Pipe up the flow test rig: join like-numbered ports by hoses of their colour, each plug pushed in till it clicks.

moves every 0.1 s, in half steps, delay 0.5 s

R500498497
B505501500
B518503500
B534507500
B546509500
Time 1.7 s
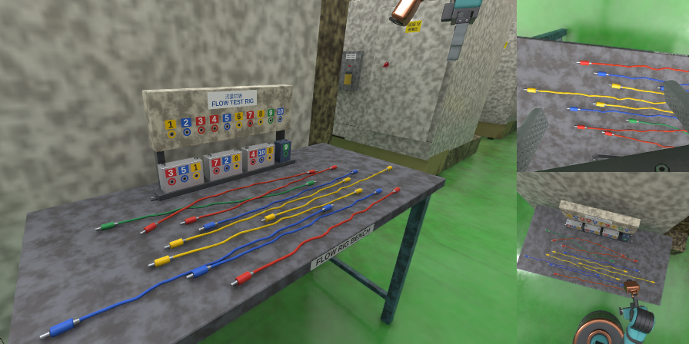C523 R621497425500600500445500416110

R498498497 B550510500
B547509500
B538508500
B523505500
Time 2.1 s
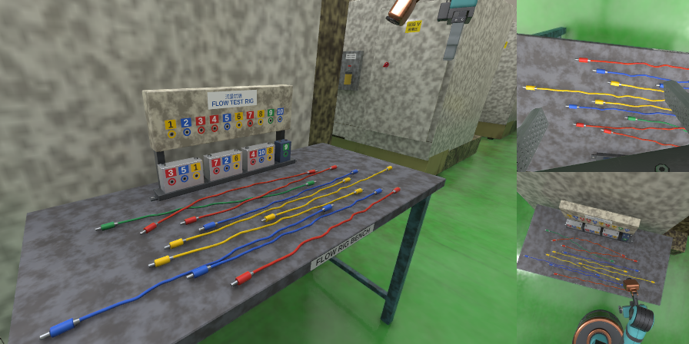C523 R617496427500600500445500416110

hold
hold
hold
hold
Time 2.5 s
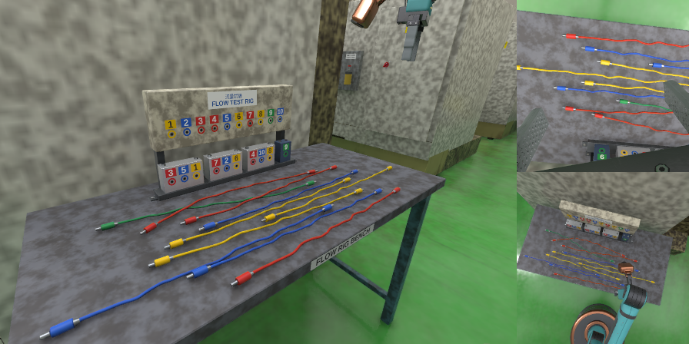C523 R596497435500600500445500416110

hold
hold
hold
R492506499502502503495
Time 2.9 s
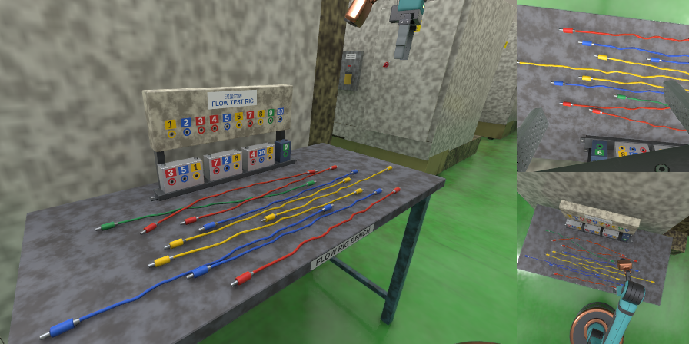C523 R594496436500600500445500416110

R480518503505506506482
R463538508510510513500
R449552512515514519465
R435566518519518524500
R426574520521520527460
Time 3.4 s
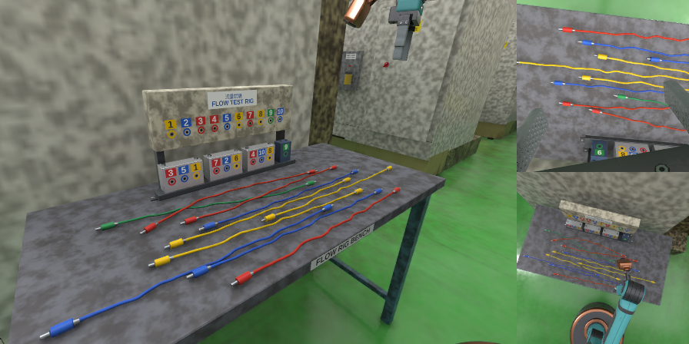C523 R593497436500600500445500416110

R423578522522520528475
R422578521524520527477
R422578521525522526500
R422578521527522525486
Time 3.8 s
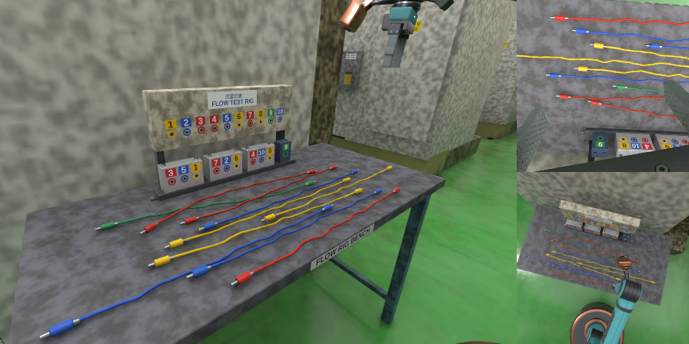C523 R588503438494600505441500419106

R426574520526520523500
R432568518524518521495
R448552515519514518500
R463534508514510512500
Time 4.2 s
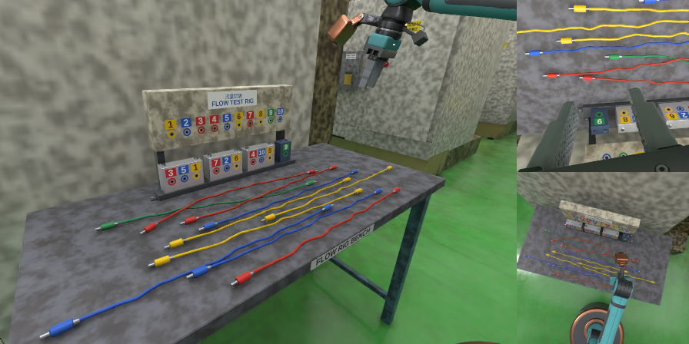C523 R574517442480596519431500427043

R482516504
R493506501
R500500500501500502500
hold
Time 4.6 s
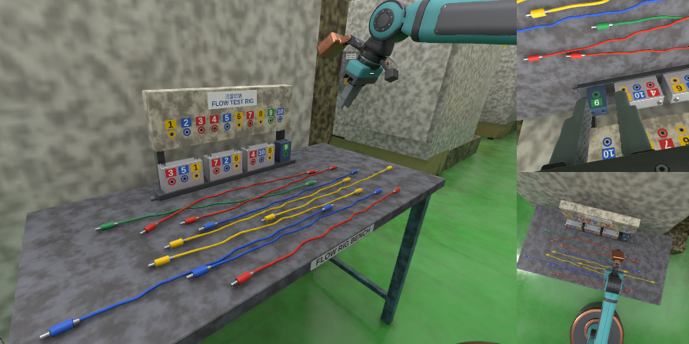C523 R561530446471588536423500437024

hold
hold
hold
R502496496
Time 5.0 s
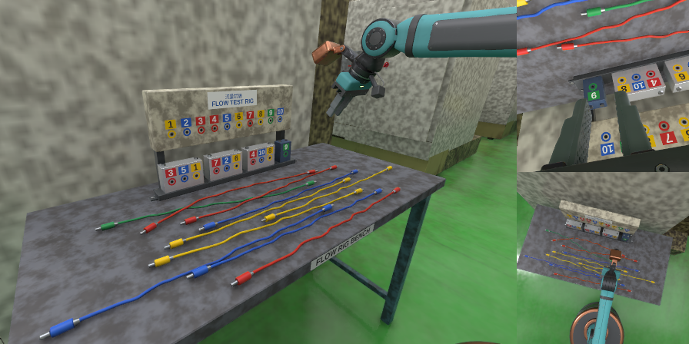C523 R556535448468585543420500440024

R502494496
hold
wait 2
R500504500501506502500
R498514501503512500500
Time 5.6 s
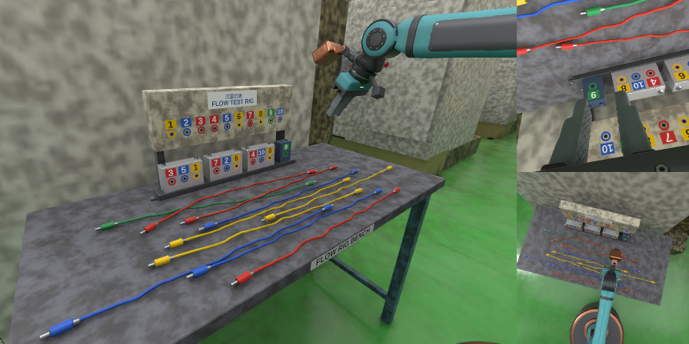C523 R556535448468584543420500440024

R495528504504524502500
R494538505505534503500
R489546506507540505500
R489548506508544504500
R491552507508544501500
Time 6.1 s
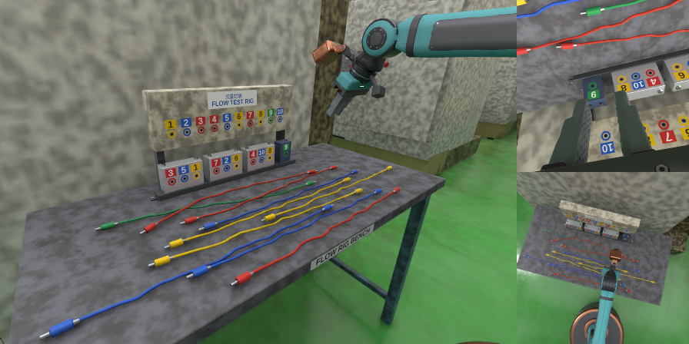C523 R556535448468584543419500441024

R491552507508546501500
R489554509508546501500
R489552509508546501500
R489550509510546500500
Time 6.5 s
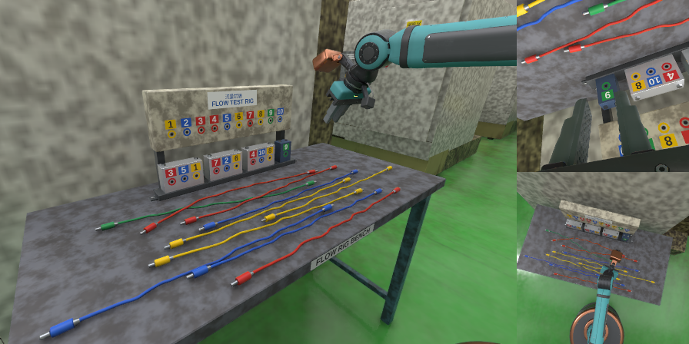C523 R555542449475582551410500457024

R491552507510546500500
R491552507510546500500
R491552507509544498500
R489552509508544497500
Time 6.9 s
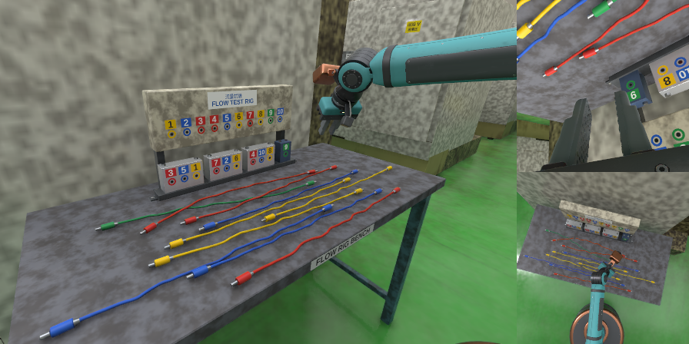C523 R553551451490579560401500484024

R489552509508546497500
R489552509508546497500
R491552507508546497500
R491550507508546497500
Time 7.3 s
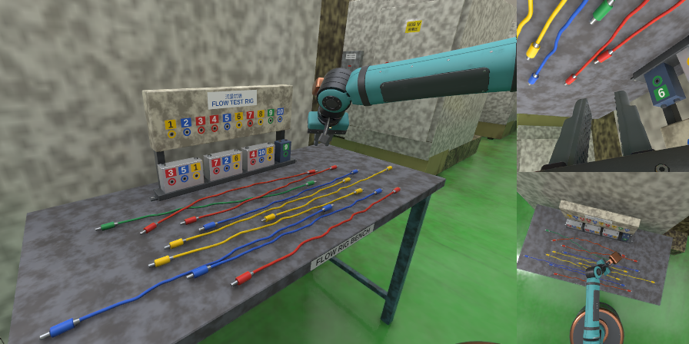C523 R551561452508576565401500512024

R489552509506546495500
R489552509507546492500
R489552509507544492500
R491550507505544493500
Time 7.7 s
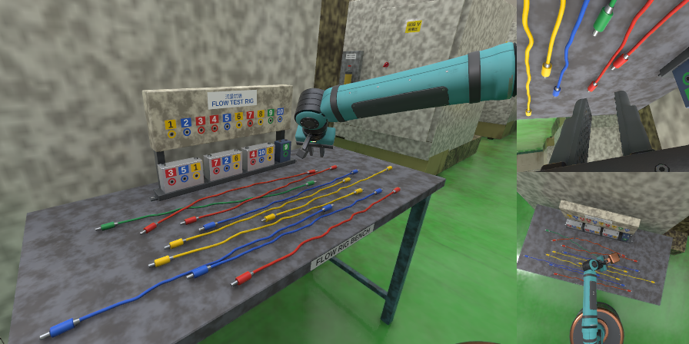C523 R549571454527572563408500539024

R491546507505540493500
R494536505503532495500
R495524504502524496500
R500510500
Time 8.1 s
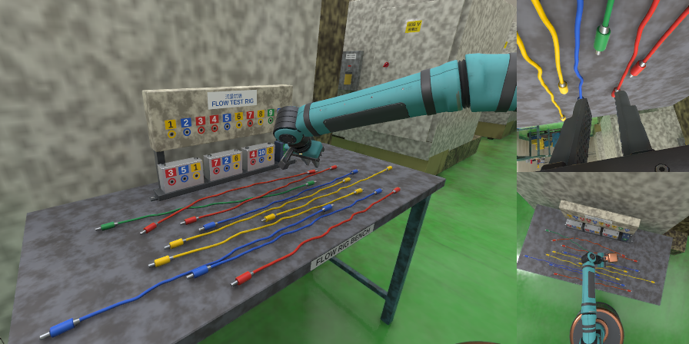C523 R546581456546569556423500564024

hold
hold
R502498499
hold
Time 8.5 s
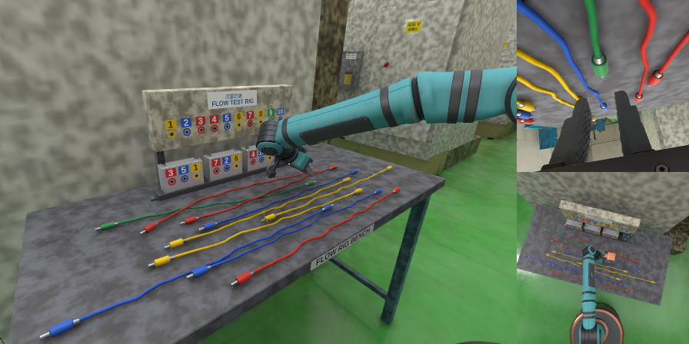C523 R544590458562565545441500581024

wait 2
R505508503
R511518507
R516532510
R516536510
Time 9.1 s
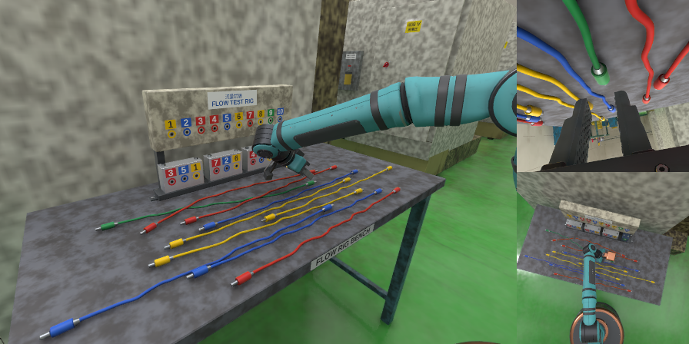C523 R544591458565564541446501584024

R513534507
R508524504
R503512500
hold
hold
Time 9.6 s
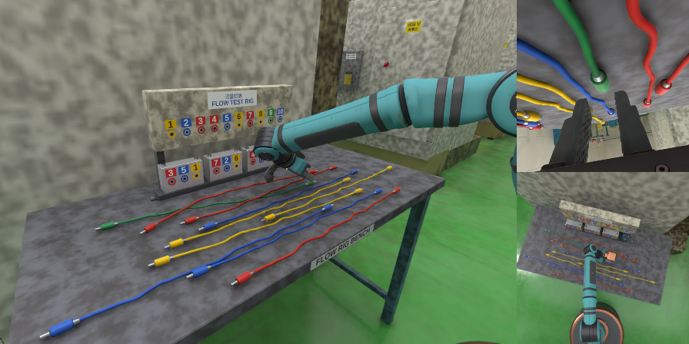C523 R545594459564564541446500584024

R500498497501500502476
hold
hold
hold
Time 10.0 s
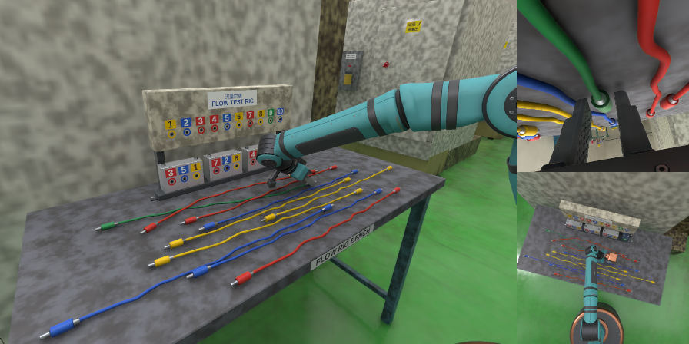C523 R547600460564564541446500584024

hold
hold
R502486499
R501472502500498500500
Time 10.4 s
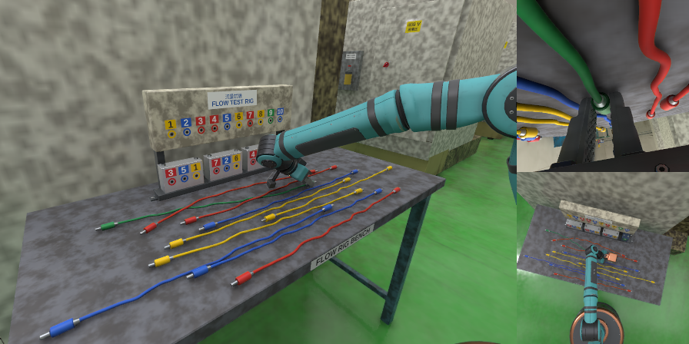C523 R547600460564564542446500584014

R501456507500492500500
R497450512500482500500
R495454519500470500500
R494464525500462500500
R493472531500456500500
R493474533501454502500
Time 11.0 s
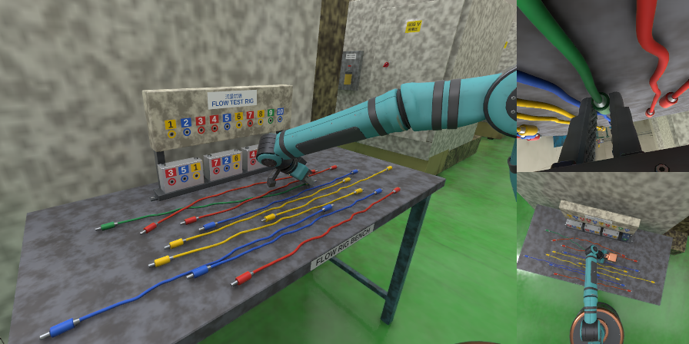C523 R547598460564564542445500584014

R493476533501454502500
R493476533501454502500
R492478535501454502500
R492480535501452502500
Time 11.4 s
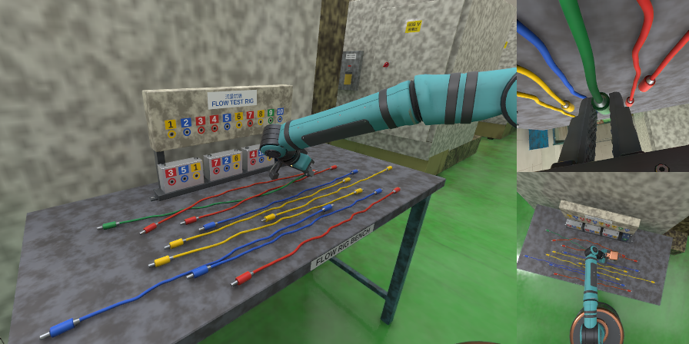C523 R546591463557565551433501574014

R492482535501452502500
R493484536501452502500
R491484537501452502500
R491486537501454502500
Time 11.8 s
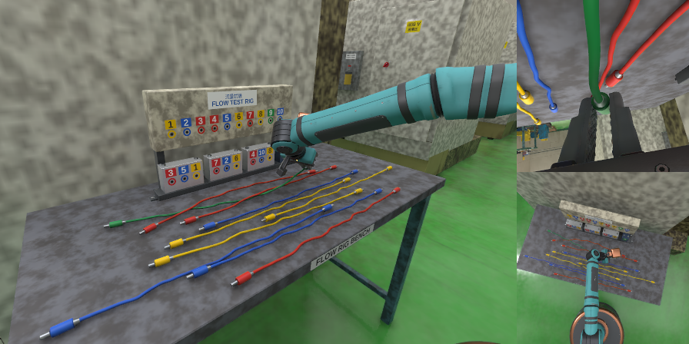C523 R545587470541565564415501553014

R491486537500454500500
R493486536500454500500
R491488537501452502500
R491494537500452503500
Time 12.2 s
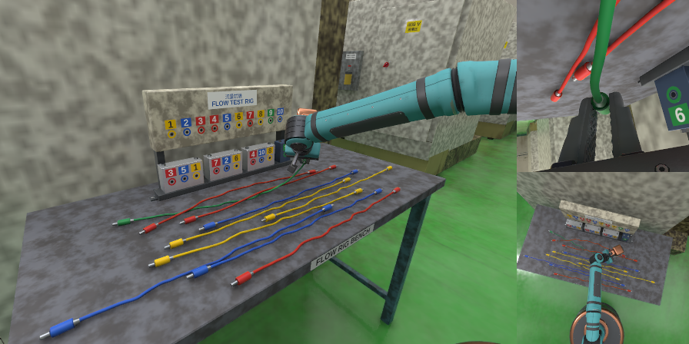C523 R543584476521564574404501526014

R491500537500452503500
R493502536498454501500
R493506536500456500500
R490508536501458502500
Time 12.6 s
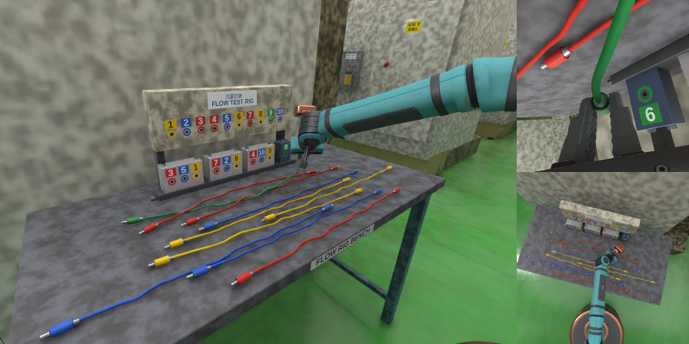C523 R541582483499565576400501498014

R484516538501460502500
R478522540501464502500
R478524537501472502500
R481520528501480502500
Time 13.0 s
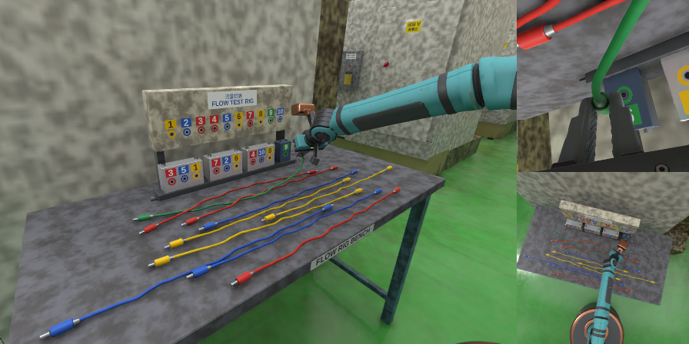C523 R539582490477565572405500469014

R488510514
hold
R499498498500498500500
hold
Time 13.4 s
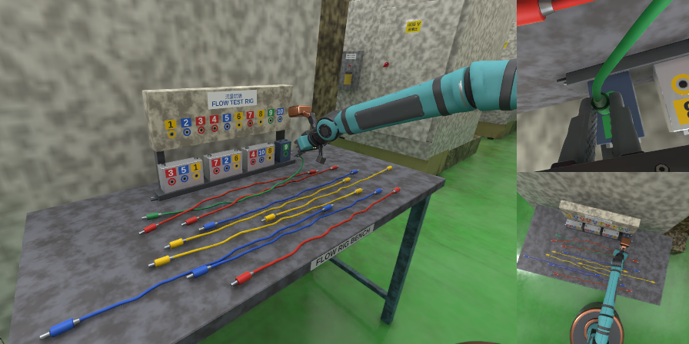C523 R537585497460565565415500447014

hold
hold
R500496497
hold
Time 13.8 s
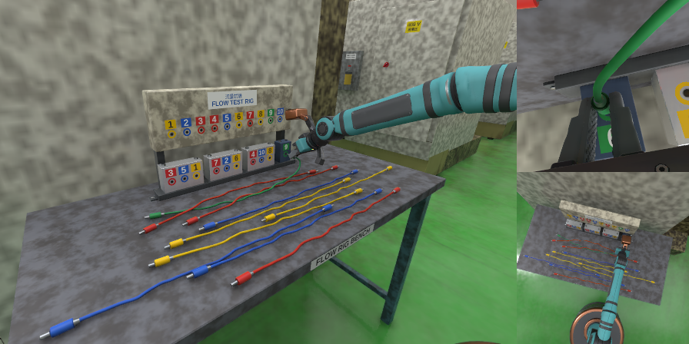C523 R534588501454564561420500440014

hold
R499496496
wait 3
R495496504
R492496509
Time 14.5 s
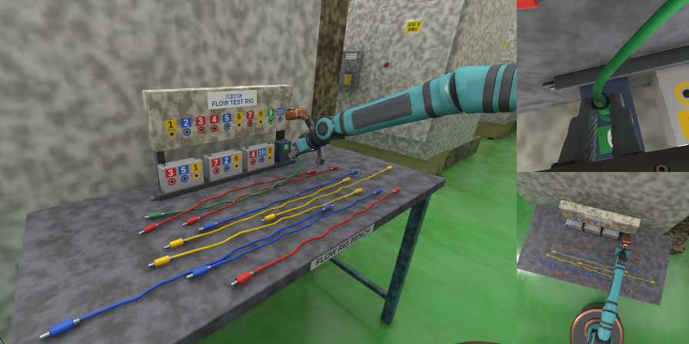C523 R534588501454564561420500440014

R487498516499500498500
R487498516
R490496510
hold
hold
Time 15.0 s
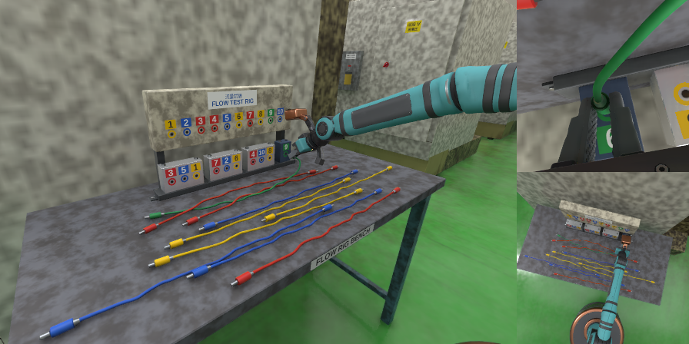C523 R534588501454564561420500439014

hold
R490498510504498502500
R485498517
R485498517
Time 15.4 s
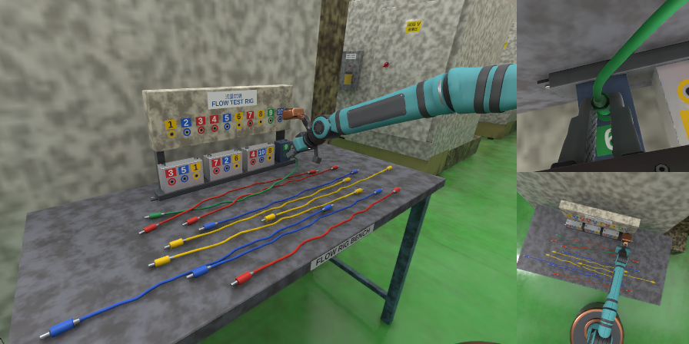C523 R532588504454566560420500440014

R490498510502500503500
hold
hold
R487500516
R482500519
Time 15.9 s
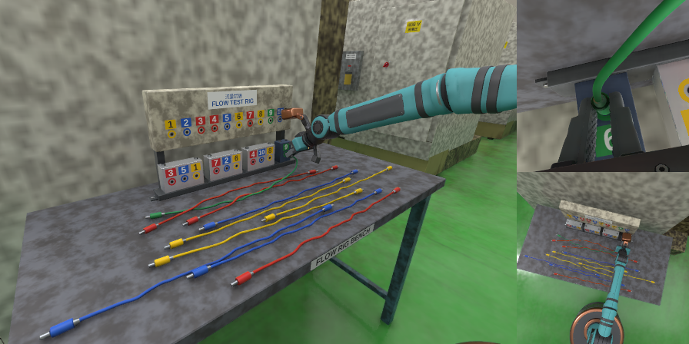C523 R531588505454565560421500439014

R480500520
hold
R487500513505500503500
hold
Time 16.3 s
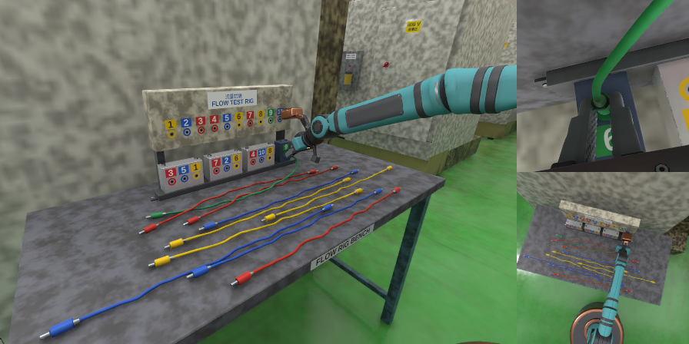C523 R531588505454565560420500440014

hold
R485502517
R484502518
R482502519
R485502517
R495498504502498503500
R504496492501498502500
R504496489
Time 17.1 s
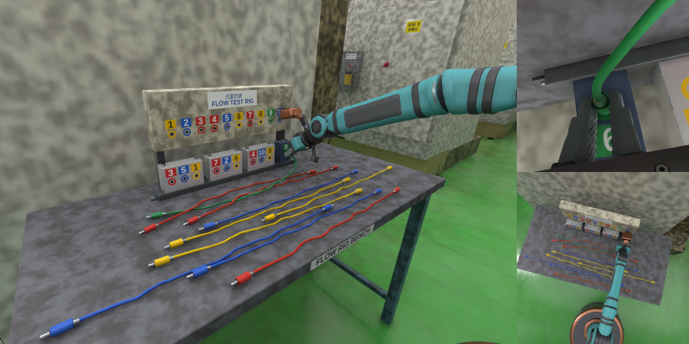C523 R530588506454565560420500439014

hold
hold
R496498501501500502500
R490500510
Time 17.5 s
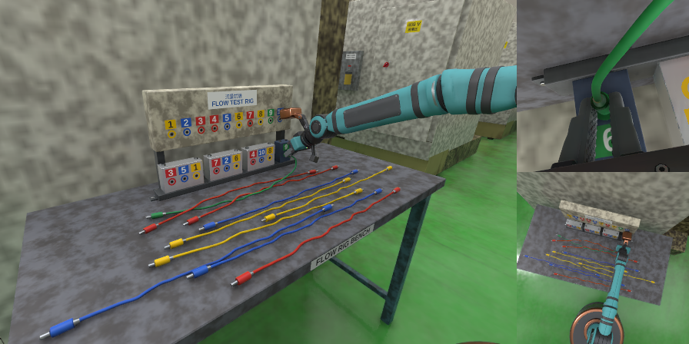C523 R530588506454565560420500439014

R484502518502500503500
R480504523
hold
R482504522505500503500
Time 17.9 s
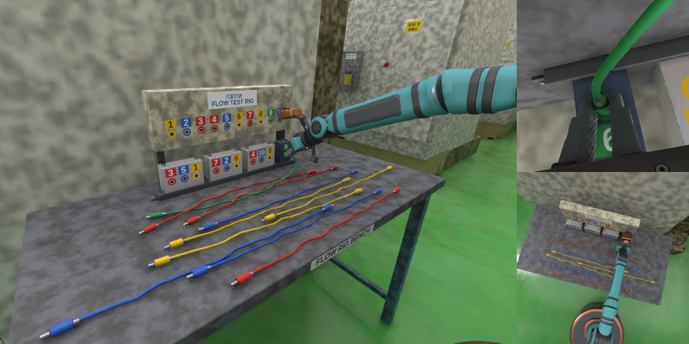C523 R530588506454565561421500439014

hold
hold
R482504519
hold
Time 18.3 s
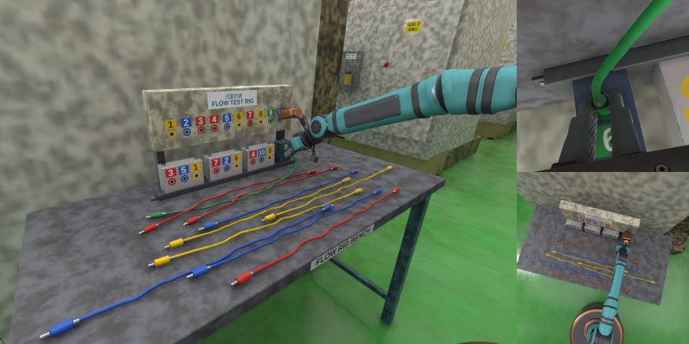C523 R530588506454565560420500439014

hold
hold
R482504522
hold
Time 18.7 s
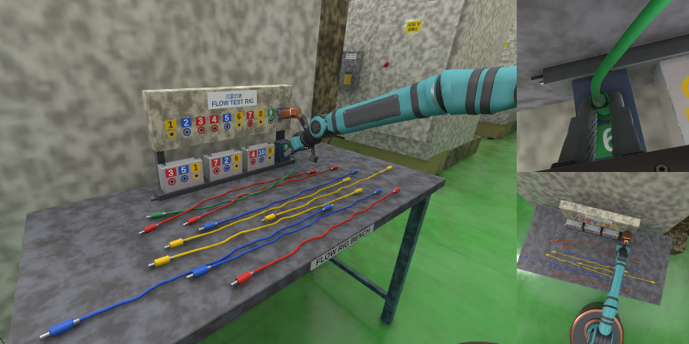C523 R530588507454565560420500440014

R484504518
R494500505504500502500
R502496493501500502500
R505496491
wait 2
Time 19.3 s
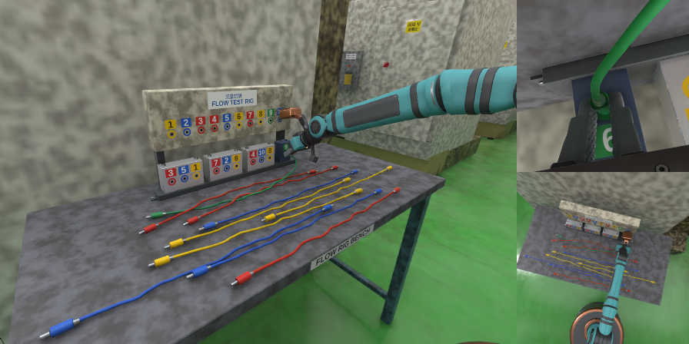C523 R530588507454565560420500440014

hold
R504496492500500500510
hold
hold
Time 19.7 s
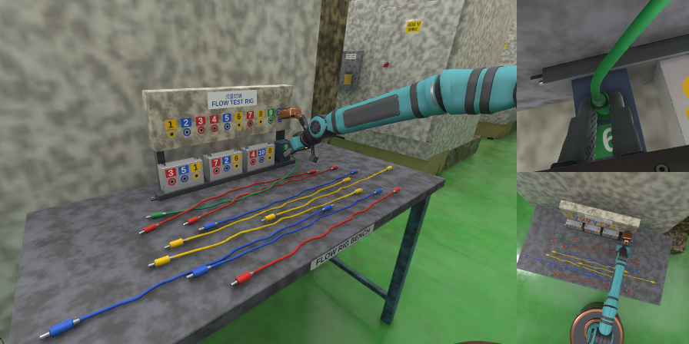C523 R530588507454565561420500440014

hold
R502494496
R505486491
R504474479500496500500
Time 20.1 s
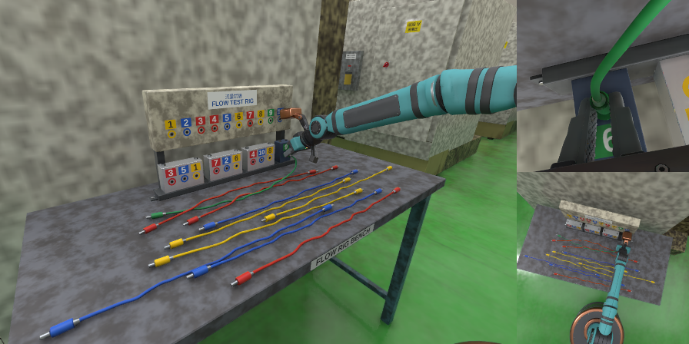C523 R530588507454564561420500440023

R499468463500492500500
R482470445500482500500
R460478427500472500500
R439490416500464500500
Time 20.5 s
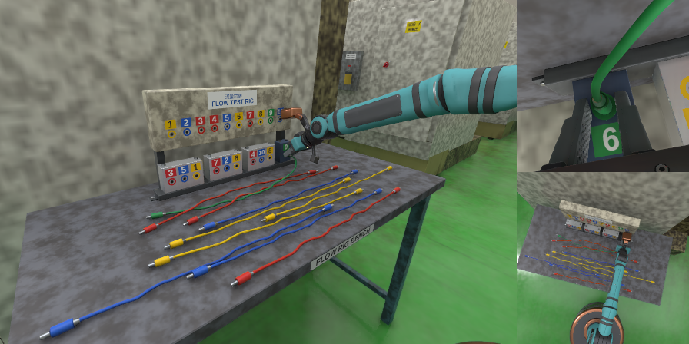C523 R530588506454565561420500440024

R425498408500458500500
R417502405500456500500
R416502403500454500500
R416504403498454501500
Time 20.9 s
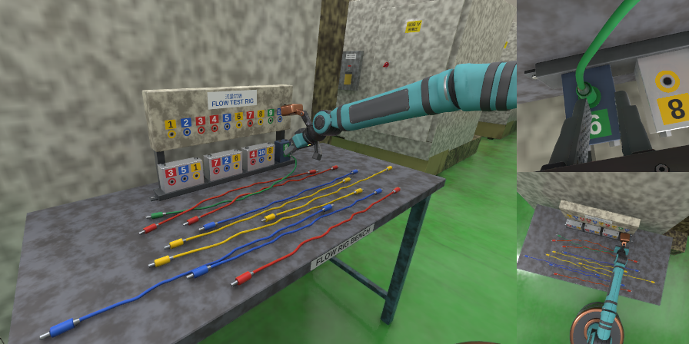C523 R529583499450565558425500434024

R418504402498454501500
R418504402498454501500
R415504402500454503500
R416506403500454503500
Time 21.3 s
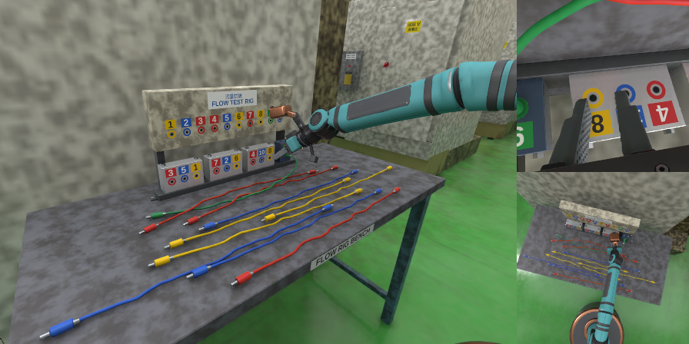C523 R516583483438565544443501418024

R416506403498454501500
R416506403500454500500
R416504403500454500500
R416506403498454501500
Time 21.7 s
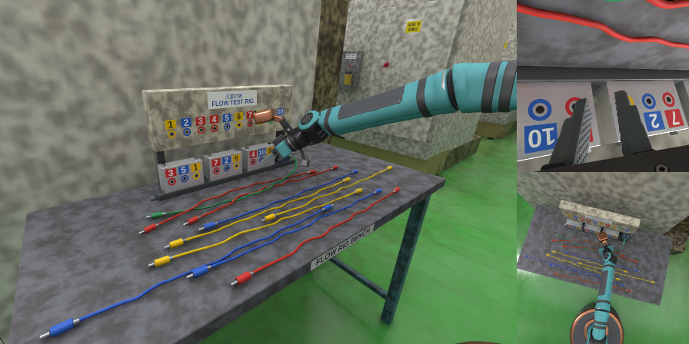C523 R501585466428565525468500405024

R417506405498454501500
R418506402498454501500
R418506402498454501500
R418504402498454501500
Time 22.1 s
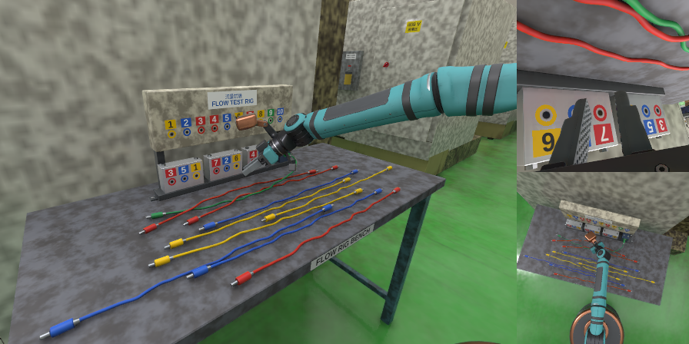C523 R486586449424565504495501400024

R417506405499454498500
R417506405499454498500
R416506403497454500500
R417508405498454501500
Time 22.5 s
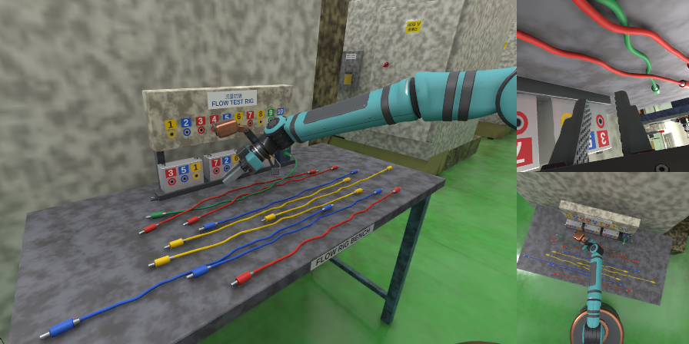C523 R471587432426564483523501403024

R417506405498454501500
R419506406498456501500
R424504410498458501500
R437504423500464500500
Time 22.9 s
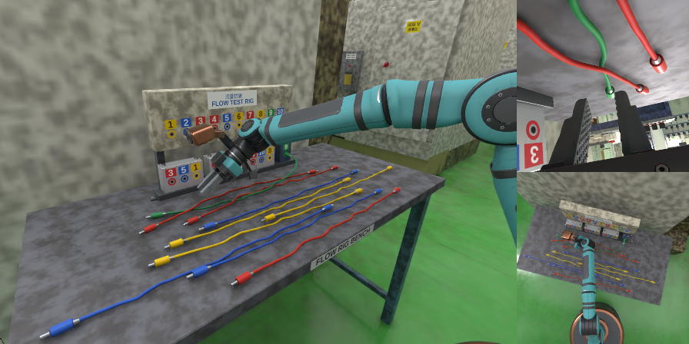C523 R456589416434565463549500413024

R453502443500474500500
R473500465498484501500
R488498484498492501500
hold
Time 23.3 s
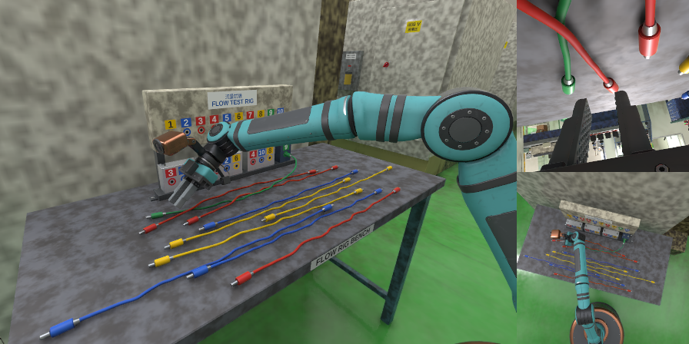C523 R440590399447565445571500430024

hold
hold
hold
hold
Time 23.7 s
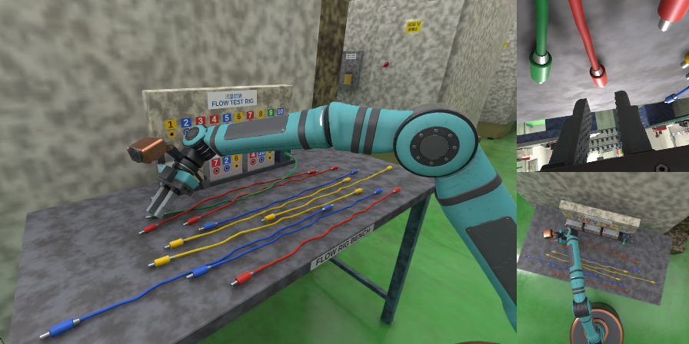C523 R432592389456565438581500442024

R504496502
R505498503
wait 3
R498506494500504500500
R493516488500506500500
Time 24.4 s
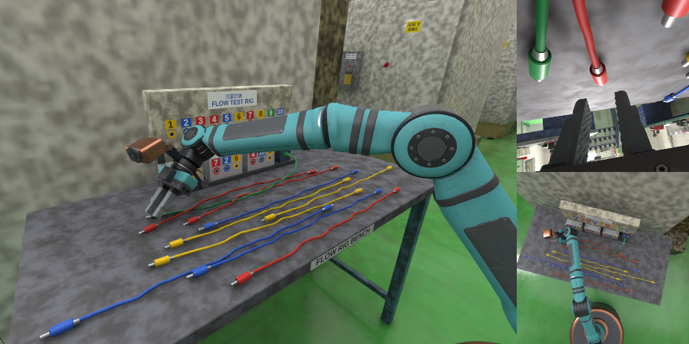C523 R432591389456564437582500442024

R489530483500508500500
R489536483500508500500
R492532486
R497522490
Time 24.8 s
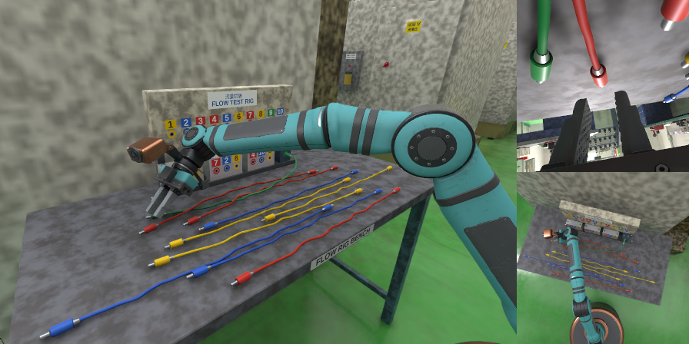C523 R432592389456564437582500442024

R499510496
R502504499
hold
R503498500500500500476
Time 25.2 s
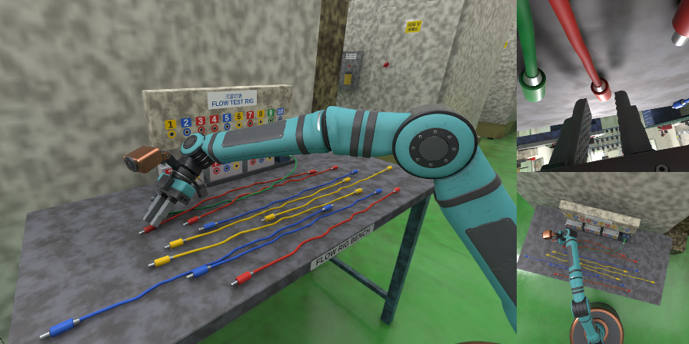C523 R430597387453564439579500439024

hold
hold
hold
hold
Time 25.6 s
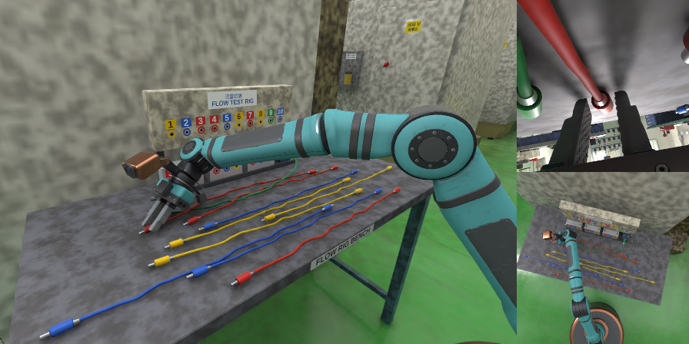C523 R429600386453564440579500438024

hold
R504484499
R510472503500502500500
R525456509500510500500
R542450518501518502500
R568452528501530502500
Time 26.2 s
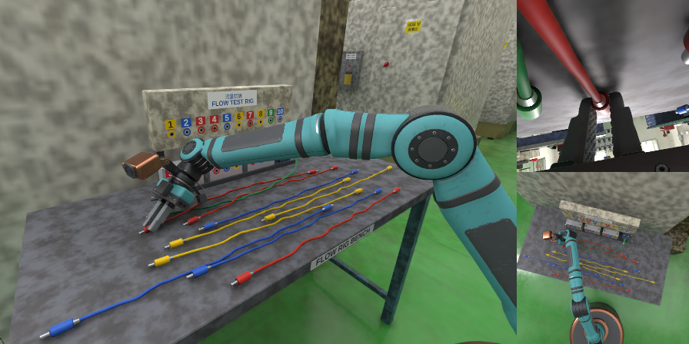C523 R429600386453564440579500438014

R588460538501538502500
R600468543500544500500
R604472545500546500500
R601476548502548499500
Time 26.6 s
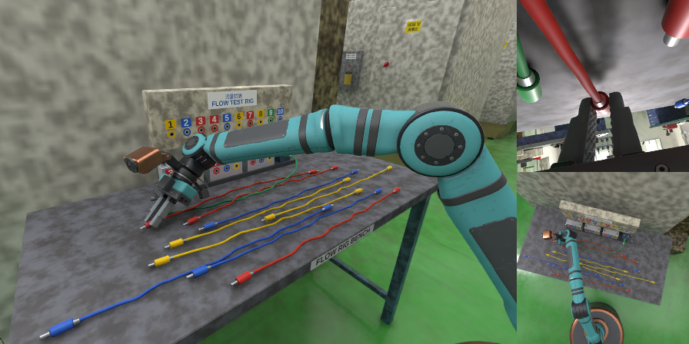C523 R432595387451564441576499436014

R599478555502548499500
R592480562502548499500
R587484572502546499500
R580484579502546499500
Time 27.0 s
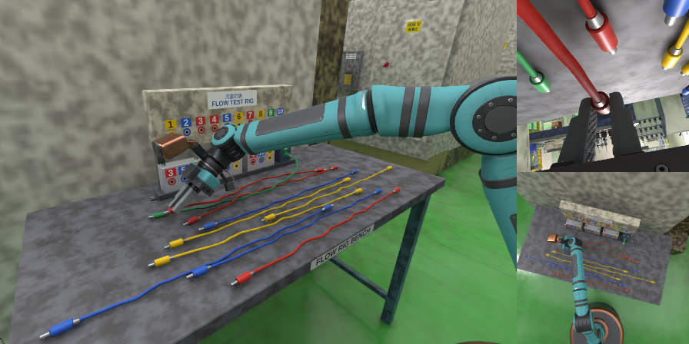C523 R447589393438564454559500420014

R578486583502546499500
R577484585502548499500
R577486585502548499500
R574484584502548499500
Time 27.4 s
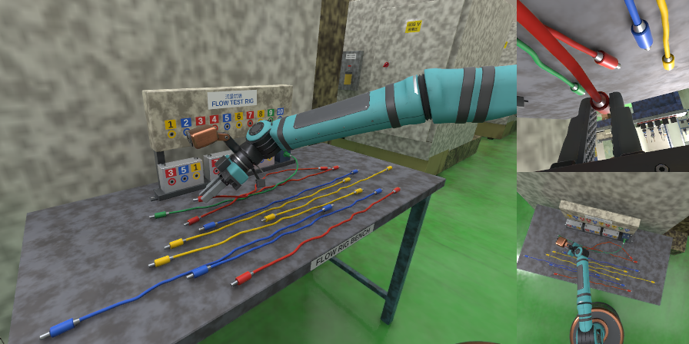C523 R464585403428564474533500406014

R572486586502546499500
R568488589501546502500
R561492594501548502500
R551496600502548499500
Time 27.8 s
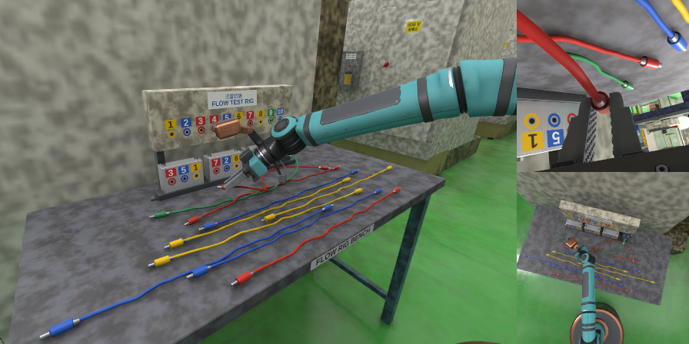C523 R478583418424564496505499400014

R542500605502548499500
R536502607502548499500
R536504607502548499500
R530504603502546499500
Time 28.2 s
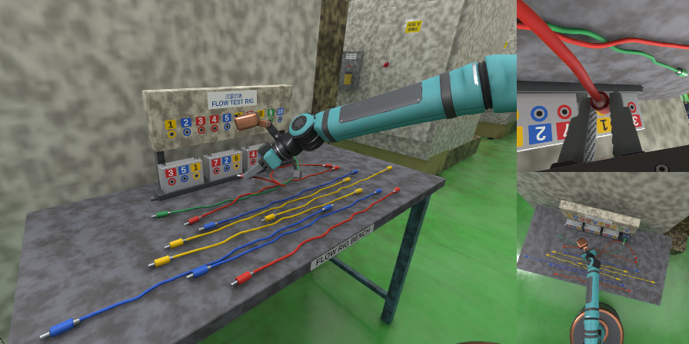C523 R491581434425564518477499403014

R525508600502544499500
R509518589503542500500
R495524575503538500500
R485526552502528499500
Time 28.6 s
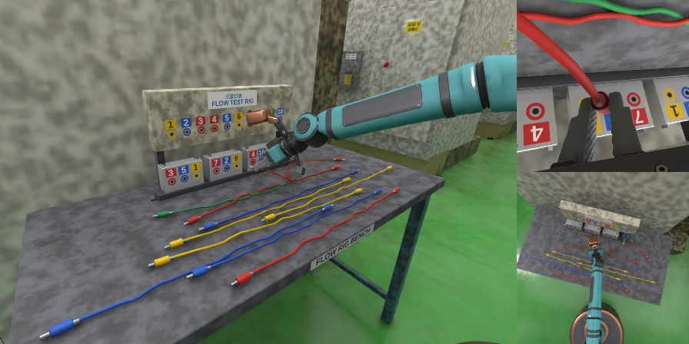C523 R499582452434565538449499414014

R483518534502520499500
R490510516
hold
hold
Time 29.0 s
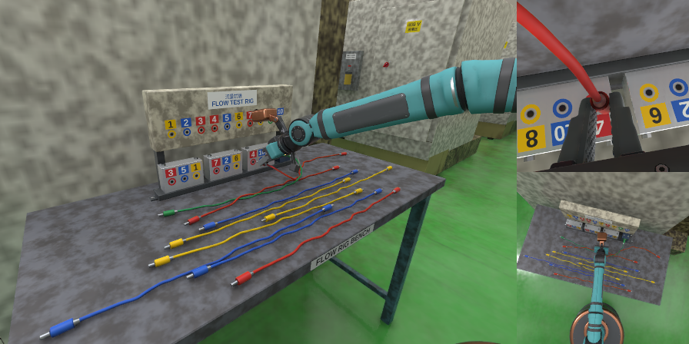C523 R502584469446565554428499430014

hold
hold
hold
hold
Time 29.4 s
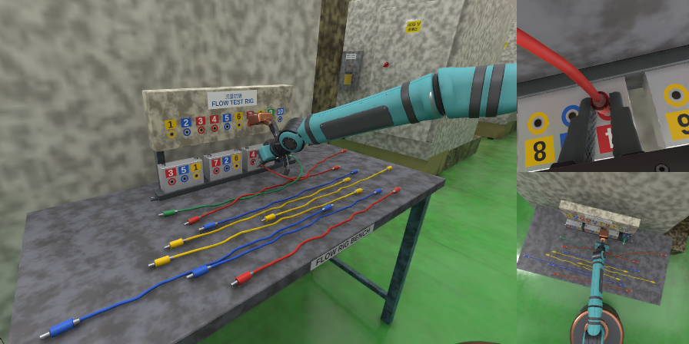C523 R500588475453564561421500439014

R502498496
R501498494
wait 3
R497496505
R491496512
R488498517
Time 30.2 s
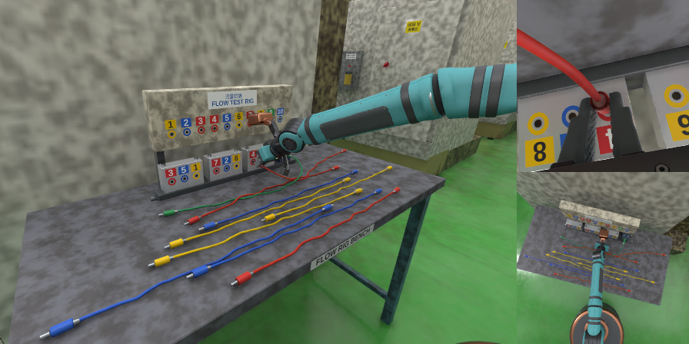C523 R500588475453564561421500439014

R488500517
R491498512
hold
hold
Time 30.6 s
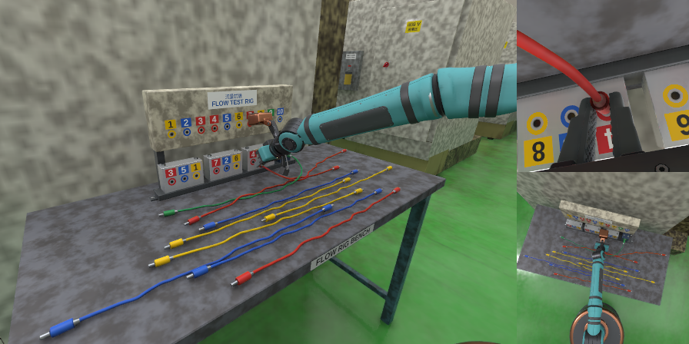C523 R499588476453564561421500439014

hold
R491498512502500503500
R485500520
R480502526
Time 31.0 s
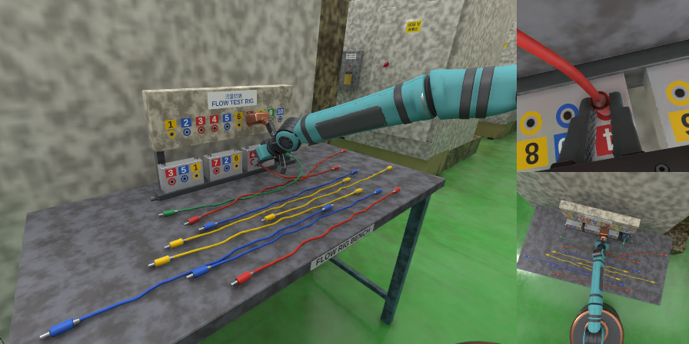C523 R497588478453565560421500439014

R481502525504500502500
R480504523505500503500
R485502520
R495500504502500503500
R503496495501500502500
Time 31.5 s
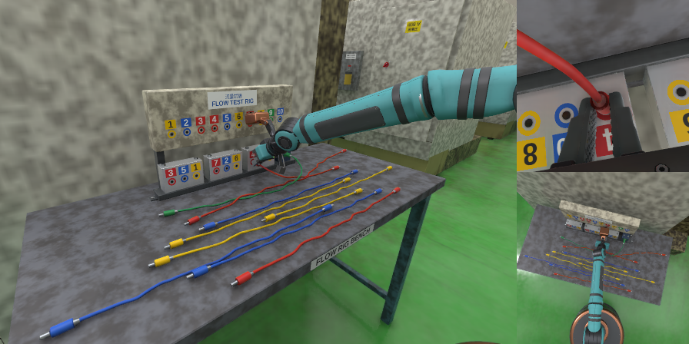C523 R497588479453564561421500439014

R507496492
hold
R505496493500500500500
hold
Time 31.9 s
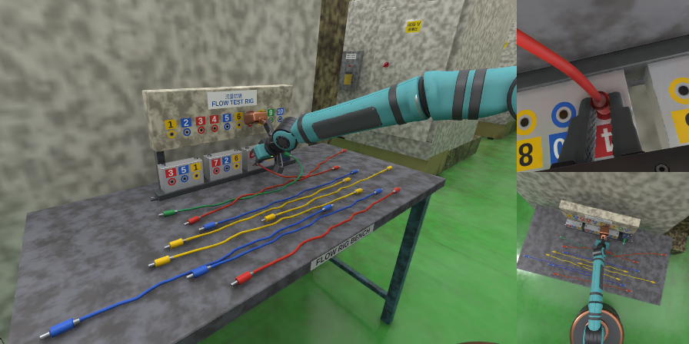C523 R496588480454564561421500439014

hold
R505496493500500500510
hold
R505496493
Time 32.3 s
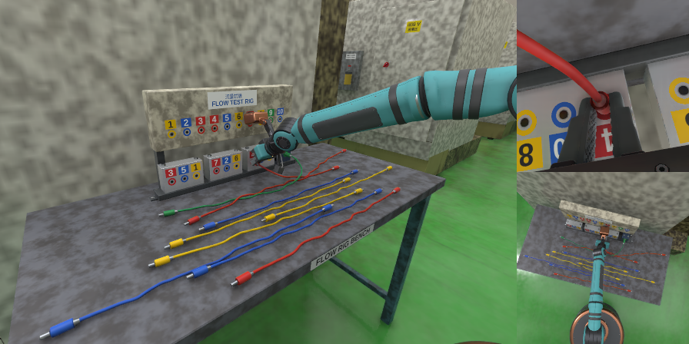C523 R496588480453564561421500439014

hold
R502498499
R503490495
R509480488
R509470475500494500500
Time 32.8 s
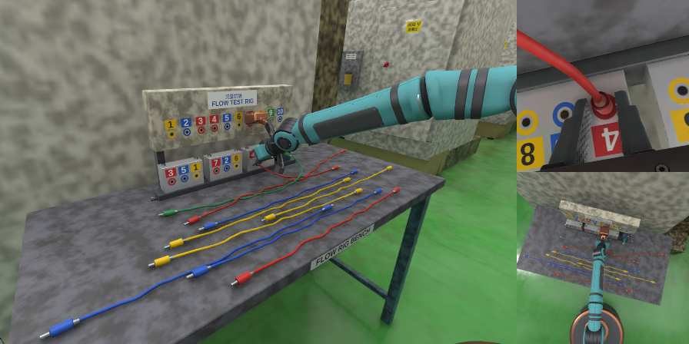C523 R496588480453564561421500439024

R506466462500488500500
R495472448500478500500
R482484438499468498500
R472494433500460500500
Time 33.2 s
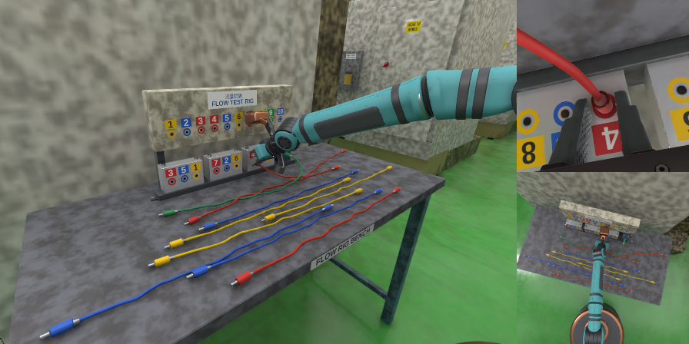C523 R497587479453564561421500439024

R467500432498456501500
R466504430498456501500
R463504430498454501500
R462504428500454500500
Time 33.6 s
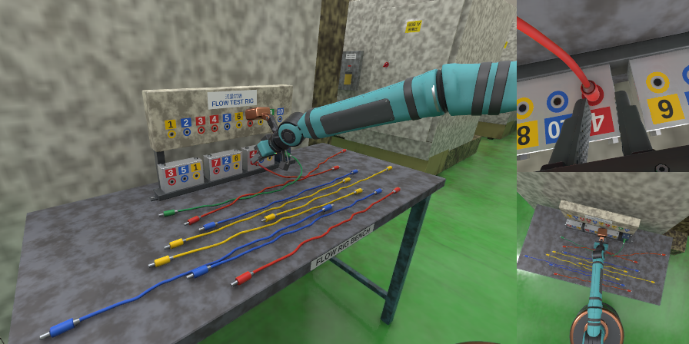C523 R497583472448564557426500432024

R462504428500454500500
R463506427498454501500
R463506427498454501500
R464506429498454501500
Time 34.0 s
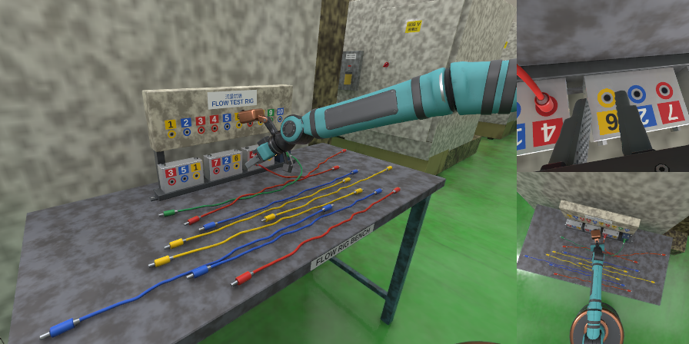C523 R491583461436564541446500416024

R464508429498454501500
R464508429498454501500
R464508429498454501500
R464506429500454500500
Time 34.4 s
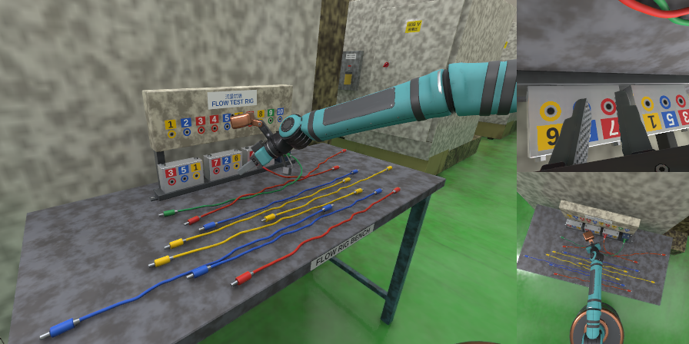C523 R484585448427565522472500404024

R464508429500454500500
R463508430499454498500
R466508430497454500500
R466508430497454500500
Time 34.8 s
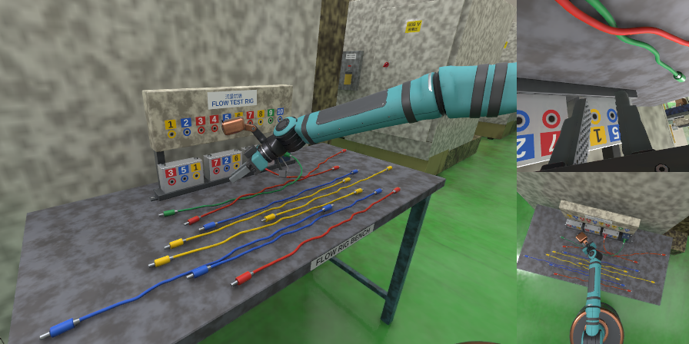C523 R477586436423564501499500400024

R466508430498454501500
R464506429500454500500
R466508430500456500500
R467506432499458498500
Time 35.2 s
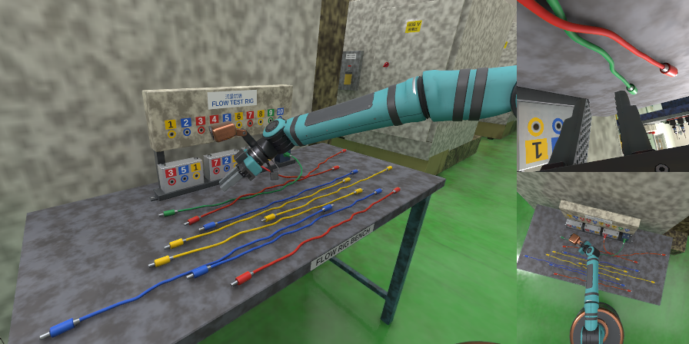C523 R471588423426564480527501404024

R469506438499460498500
R477504452499468498500
R484502467498478501500
R492500481498488501500
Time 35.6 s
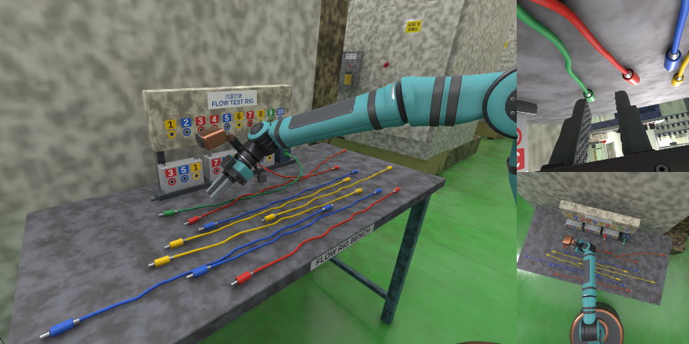C523 R464590411435564460553501415024

hold
hold
hold
hold
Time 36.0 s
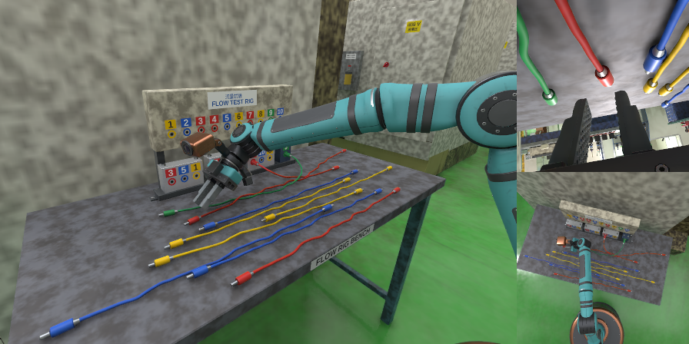C523 R459591401446565446570500429024

hold
R503496500
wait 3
R495506494
R490518487500498500500
R486532483
R488538484500496500500
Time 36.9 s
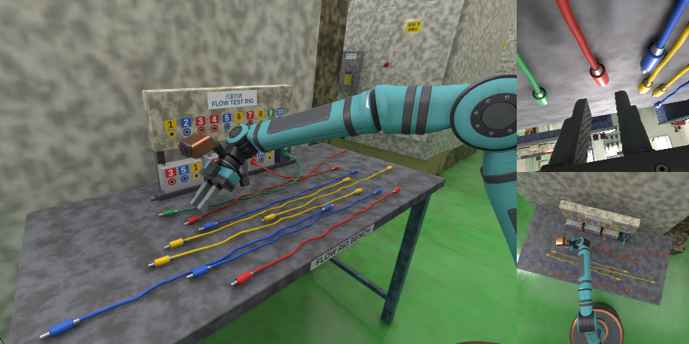C523 R458591399448564444573500432024

R493532488
R495524491
R499512496
hold
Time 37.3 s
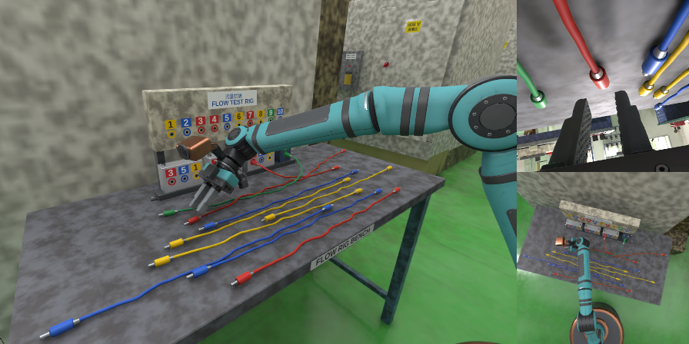C523 R457593398448564444573500432024

hold
R502496499500500500476
hold
hold
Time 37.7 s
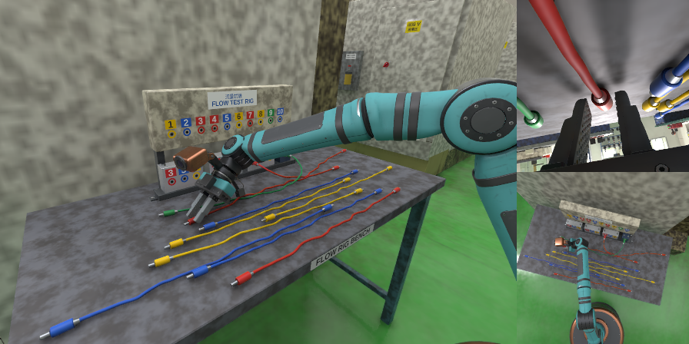C523 R455599396449564443574500433024

hold
hold
hold
R503486500501502502500
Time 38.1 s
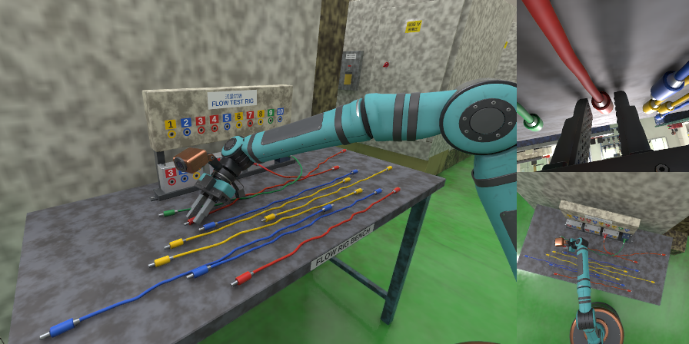C523 R455600396449564443574500433015

R506472501
R514456502500510500500
R522450503500518500500
R535452506500528500500
R547458509501536502500
R553466512500542500500
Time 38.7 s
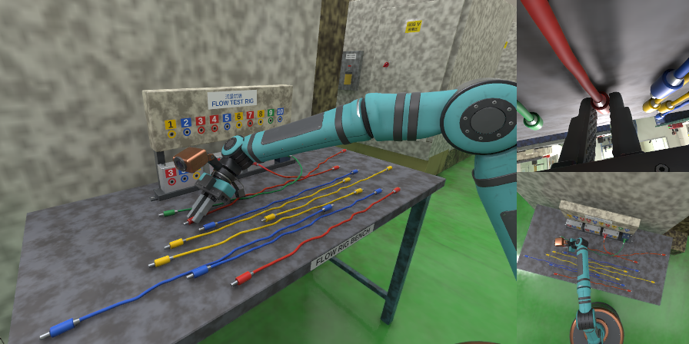C523 R455599396448564443574500433014

R554470514502544499500
R549474523502546499500
R542476531503546500500
R533480542501546502500
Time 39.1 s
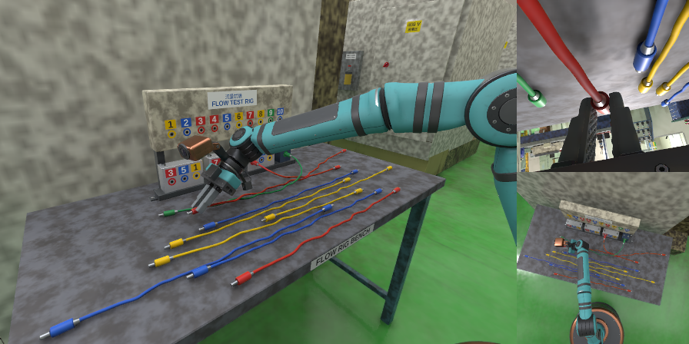C523 R459591397442564450565500424014

R527482550500546500500
R523484555500546500500
R522484557502544499500
R520482555503544500500
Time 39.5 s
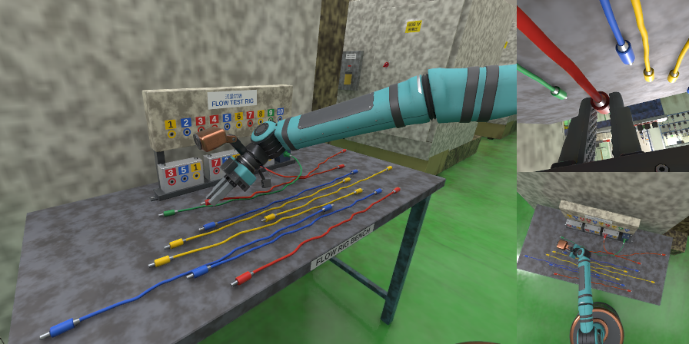C523 R468586400431564467542500409014

R519484556503546500500
R512488557501546502500
R507490558500546500500
R500496558500546500500
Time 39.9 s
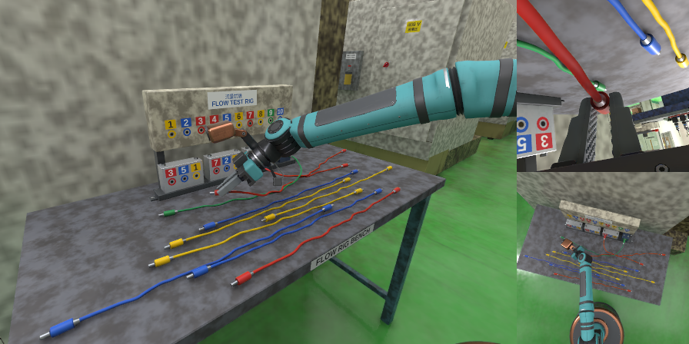C523 R473584409424564488515499401014

R496498559502546499500
R493500559502544499500
R492500557502544499500
R492500555503542500500
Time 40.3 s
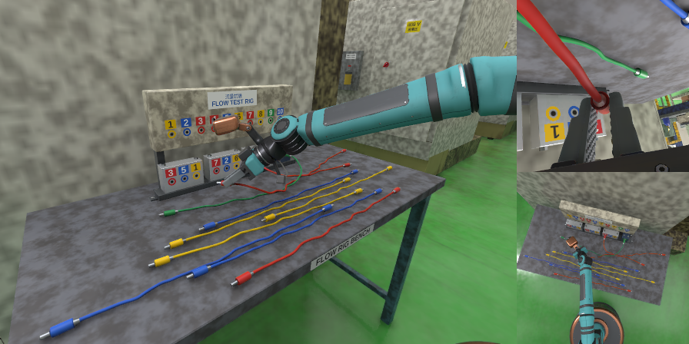C523 R476581420424564509487500401014

R492502555503542500500
R489504554500542500500
R487506558500544500500
R483514556501542502500
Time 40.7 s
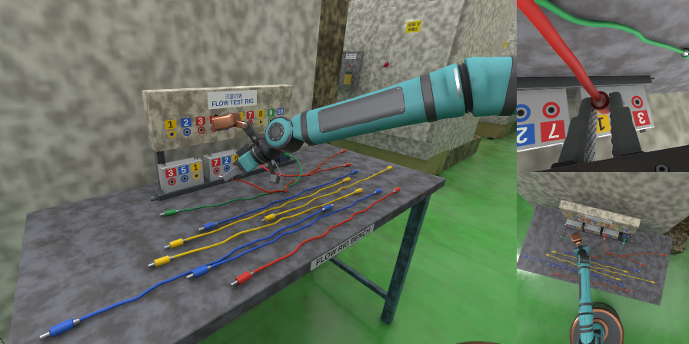C523 R475581430430565530461499408014

R479520554503538500500
R478524543503530500500
R481520530501520502500
R490512516501512502500
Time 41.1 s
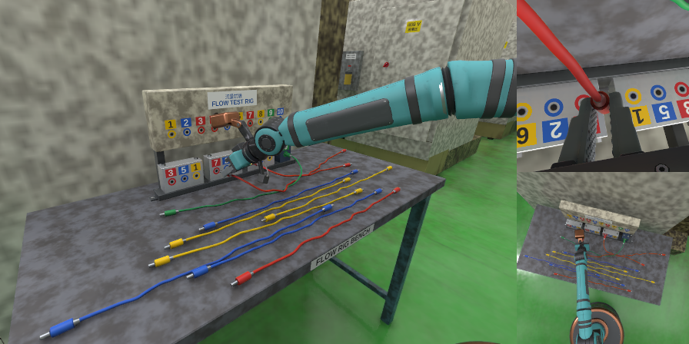C523 R473582440440565547438500421014

R498502507
hold
hold
R497498505
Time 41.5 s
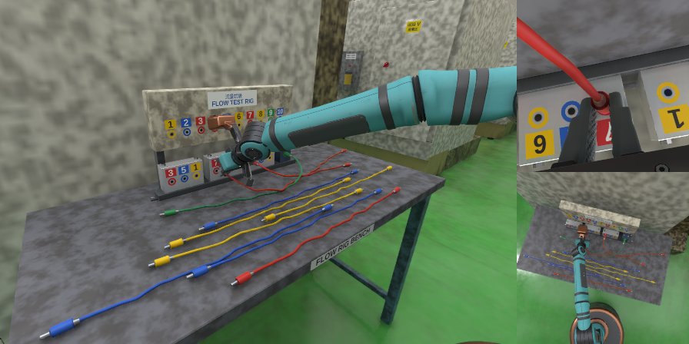C523 R469587449451565559423500436014

R491498512
R488498517501500502500
R488496520
R485496522
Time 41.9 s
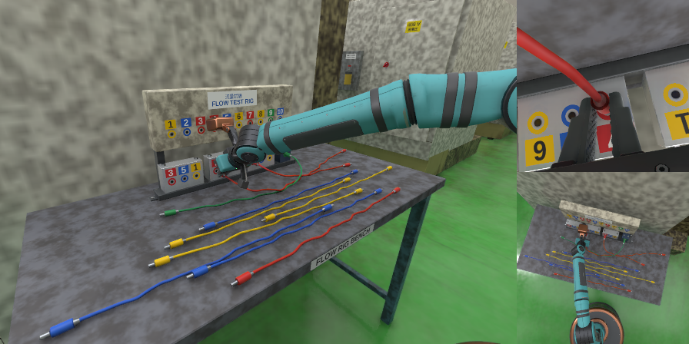C523 R468588451453564561421500439014

R483498524503500500500
R480500526504500502500
R480502526505500503500
R480502526
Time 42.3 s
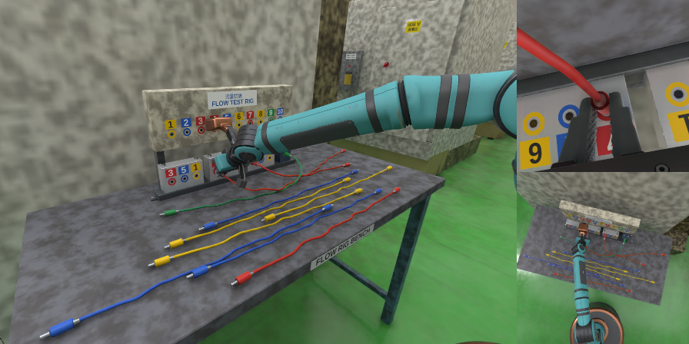C523 R466588453453564561421500439014

R485502520
R497498505502500503500
R505496496501500502500
R506496495
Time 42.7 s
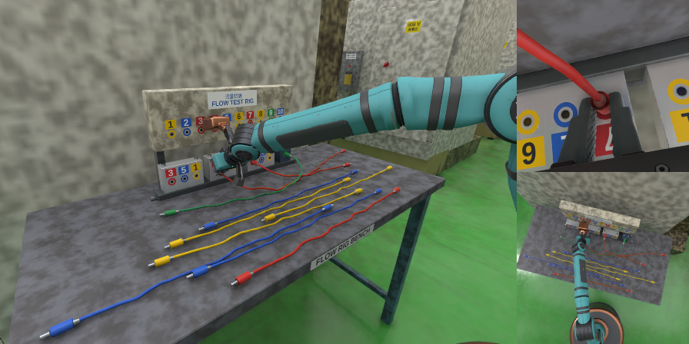C523 R465588455454564561420501440014

R506496495
R506496498500500500500
hold
hold
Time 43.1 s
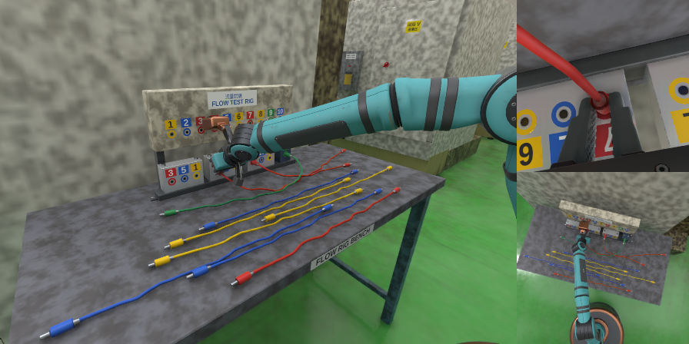C523 R464588456454564562420500439014

hold
R505496496500500500510
hold
hold
R503496498
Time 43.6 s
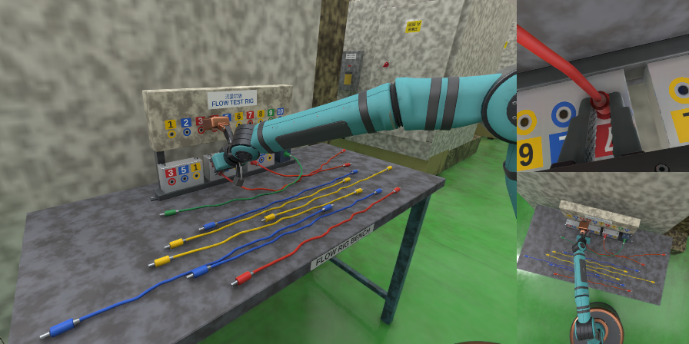C523 R464588456453563561421500439014

R502496499
R505488493
R510480487
R515470473500494500500
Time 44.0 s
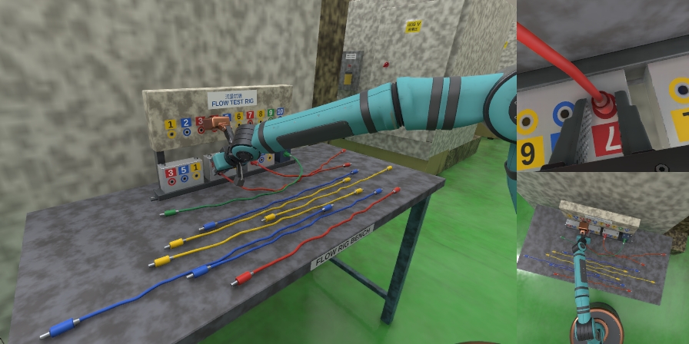C523 R465588455453563561421500439024

R518468461500486500500
R514474450500474500500
R512486445500464500500
R508496443498458501500
R507502441498456501500
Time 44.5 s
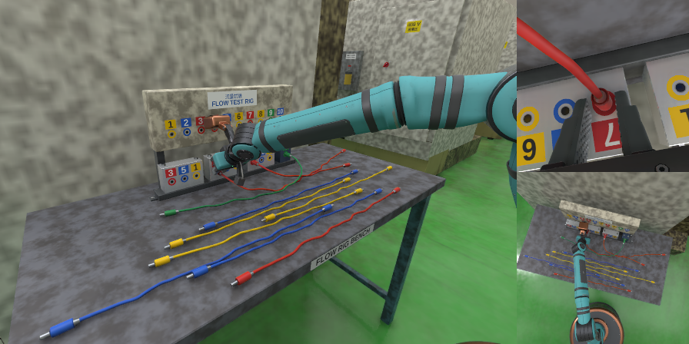C523 R465587454453563561421500439024

R505504442498458501500
R505504445500458500500
R505506445499458498500
R504506443499456498500
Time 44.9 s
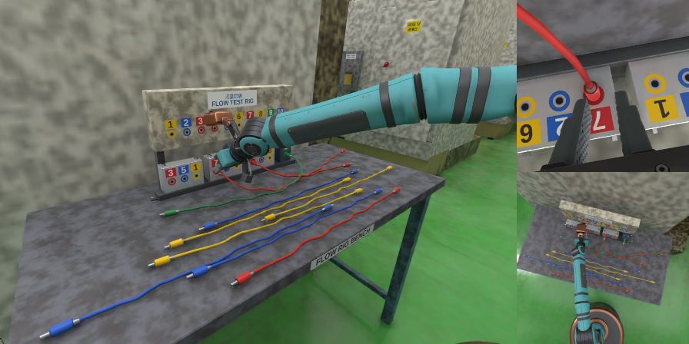C523 R467583447445563555430501429024

R504504441500454500500
R503506436498452501500
R503504436498452501500
R503506436498452501500
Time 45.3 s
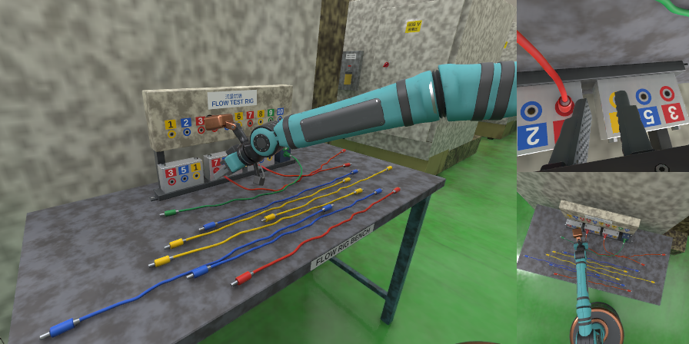C523 R468584436433564538450500413024

R505508435500452500500
R505510435500452500500
R505510435499450498500
R505510438499450498500
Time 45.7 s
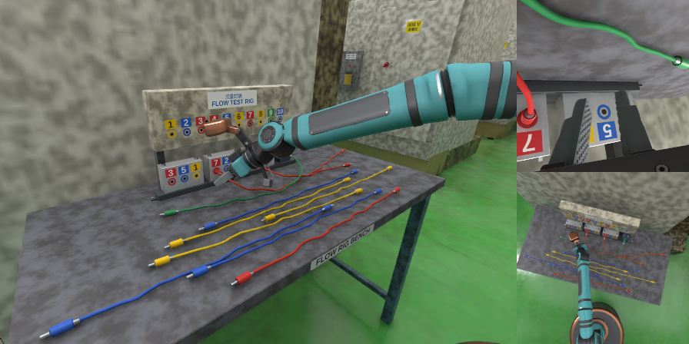C523 R469585426426564519476501403024

R506512437499452498500
R506512437499452498500
R505510435499452498500
R506510439499454498500
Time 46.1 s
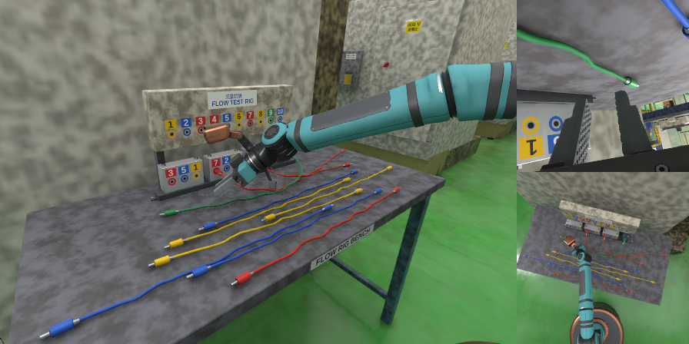C523 R469587415423564497505501400024

R506508447499460498500
R505506458499468498500
R505504473500478500500
hold
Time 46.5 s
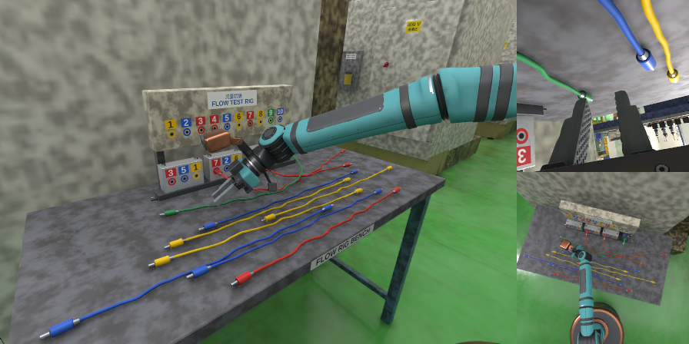C523 R470589404428564475534501406024

R502498496
hold
hold
R502498499
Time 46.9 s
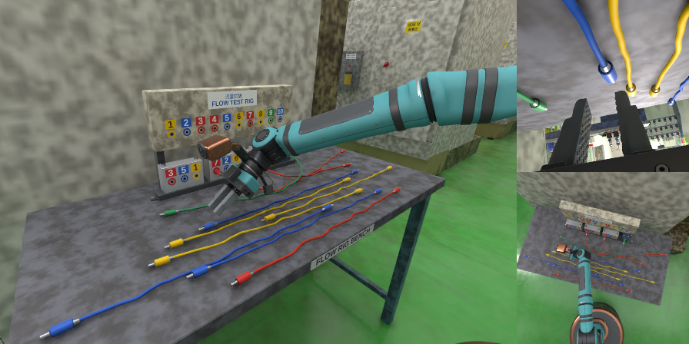C523 R470591394437565457556500417024

R499502496500500500497
R492512493
R487524490500500500496
R483536488
R486536488
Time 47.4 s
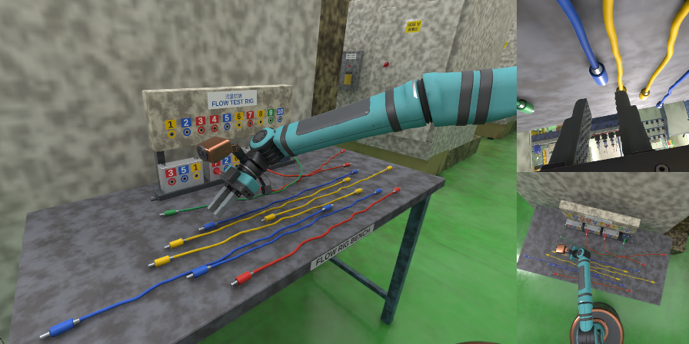C523 R471591392439565454560500420024

R489530493
R496518495
hold
hold
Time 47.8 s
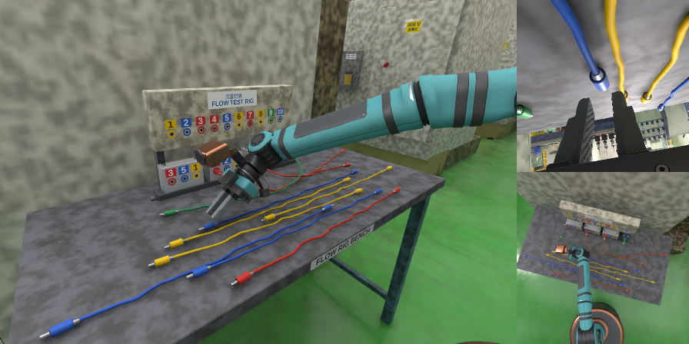C523 R469594391439565454560500420019

R501498502
R501498502500500500481
hold
hold
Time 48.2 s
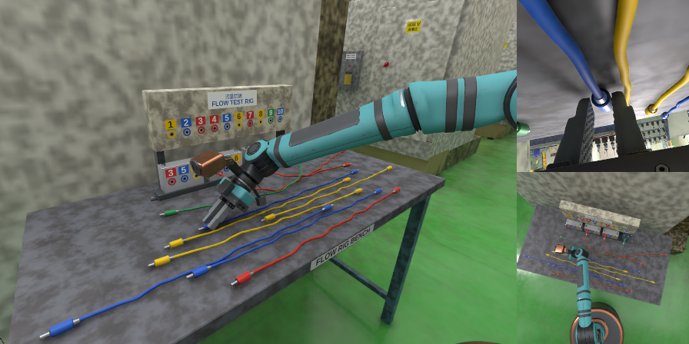C523 R467600390439565454560500420019

hold
hold
hold
R503486500
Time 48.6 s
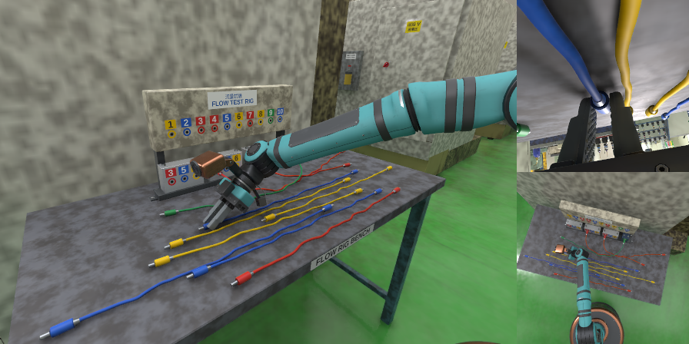C523 R467600390439565454560500420014

R507474502500502500500
R520458510500508500500
R535450518500516500500
R557450534500526500500
R573456544500534500500
R586464554500540500500
R589468558500544500500
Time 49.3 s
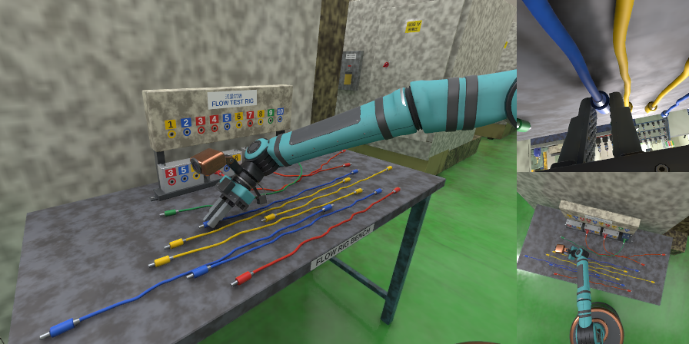C523 R467598391439565455559500420014

R583474567502544499500
R574476574502544499500
R564480587502544499500
R557484592502546499500
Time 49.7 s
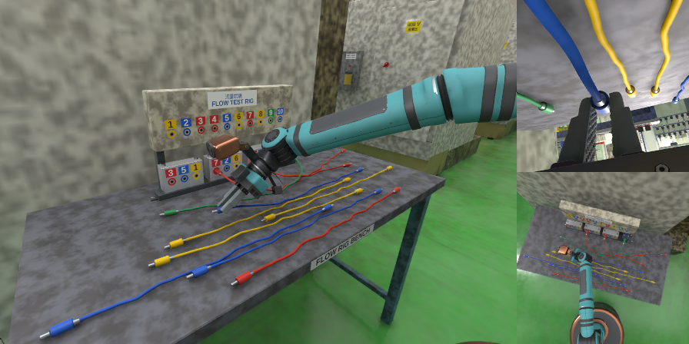C523 R477590397432564465545500411014

R554484598503546500500
R551484597503546500500
R552484599503544500500
R549484598502544499500
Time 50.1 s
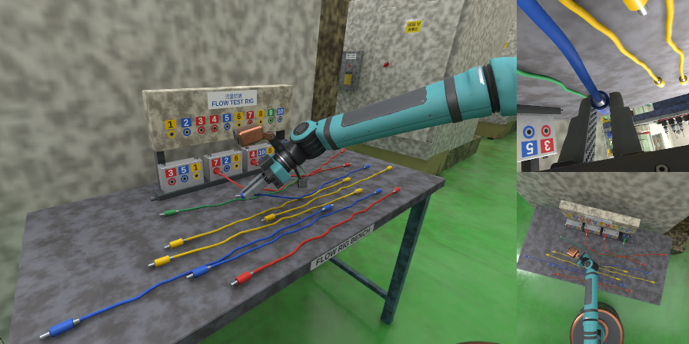C523 R492585409425564484520499402014

R544488601502544499500
R533492604500546500500
R524498605500546500500
R517502609502546499500
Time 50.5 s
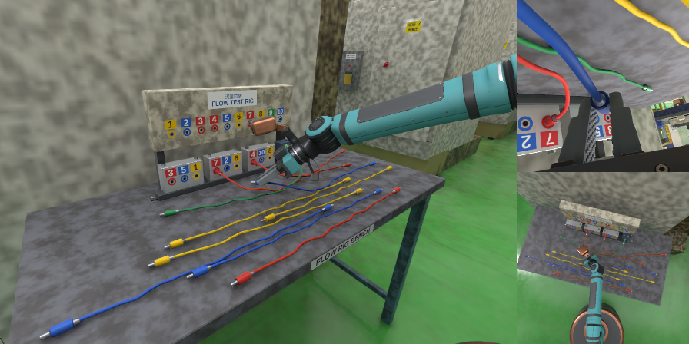C523 R501583426424564506492500400014

R511502608503544500500
R510502609503544500500
R507506606503544500500
R502510600502544499500
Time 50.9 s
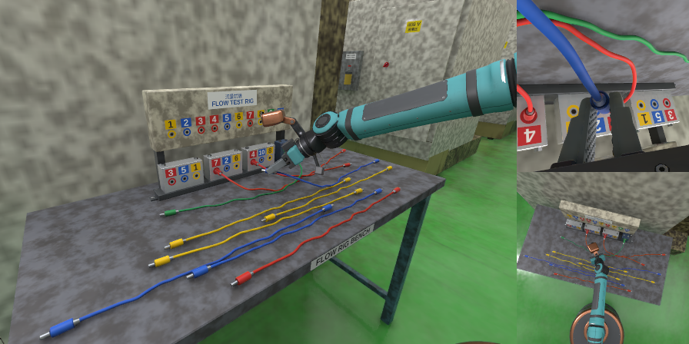C523 R509581445428565526465499406014

R490518584502540499500
R482524568502534499500
R480524546503526500500
R485518530503516500500
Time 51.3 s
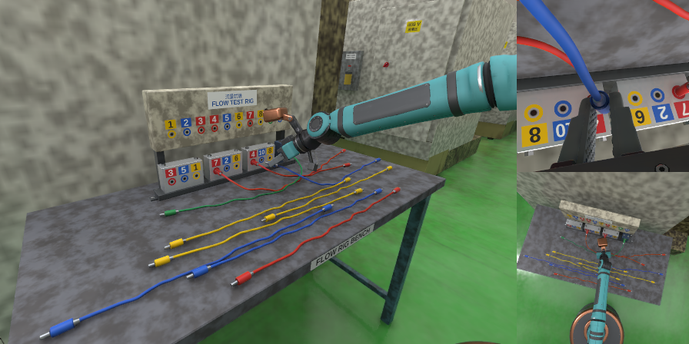C523 R511582464438565544441499419014

R491508515503508500500
R495502504500504500500
hold
hold
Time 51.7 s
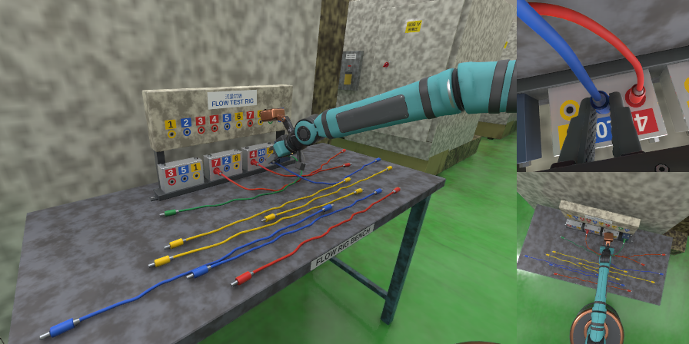C523 R510586479450565557424500435014

hold
hold
hold
hold
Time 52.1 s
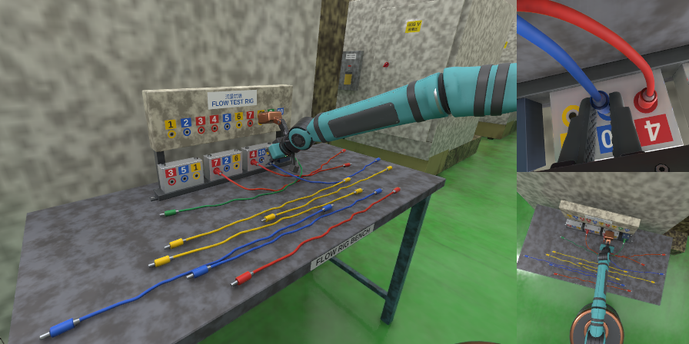C523 R508588482453564561421500439014

R500498497
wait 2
R497496502
R493496511
R488496517
R485498520
R482498522
R482500522
R480500526504500502500
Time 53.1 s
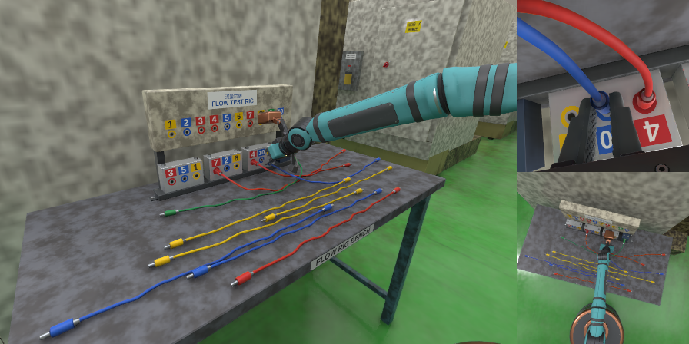C523 R508588482453565561421500439014

R480502526
hold
hold
R495500504502500503500
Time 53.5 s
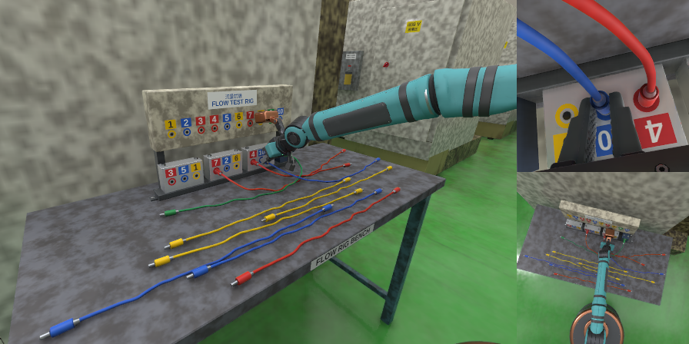C523 R505588485454565560420500439014

R503498495501500502500
R507496492
hold
R505496493
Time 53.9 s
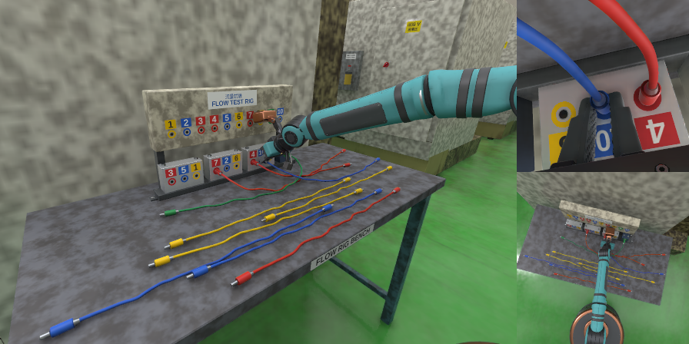C523 R504588487454565560420500439014

hold
hold
R505496493500500500510
hold
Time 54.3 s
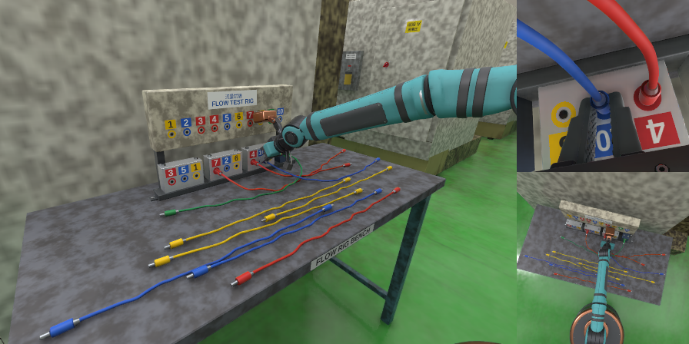C523 R504588487454565561420500439014

R505496493
hold
R502494496
R505486491
R511476481500496500500
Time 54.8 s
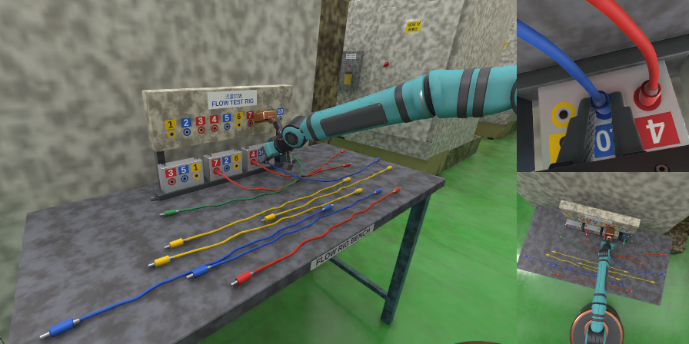C523 R504588487454565561420500439024

R515468468500492500500
R516470452500482500500
R513480439500472500500
R508490430500464500500
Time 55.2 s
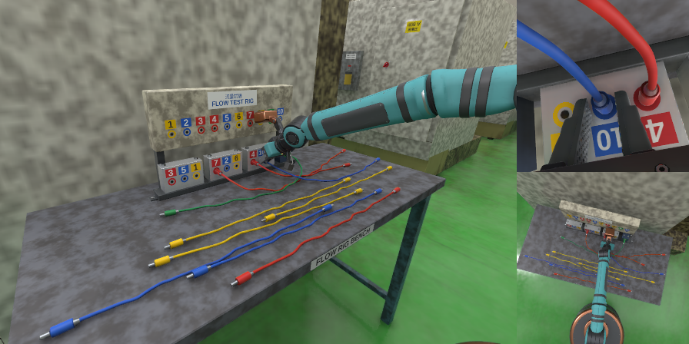C523 R505588486454565561420500439024

R506500427500460500500
R505504425500458500500
R505506425500456500500
R503506424498454501500
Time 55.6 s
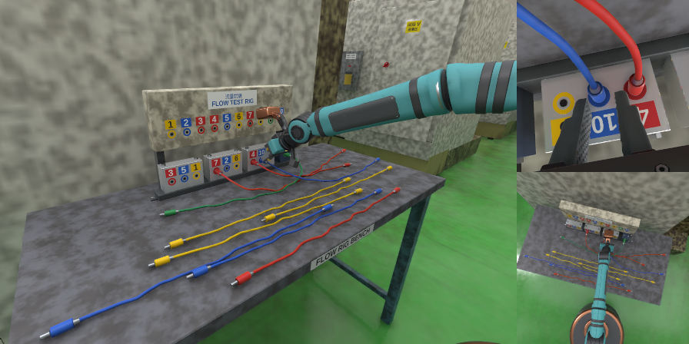C523 R507583480450565557425500434024

R504506421498454501500
R504506421498454501500
R504506421500454500500
R504508421500454500500
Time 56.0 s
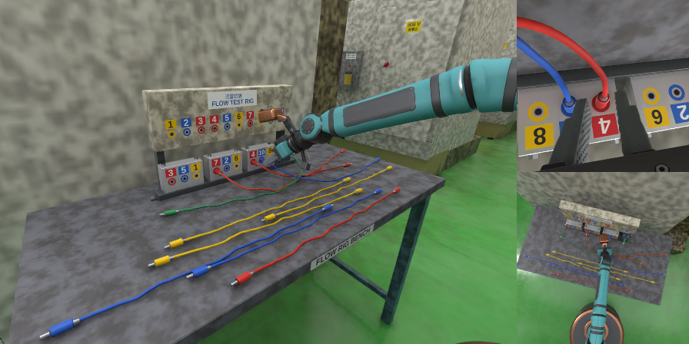C523 R508584467438565544443501418024

R504508421500454500500
R505508422498454501500
R505506422498454501500
R505506422497454500500
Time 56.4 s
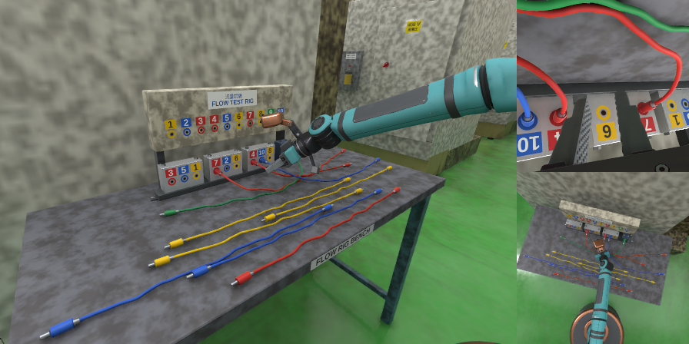C523 R509585453428565525468500405024

R505508419499454498500
R505508419499454498500
R507510421499454498500
R507508421499454498500
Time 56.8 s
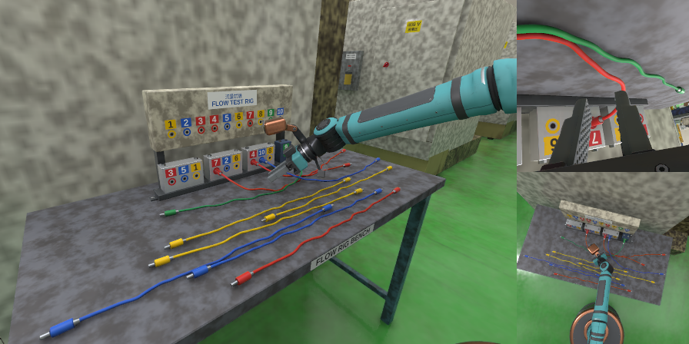C523 R509587440423564504495501400024

R505510422499454498500
R505508422499454498500
R505508425497456500500
R505506435499462498500
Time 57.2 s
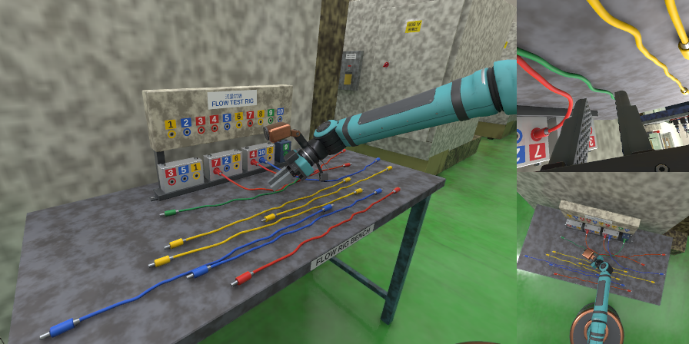C523 R510588426425564483522501403024

R504506451499472498500
R504504466499480498500
hold
hold
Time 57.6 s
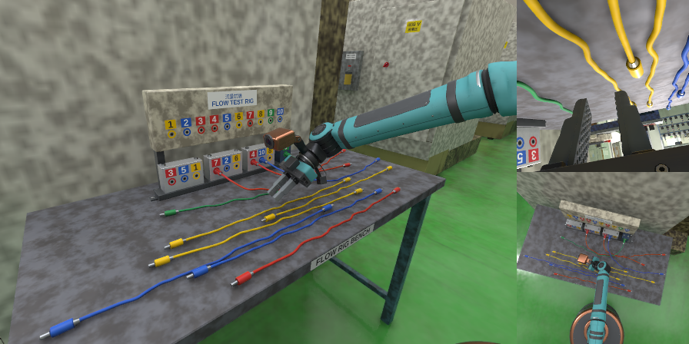C523 R510590412433564464548501412024

hold
R493512491500502500496
R485526484500504500495
R481534482500504500500
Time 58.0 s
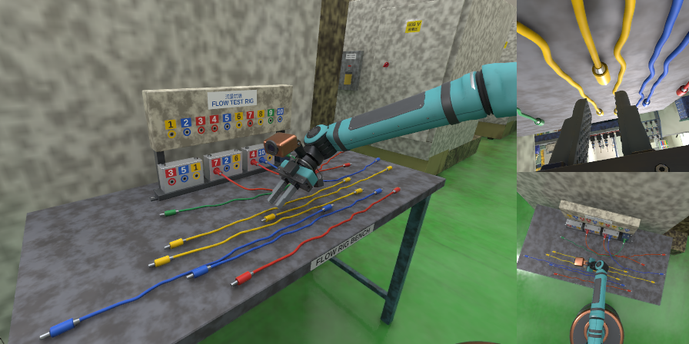C523 R511591404440564452562500422024

R486530486500504500500
R492518493
R496506498
hold
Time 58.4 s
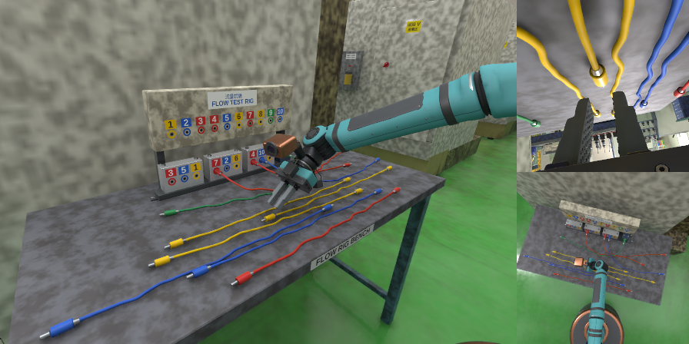C523 R510592403440564452562500422019

R500498500
R502506499
R502512499
R500512500
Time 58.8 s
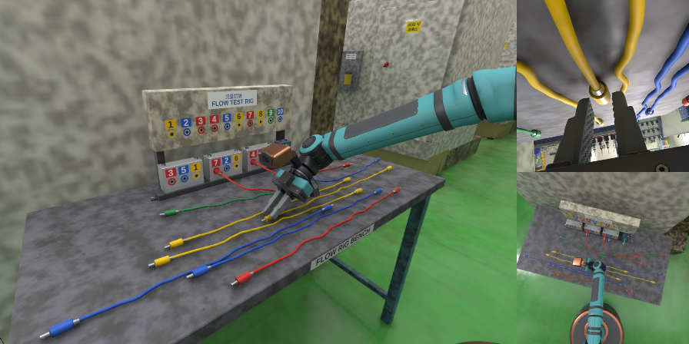C523 R507598401439564453561500421019

hold
R502500499
hold
R502498499500500500481
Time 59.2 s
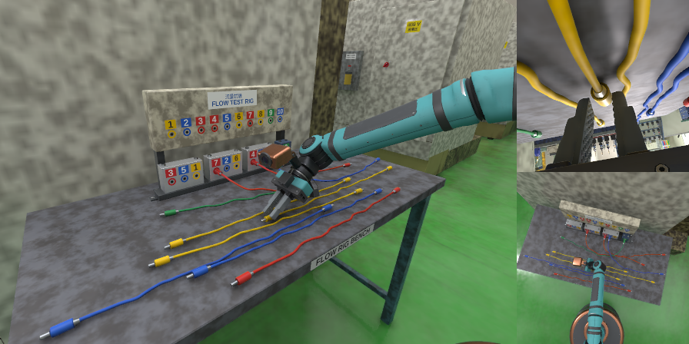C523 R507598402439564453561500421019

hold
hold
hold
hold
hold
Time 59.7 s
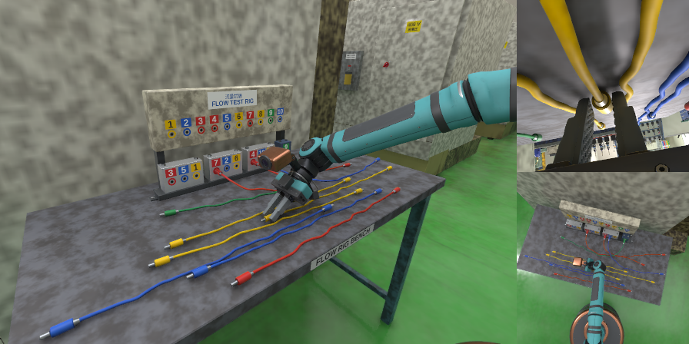C523 R507600402439564453561500421019

R502486499
R501470502500502500500
R503446510501508502500
R506428523501516502500
R508414542501528502500
R510408555500536500500
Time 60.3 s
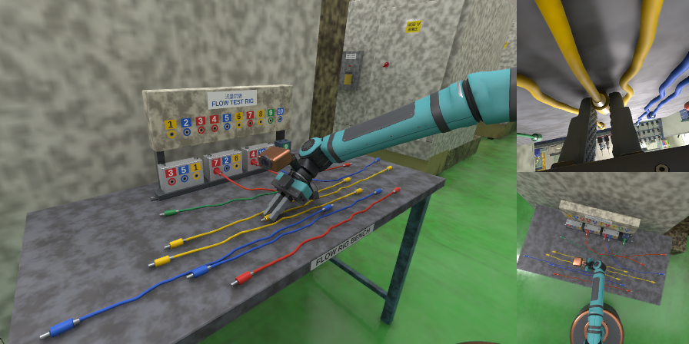C523 R507600402439564453561499421014

R511408565500542500500
R512406570500544500500
R513408571503544500500
R514412573503544500500
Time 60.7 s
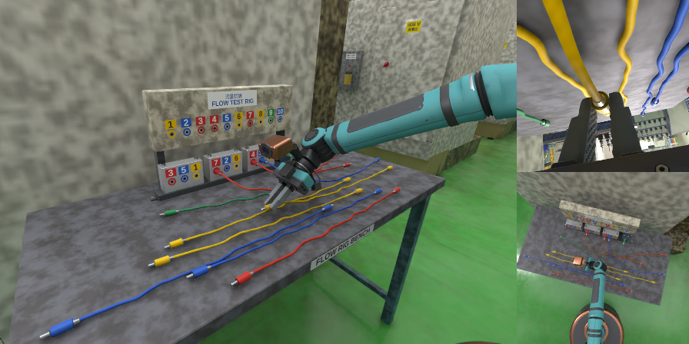C523 R508590405436564457556500417014

R515426580503544500500
R516442589501546502500
R517458599501546502500
R517470606501546502500
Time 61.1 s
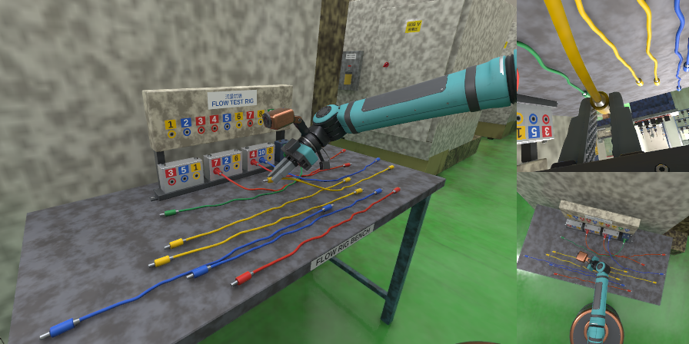C523 R509574416428564474533499406014

R518478610502544499500
R518486610502544499500
R518496608502546499500
R518514600501546502500
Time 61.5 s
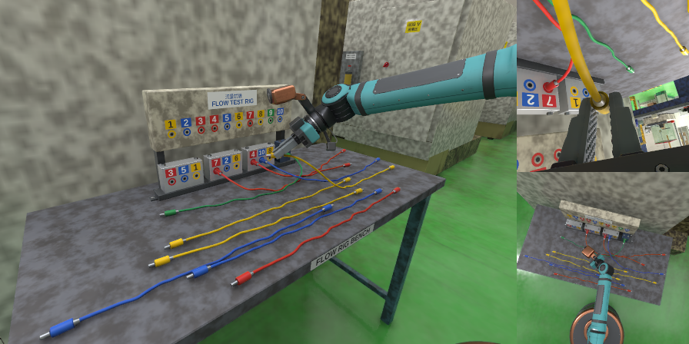C523 R512562431424564495506499400014

R516538592503546500500
R516560582503544500500
R515574577502546499500
R514582573502546499500
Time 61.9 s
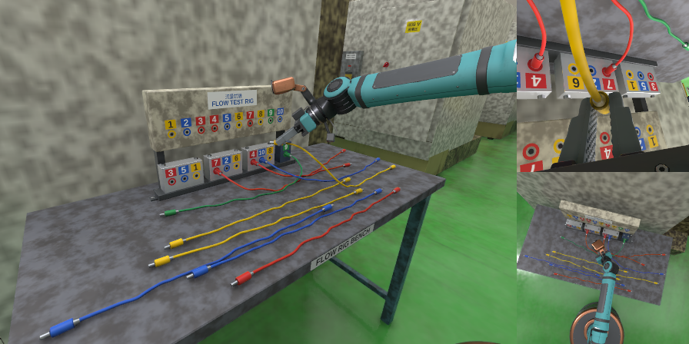C523 R515558451425564516479499402014

R508584572502544499500
R505580568502542499500
R494570561502538499500
R484558551502534499500
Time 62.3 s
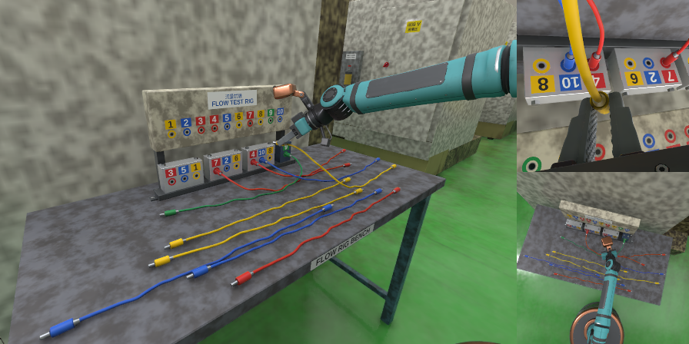C523 R518566467432564536453499412014

R481542538502526499500
R484528525500518500500
R491510512
R495502504
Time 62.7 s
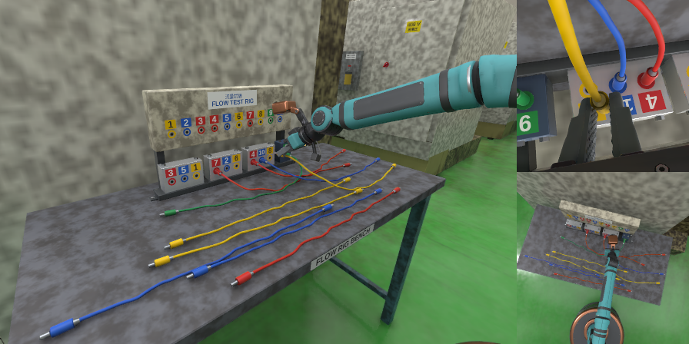C523 R520580481444564552431499428014

hold
hold
hold
R497496502
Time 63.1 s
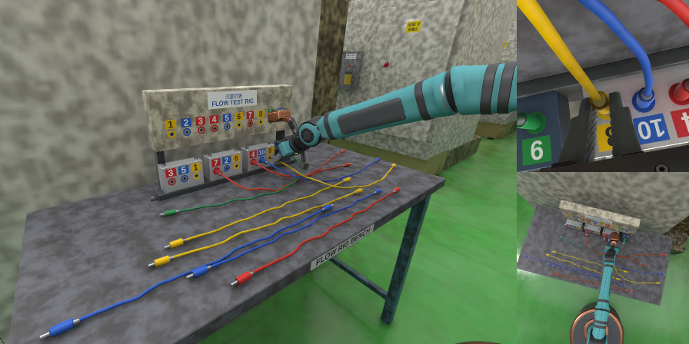C523 R517588488453564560421500439014

R493496511
R488498517
R485498520
R483498521
R480498523504500502500
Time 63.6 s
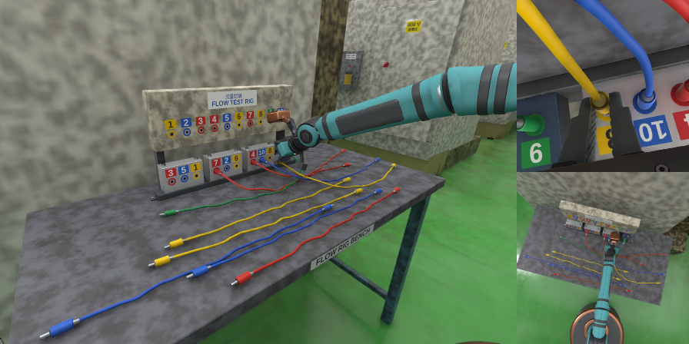C523 R516588488453564561421500439014

R479502524
R479502524505500503500
R479504524
R485504520
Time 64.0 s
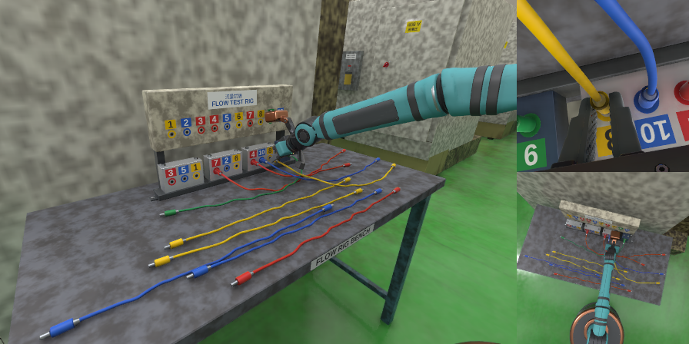C523 R514588491453565560421500439014

R497500505501500502500
R503498495
R505496493500500500500
R505496493
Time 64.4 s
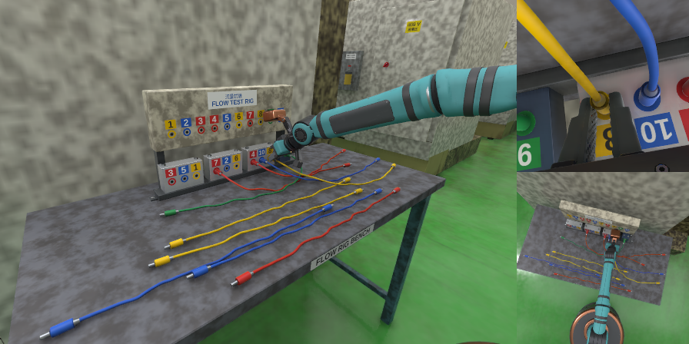C523 R513588493454565561420500439014

hold
hold
R503496495500500500510
hold
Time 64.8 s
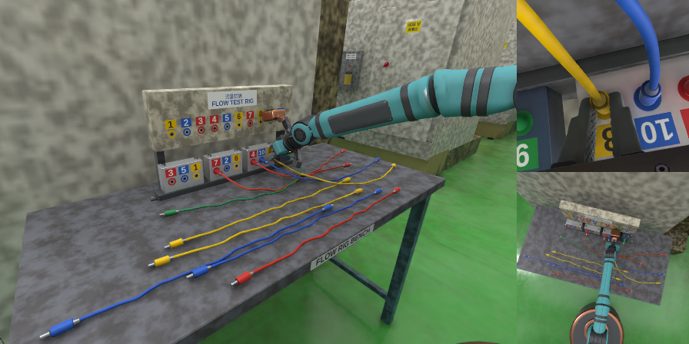C523 R512588493454564561420500439014

hold
hold
R503494495
R507484489
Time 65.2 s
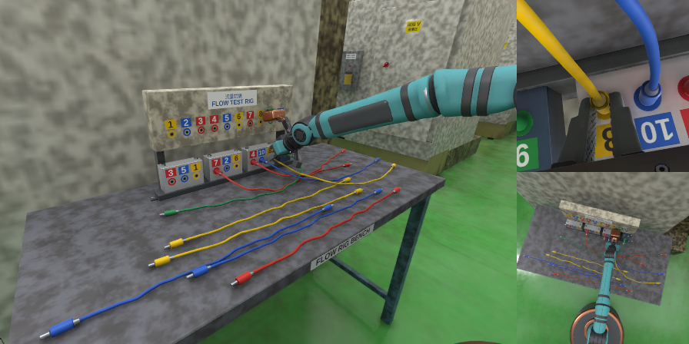C523 R512588493454564561421500439016

R504474476500496500500
R496466460499490498500
R477470442499480498500
R453478425496470498500
R432488414496462498500
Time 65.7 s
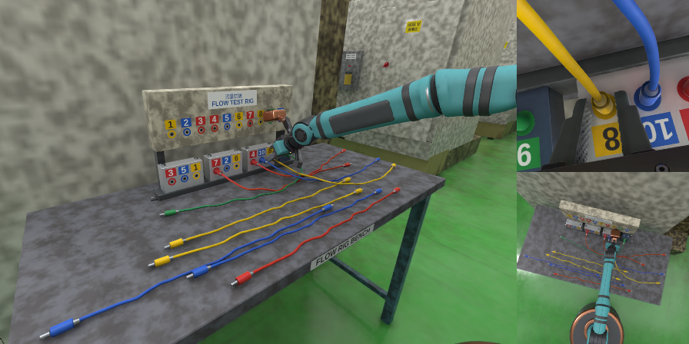C523 R513588493454564561420500439024

R419496406495456497500
R413498403496454495500
R412498401496452495500
R412498401496452495500
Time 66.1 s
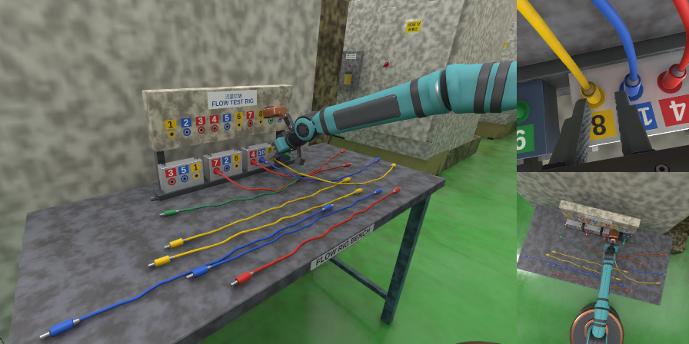C523 R512583487451565558424500435024

R412498401496452495500
R412498401496452495500
R412498401498452497500
R412502401498452497500
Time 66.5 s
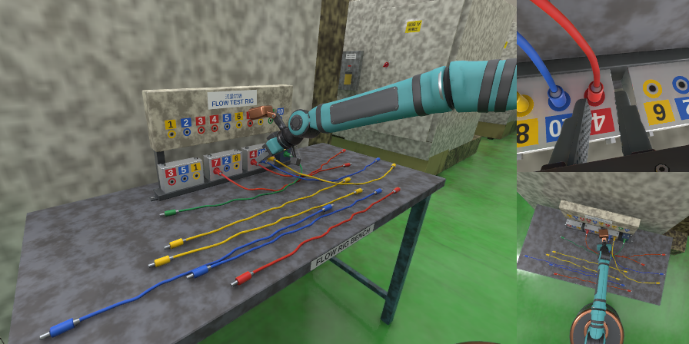C523 R499582471440568543442500418024

R412502404499452496500
R412506404498452494500
R412512404498452494500
R412518401499452496500
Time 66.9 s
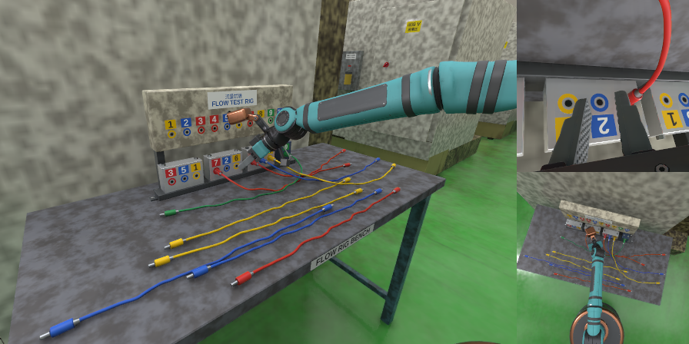C523 R483582454433570523468501405024

R413524403499452496500
R415526404501454494500
R418526409501456494500
R430522420500462497500
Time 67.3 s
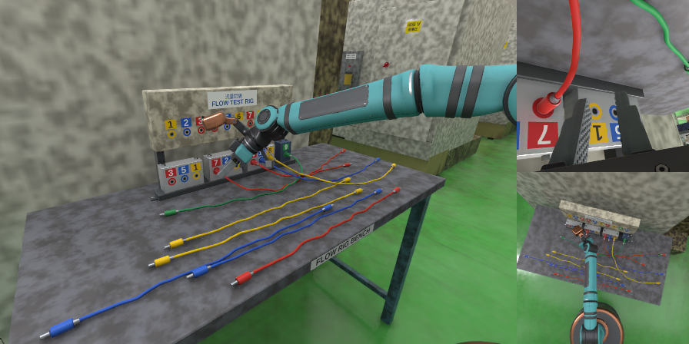C523 R467583437431573503497501400024

R447516440500470497500
R469508464499482498500
R486502483
hold
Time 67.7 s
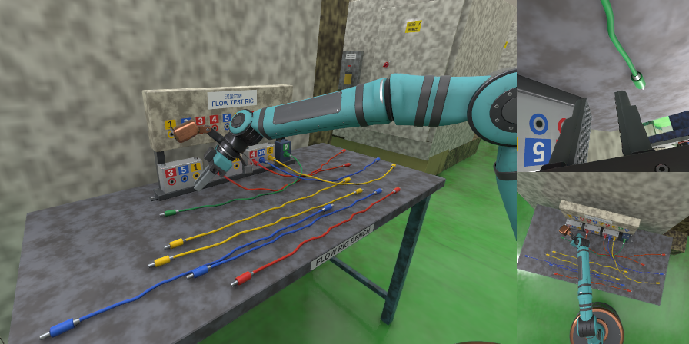C523 R451587420436575483526500403024

R502498499
hold
hold
hold
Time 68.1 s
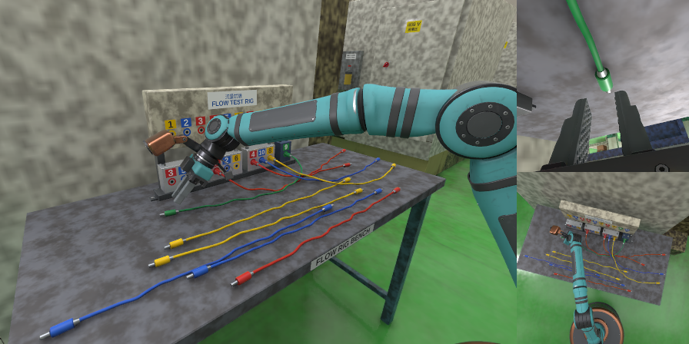C523 R440591408442577472544500410024

hold
R502496503
hold
hold
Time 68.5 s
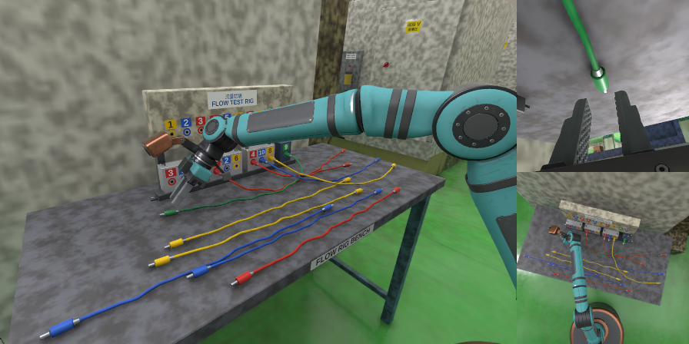C523 R440591407443577471545500411024

hold
R496506495
R488518491500502500500
R484532490
R484538490500504500500
R491534492
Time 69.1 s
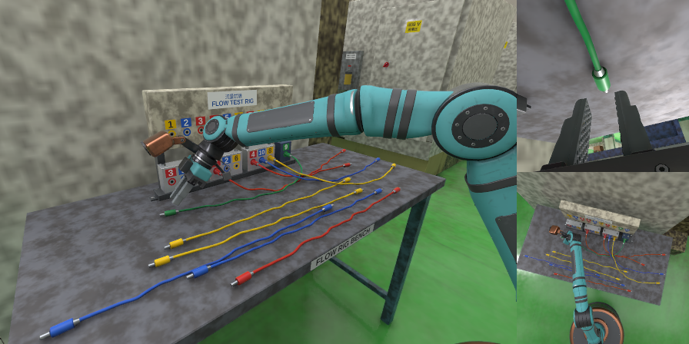C523 R440591408443577471545500411024

R495524494
R500512497
R502504499
hold
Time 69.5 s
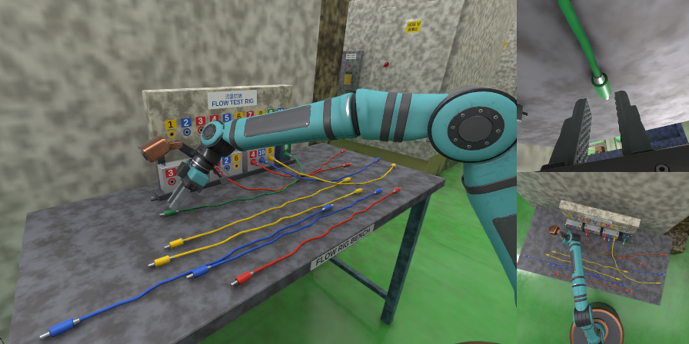C523 R438596407443577471544499410024

R500498500501500502476
hold
R502496499
hold
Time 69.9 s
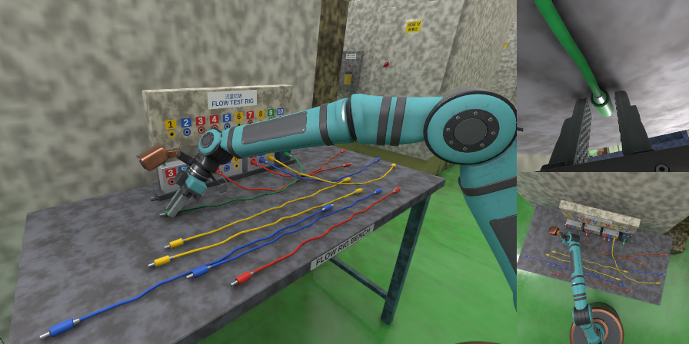C523 R437600406442577472543499410024

hold
hold
R503484500
R507470499
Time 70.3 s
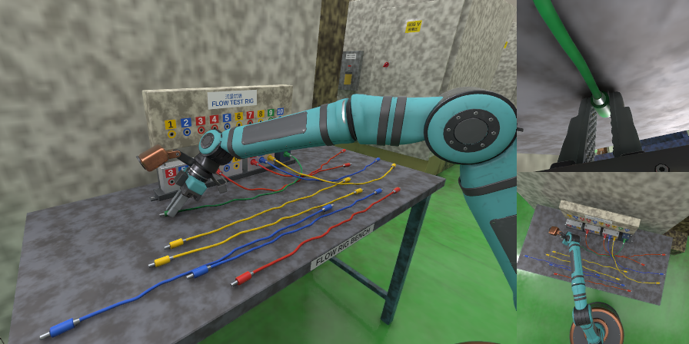C523 R437600406442576472543500410014

R525450493500504500500
R546436487500510500500
R572430479500516500500
R594432474500520500500
R609436470500524500500
R615436468502526499500
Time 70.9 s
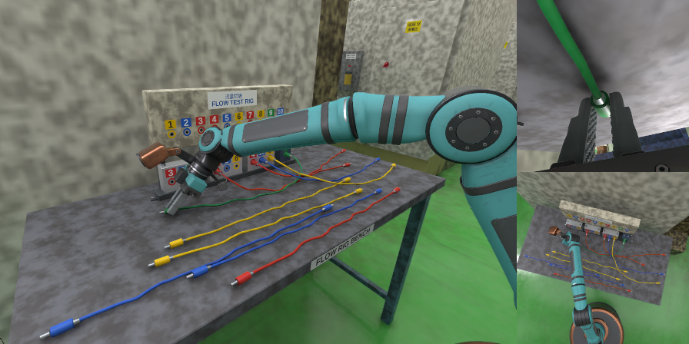C523 R437598406442576473543500410014

R614436467502526499500
R614438467500524497500
R614438467499524498500
R615438468500526500500
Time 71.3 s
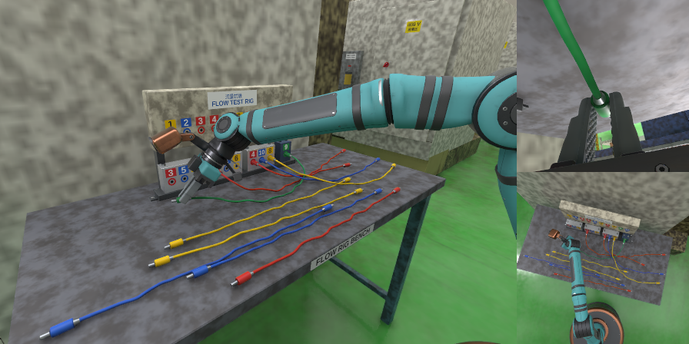C523 R450586402439576478534500406014

R613438472500526500500
R610440482500526500500
R602444506500524500500
R594446533502524499500
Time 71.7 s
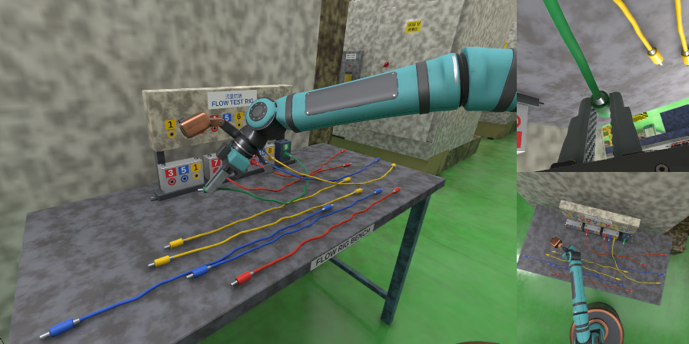C523 R470575396437577488518500402014

R585450563502526499500
R578454586502526499500
R575456599500526500500
R575456602500526500500
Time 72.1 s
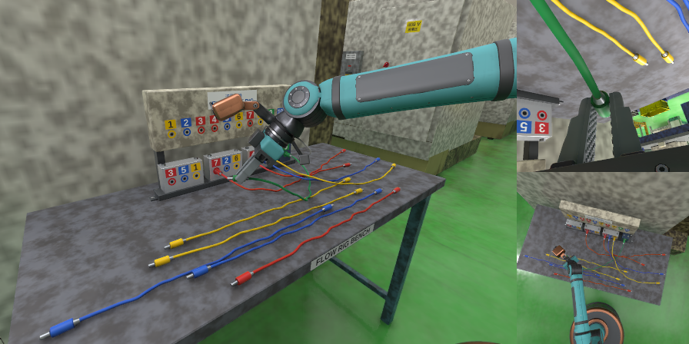C523 R490564391435576498502500400014

R575456602502526499500
R573456603502526499500
R566460603502526499500
R557466608502526499500
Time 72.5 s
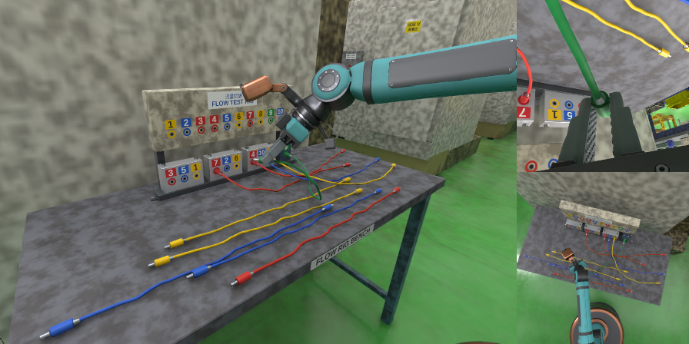C523 R505556403436576509487500401014

R537476616502526499500
R518488623502526499500
R502496628500526500500
R495500629501526502500
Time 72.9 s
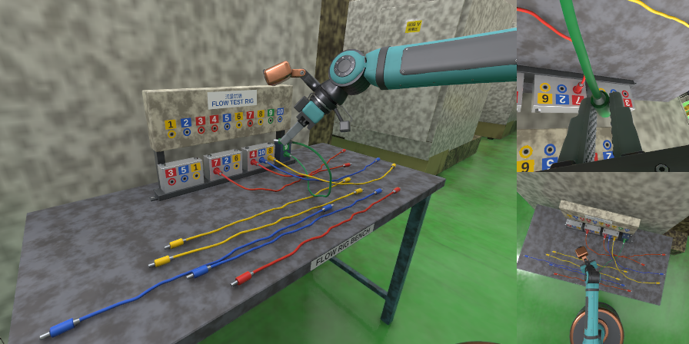C523 R518549421438576518471500404014

R493502630503526500500
R490502630503526500500
R490502630502526499500
R489502628502526499500
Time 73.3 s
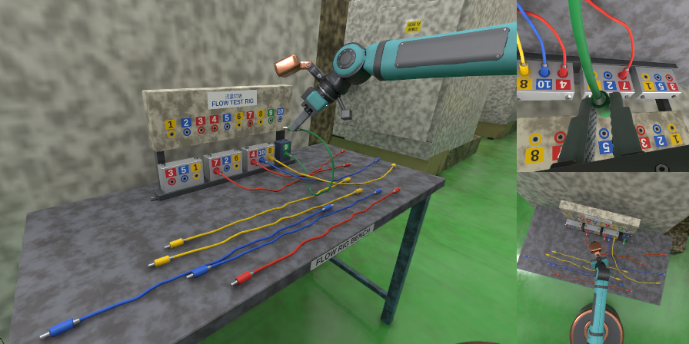C523 R524545442442577528456500410014

R488506624502526499500
R485510616503528500500
R478518599503528500500
R475522578503526500500
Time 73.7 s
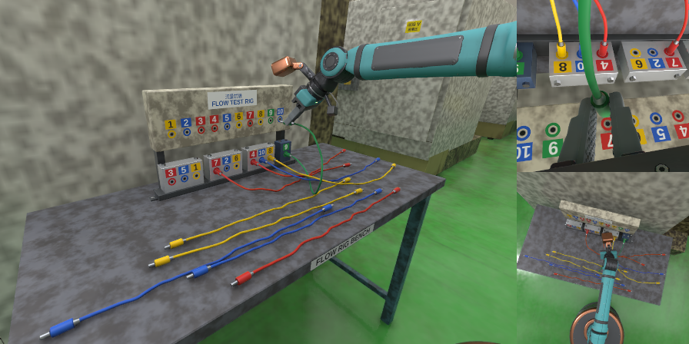C523 R523546468448577538441500419014

R477522551501522502500
R482518529501516502500
R491510512
hold
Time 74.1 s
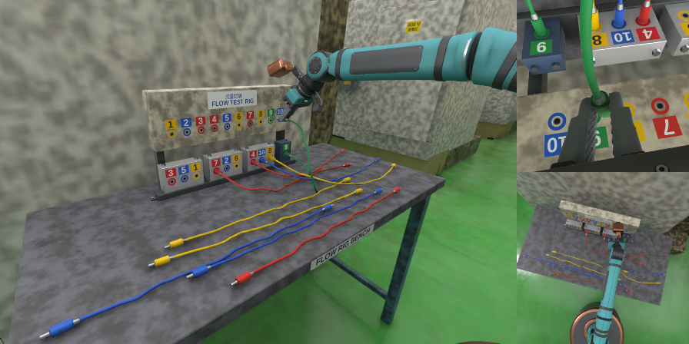C523 R521547488455577545430500429014

hold
hold
hold
hold
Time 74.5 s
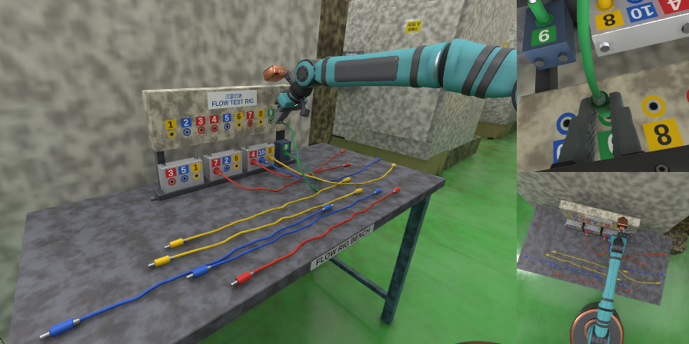C523 R517552497460577551421500439014

R498496494
hold
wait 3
R497496502
R492496509
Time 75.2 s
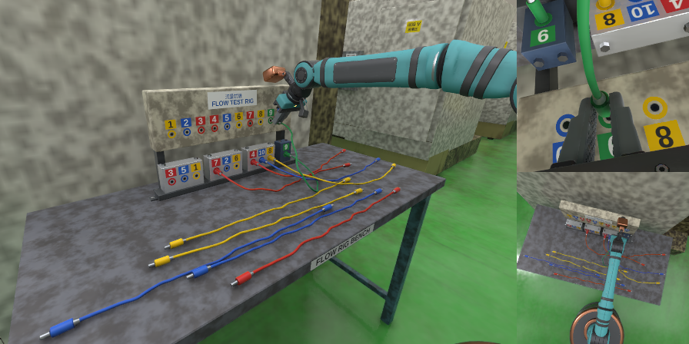C523 R516552497460576551421500439014

R488498514
R485498517
R483498521
R480500523503500500500
R479502524504500502500
R480504523505500503500
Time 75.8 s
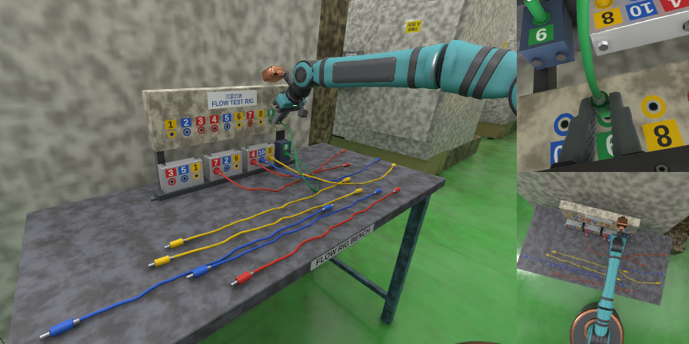C523 R516552498460576551421500439014

R482504519
R487502516
R494500505502500503500
R502498496
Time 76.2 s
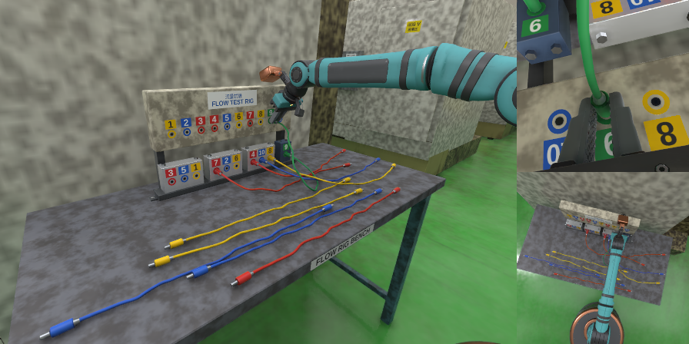C523 R513552501461577551421500439014

R502496493501500502500
R503496495
hold
hold
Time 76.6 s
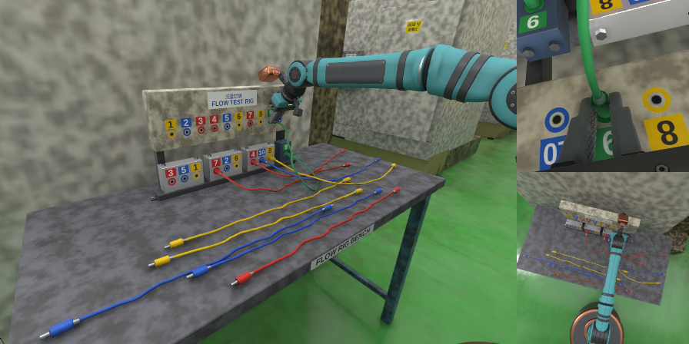C523 R513552502461577551421500439014

hold
R502496496500500500510
hold
hold
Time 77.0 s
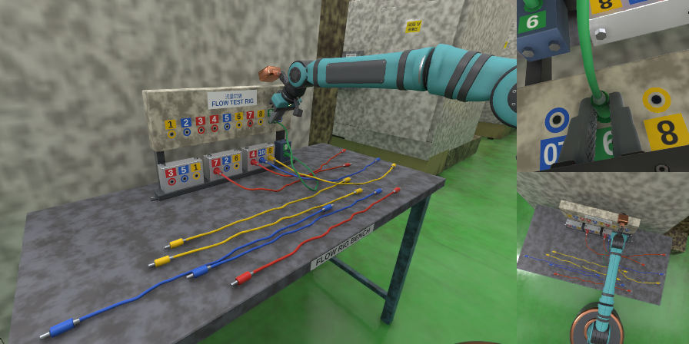C523 R513552502461577551421500439014

hold
R502496496
R505488491
R508478481501498502500
R503470462501494502500
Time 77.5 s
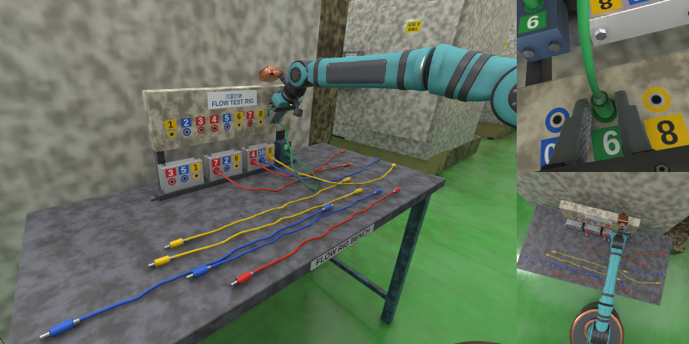C523 R513552502461577551421500439024

R496468440503486500500
R478480413503476500500
R462498393502466503500
R449520383502460503500
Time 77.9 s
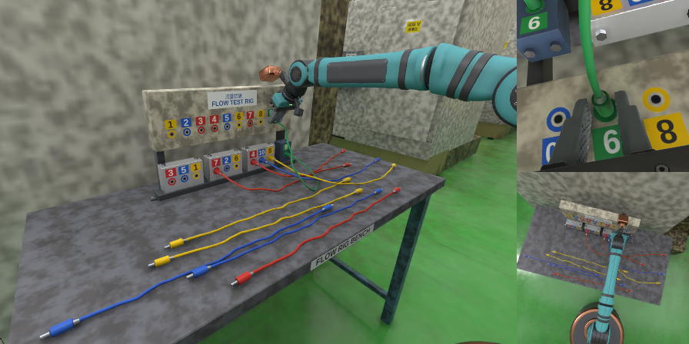C523 R513551501461577551421500439024

R444534381502458503500
R443542379502456503500
R442546378501456504500
R442544378499456506500
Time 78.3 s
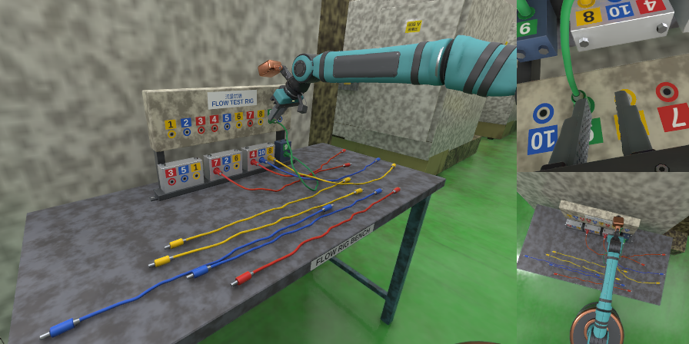C523 R511548490455576548427501432024

R442544378499456506500
R443544379499456506500
R442544378501456504500
R443544379499456506500
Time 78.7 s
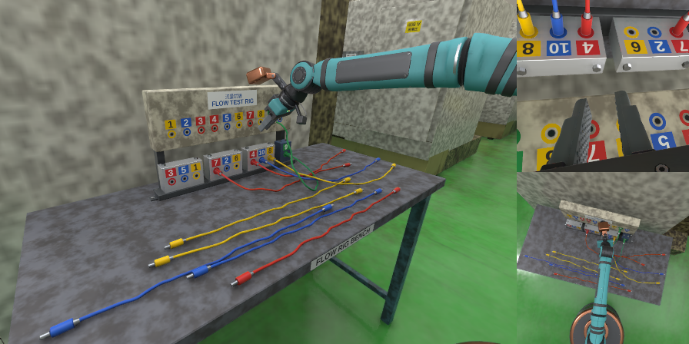C523 R501554469443574536447501415024

R442544378499456506500
R443546379499456506500
R442544378499456506500
R443544379499456506500
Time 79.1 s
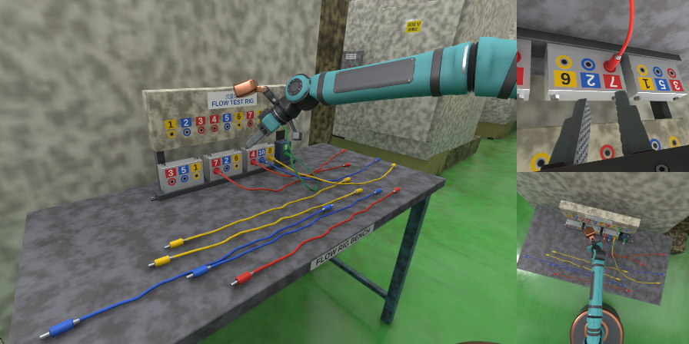C523 R491562448434572520471500404024

R442544381498456507500
R442544381497456505500
R442546381497456505500
R442546378498456504500
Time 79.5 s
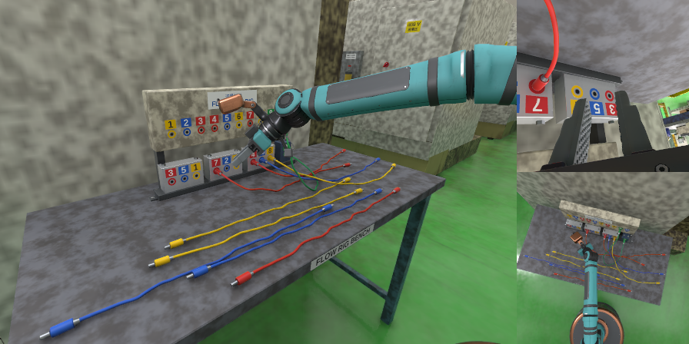C523 R480571427429570502498501400024

R443546379497456505500
R446544382495458504500
R447540391495460504500
R459532413497468502500
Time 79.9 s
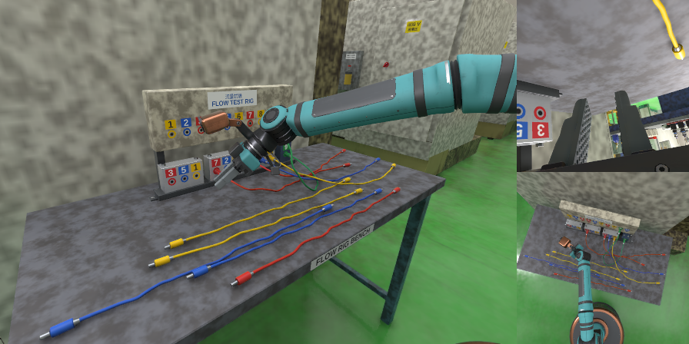C523 R470579405428568483524501403024

R472522438497476502500
R486510466
R494502487498494501500
hold
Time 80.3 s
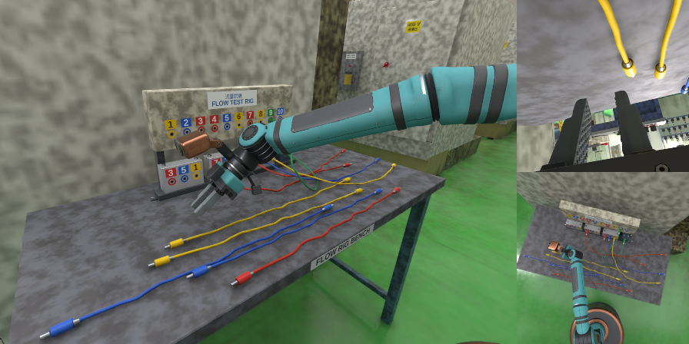C523 R459587384434566464548500412024

hold
hold
hold
hold
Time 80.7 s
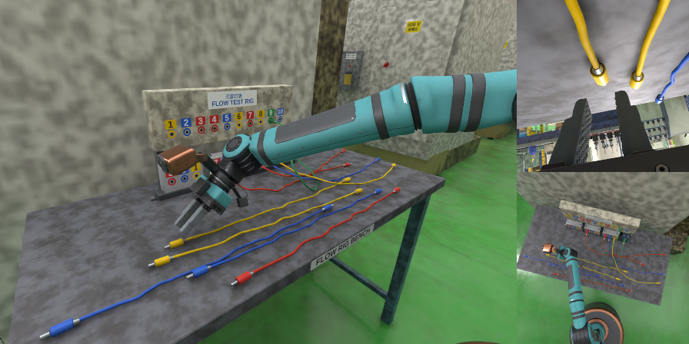C523 R454591374439564454560500420024

R504496502
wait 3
R496508495
R491518492
R486532488
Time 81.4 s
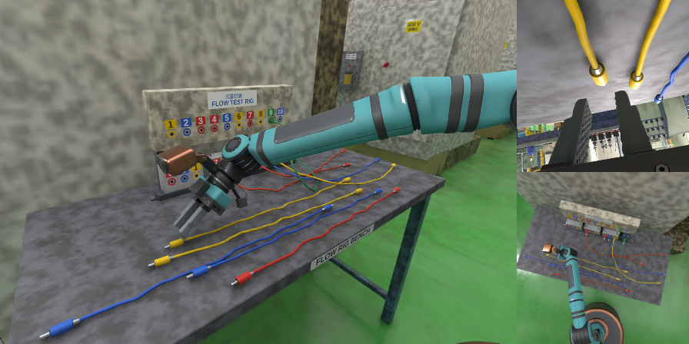C523 R454591374439564454560500420024

R486538488
R490532490
R495522494
R500510497
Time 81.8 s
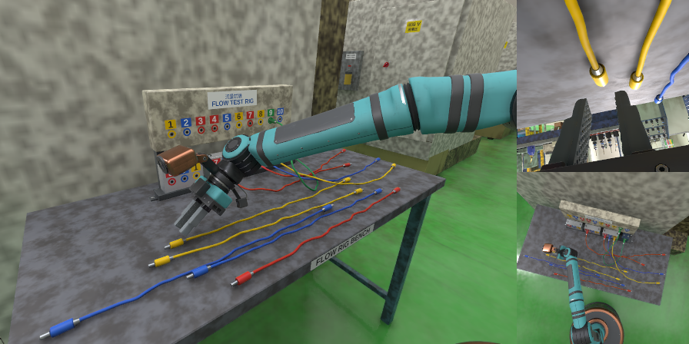C523 R454592374439564454560500420024

hold
hold
R503498500500500500476
hold
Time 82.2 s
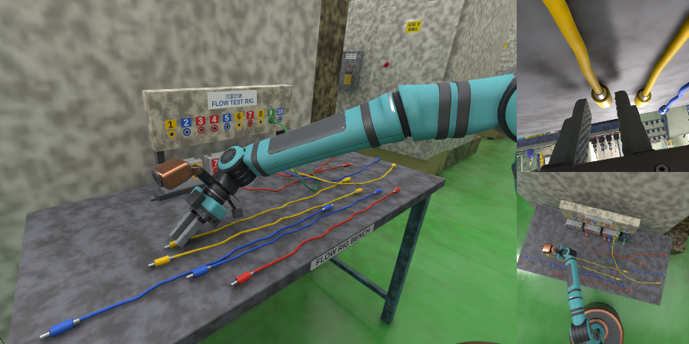C523 R451599372439564454560500420024

hold
hold
hold
hold
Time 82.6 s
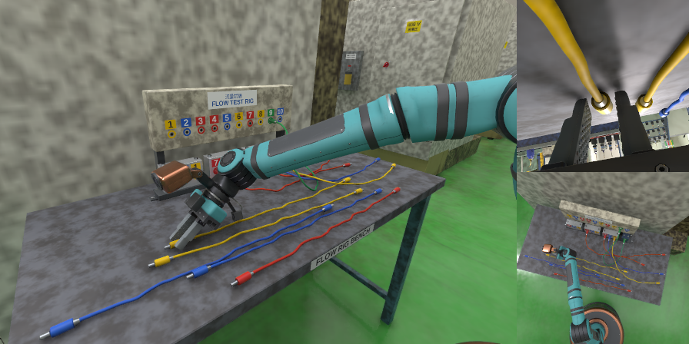C523 R451600372439564454560500420024

R503484500500502500500
R507468502500504500500
R521444511500510500500
R539428520500520500500
R562418533501530502500
R579418542501540502500
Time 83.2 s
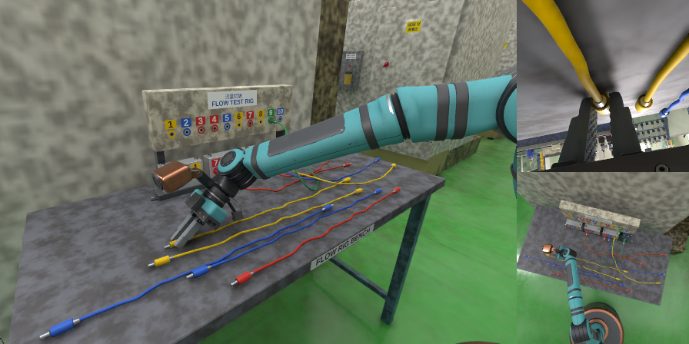C523 R451600372439564454560500420014

R586422552501544502500
R587430559502548499500
R578444573502548499500
R568456586502548499500
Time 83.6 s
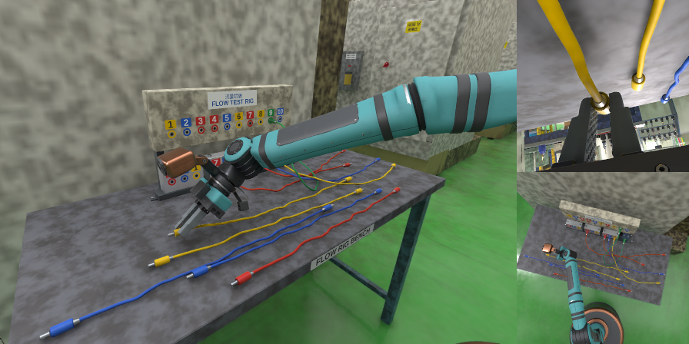C523 R455591374435564459553499415014

R560468603500548500500
R555476612500548500500
R553482616502548499500
R550484616502548499500
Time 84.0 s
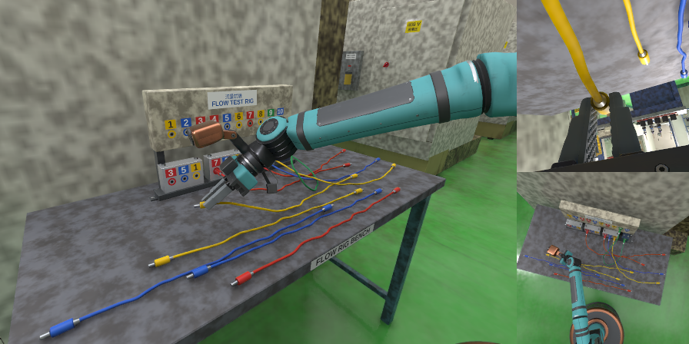C523 R470577383426564478528500404014

R544490618503548500500
R534500618503548500500
R521516621503548500500
R510528619502548499500
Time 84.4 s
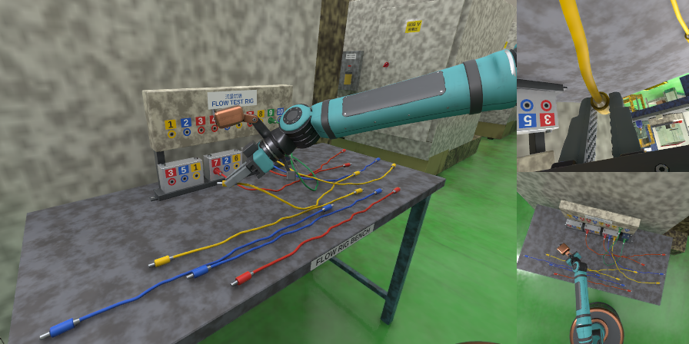C523 R481572401423564500499499400014

R506536620502550499500
R502540618502548499500
R497540616503548500500
R494542612503546500500
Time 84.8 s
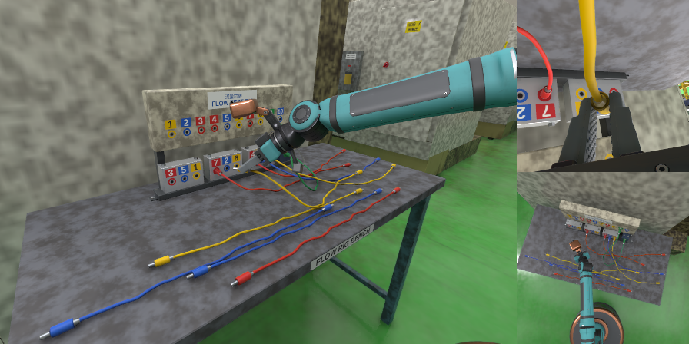C523 R488571422427564522471499404014

R487544597502544499500
R480542582502538499500
R479534557502530499500
R482524535503520500500
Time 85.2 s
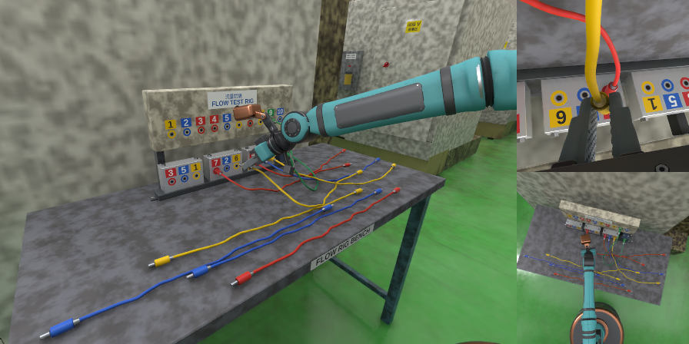C523 R489578444437565543444499417014

R490512516
hold
hold
hold
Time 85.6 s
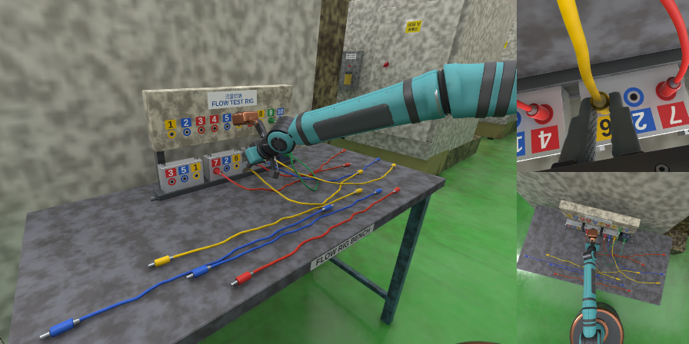C523 R487585460450565557425500434014

hold
hold
R500498497
hold
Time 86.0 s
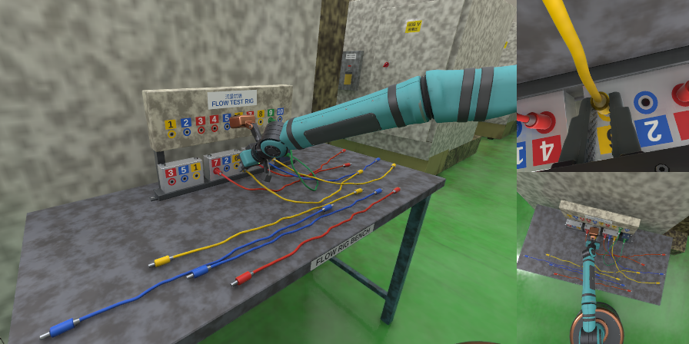C523 R485588464453564561421500439014

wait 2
R497496505
R493496511497500500500
R488498517
R486498518
R483498521501500502500
R481498525504500502500
R480502526
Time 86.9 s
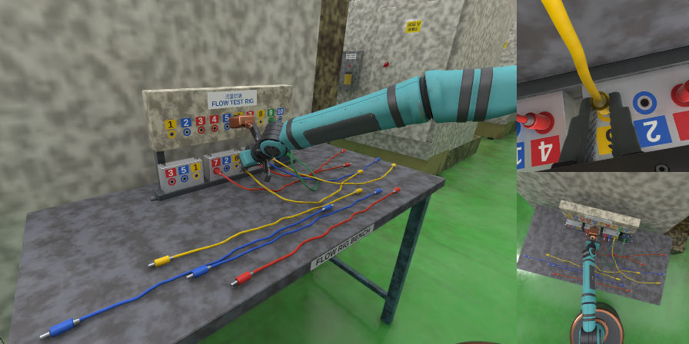C523 R484588464453564561421500439014

R480504526505500503500
R480504526
R483504521
R495500507501498502500
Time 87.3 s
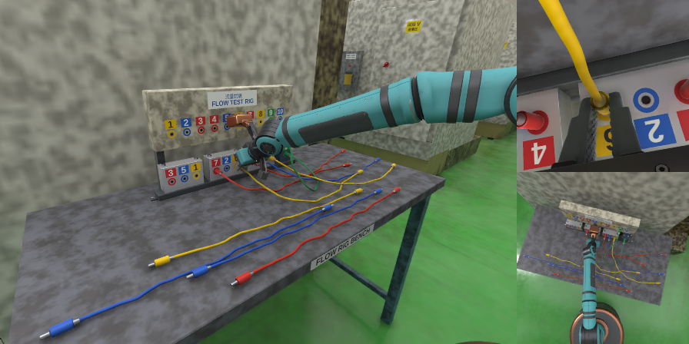C523 R482588467454565560421500439014

R503498495498498501500
R505498493
R506498495500500500500
hold
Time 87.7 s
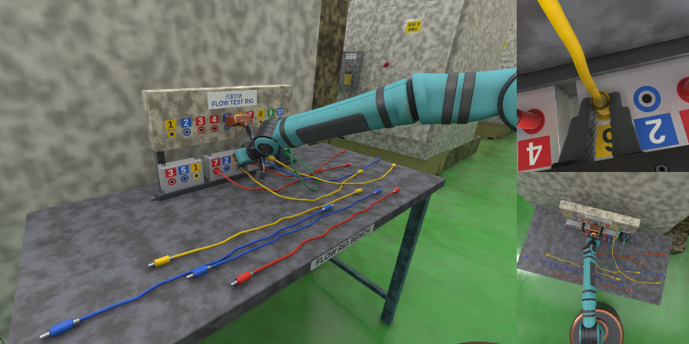C523 R481588469454564561420500440014

hold
hold
R505498496499500498511
hold
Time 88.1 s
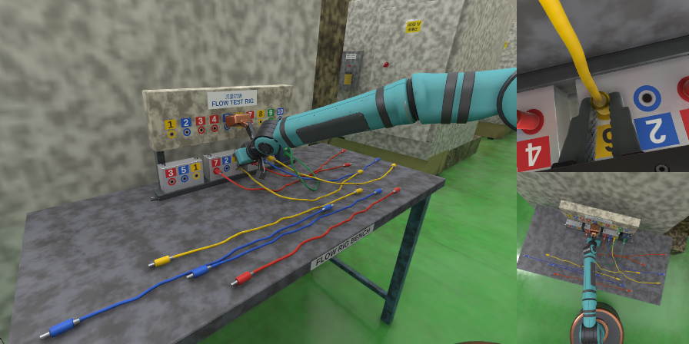C523 R481588469453564561421500439014

hold
hold
R502492496
R507484492
R508474478500498500500
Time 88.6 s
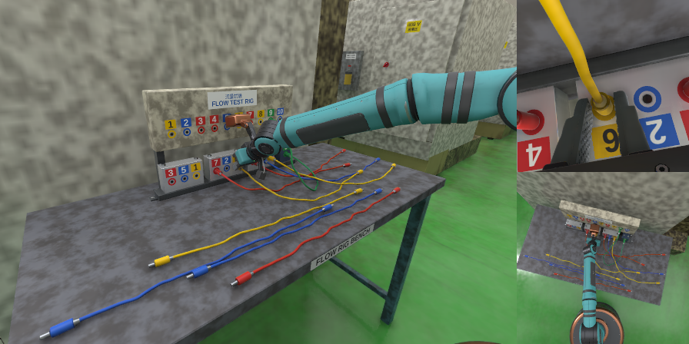C523 R481588468453564561421500439025

R509468460500492500500
R502470438500484500500
R490480416500472500500
R478492400500464500500
R472500393498458501500
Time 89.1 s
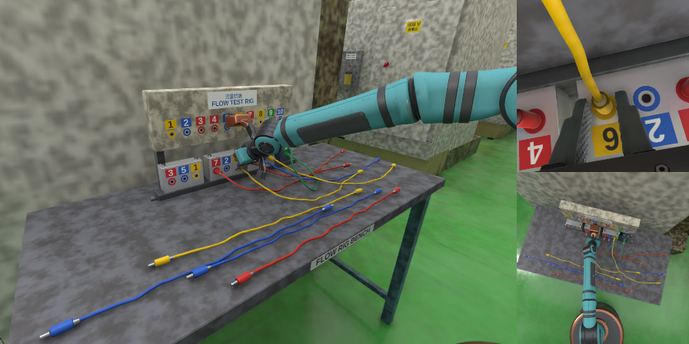C523 R481588468454565561421500439025

R468506388498456501500
R467506386500454503500
R467508384500454500500
R468508385500454500500
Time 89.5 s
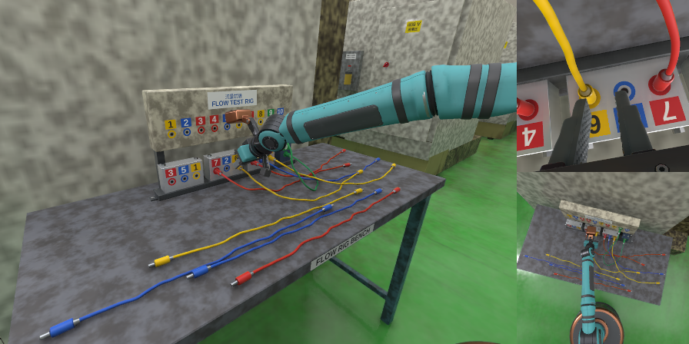C523 R482583458449565556426500432025

R467508384498454501500
R467508386498454501500
R467508386498454501500
R465508385498454501500
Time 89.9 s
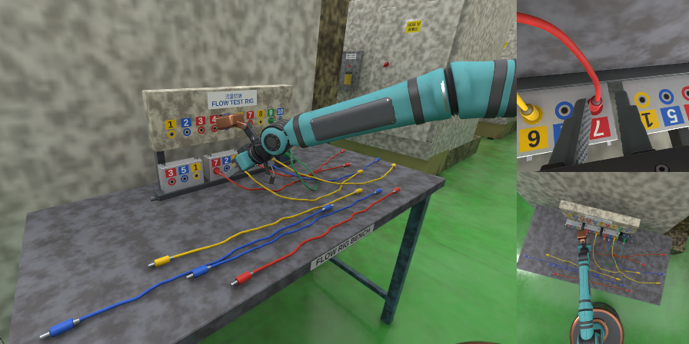C523 R476584439436565541446500416025

R465508385498454501500
R465508385498454501500
R465508385497454500500
R467508386497454500500
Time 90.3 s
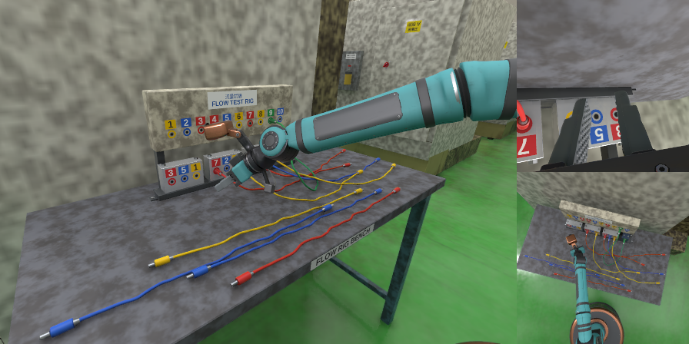C523 R470586419427564522472501404025

R467508386498454501500
R468508385498454501500
R468508388498454501500
R469508392499456498500
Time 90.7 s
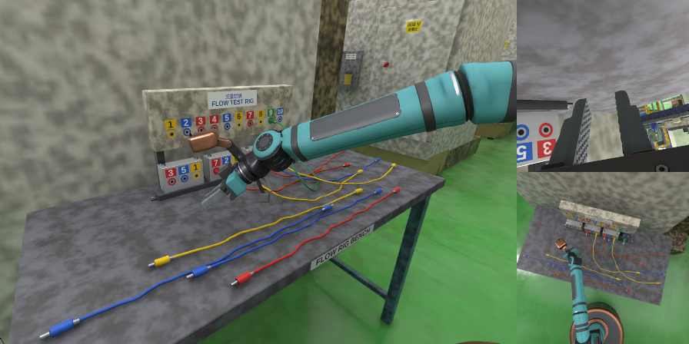C523 R464588398424564501499501400025

R474506409499462498500
R481504431497472500500
R489502457498482501500
R497498480
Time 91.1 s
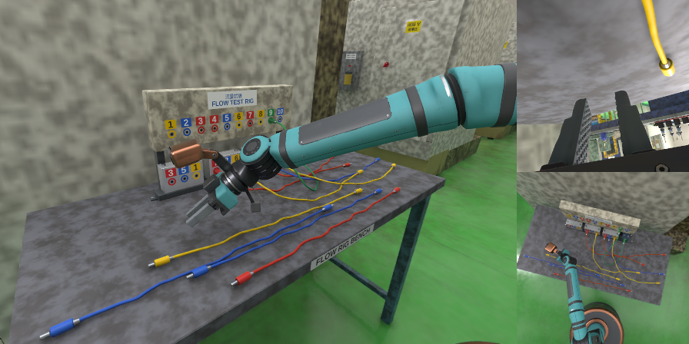C523 R457590378426564480526501404025

hold
hold
hold
hold
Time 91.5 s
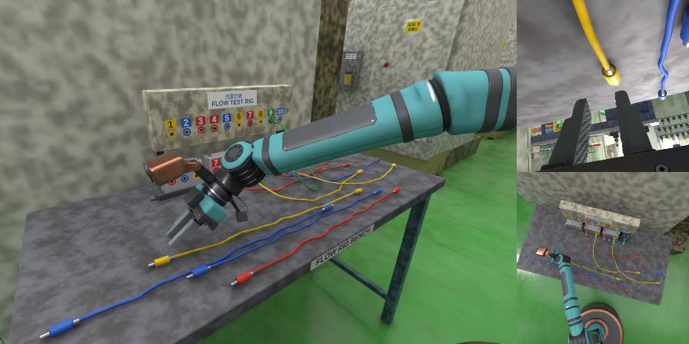C523 R452591361433565464548500412025

hold
hold
R504496502
hold
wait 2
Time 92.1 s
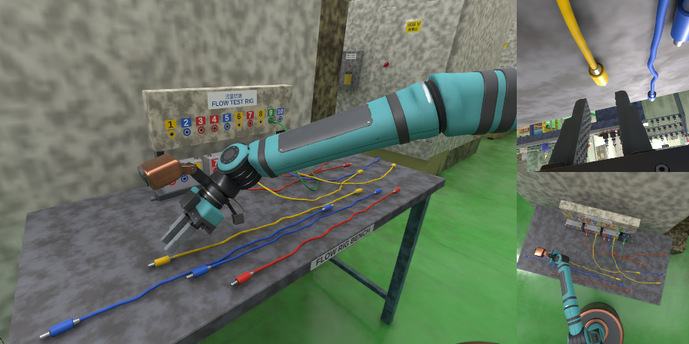C523 R451591359434564461551500414025

R495508497500498500500
R489518493
R484532490500496500500
R484536490500496500500
R488534491
R495524497
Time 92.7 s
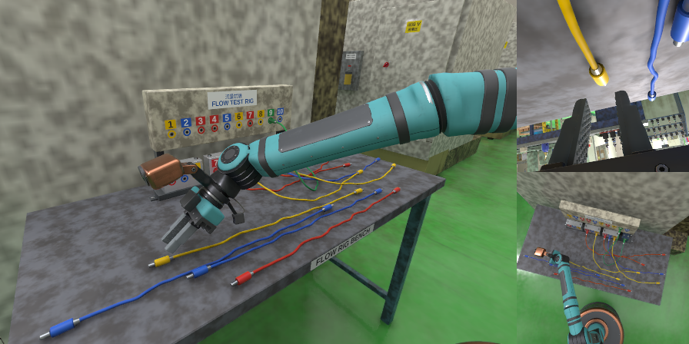C523 R451591359434564461551500414025

hold
R503502500
hold
R502498499500500500476
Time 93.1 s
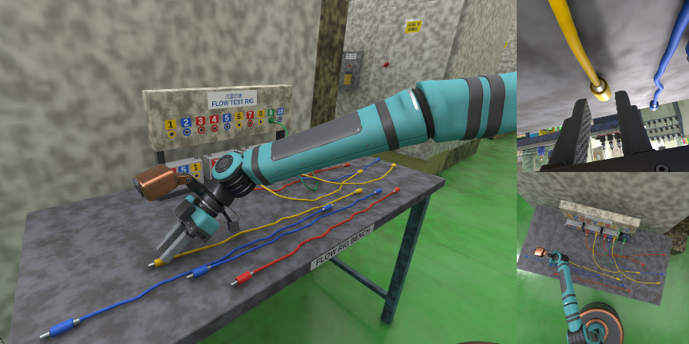C523 R448597357435565459553500415025

hold
hold
hold
hold
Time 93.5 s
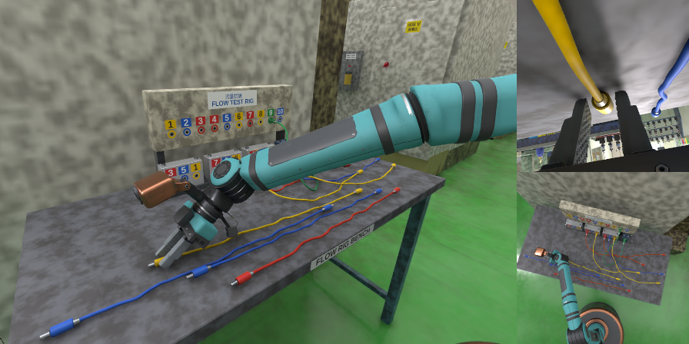C523 R448600357435564459553500415025

hold
R504486502
R505472503500502500500
R516454513500510500500
R527444525500518500500
R544442539500528500500
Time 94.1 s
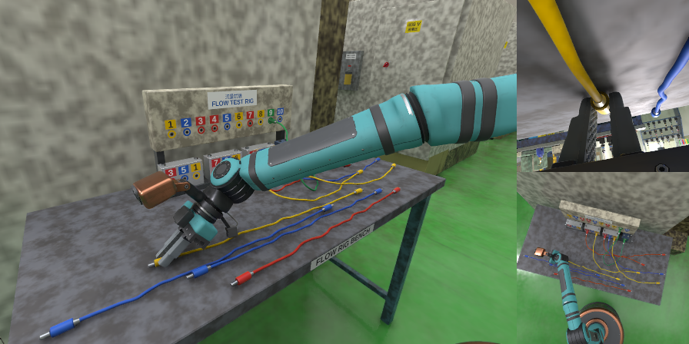C523 R448600357435565459553500415014

R555448554500536500500
R553458568501542502500
R548466577501546502500
R534474585500546500500
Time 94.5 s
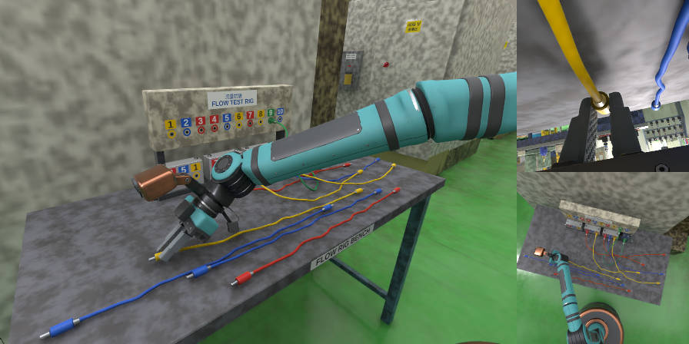C523 R449595358434565461551500414014

R523478591502546499500
R514480596502546499500
R513482597503546500500
R511482598501546502500
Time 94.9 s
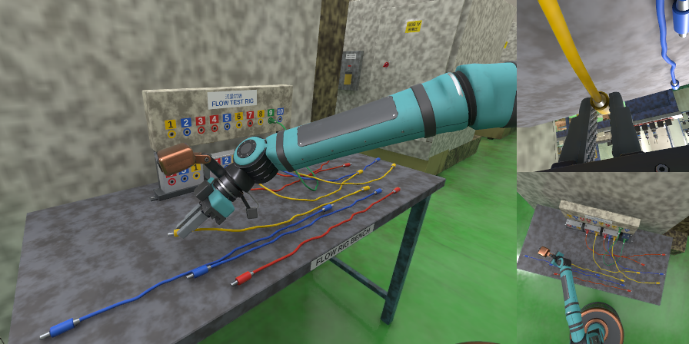C523 R458587368427564477530500405014

R508484598501546502500
R503488597500548500500
R497492596502548499500
R490498597502548499500
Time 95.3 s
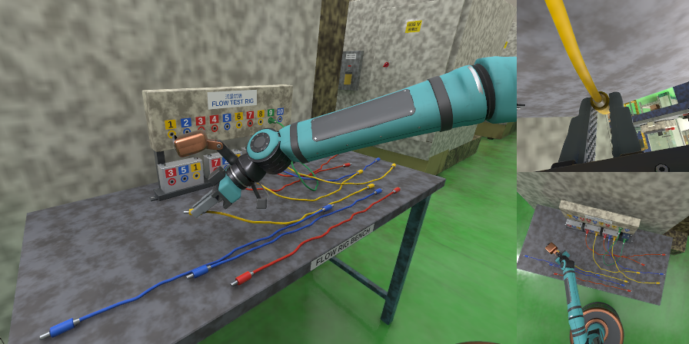C523 R462583384424565498503499400014

R485498598503546500500
R483502598503546500500
R483502598503546500500
R480506594503546500500
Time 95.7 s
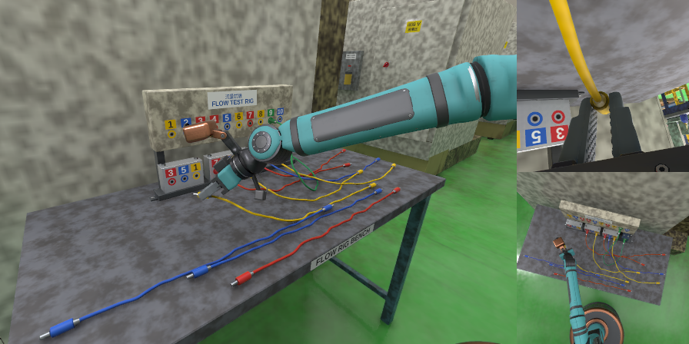C523 R463581401426565519474499403014

R479510590503546500500
R475518581502542499500
R474524567502536499500
R476524547500528500500
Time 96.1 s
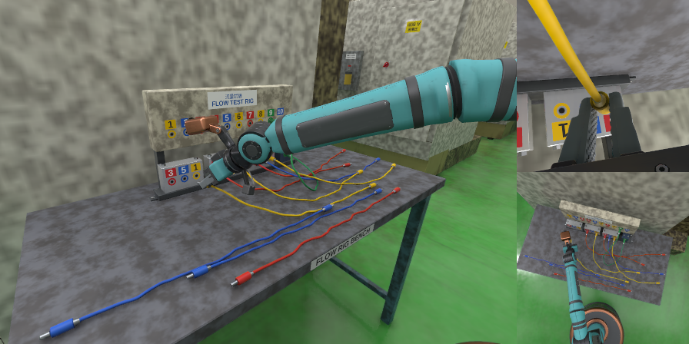C523 R460582418435565539448499414014

R482520529501518502500
R491510515501510502500
hold
hold
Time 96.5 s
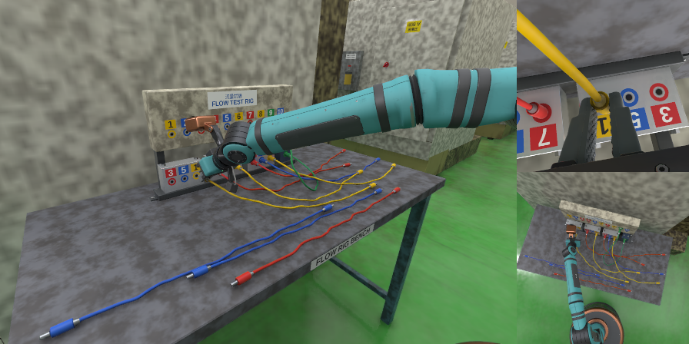C523 R456584434447565555428500431014

hold
hold
R501498502
hold
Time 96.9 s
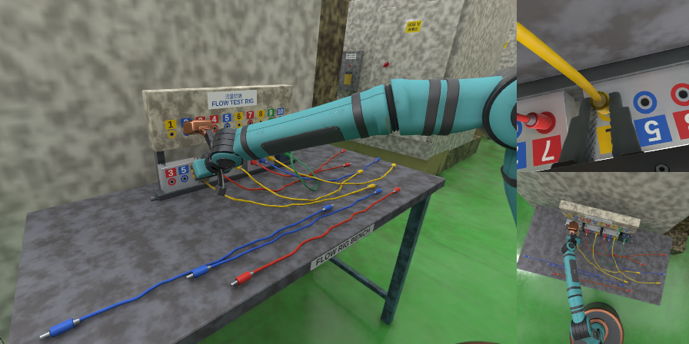C523 R453588439453564561421500439014

R501498502
R500498500
hold
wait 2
R498496507
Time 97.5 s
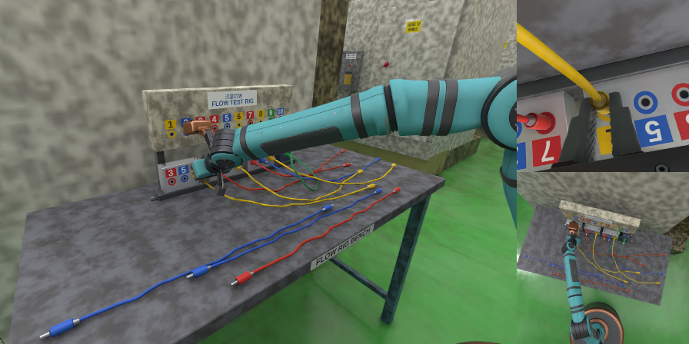C523 R453588439453564561421500439014

R493496513
R489498519
R488498520
R485498522
R483498526503500500500
R479502529504500502500
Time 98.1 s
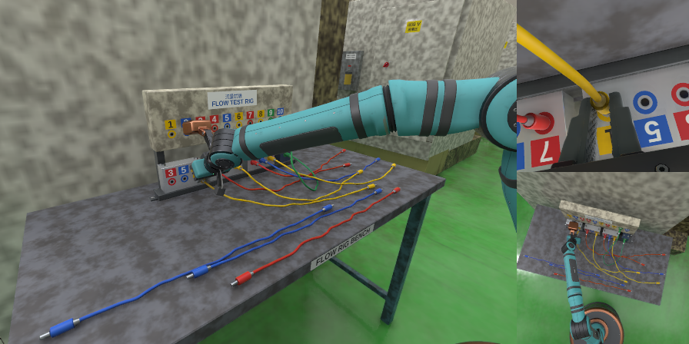C523 R452588440453564561421500439014

R481504528
R481504528504498505500
R483504524
R496500508502498503500
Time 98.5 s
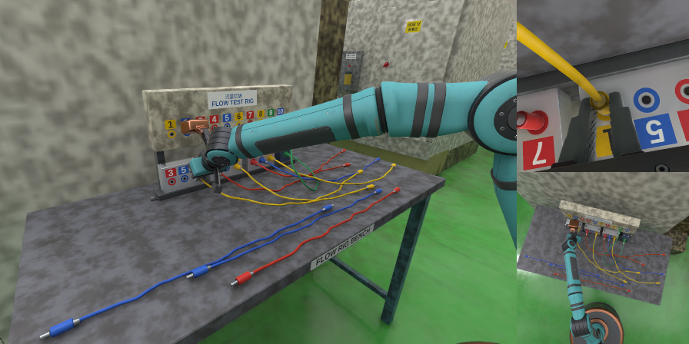C523 R450588443454565560420500439014

R503498498501500502500
R505498496
R506496498
hold
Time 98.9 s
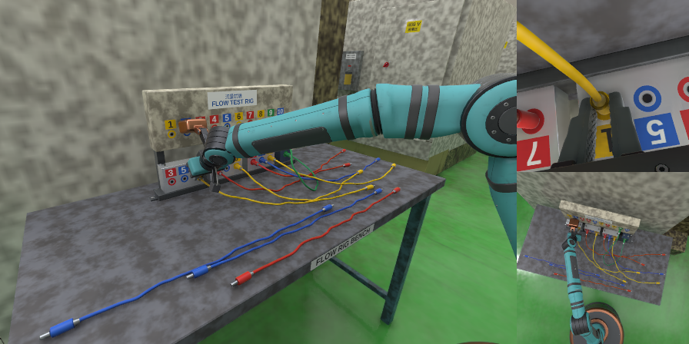C523 R449588444454565561420501440014

R506496501500500500500
hold
hold
R506496498500500500510
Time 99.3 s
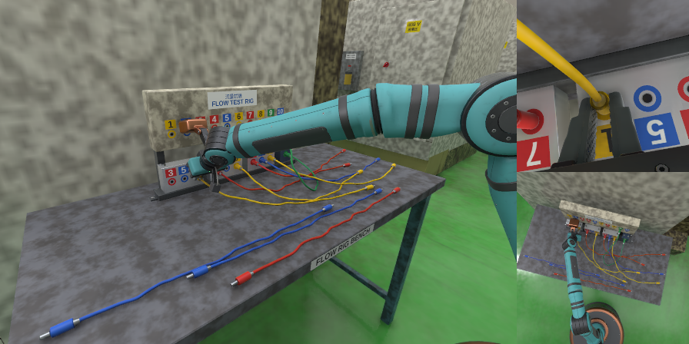C523 R449588444454565561420500439014

hold
hold
R503498500
R503498500
R505490496
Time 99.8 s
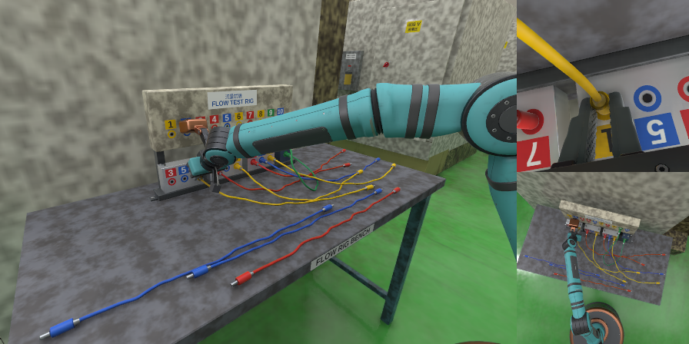C523 R449588444454565561421500439014

R513480490
R525472480500506500500
R541468475500512500500
R559474471500522500500
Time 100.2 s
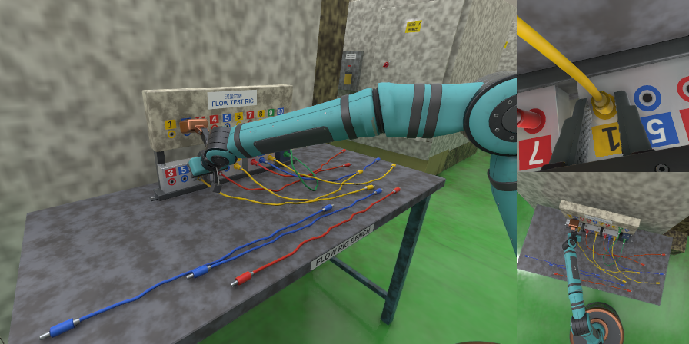C523 R449588444454565561421500439024

R576484473500530500500
R587496475500538500500
R594502474500544500500
R597506475500546500500
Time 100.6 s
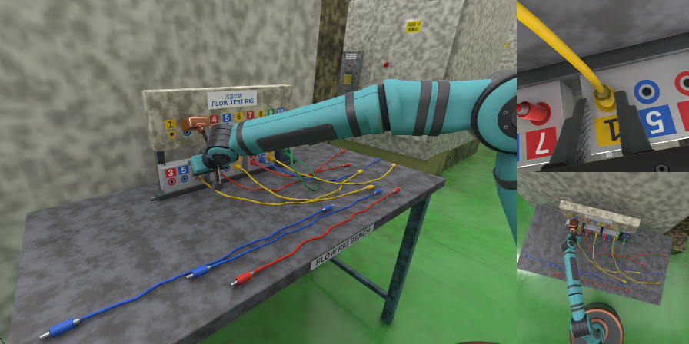C523 R452585442455565562419500441024

R597506475500546500500
R595506476500544500500
R598508476499546498500
R598508476500546497500
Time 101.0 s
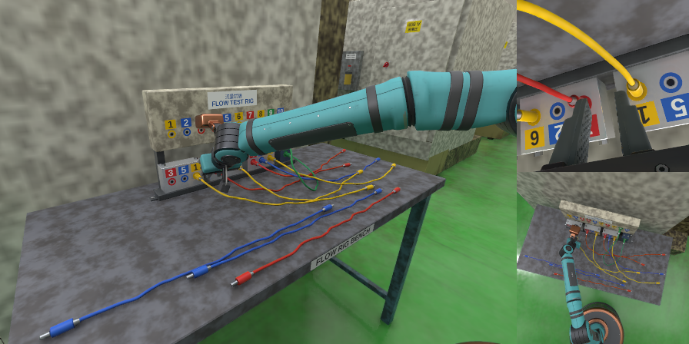C523 R465583437467565569410500457024

R598508476500546497500
R597508475499546498500
R595508476499546498500
R597508475499546498500
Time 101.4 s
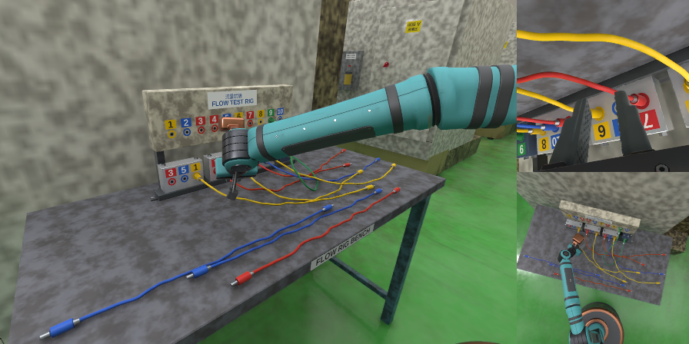C523 R482585432486564575401499483024

R597506475499546498500
R597506475499546498500
R598508476499546498500
R597508475499544498500
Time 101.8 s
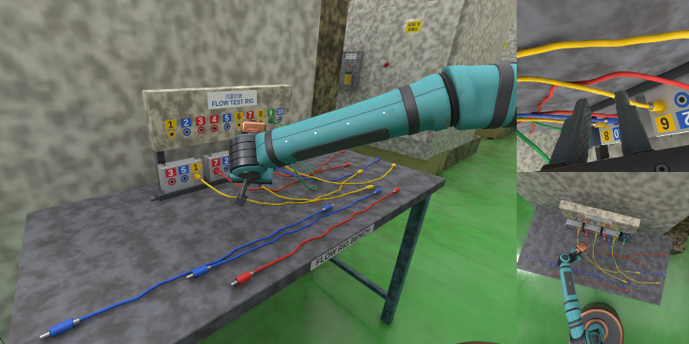C523 R499586428508565576401499511024

R597508475499546498500
R597508475500546500500
R595508476499546498500
R594508477499544498500
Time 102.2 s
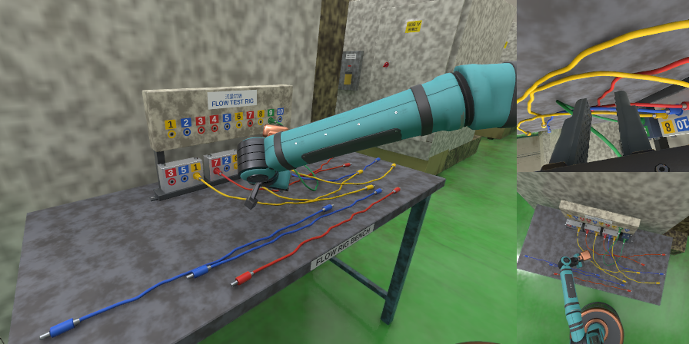C523 R516588423528565571407499538024

R587506478499540498500
R569504481499532498500
R547502486499522498500
R525502493499512498500
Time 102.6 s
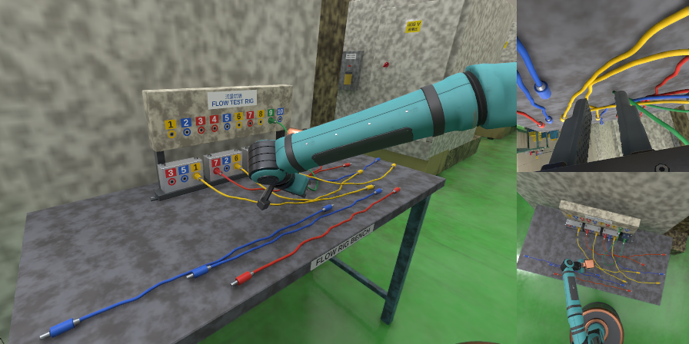C523 R533590419546565561421499562024

hold
R504498499500502500500
hold
hold
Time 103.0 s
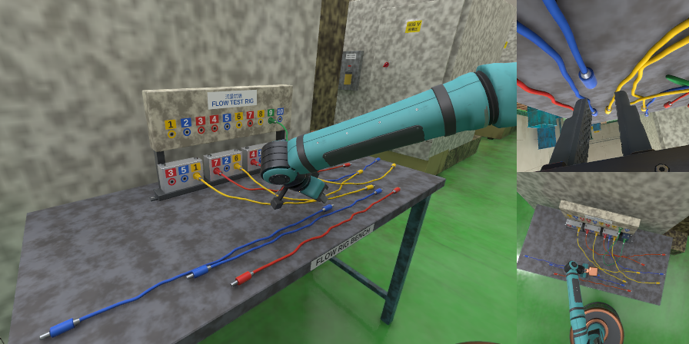C523 R547591415559565549437499578024

hold
hold
hold
hold
hold
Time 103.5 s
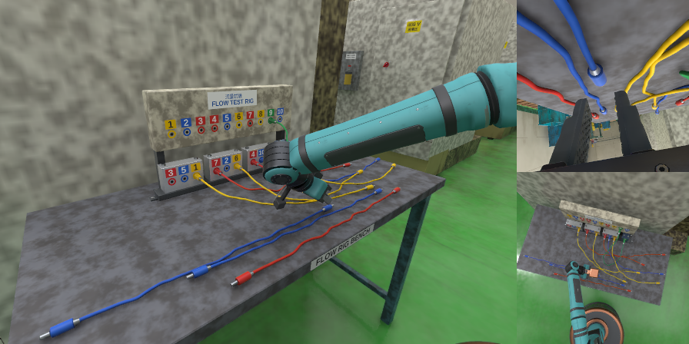C523 R549591415561564546440500580024

R511512504500500500496
R517526509500500500495
R521534511
R516530510
R509518508
R502508506
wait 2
R502506499
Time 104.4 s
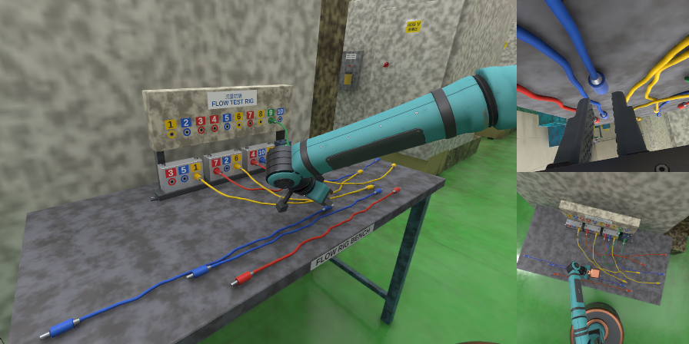C523 R551595416561564546440500580019

R502512499
R502512499
hold
hold
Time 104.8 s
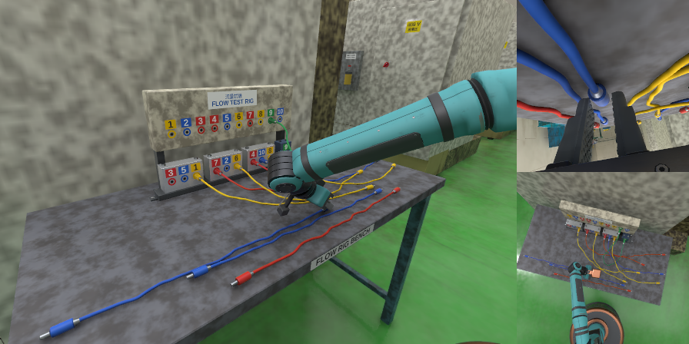C523 R552598417561564546440500580019

R503498500500500500481
hold
hold
hold
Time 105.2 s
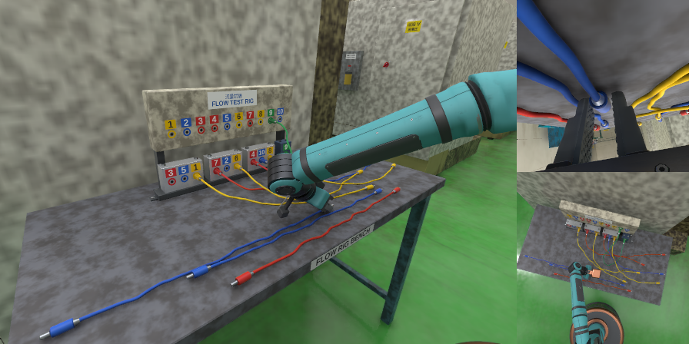C523 R552600417561564546440500580019

hold
hold
R500486500
R498470501500498500500
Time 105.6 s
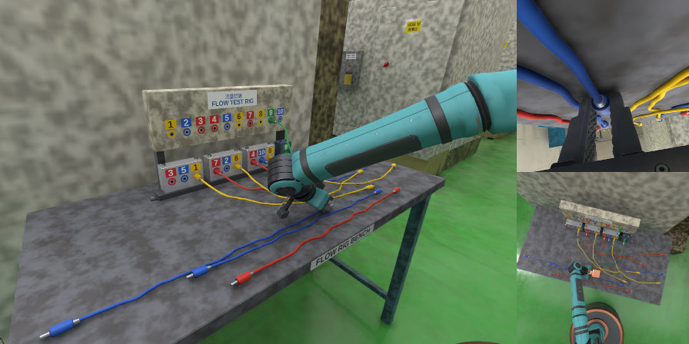C523 R552600417561564546440500580014

R489446506500492500500
R479428512500484500500
R464416518500474500500
R452410523501464502500
R444406526501458502500
R440406527501456502500
R437410529501456502500
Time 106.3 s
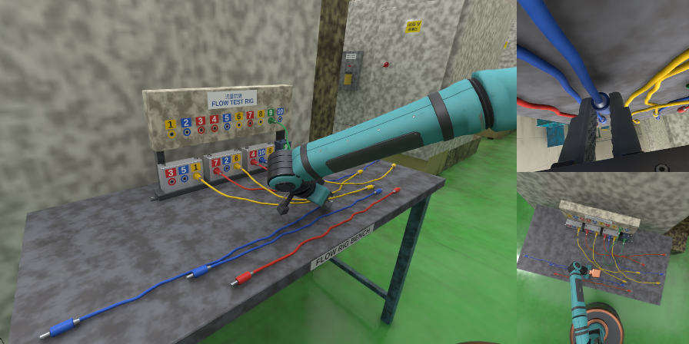C523 R551596418561564547439500579014

R436414532501454502500
R430426534501454502500
R423440538501454502500
R412458544501454502500
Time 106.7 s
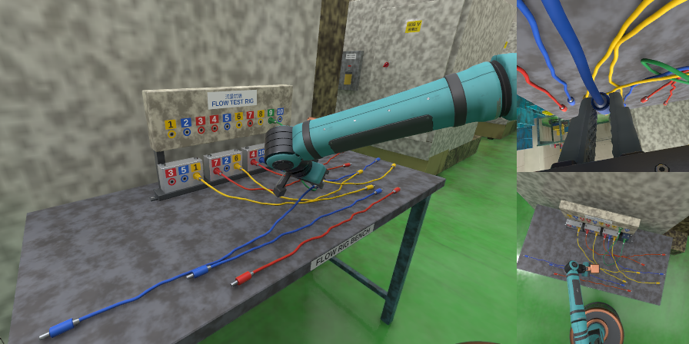C523 R543580421551564557425500566014

R405470547501454502500
R403478548501454502500
R402486547501454502500
R406498546501454502500
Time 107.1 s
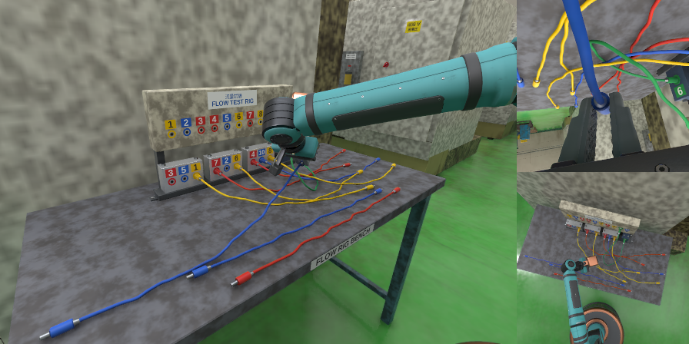C523 R532565427533565569410500543014

R409512543501454502500
R418538539501454502500
R426558535500454503500
R434574532500454503500
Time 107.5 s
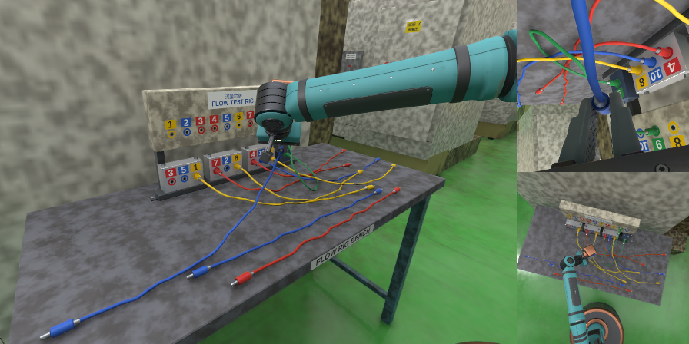C523 R515559435513565575401501516014

R435582531500454503500
R436584532498454501500
R440580534498456501500
R447572536498460501500
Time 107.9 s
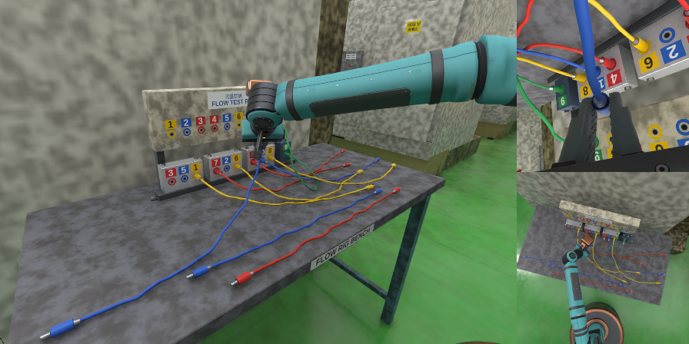C523 R499561443492564576401501489014

R456560537500466503500
R469542532501474502500
R481526525501482502500
R491512512
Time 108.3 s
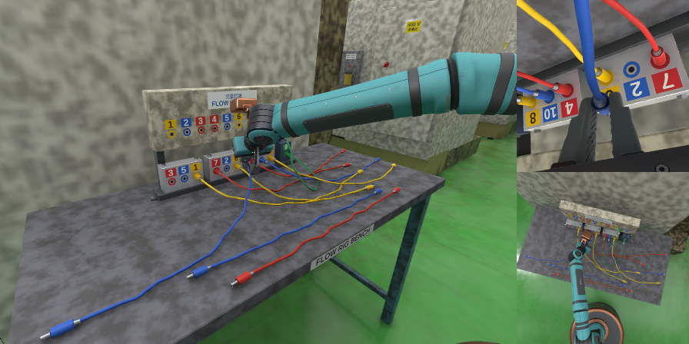C523 R485577450469565570409501458014

hold
hold
hold
R497498505
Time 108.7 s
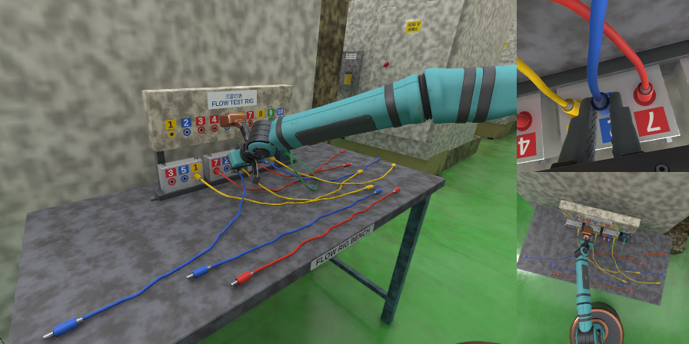C523 R478586456456564563418500443014

R493498511
R487498516
R486496518
R483498521
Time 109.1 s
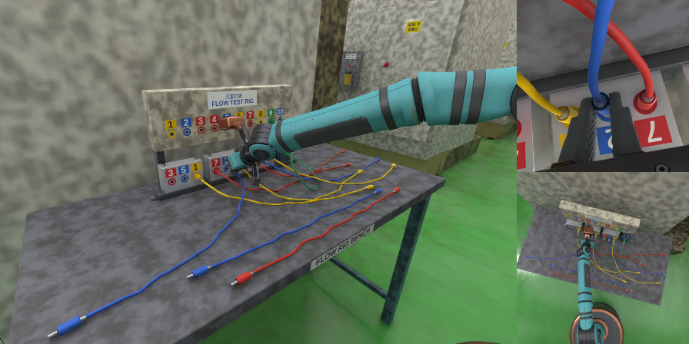C523 R476588457453564561421500439014

R481500525501500502500
R479502529
R479504529504500505500
R480504526
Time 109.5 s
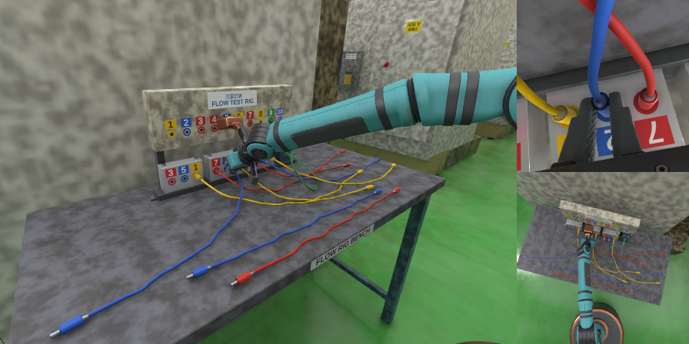C523 R475588459453564561421500439014

R486504518
R493500508501500502500
R500498497
R503498495
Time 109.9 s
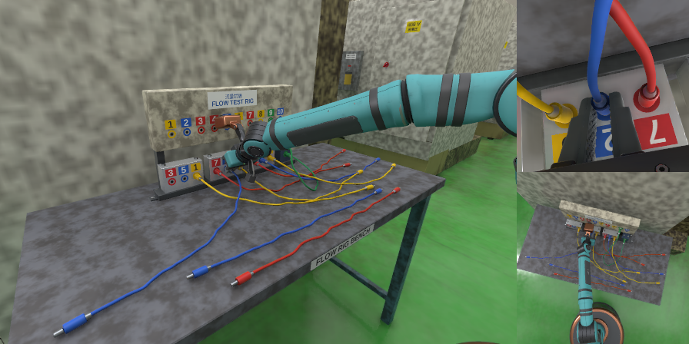C523 R473588461454565561420500440014

hold
R503496498500500500500
hold
hold
hold
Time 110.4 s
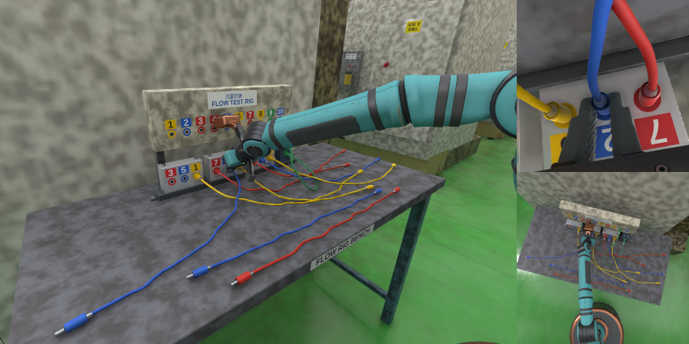C523 R473588462454565561420500439014

R503496498500500500510
hold
hold
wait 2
R505490493
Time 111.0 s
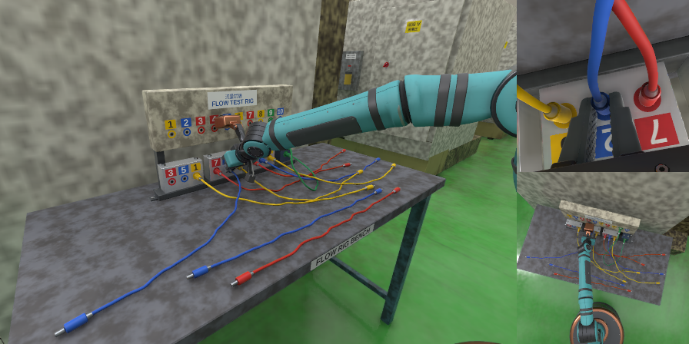C523 R473588462453564561420500439014

R510480487500498500500
R514470469500494500500
R516468449500486500500
R512476425500476500500
R508486407500466500500
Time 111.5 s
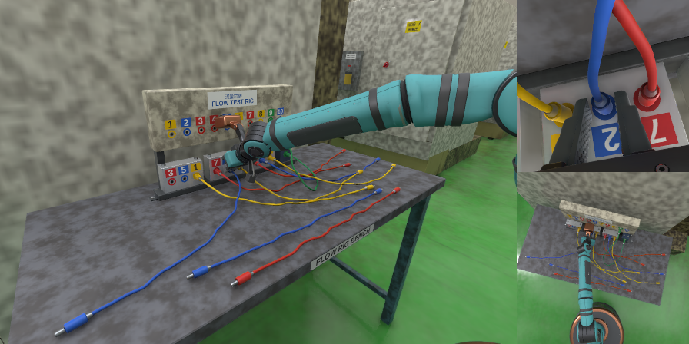C523 R473588461453564561420500439024

R503498394500458500500
R499506389500454500500
R499508386500454500500
R499508386498454501500
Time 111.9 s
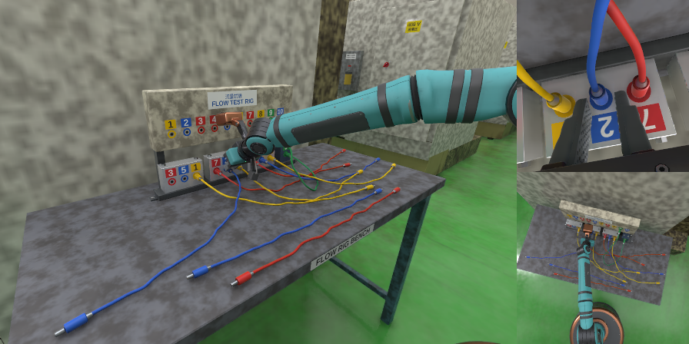C523 R475584457451564559423500437024

R499506386498452501500
R498508387498452501500
R497508386498452501500
R498508384497452500500
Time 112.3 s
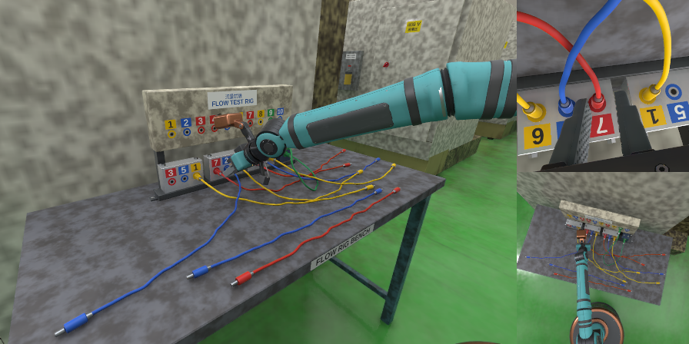C523 R475583439439564547439501420024

R498508384499452498500
R499506386500452500500
R498508384498452501500
R499508386497452500500
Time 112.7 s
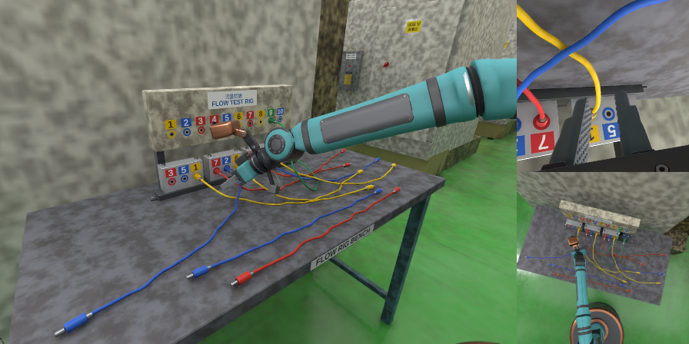C523 R475585419428564528464501407024

R499508386497452500500
R499506386497452500500
R499508386498452501500
R499508386498452501500
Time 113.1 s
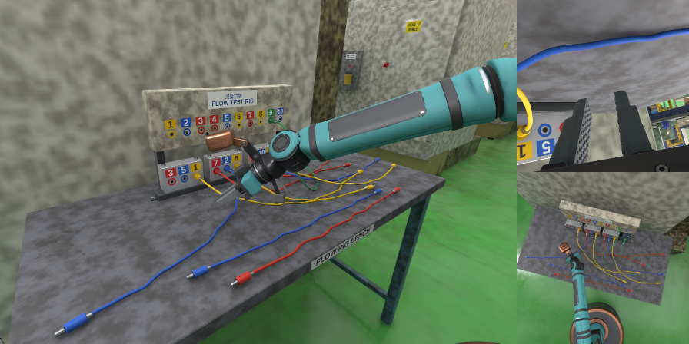C523 R474587399424565507492501400024

R499508389500452500500
R501508398499456498500
R500506419499464498500
R501504443497474500500
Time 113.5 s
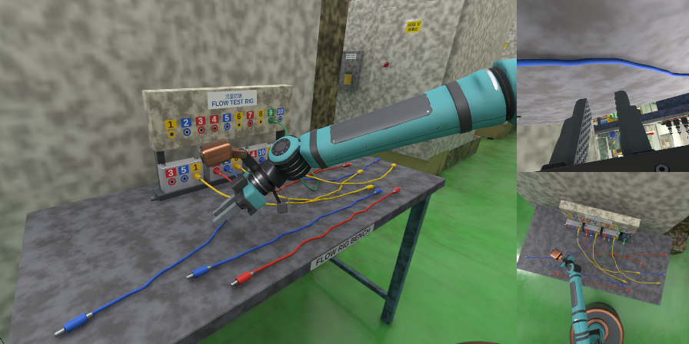C523 R474589379425564484521500402024

R501500469
R502498486
hold
hold
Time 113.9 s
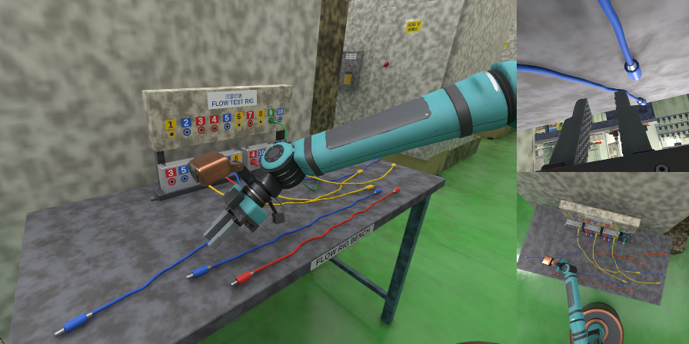C523 R473591359432564464547501412024

hold
R496506495
R490518490500498500500
R486532488
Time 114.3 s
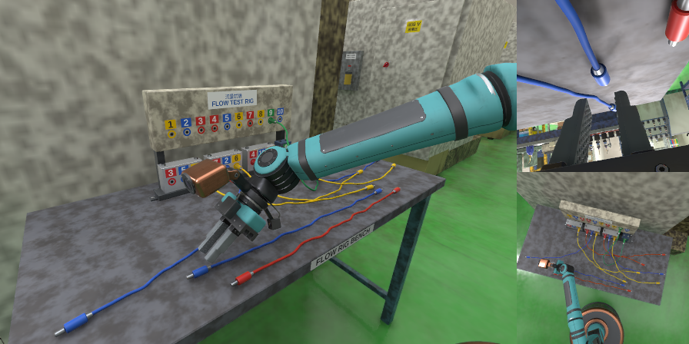C523 R473591352437564456557500418024

R486538488
R491534492
R496524495
hold
R502502499
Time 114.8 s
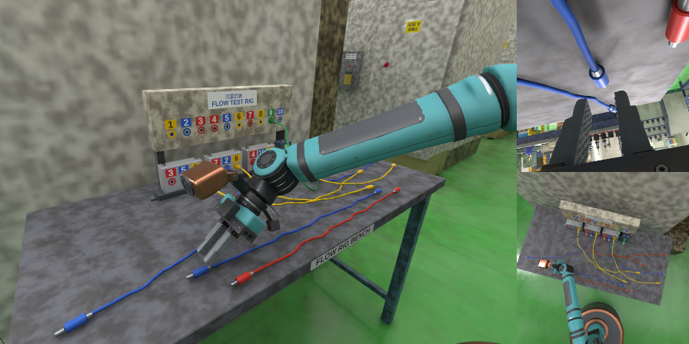C523 R472593351437564456557500418024

hold
R502498499500500500476
R503498500
hold
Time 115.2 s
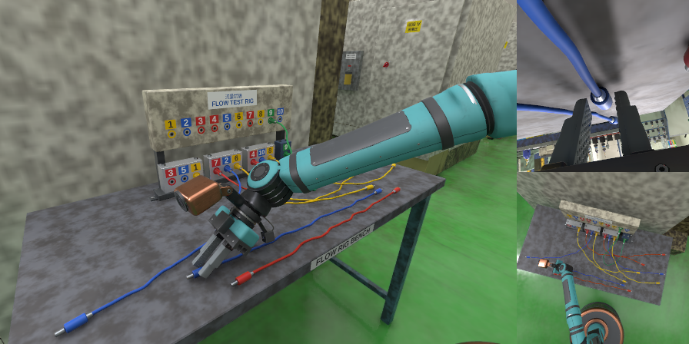C523 R470599350437564456558500418024

hold
hold
hold
R503484500
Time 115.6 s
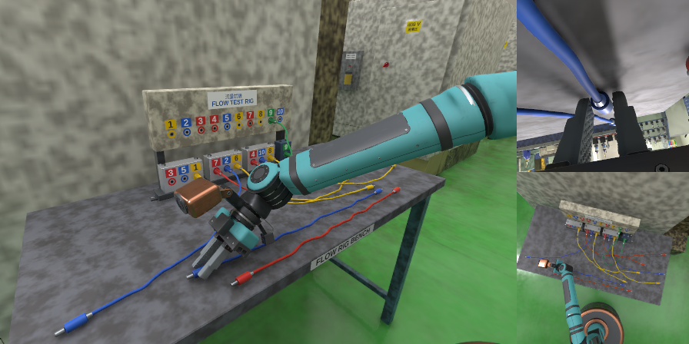C523 R470600349437564456558500418015

R502468503500502500500
R506440511500510500500
R512420521500518500500
R517406535501530502500
R520404545501538502500
R513414559501544502500
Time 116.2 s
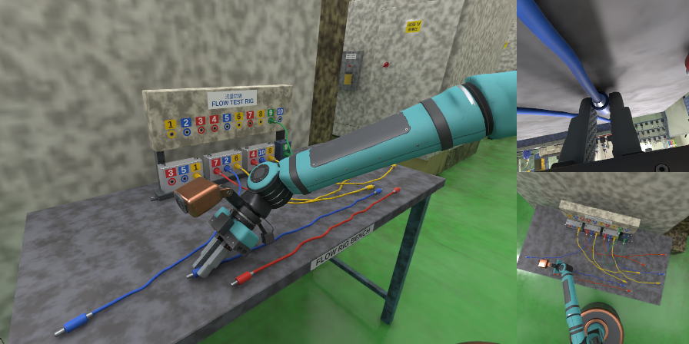C523 R470599349438564456558500418014

R504428570501546502500
R491450586500548500500
R483464595501548502500
R476476603501548502500
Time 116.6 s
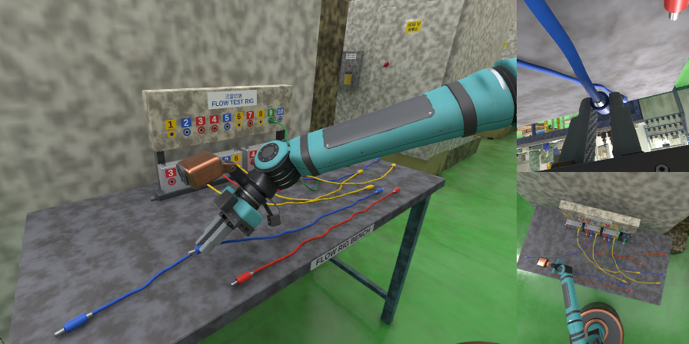C523 R472585354432564464547500412014

R473482605501548502500
R469484606501548502500
R469490606502548499500
R466502603502548499500
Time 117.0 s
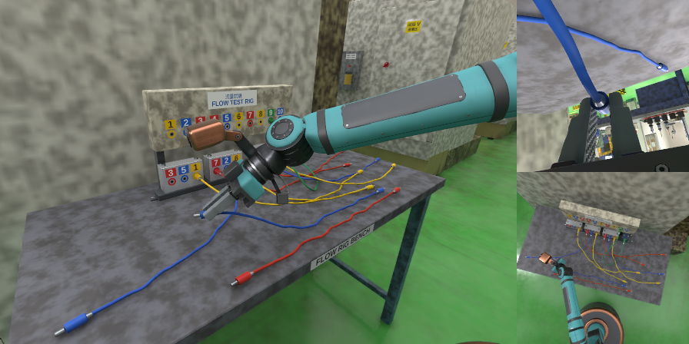C523 R472574367425564484520499402014

R462514601503548500500
R460524598503548500500
R456532596503548500500
R456534596501548502500
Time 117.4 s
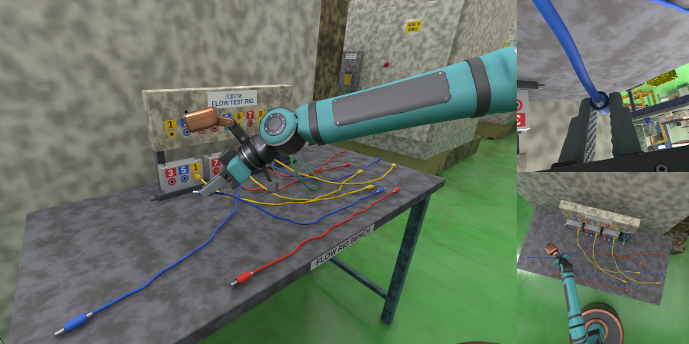C523 R467571385423564506491499400014

R456534596501548502500
R457534595503548500500
R456536590502546499500
R459538581502542499500
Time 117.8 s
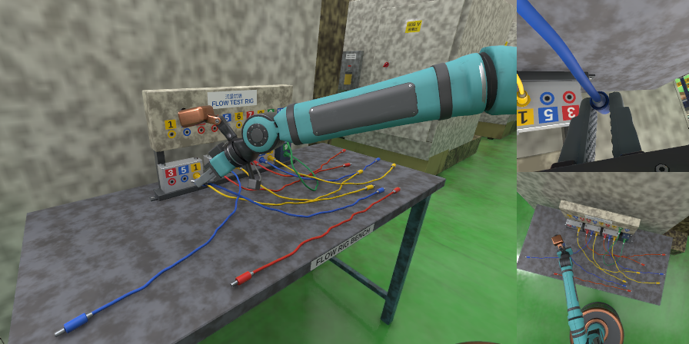C523 R460574403429565528463500407014

R462540568502538499500
R471534551503528500500
R479526532503520500500
R491512517
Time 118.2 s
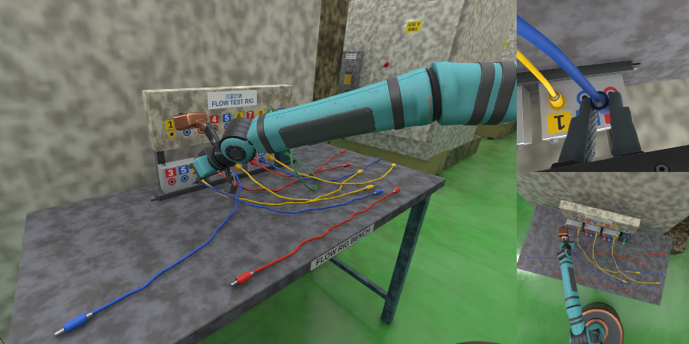C523 R452580420440564548438499422014

R498502507500504500500
hold
R503498500
hold
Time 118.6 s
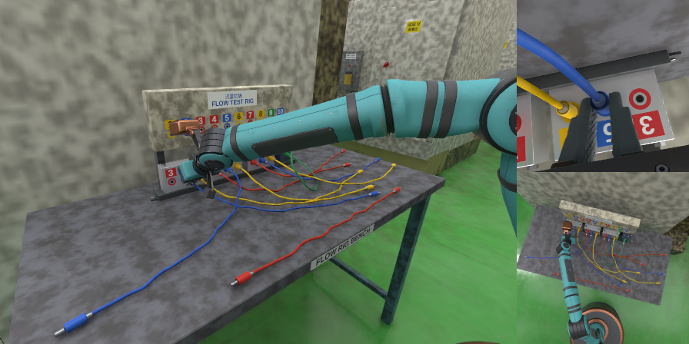C523 R445587432451564559423500437014

hold
R498498507
R493498513
R489498519
R486496521
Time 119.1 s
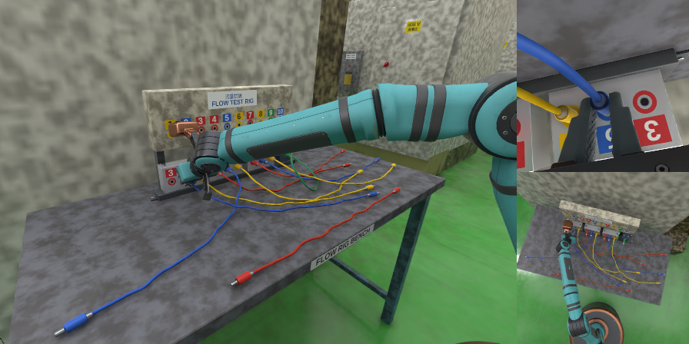C523 R445588433453564561421500439014

R485496522
R481500525501500502500
R480502526502500503500
R480504526
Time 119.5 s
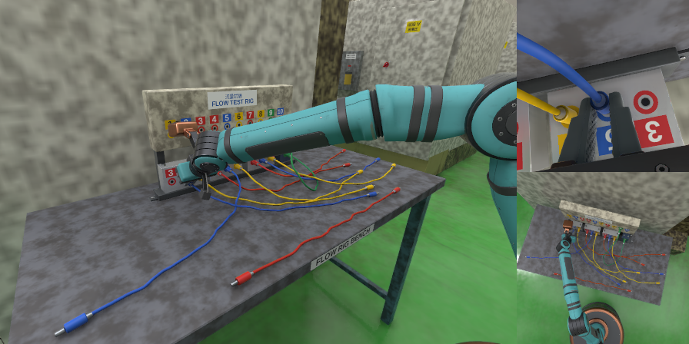C523 R444588434453564561421500439014

hold
R483504521
R497500505
R505498496501498502500
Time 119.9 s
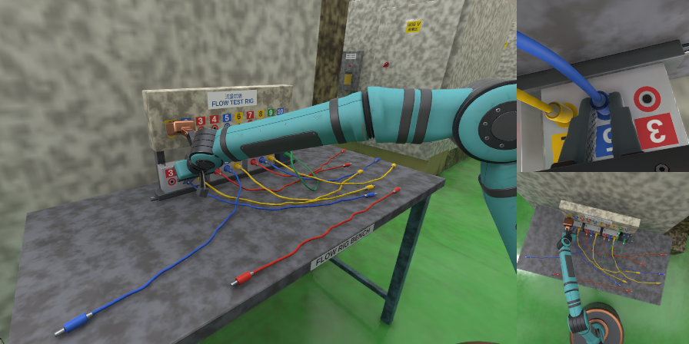C523 R441588437454565561420500439014

R506498495
R506498495500500500500
hold
hold
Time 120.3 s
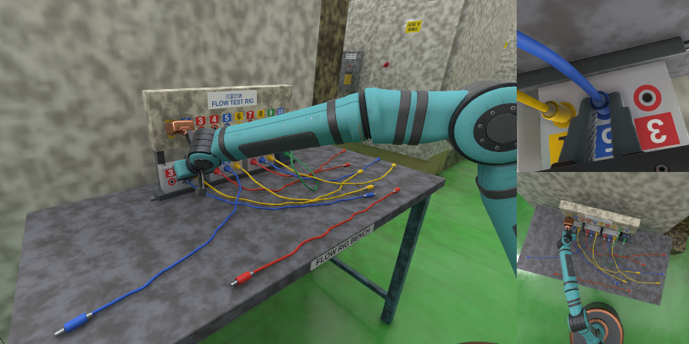C523 R441588438454565561420500440014

hold
R506498498500500500510
hold
hold
hold
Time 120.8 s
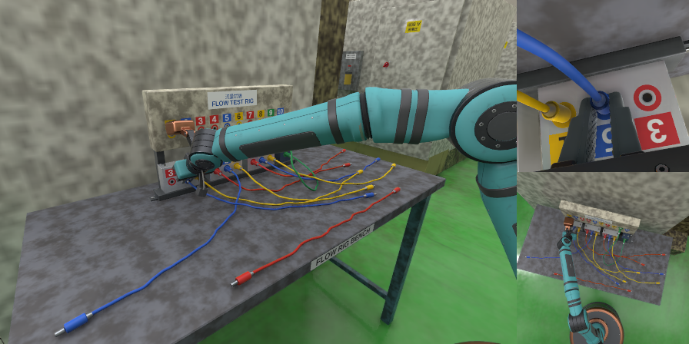C523 R441588438453564561421500439014

R503494498
R507484492
R516474482500498500500
R525468467500492500500
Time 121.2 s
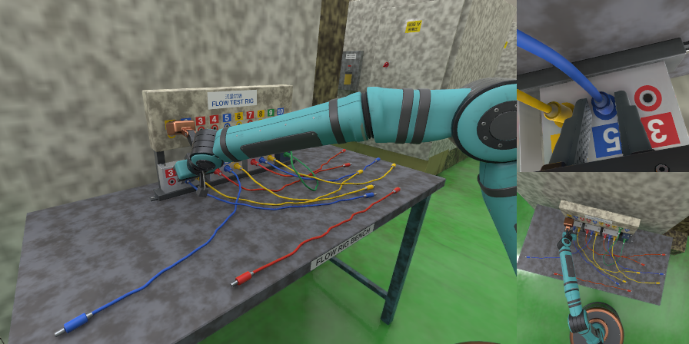C523 R441588438453564561421500439024

R536470452500482500500
R545478437500472500500
R549492426500464500500
R551500422500460500500
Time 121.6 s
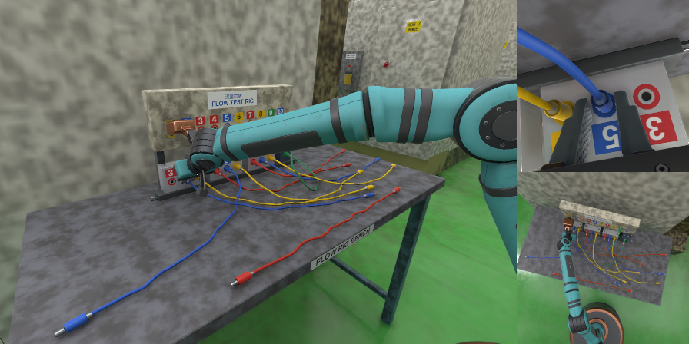C523 R442587437453564561421500439024

R551506419498456501500
R553506418498456501500
R553506418497456500500
R551506422499458498500
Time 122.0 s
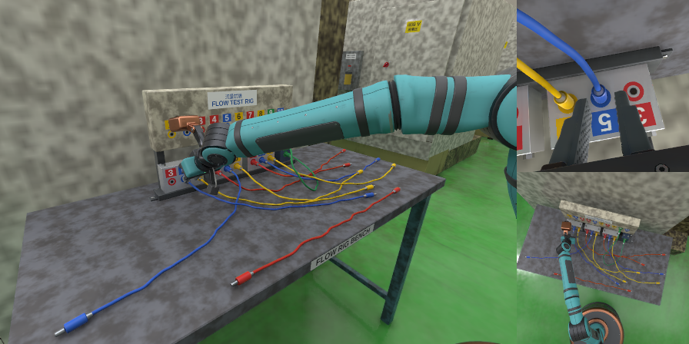C523 R448583428446564555429500430024

R547506424500460500500
R546506426500460500500
R547506424498458501500
R548506422497456500500
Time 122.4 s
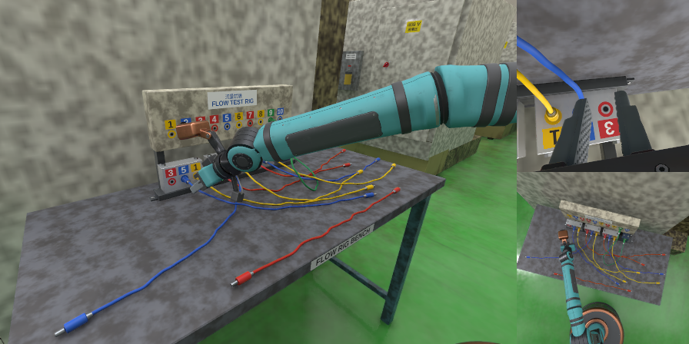C523 R456584413434564539449500414024

R551504419497456500500
R551504416498454501500
R553506415498454501500
R551506416498454501500
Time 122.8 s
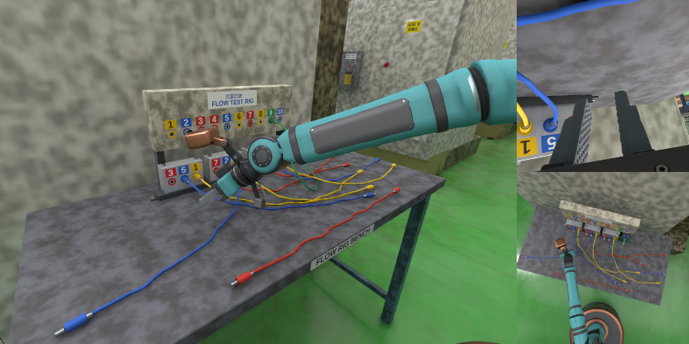C523 R465586399427564522472501404024

R551506416499454498500
R553506415499454498500
R553506415499454498500
R553508415497454500500
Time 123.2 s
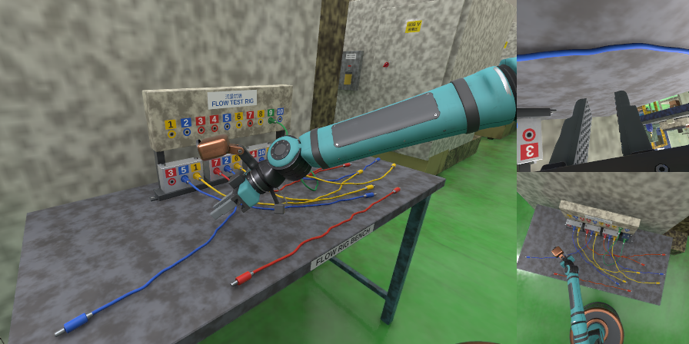C523 R474587385423564501499501400024

R551506416497454500500
R551506419499456498500
R549506426499458498500
R538504442499466498500
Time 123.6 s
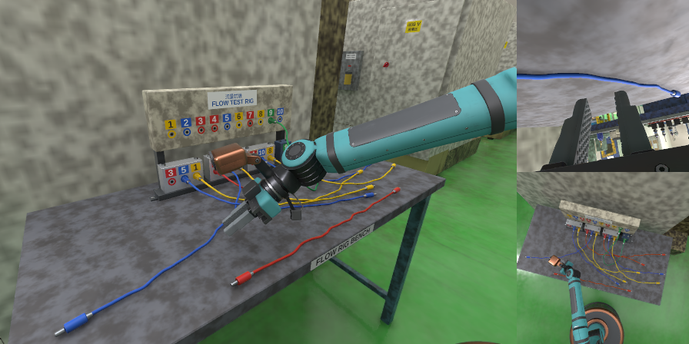C523 R483589370426564480526501404024

R528502458499476498500
R515500478
hold
R503498498
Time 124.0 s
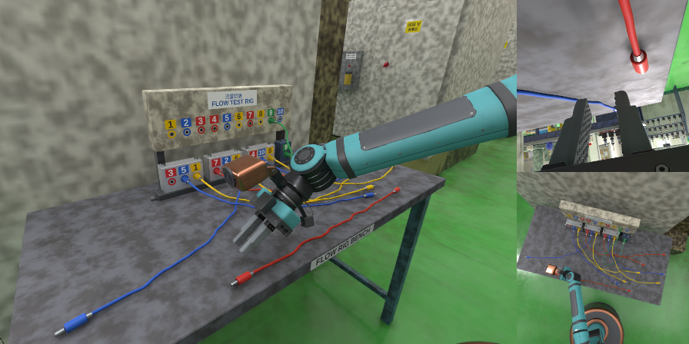C523 R491591355434564461551501414024

hold
hold
R496506495
R490518490
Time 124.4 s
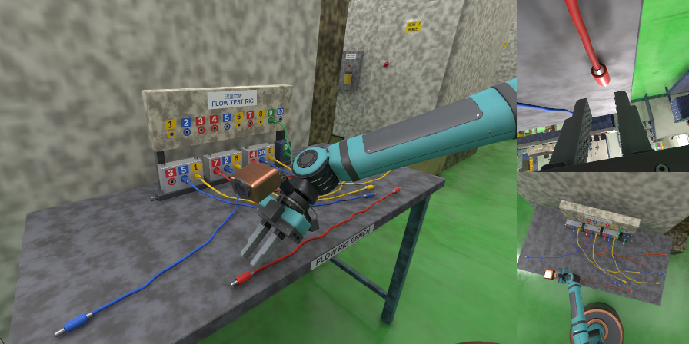C523 R496591348440565453562500422024

R484532487
R486538486
R490534490
R496524495
hold
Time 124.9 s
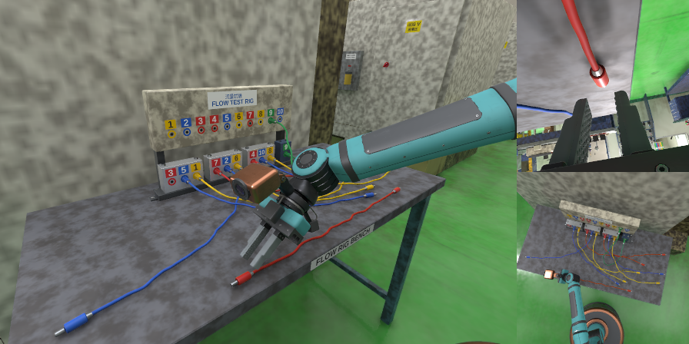C523 R495592348440565452562500422024

hold
hold
R502498499500500500476
hold
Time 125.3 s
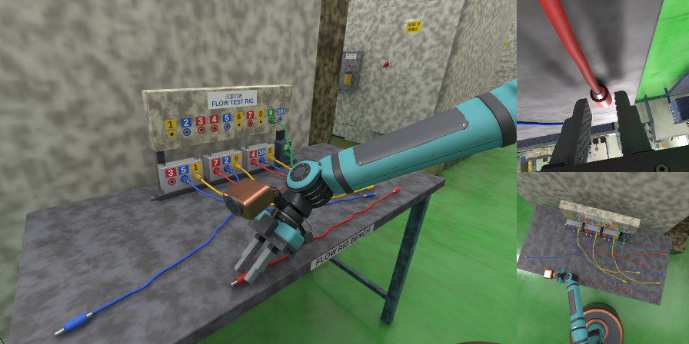C523 R493599346440565452562500422024

hold
hold
hold
hold
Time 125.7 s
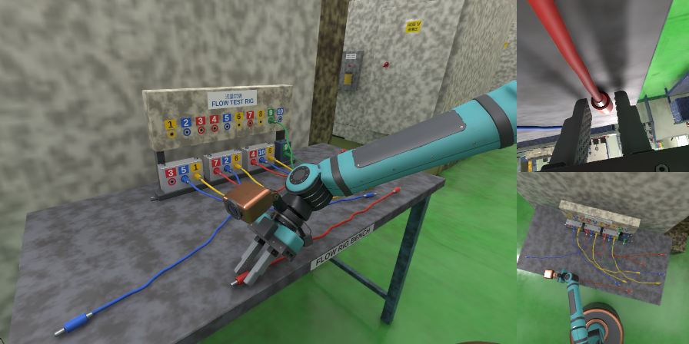C523 R493600346440565452562500422020

R501486502
R500472503500502500500
R494454512498508501500
R488444520498518501500
R478442533500530500500
R471446543501538502500
R466450550501544502500
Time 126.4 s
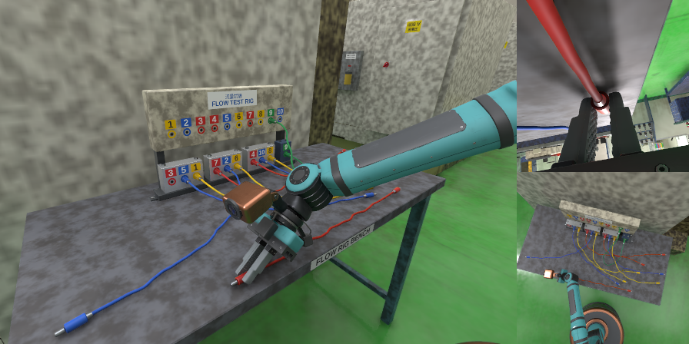C523 R493600346440565452562500422014

R465452553501546502500
R465452553501546502500
R465454553501546502500
R464454554501546502500
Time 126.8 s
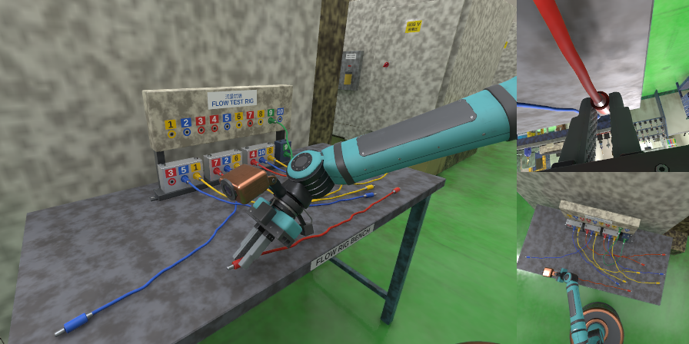C523 R490591349436564458555499416014

R464456554501548502500
R460462557502548499500
R462470558502546499500
R459478561501546502500
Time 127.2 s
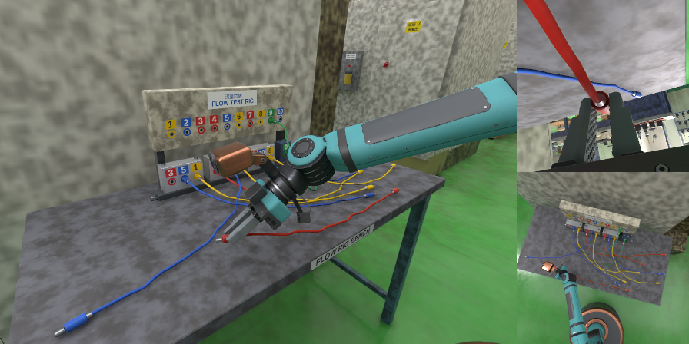C523 R484583358427565477530499405014

R457484562501546502500
R457486562501546502500
R457488562503546500500
R458488563503546500500
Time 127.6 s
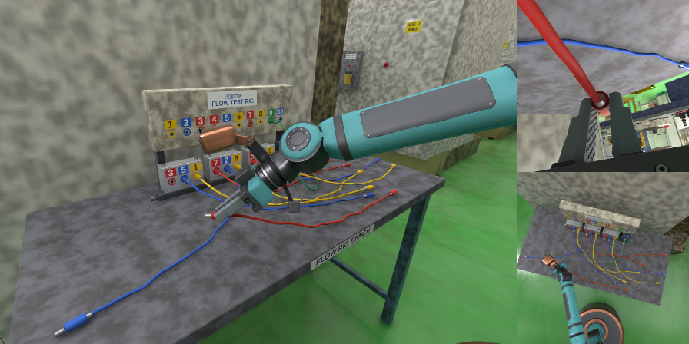C523 R477576368424565498502499400014

R458486563501546502500
R457486565501548502500
R458488566501546502500
R455496569503542500500
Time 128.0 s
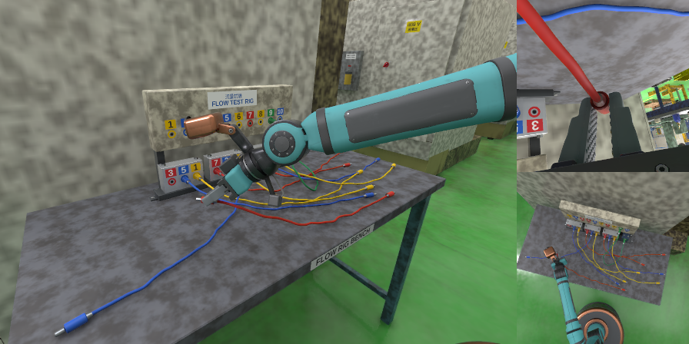C523 R469573379426565519474499403014

R451508574502536499500
R445524582502524499500
R441538590500514500500
R439548594501508502500
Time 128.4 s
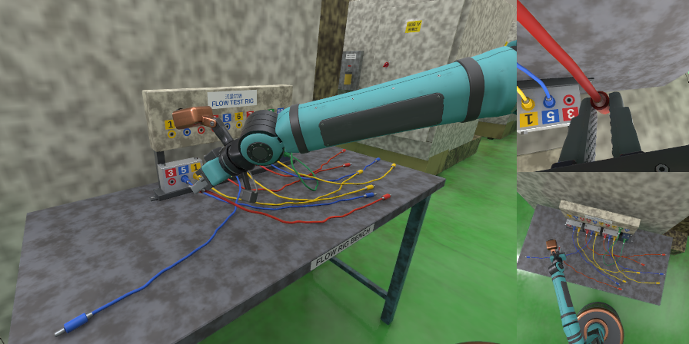C523 R462571390435565539448499414014

R439552591501508502500
R446552580501510502500
R455548569500516500500
R467536549501516502500
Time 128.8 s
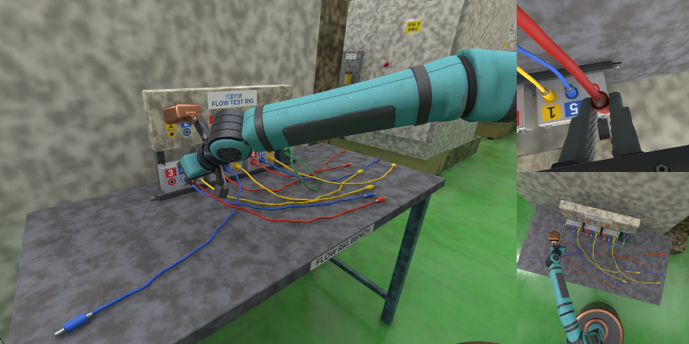C523 R453572403445565553430500428014

R478524530503514500500
R490512516503508500500
R498502507
R501498502500502500500
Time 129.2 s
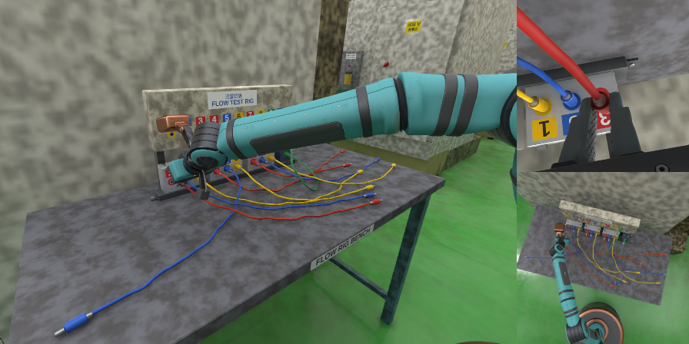C523 R441582419448565556427500432014

R503496500
hold
R501498502
R498498507
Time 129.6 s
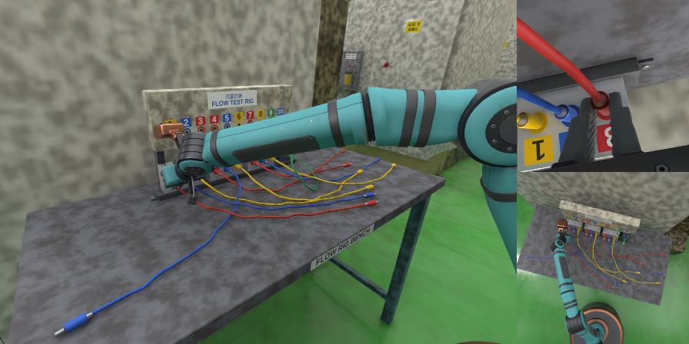C523 R436588426453564561421500439014

R494498512
R491496517
R488496520
R486496524
R483500526501500502500
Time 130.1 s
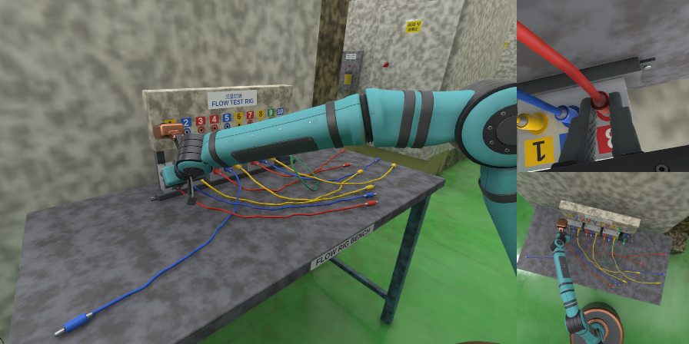C523 R436588426454564561421500439014

R481502528502500503500
R483502526504500505500
R481504525
R488502517
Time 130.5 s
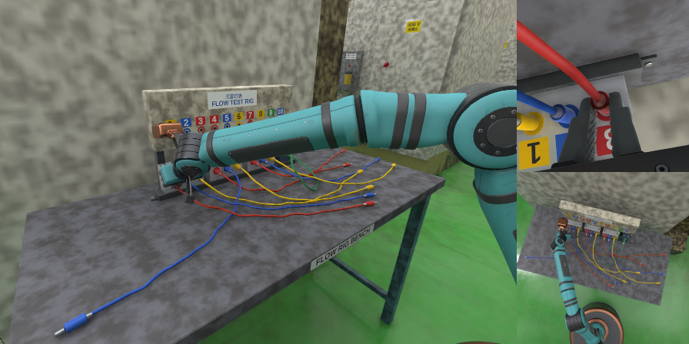C523 R434588429454564561421500439014

R493500508502498503500
R503498498501498502500
R506496495
hold
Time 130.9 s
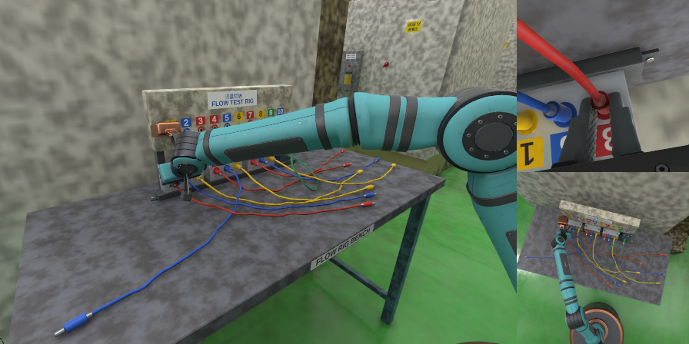C523 R432588431454564561420500440014

R506496498500500500500
hold
hold
R504496499499500498511
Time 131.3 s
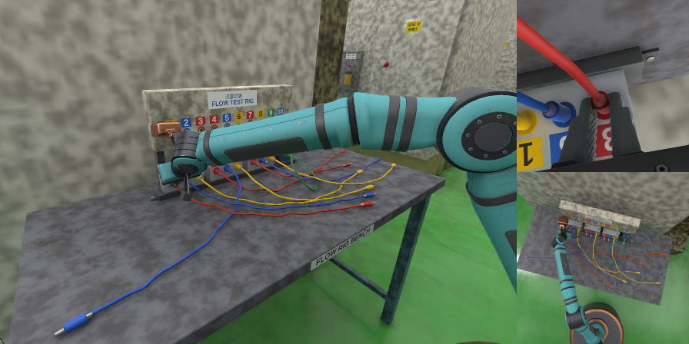C523 R432588431454564561420500439014

hold
hold
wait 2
R506490495
R513482490
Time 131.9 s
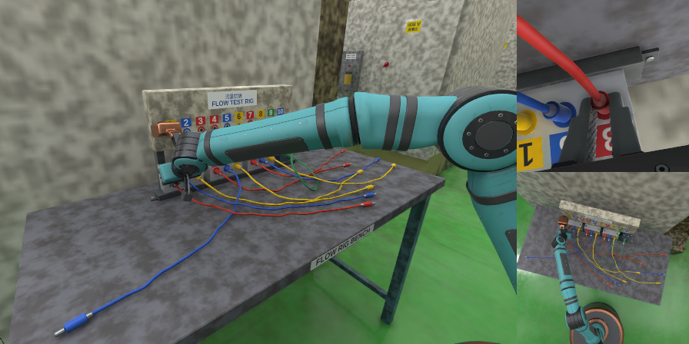C523 R432588431453564561421500439014

R530468487500506500500
R552462485498514501500
R579464491497524500500
R603470498497532500500
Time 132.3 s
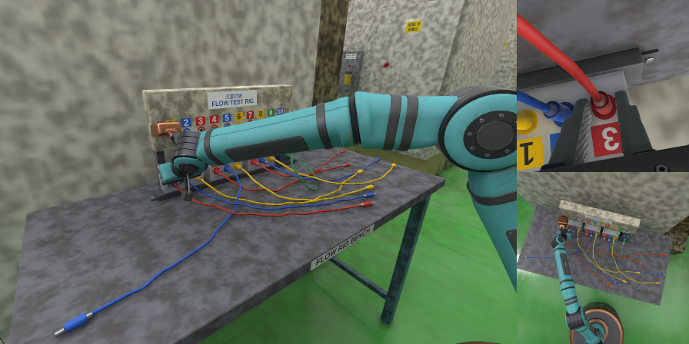C523 R433588431454565561421500439025

R619480506498540497500
R627484507498544497500
R631484509496546498500
R633486510496548498500
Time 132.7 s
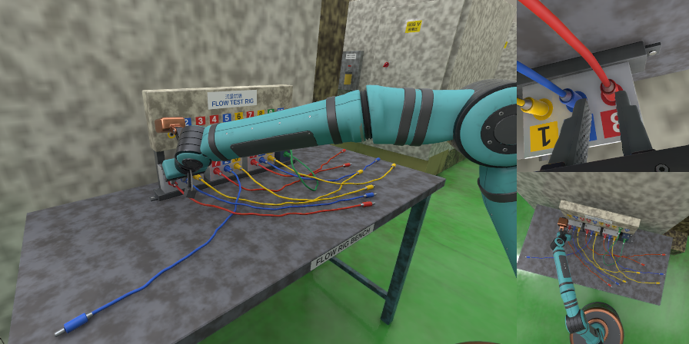C523 R438583428456565563418500443025

R633486510496548498500
R633486510496548498500
R633486510496548498500
R633484510496548498500
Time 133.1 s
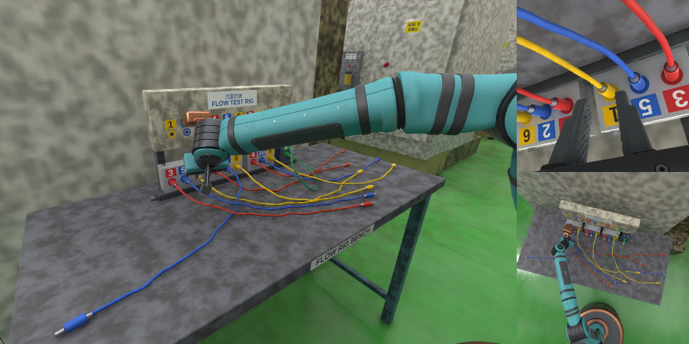C523 R459580429473566570407500464025

R631486509496546498500
R631484509494546499500
R633486510494548499500
R631486509494548499500
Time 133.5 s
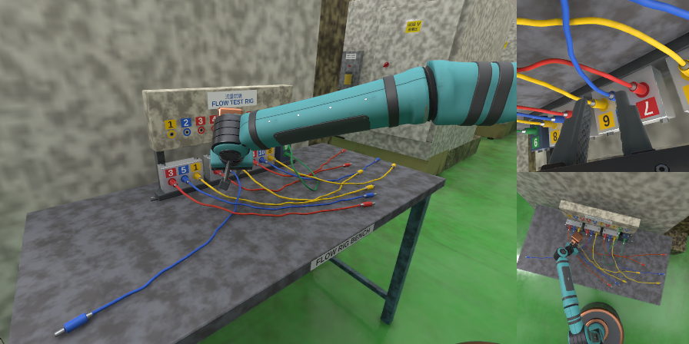C523 R482578430494568573400499492025

R631488509496548498500
R631486509496546501500
R631486509496546501500
R633486510496548501500
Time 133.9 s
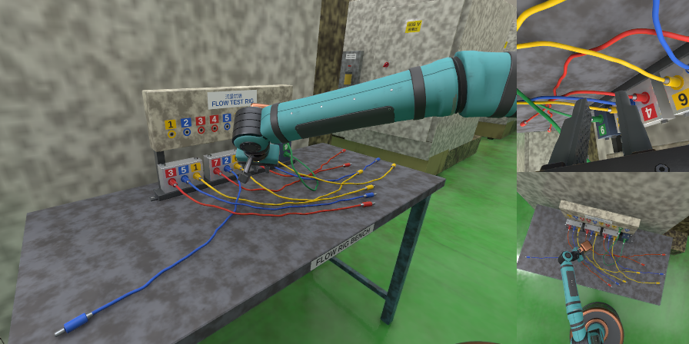C523 R505575432514570570402499520025

R630496510496548501500
R629508508496546501500
R626526508496544501500
R625540506496544501500
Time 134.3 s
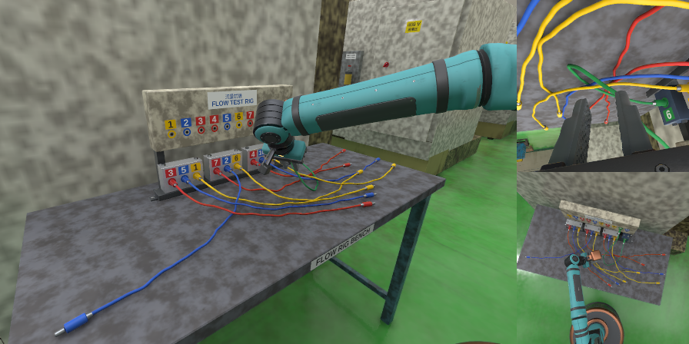C523 R529574434532572561412499547025

R621552509498544501500
R620558507498544501500
R616558508498542501500
R609554506497538502500
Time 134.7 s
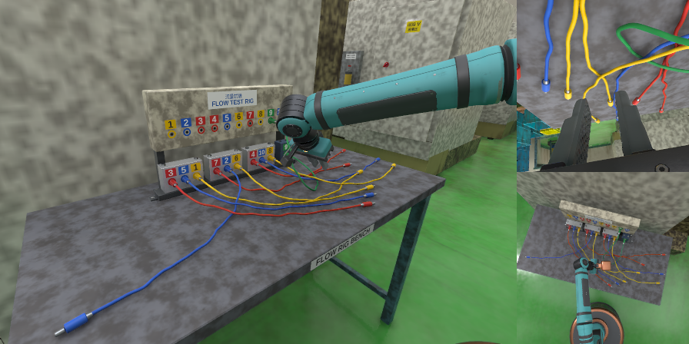C523 R551574435547574548429499570025

R588544505497532502500
R564530503498522501500
R534516501500512500500
hold
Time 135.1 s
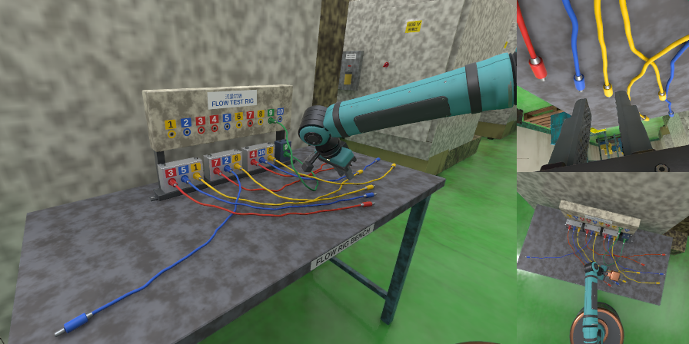C523 R573583437557575533450499587025

R506500498500502500500
hold
hold
R507508499
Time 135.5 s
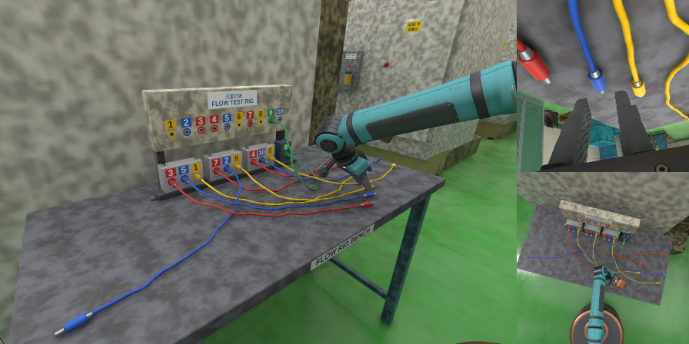C523 R588591438560577522466500594025

R514518502500498500500
R518532504
R518538504500496500500
R514534502
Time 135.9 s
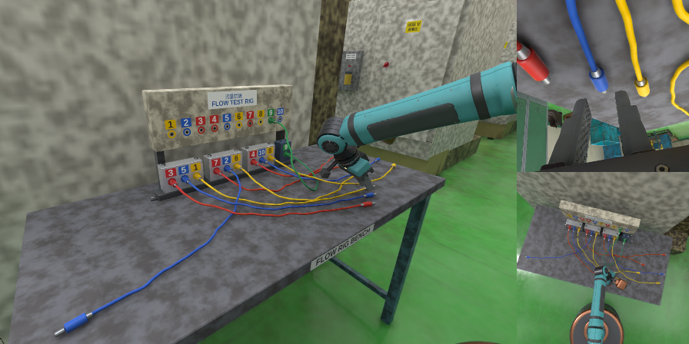C523 R589591438561577521468500595025

R508526501
hold
hold
hold
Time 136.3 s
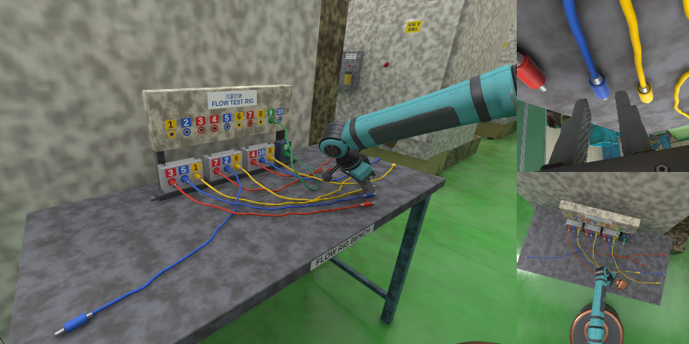C523 R591595438561577521467500594025

R502498499500500500476
hold
hold
hold
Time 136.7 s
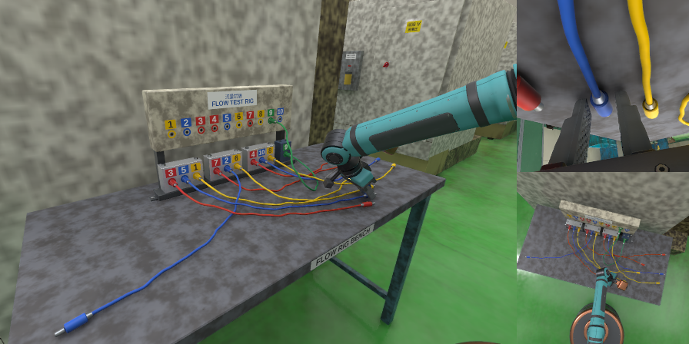C523 R592600439560577522466500594025

hold
hold
R500486497
R497472500500498500500
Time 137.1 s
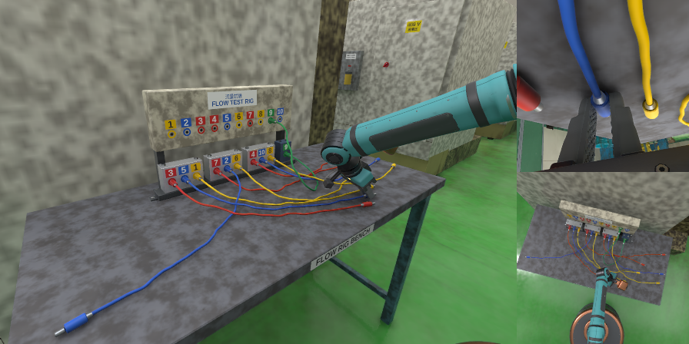C523 R592600439561577522466500594014

R486448501501492502500
R471432505501484502500
R448420508500472500500
R433420512502464499500
R423420515502458499500
R420420515501456502500
R420420515501456502500
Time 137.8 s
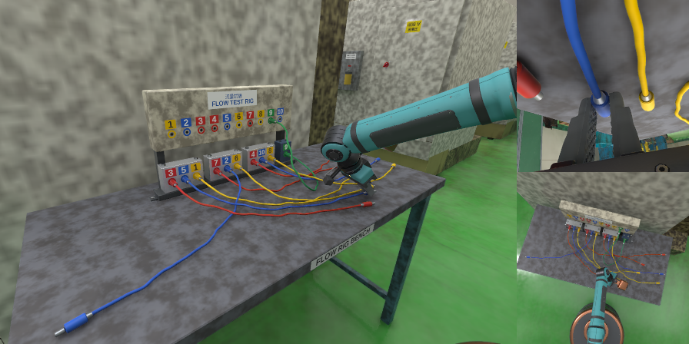C523 R591596439560577523464501593014

R417420514501456502500
R416424516501454502500
R413428515500454500500
R410436518501454502500
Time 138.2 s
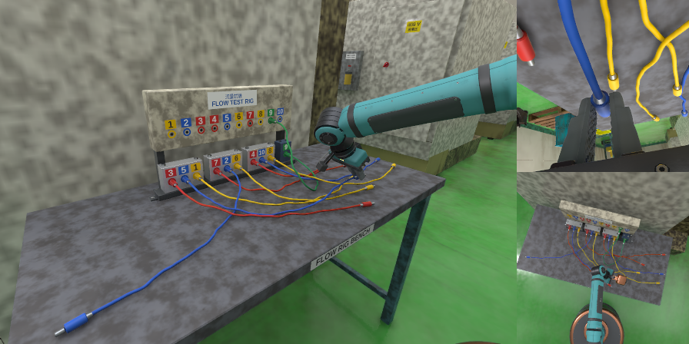C523 R581582441555576534446501584014

R405444519501456502500
R400450518501456502500
R398456519501454502500
R397458518501454502500
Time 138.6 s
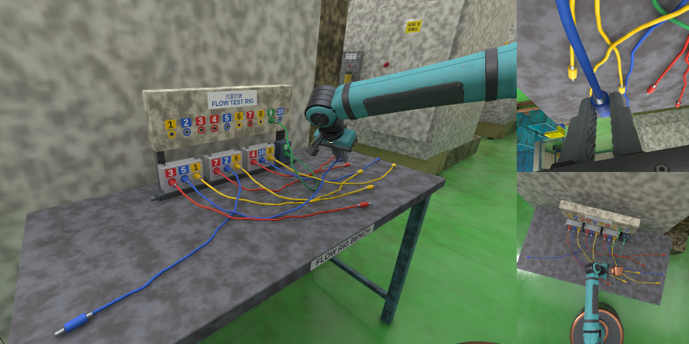C523 R565569444543577548425501567014

R397458518501454502500
R397456518500456503500
R395460519500456503500
R394464520500454503500
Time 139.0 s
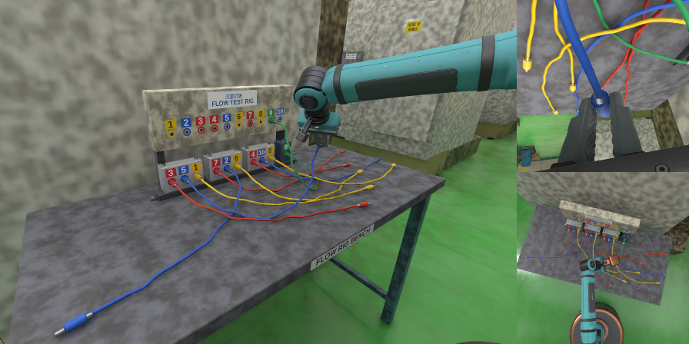C523 R549558448528577558410501543014

R394470520501454502500
R392480521501454502500
R392490521501454502500
R392500524500454503500
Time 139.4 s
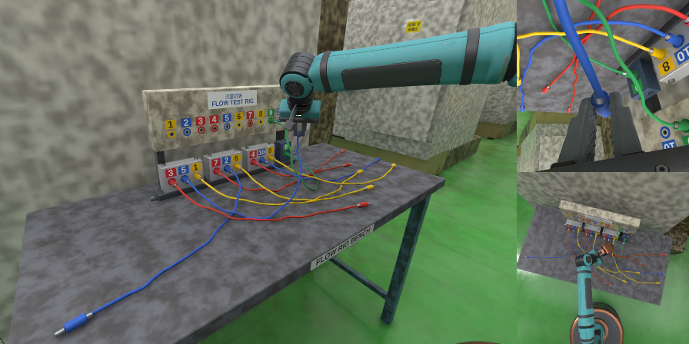C523 R530551451511577563401501517014

R392504524500456503500
R396508526500456503500
R401514529500458503500
R419522533500460503500
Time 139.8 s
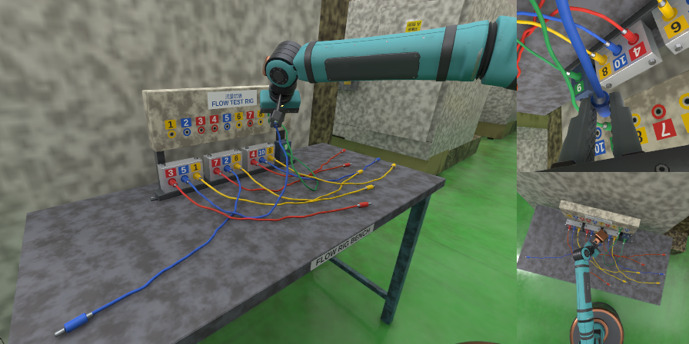C523 R510545455493577564401501489014

R437526537500466503500
R459526532500474500500
R477520526500482500500
R490512513
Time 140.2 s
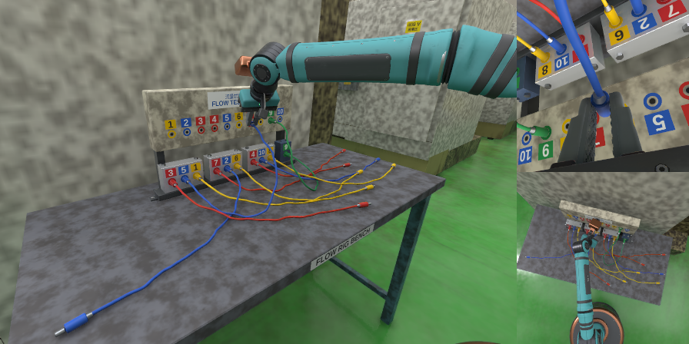C523 R491546459476577559408501462014

hold
hold
R502498499
hold
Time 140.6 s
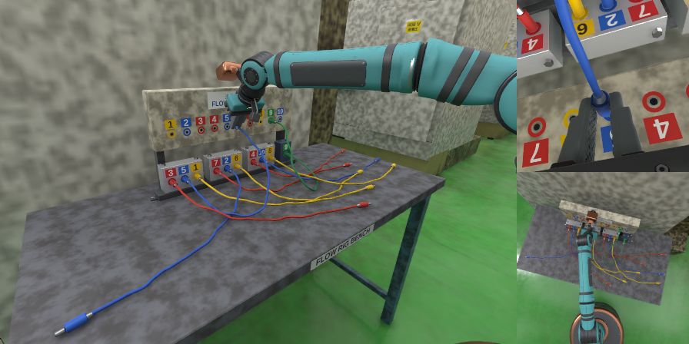C523 R478550465463577553418500443014

hold
R498498504
R492498509501500502500
R487498516
R485498520
R485498522
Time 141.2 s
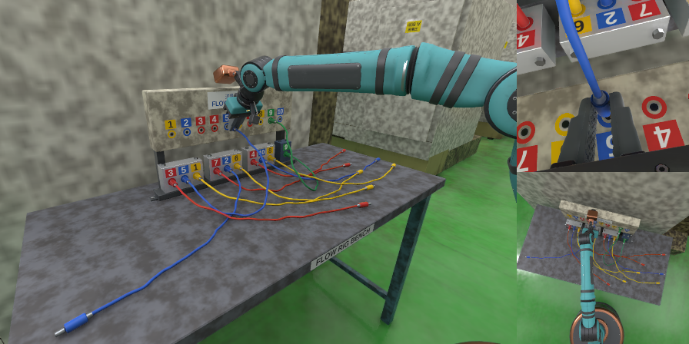C523 R477552467461577551421500439014

R481500525502500503500
R481502525
R480504526
R481504525
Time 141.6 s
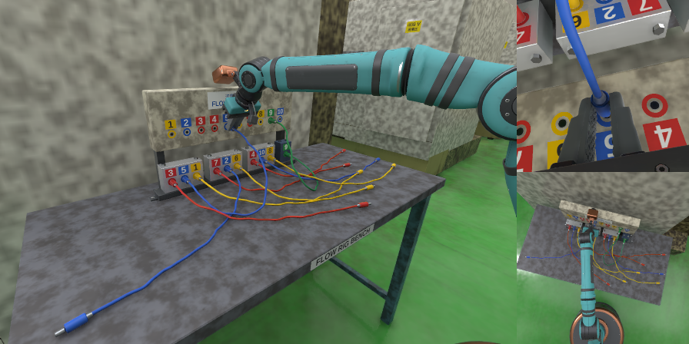C523 R475552469461576551421500439014

R486504518
R493502508
R502498499502498503500
R503498498
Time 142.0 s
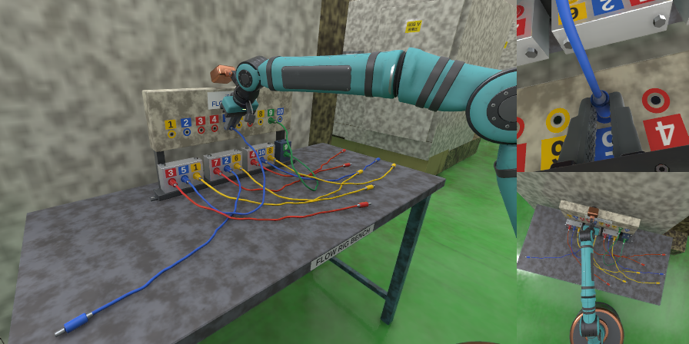C523 R473552472461577551420500440014

R503498498
R502498499501500502500
hold
R502498499
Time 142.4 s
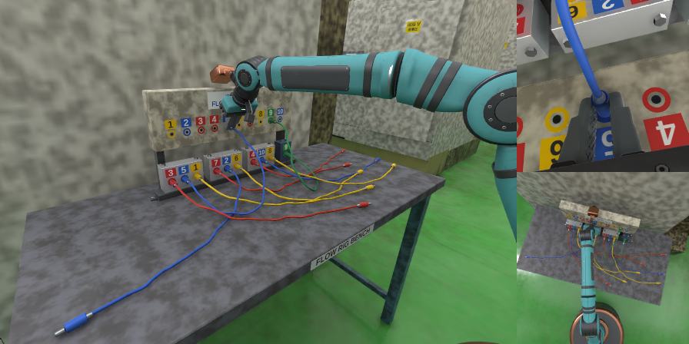C523 R473552472461577551420500439014

R502498499501500502510
hold
hold
hold
R503494498
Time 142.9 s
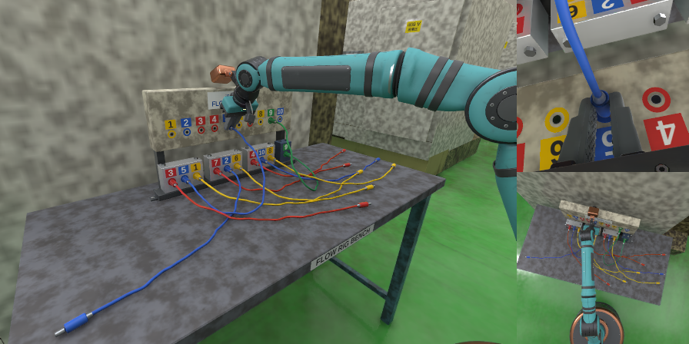C523 R473552472461577551421500439014

R506488495
R511480489
R524472479500506500500
R539468469500512500500
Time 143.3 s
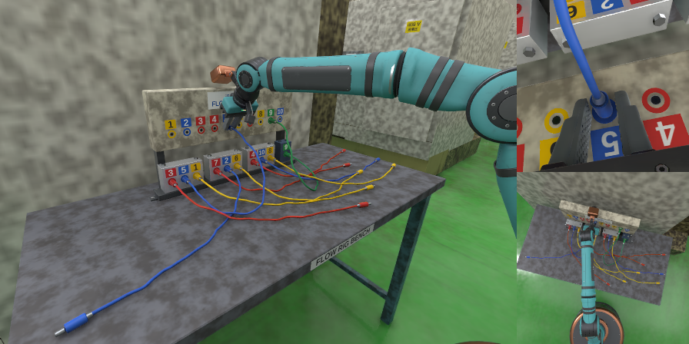C523 R473552472460576551421500439024

R557472463500524500500
R570482460500532500500
R577496459500540500500
R583502460500544500500
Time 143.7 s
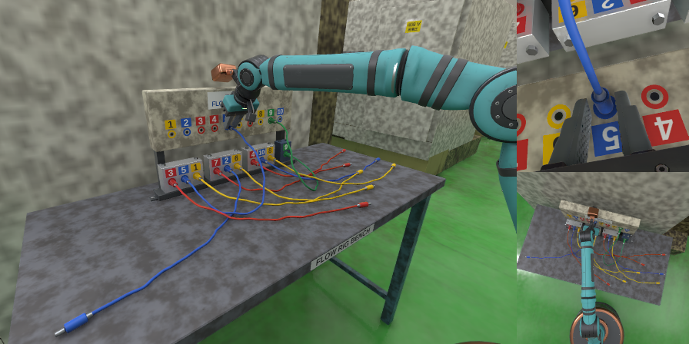C523 R474551471461576551420500439024

R586508460500546497500
R586514460500544497500
R584520462500544497500
R586522460500546500500
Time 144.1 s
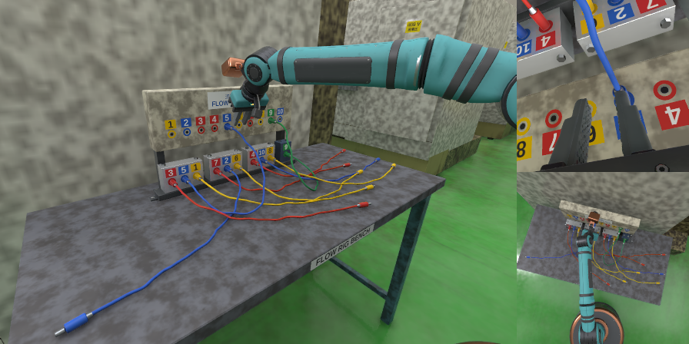C523 R484547464469576557412499452024

R587526462500546500500
R586528460499546498500
R586532460499546498500
R586536460499546498500
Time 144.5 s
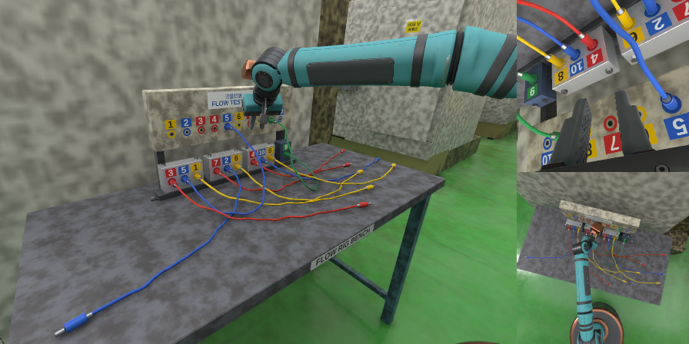C523 R499549457485576563403500478024

R586538460499546498500
R586542460499546498500
R586542460499546498500
R587542462499546498500
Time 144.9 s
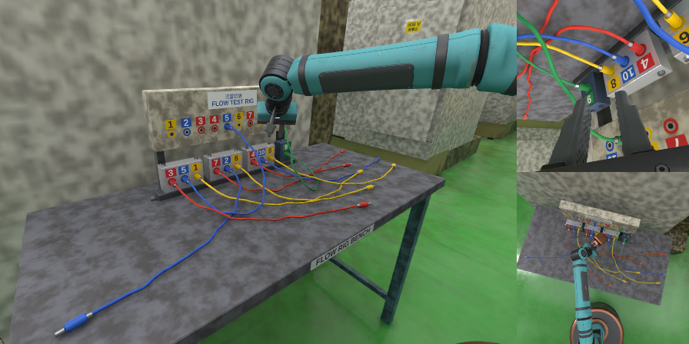C523 R514554450503576565400499506024

R586542460499546498500
R586544460499546498500
R586546460499546498500
R587548462497546500500
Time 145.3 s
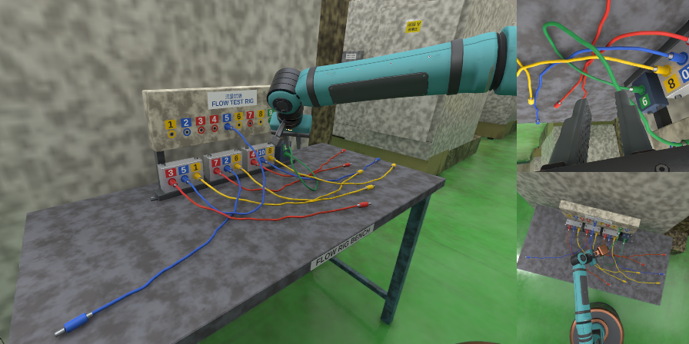C523 R529561443521576561406499533024

R586552460497546500500
R586554460497546500500
R586556460499546498500
R586556460499544498500
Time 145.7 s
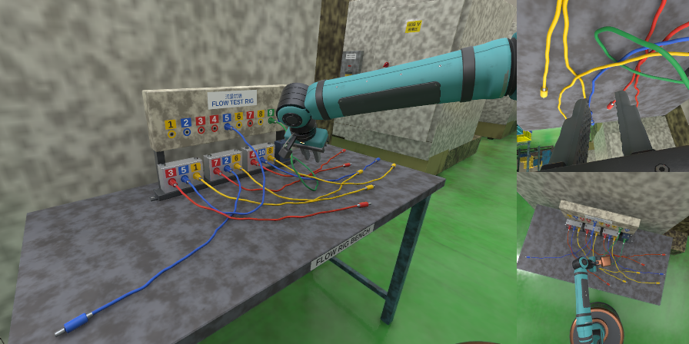C523 R544569436537576553419499558024

R582556461499544498500
R576550463497540500500
R560540473497532500500
R542526479497522500500
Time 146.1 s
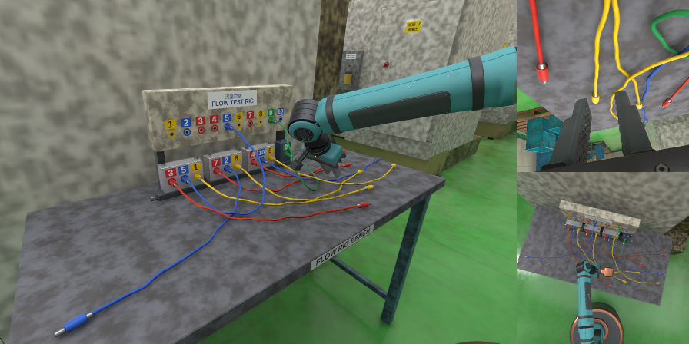C523 R560579430550577540438499579024

R523514487500512500500
R511504494500506500500
hold
hold
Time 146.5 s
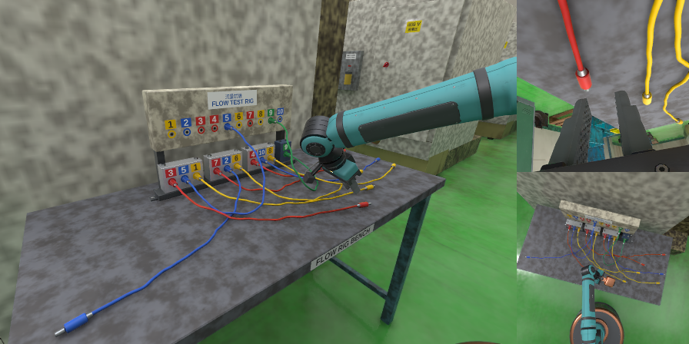C523 R574589423559576526460499592024

hold
R508508501
R515520503500502500500
R519534505
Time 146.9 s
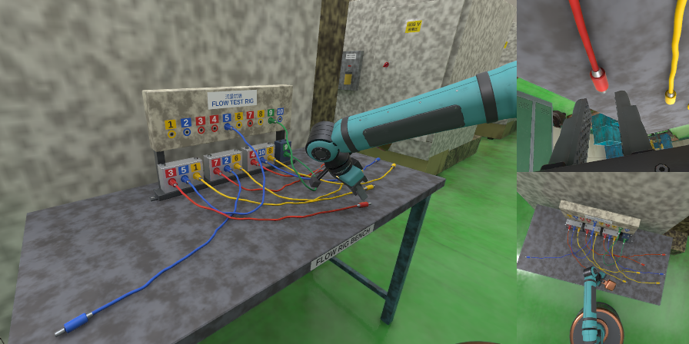C523 R578591421561577521468500595024

R518540504500502500500
R514534502
R508524501
R504512499
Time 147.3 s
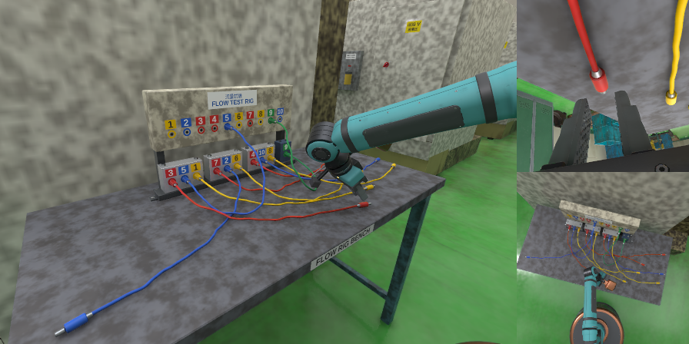C523 R578592422561577521468500595024

hold
R502500499
R502498499500500500476
hold
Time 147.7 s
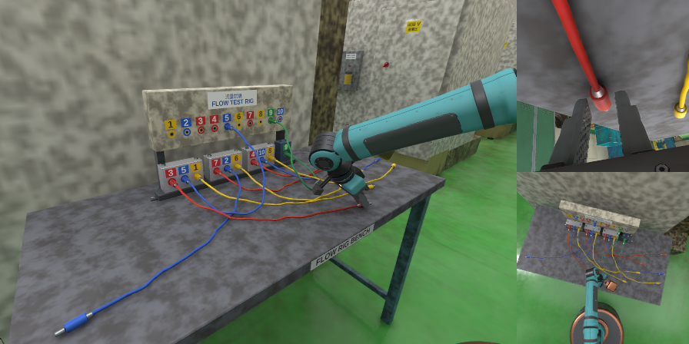C523 R581599422561576520469500595024

hold
hold
hold
hold
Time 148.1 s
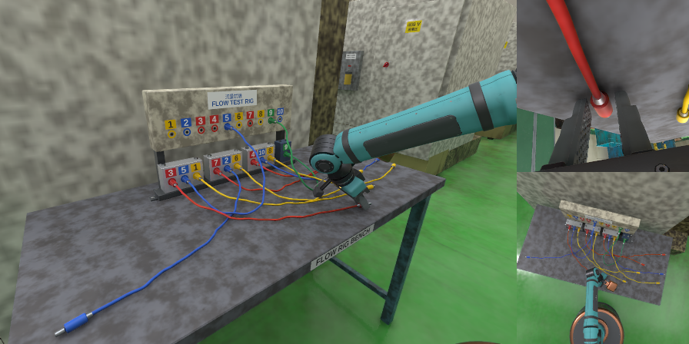C523 R581600422561576520469500595024

R500486500
R497470500500498500500
R484448502500492500500
R465430504500484500500
R443422509500472500500
R426418512500462500500
R417418517501456502500
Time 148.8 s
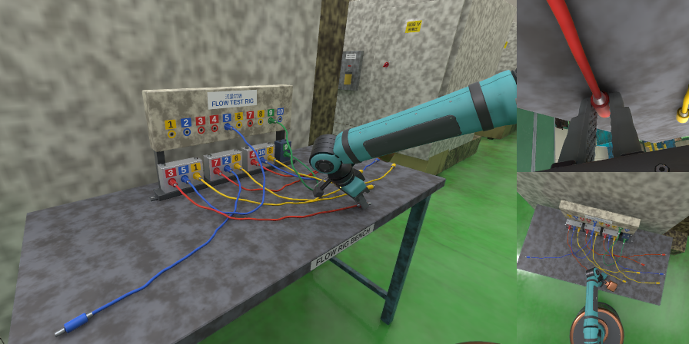C523 R581600423561576520469500595014

R411420516501456502500
R411420516501456502500
R411420516501454502500
R410422518501454502500
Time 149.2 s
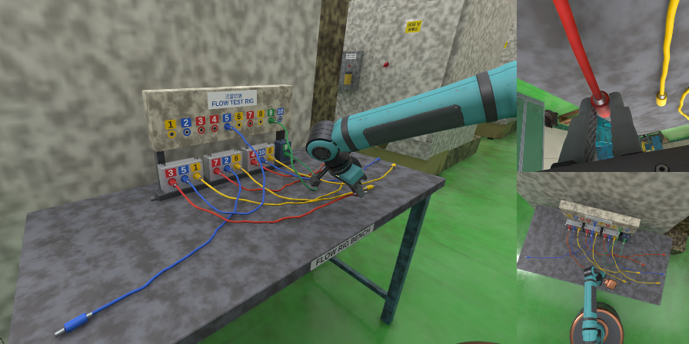C523 R576589423559577525460500592014

R407428517501454502500
R401438519501454502500
R395448519500454500500
R392454521501454502500
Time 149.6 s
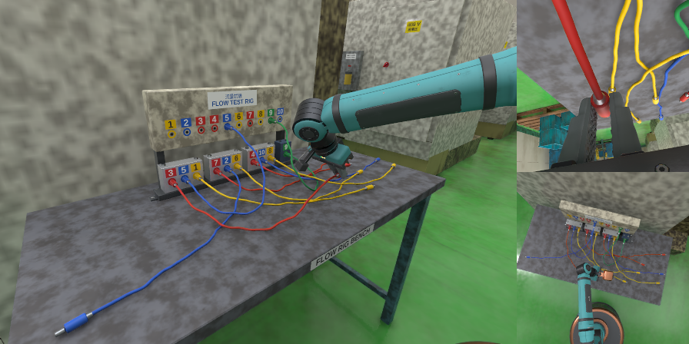C523 R560575427550577540437501578014

R389458521501454502500
R389458521501454502500
R389458521501454502500
R390460523501454502500
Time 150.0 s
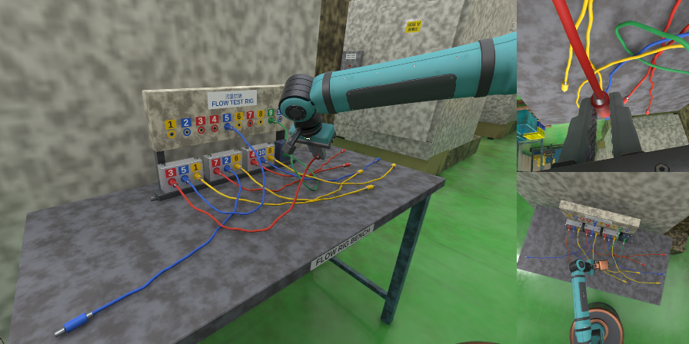C523 R543562430537577553418500557014

R389460524501454502500
R388464522500454503500
R386470521500454503500
R385480522500454503500
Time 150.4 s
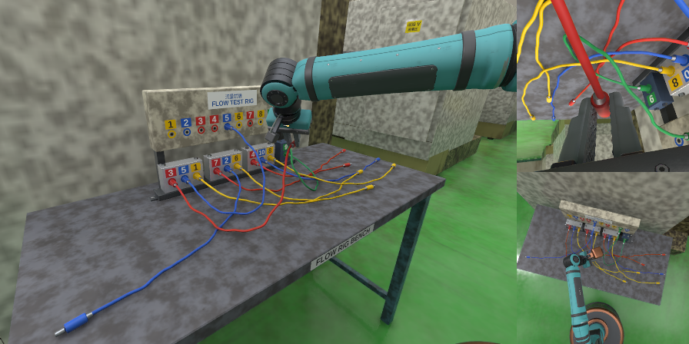C523 R523554434521577561405501532014

R385490522501454502500
R383500523501454502500
R383506523500454503500
R387510525500454503500
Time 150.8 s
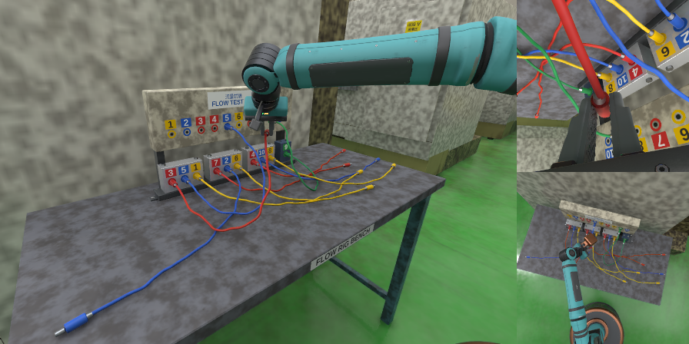C523 R501547438501577564400501500014

R395514529500456503500
R414520532500460503500
R433526538500464503500
R458526533500474503500
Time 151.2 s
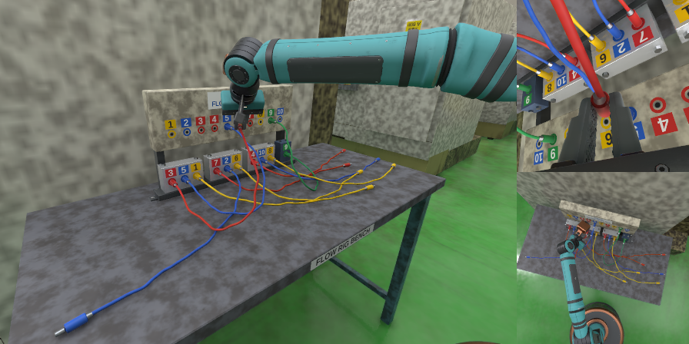C523 R482545442485577563403501476014

R475522527500482503500
hold
R499504506
R501500502
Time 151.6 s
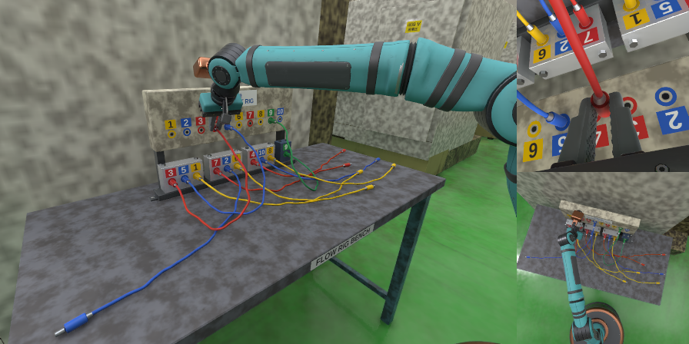C523 R463548447469577556413501451014

hold
hold
R498498504
R493498511
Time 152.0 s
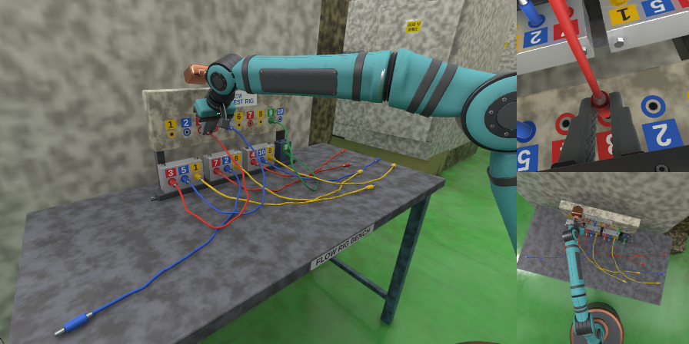C523 R457552452461576552420500440014

R490498516
R486498518
R486496521501500502500
R481500528
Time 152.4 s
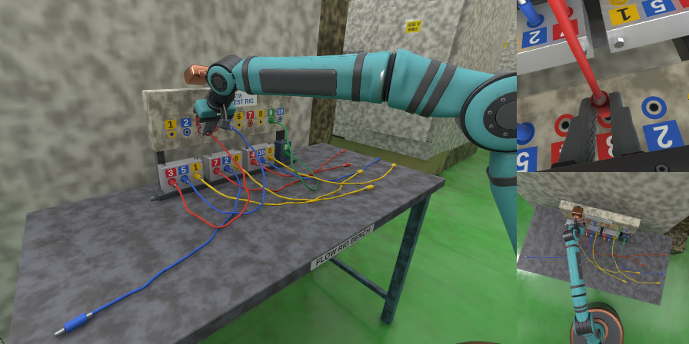C523 R457552452461576551420500439014

R481502528504500502500
R481504525505500503500
R483504521
R486504518
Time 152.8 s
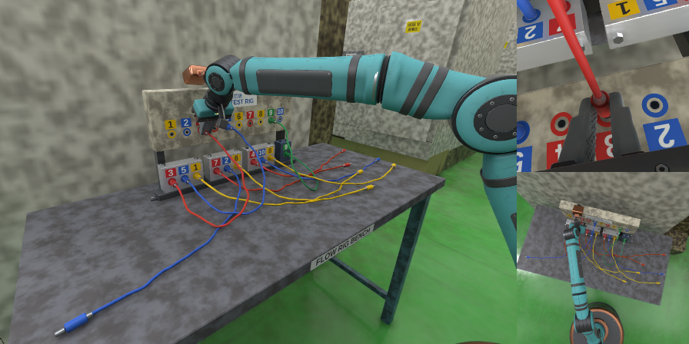C523 R455552454461576551420500439014

R495502507502498503500
R503498498
R503498495501498502500
R505498496
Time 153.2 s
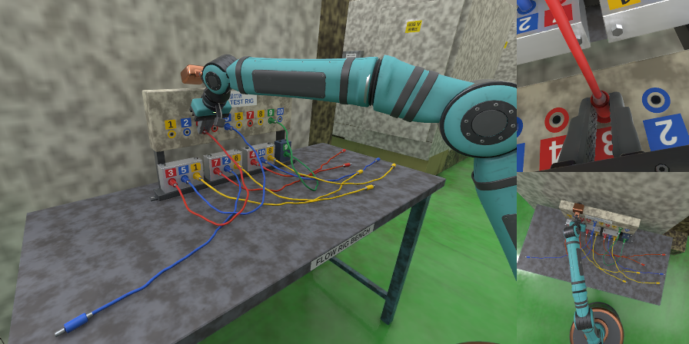C523 R453552456462577552420500440014

hold
hold
R504498499500500500510
hold
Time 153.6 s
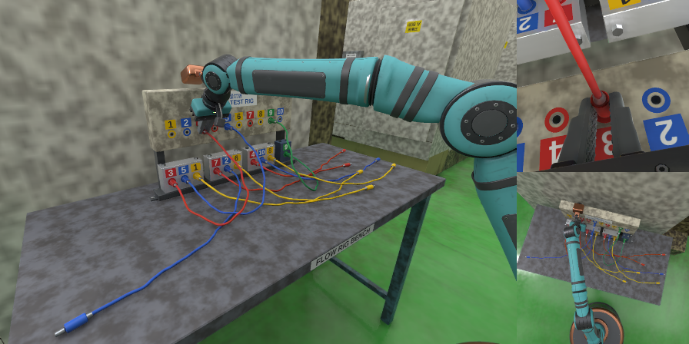C523 R453552456461576552421500439014

hold
hold
R503492495
R507484492
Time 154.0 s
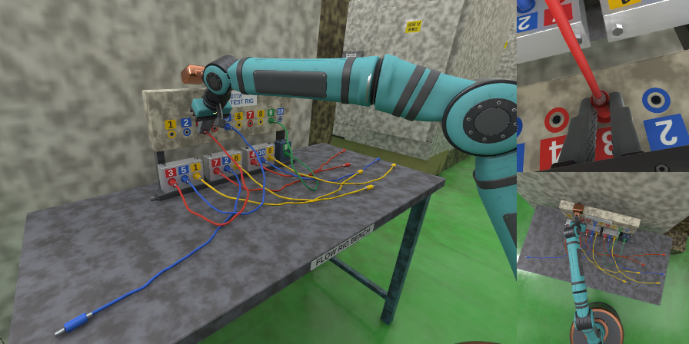C523 R453552456460576552421500439014

R510474477500498500500
R512468460500492500500
R505470435500482500500
R496476414498472501500
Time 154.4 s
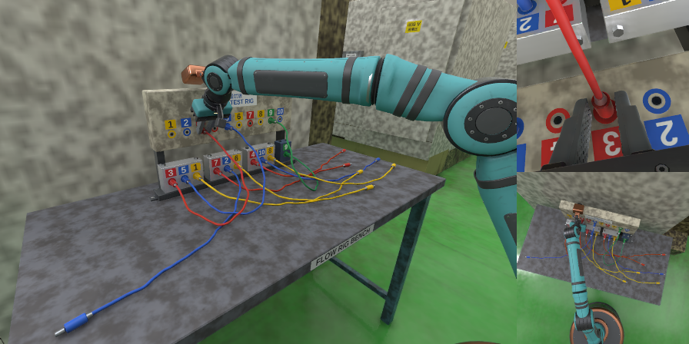C523 R454552456461576552421500439024

R487488396498464501500
R481498385498458501500
R478504382500454500500
R478510382500454500500
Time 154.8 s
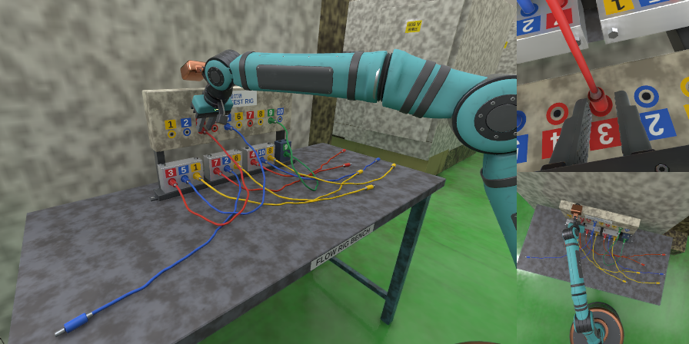C523 R455549451459576550423501437024

R476516382500454500500
R476520382498454501500
R477522380497454500500
R478524382497454500500
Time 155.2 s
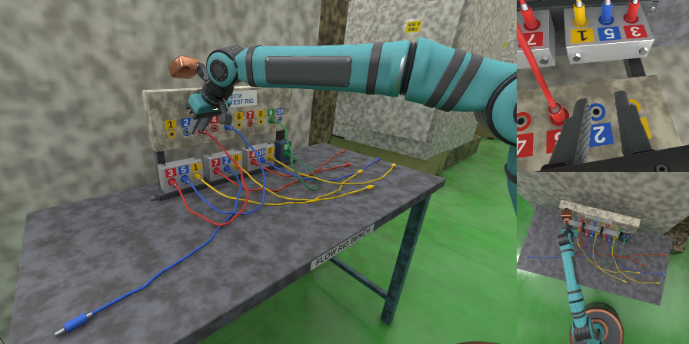C523 R452547433449576540439500421024

R478526382497454500500
R478528382498454501500
R478534382498454501500
R477540383498454501500
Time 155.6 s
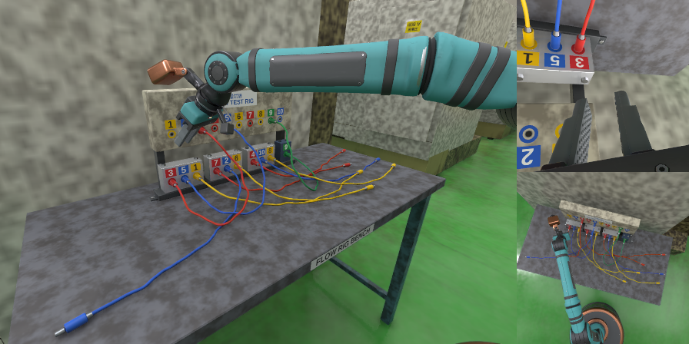C523 R447550412440576524463501407024

R478548385499454498500
R477556386499456498500
R478560385497456500500
R478562385498456501500
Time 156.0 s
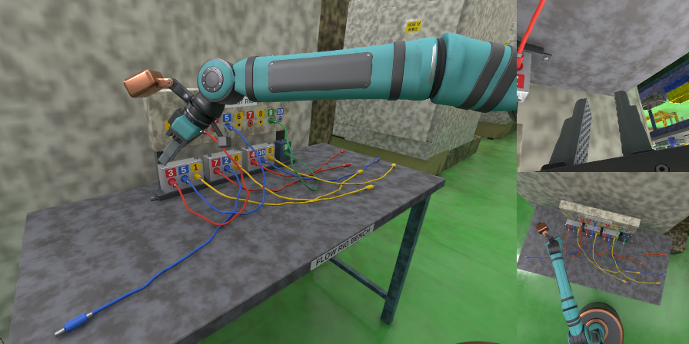C523 R443556391436576507490501400024

R478560388498456501500
R478562388499456498500
R478562388499456498500
R479562386497454500500
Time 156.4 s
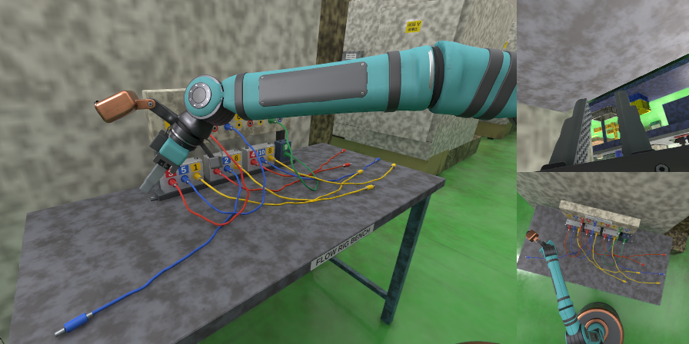C523 R438565370437577489518501402024

R479562389497456500500
R480558394497458500500
R482550410500464500500
R488536430500472500500
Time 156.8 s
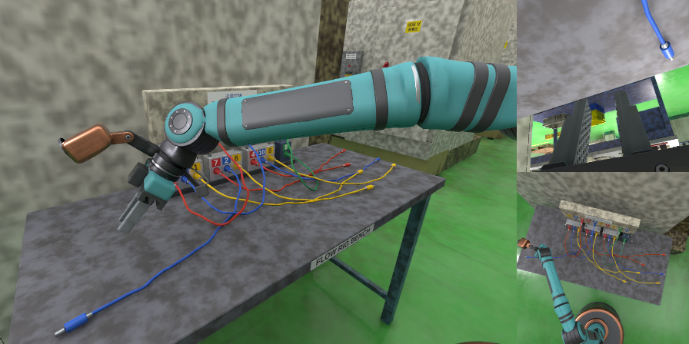C523 R434576350442577473543501410024

R495520458498484501500
R498506481497492500500
hold
hold
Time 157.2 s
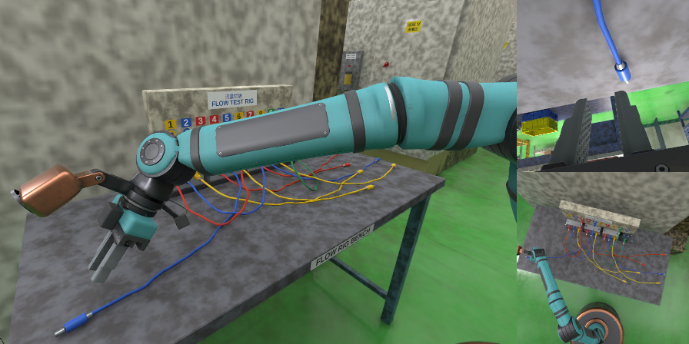C523 R430587330452577458566500424024

R503498500500500500500
hold
R500502497
R495512491
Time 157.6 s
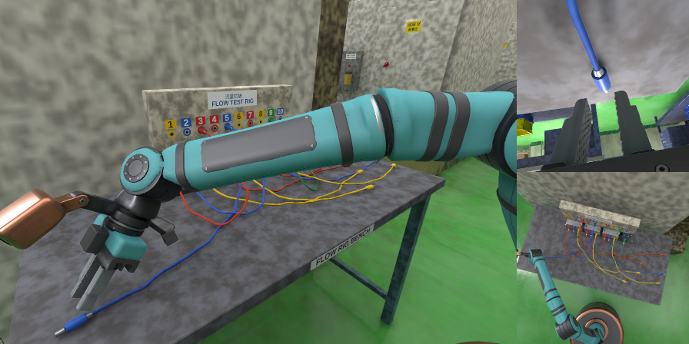C523 R428591323456577453573500431024

R492524486
R489536486500498500500
R491536489
R495530494
R500516497
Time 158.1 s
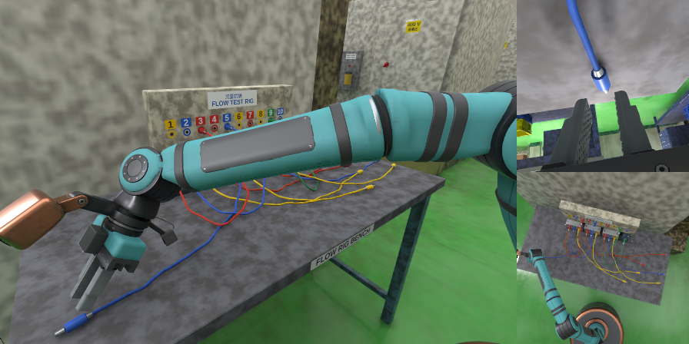C523 R428592323456577453573500432024

hold
hold
hold
R501498502500500500476
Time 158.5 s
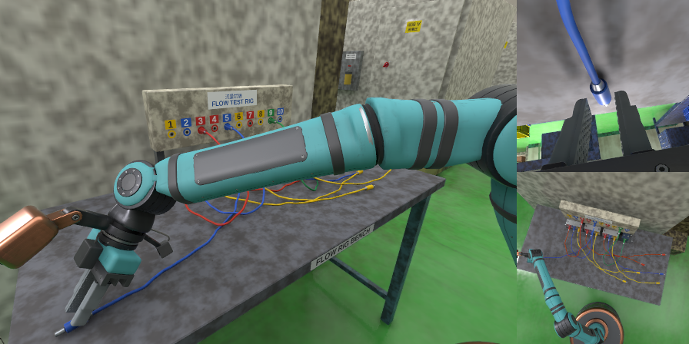C523 R426598320457577453573500432024

hold
hold
hold
hold
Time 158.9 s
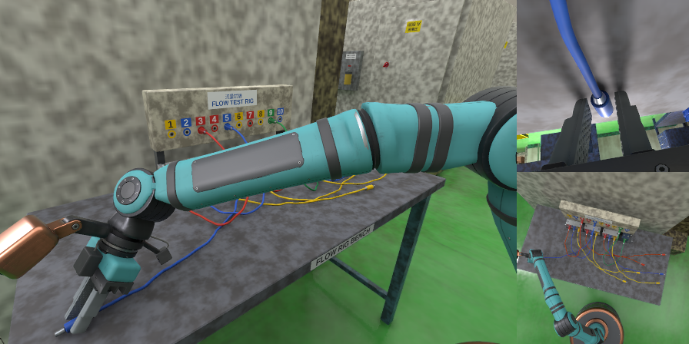C523 R426600320457577453574500432024

hold
R503486500
R504470505500502500500
R506444518500510500500
R511424537501518502500
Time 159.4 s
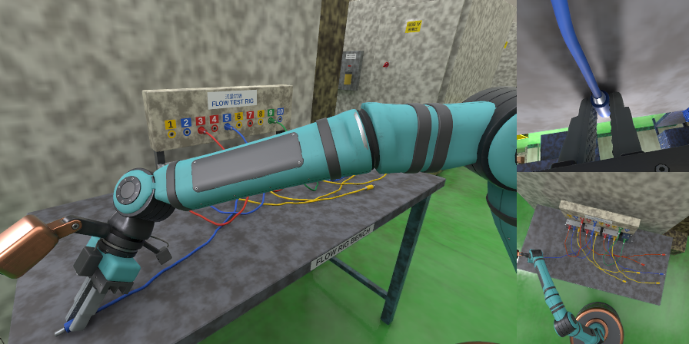C523 R426600320457577453574500432014

R515412562501528502500
R519410579501536502500
R520412591500542500500
R523412597500544500500
R524412598501544502500
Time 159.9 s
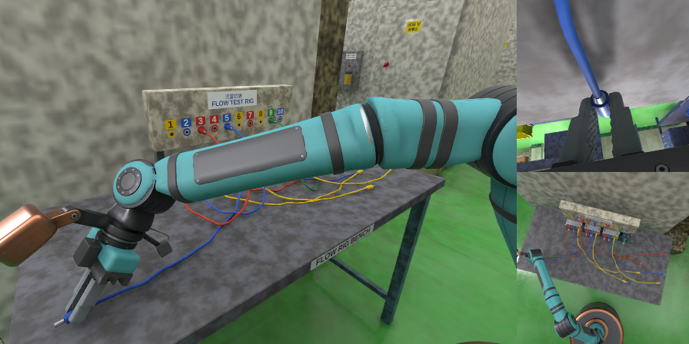C523 R426595322455577454571499430014

R524412598501546502500
R525418603501546502500
R527424606500546500500
R529436612502544499500
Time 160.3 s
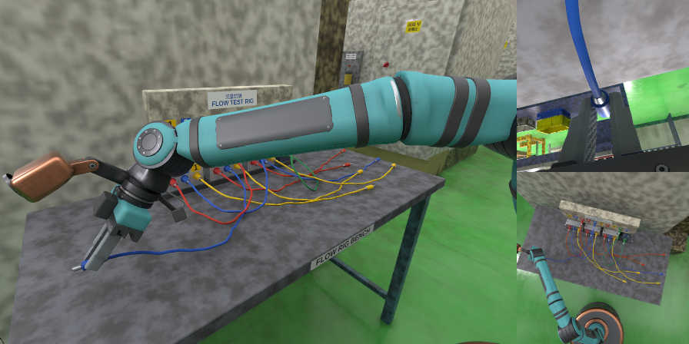C523 R429580336446577465554499416014

R532444615503544500500
R532450618503546500500
R533452619501546502500
R534452621500546500500
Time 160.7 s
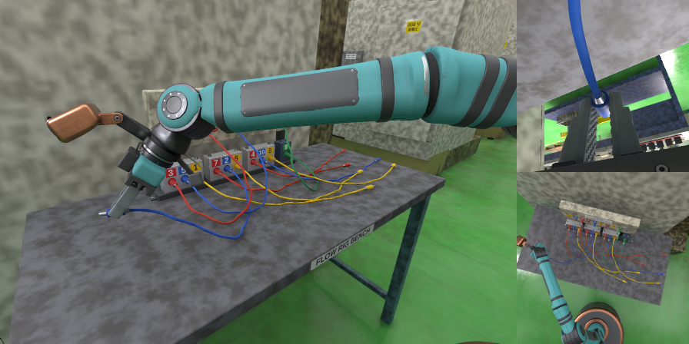C523 R433565354439577481529499404014

R534454621502546499500
R532458622502546499500
R531464623503546500500
R529474625503544500500
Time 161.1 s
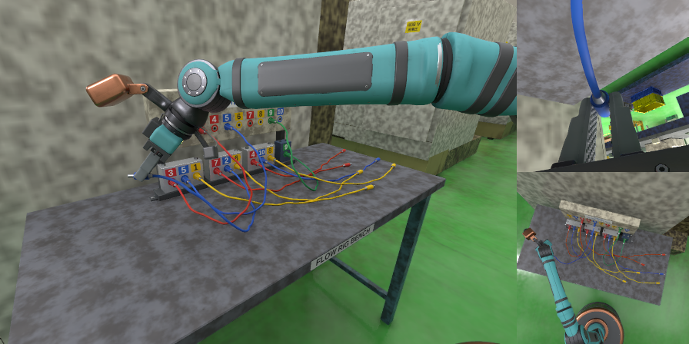C523 R438555374436577499501499400014

R526484627503544500500
R522494628502546499500
R520504629502546499500
R516510624502546499500
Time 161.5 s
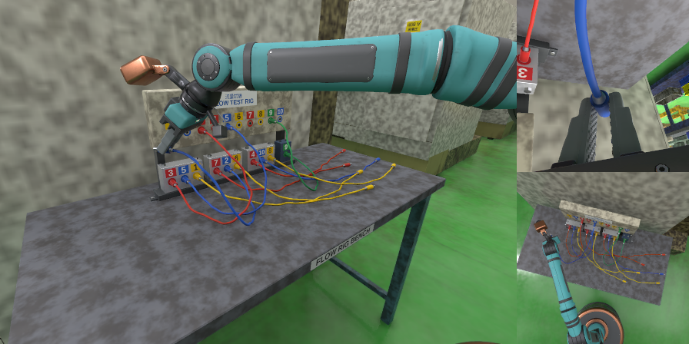C523 R444548396438577517473499404014

R512514618503544500500
R499522600502540499500
R489526580502534499500
R484528554502526499500
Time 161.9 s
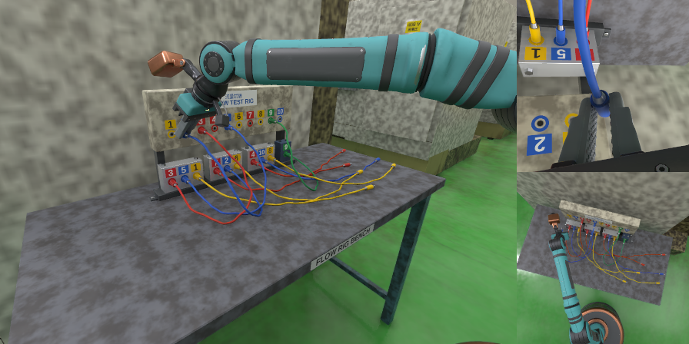C523 R448545418445577533448499415014

R486522531500518500500
R493510513
hold
hold
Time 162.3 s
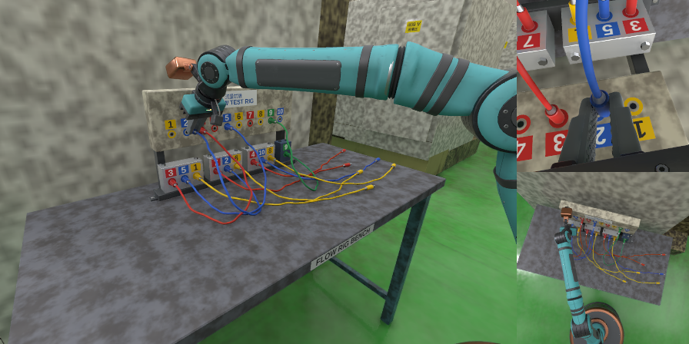C523 R449548438456577546427500431014

hold
R497496505
R494496512503500500500
R489498519
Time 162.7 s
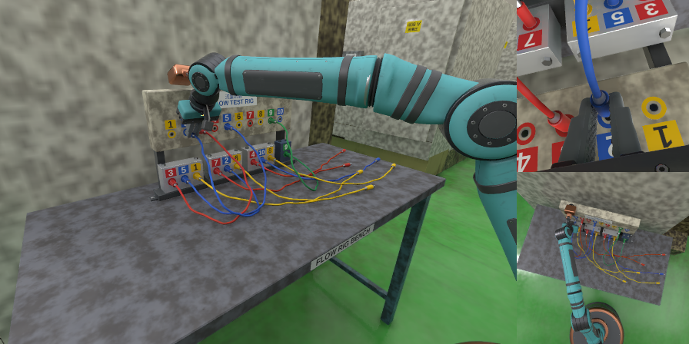C523 R447552444461577551421500439014

R488498520
R485498522
R481498525502500503500
R478500530
R480502526
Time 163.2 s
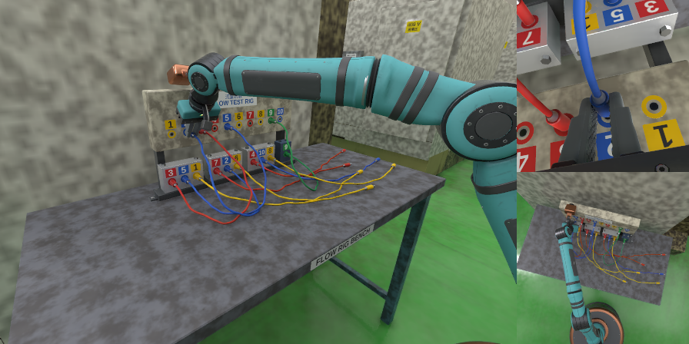C523 R446552445461577551421500439013

R483502524504498505500
R486502518
R497500505504498505500
R505498496502500503500
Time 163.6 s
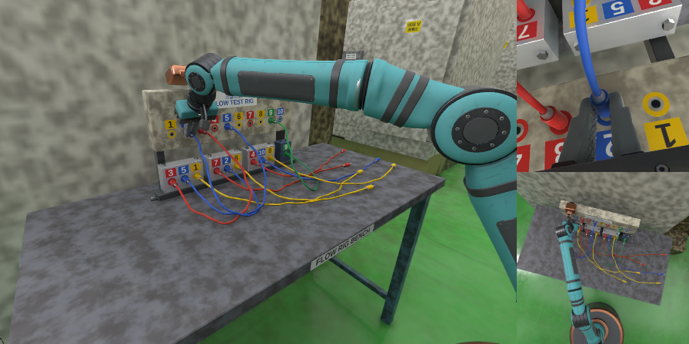C523 R444552448462577551420501439014

R506496495
R506496495501500502500
hold
hold
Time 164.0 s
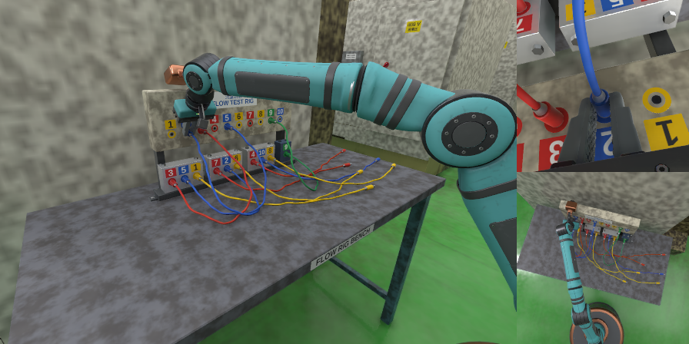C523 R443552449462577551420500439014

R506496498500500500510
hold
hold
hold
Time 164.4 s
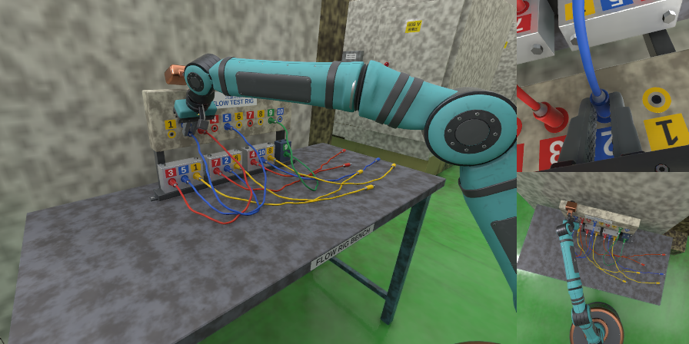C523 R443552449461577551421500439014

hold
R506490495
R513480490
R530468484500506500500
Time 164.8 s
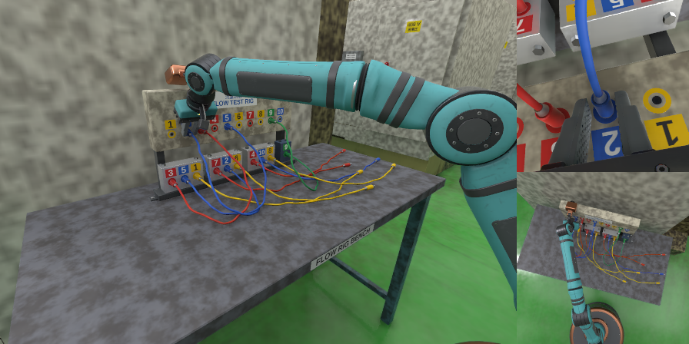C523 R444552449461577551421500439024

R552466482500512500500
R581474487500524500500
R606484496500532500500
R624494502500540500500
R632500506500544500500
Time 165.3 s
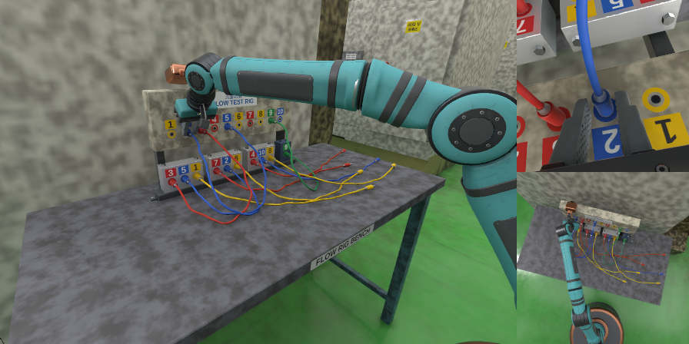C523 R444551448461577551421500439024

R633506507500544500500
R633510507502544499500
R633516507500546497500
R632520506500546497500
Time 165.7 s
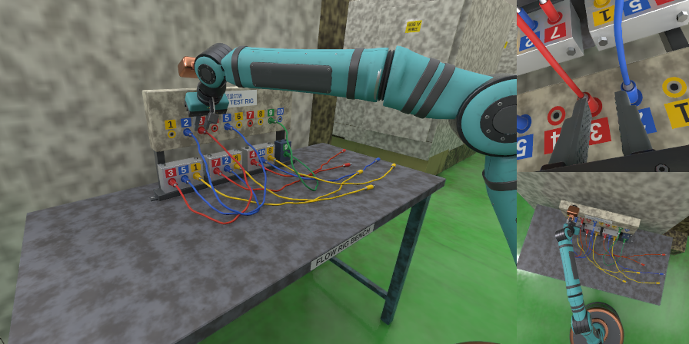C523 R456547446467577555414500449024

R632524506499546498500
R632524506499544498500
R633524507499544498500
R633524507499544498500
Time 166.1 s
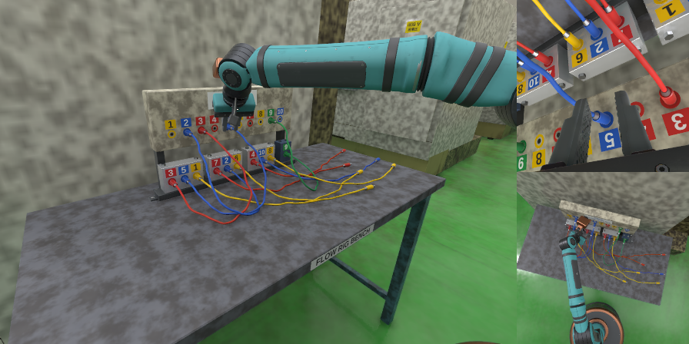C523 R480548447482576562404499474024

R632524506499546498500
R632526506500546497500
R630528507500546497500
R629530505499544498500
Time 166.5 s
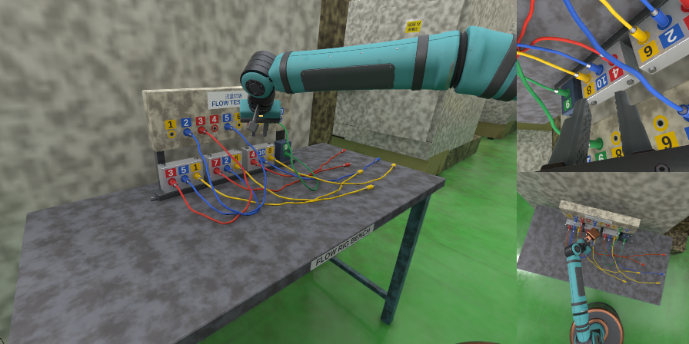C523 R503552447500576564400499501024

R629534505499544498500
R626540505499542498500
R626544505499542498500
R625546506499542498500
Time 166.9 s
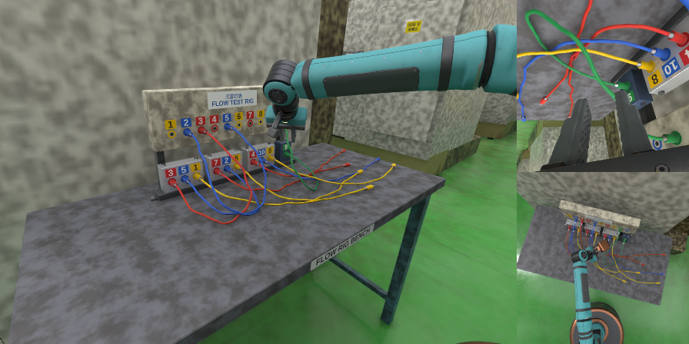C523 R526557449518577562404499528024

R622550506499542498500
R619556506500542497500
R615564504502540499500
R611570505500538500500
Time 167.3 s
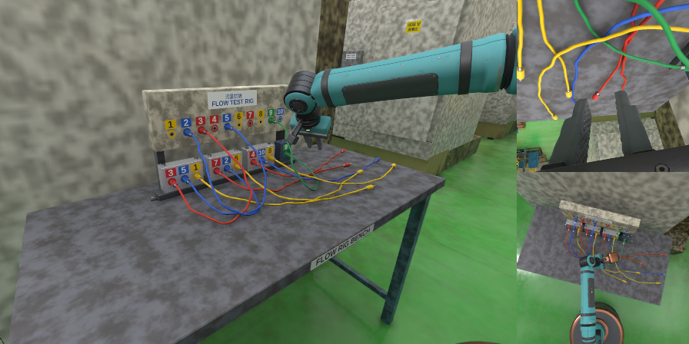C523 R549563450533577555415500553024

R603572505500534500500
R592570504499532498500
R568558502499524498500
R544544501499516498500
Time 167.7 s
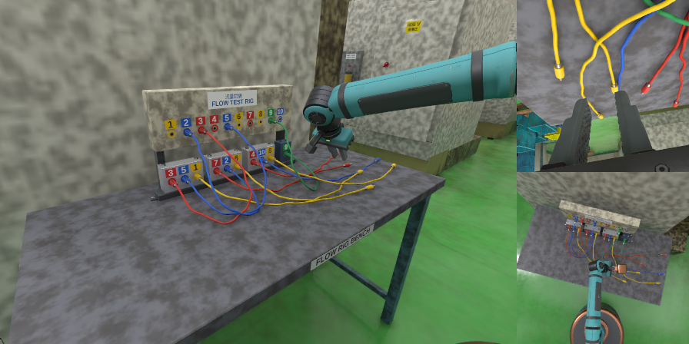C523 R570572451546577544431500572024

R522524498
hold
R503500498
hold
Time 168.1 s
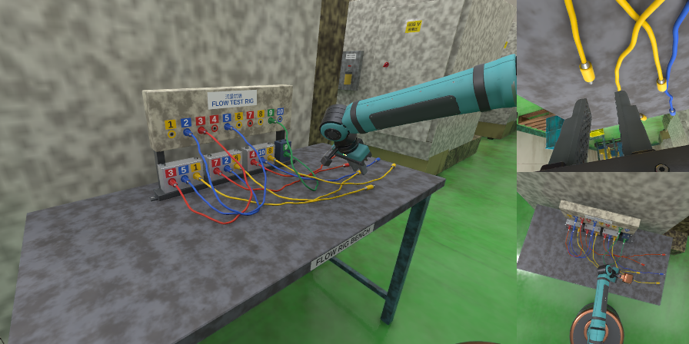C523 R589585452555577533449499586024

hold
R506508501
R512518503500498500500
R518532506
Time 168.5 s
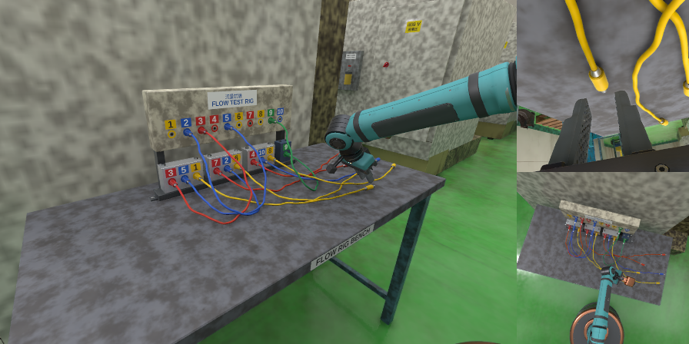C523 R595591452557577529455500589024

R518538506
R512534503500498500500
R507526502
hold
R502504499
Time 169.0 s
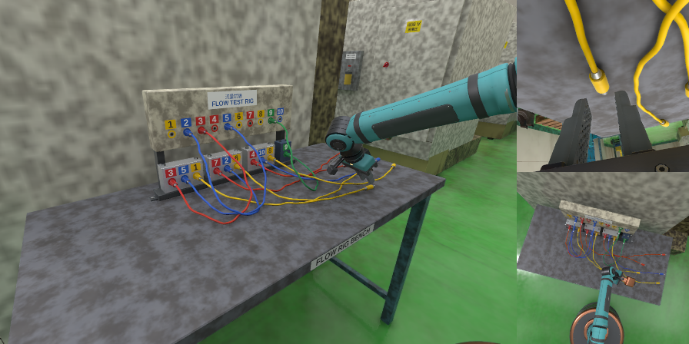C523 R596593452557576529455500589024

R500498497501500502500
R500498497501500502476
hold
hold
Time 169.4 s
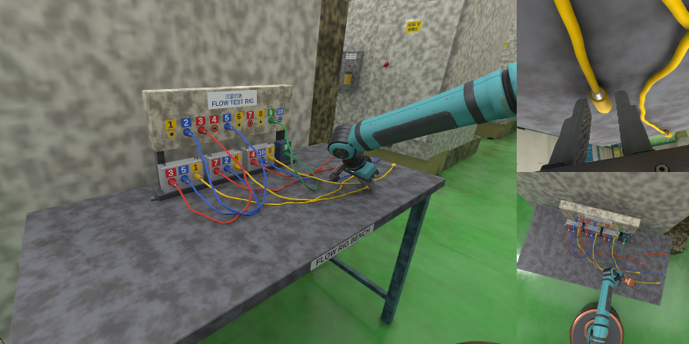C523 R598600453557577530453501588024

hold
hold
hold
hold
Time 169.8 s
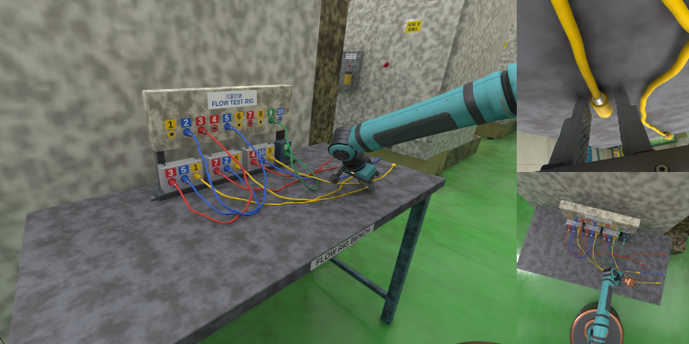C523 R598600454557577530453500588024

hold
R500498497
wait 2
R498484497
R495466497500498500500
R478440495500492500500
R458422492500486500500
R432414488500478500500
R409412485500470500500
R395416483500466500500
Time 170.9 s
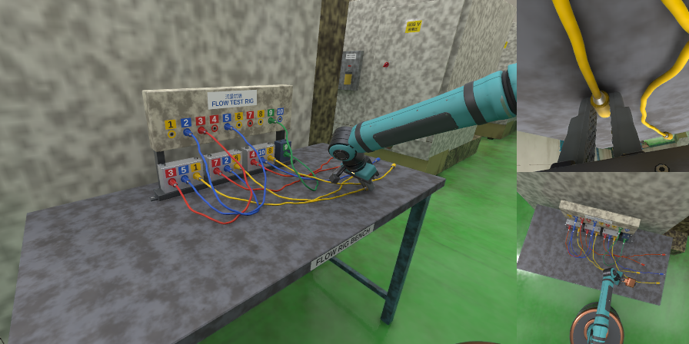C523 R598600453557577530453500588014

R388420481501464502500
R387424482501462502500
R386424481501462502500
R386426481500462500500
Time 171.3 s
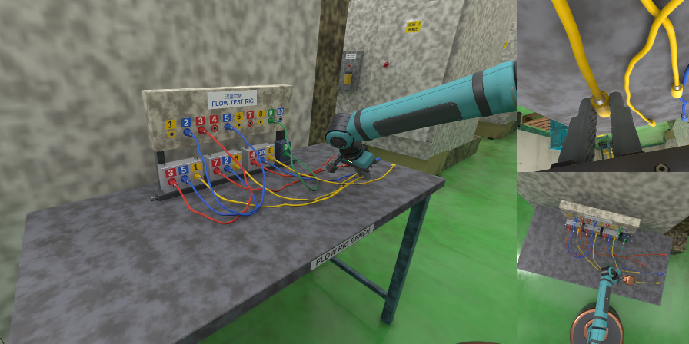C523 R591588453554577534447500585014

R383430480500462500500
R380438480500460500500
R377448477500460503500
R373456475500462503500
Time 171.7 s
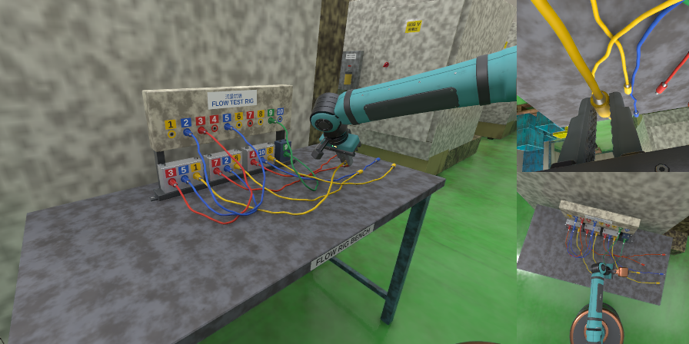C523 R572574450546577545429500571014

R372460473500462503500
R369464473501462502500
R369464473501462502500
R369464473501462502500
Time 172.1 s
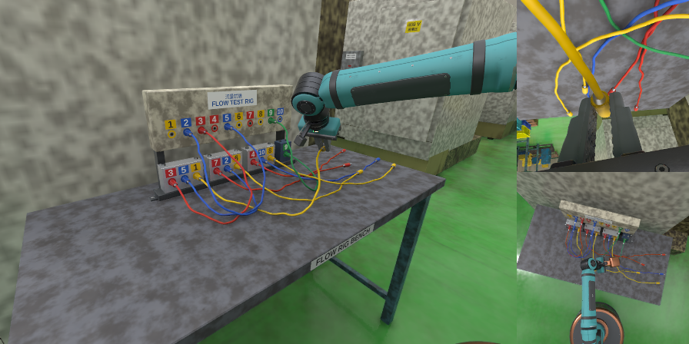C523 R550561446534576555415501552014

R369464473500462503500
R371466475500462503500
R369466476500462503500
R369474479500462500500
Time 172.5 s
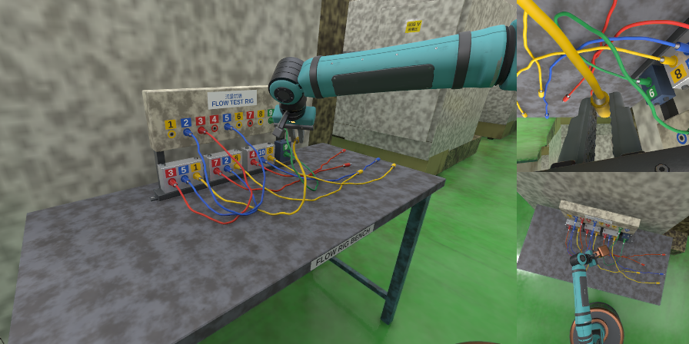C523 R527554442520577561405501530014

R367482480500462500500
R367494483501460502500
R365500487500460503500
R365506489500462503500
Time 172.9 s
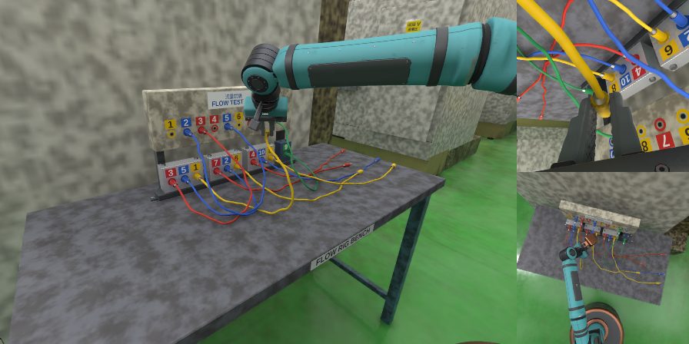C523 R503548437505577564400500507014

R366508491500462503500
R368510494500462503500
R378512500500462503500
R397520512500464503500
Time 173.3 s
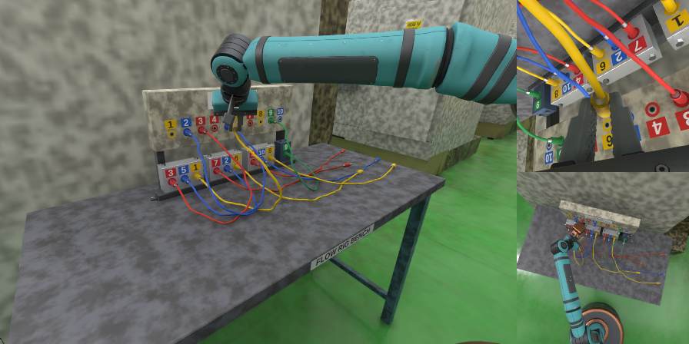C523 R479545434490577563401501484014

R420528522498466501500
R451526528498474501500
R473522527500482503500
R491512517
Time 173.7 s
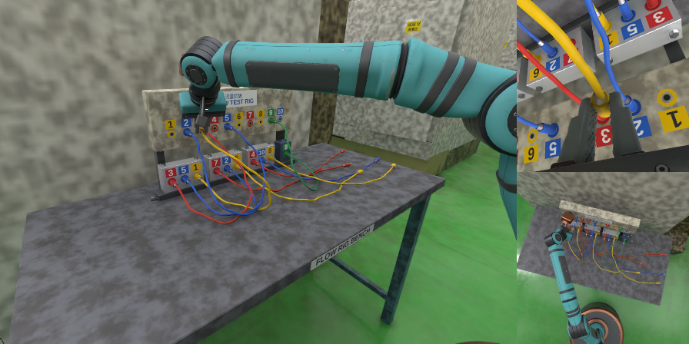C523 R455546432476577559408501461014

R498504507501496502500
hold
hold
hold
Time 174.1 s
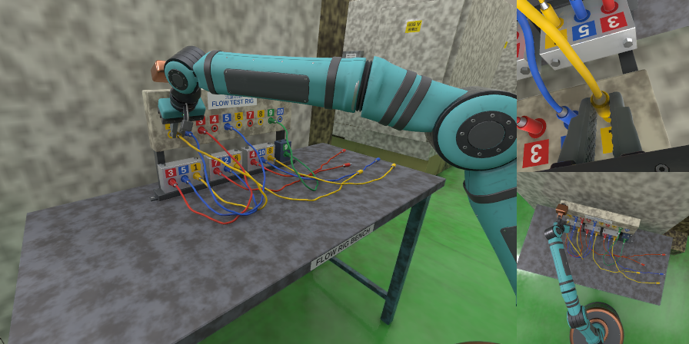C523 R438551434464577552418501443014

hold
hold
R504496502
hold
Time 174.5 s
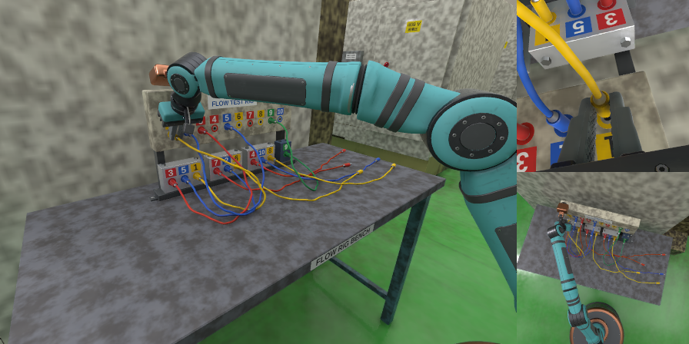C523 R437552436461577551421500439014

R504496502
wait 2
R499496506
R493496511
R490498516
R488498520
R486498524
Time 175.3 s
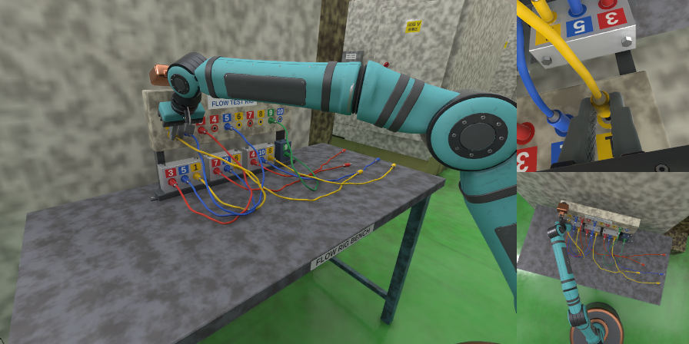C523 R437552437461577551421500439014

R483500526
R483502526502500503500
R481504525
hold
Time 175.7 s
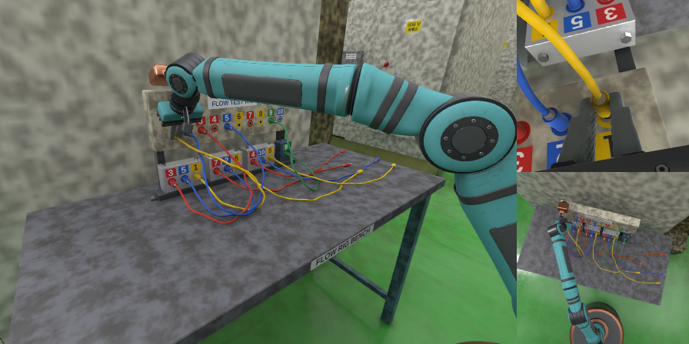C523 R435553439461577551421500439014

R488504517
R495502507502498503500
R503498498500498503500
R505498493
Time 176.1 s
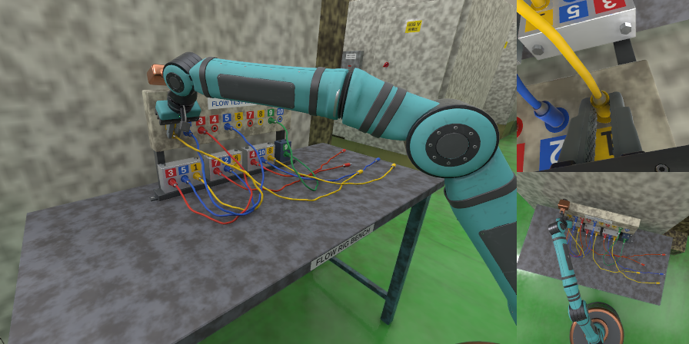C523 R433552441462577551420500440014

hold
hold
hold
R504498499499500498510
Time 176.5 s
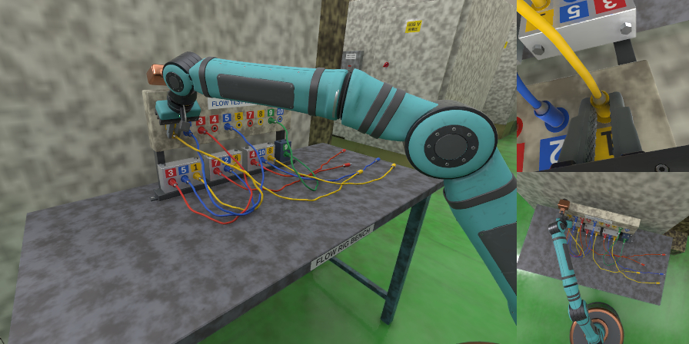C523 R433552441462577551420501439014

hold
hold
hold
R506490498
R509482493
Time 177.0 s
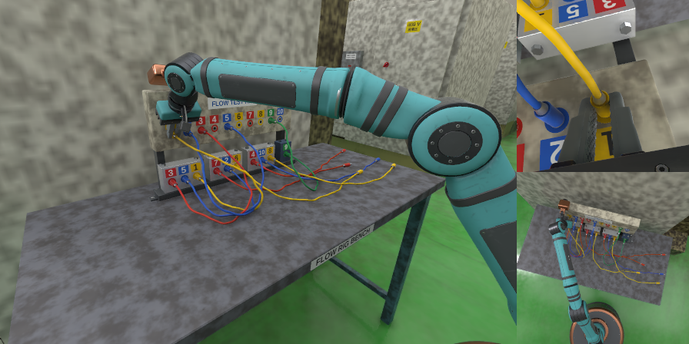C523 R433552441461577551421500439014

R523472490501502502500
R544466491501506502500
R570468501500510500500
R596476516500514500500
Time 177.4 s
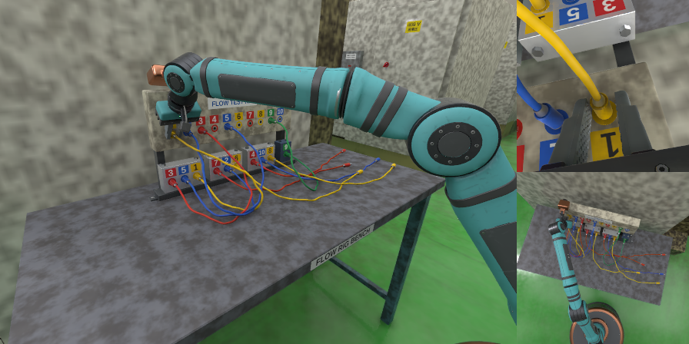C523 R433553441461577550421500439024

R615488529500520500500
R627496538500522500500
R629500541500524500500
R631502544499524498500
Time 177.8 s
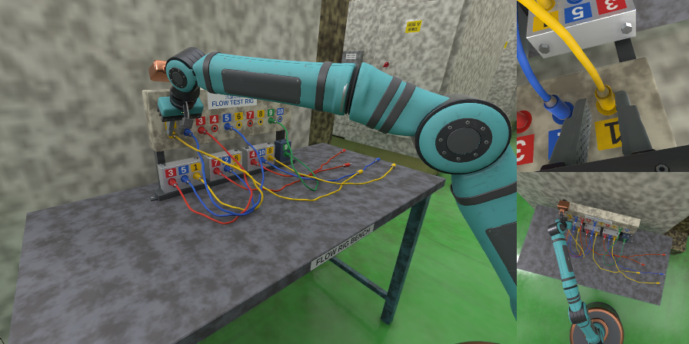C523 R437549439462577551420500440024

R630500543499524498500
R630500543500524500500
R630502543502522499500
R630506543502522499500
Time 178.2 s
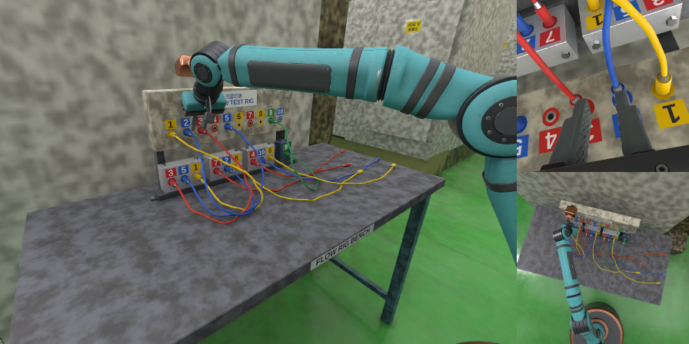C523 R455546443467577555414500449024

R630508543500524497500
R629510541499524498500
R629510541500524500500
R629512541500524500500
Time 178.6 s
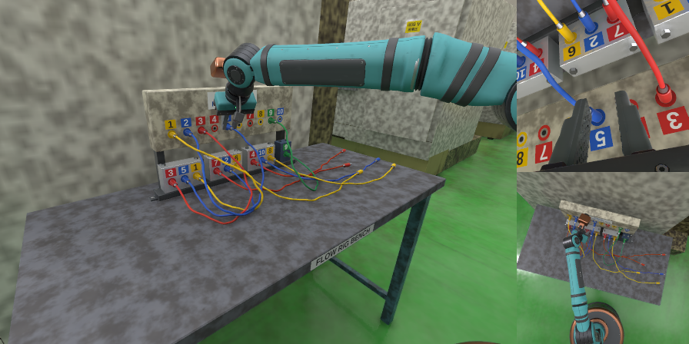C523 R478547451475577559408499462024

R629512541500524500500
R629514541500524497500
R629514541500524497500
R629514541502524499500
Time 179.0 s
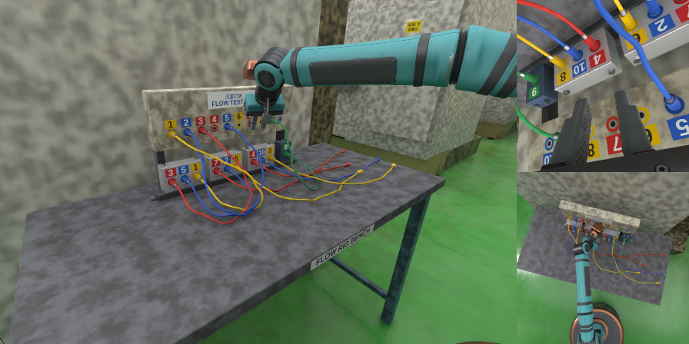C523 R501549459484577562403500475024

R629512541500524500500
R629512541500524500500
R628512539499522498500
R628516539500522497500
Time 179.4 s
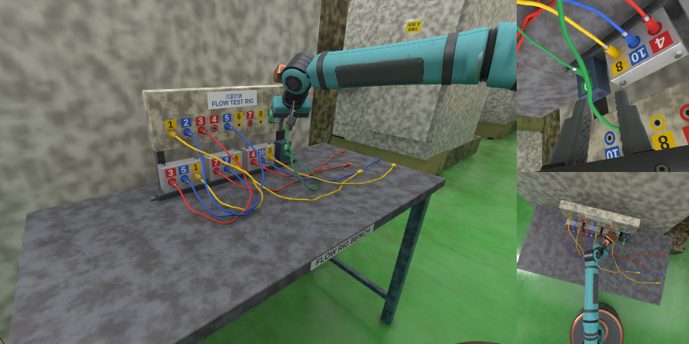C523 R524552467493577564401499490024

R626518541502524499500
R625526539502524499500
R622534539500522500500
R621542537499522498500
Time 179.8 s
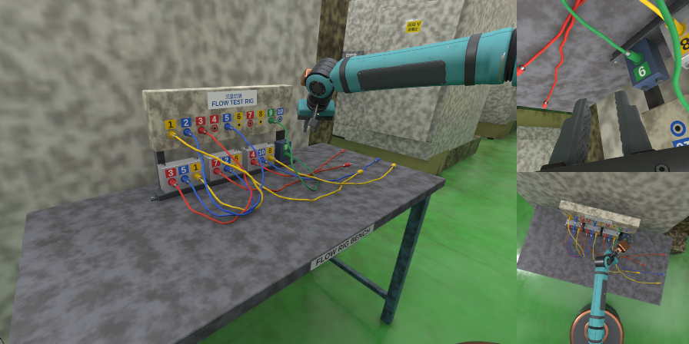C523 R547554474502577564400499504024

R618548537502522499500
R618552537502522499500
R618552537502522499500
R618552537499522498500
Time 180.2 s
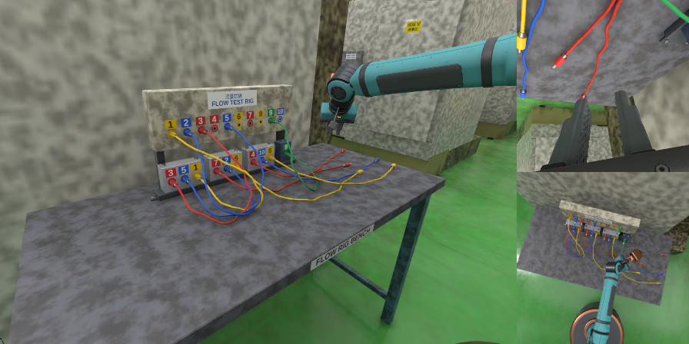C523 R570558482511577563402499519024

R617552538499522498500
R615552537502520499500
R617552535502520499500
R617552535502522499500
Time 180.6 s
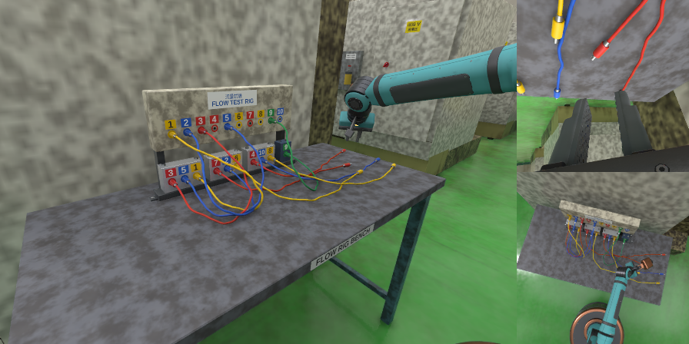C523 R592567489520577561405499531024

R615552537500522500500
R610548536500520500500
R595540530502518499500
R572528520500514497500
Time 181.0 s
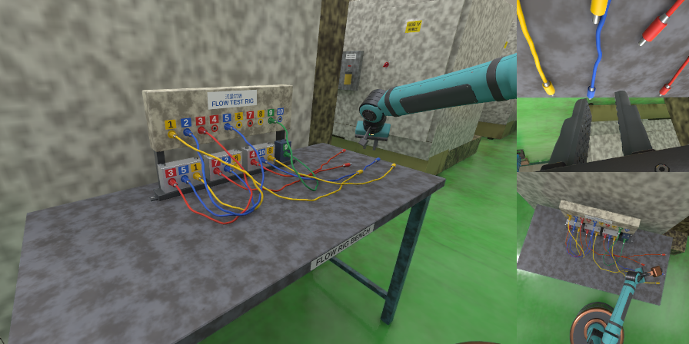C523 R613577496528577557410500544024

R545518513
hold
R507500499
hold
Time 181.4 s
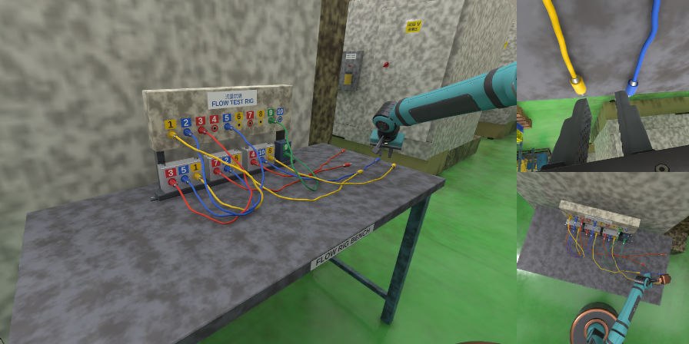C523 R633587503535577553416499555024

hold
hold
hold
R499496496
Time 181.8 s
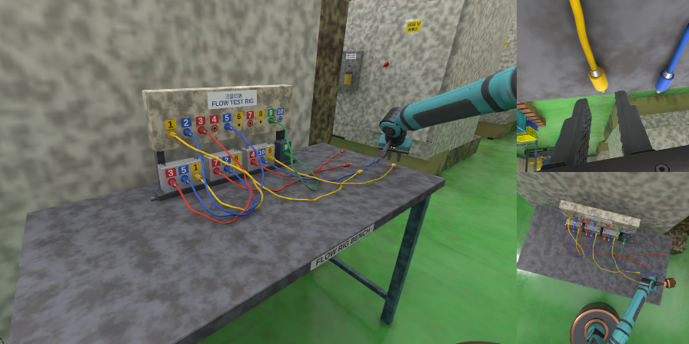C523 R643591506539577551420500560024

hold
R499496496
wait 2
R504508502
R509518508
R513532513
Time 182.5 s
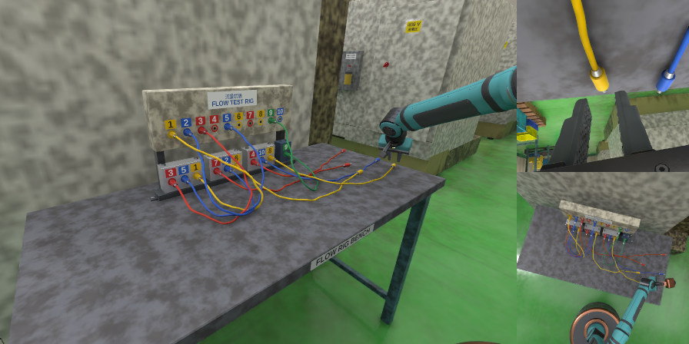C523 R643591506539577551420500560024

R513538513
R509534508
R505524503
R503510500
hold
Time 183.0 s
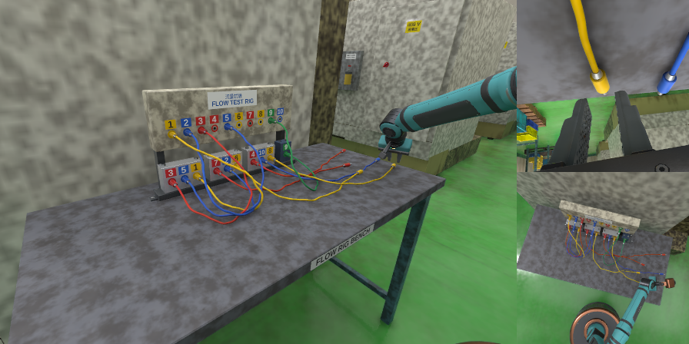C523 R644593506539577551420500560024

hold
R500498497501500502476
hold
hold
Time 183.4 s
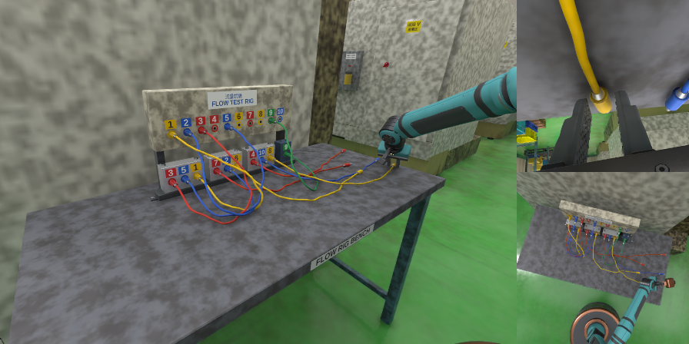C523 R645599508539577551420501560024

hold
hold
hold
R500484497
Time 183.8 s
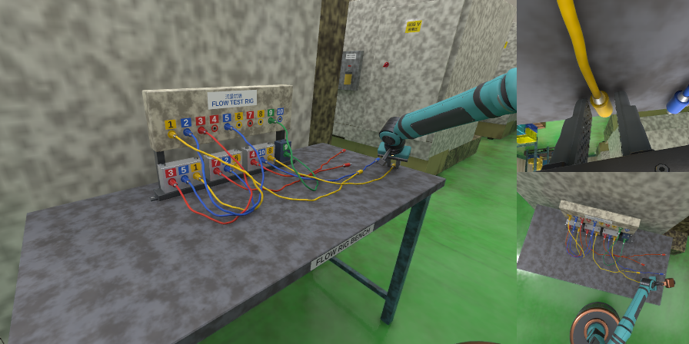C523 R646600509539577551420500560015

R495470497500498500500
R479446493500494500500
R459428489500488500500
R433416486500480500500
R414416481500476500500
R403414480500472500500
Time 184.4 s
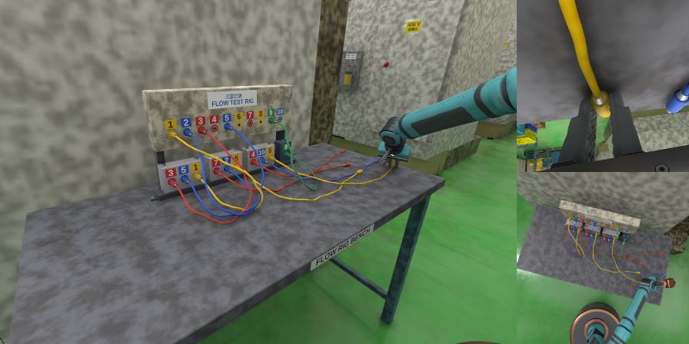C523 R645599508538577551420500560014

R397416479501470502500
R396416480501470502500
R396418478501470502500
R393422477500470500500
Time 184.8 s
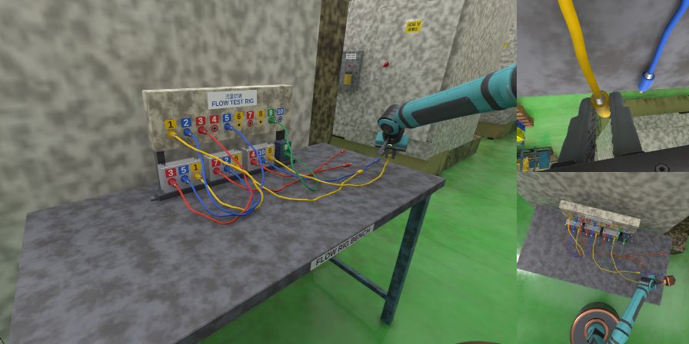C523 R637587507534577554415500553014

R392428473498470501500
R387436469500470503500
R383444465501470502500
R381450462501470502500
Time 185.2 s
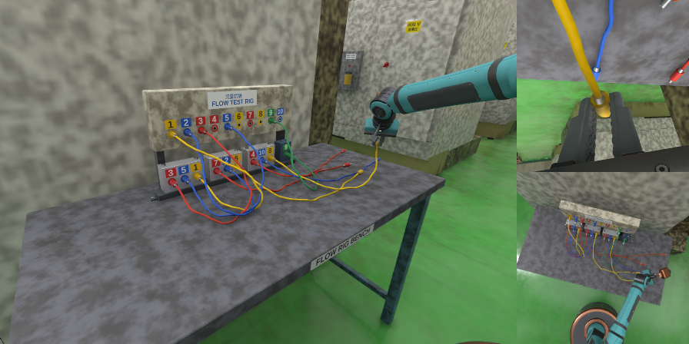C523 R619572504524577560407500537014

R379454460500470500500
R381456459498470501500
R381458459500470503500
R379458460500470503500
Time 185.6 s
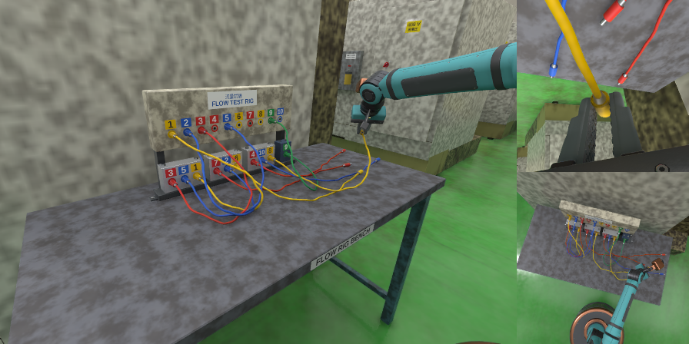C523 R599560499513577563402500519014

R378460461501470502500
R376466465500470500500
R374474472501470502500
R373486481500470503500
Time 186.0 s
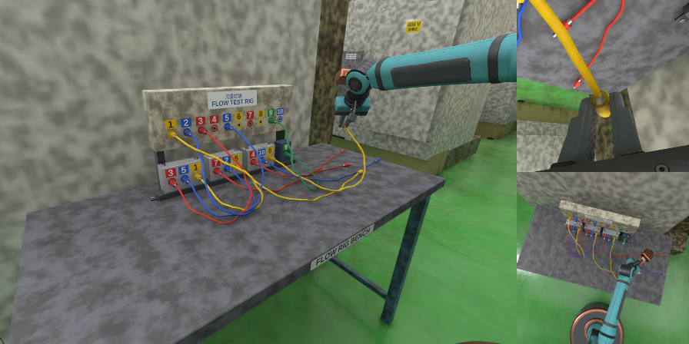C523 R577553493501577564400501501014

R370494487500468503500
R367502493498468501500
R368504494500470500500
R372508499501470502500
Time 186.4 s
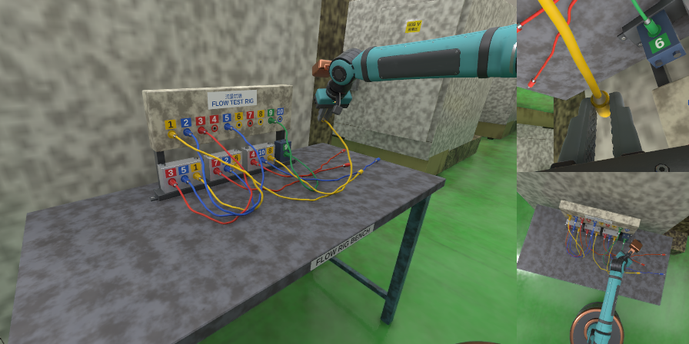C523 R555546486489577563402501482014

R383512503501470502500
R401520514500470503500
R425526524500472503500
R453526527500476503500
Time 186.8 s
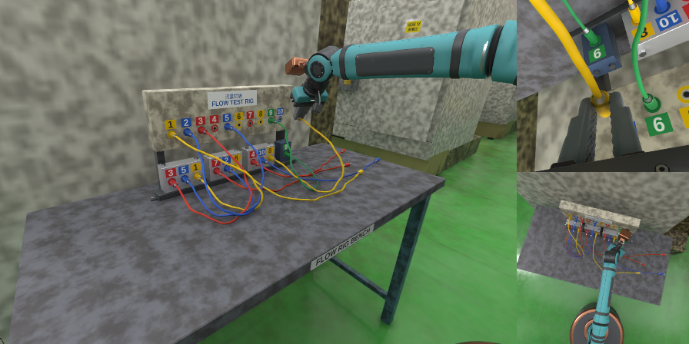C523 R532545484477577560407500464014

R475520523501482502500
R490510513
R497502502500496500500
hold
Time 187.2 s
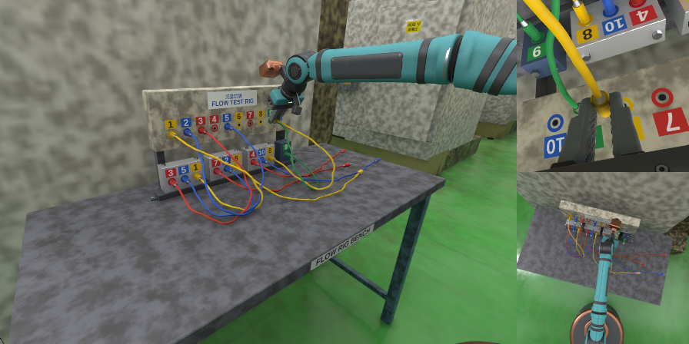C523 R510549486465577554416500446014

hold
hold
R500498500
R495496504
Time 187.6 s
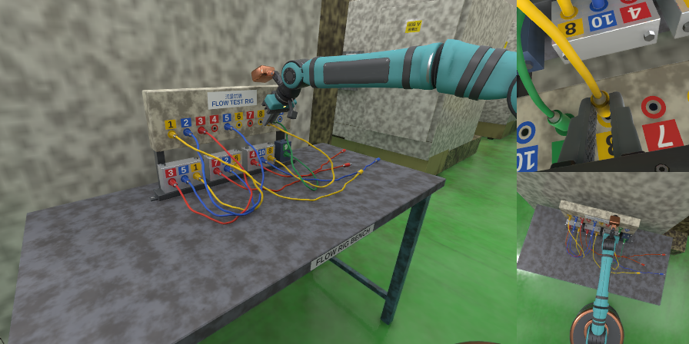C523 R506552490461576551421500439014

R492496509
R487498513
R487498516501500502500
R485498520
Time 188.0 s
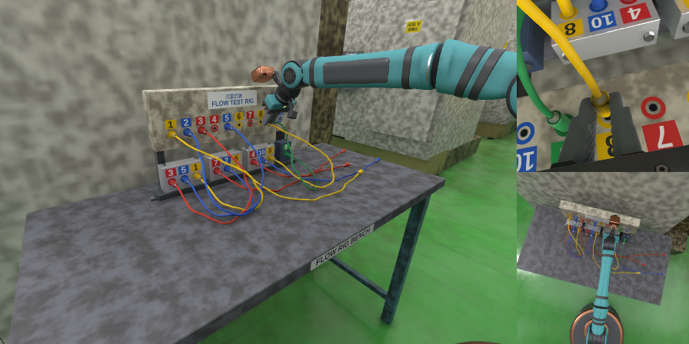C523 R506552490461577551421500439014

R479500524502500503500
R479502524504500502500
R480504523505500503500
R484504518
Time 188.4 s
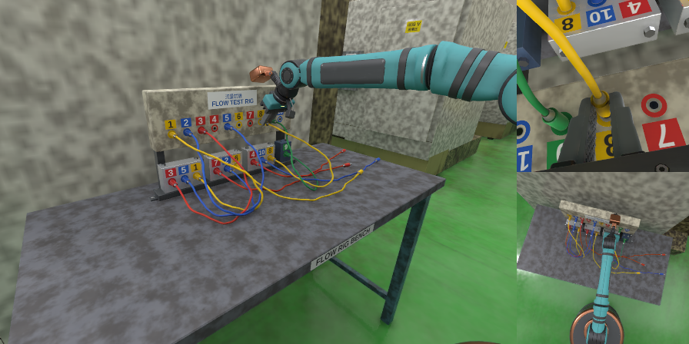C523 R505552492461577551421500439014

R484504515
R494500505504500505500
R501498494502500503500
R502498493
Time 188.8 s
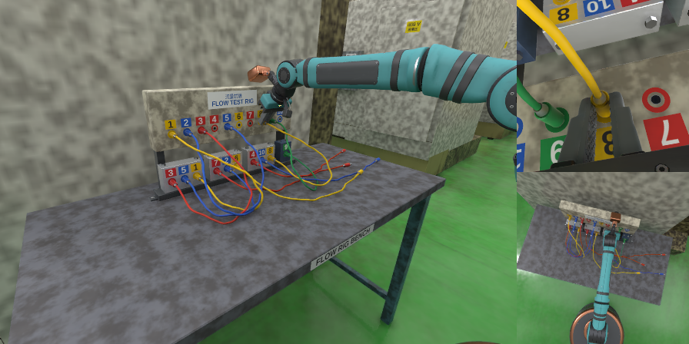C523 R503552494461577551421500439014

R502496493501500502500
hold
hold
hold
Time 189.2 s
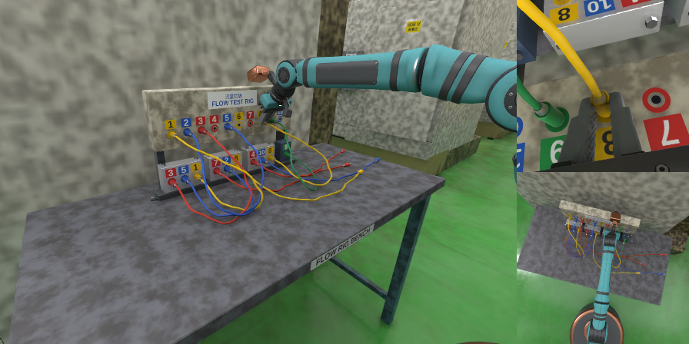C523 R503552494461577551421500439014

R501496494500500500510
hold
hold
hold
R505494496
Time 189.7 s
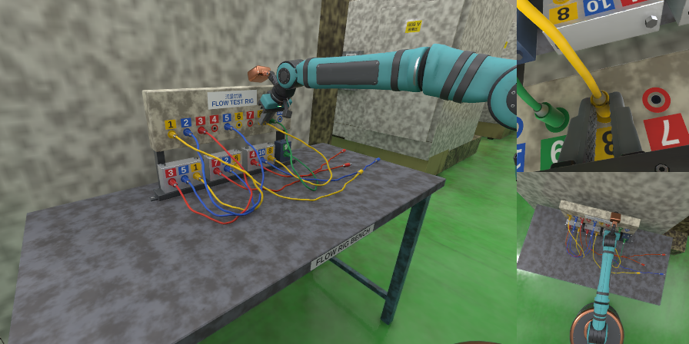C523 R503552494461576551420500439014

R508486491
R517474486500502500500
R529466482500508500500
R544468485500518500500
R559476494500528500500
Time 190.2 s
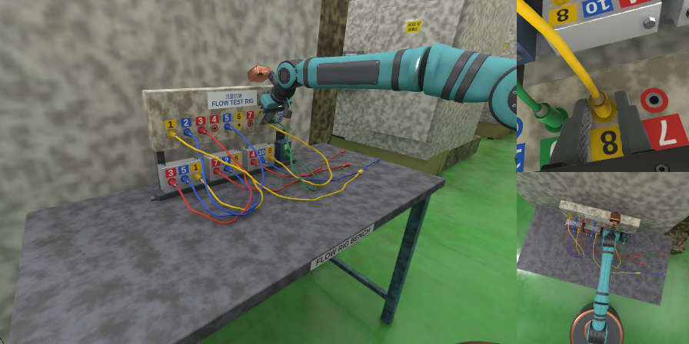C523 R503552494461576551420500439024

R569486504500538500500
R575494512500542500500
R578496512502546499500
R580498514502546499500
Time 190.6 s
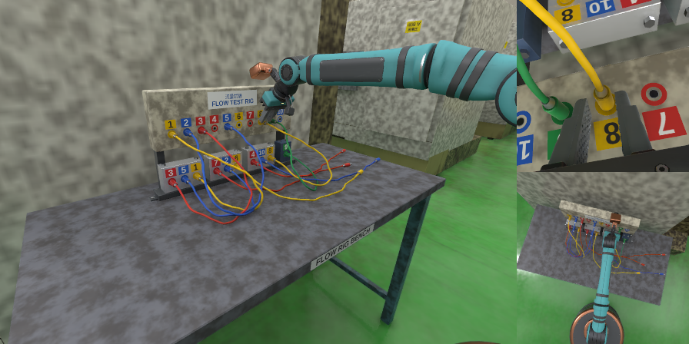C523 R505549492462576552419500441024

R578500512502546499500
R580500514500546500500
R580502514499546498500
R580504514499546498500
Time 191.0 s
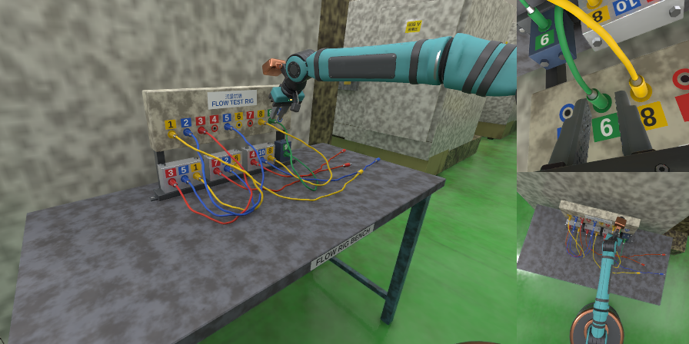C523 R517546493473577558409499458024

R577512513500546497500
R578518512502546499500
R578522512502546499500
R580526514500548500500
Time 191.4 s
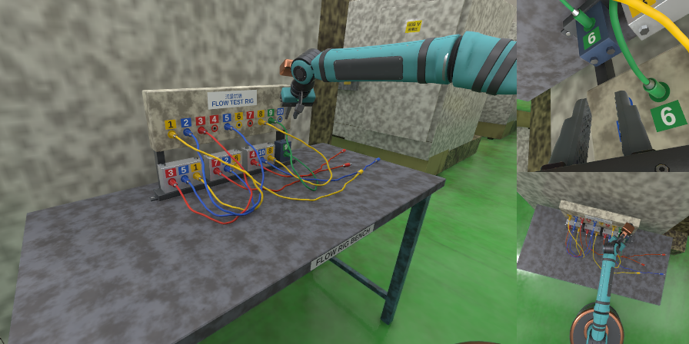C523 R531547495490576564401499485024

R580528514499548498500
R578528512499546498500
R578526512500546497500
R578528512499546498500
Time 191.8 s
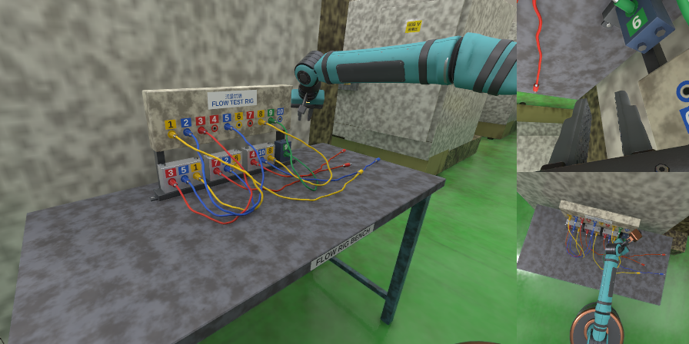C523 R545549498508577564401499514024

R577528513499546498500
R577528513499546498500
R577532513502544499500
R573542512502542499500
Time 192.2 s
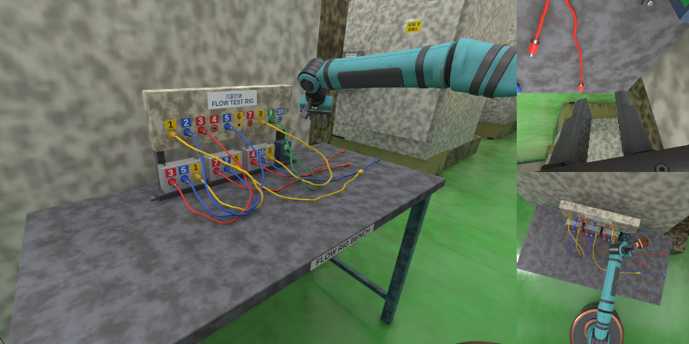C523 R559554501526577558409499542024

R564562511500538500500
R555584508499534498500
R546602507499528498500
R541610506499524498500
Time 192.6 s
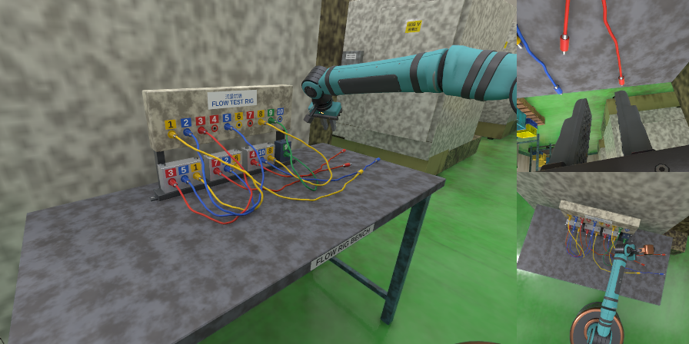C523 R573560504542577548425500566024

R532596502500518500500
R523572500500512500500
R514544499500508500500
hold
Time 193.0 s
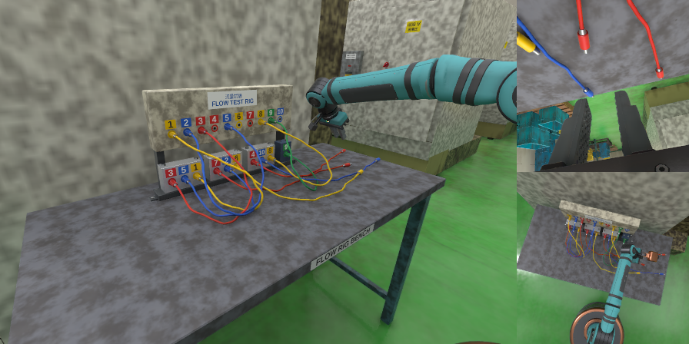C523 R585570506552577537443499582024

hold
hold
R500496497
hold
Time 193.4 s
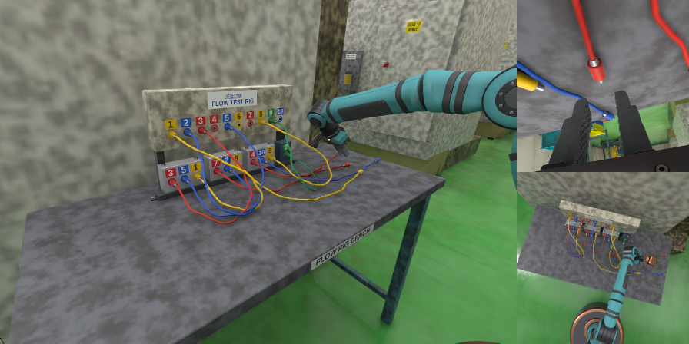C523 R591588507557577530453500588024

R504504499
R511512501
R517524505
R518534506
R515536506
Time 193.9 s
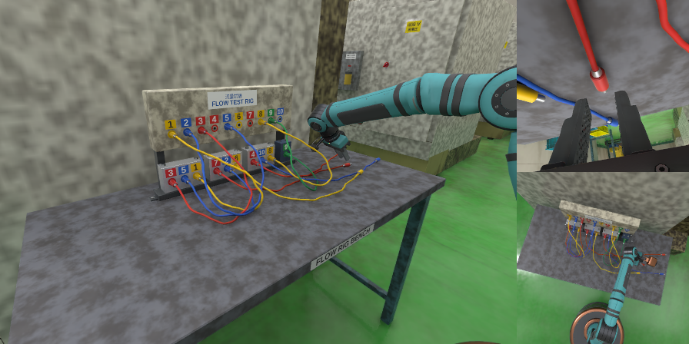C523 R592591507557577529455500589024

R510530503
R506518501
R503508498
hold
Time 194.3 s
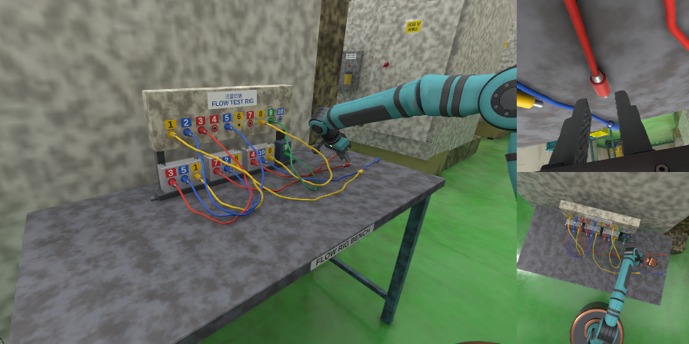C523 R594594508557577529455500589024

hold
R500496497500500500476
hold
hold
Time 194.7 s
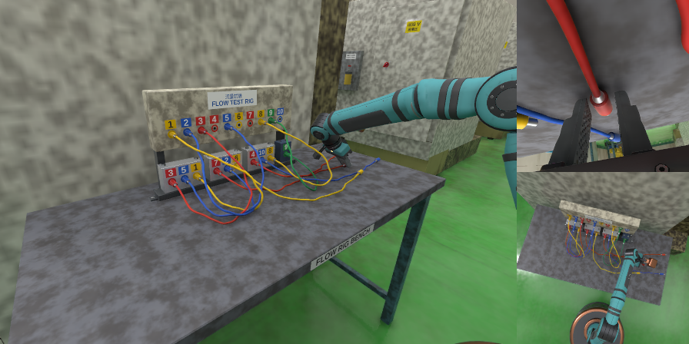C523 R595600509557577529455500589024

hold
hold
hold
R500484497
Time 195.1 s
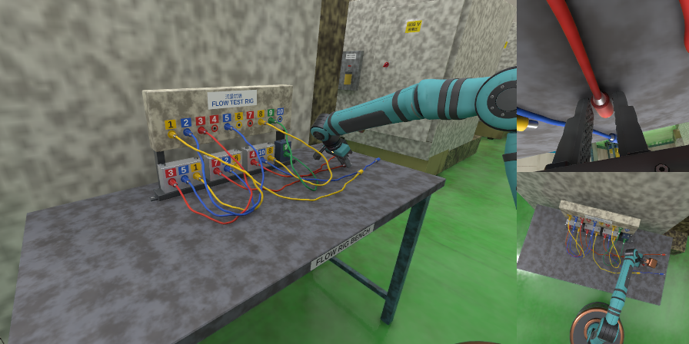C523 R595600509557577529455500589015

R499466498
R495434494500496500500
R490408490500492500500
R485386481500488500500
R478376479501484502500
R471376472501478502500
R463382466502472499500
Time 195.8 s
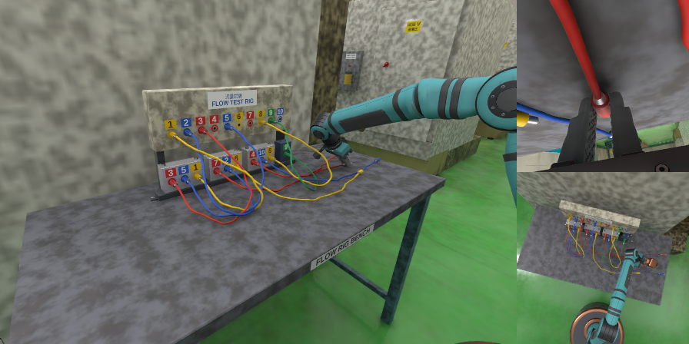C523 R595598509557577529455500589014

R457398458502466499500
R449410451500460500500
R442420446501456502500
R438426444501454502500
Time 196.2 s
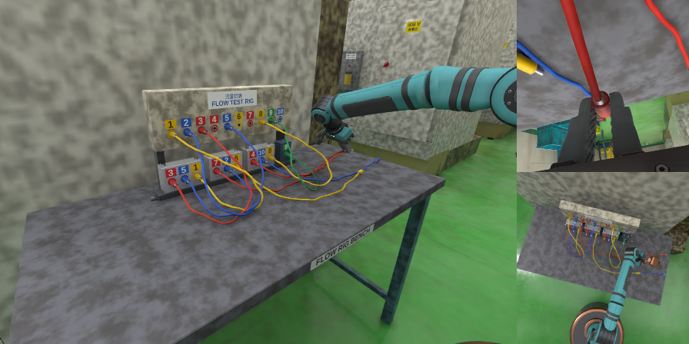C523 R593581507555577532449500586014

R434434445501454502500
R427442446498454501500
R418452447498454501500
R408460448498454501500
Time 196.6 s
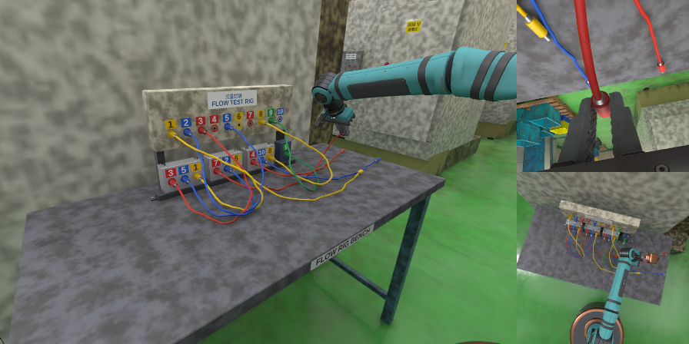C523 R585562500548577543433500574014

R404466449501454502500
R401468448501454502500
R402468450500454503500
R400470451498454501500
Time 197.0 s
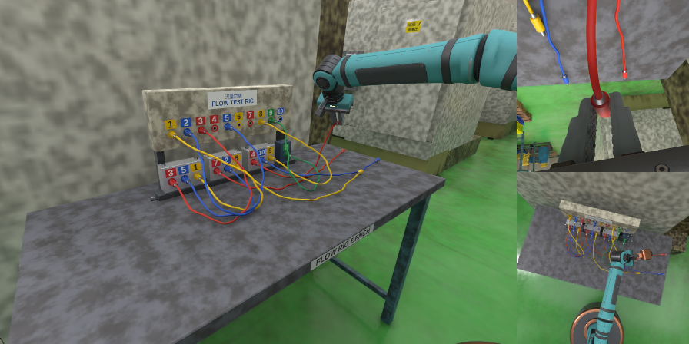C523 R573550491534576555415500552014

R398478458498454501500
R394486466500452503500
R391500481500452503500
R387512495500454503500
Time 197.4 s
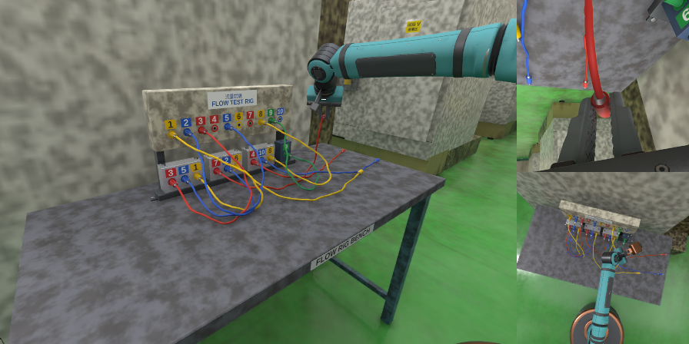C523 R556544482517576562403501526014

R383522506498454501500
R382526509500454500500
R387528512500454500500
R394528517500456503500
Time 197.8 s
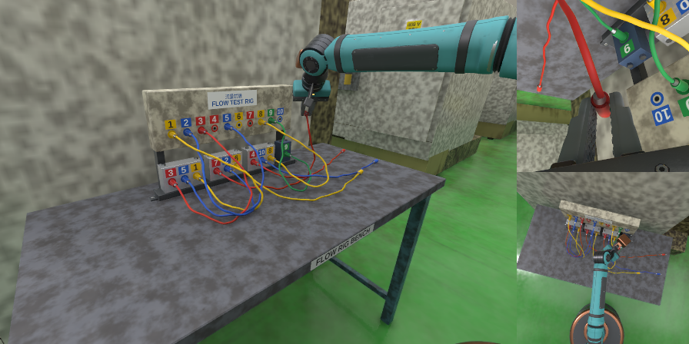C523 R538540475499577564400501498014

R410532525500460503500
R429536530500464503500
R455532530500472503500
R474522525500482503500
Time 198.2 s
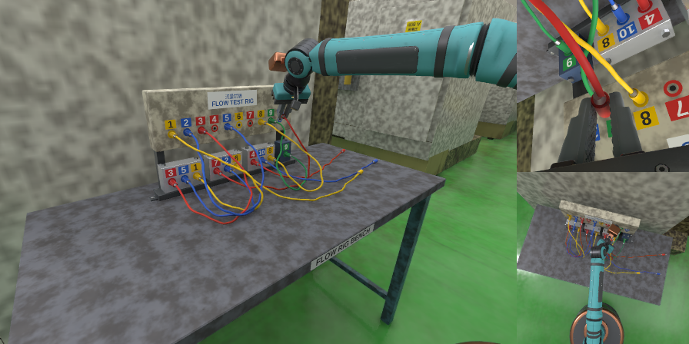C523 R517543475481577561405501469014

R490510513
hold
hold
R500498497500500500500
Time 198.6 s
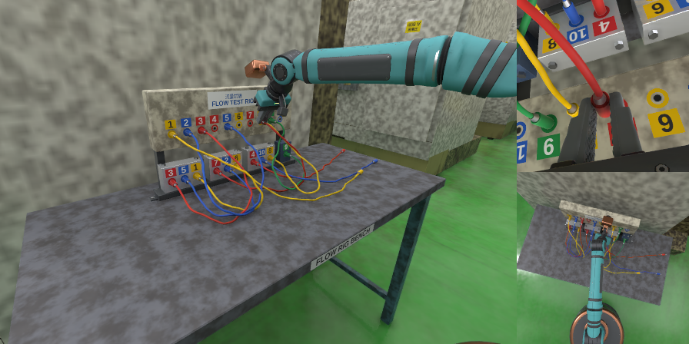C523 R500549479466577554416501446014

hold
hold
R497496502
R492496509
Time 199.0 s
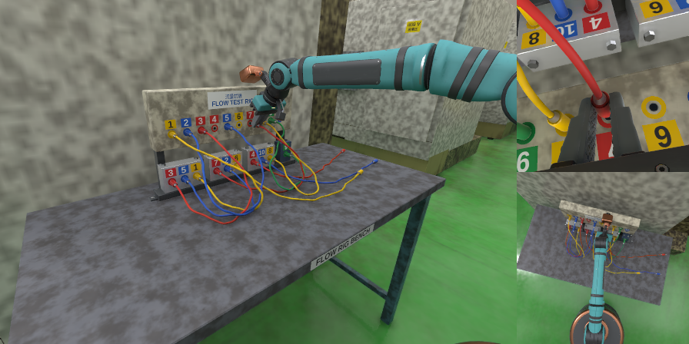C523 R496552482461577551420500439014

R487498516
R485498520
R483498521
R480500523501500502500
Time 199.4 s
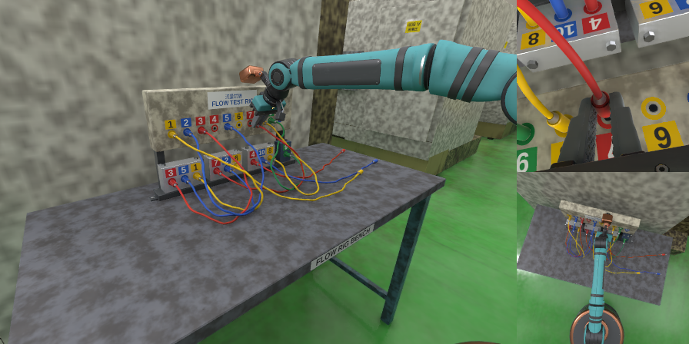C523 R496552482461577551421500439014

R479502524504500502500
R479504524507498505500
R480504523
R485504517
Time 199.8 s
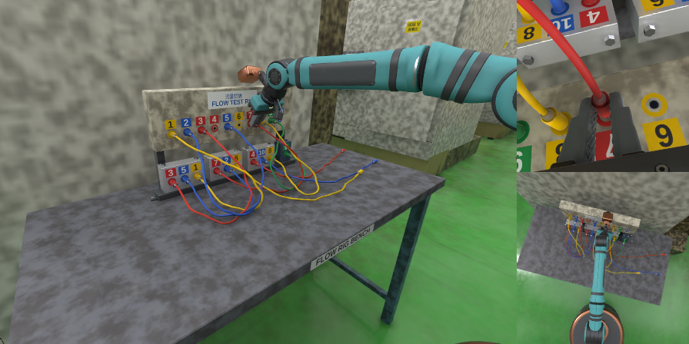C523 R494552485461577551420500439014

R492500506502500503500
R501498494501500502500
R502498493
hold
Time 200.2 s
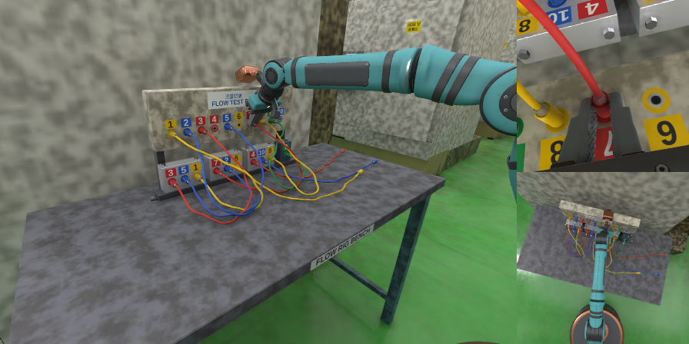C523 R493552487462577551420500440014

hold
hold
R502498496500500500510
hold
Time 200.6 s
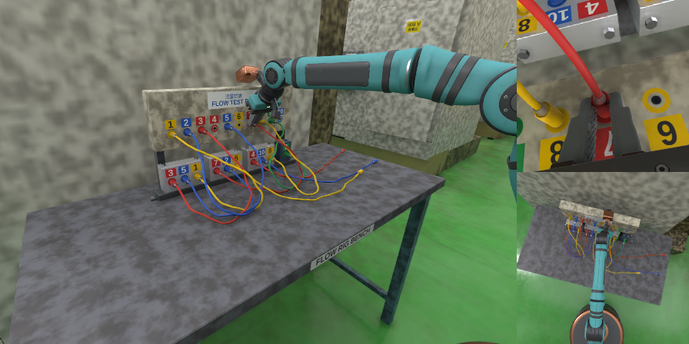C523 R493552487462577550421500439014

hold
R502496496
R503492495
R507484489
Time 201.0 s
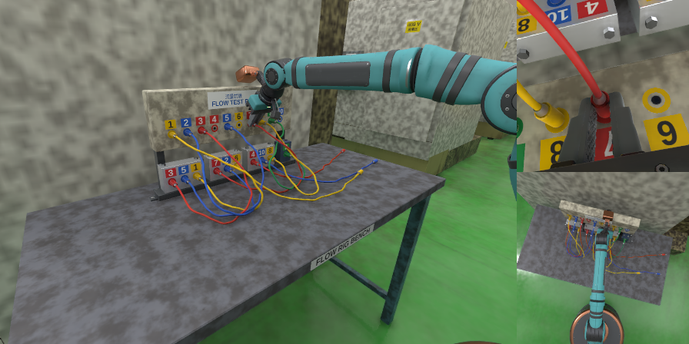C523 R493552487461577551420500439014

R520474487501502502500
R540466486501508502500
R565466495500516500500
R590476508500526500500
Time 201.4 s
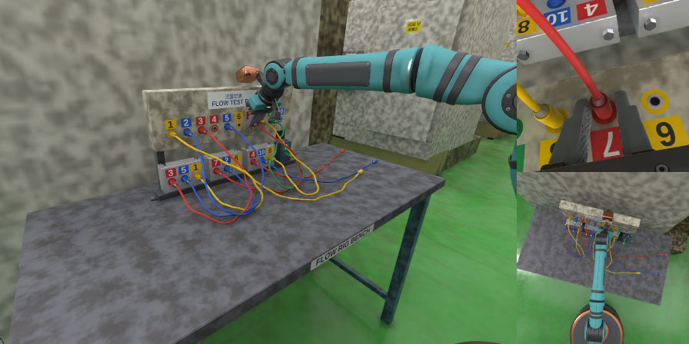C523 R493552486461577551421500439024

R610488523500532500500
R623496530500538500500
R627498532500540500500
R628500534502542499500
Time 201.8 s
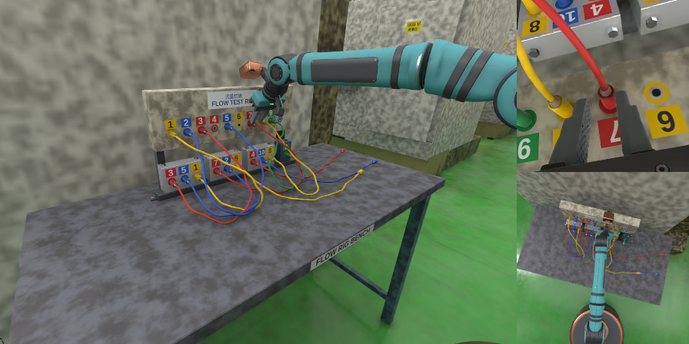C523 R497548484462577552419500442024

R627504532500542497500
R626508534500540497500
R624516535500540497500
R623526533502540499500
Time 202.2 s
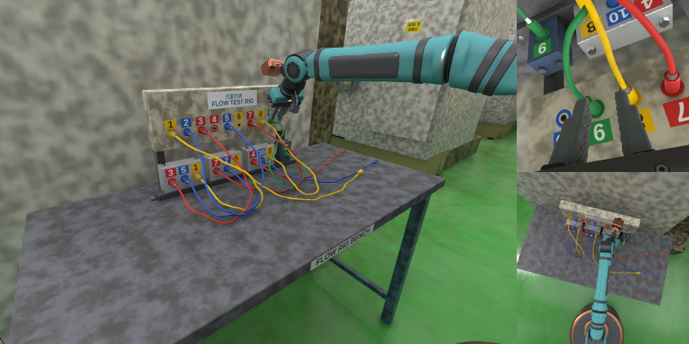C523 R517546489473577558409499459024

R619538531502538499500
R618548530500538500500
R618554530499538498500
R616556531499538498500
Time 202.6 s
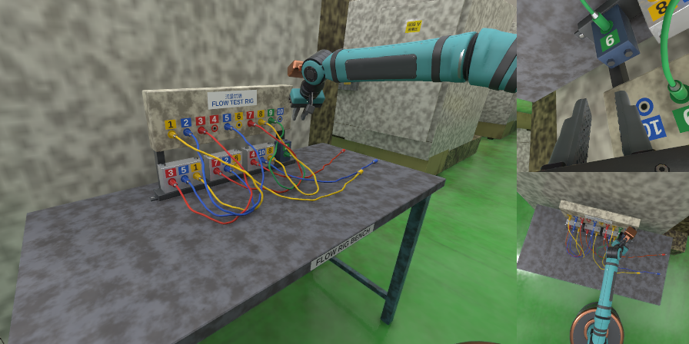C523 R539548495489577563402500483024

R615558529500538497500
R615556529502536499500
R615556529502536499500
R615558529500536497500
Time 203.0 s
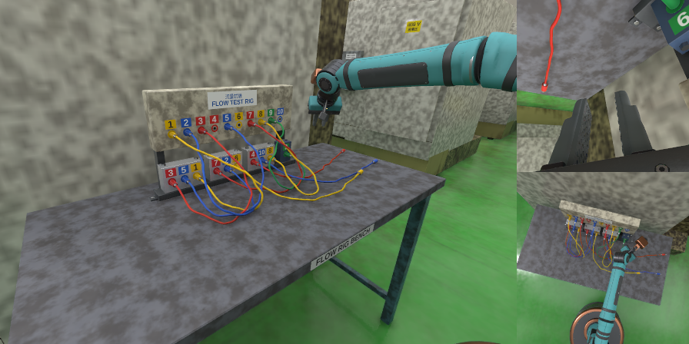C523 R561555501503577564400499506024

R613558531499538498500
R613558531499538498500
R613558531500538500500
R612558529502536499500
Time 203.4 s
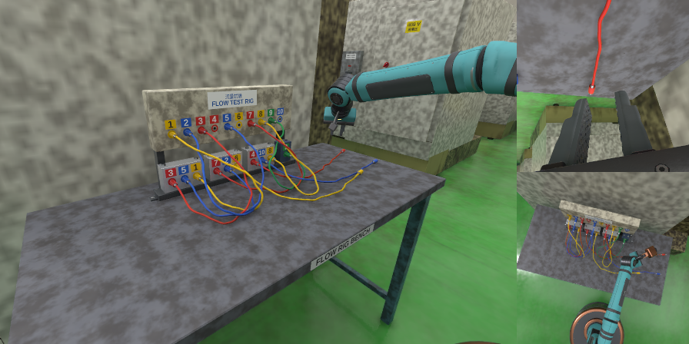C523 R581566506518577561404499529024

R611558527502536499500
R606554528500534497500
R590546524499530498500
R568536518499522498500
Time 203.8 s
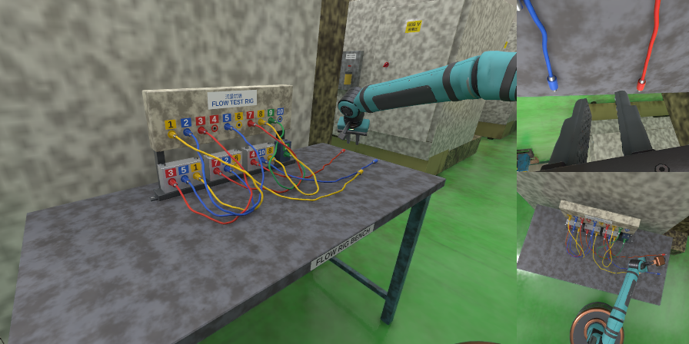C523 R602577512531577555413500550024

R542518508500514500500
R521508501
hold
hold
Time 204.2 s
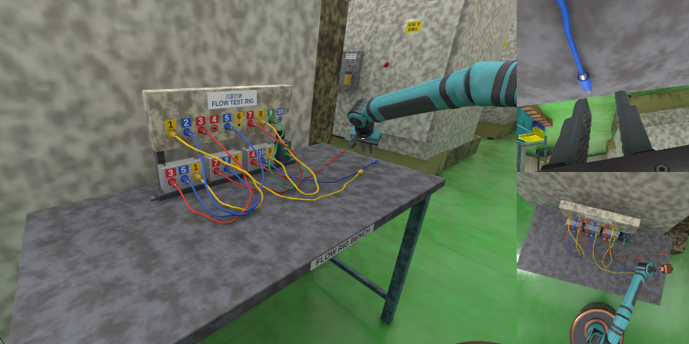C523 R621587518543577547426500567024

hold
R505506503
R512518509502498499500
R514532512
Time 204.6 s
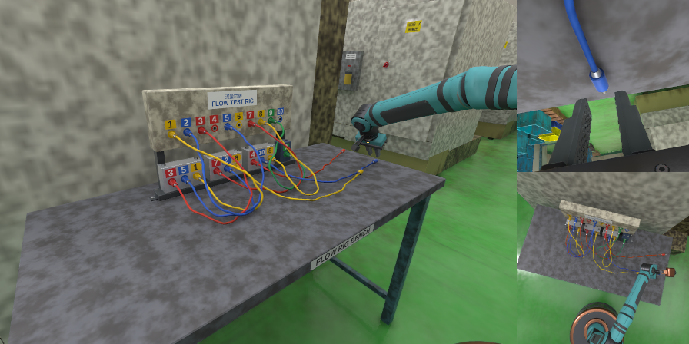C523 R628591520547577544432500573024

R513538510500496500500
R511532507
R507524502
R503512500
hold
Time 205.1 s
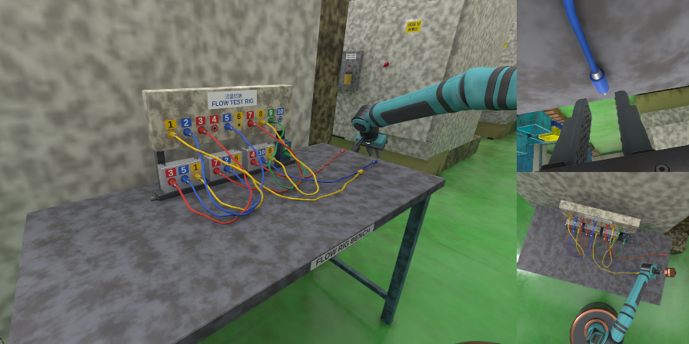C523 R629593520547577544432500573024

hold
R500496497500500500476
hold
hold
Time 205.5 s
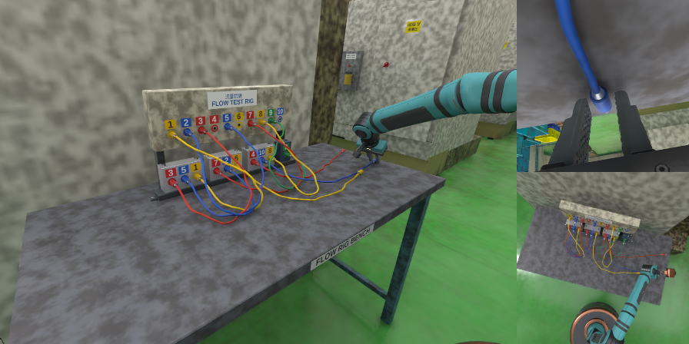C523 R631599522546577544431500572024

hold
hold
hold
R500482497
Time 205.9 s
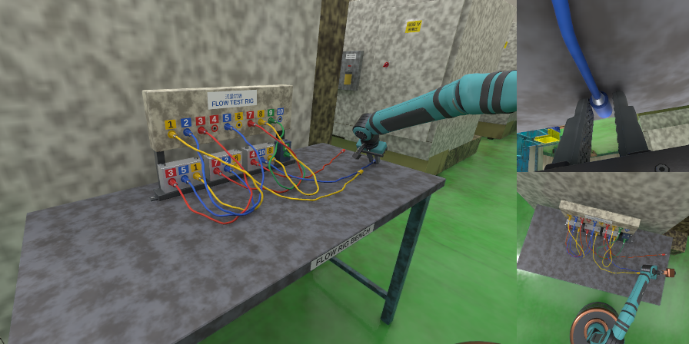C523 R631600522546577544431500572015

R495466497500498500500
R480438490500490500500
R462416484502482499500
R439400477503472500500
R422396469501464502500
R412396470500458500500
R408396468500456500500
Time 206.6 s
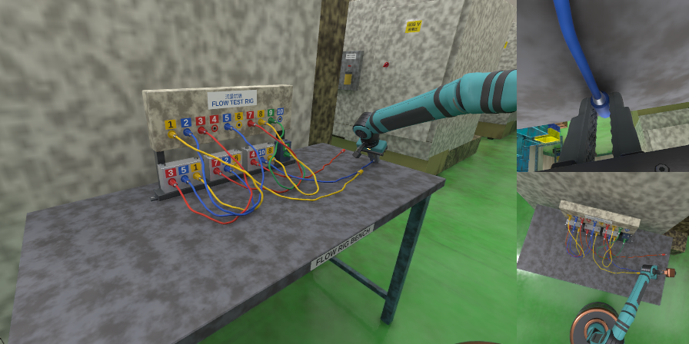C523 R631598522546577544430500572014

R406400465501456502500
R402406460500456503500
R397416454500456503500
R391428448498456501500
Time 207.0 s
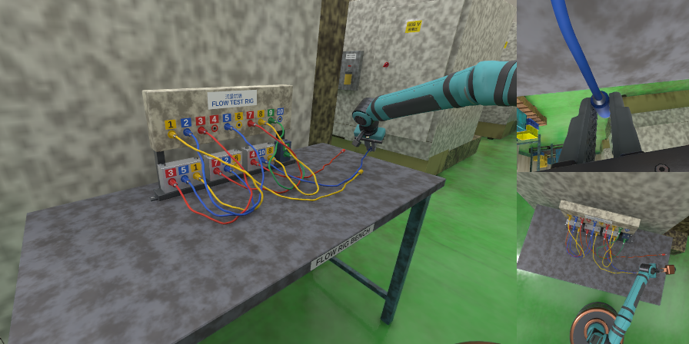C523 R622583519539576551420500560014

R388436445501456502500
R384438443501456502500
R384442443501456502500
R382448447498456501500
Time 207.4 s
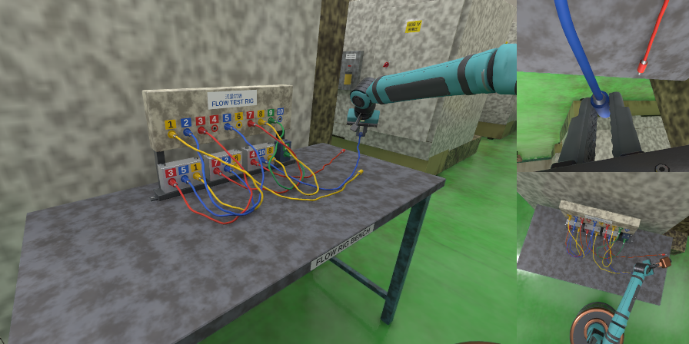C523 R605565513524577560407500537014

R379460460498454501500
R371472475500454503500
R366488491500456503500
R363498504500456503500
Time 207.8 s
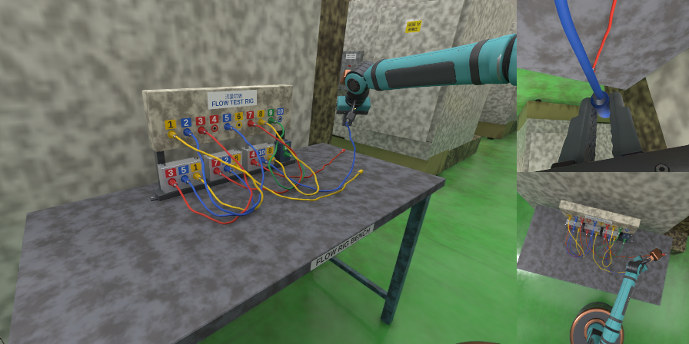C523 R585553504507577564401501510014

R365508512498456501500
R371514517500456503500
R392522524501460502500
R414528530501464502500
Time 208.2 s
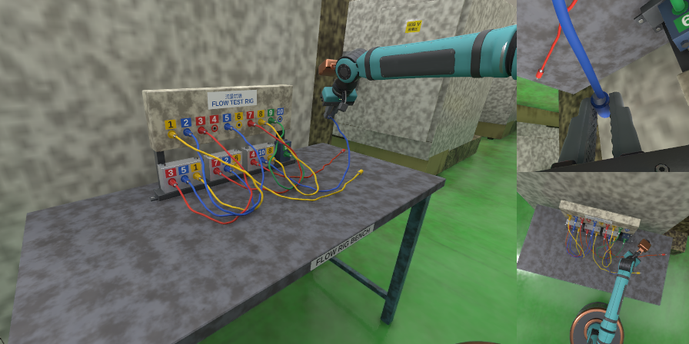C523 R563546497489577563402501483014

R445526530501472502500
R469522525500480503500
R487512513
R495504504
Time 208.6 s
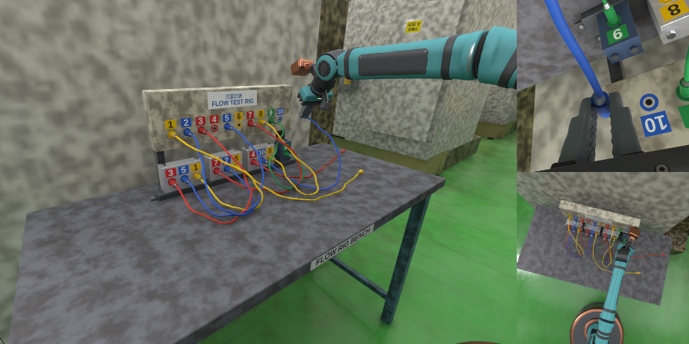C523 R539546499473577558410501457014

R500500500500498500500
R502498499
hold
hold
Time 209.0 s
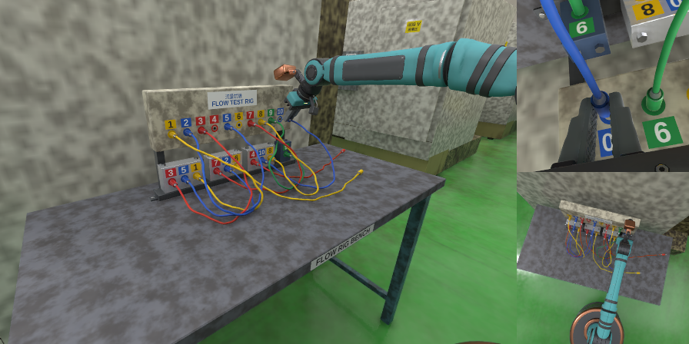C523 R527551504462577552419500441014

hold
R497496502
R491498507
R486498514
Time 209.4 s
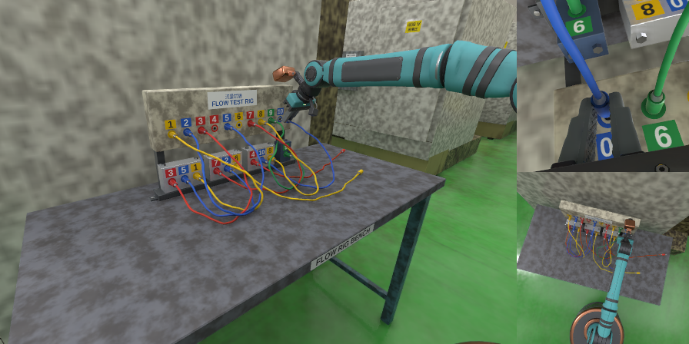C523 R526552505461577551421500439014

R484498518
R483498521
R480500523
R479502524504500502500
R477504526505500503500
R479504524
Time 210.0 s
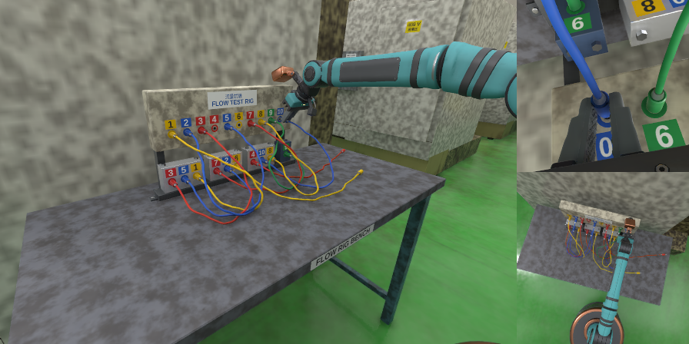C523 R525552507461577551421500439014

R485502517
R494500505
R501498494502500503500
R504496492501500502500
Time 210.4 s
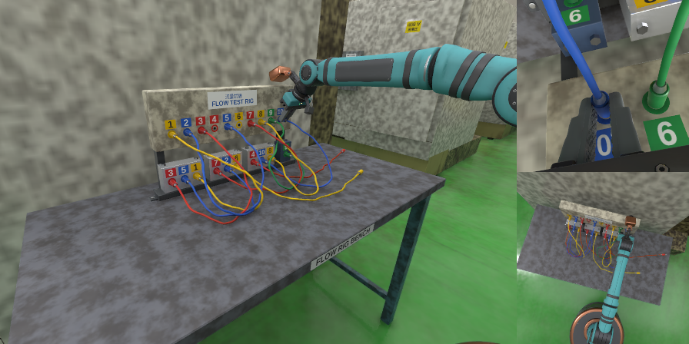C523 R523552509462578550421500439014

hold
hold
hold
R501496494500500500510
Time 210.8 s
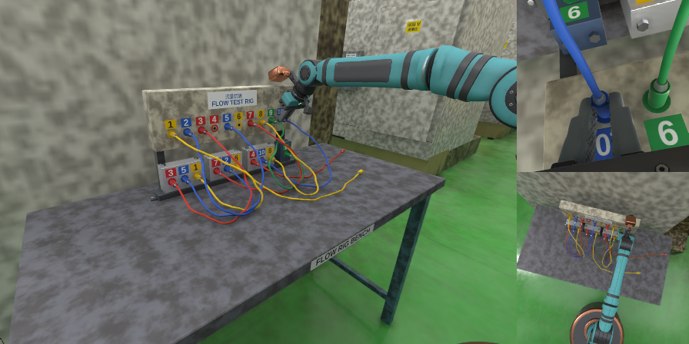C523 R523552510461577550421500439014

hold
hold
hold
R503494495
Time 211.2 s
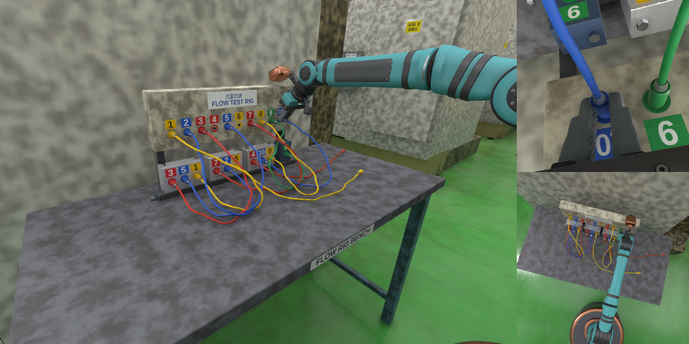C523 R523552510461577550421500439014

R507486489
R518476484501502502500
R530466477501508502500
R547468473500518500500
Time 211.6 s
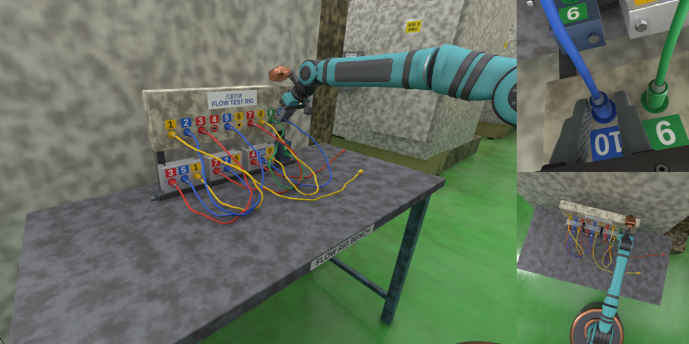C523 R523552509461577550421500439024

R562474472500528500500
R573488473500536500500
R581496474502542499500
R584502474502544499500
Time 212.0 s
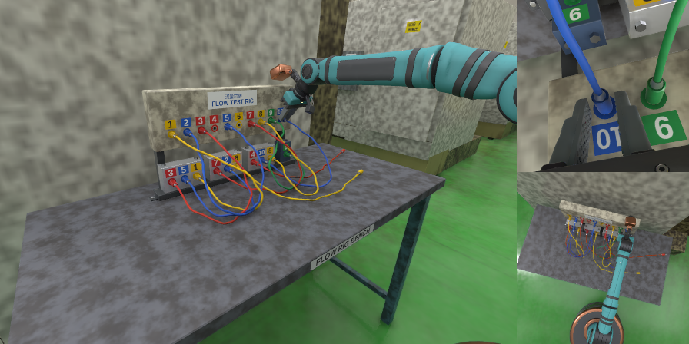C523 R524550508461577551420500440024

R584506474502544499500
R584514474500544500500
R585524476499546498500
R585534476499546498500
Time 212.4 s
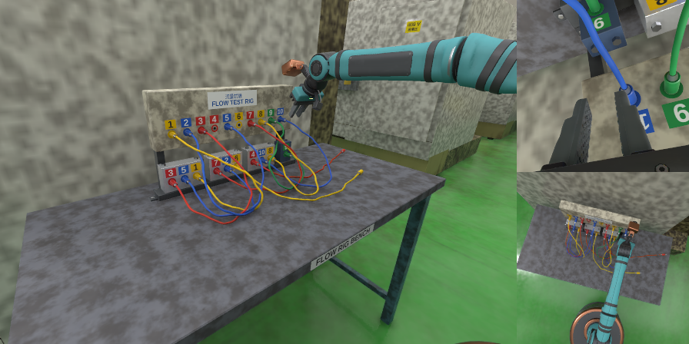C523 R536547503470577557411499454024

R585544476500546497500
R585548476500544497500
R585550476502544499500
R585550476500546500500
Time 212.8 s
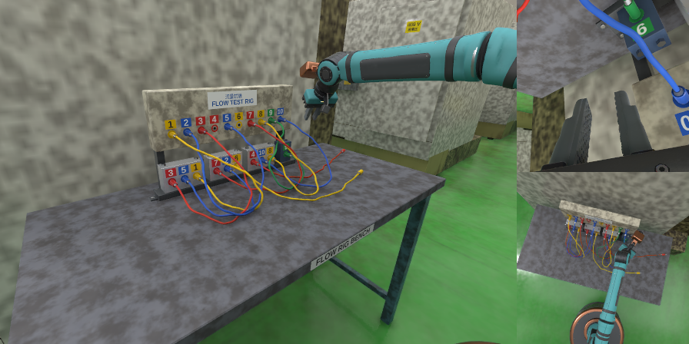C523 R553549499489577563401499484024

R585552476499546498500
R585550476499546498500
R585552476499546498500
R584558474499544498500
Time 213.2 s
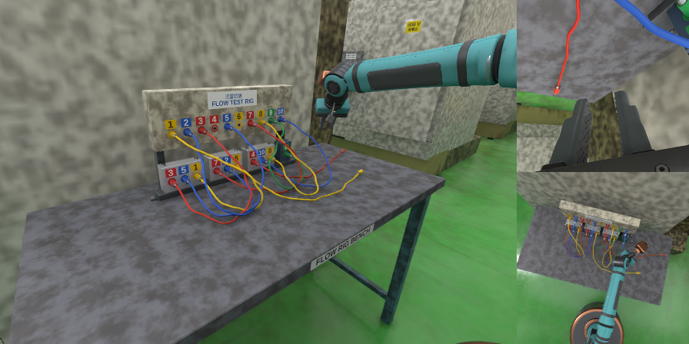C523 R566557495505577564400500508024

R580568475499542498500
R572582479499538498500
R562592482500534497500
R547584486500526497500
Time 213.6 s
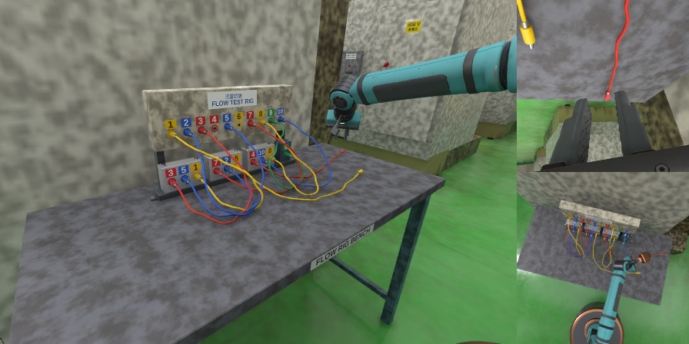C523 R581566491522577560406499535024

R530566489500516500500
R517540492500508500500
hold
R503504498
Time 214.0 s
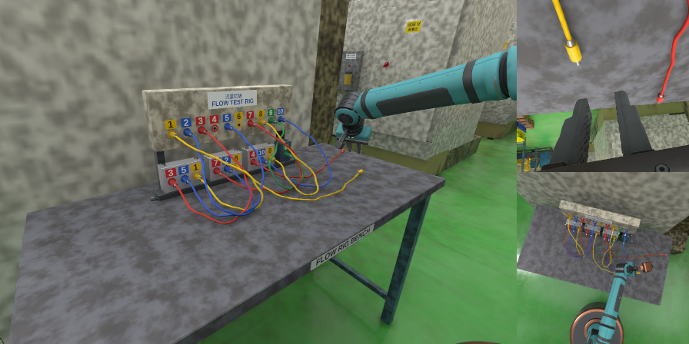C523 R596582487538577552420500560024

hold
hold
hold
R505506503
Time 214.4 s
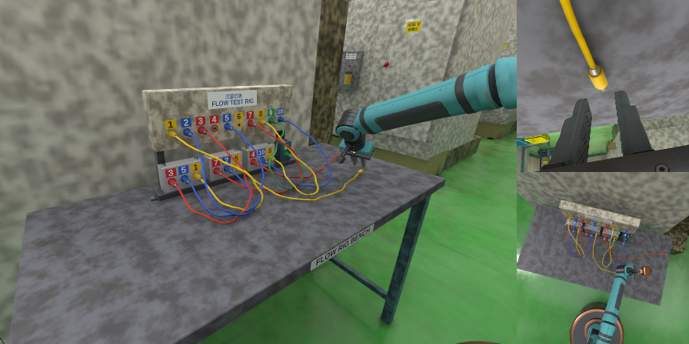C523 R600591486542577549424500565024

R510518510500496500500
R514532512
R514538512500496500500
R511534507
R505524503500498500500
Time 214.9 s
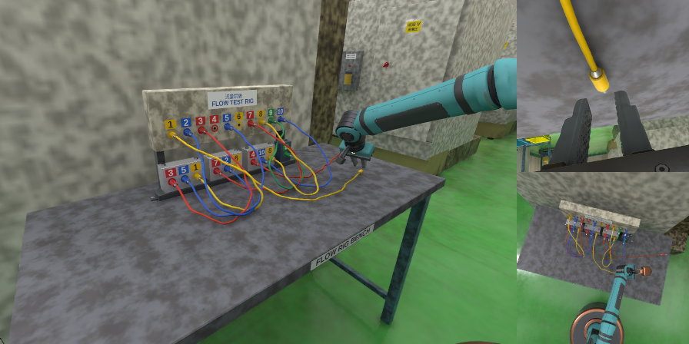C523 R600591486542577549424500565024

R502512499
hold
hold
R502496499500500500476
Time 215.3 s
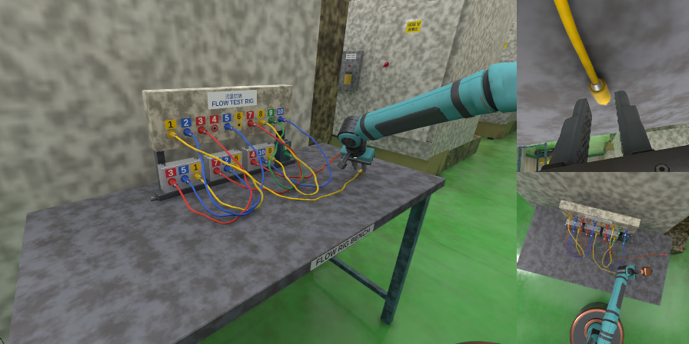C523 R602598489541577549423500564024

hold
hold
R500498497
hold
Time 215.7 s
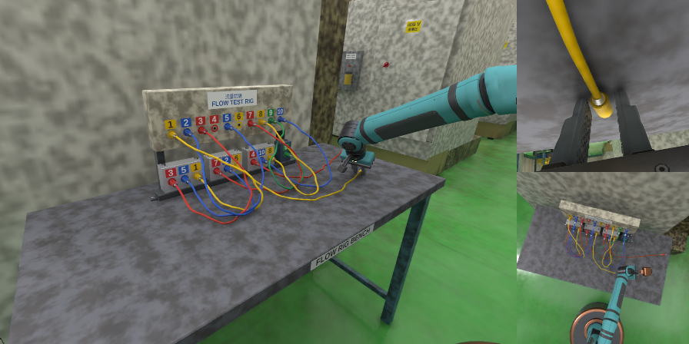C523 R603600489541577550423500563024

hold
R500482497
R498464497500498500500
R489430496500496500500
R475406494501490502500
R454388490501484502500
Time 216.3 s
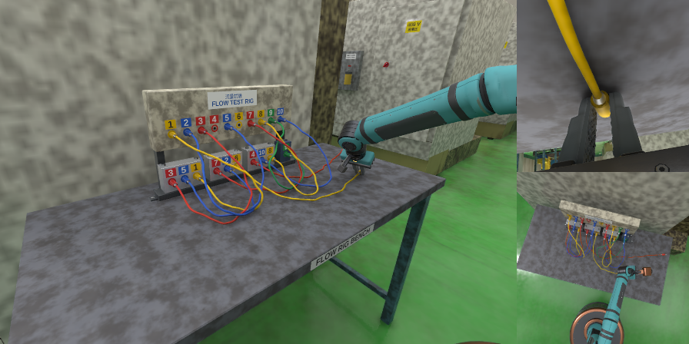C523 R603600489541577550423500563014

R438384485500478500500
R421388483500472500500
R408394480500466500500
R400402479501462502500
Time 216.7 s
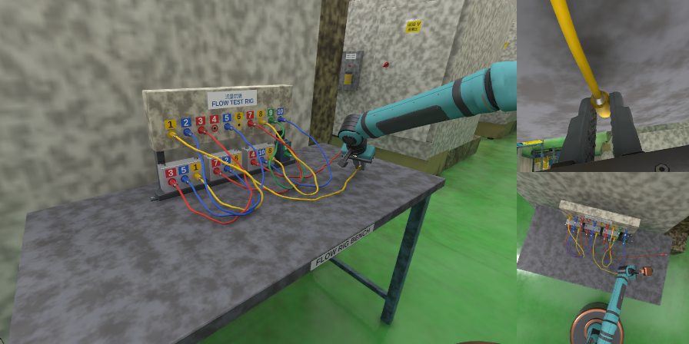C523 R602593489540577550422500562014

R396406478501462502500
R392416473501462502500
R387424467501460502500
R383438457501460502500
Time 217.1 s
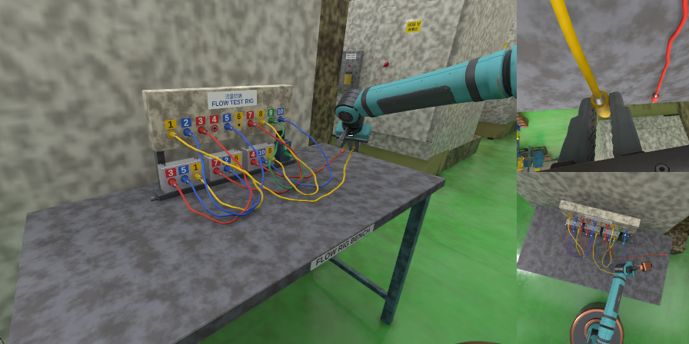C523 R590573487533577555414501550014

R380446452501460502500
R377452447500462500500
R377456447498462501500
R375460448498460501500
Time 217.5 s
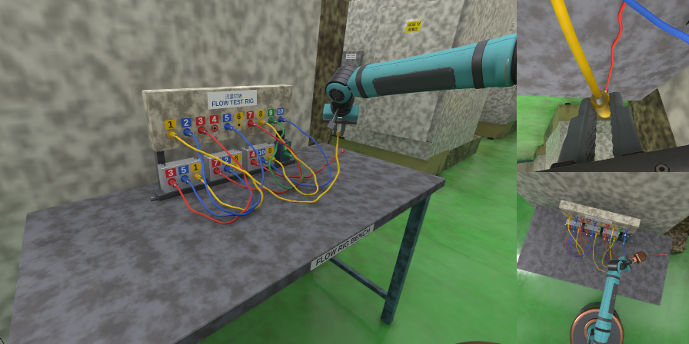C523 R571557483519577561404501529014

R375464454500460503500
R370478465500460503500
R366492478500462503500
R363506494501462502500
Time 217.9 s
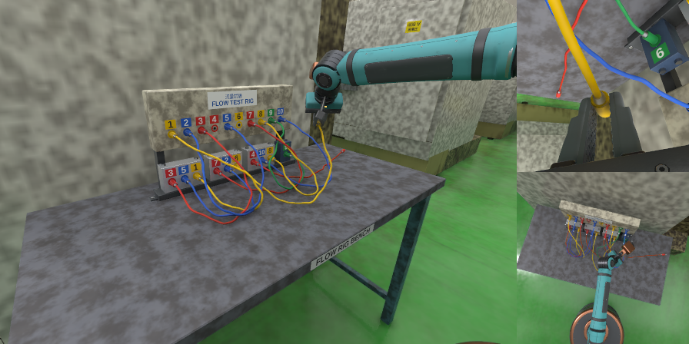C523 R549548475504576564400501505014

R363514504500462500500
R365520509498462501500
R373524513500462503500
R393530523500464503500
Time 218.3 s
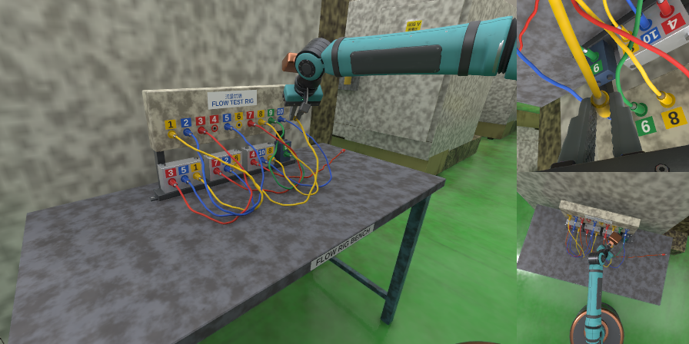C523 R526542467488577563402501480014

R417534530500468503500
R446532532500474503500
R470524526501482502500
R488512514501490502500
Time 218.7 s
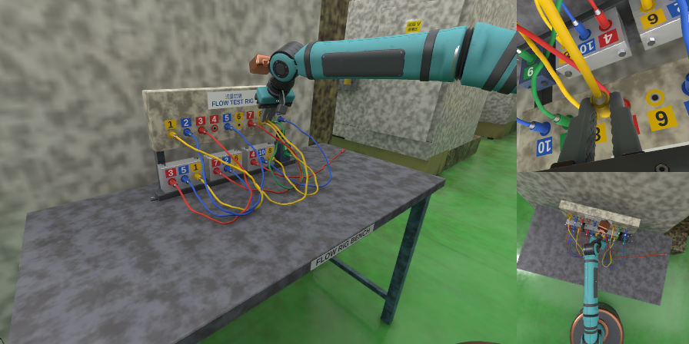C523 R502545468474577558409501458014

hold
hold
hold
hold
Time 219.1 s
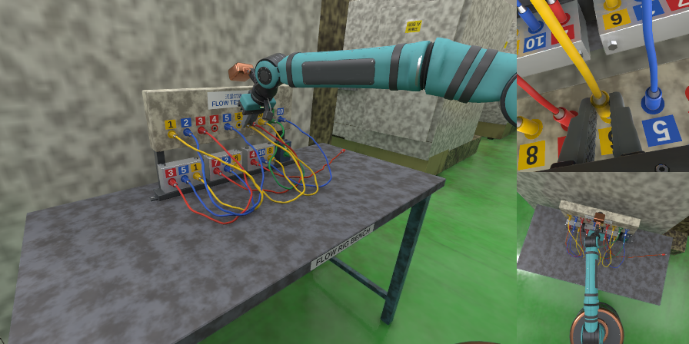C523 R487551473463577552419500442014

R502498499
hold
R503498500
hold
hold
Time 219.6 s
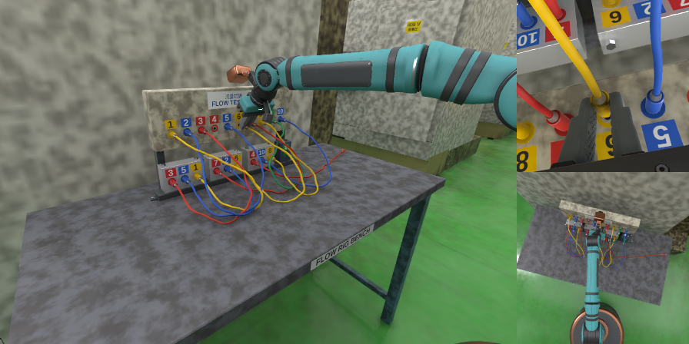C523 R486552475461576551420500439014

hold
R497498502
R492498509
R488498514
R486498518
R483496521
R481500525
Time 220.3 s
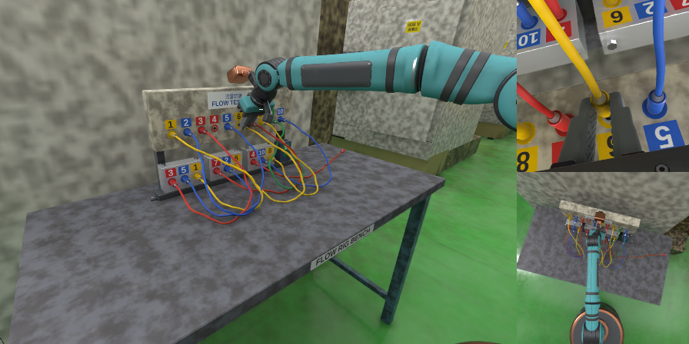C523 R487552475461576551420500439014

R481502525502500503500
R481504525
R483504521505498503500
R485504517
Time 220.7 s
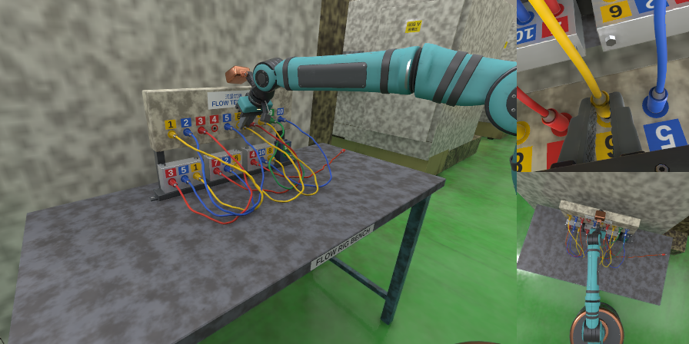C523 R485552477461577551420500439014

R494502505502500503500
R502498496
R505498493501500502500
R505498493501500502500
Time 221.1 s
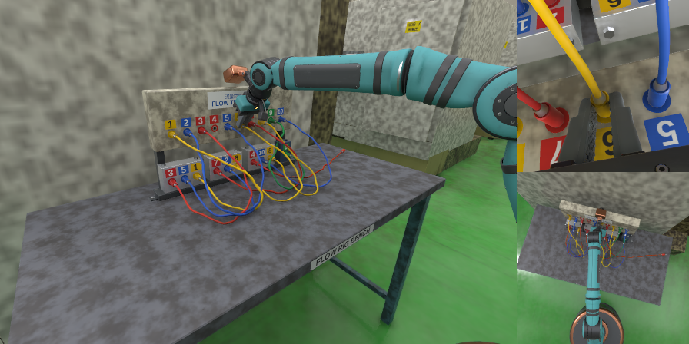C523 R483552479461577551420500439014

hold
hold
R503498495500500500510
hold
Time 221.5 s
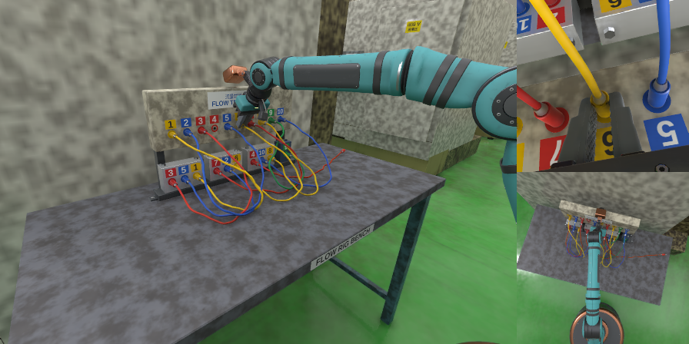C523 R483552479462577551421500439014

hold
R502496499
R502496499
R505488493
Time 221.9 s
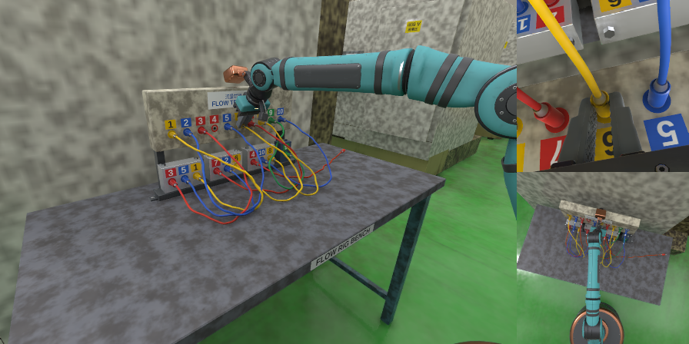C523 R483552479461576551421500439014

R513478490
R531468494500504500500
R549466504500510500500
R574472526500520500500
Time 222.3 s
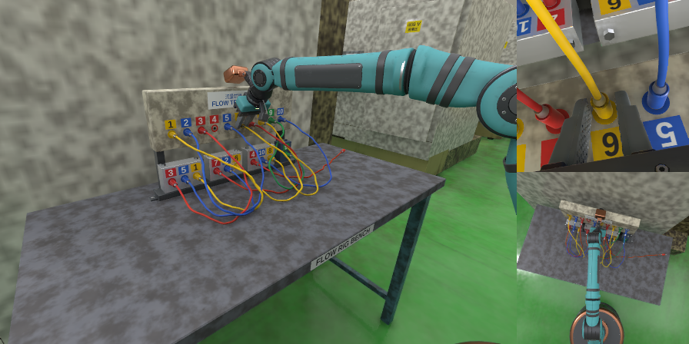C523 R483552479461577551421500439024

R594480548500526500500
R608490566500530500500
R611496573500532500500
R613496576500534500500
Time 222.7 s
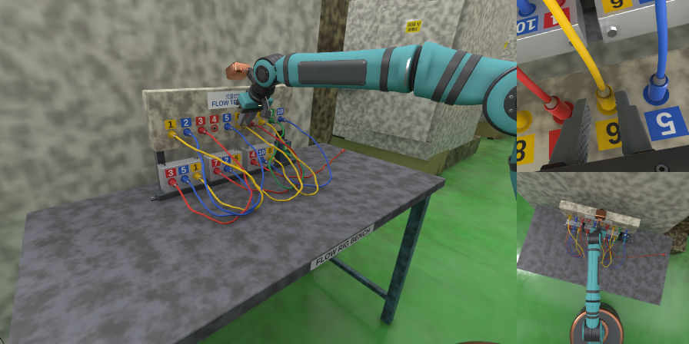C523 R486549478462577552420500440024

R613496576500536500500
R613496576502536499500
R613498576502534499500
R612506575500534497500
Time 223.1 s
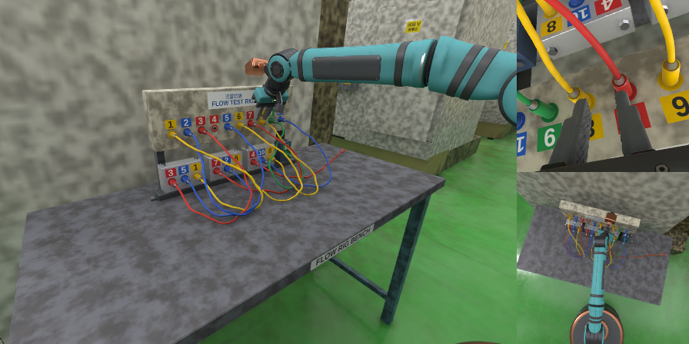C523 R503546487470577557412500453024

R611518573500534497500
R607532571502532499500
R606544570502532499500
R603552566502530499500
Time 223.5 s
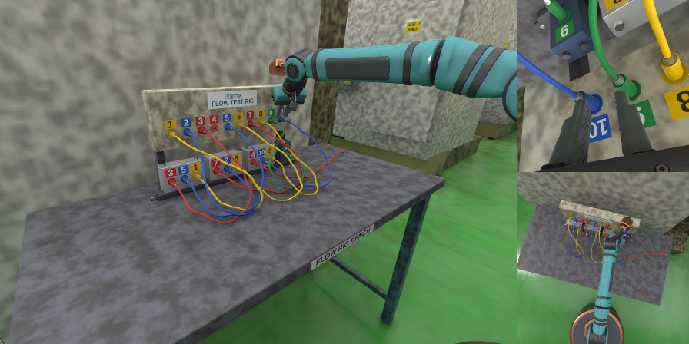C523 R523546501482577562404499473024

R600556566500530500500
R602558568500530500500
R602560568502532499500
R599562567500530497500
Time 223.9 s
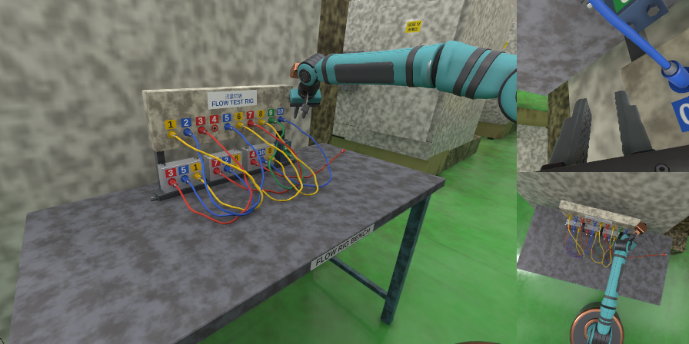C523 R542550514495577564400500493024

R598564566502530499500
R596566564502530499500
R596566564502530499500
R598564563499530498500
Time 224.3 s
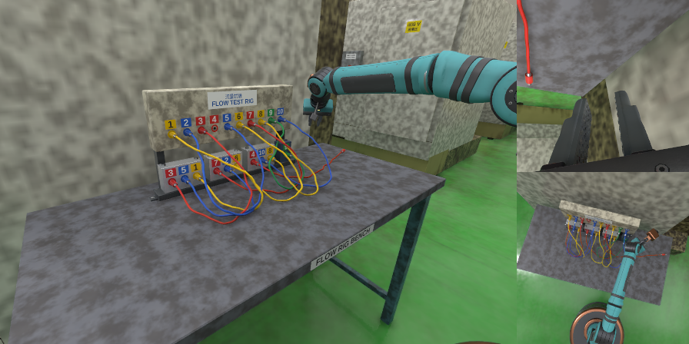C523 R561561527507577563401499512024

R596566564500530500500
R594564561500528500500
R587560556502526499500
R570546544502520499500
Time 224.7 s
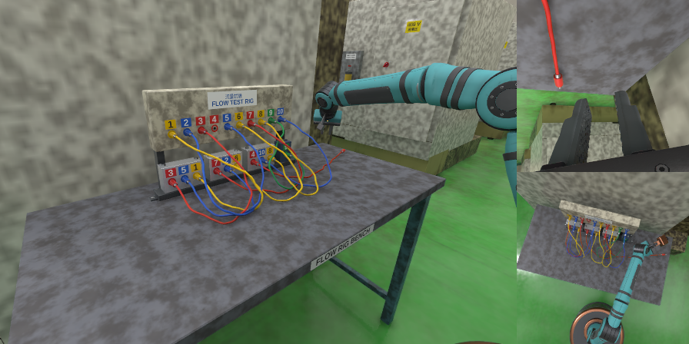C523 R578573539519577561405500530024

R550530532502516499500
R527514515
hold
hold
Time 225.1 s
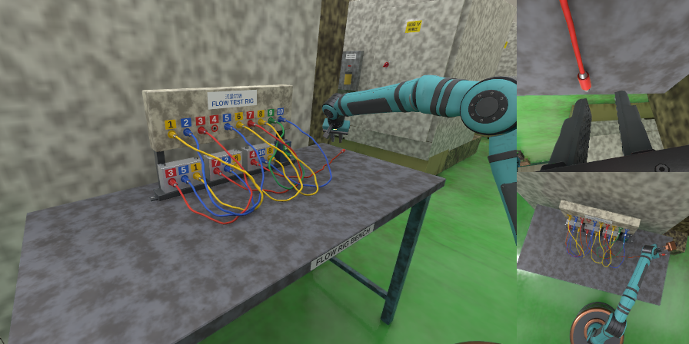C523 R595586551530577556412499547024

hold
hold
hold
hold
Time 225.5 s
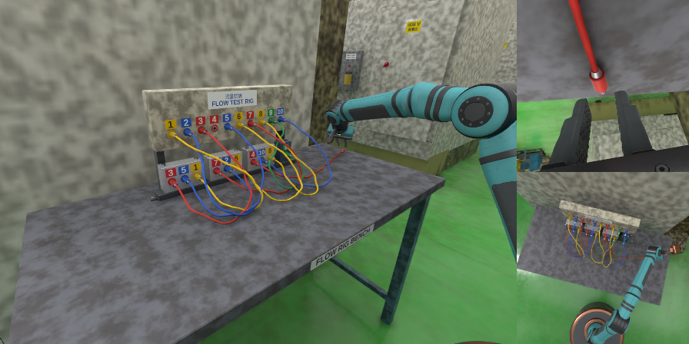C523 R604592556535577554416500555024

hold
R499494498
hold
hold
R500496497
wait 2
R505506503500502500500
R509518508500504500500
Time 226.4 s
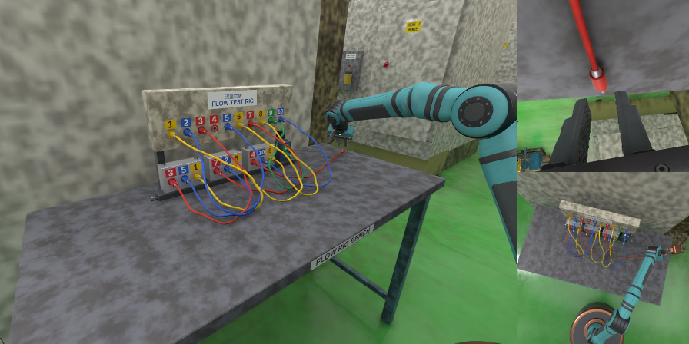C523 R604591556535577554416500555024

R513532513
R511538514500504500500
R509534508
R505524503
R502510499
hold
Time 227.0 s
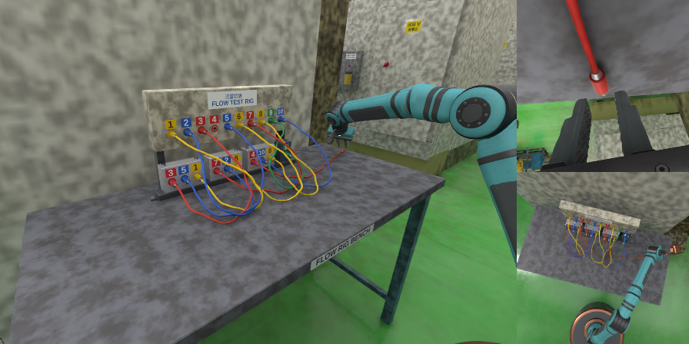C523 R605594557536577553417500556024

hold
R500498497500500500476
hold
hold
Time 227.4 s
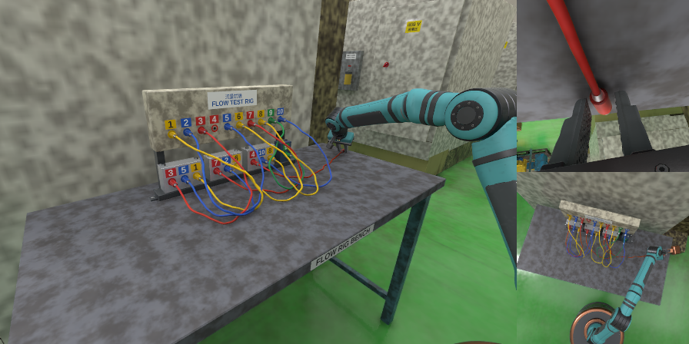C523 R606600559537577553418500557024

hold
hold
hold
R502484496
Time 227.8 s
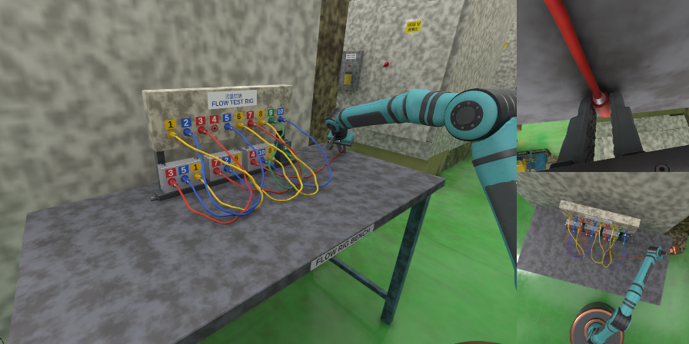C523 R606600559537577553418500557015

R501470492
R497450474500496500500
R493438449500492500500
R488432420500488500500
R488436397500484500500
R485440384500482500500
R485444377500480500500
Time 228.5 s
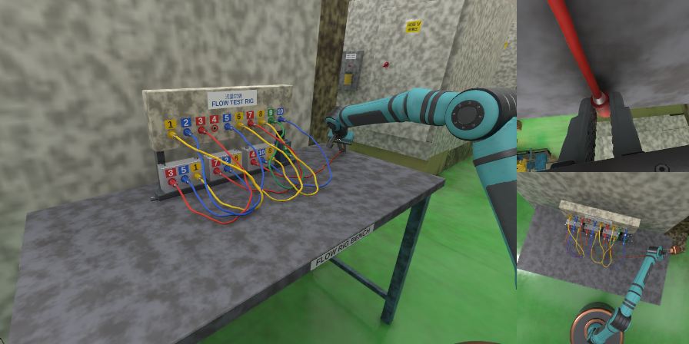C523 R606598559537577553418500557014

R482444377498480501500
R485444377498480501500
R485444377498482501500
R484444376500482500500
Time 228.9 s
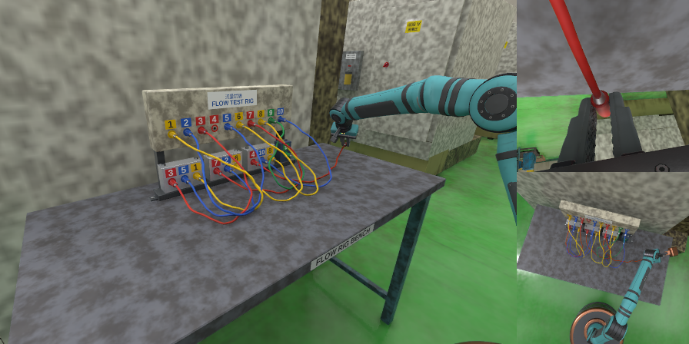C523 R604587545532576556413500550014

R482444377500480500500
R483444378500480500500
R477446380498480501500
R470448384498482501500
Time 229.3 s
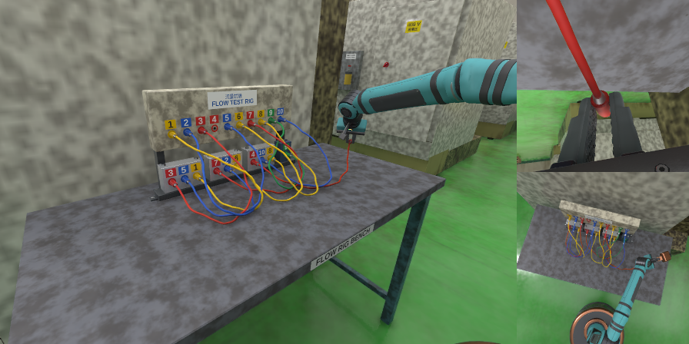C523 R601577523525576559408500539014

R450452392498480501500
R434458399498480501500
R417462407498480501500
R408466412500482500500
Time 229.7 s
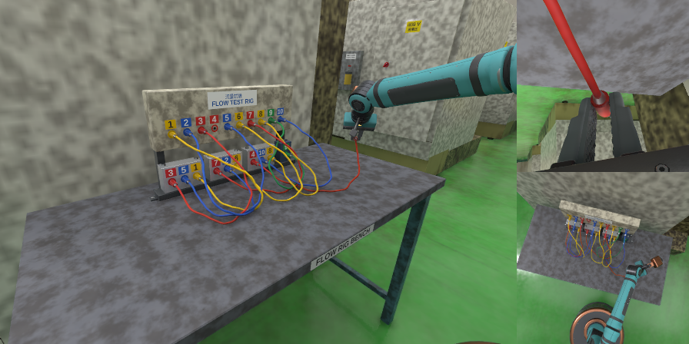C523 R598568501518576562404500527014

R403466416500480500500
R400466415500480500500
R400466415498480501500
R402466414498480501500
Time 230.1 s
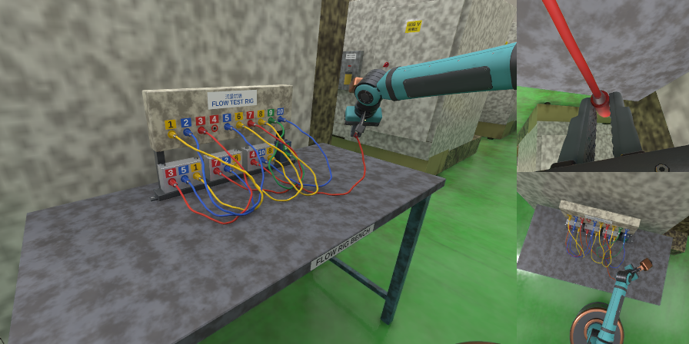C523 R588560482510577564401500515014

R402466417500480503500
R402466417500480503500
R400466421498480501500
R396470426500480500500
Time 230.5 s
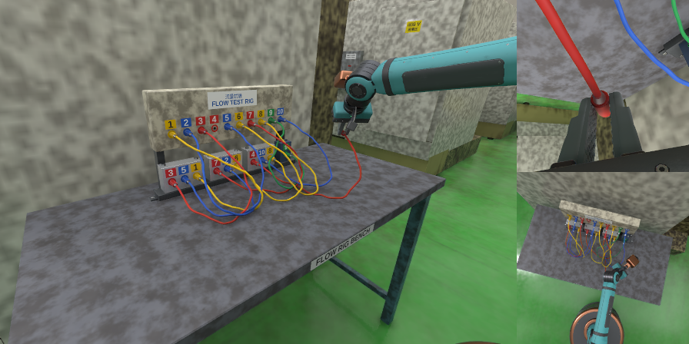C523 R571554468503576564400501504014

R390478447500480500500
R384486469498480501500
R377494492498480501500
R372498509500480503500
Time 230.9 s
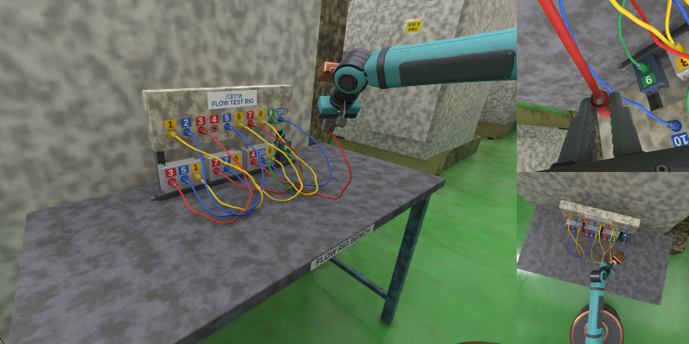C523 R553548453495576564400500491014

R370500519501480502500
R371500520501480502500
R371502520501480502500
R370502519500480503500
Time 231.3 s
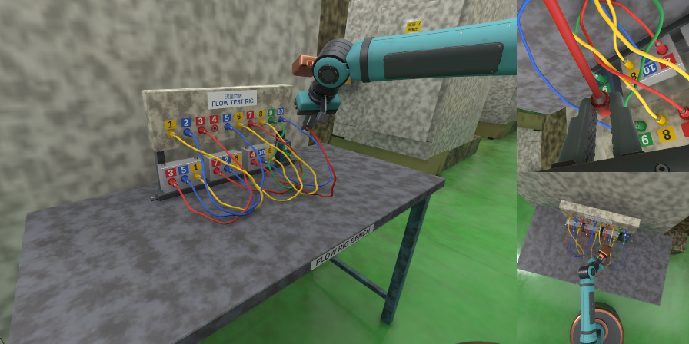C523 R533545444487577563402501479014

R371502520500480503500
R371500520501480502500
R376504521501480502500
R385508525500478500500
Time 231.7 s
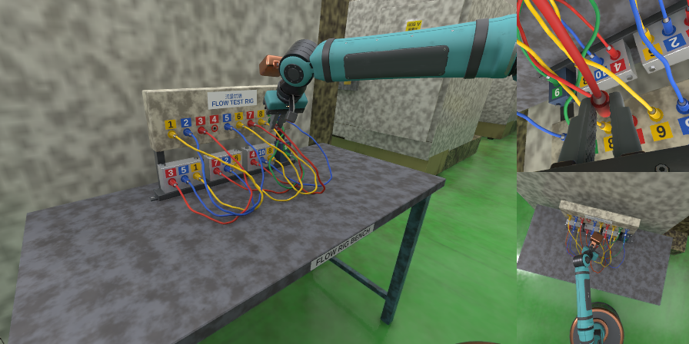C523 R509545447480577561405501467014

R405516531498476501500
R428524534500476503500
R456524532500480503500
R476518524501484502500
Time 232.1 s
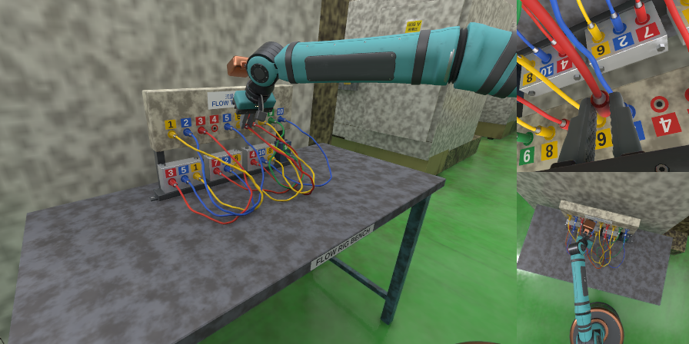C523 R486546451472577558410500456014

R490508513
hold
hold
hold
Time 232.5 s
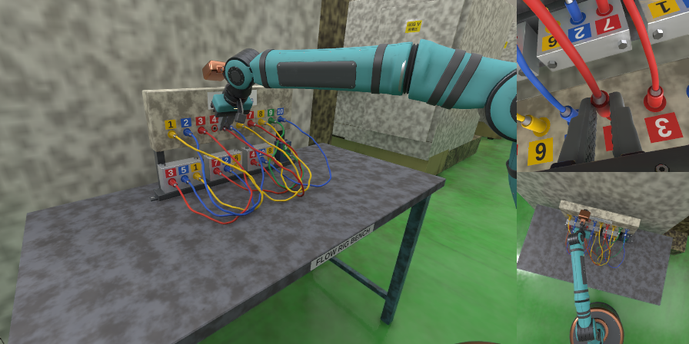C523 R469550457464577553417500444014

hold
hold
R503500500
hold
hold
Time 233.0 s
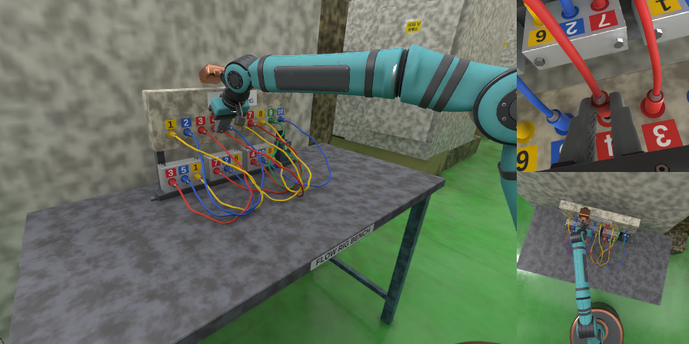C523 R467552459461577551420500439014

hold
R498496504
R493496511
R488498517
R486498518
R483500521501500502500
R481500525502498503500
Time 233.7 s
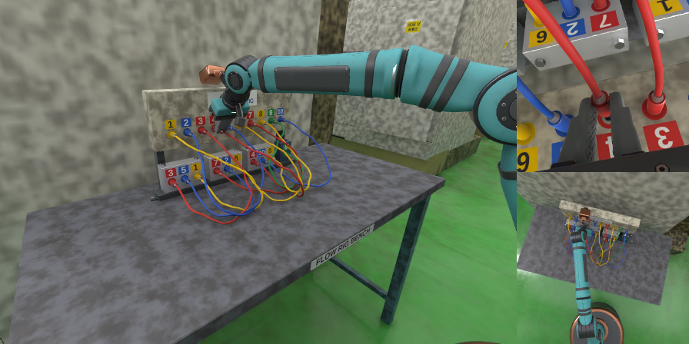C523 R467552459461577551420500439014

R481502525
R481504525504500505500
R483504521
R487504516
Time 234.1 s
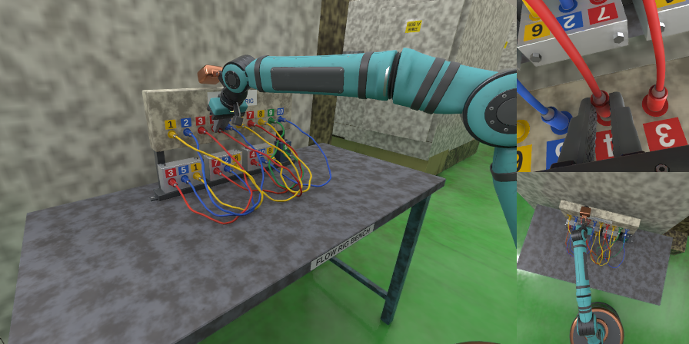C523 R465552462461577551420500439014

R494502505502500503500
R503498495501500502500
R505498493
hold
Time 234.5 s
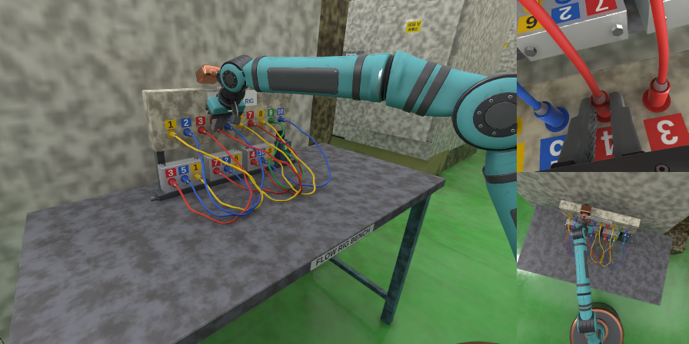C523 R463552464461577551421500439014

hold
R505498496
hold
R505498496500500500510
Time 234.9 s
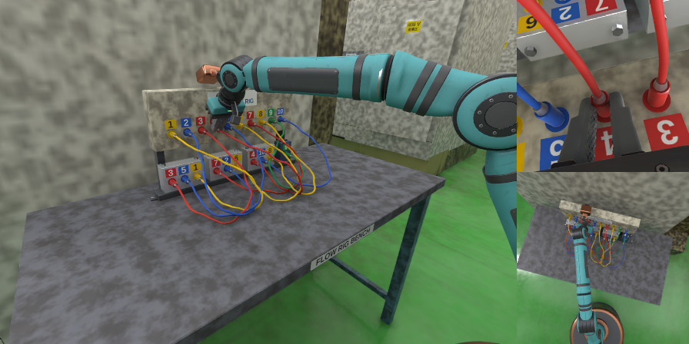C523 R463552464461577551420500439014

hold
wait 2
R502496499
R505490493
R512478486500500500504
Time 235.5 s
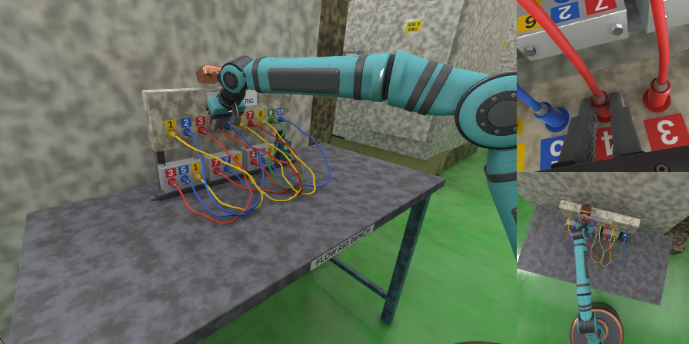C523 R463552464461576552421500439014

R523458471
R533440458500500500509
R545424441
R554416432500500500509
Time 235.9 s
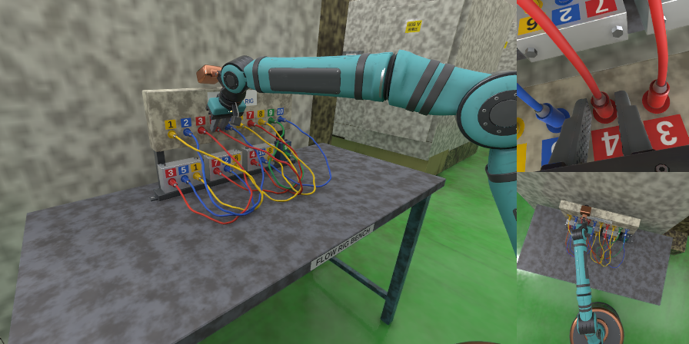C523 R464552463461576551421500439024

R557414427
R554418430500500500504
R545436444
R532454460
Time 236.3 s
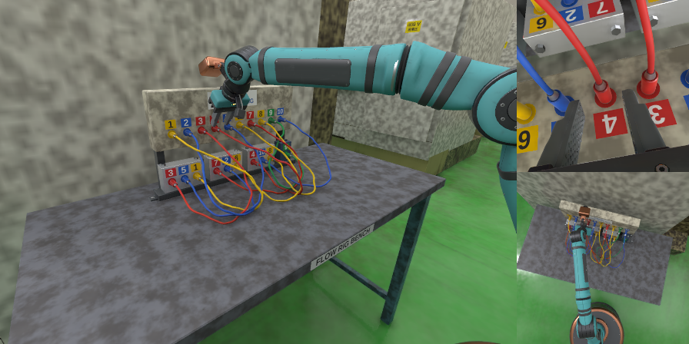C523 R468545458461576552421500439037

R517474479
hold
R503496498
hold
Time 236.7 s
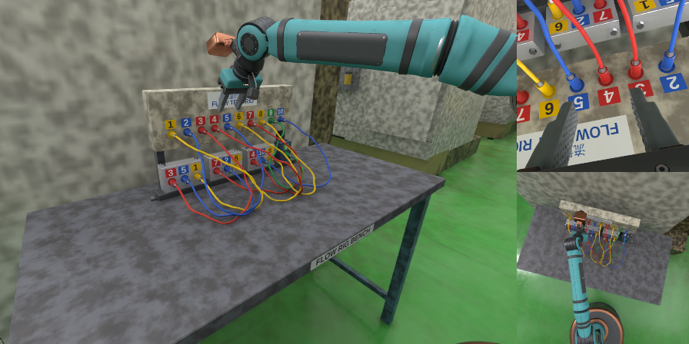C523 R477530446461576552421500439050

hold
hold
hold
R490504500500500500497
R474512503500500500491
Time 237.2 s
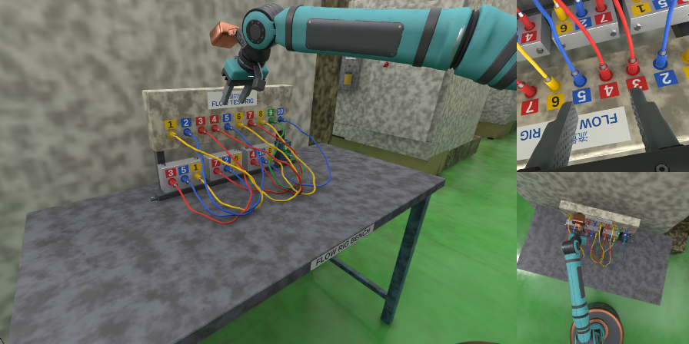C523 R480526442461576551420500439050

R447526504
R425540505500500500492
R407550507
R398554509498500501494
R398556509
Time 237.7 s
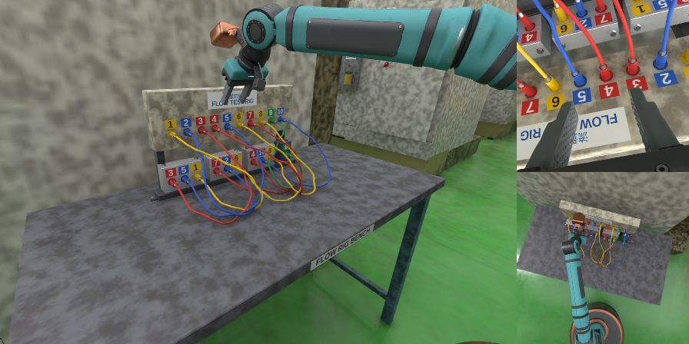C523 R480526442461576551420500439047

R403556510500498500497
R421552513
R438548515
R461542515
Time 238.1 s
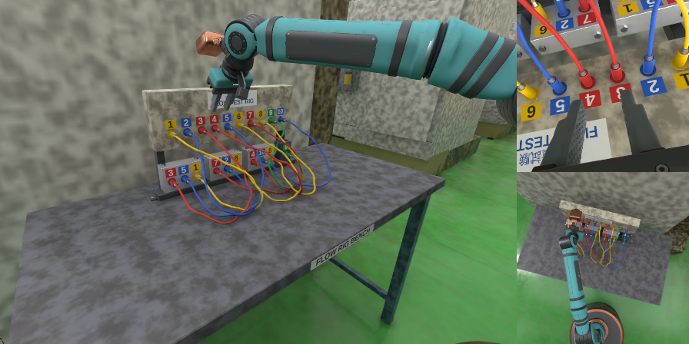C523 R467533443461577551420500439033

R477534516
R490526513
R495518509
hold
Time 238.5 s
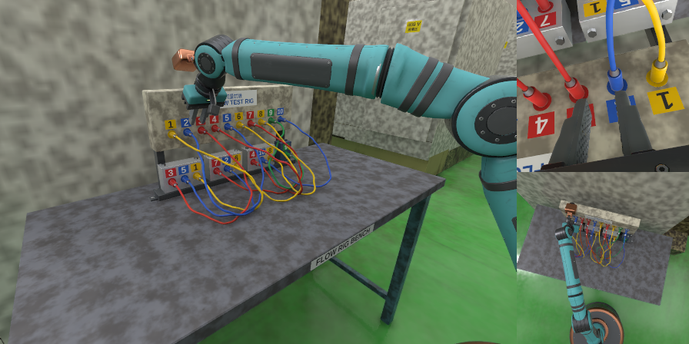C523 R450544445461577551421500439024

hold
hold
R503496500500500500476
hold
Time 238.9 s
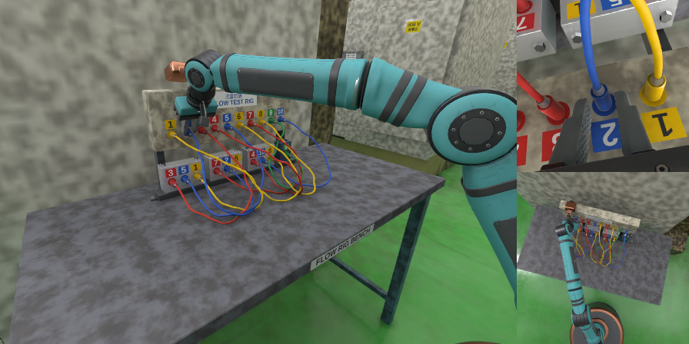C523 R444551448461577551421500439024

hold
hold
hold
hold
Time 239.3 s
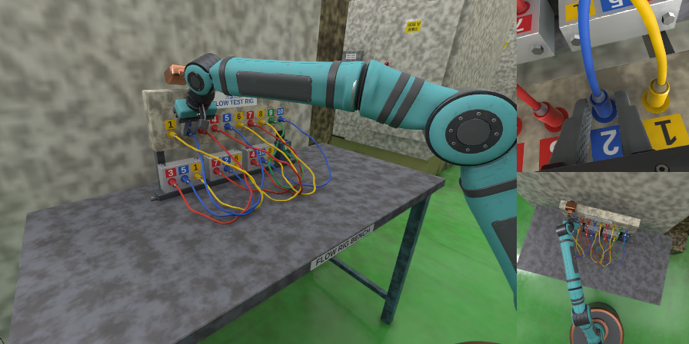C523 R443552449461577551421500439024

R497500505501500502500
R493502511
R490504516502500503500
R486504521
R483506521
hold
R485506520
hold
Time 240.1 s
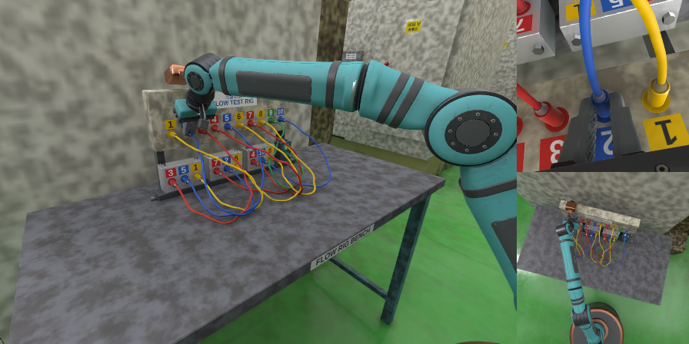C523 R443552449461577551421500439014

hold
R495502507504498505500
R505498496502498503500
R505498493
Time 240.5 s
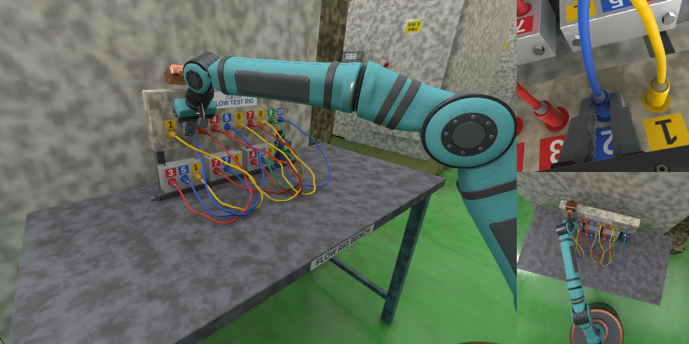C523 R443552449462578550420501440014

R506498495
hold
hold
R506498498500500500510
hold
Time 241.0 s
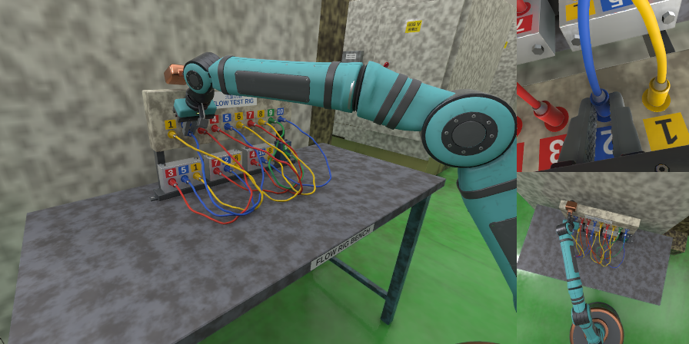C523 R443552449462577550421500439014

R505496496
hold
R502496499
R506488495
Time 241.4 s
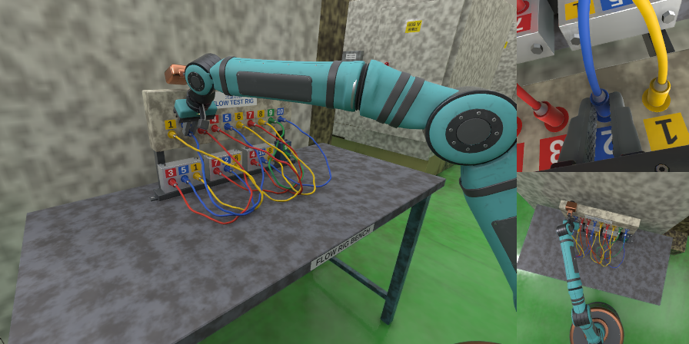C523 R443552449460576551421500439014

R511476489500500500504
R523458474
R533440458500500500511
R547426443
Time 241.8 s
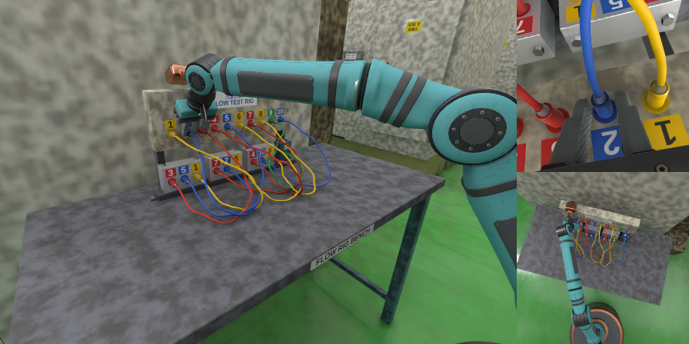C523 R444552448461577551421500439024

R554416432500500500510
R558416429
R555418431500500500503
R545436444
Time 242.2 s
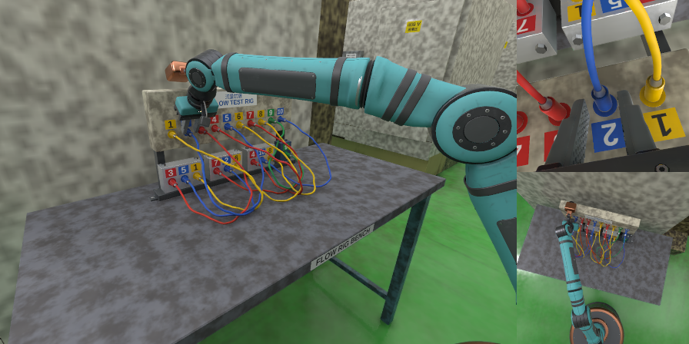C523 R446548445461577551421500439037

R533454461
R518476481
R509488493
hold
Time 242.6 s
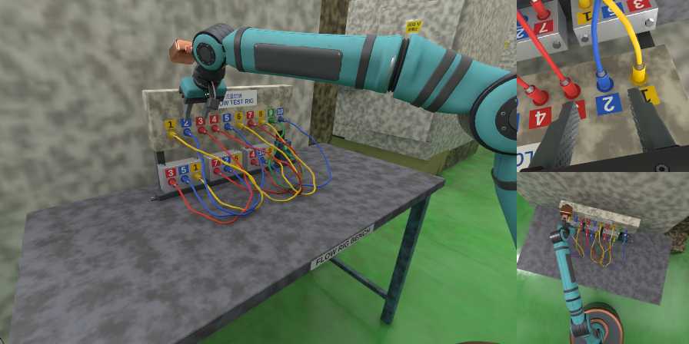C523 R454535435461576551421500439047

hold
hold
hold
R503496500
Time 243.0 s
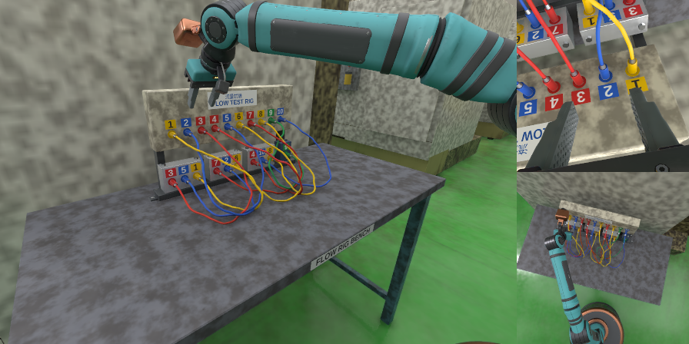C523 R460527427461577551421500439050

hold
hold
R503496500
hold
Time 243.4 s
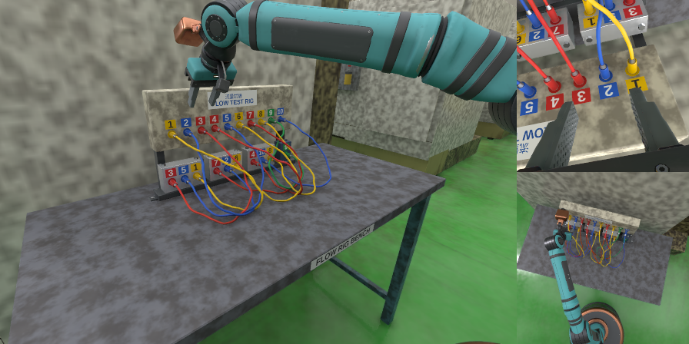C523 R460526427461577551421500439050

hold
hold
hold
hold
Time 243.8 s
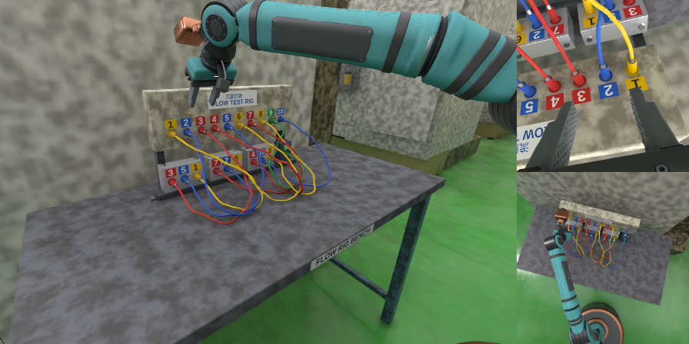C523 R460526427461577551421500439050

done
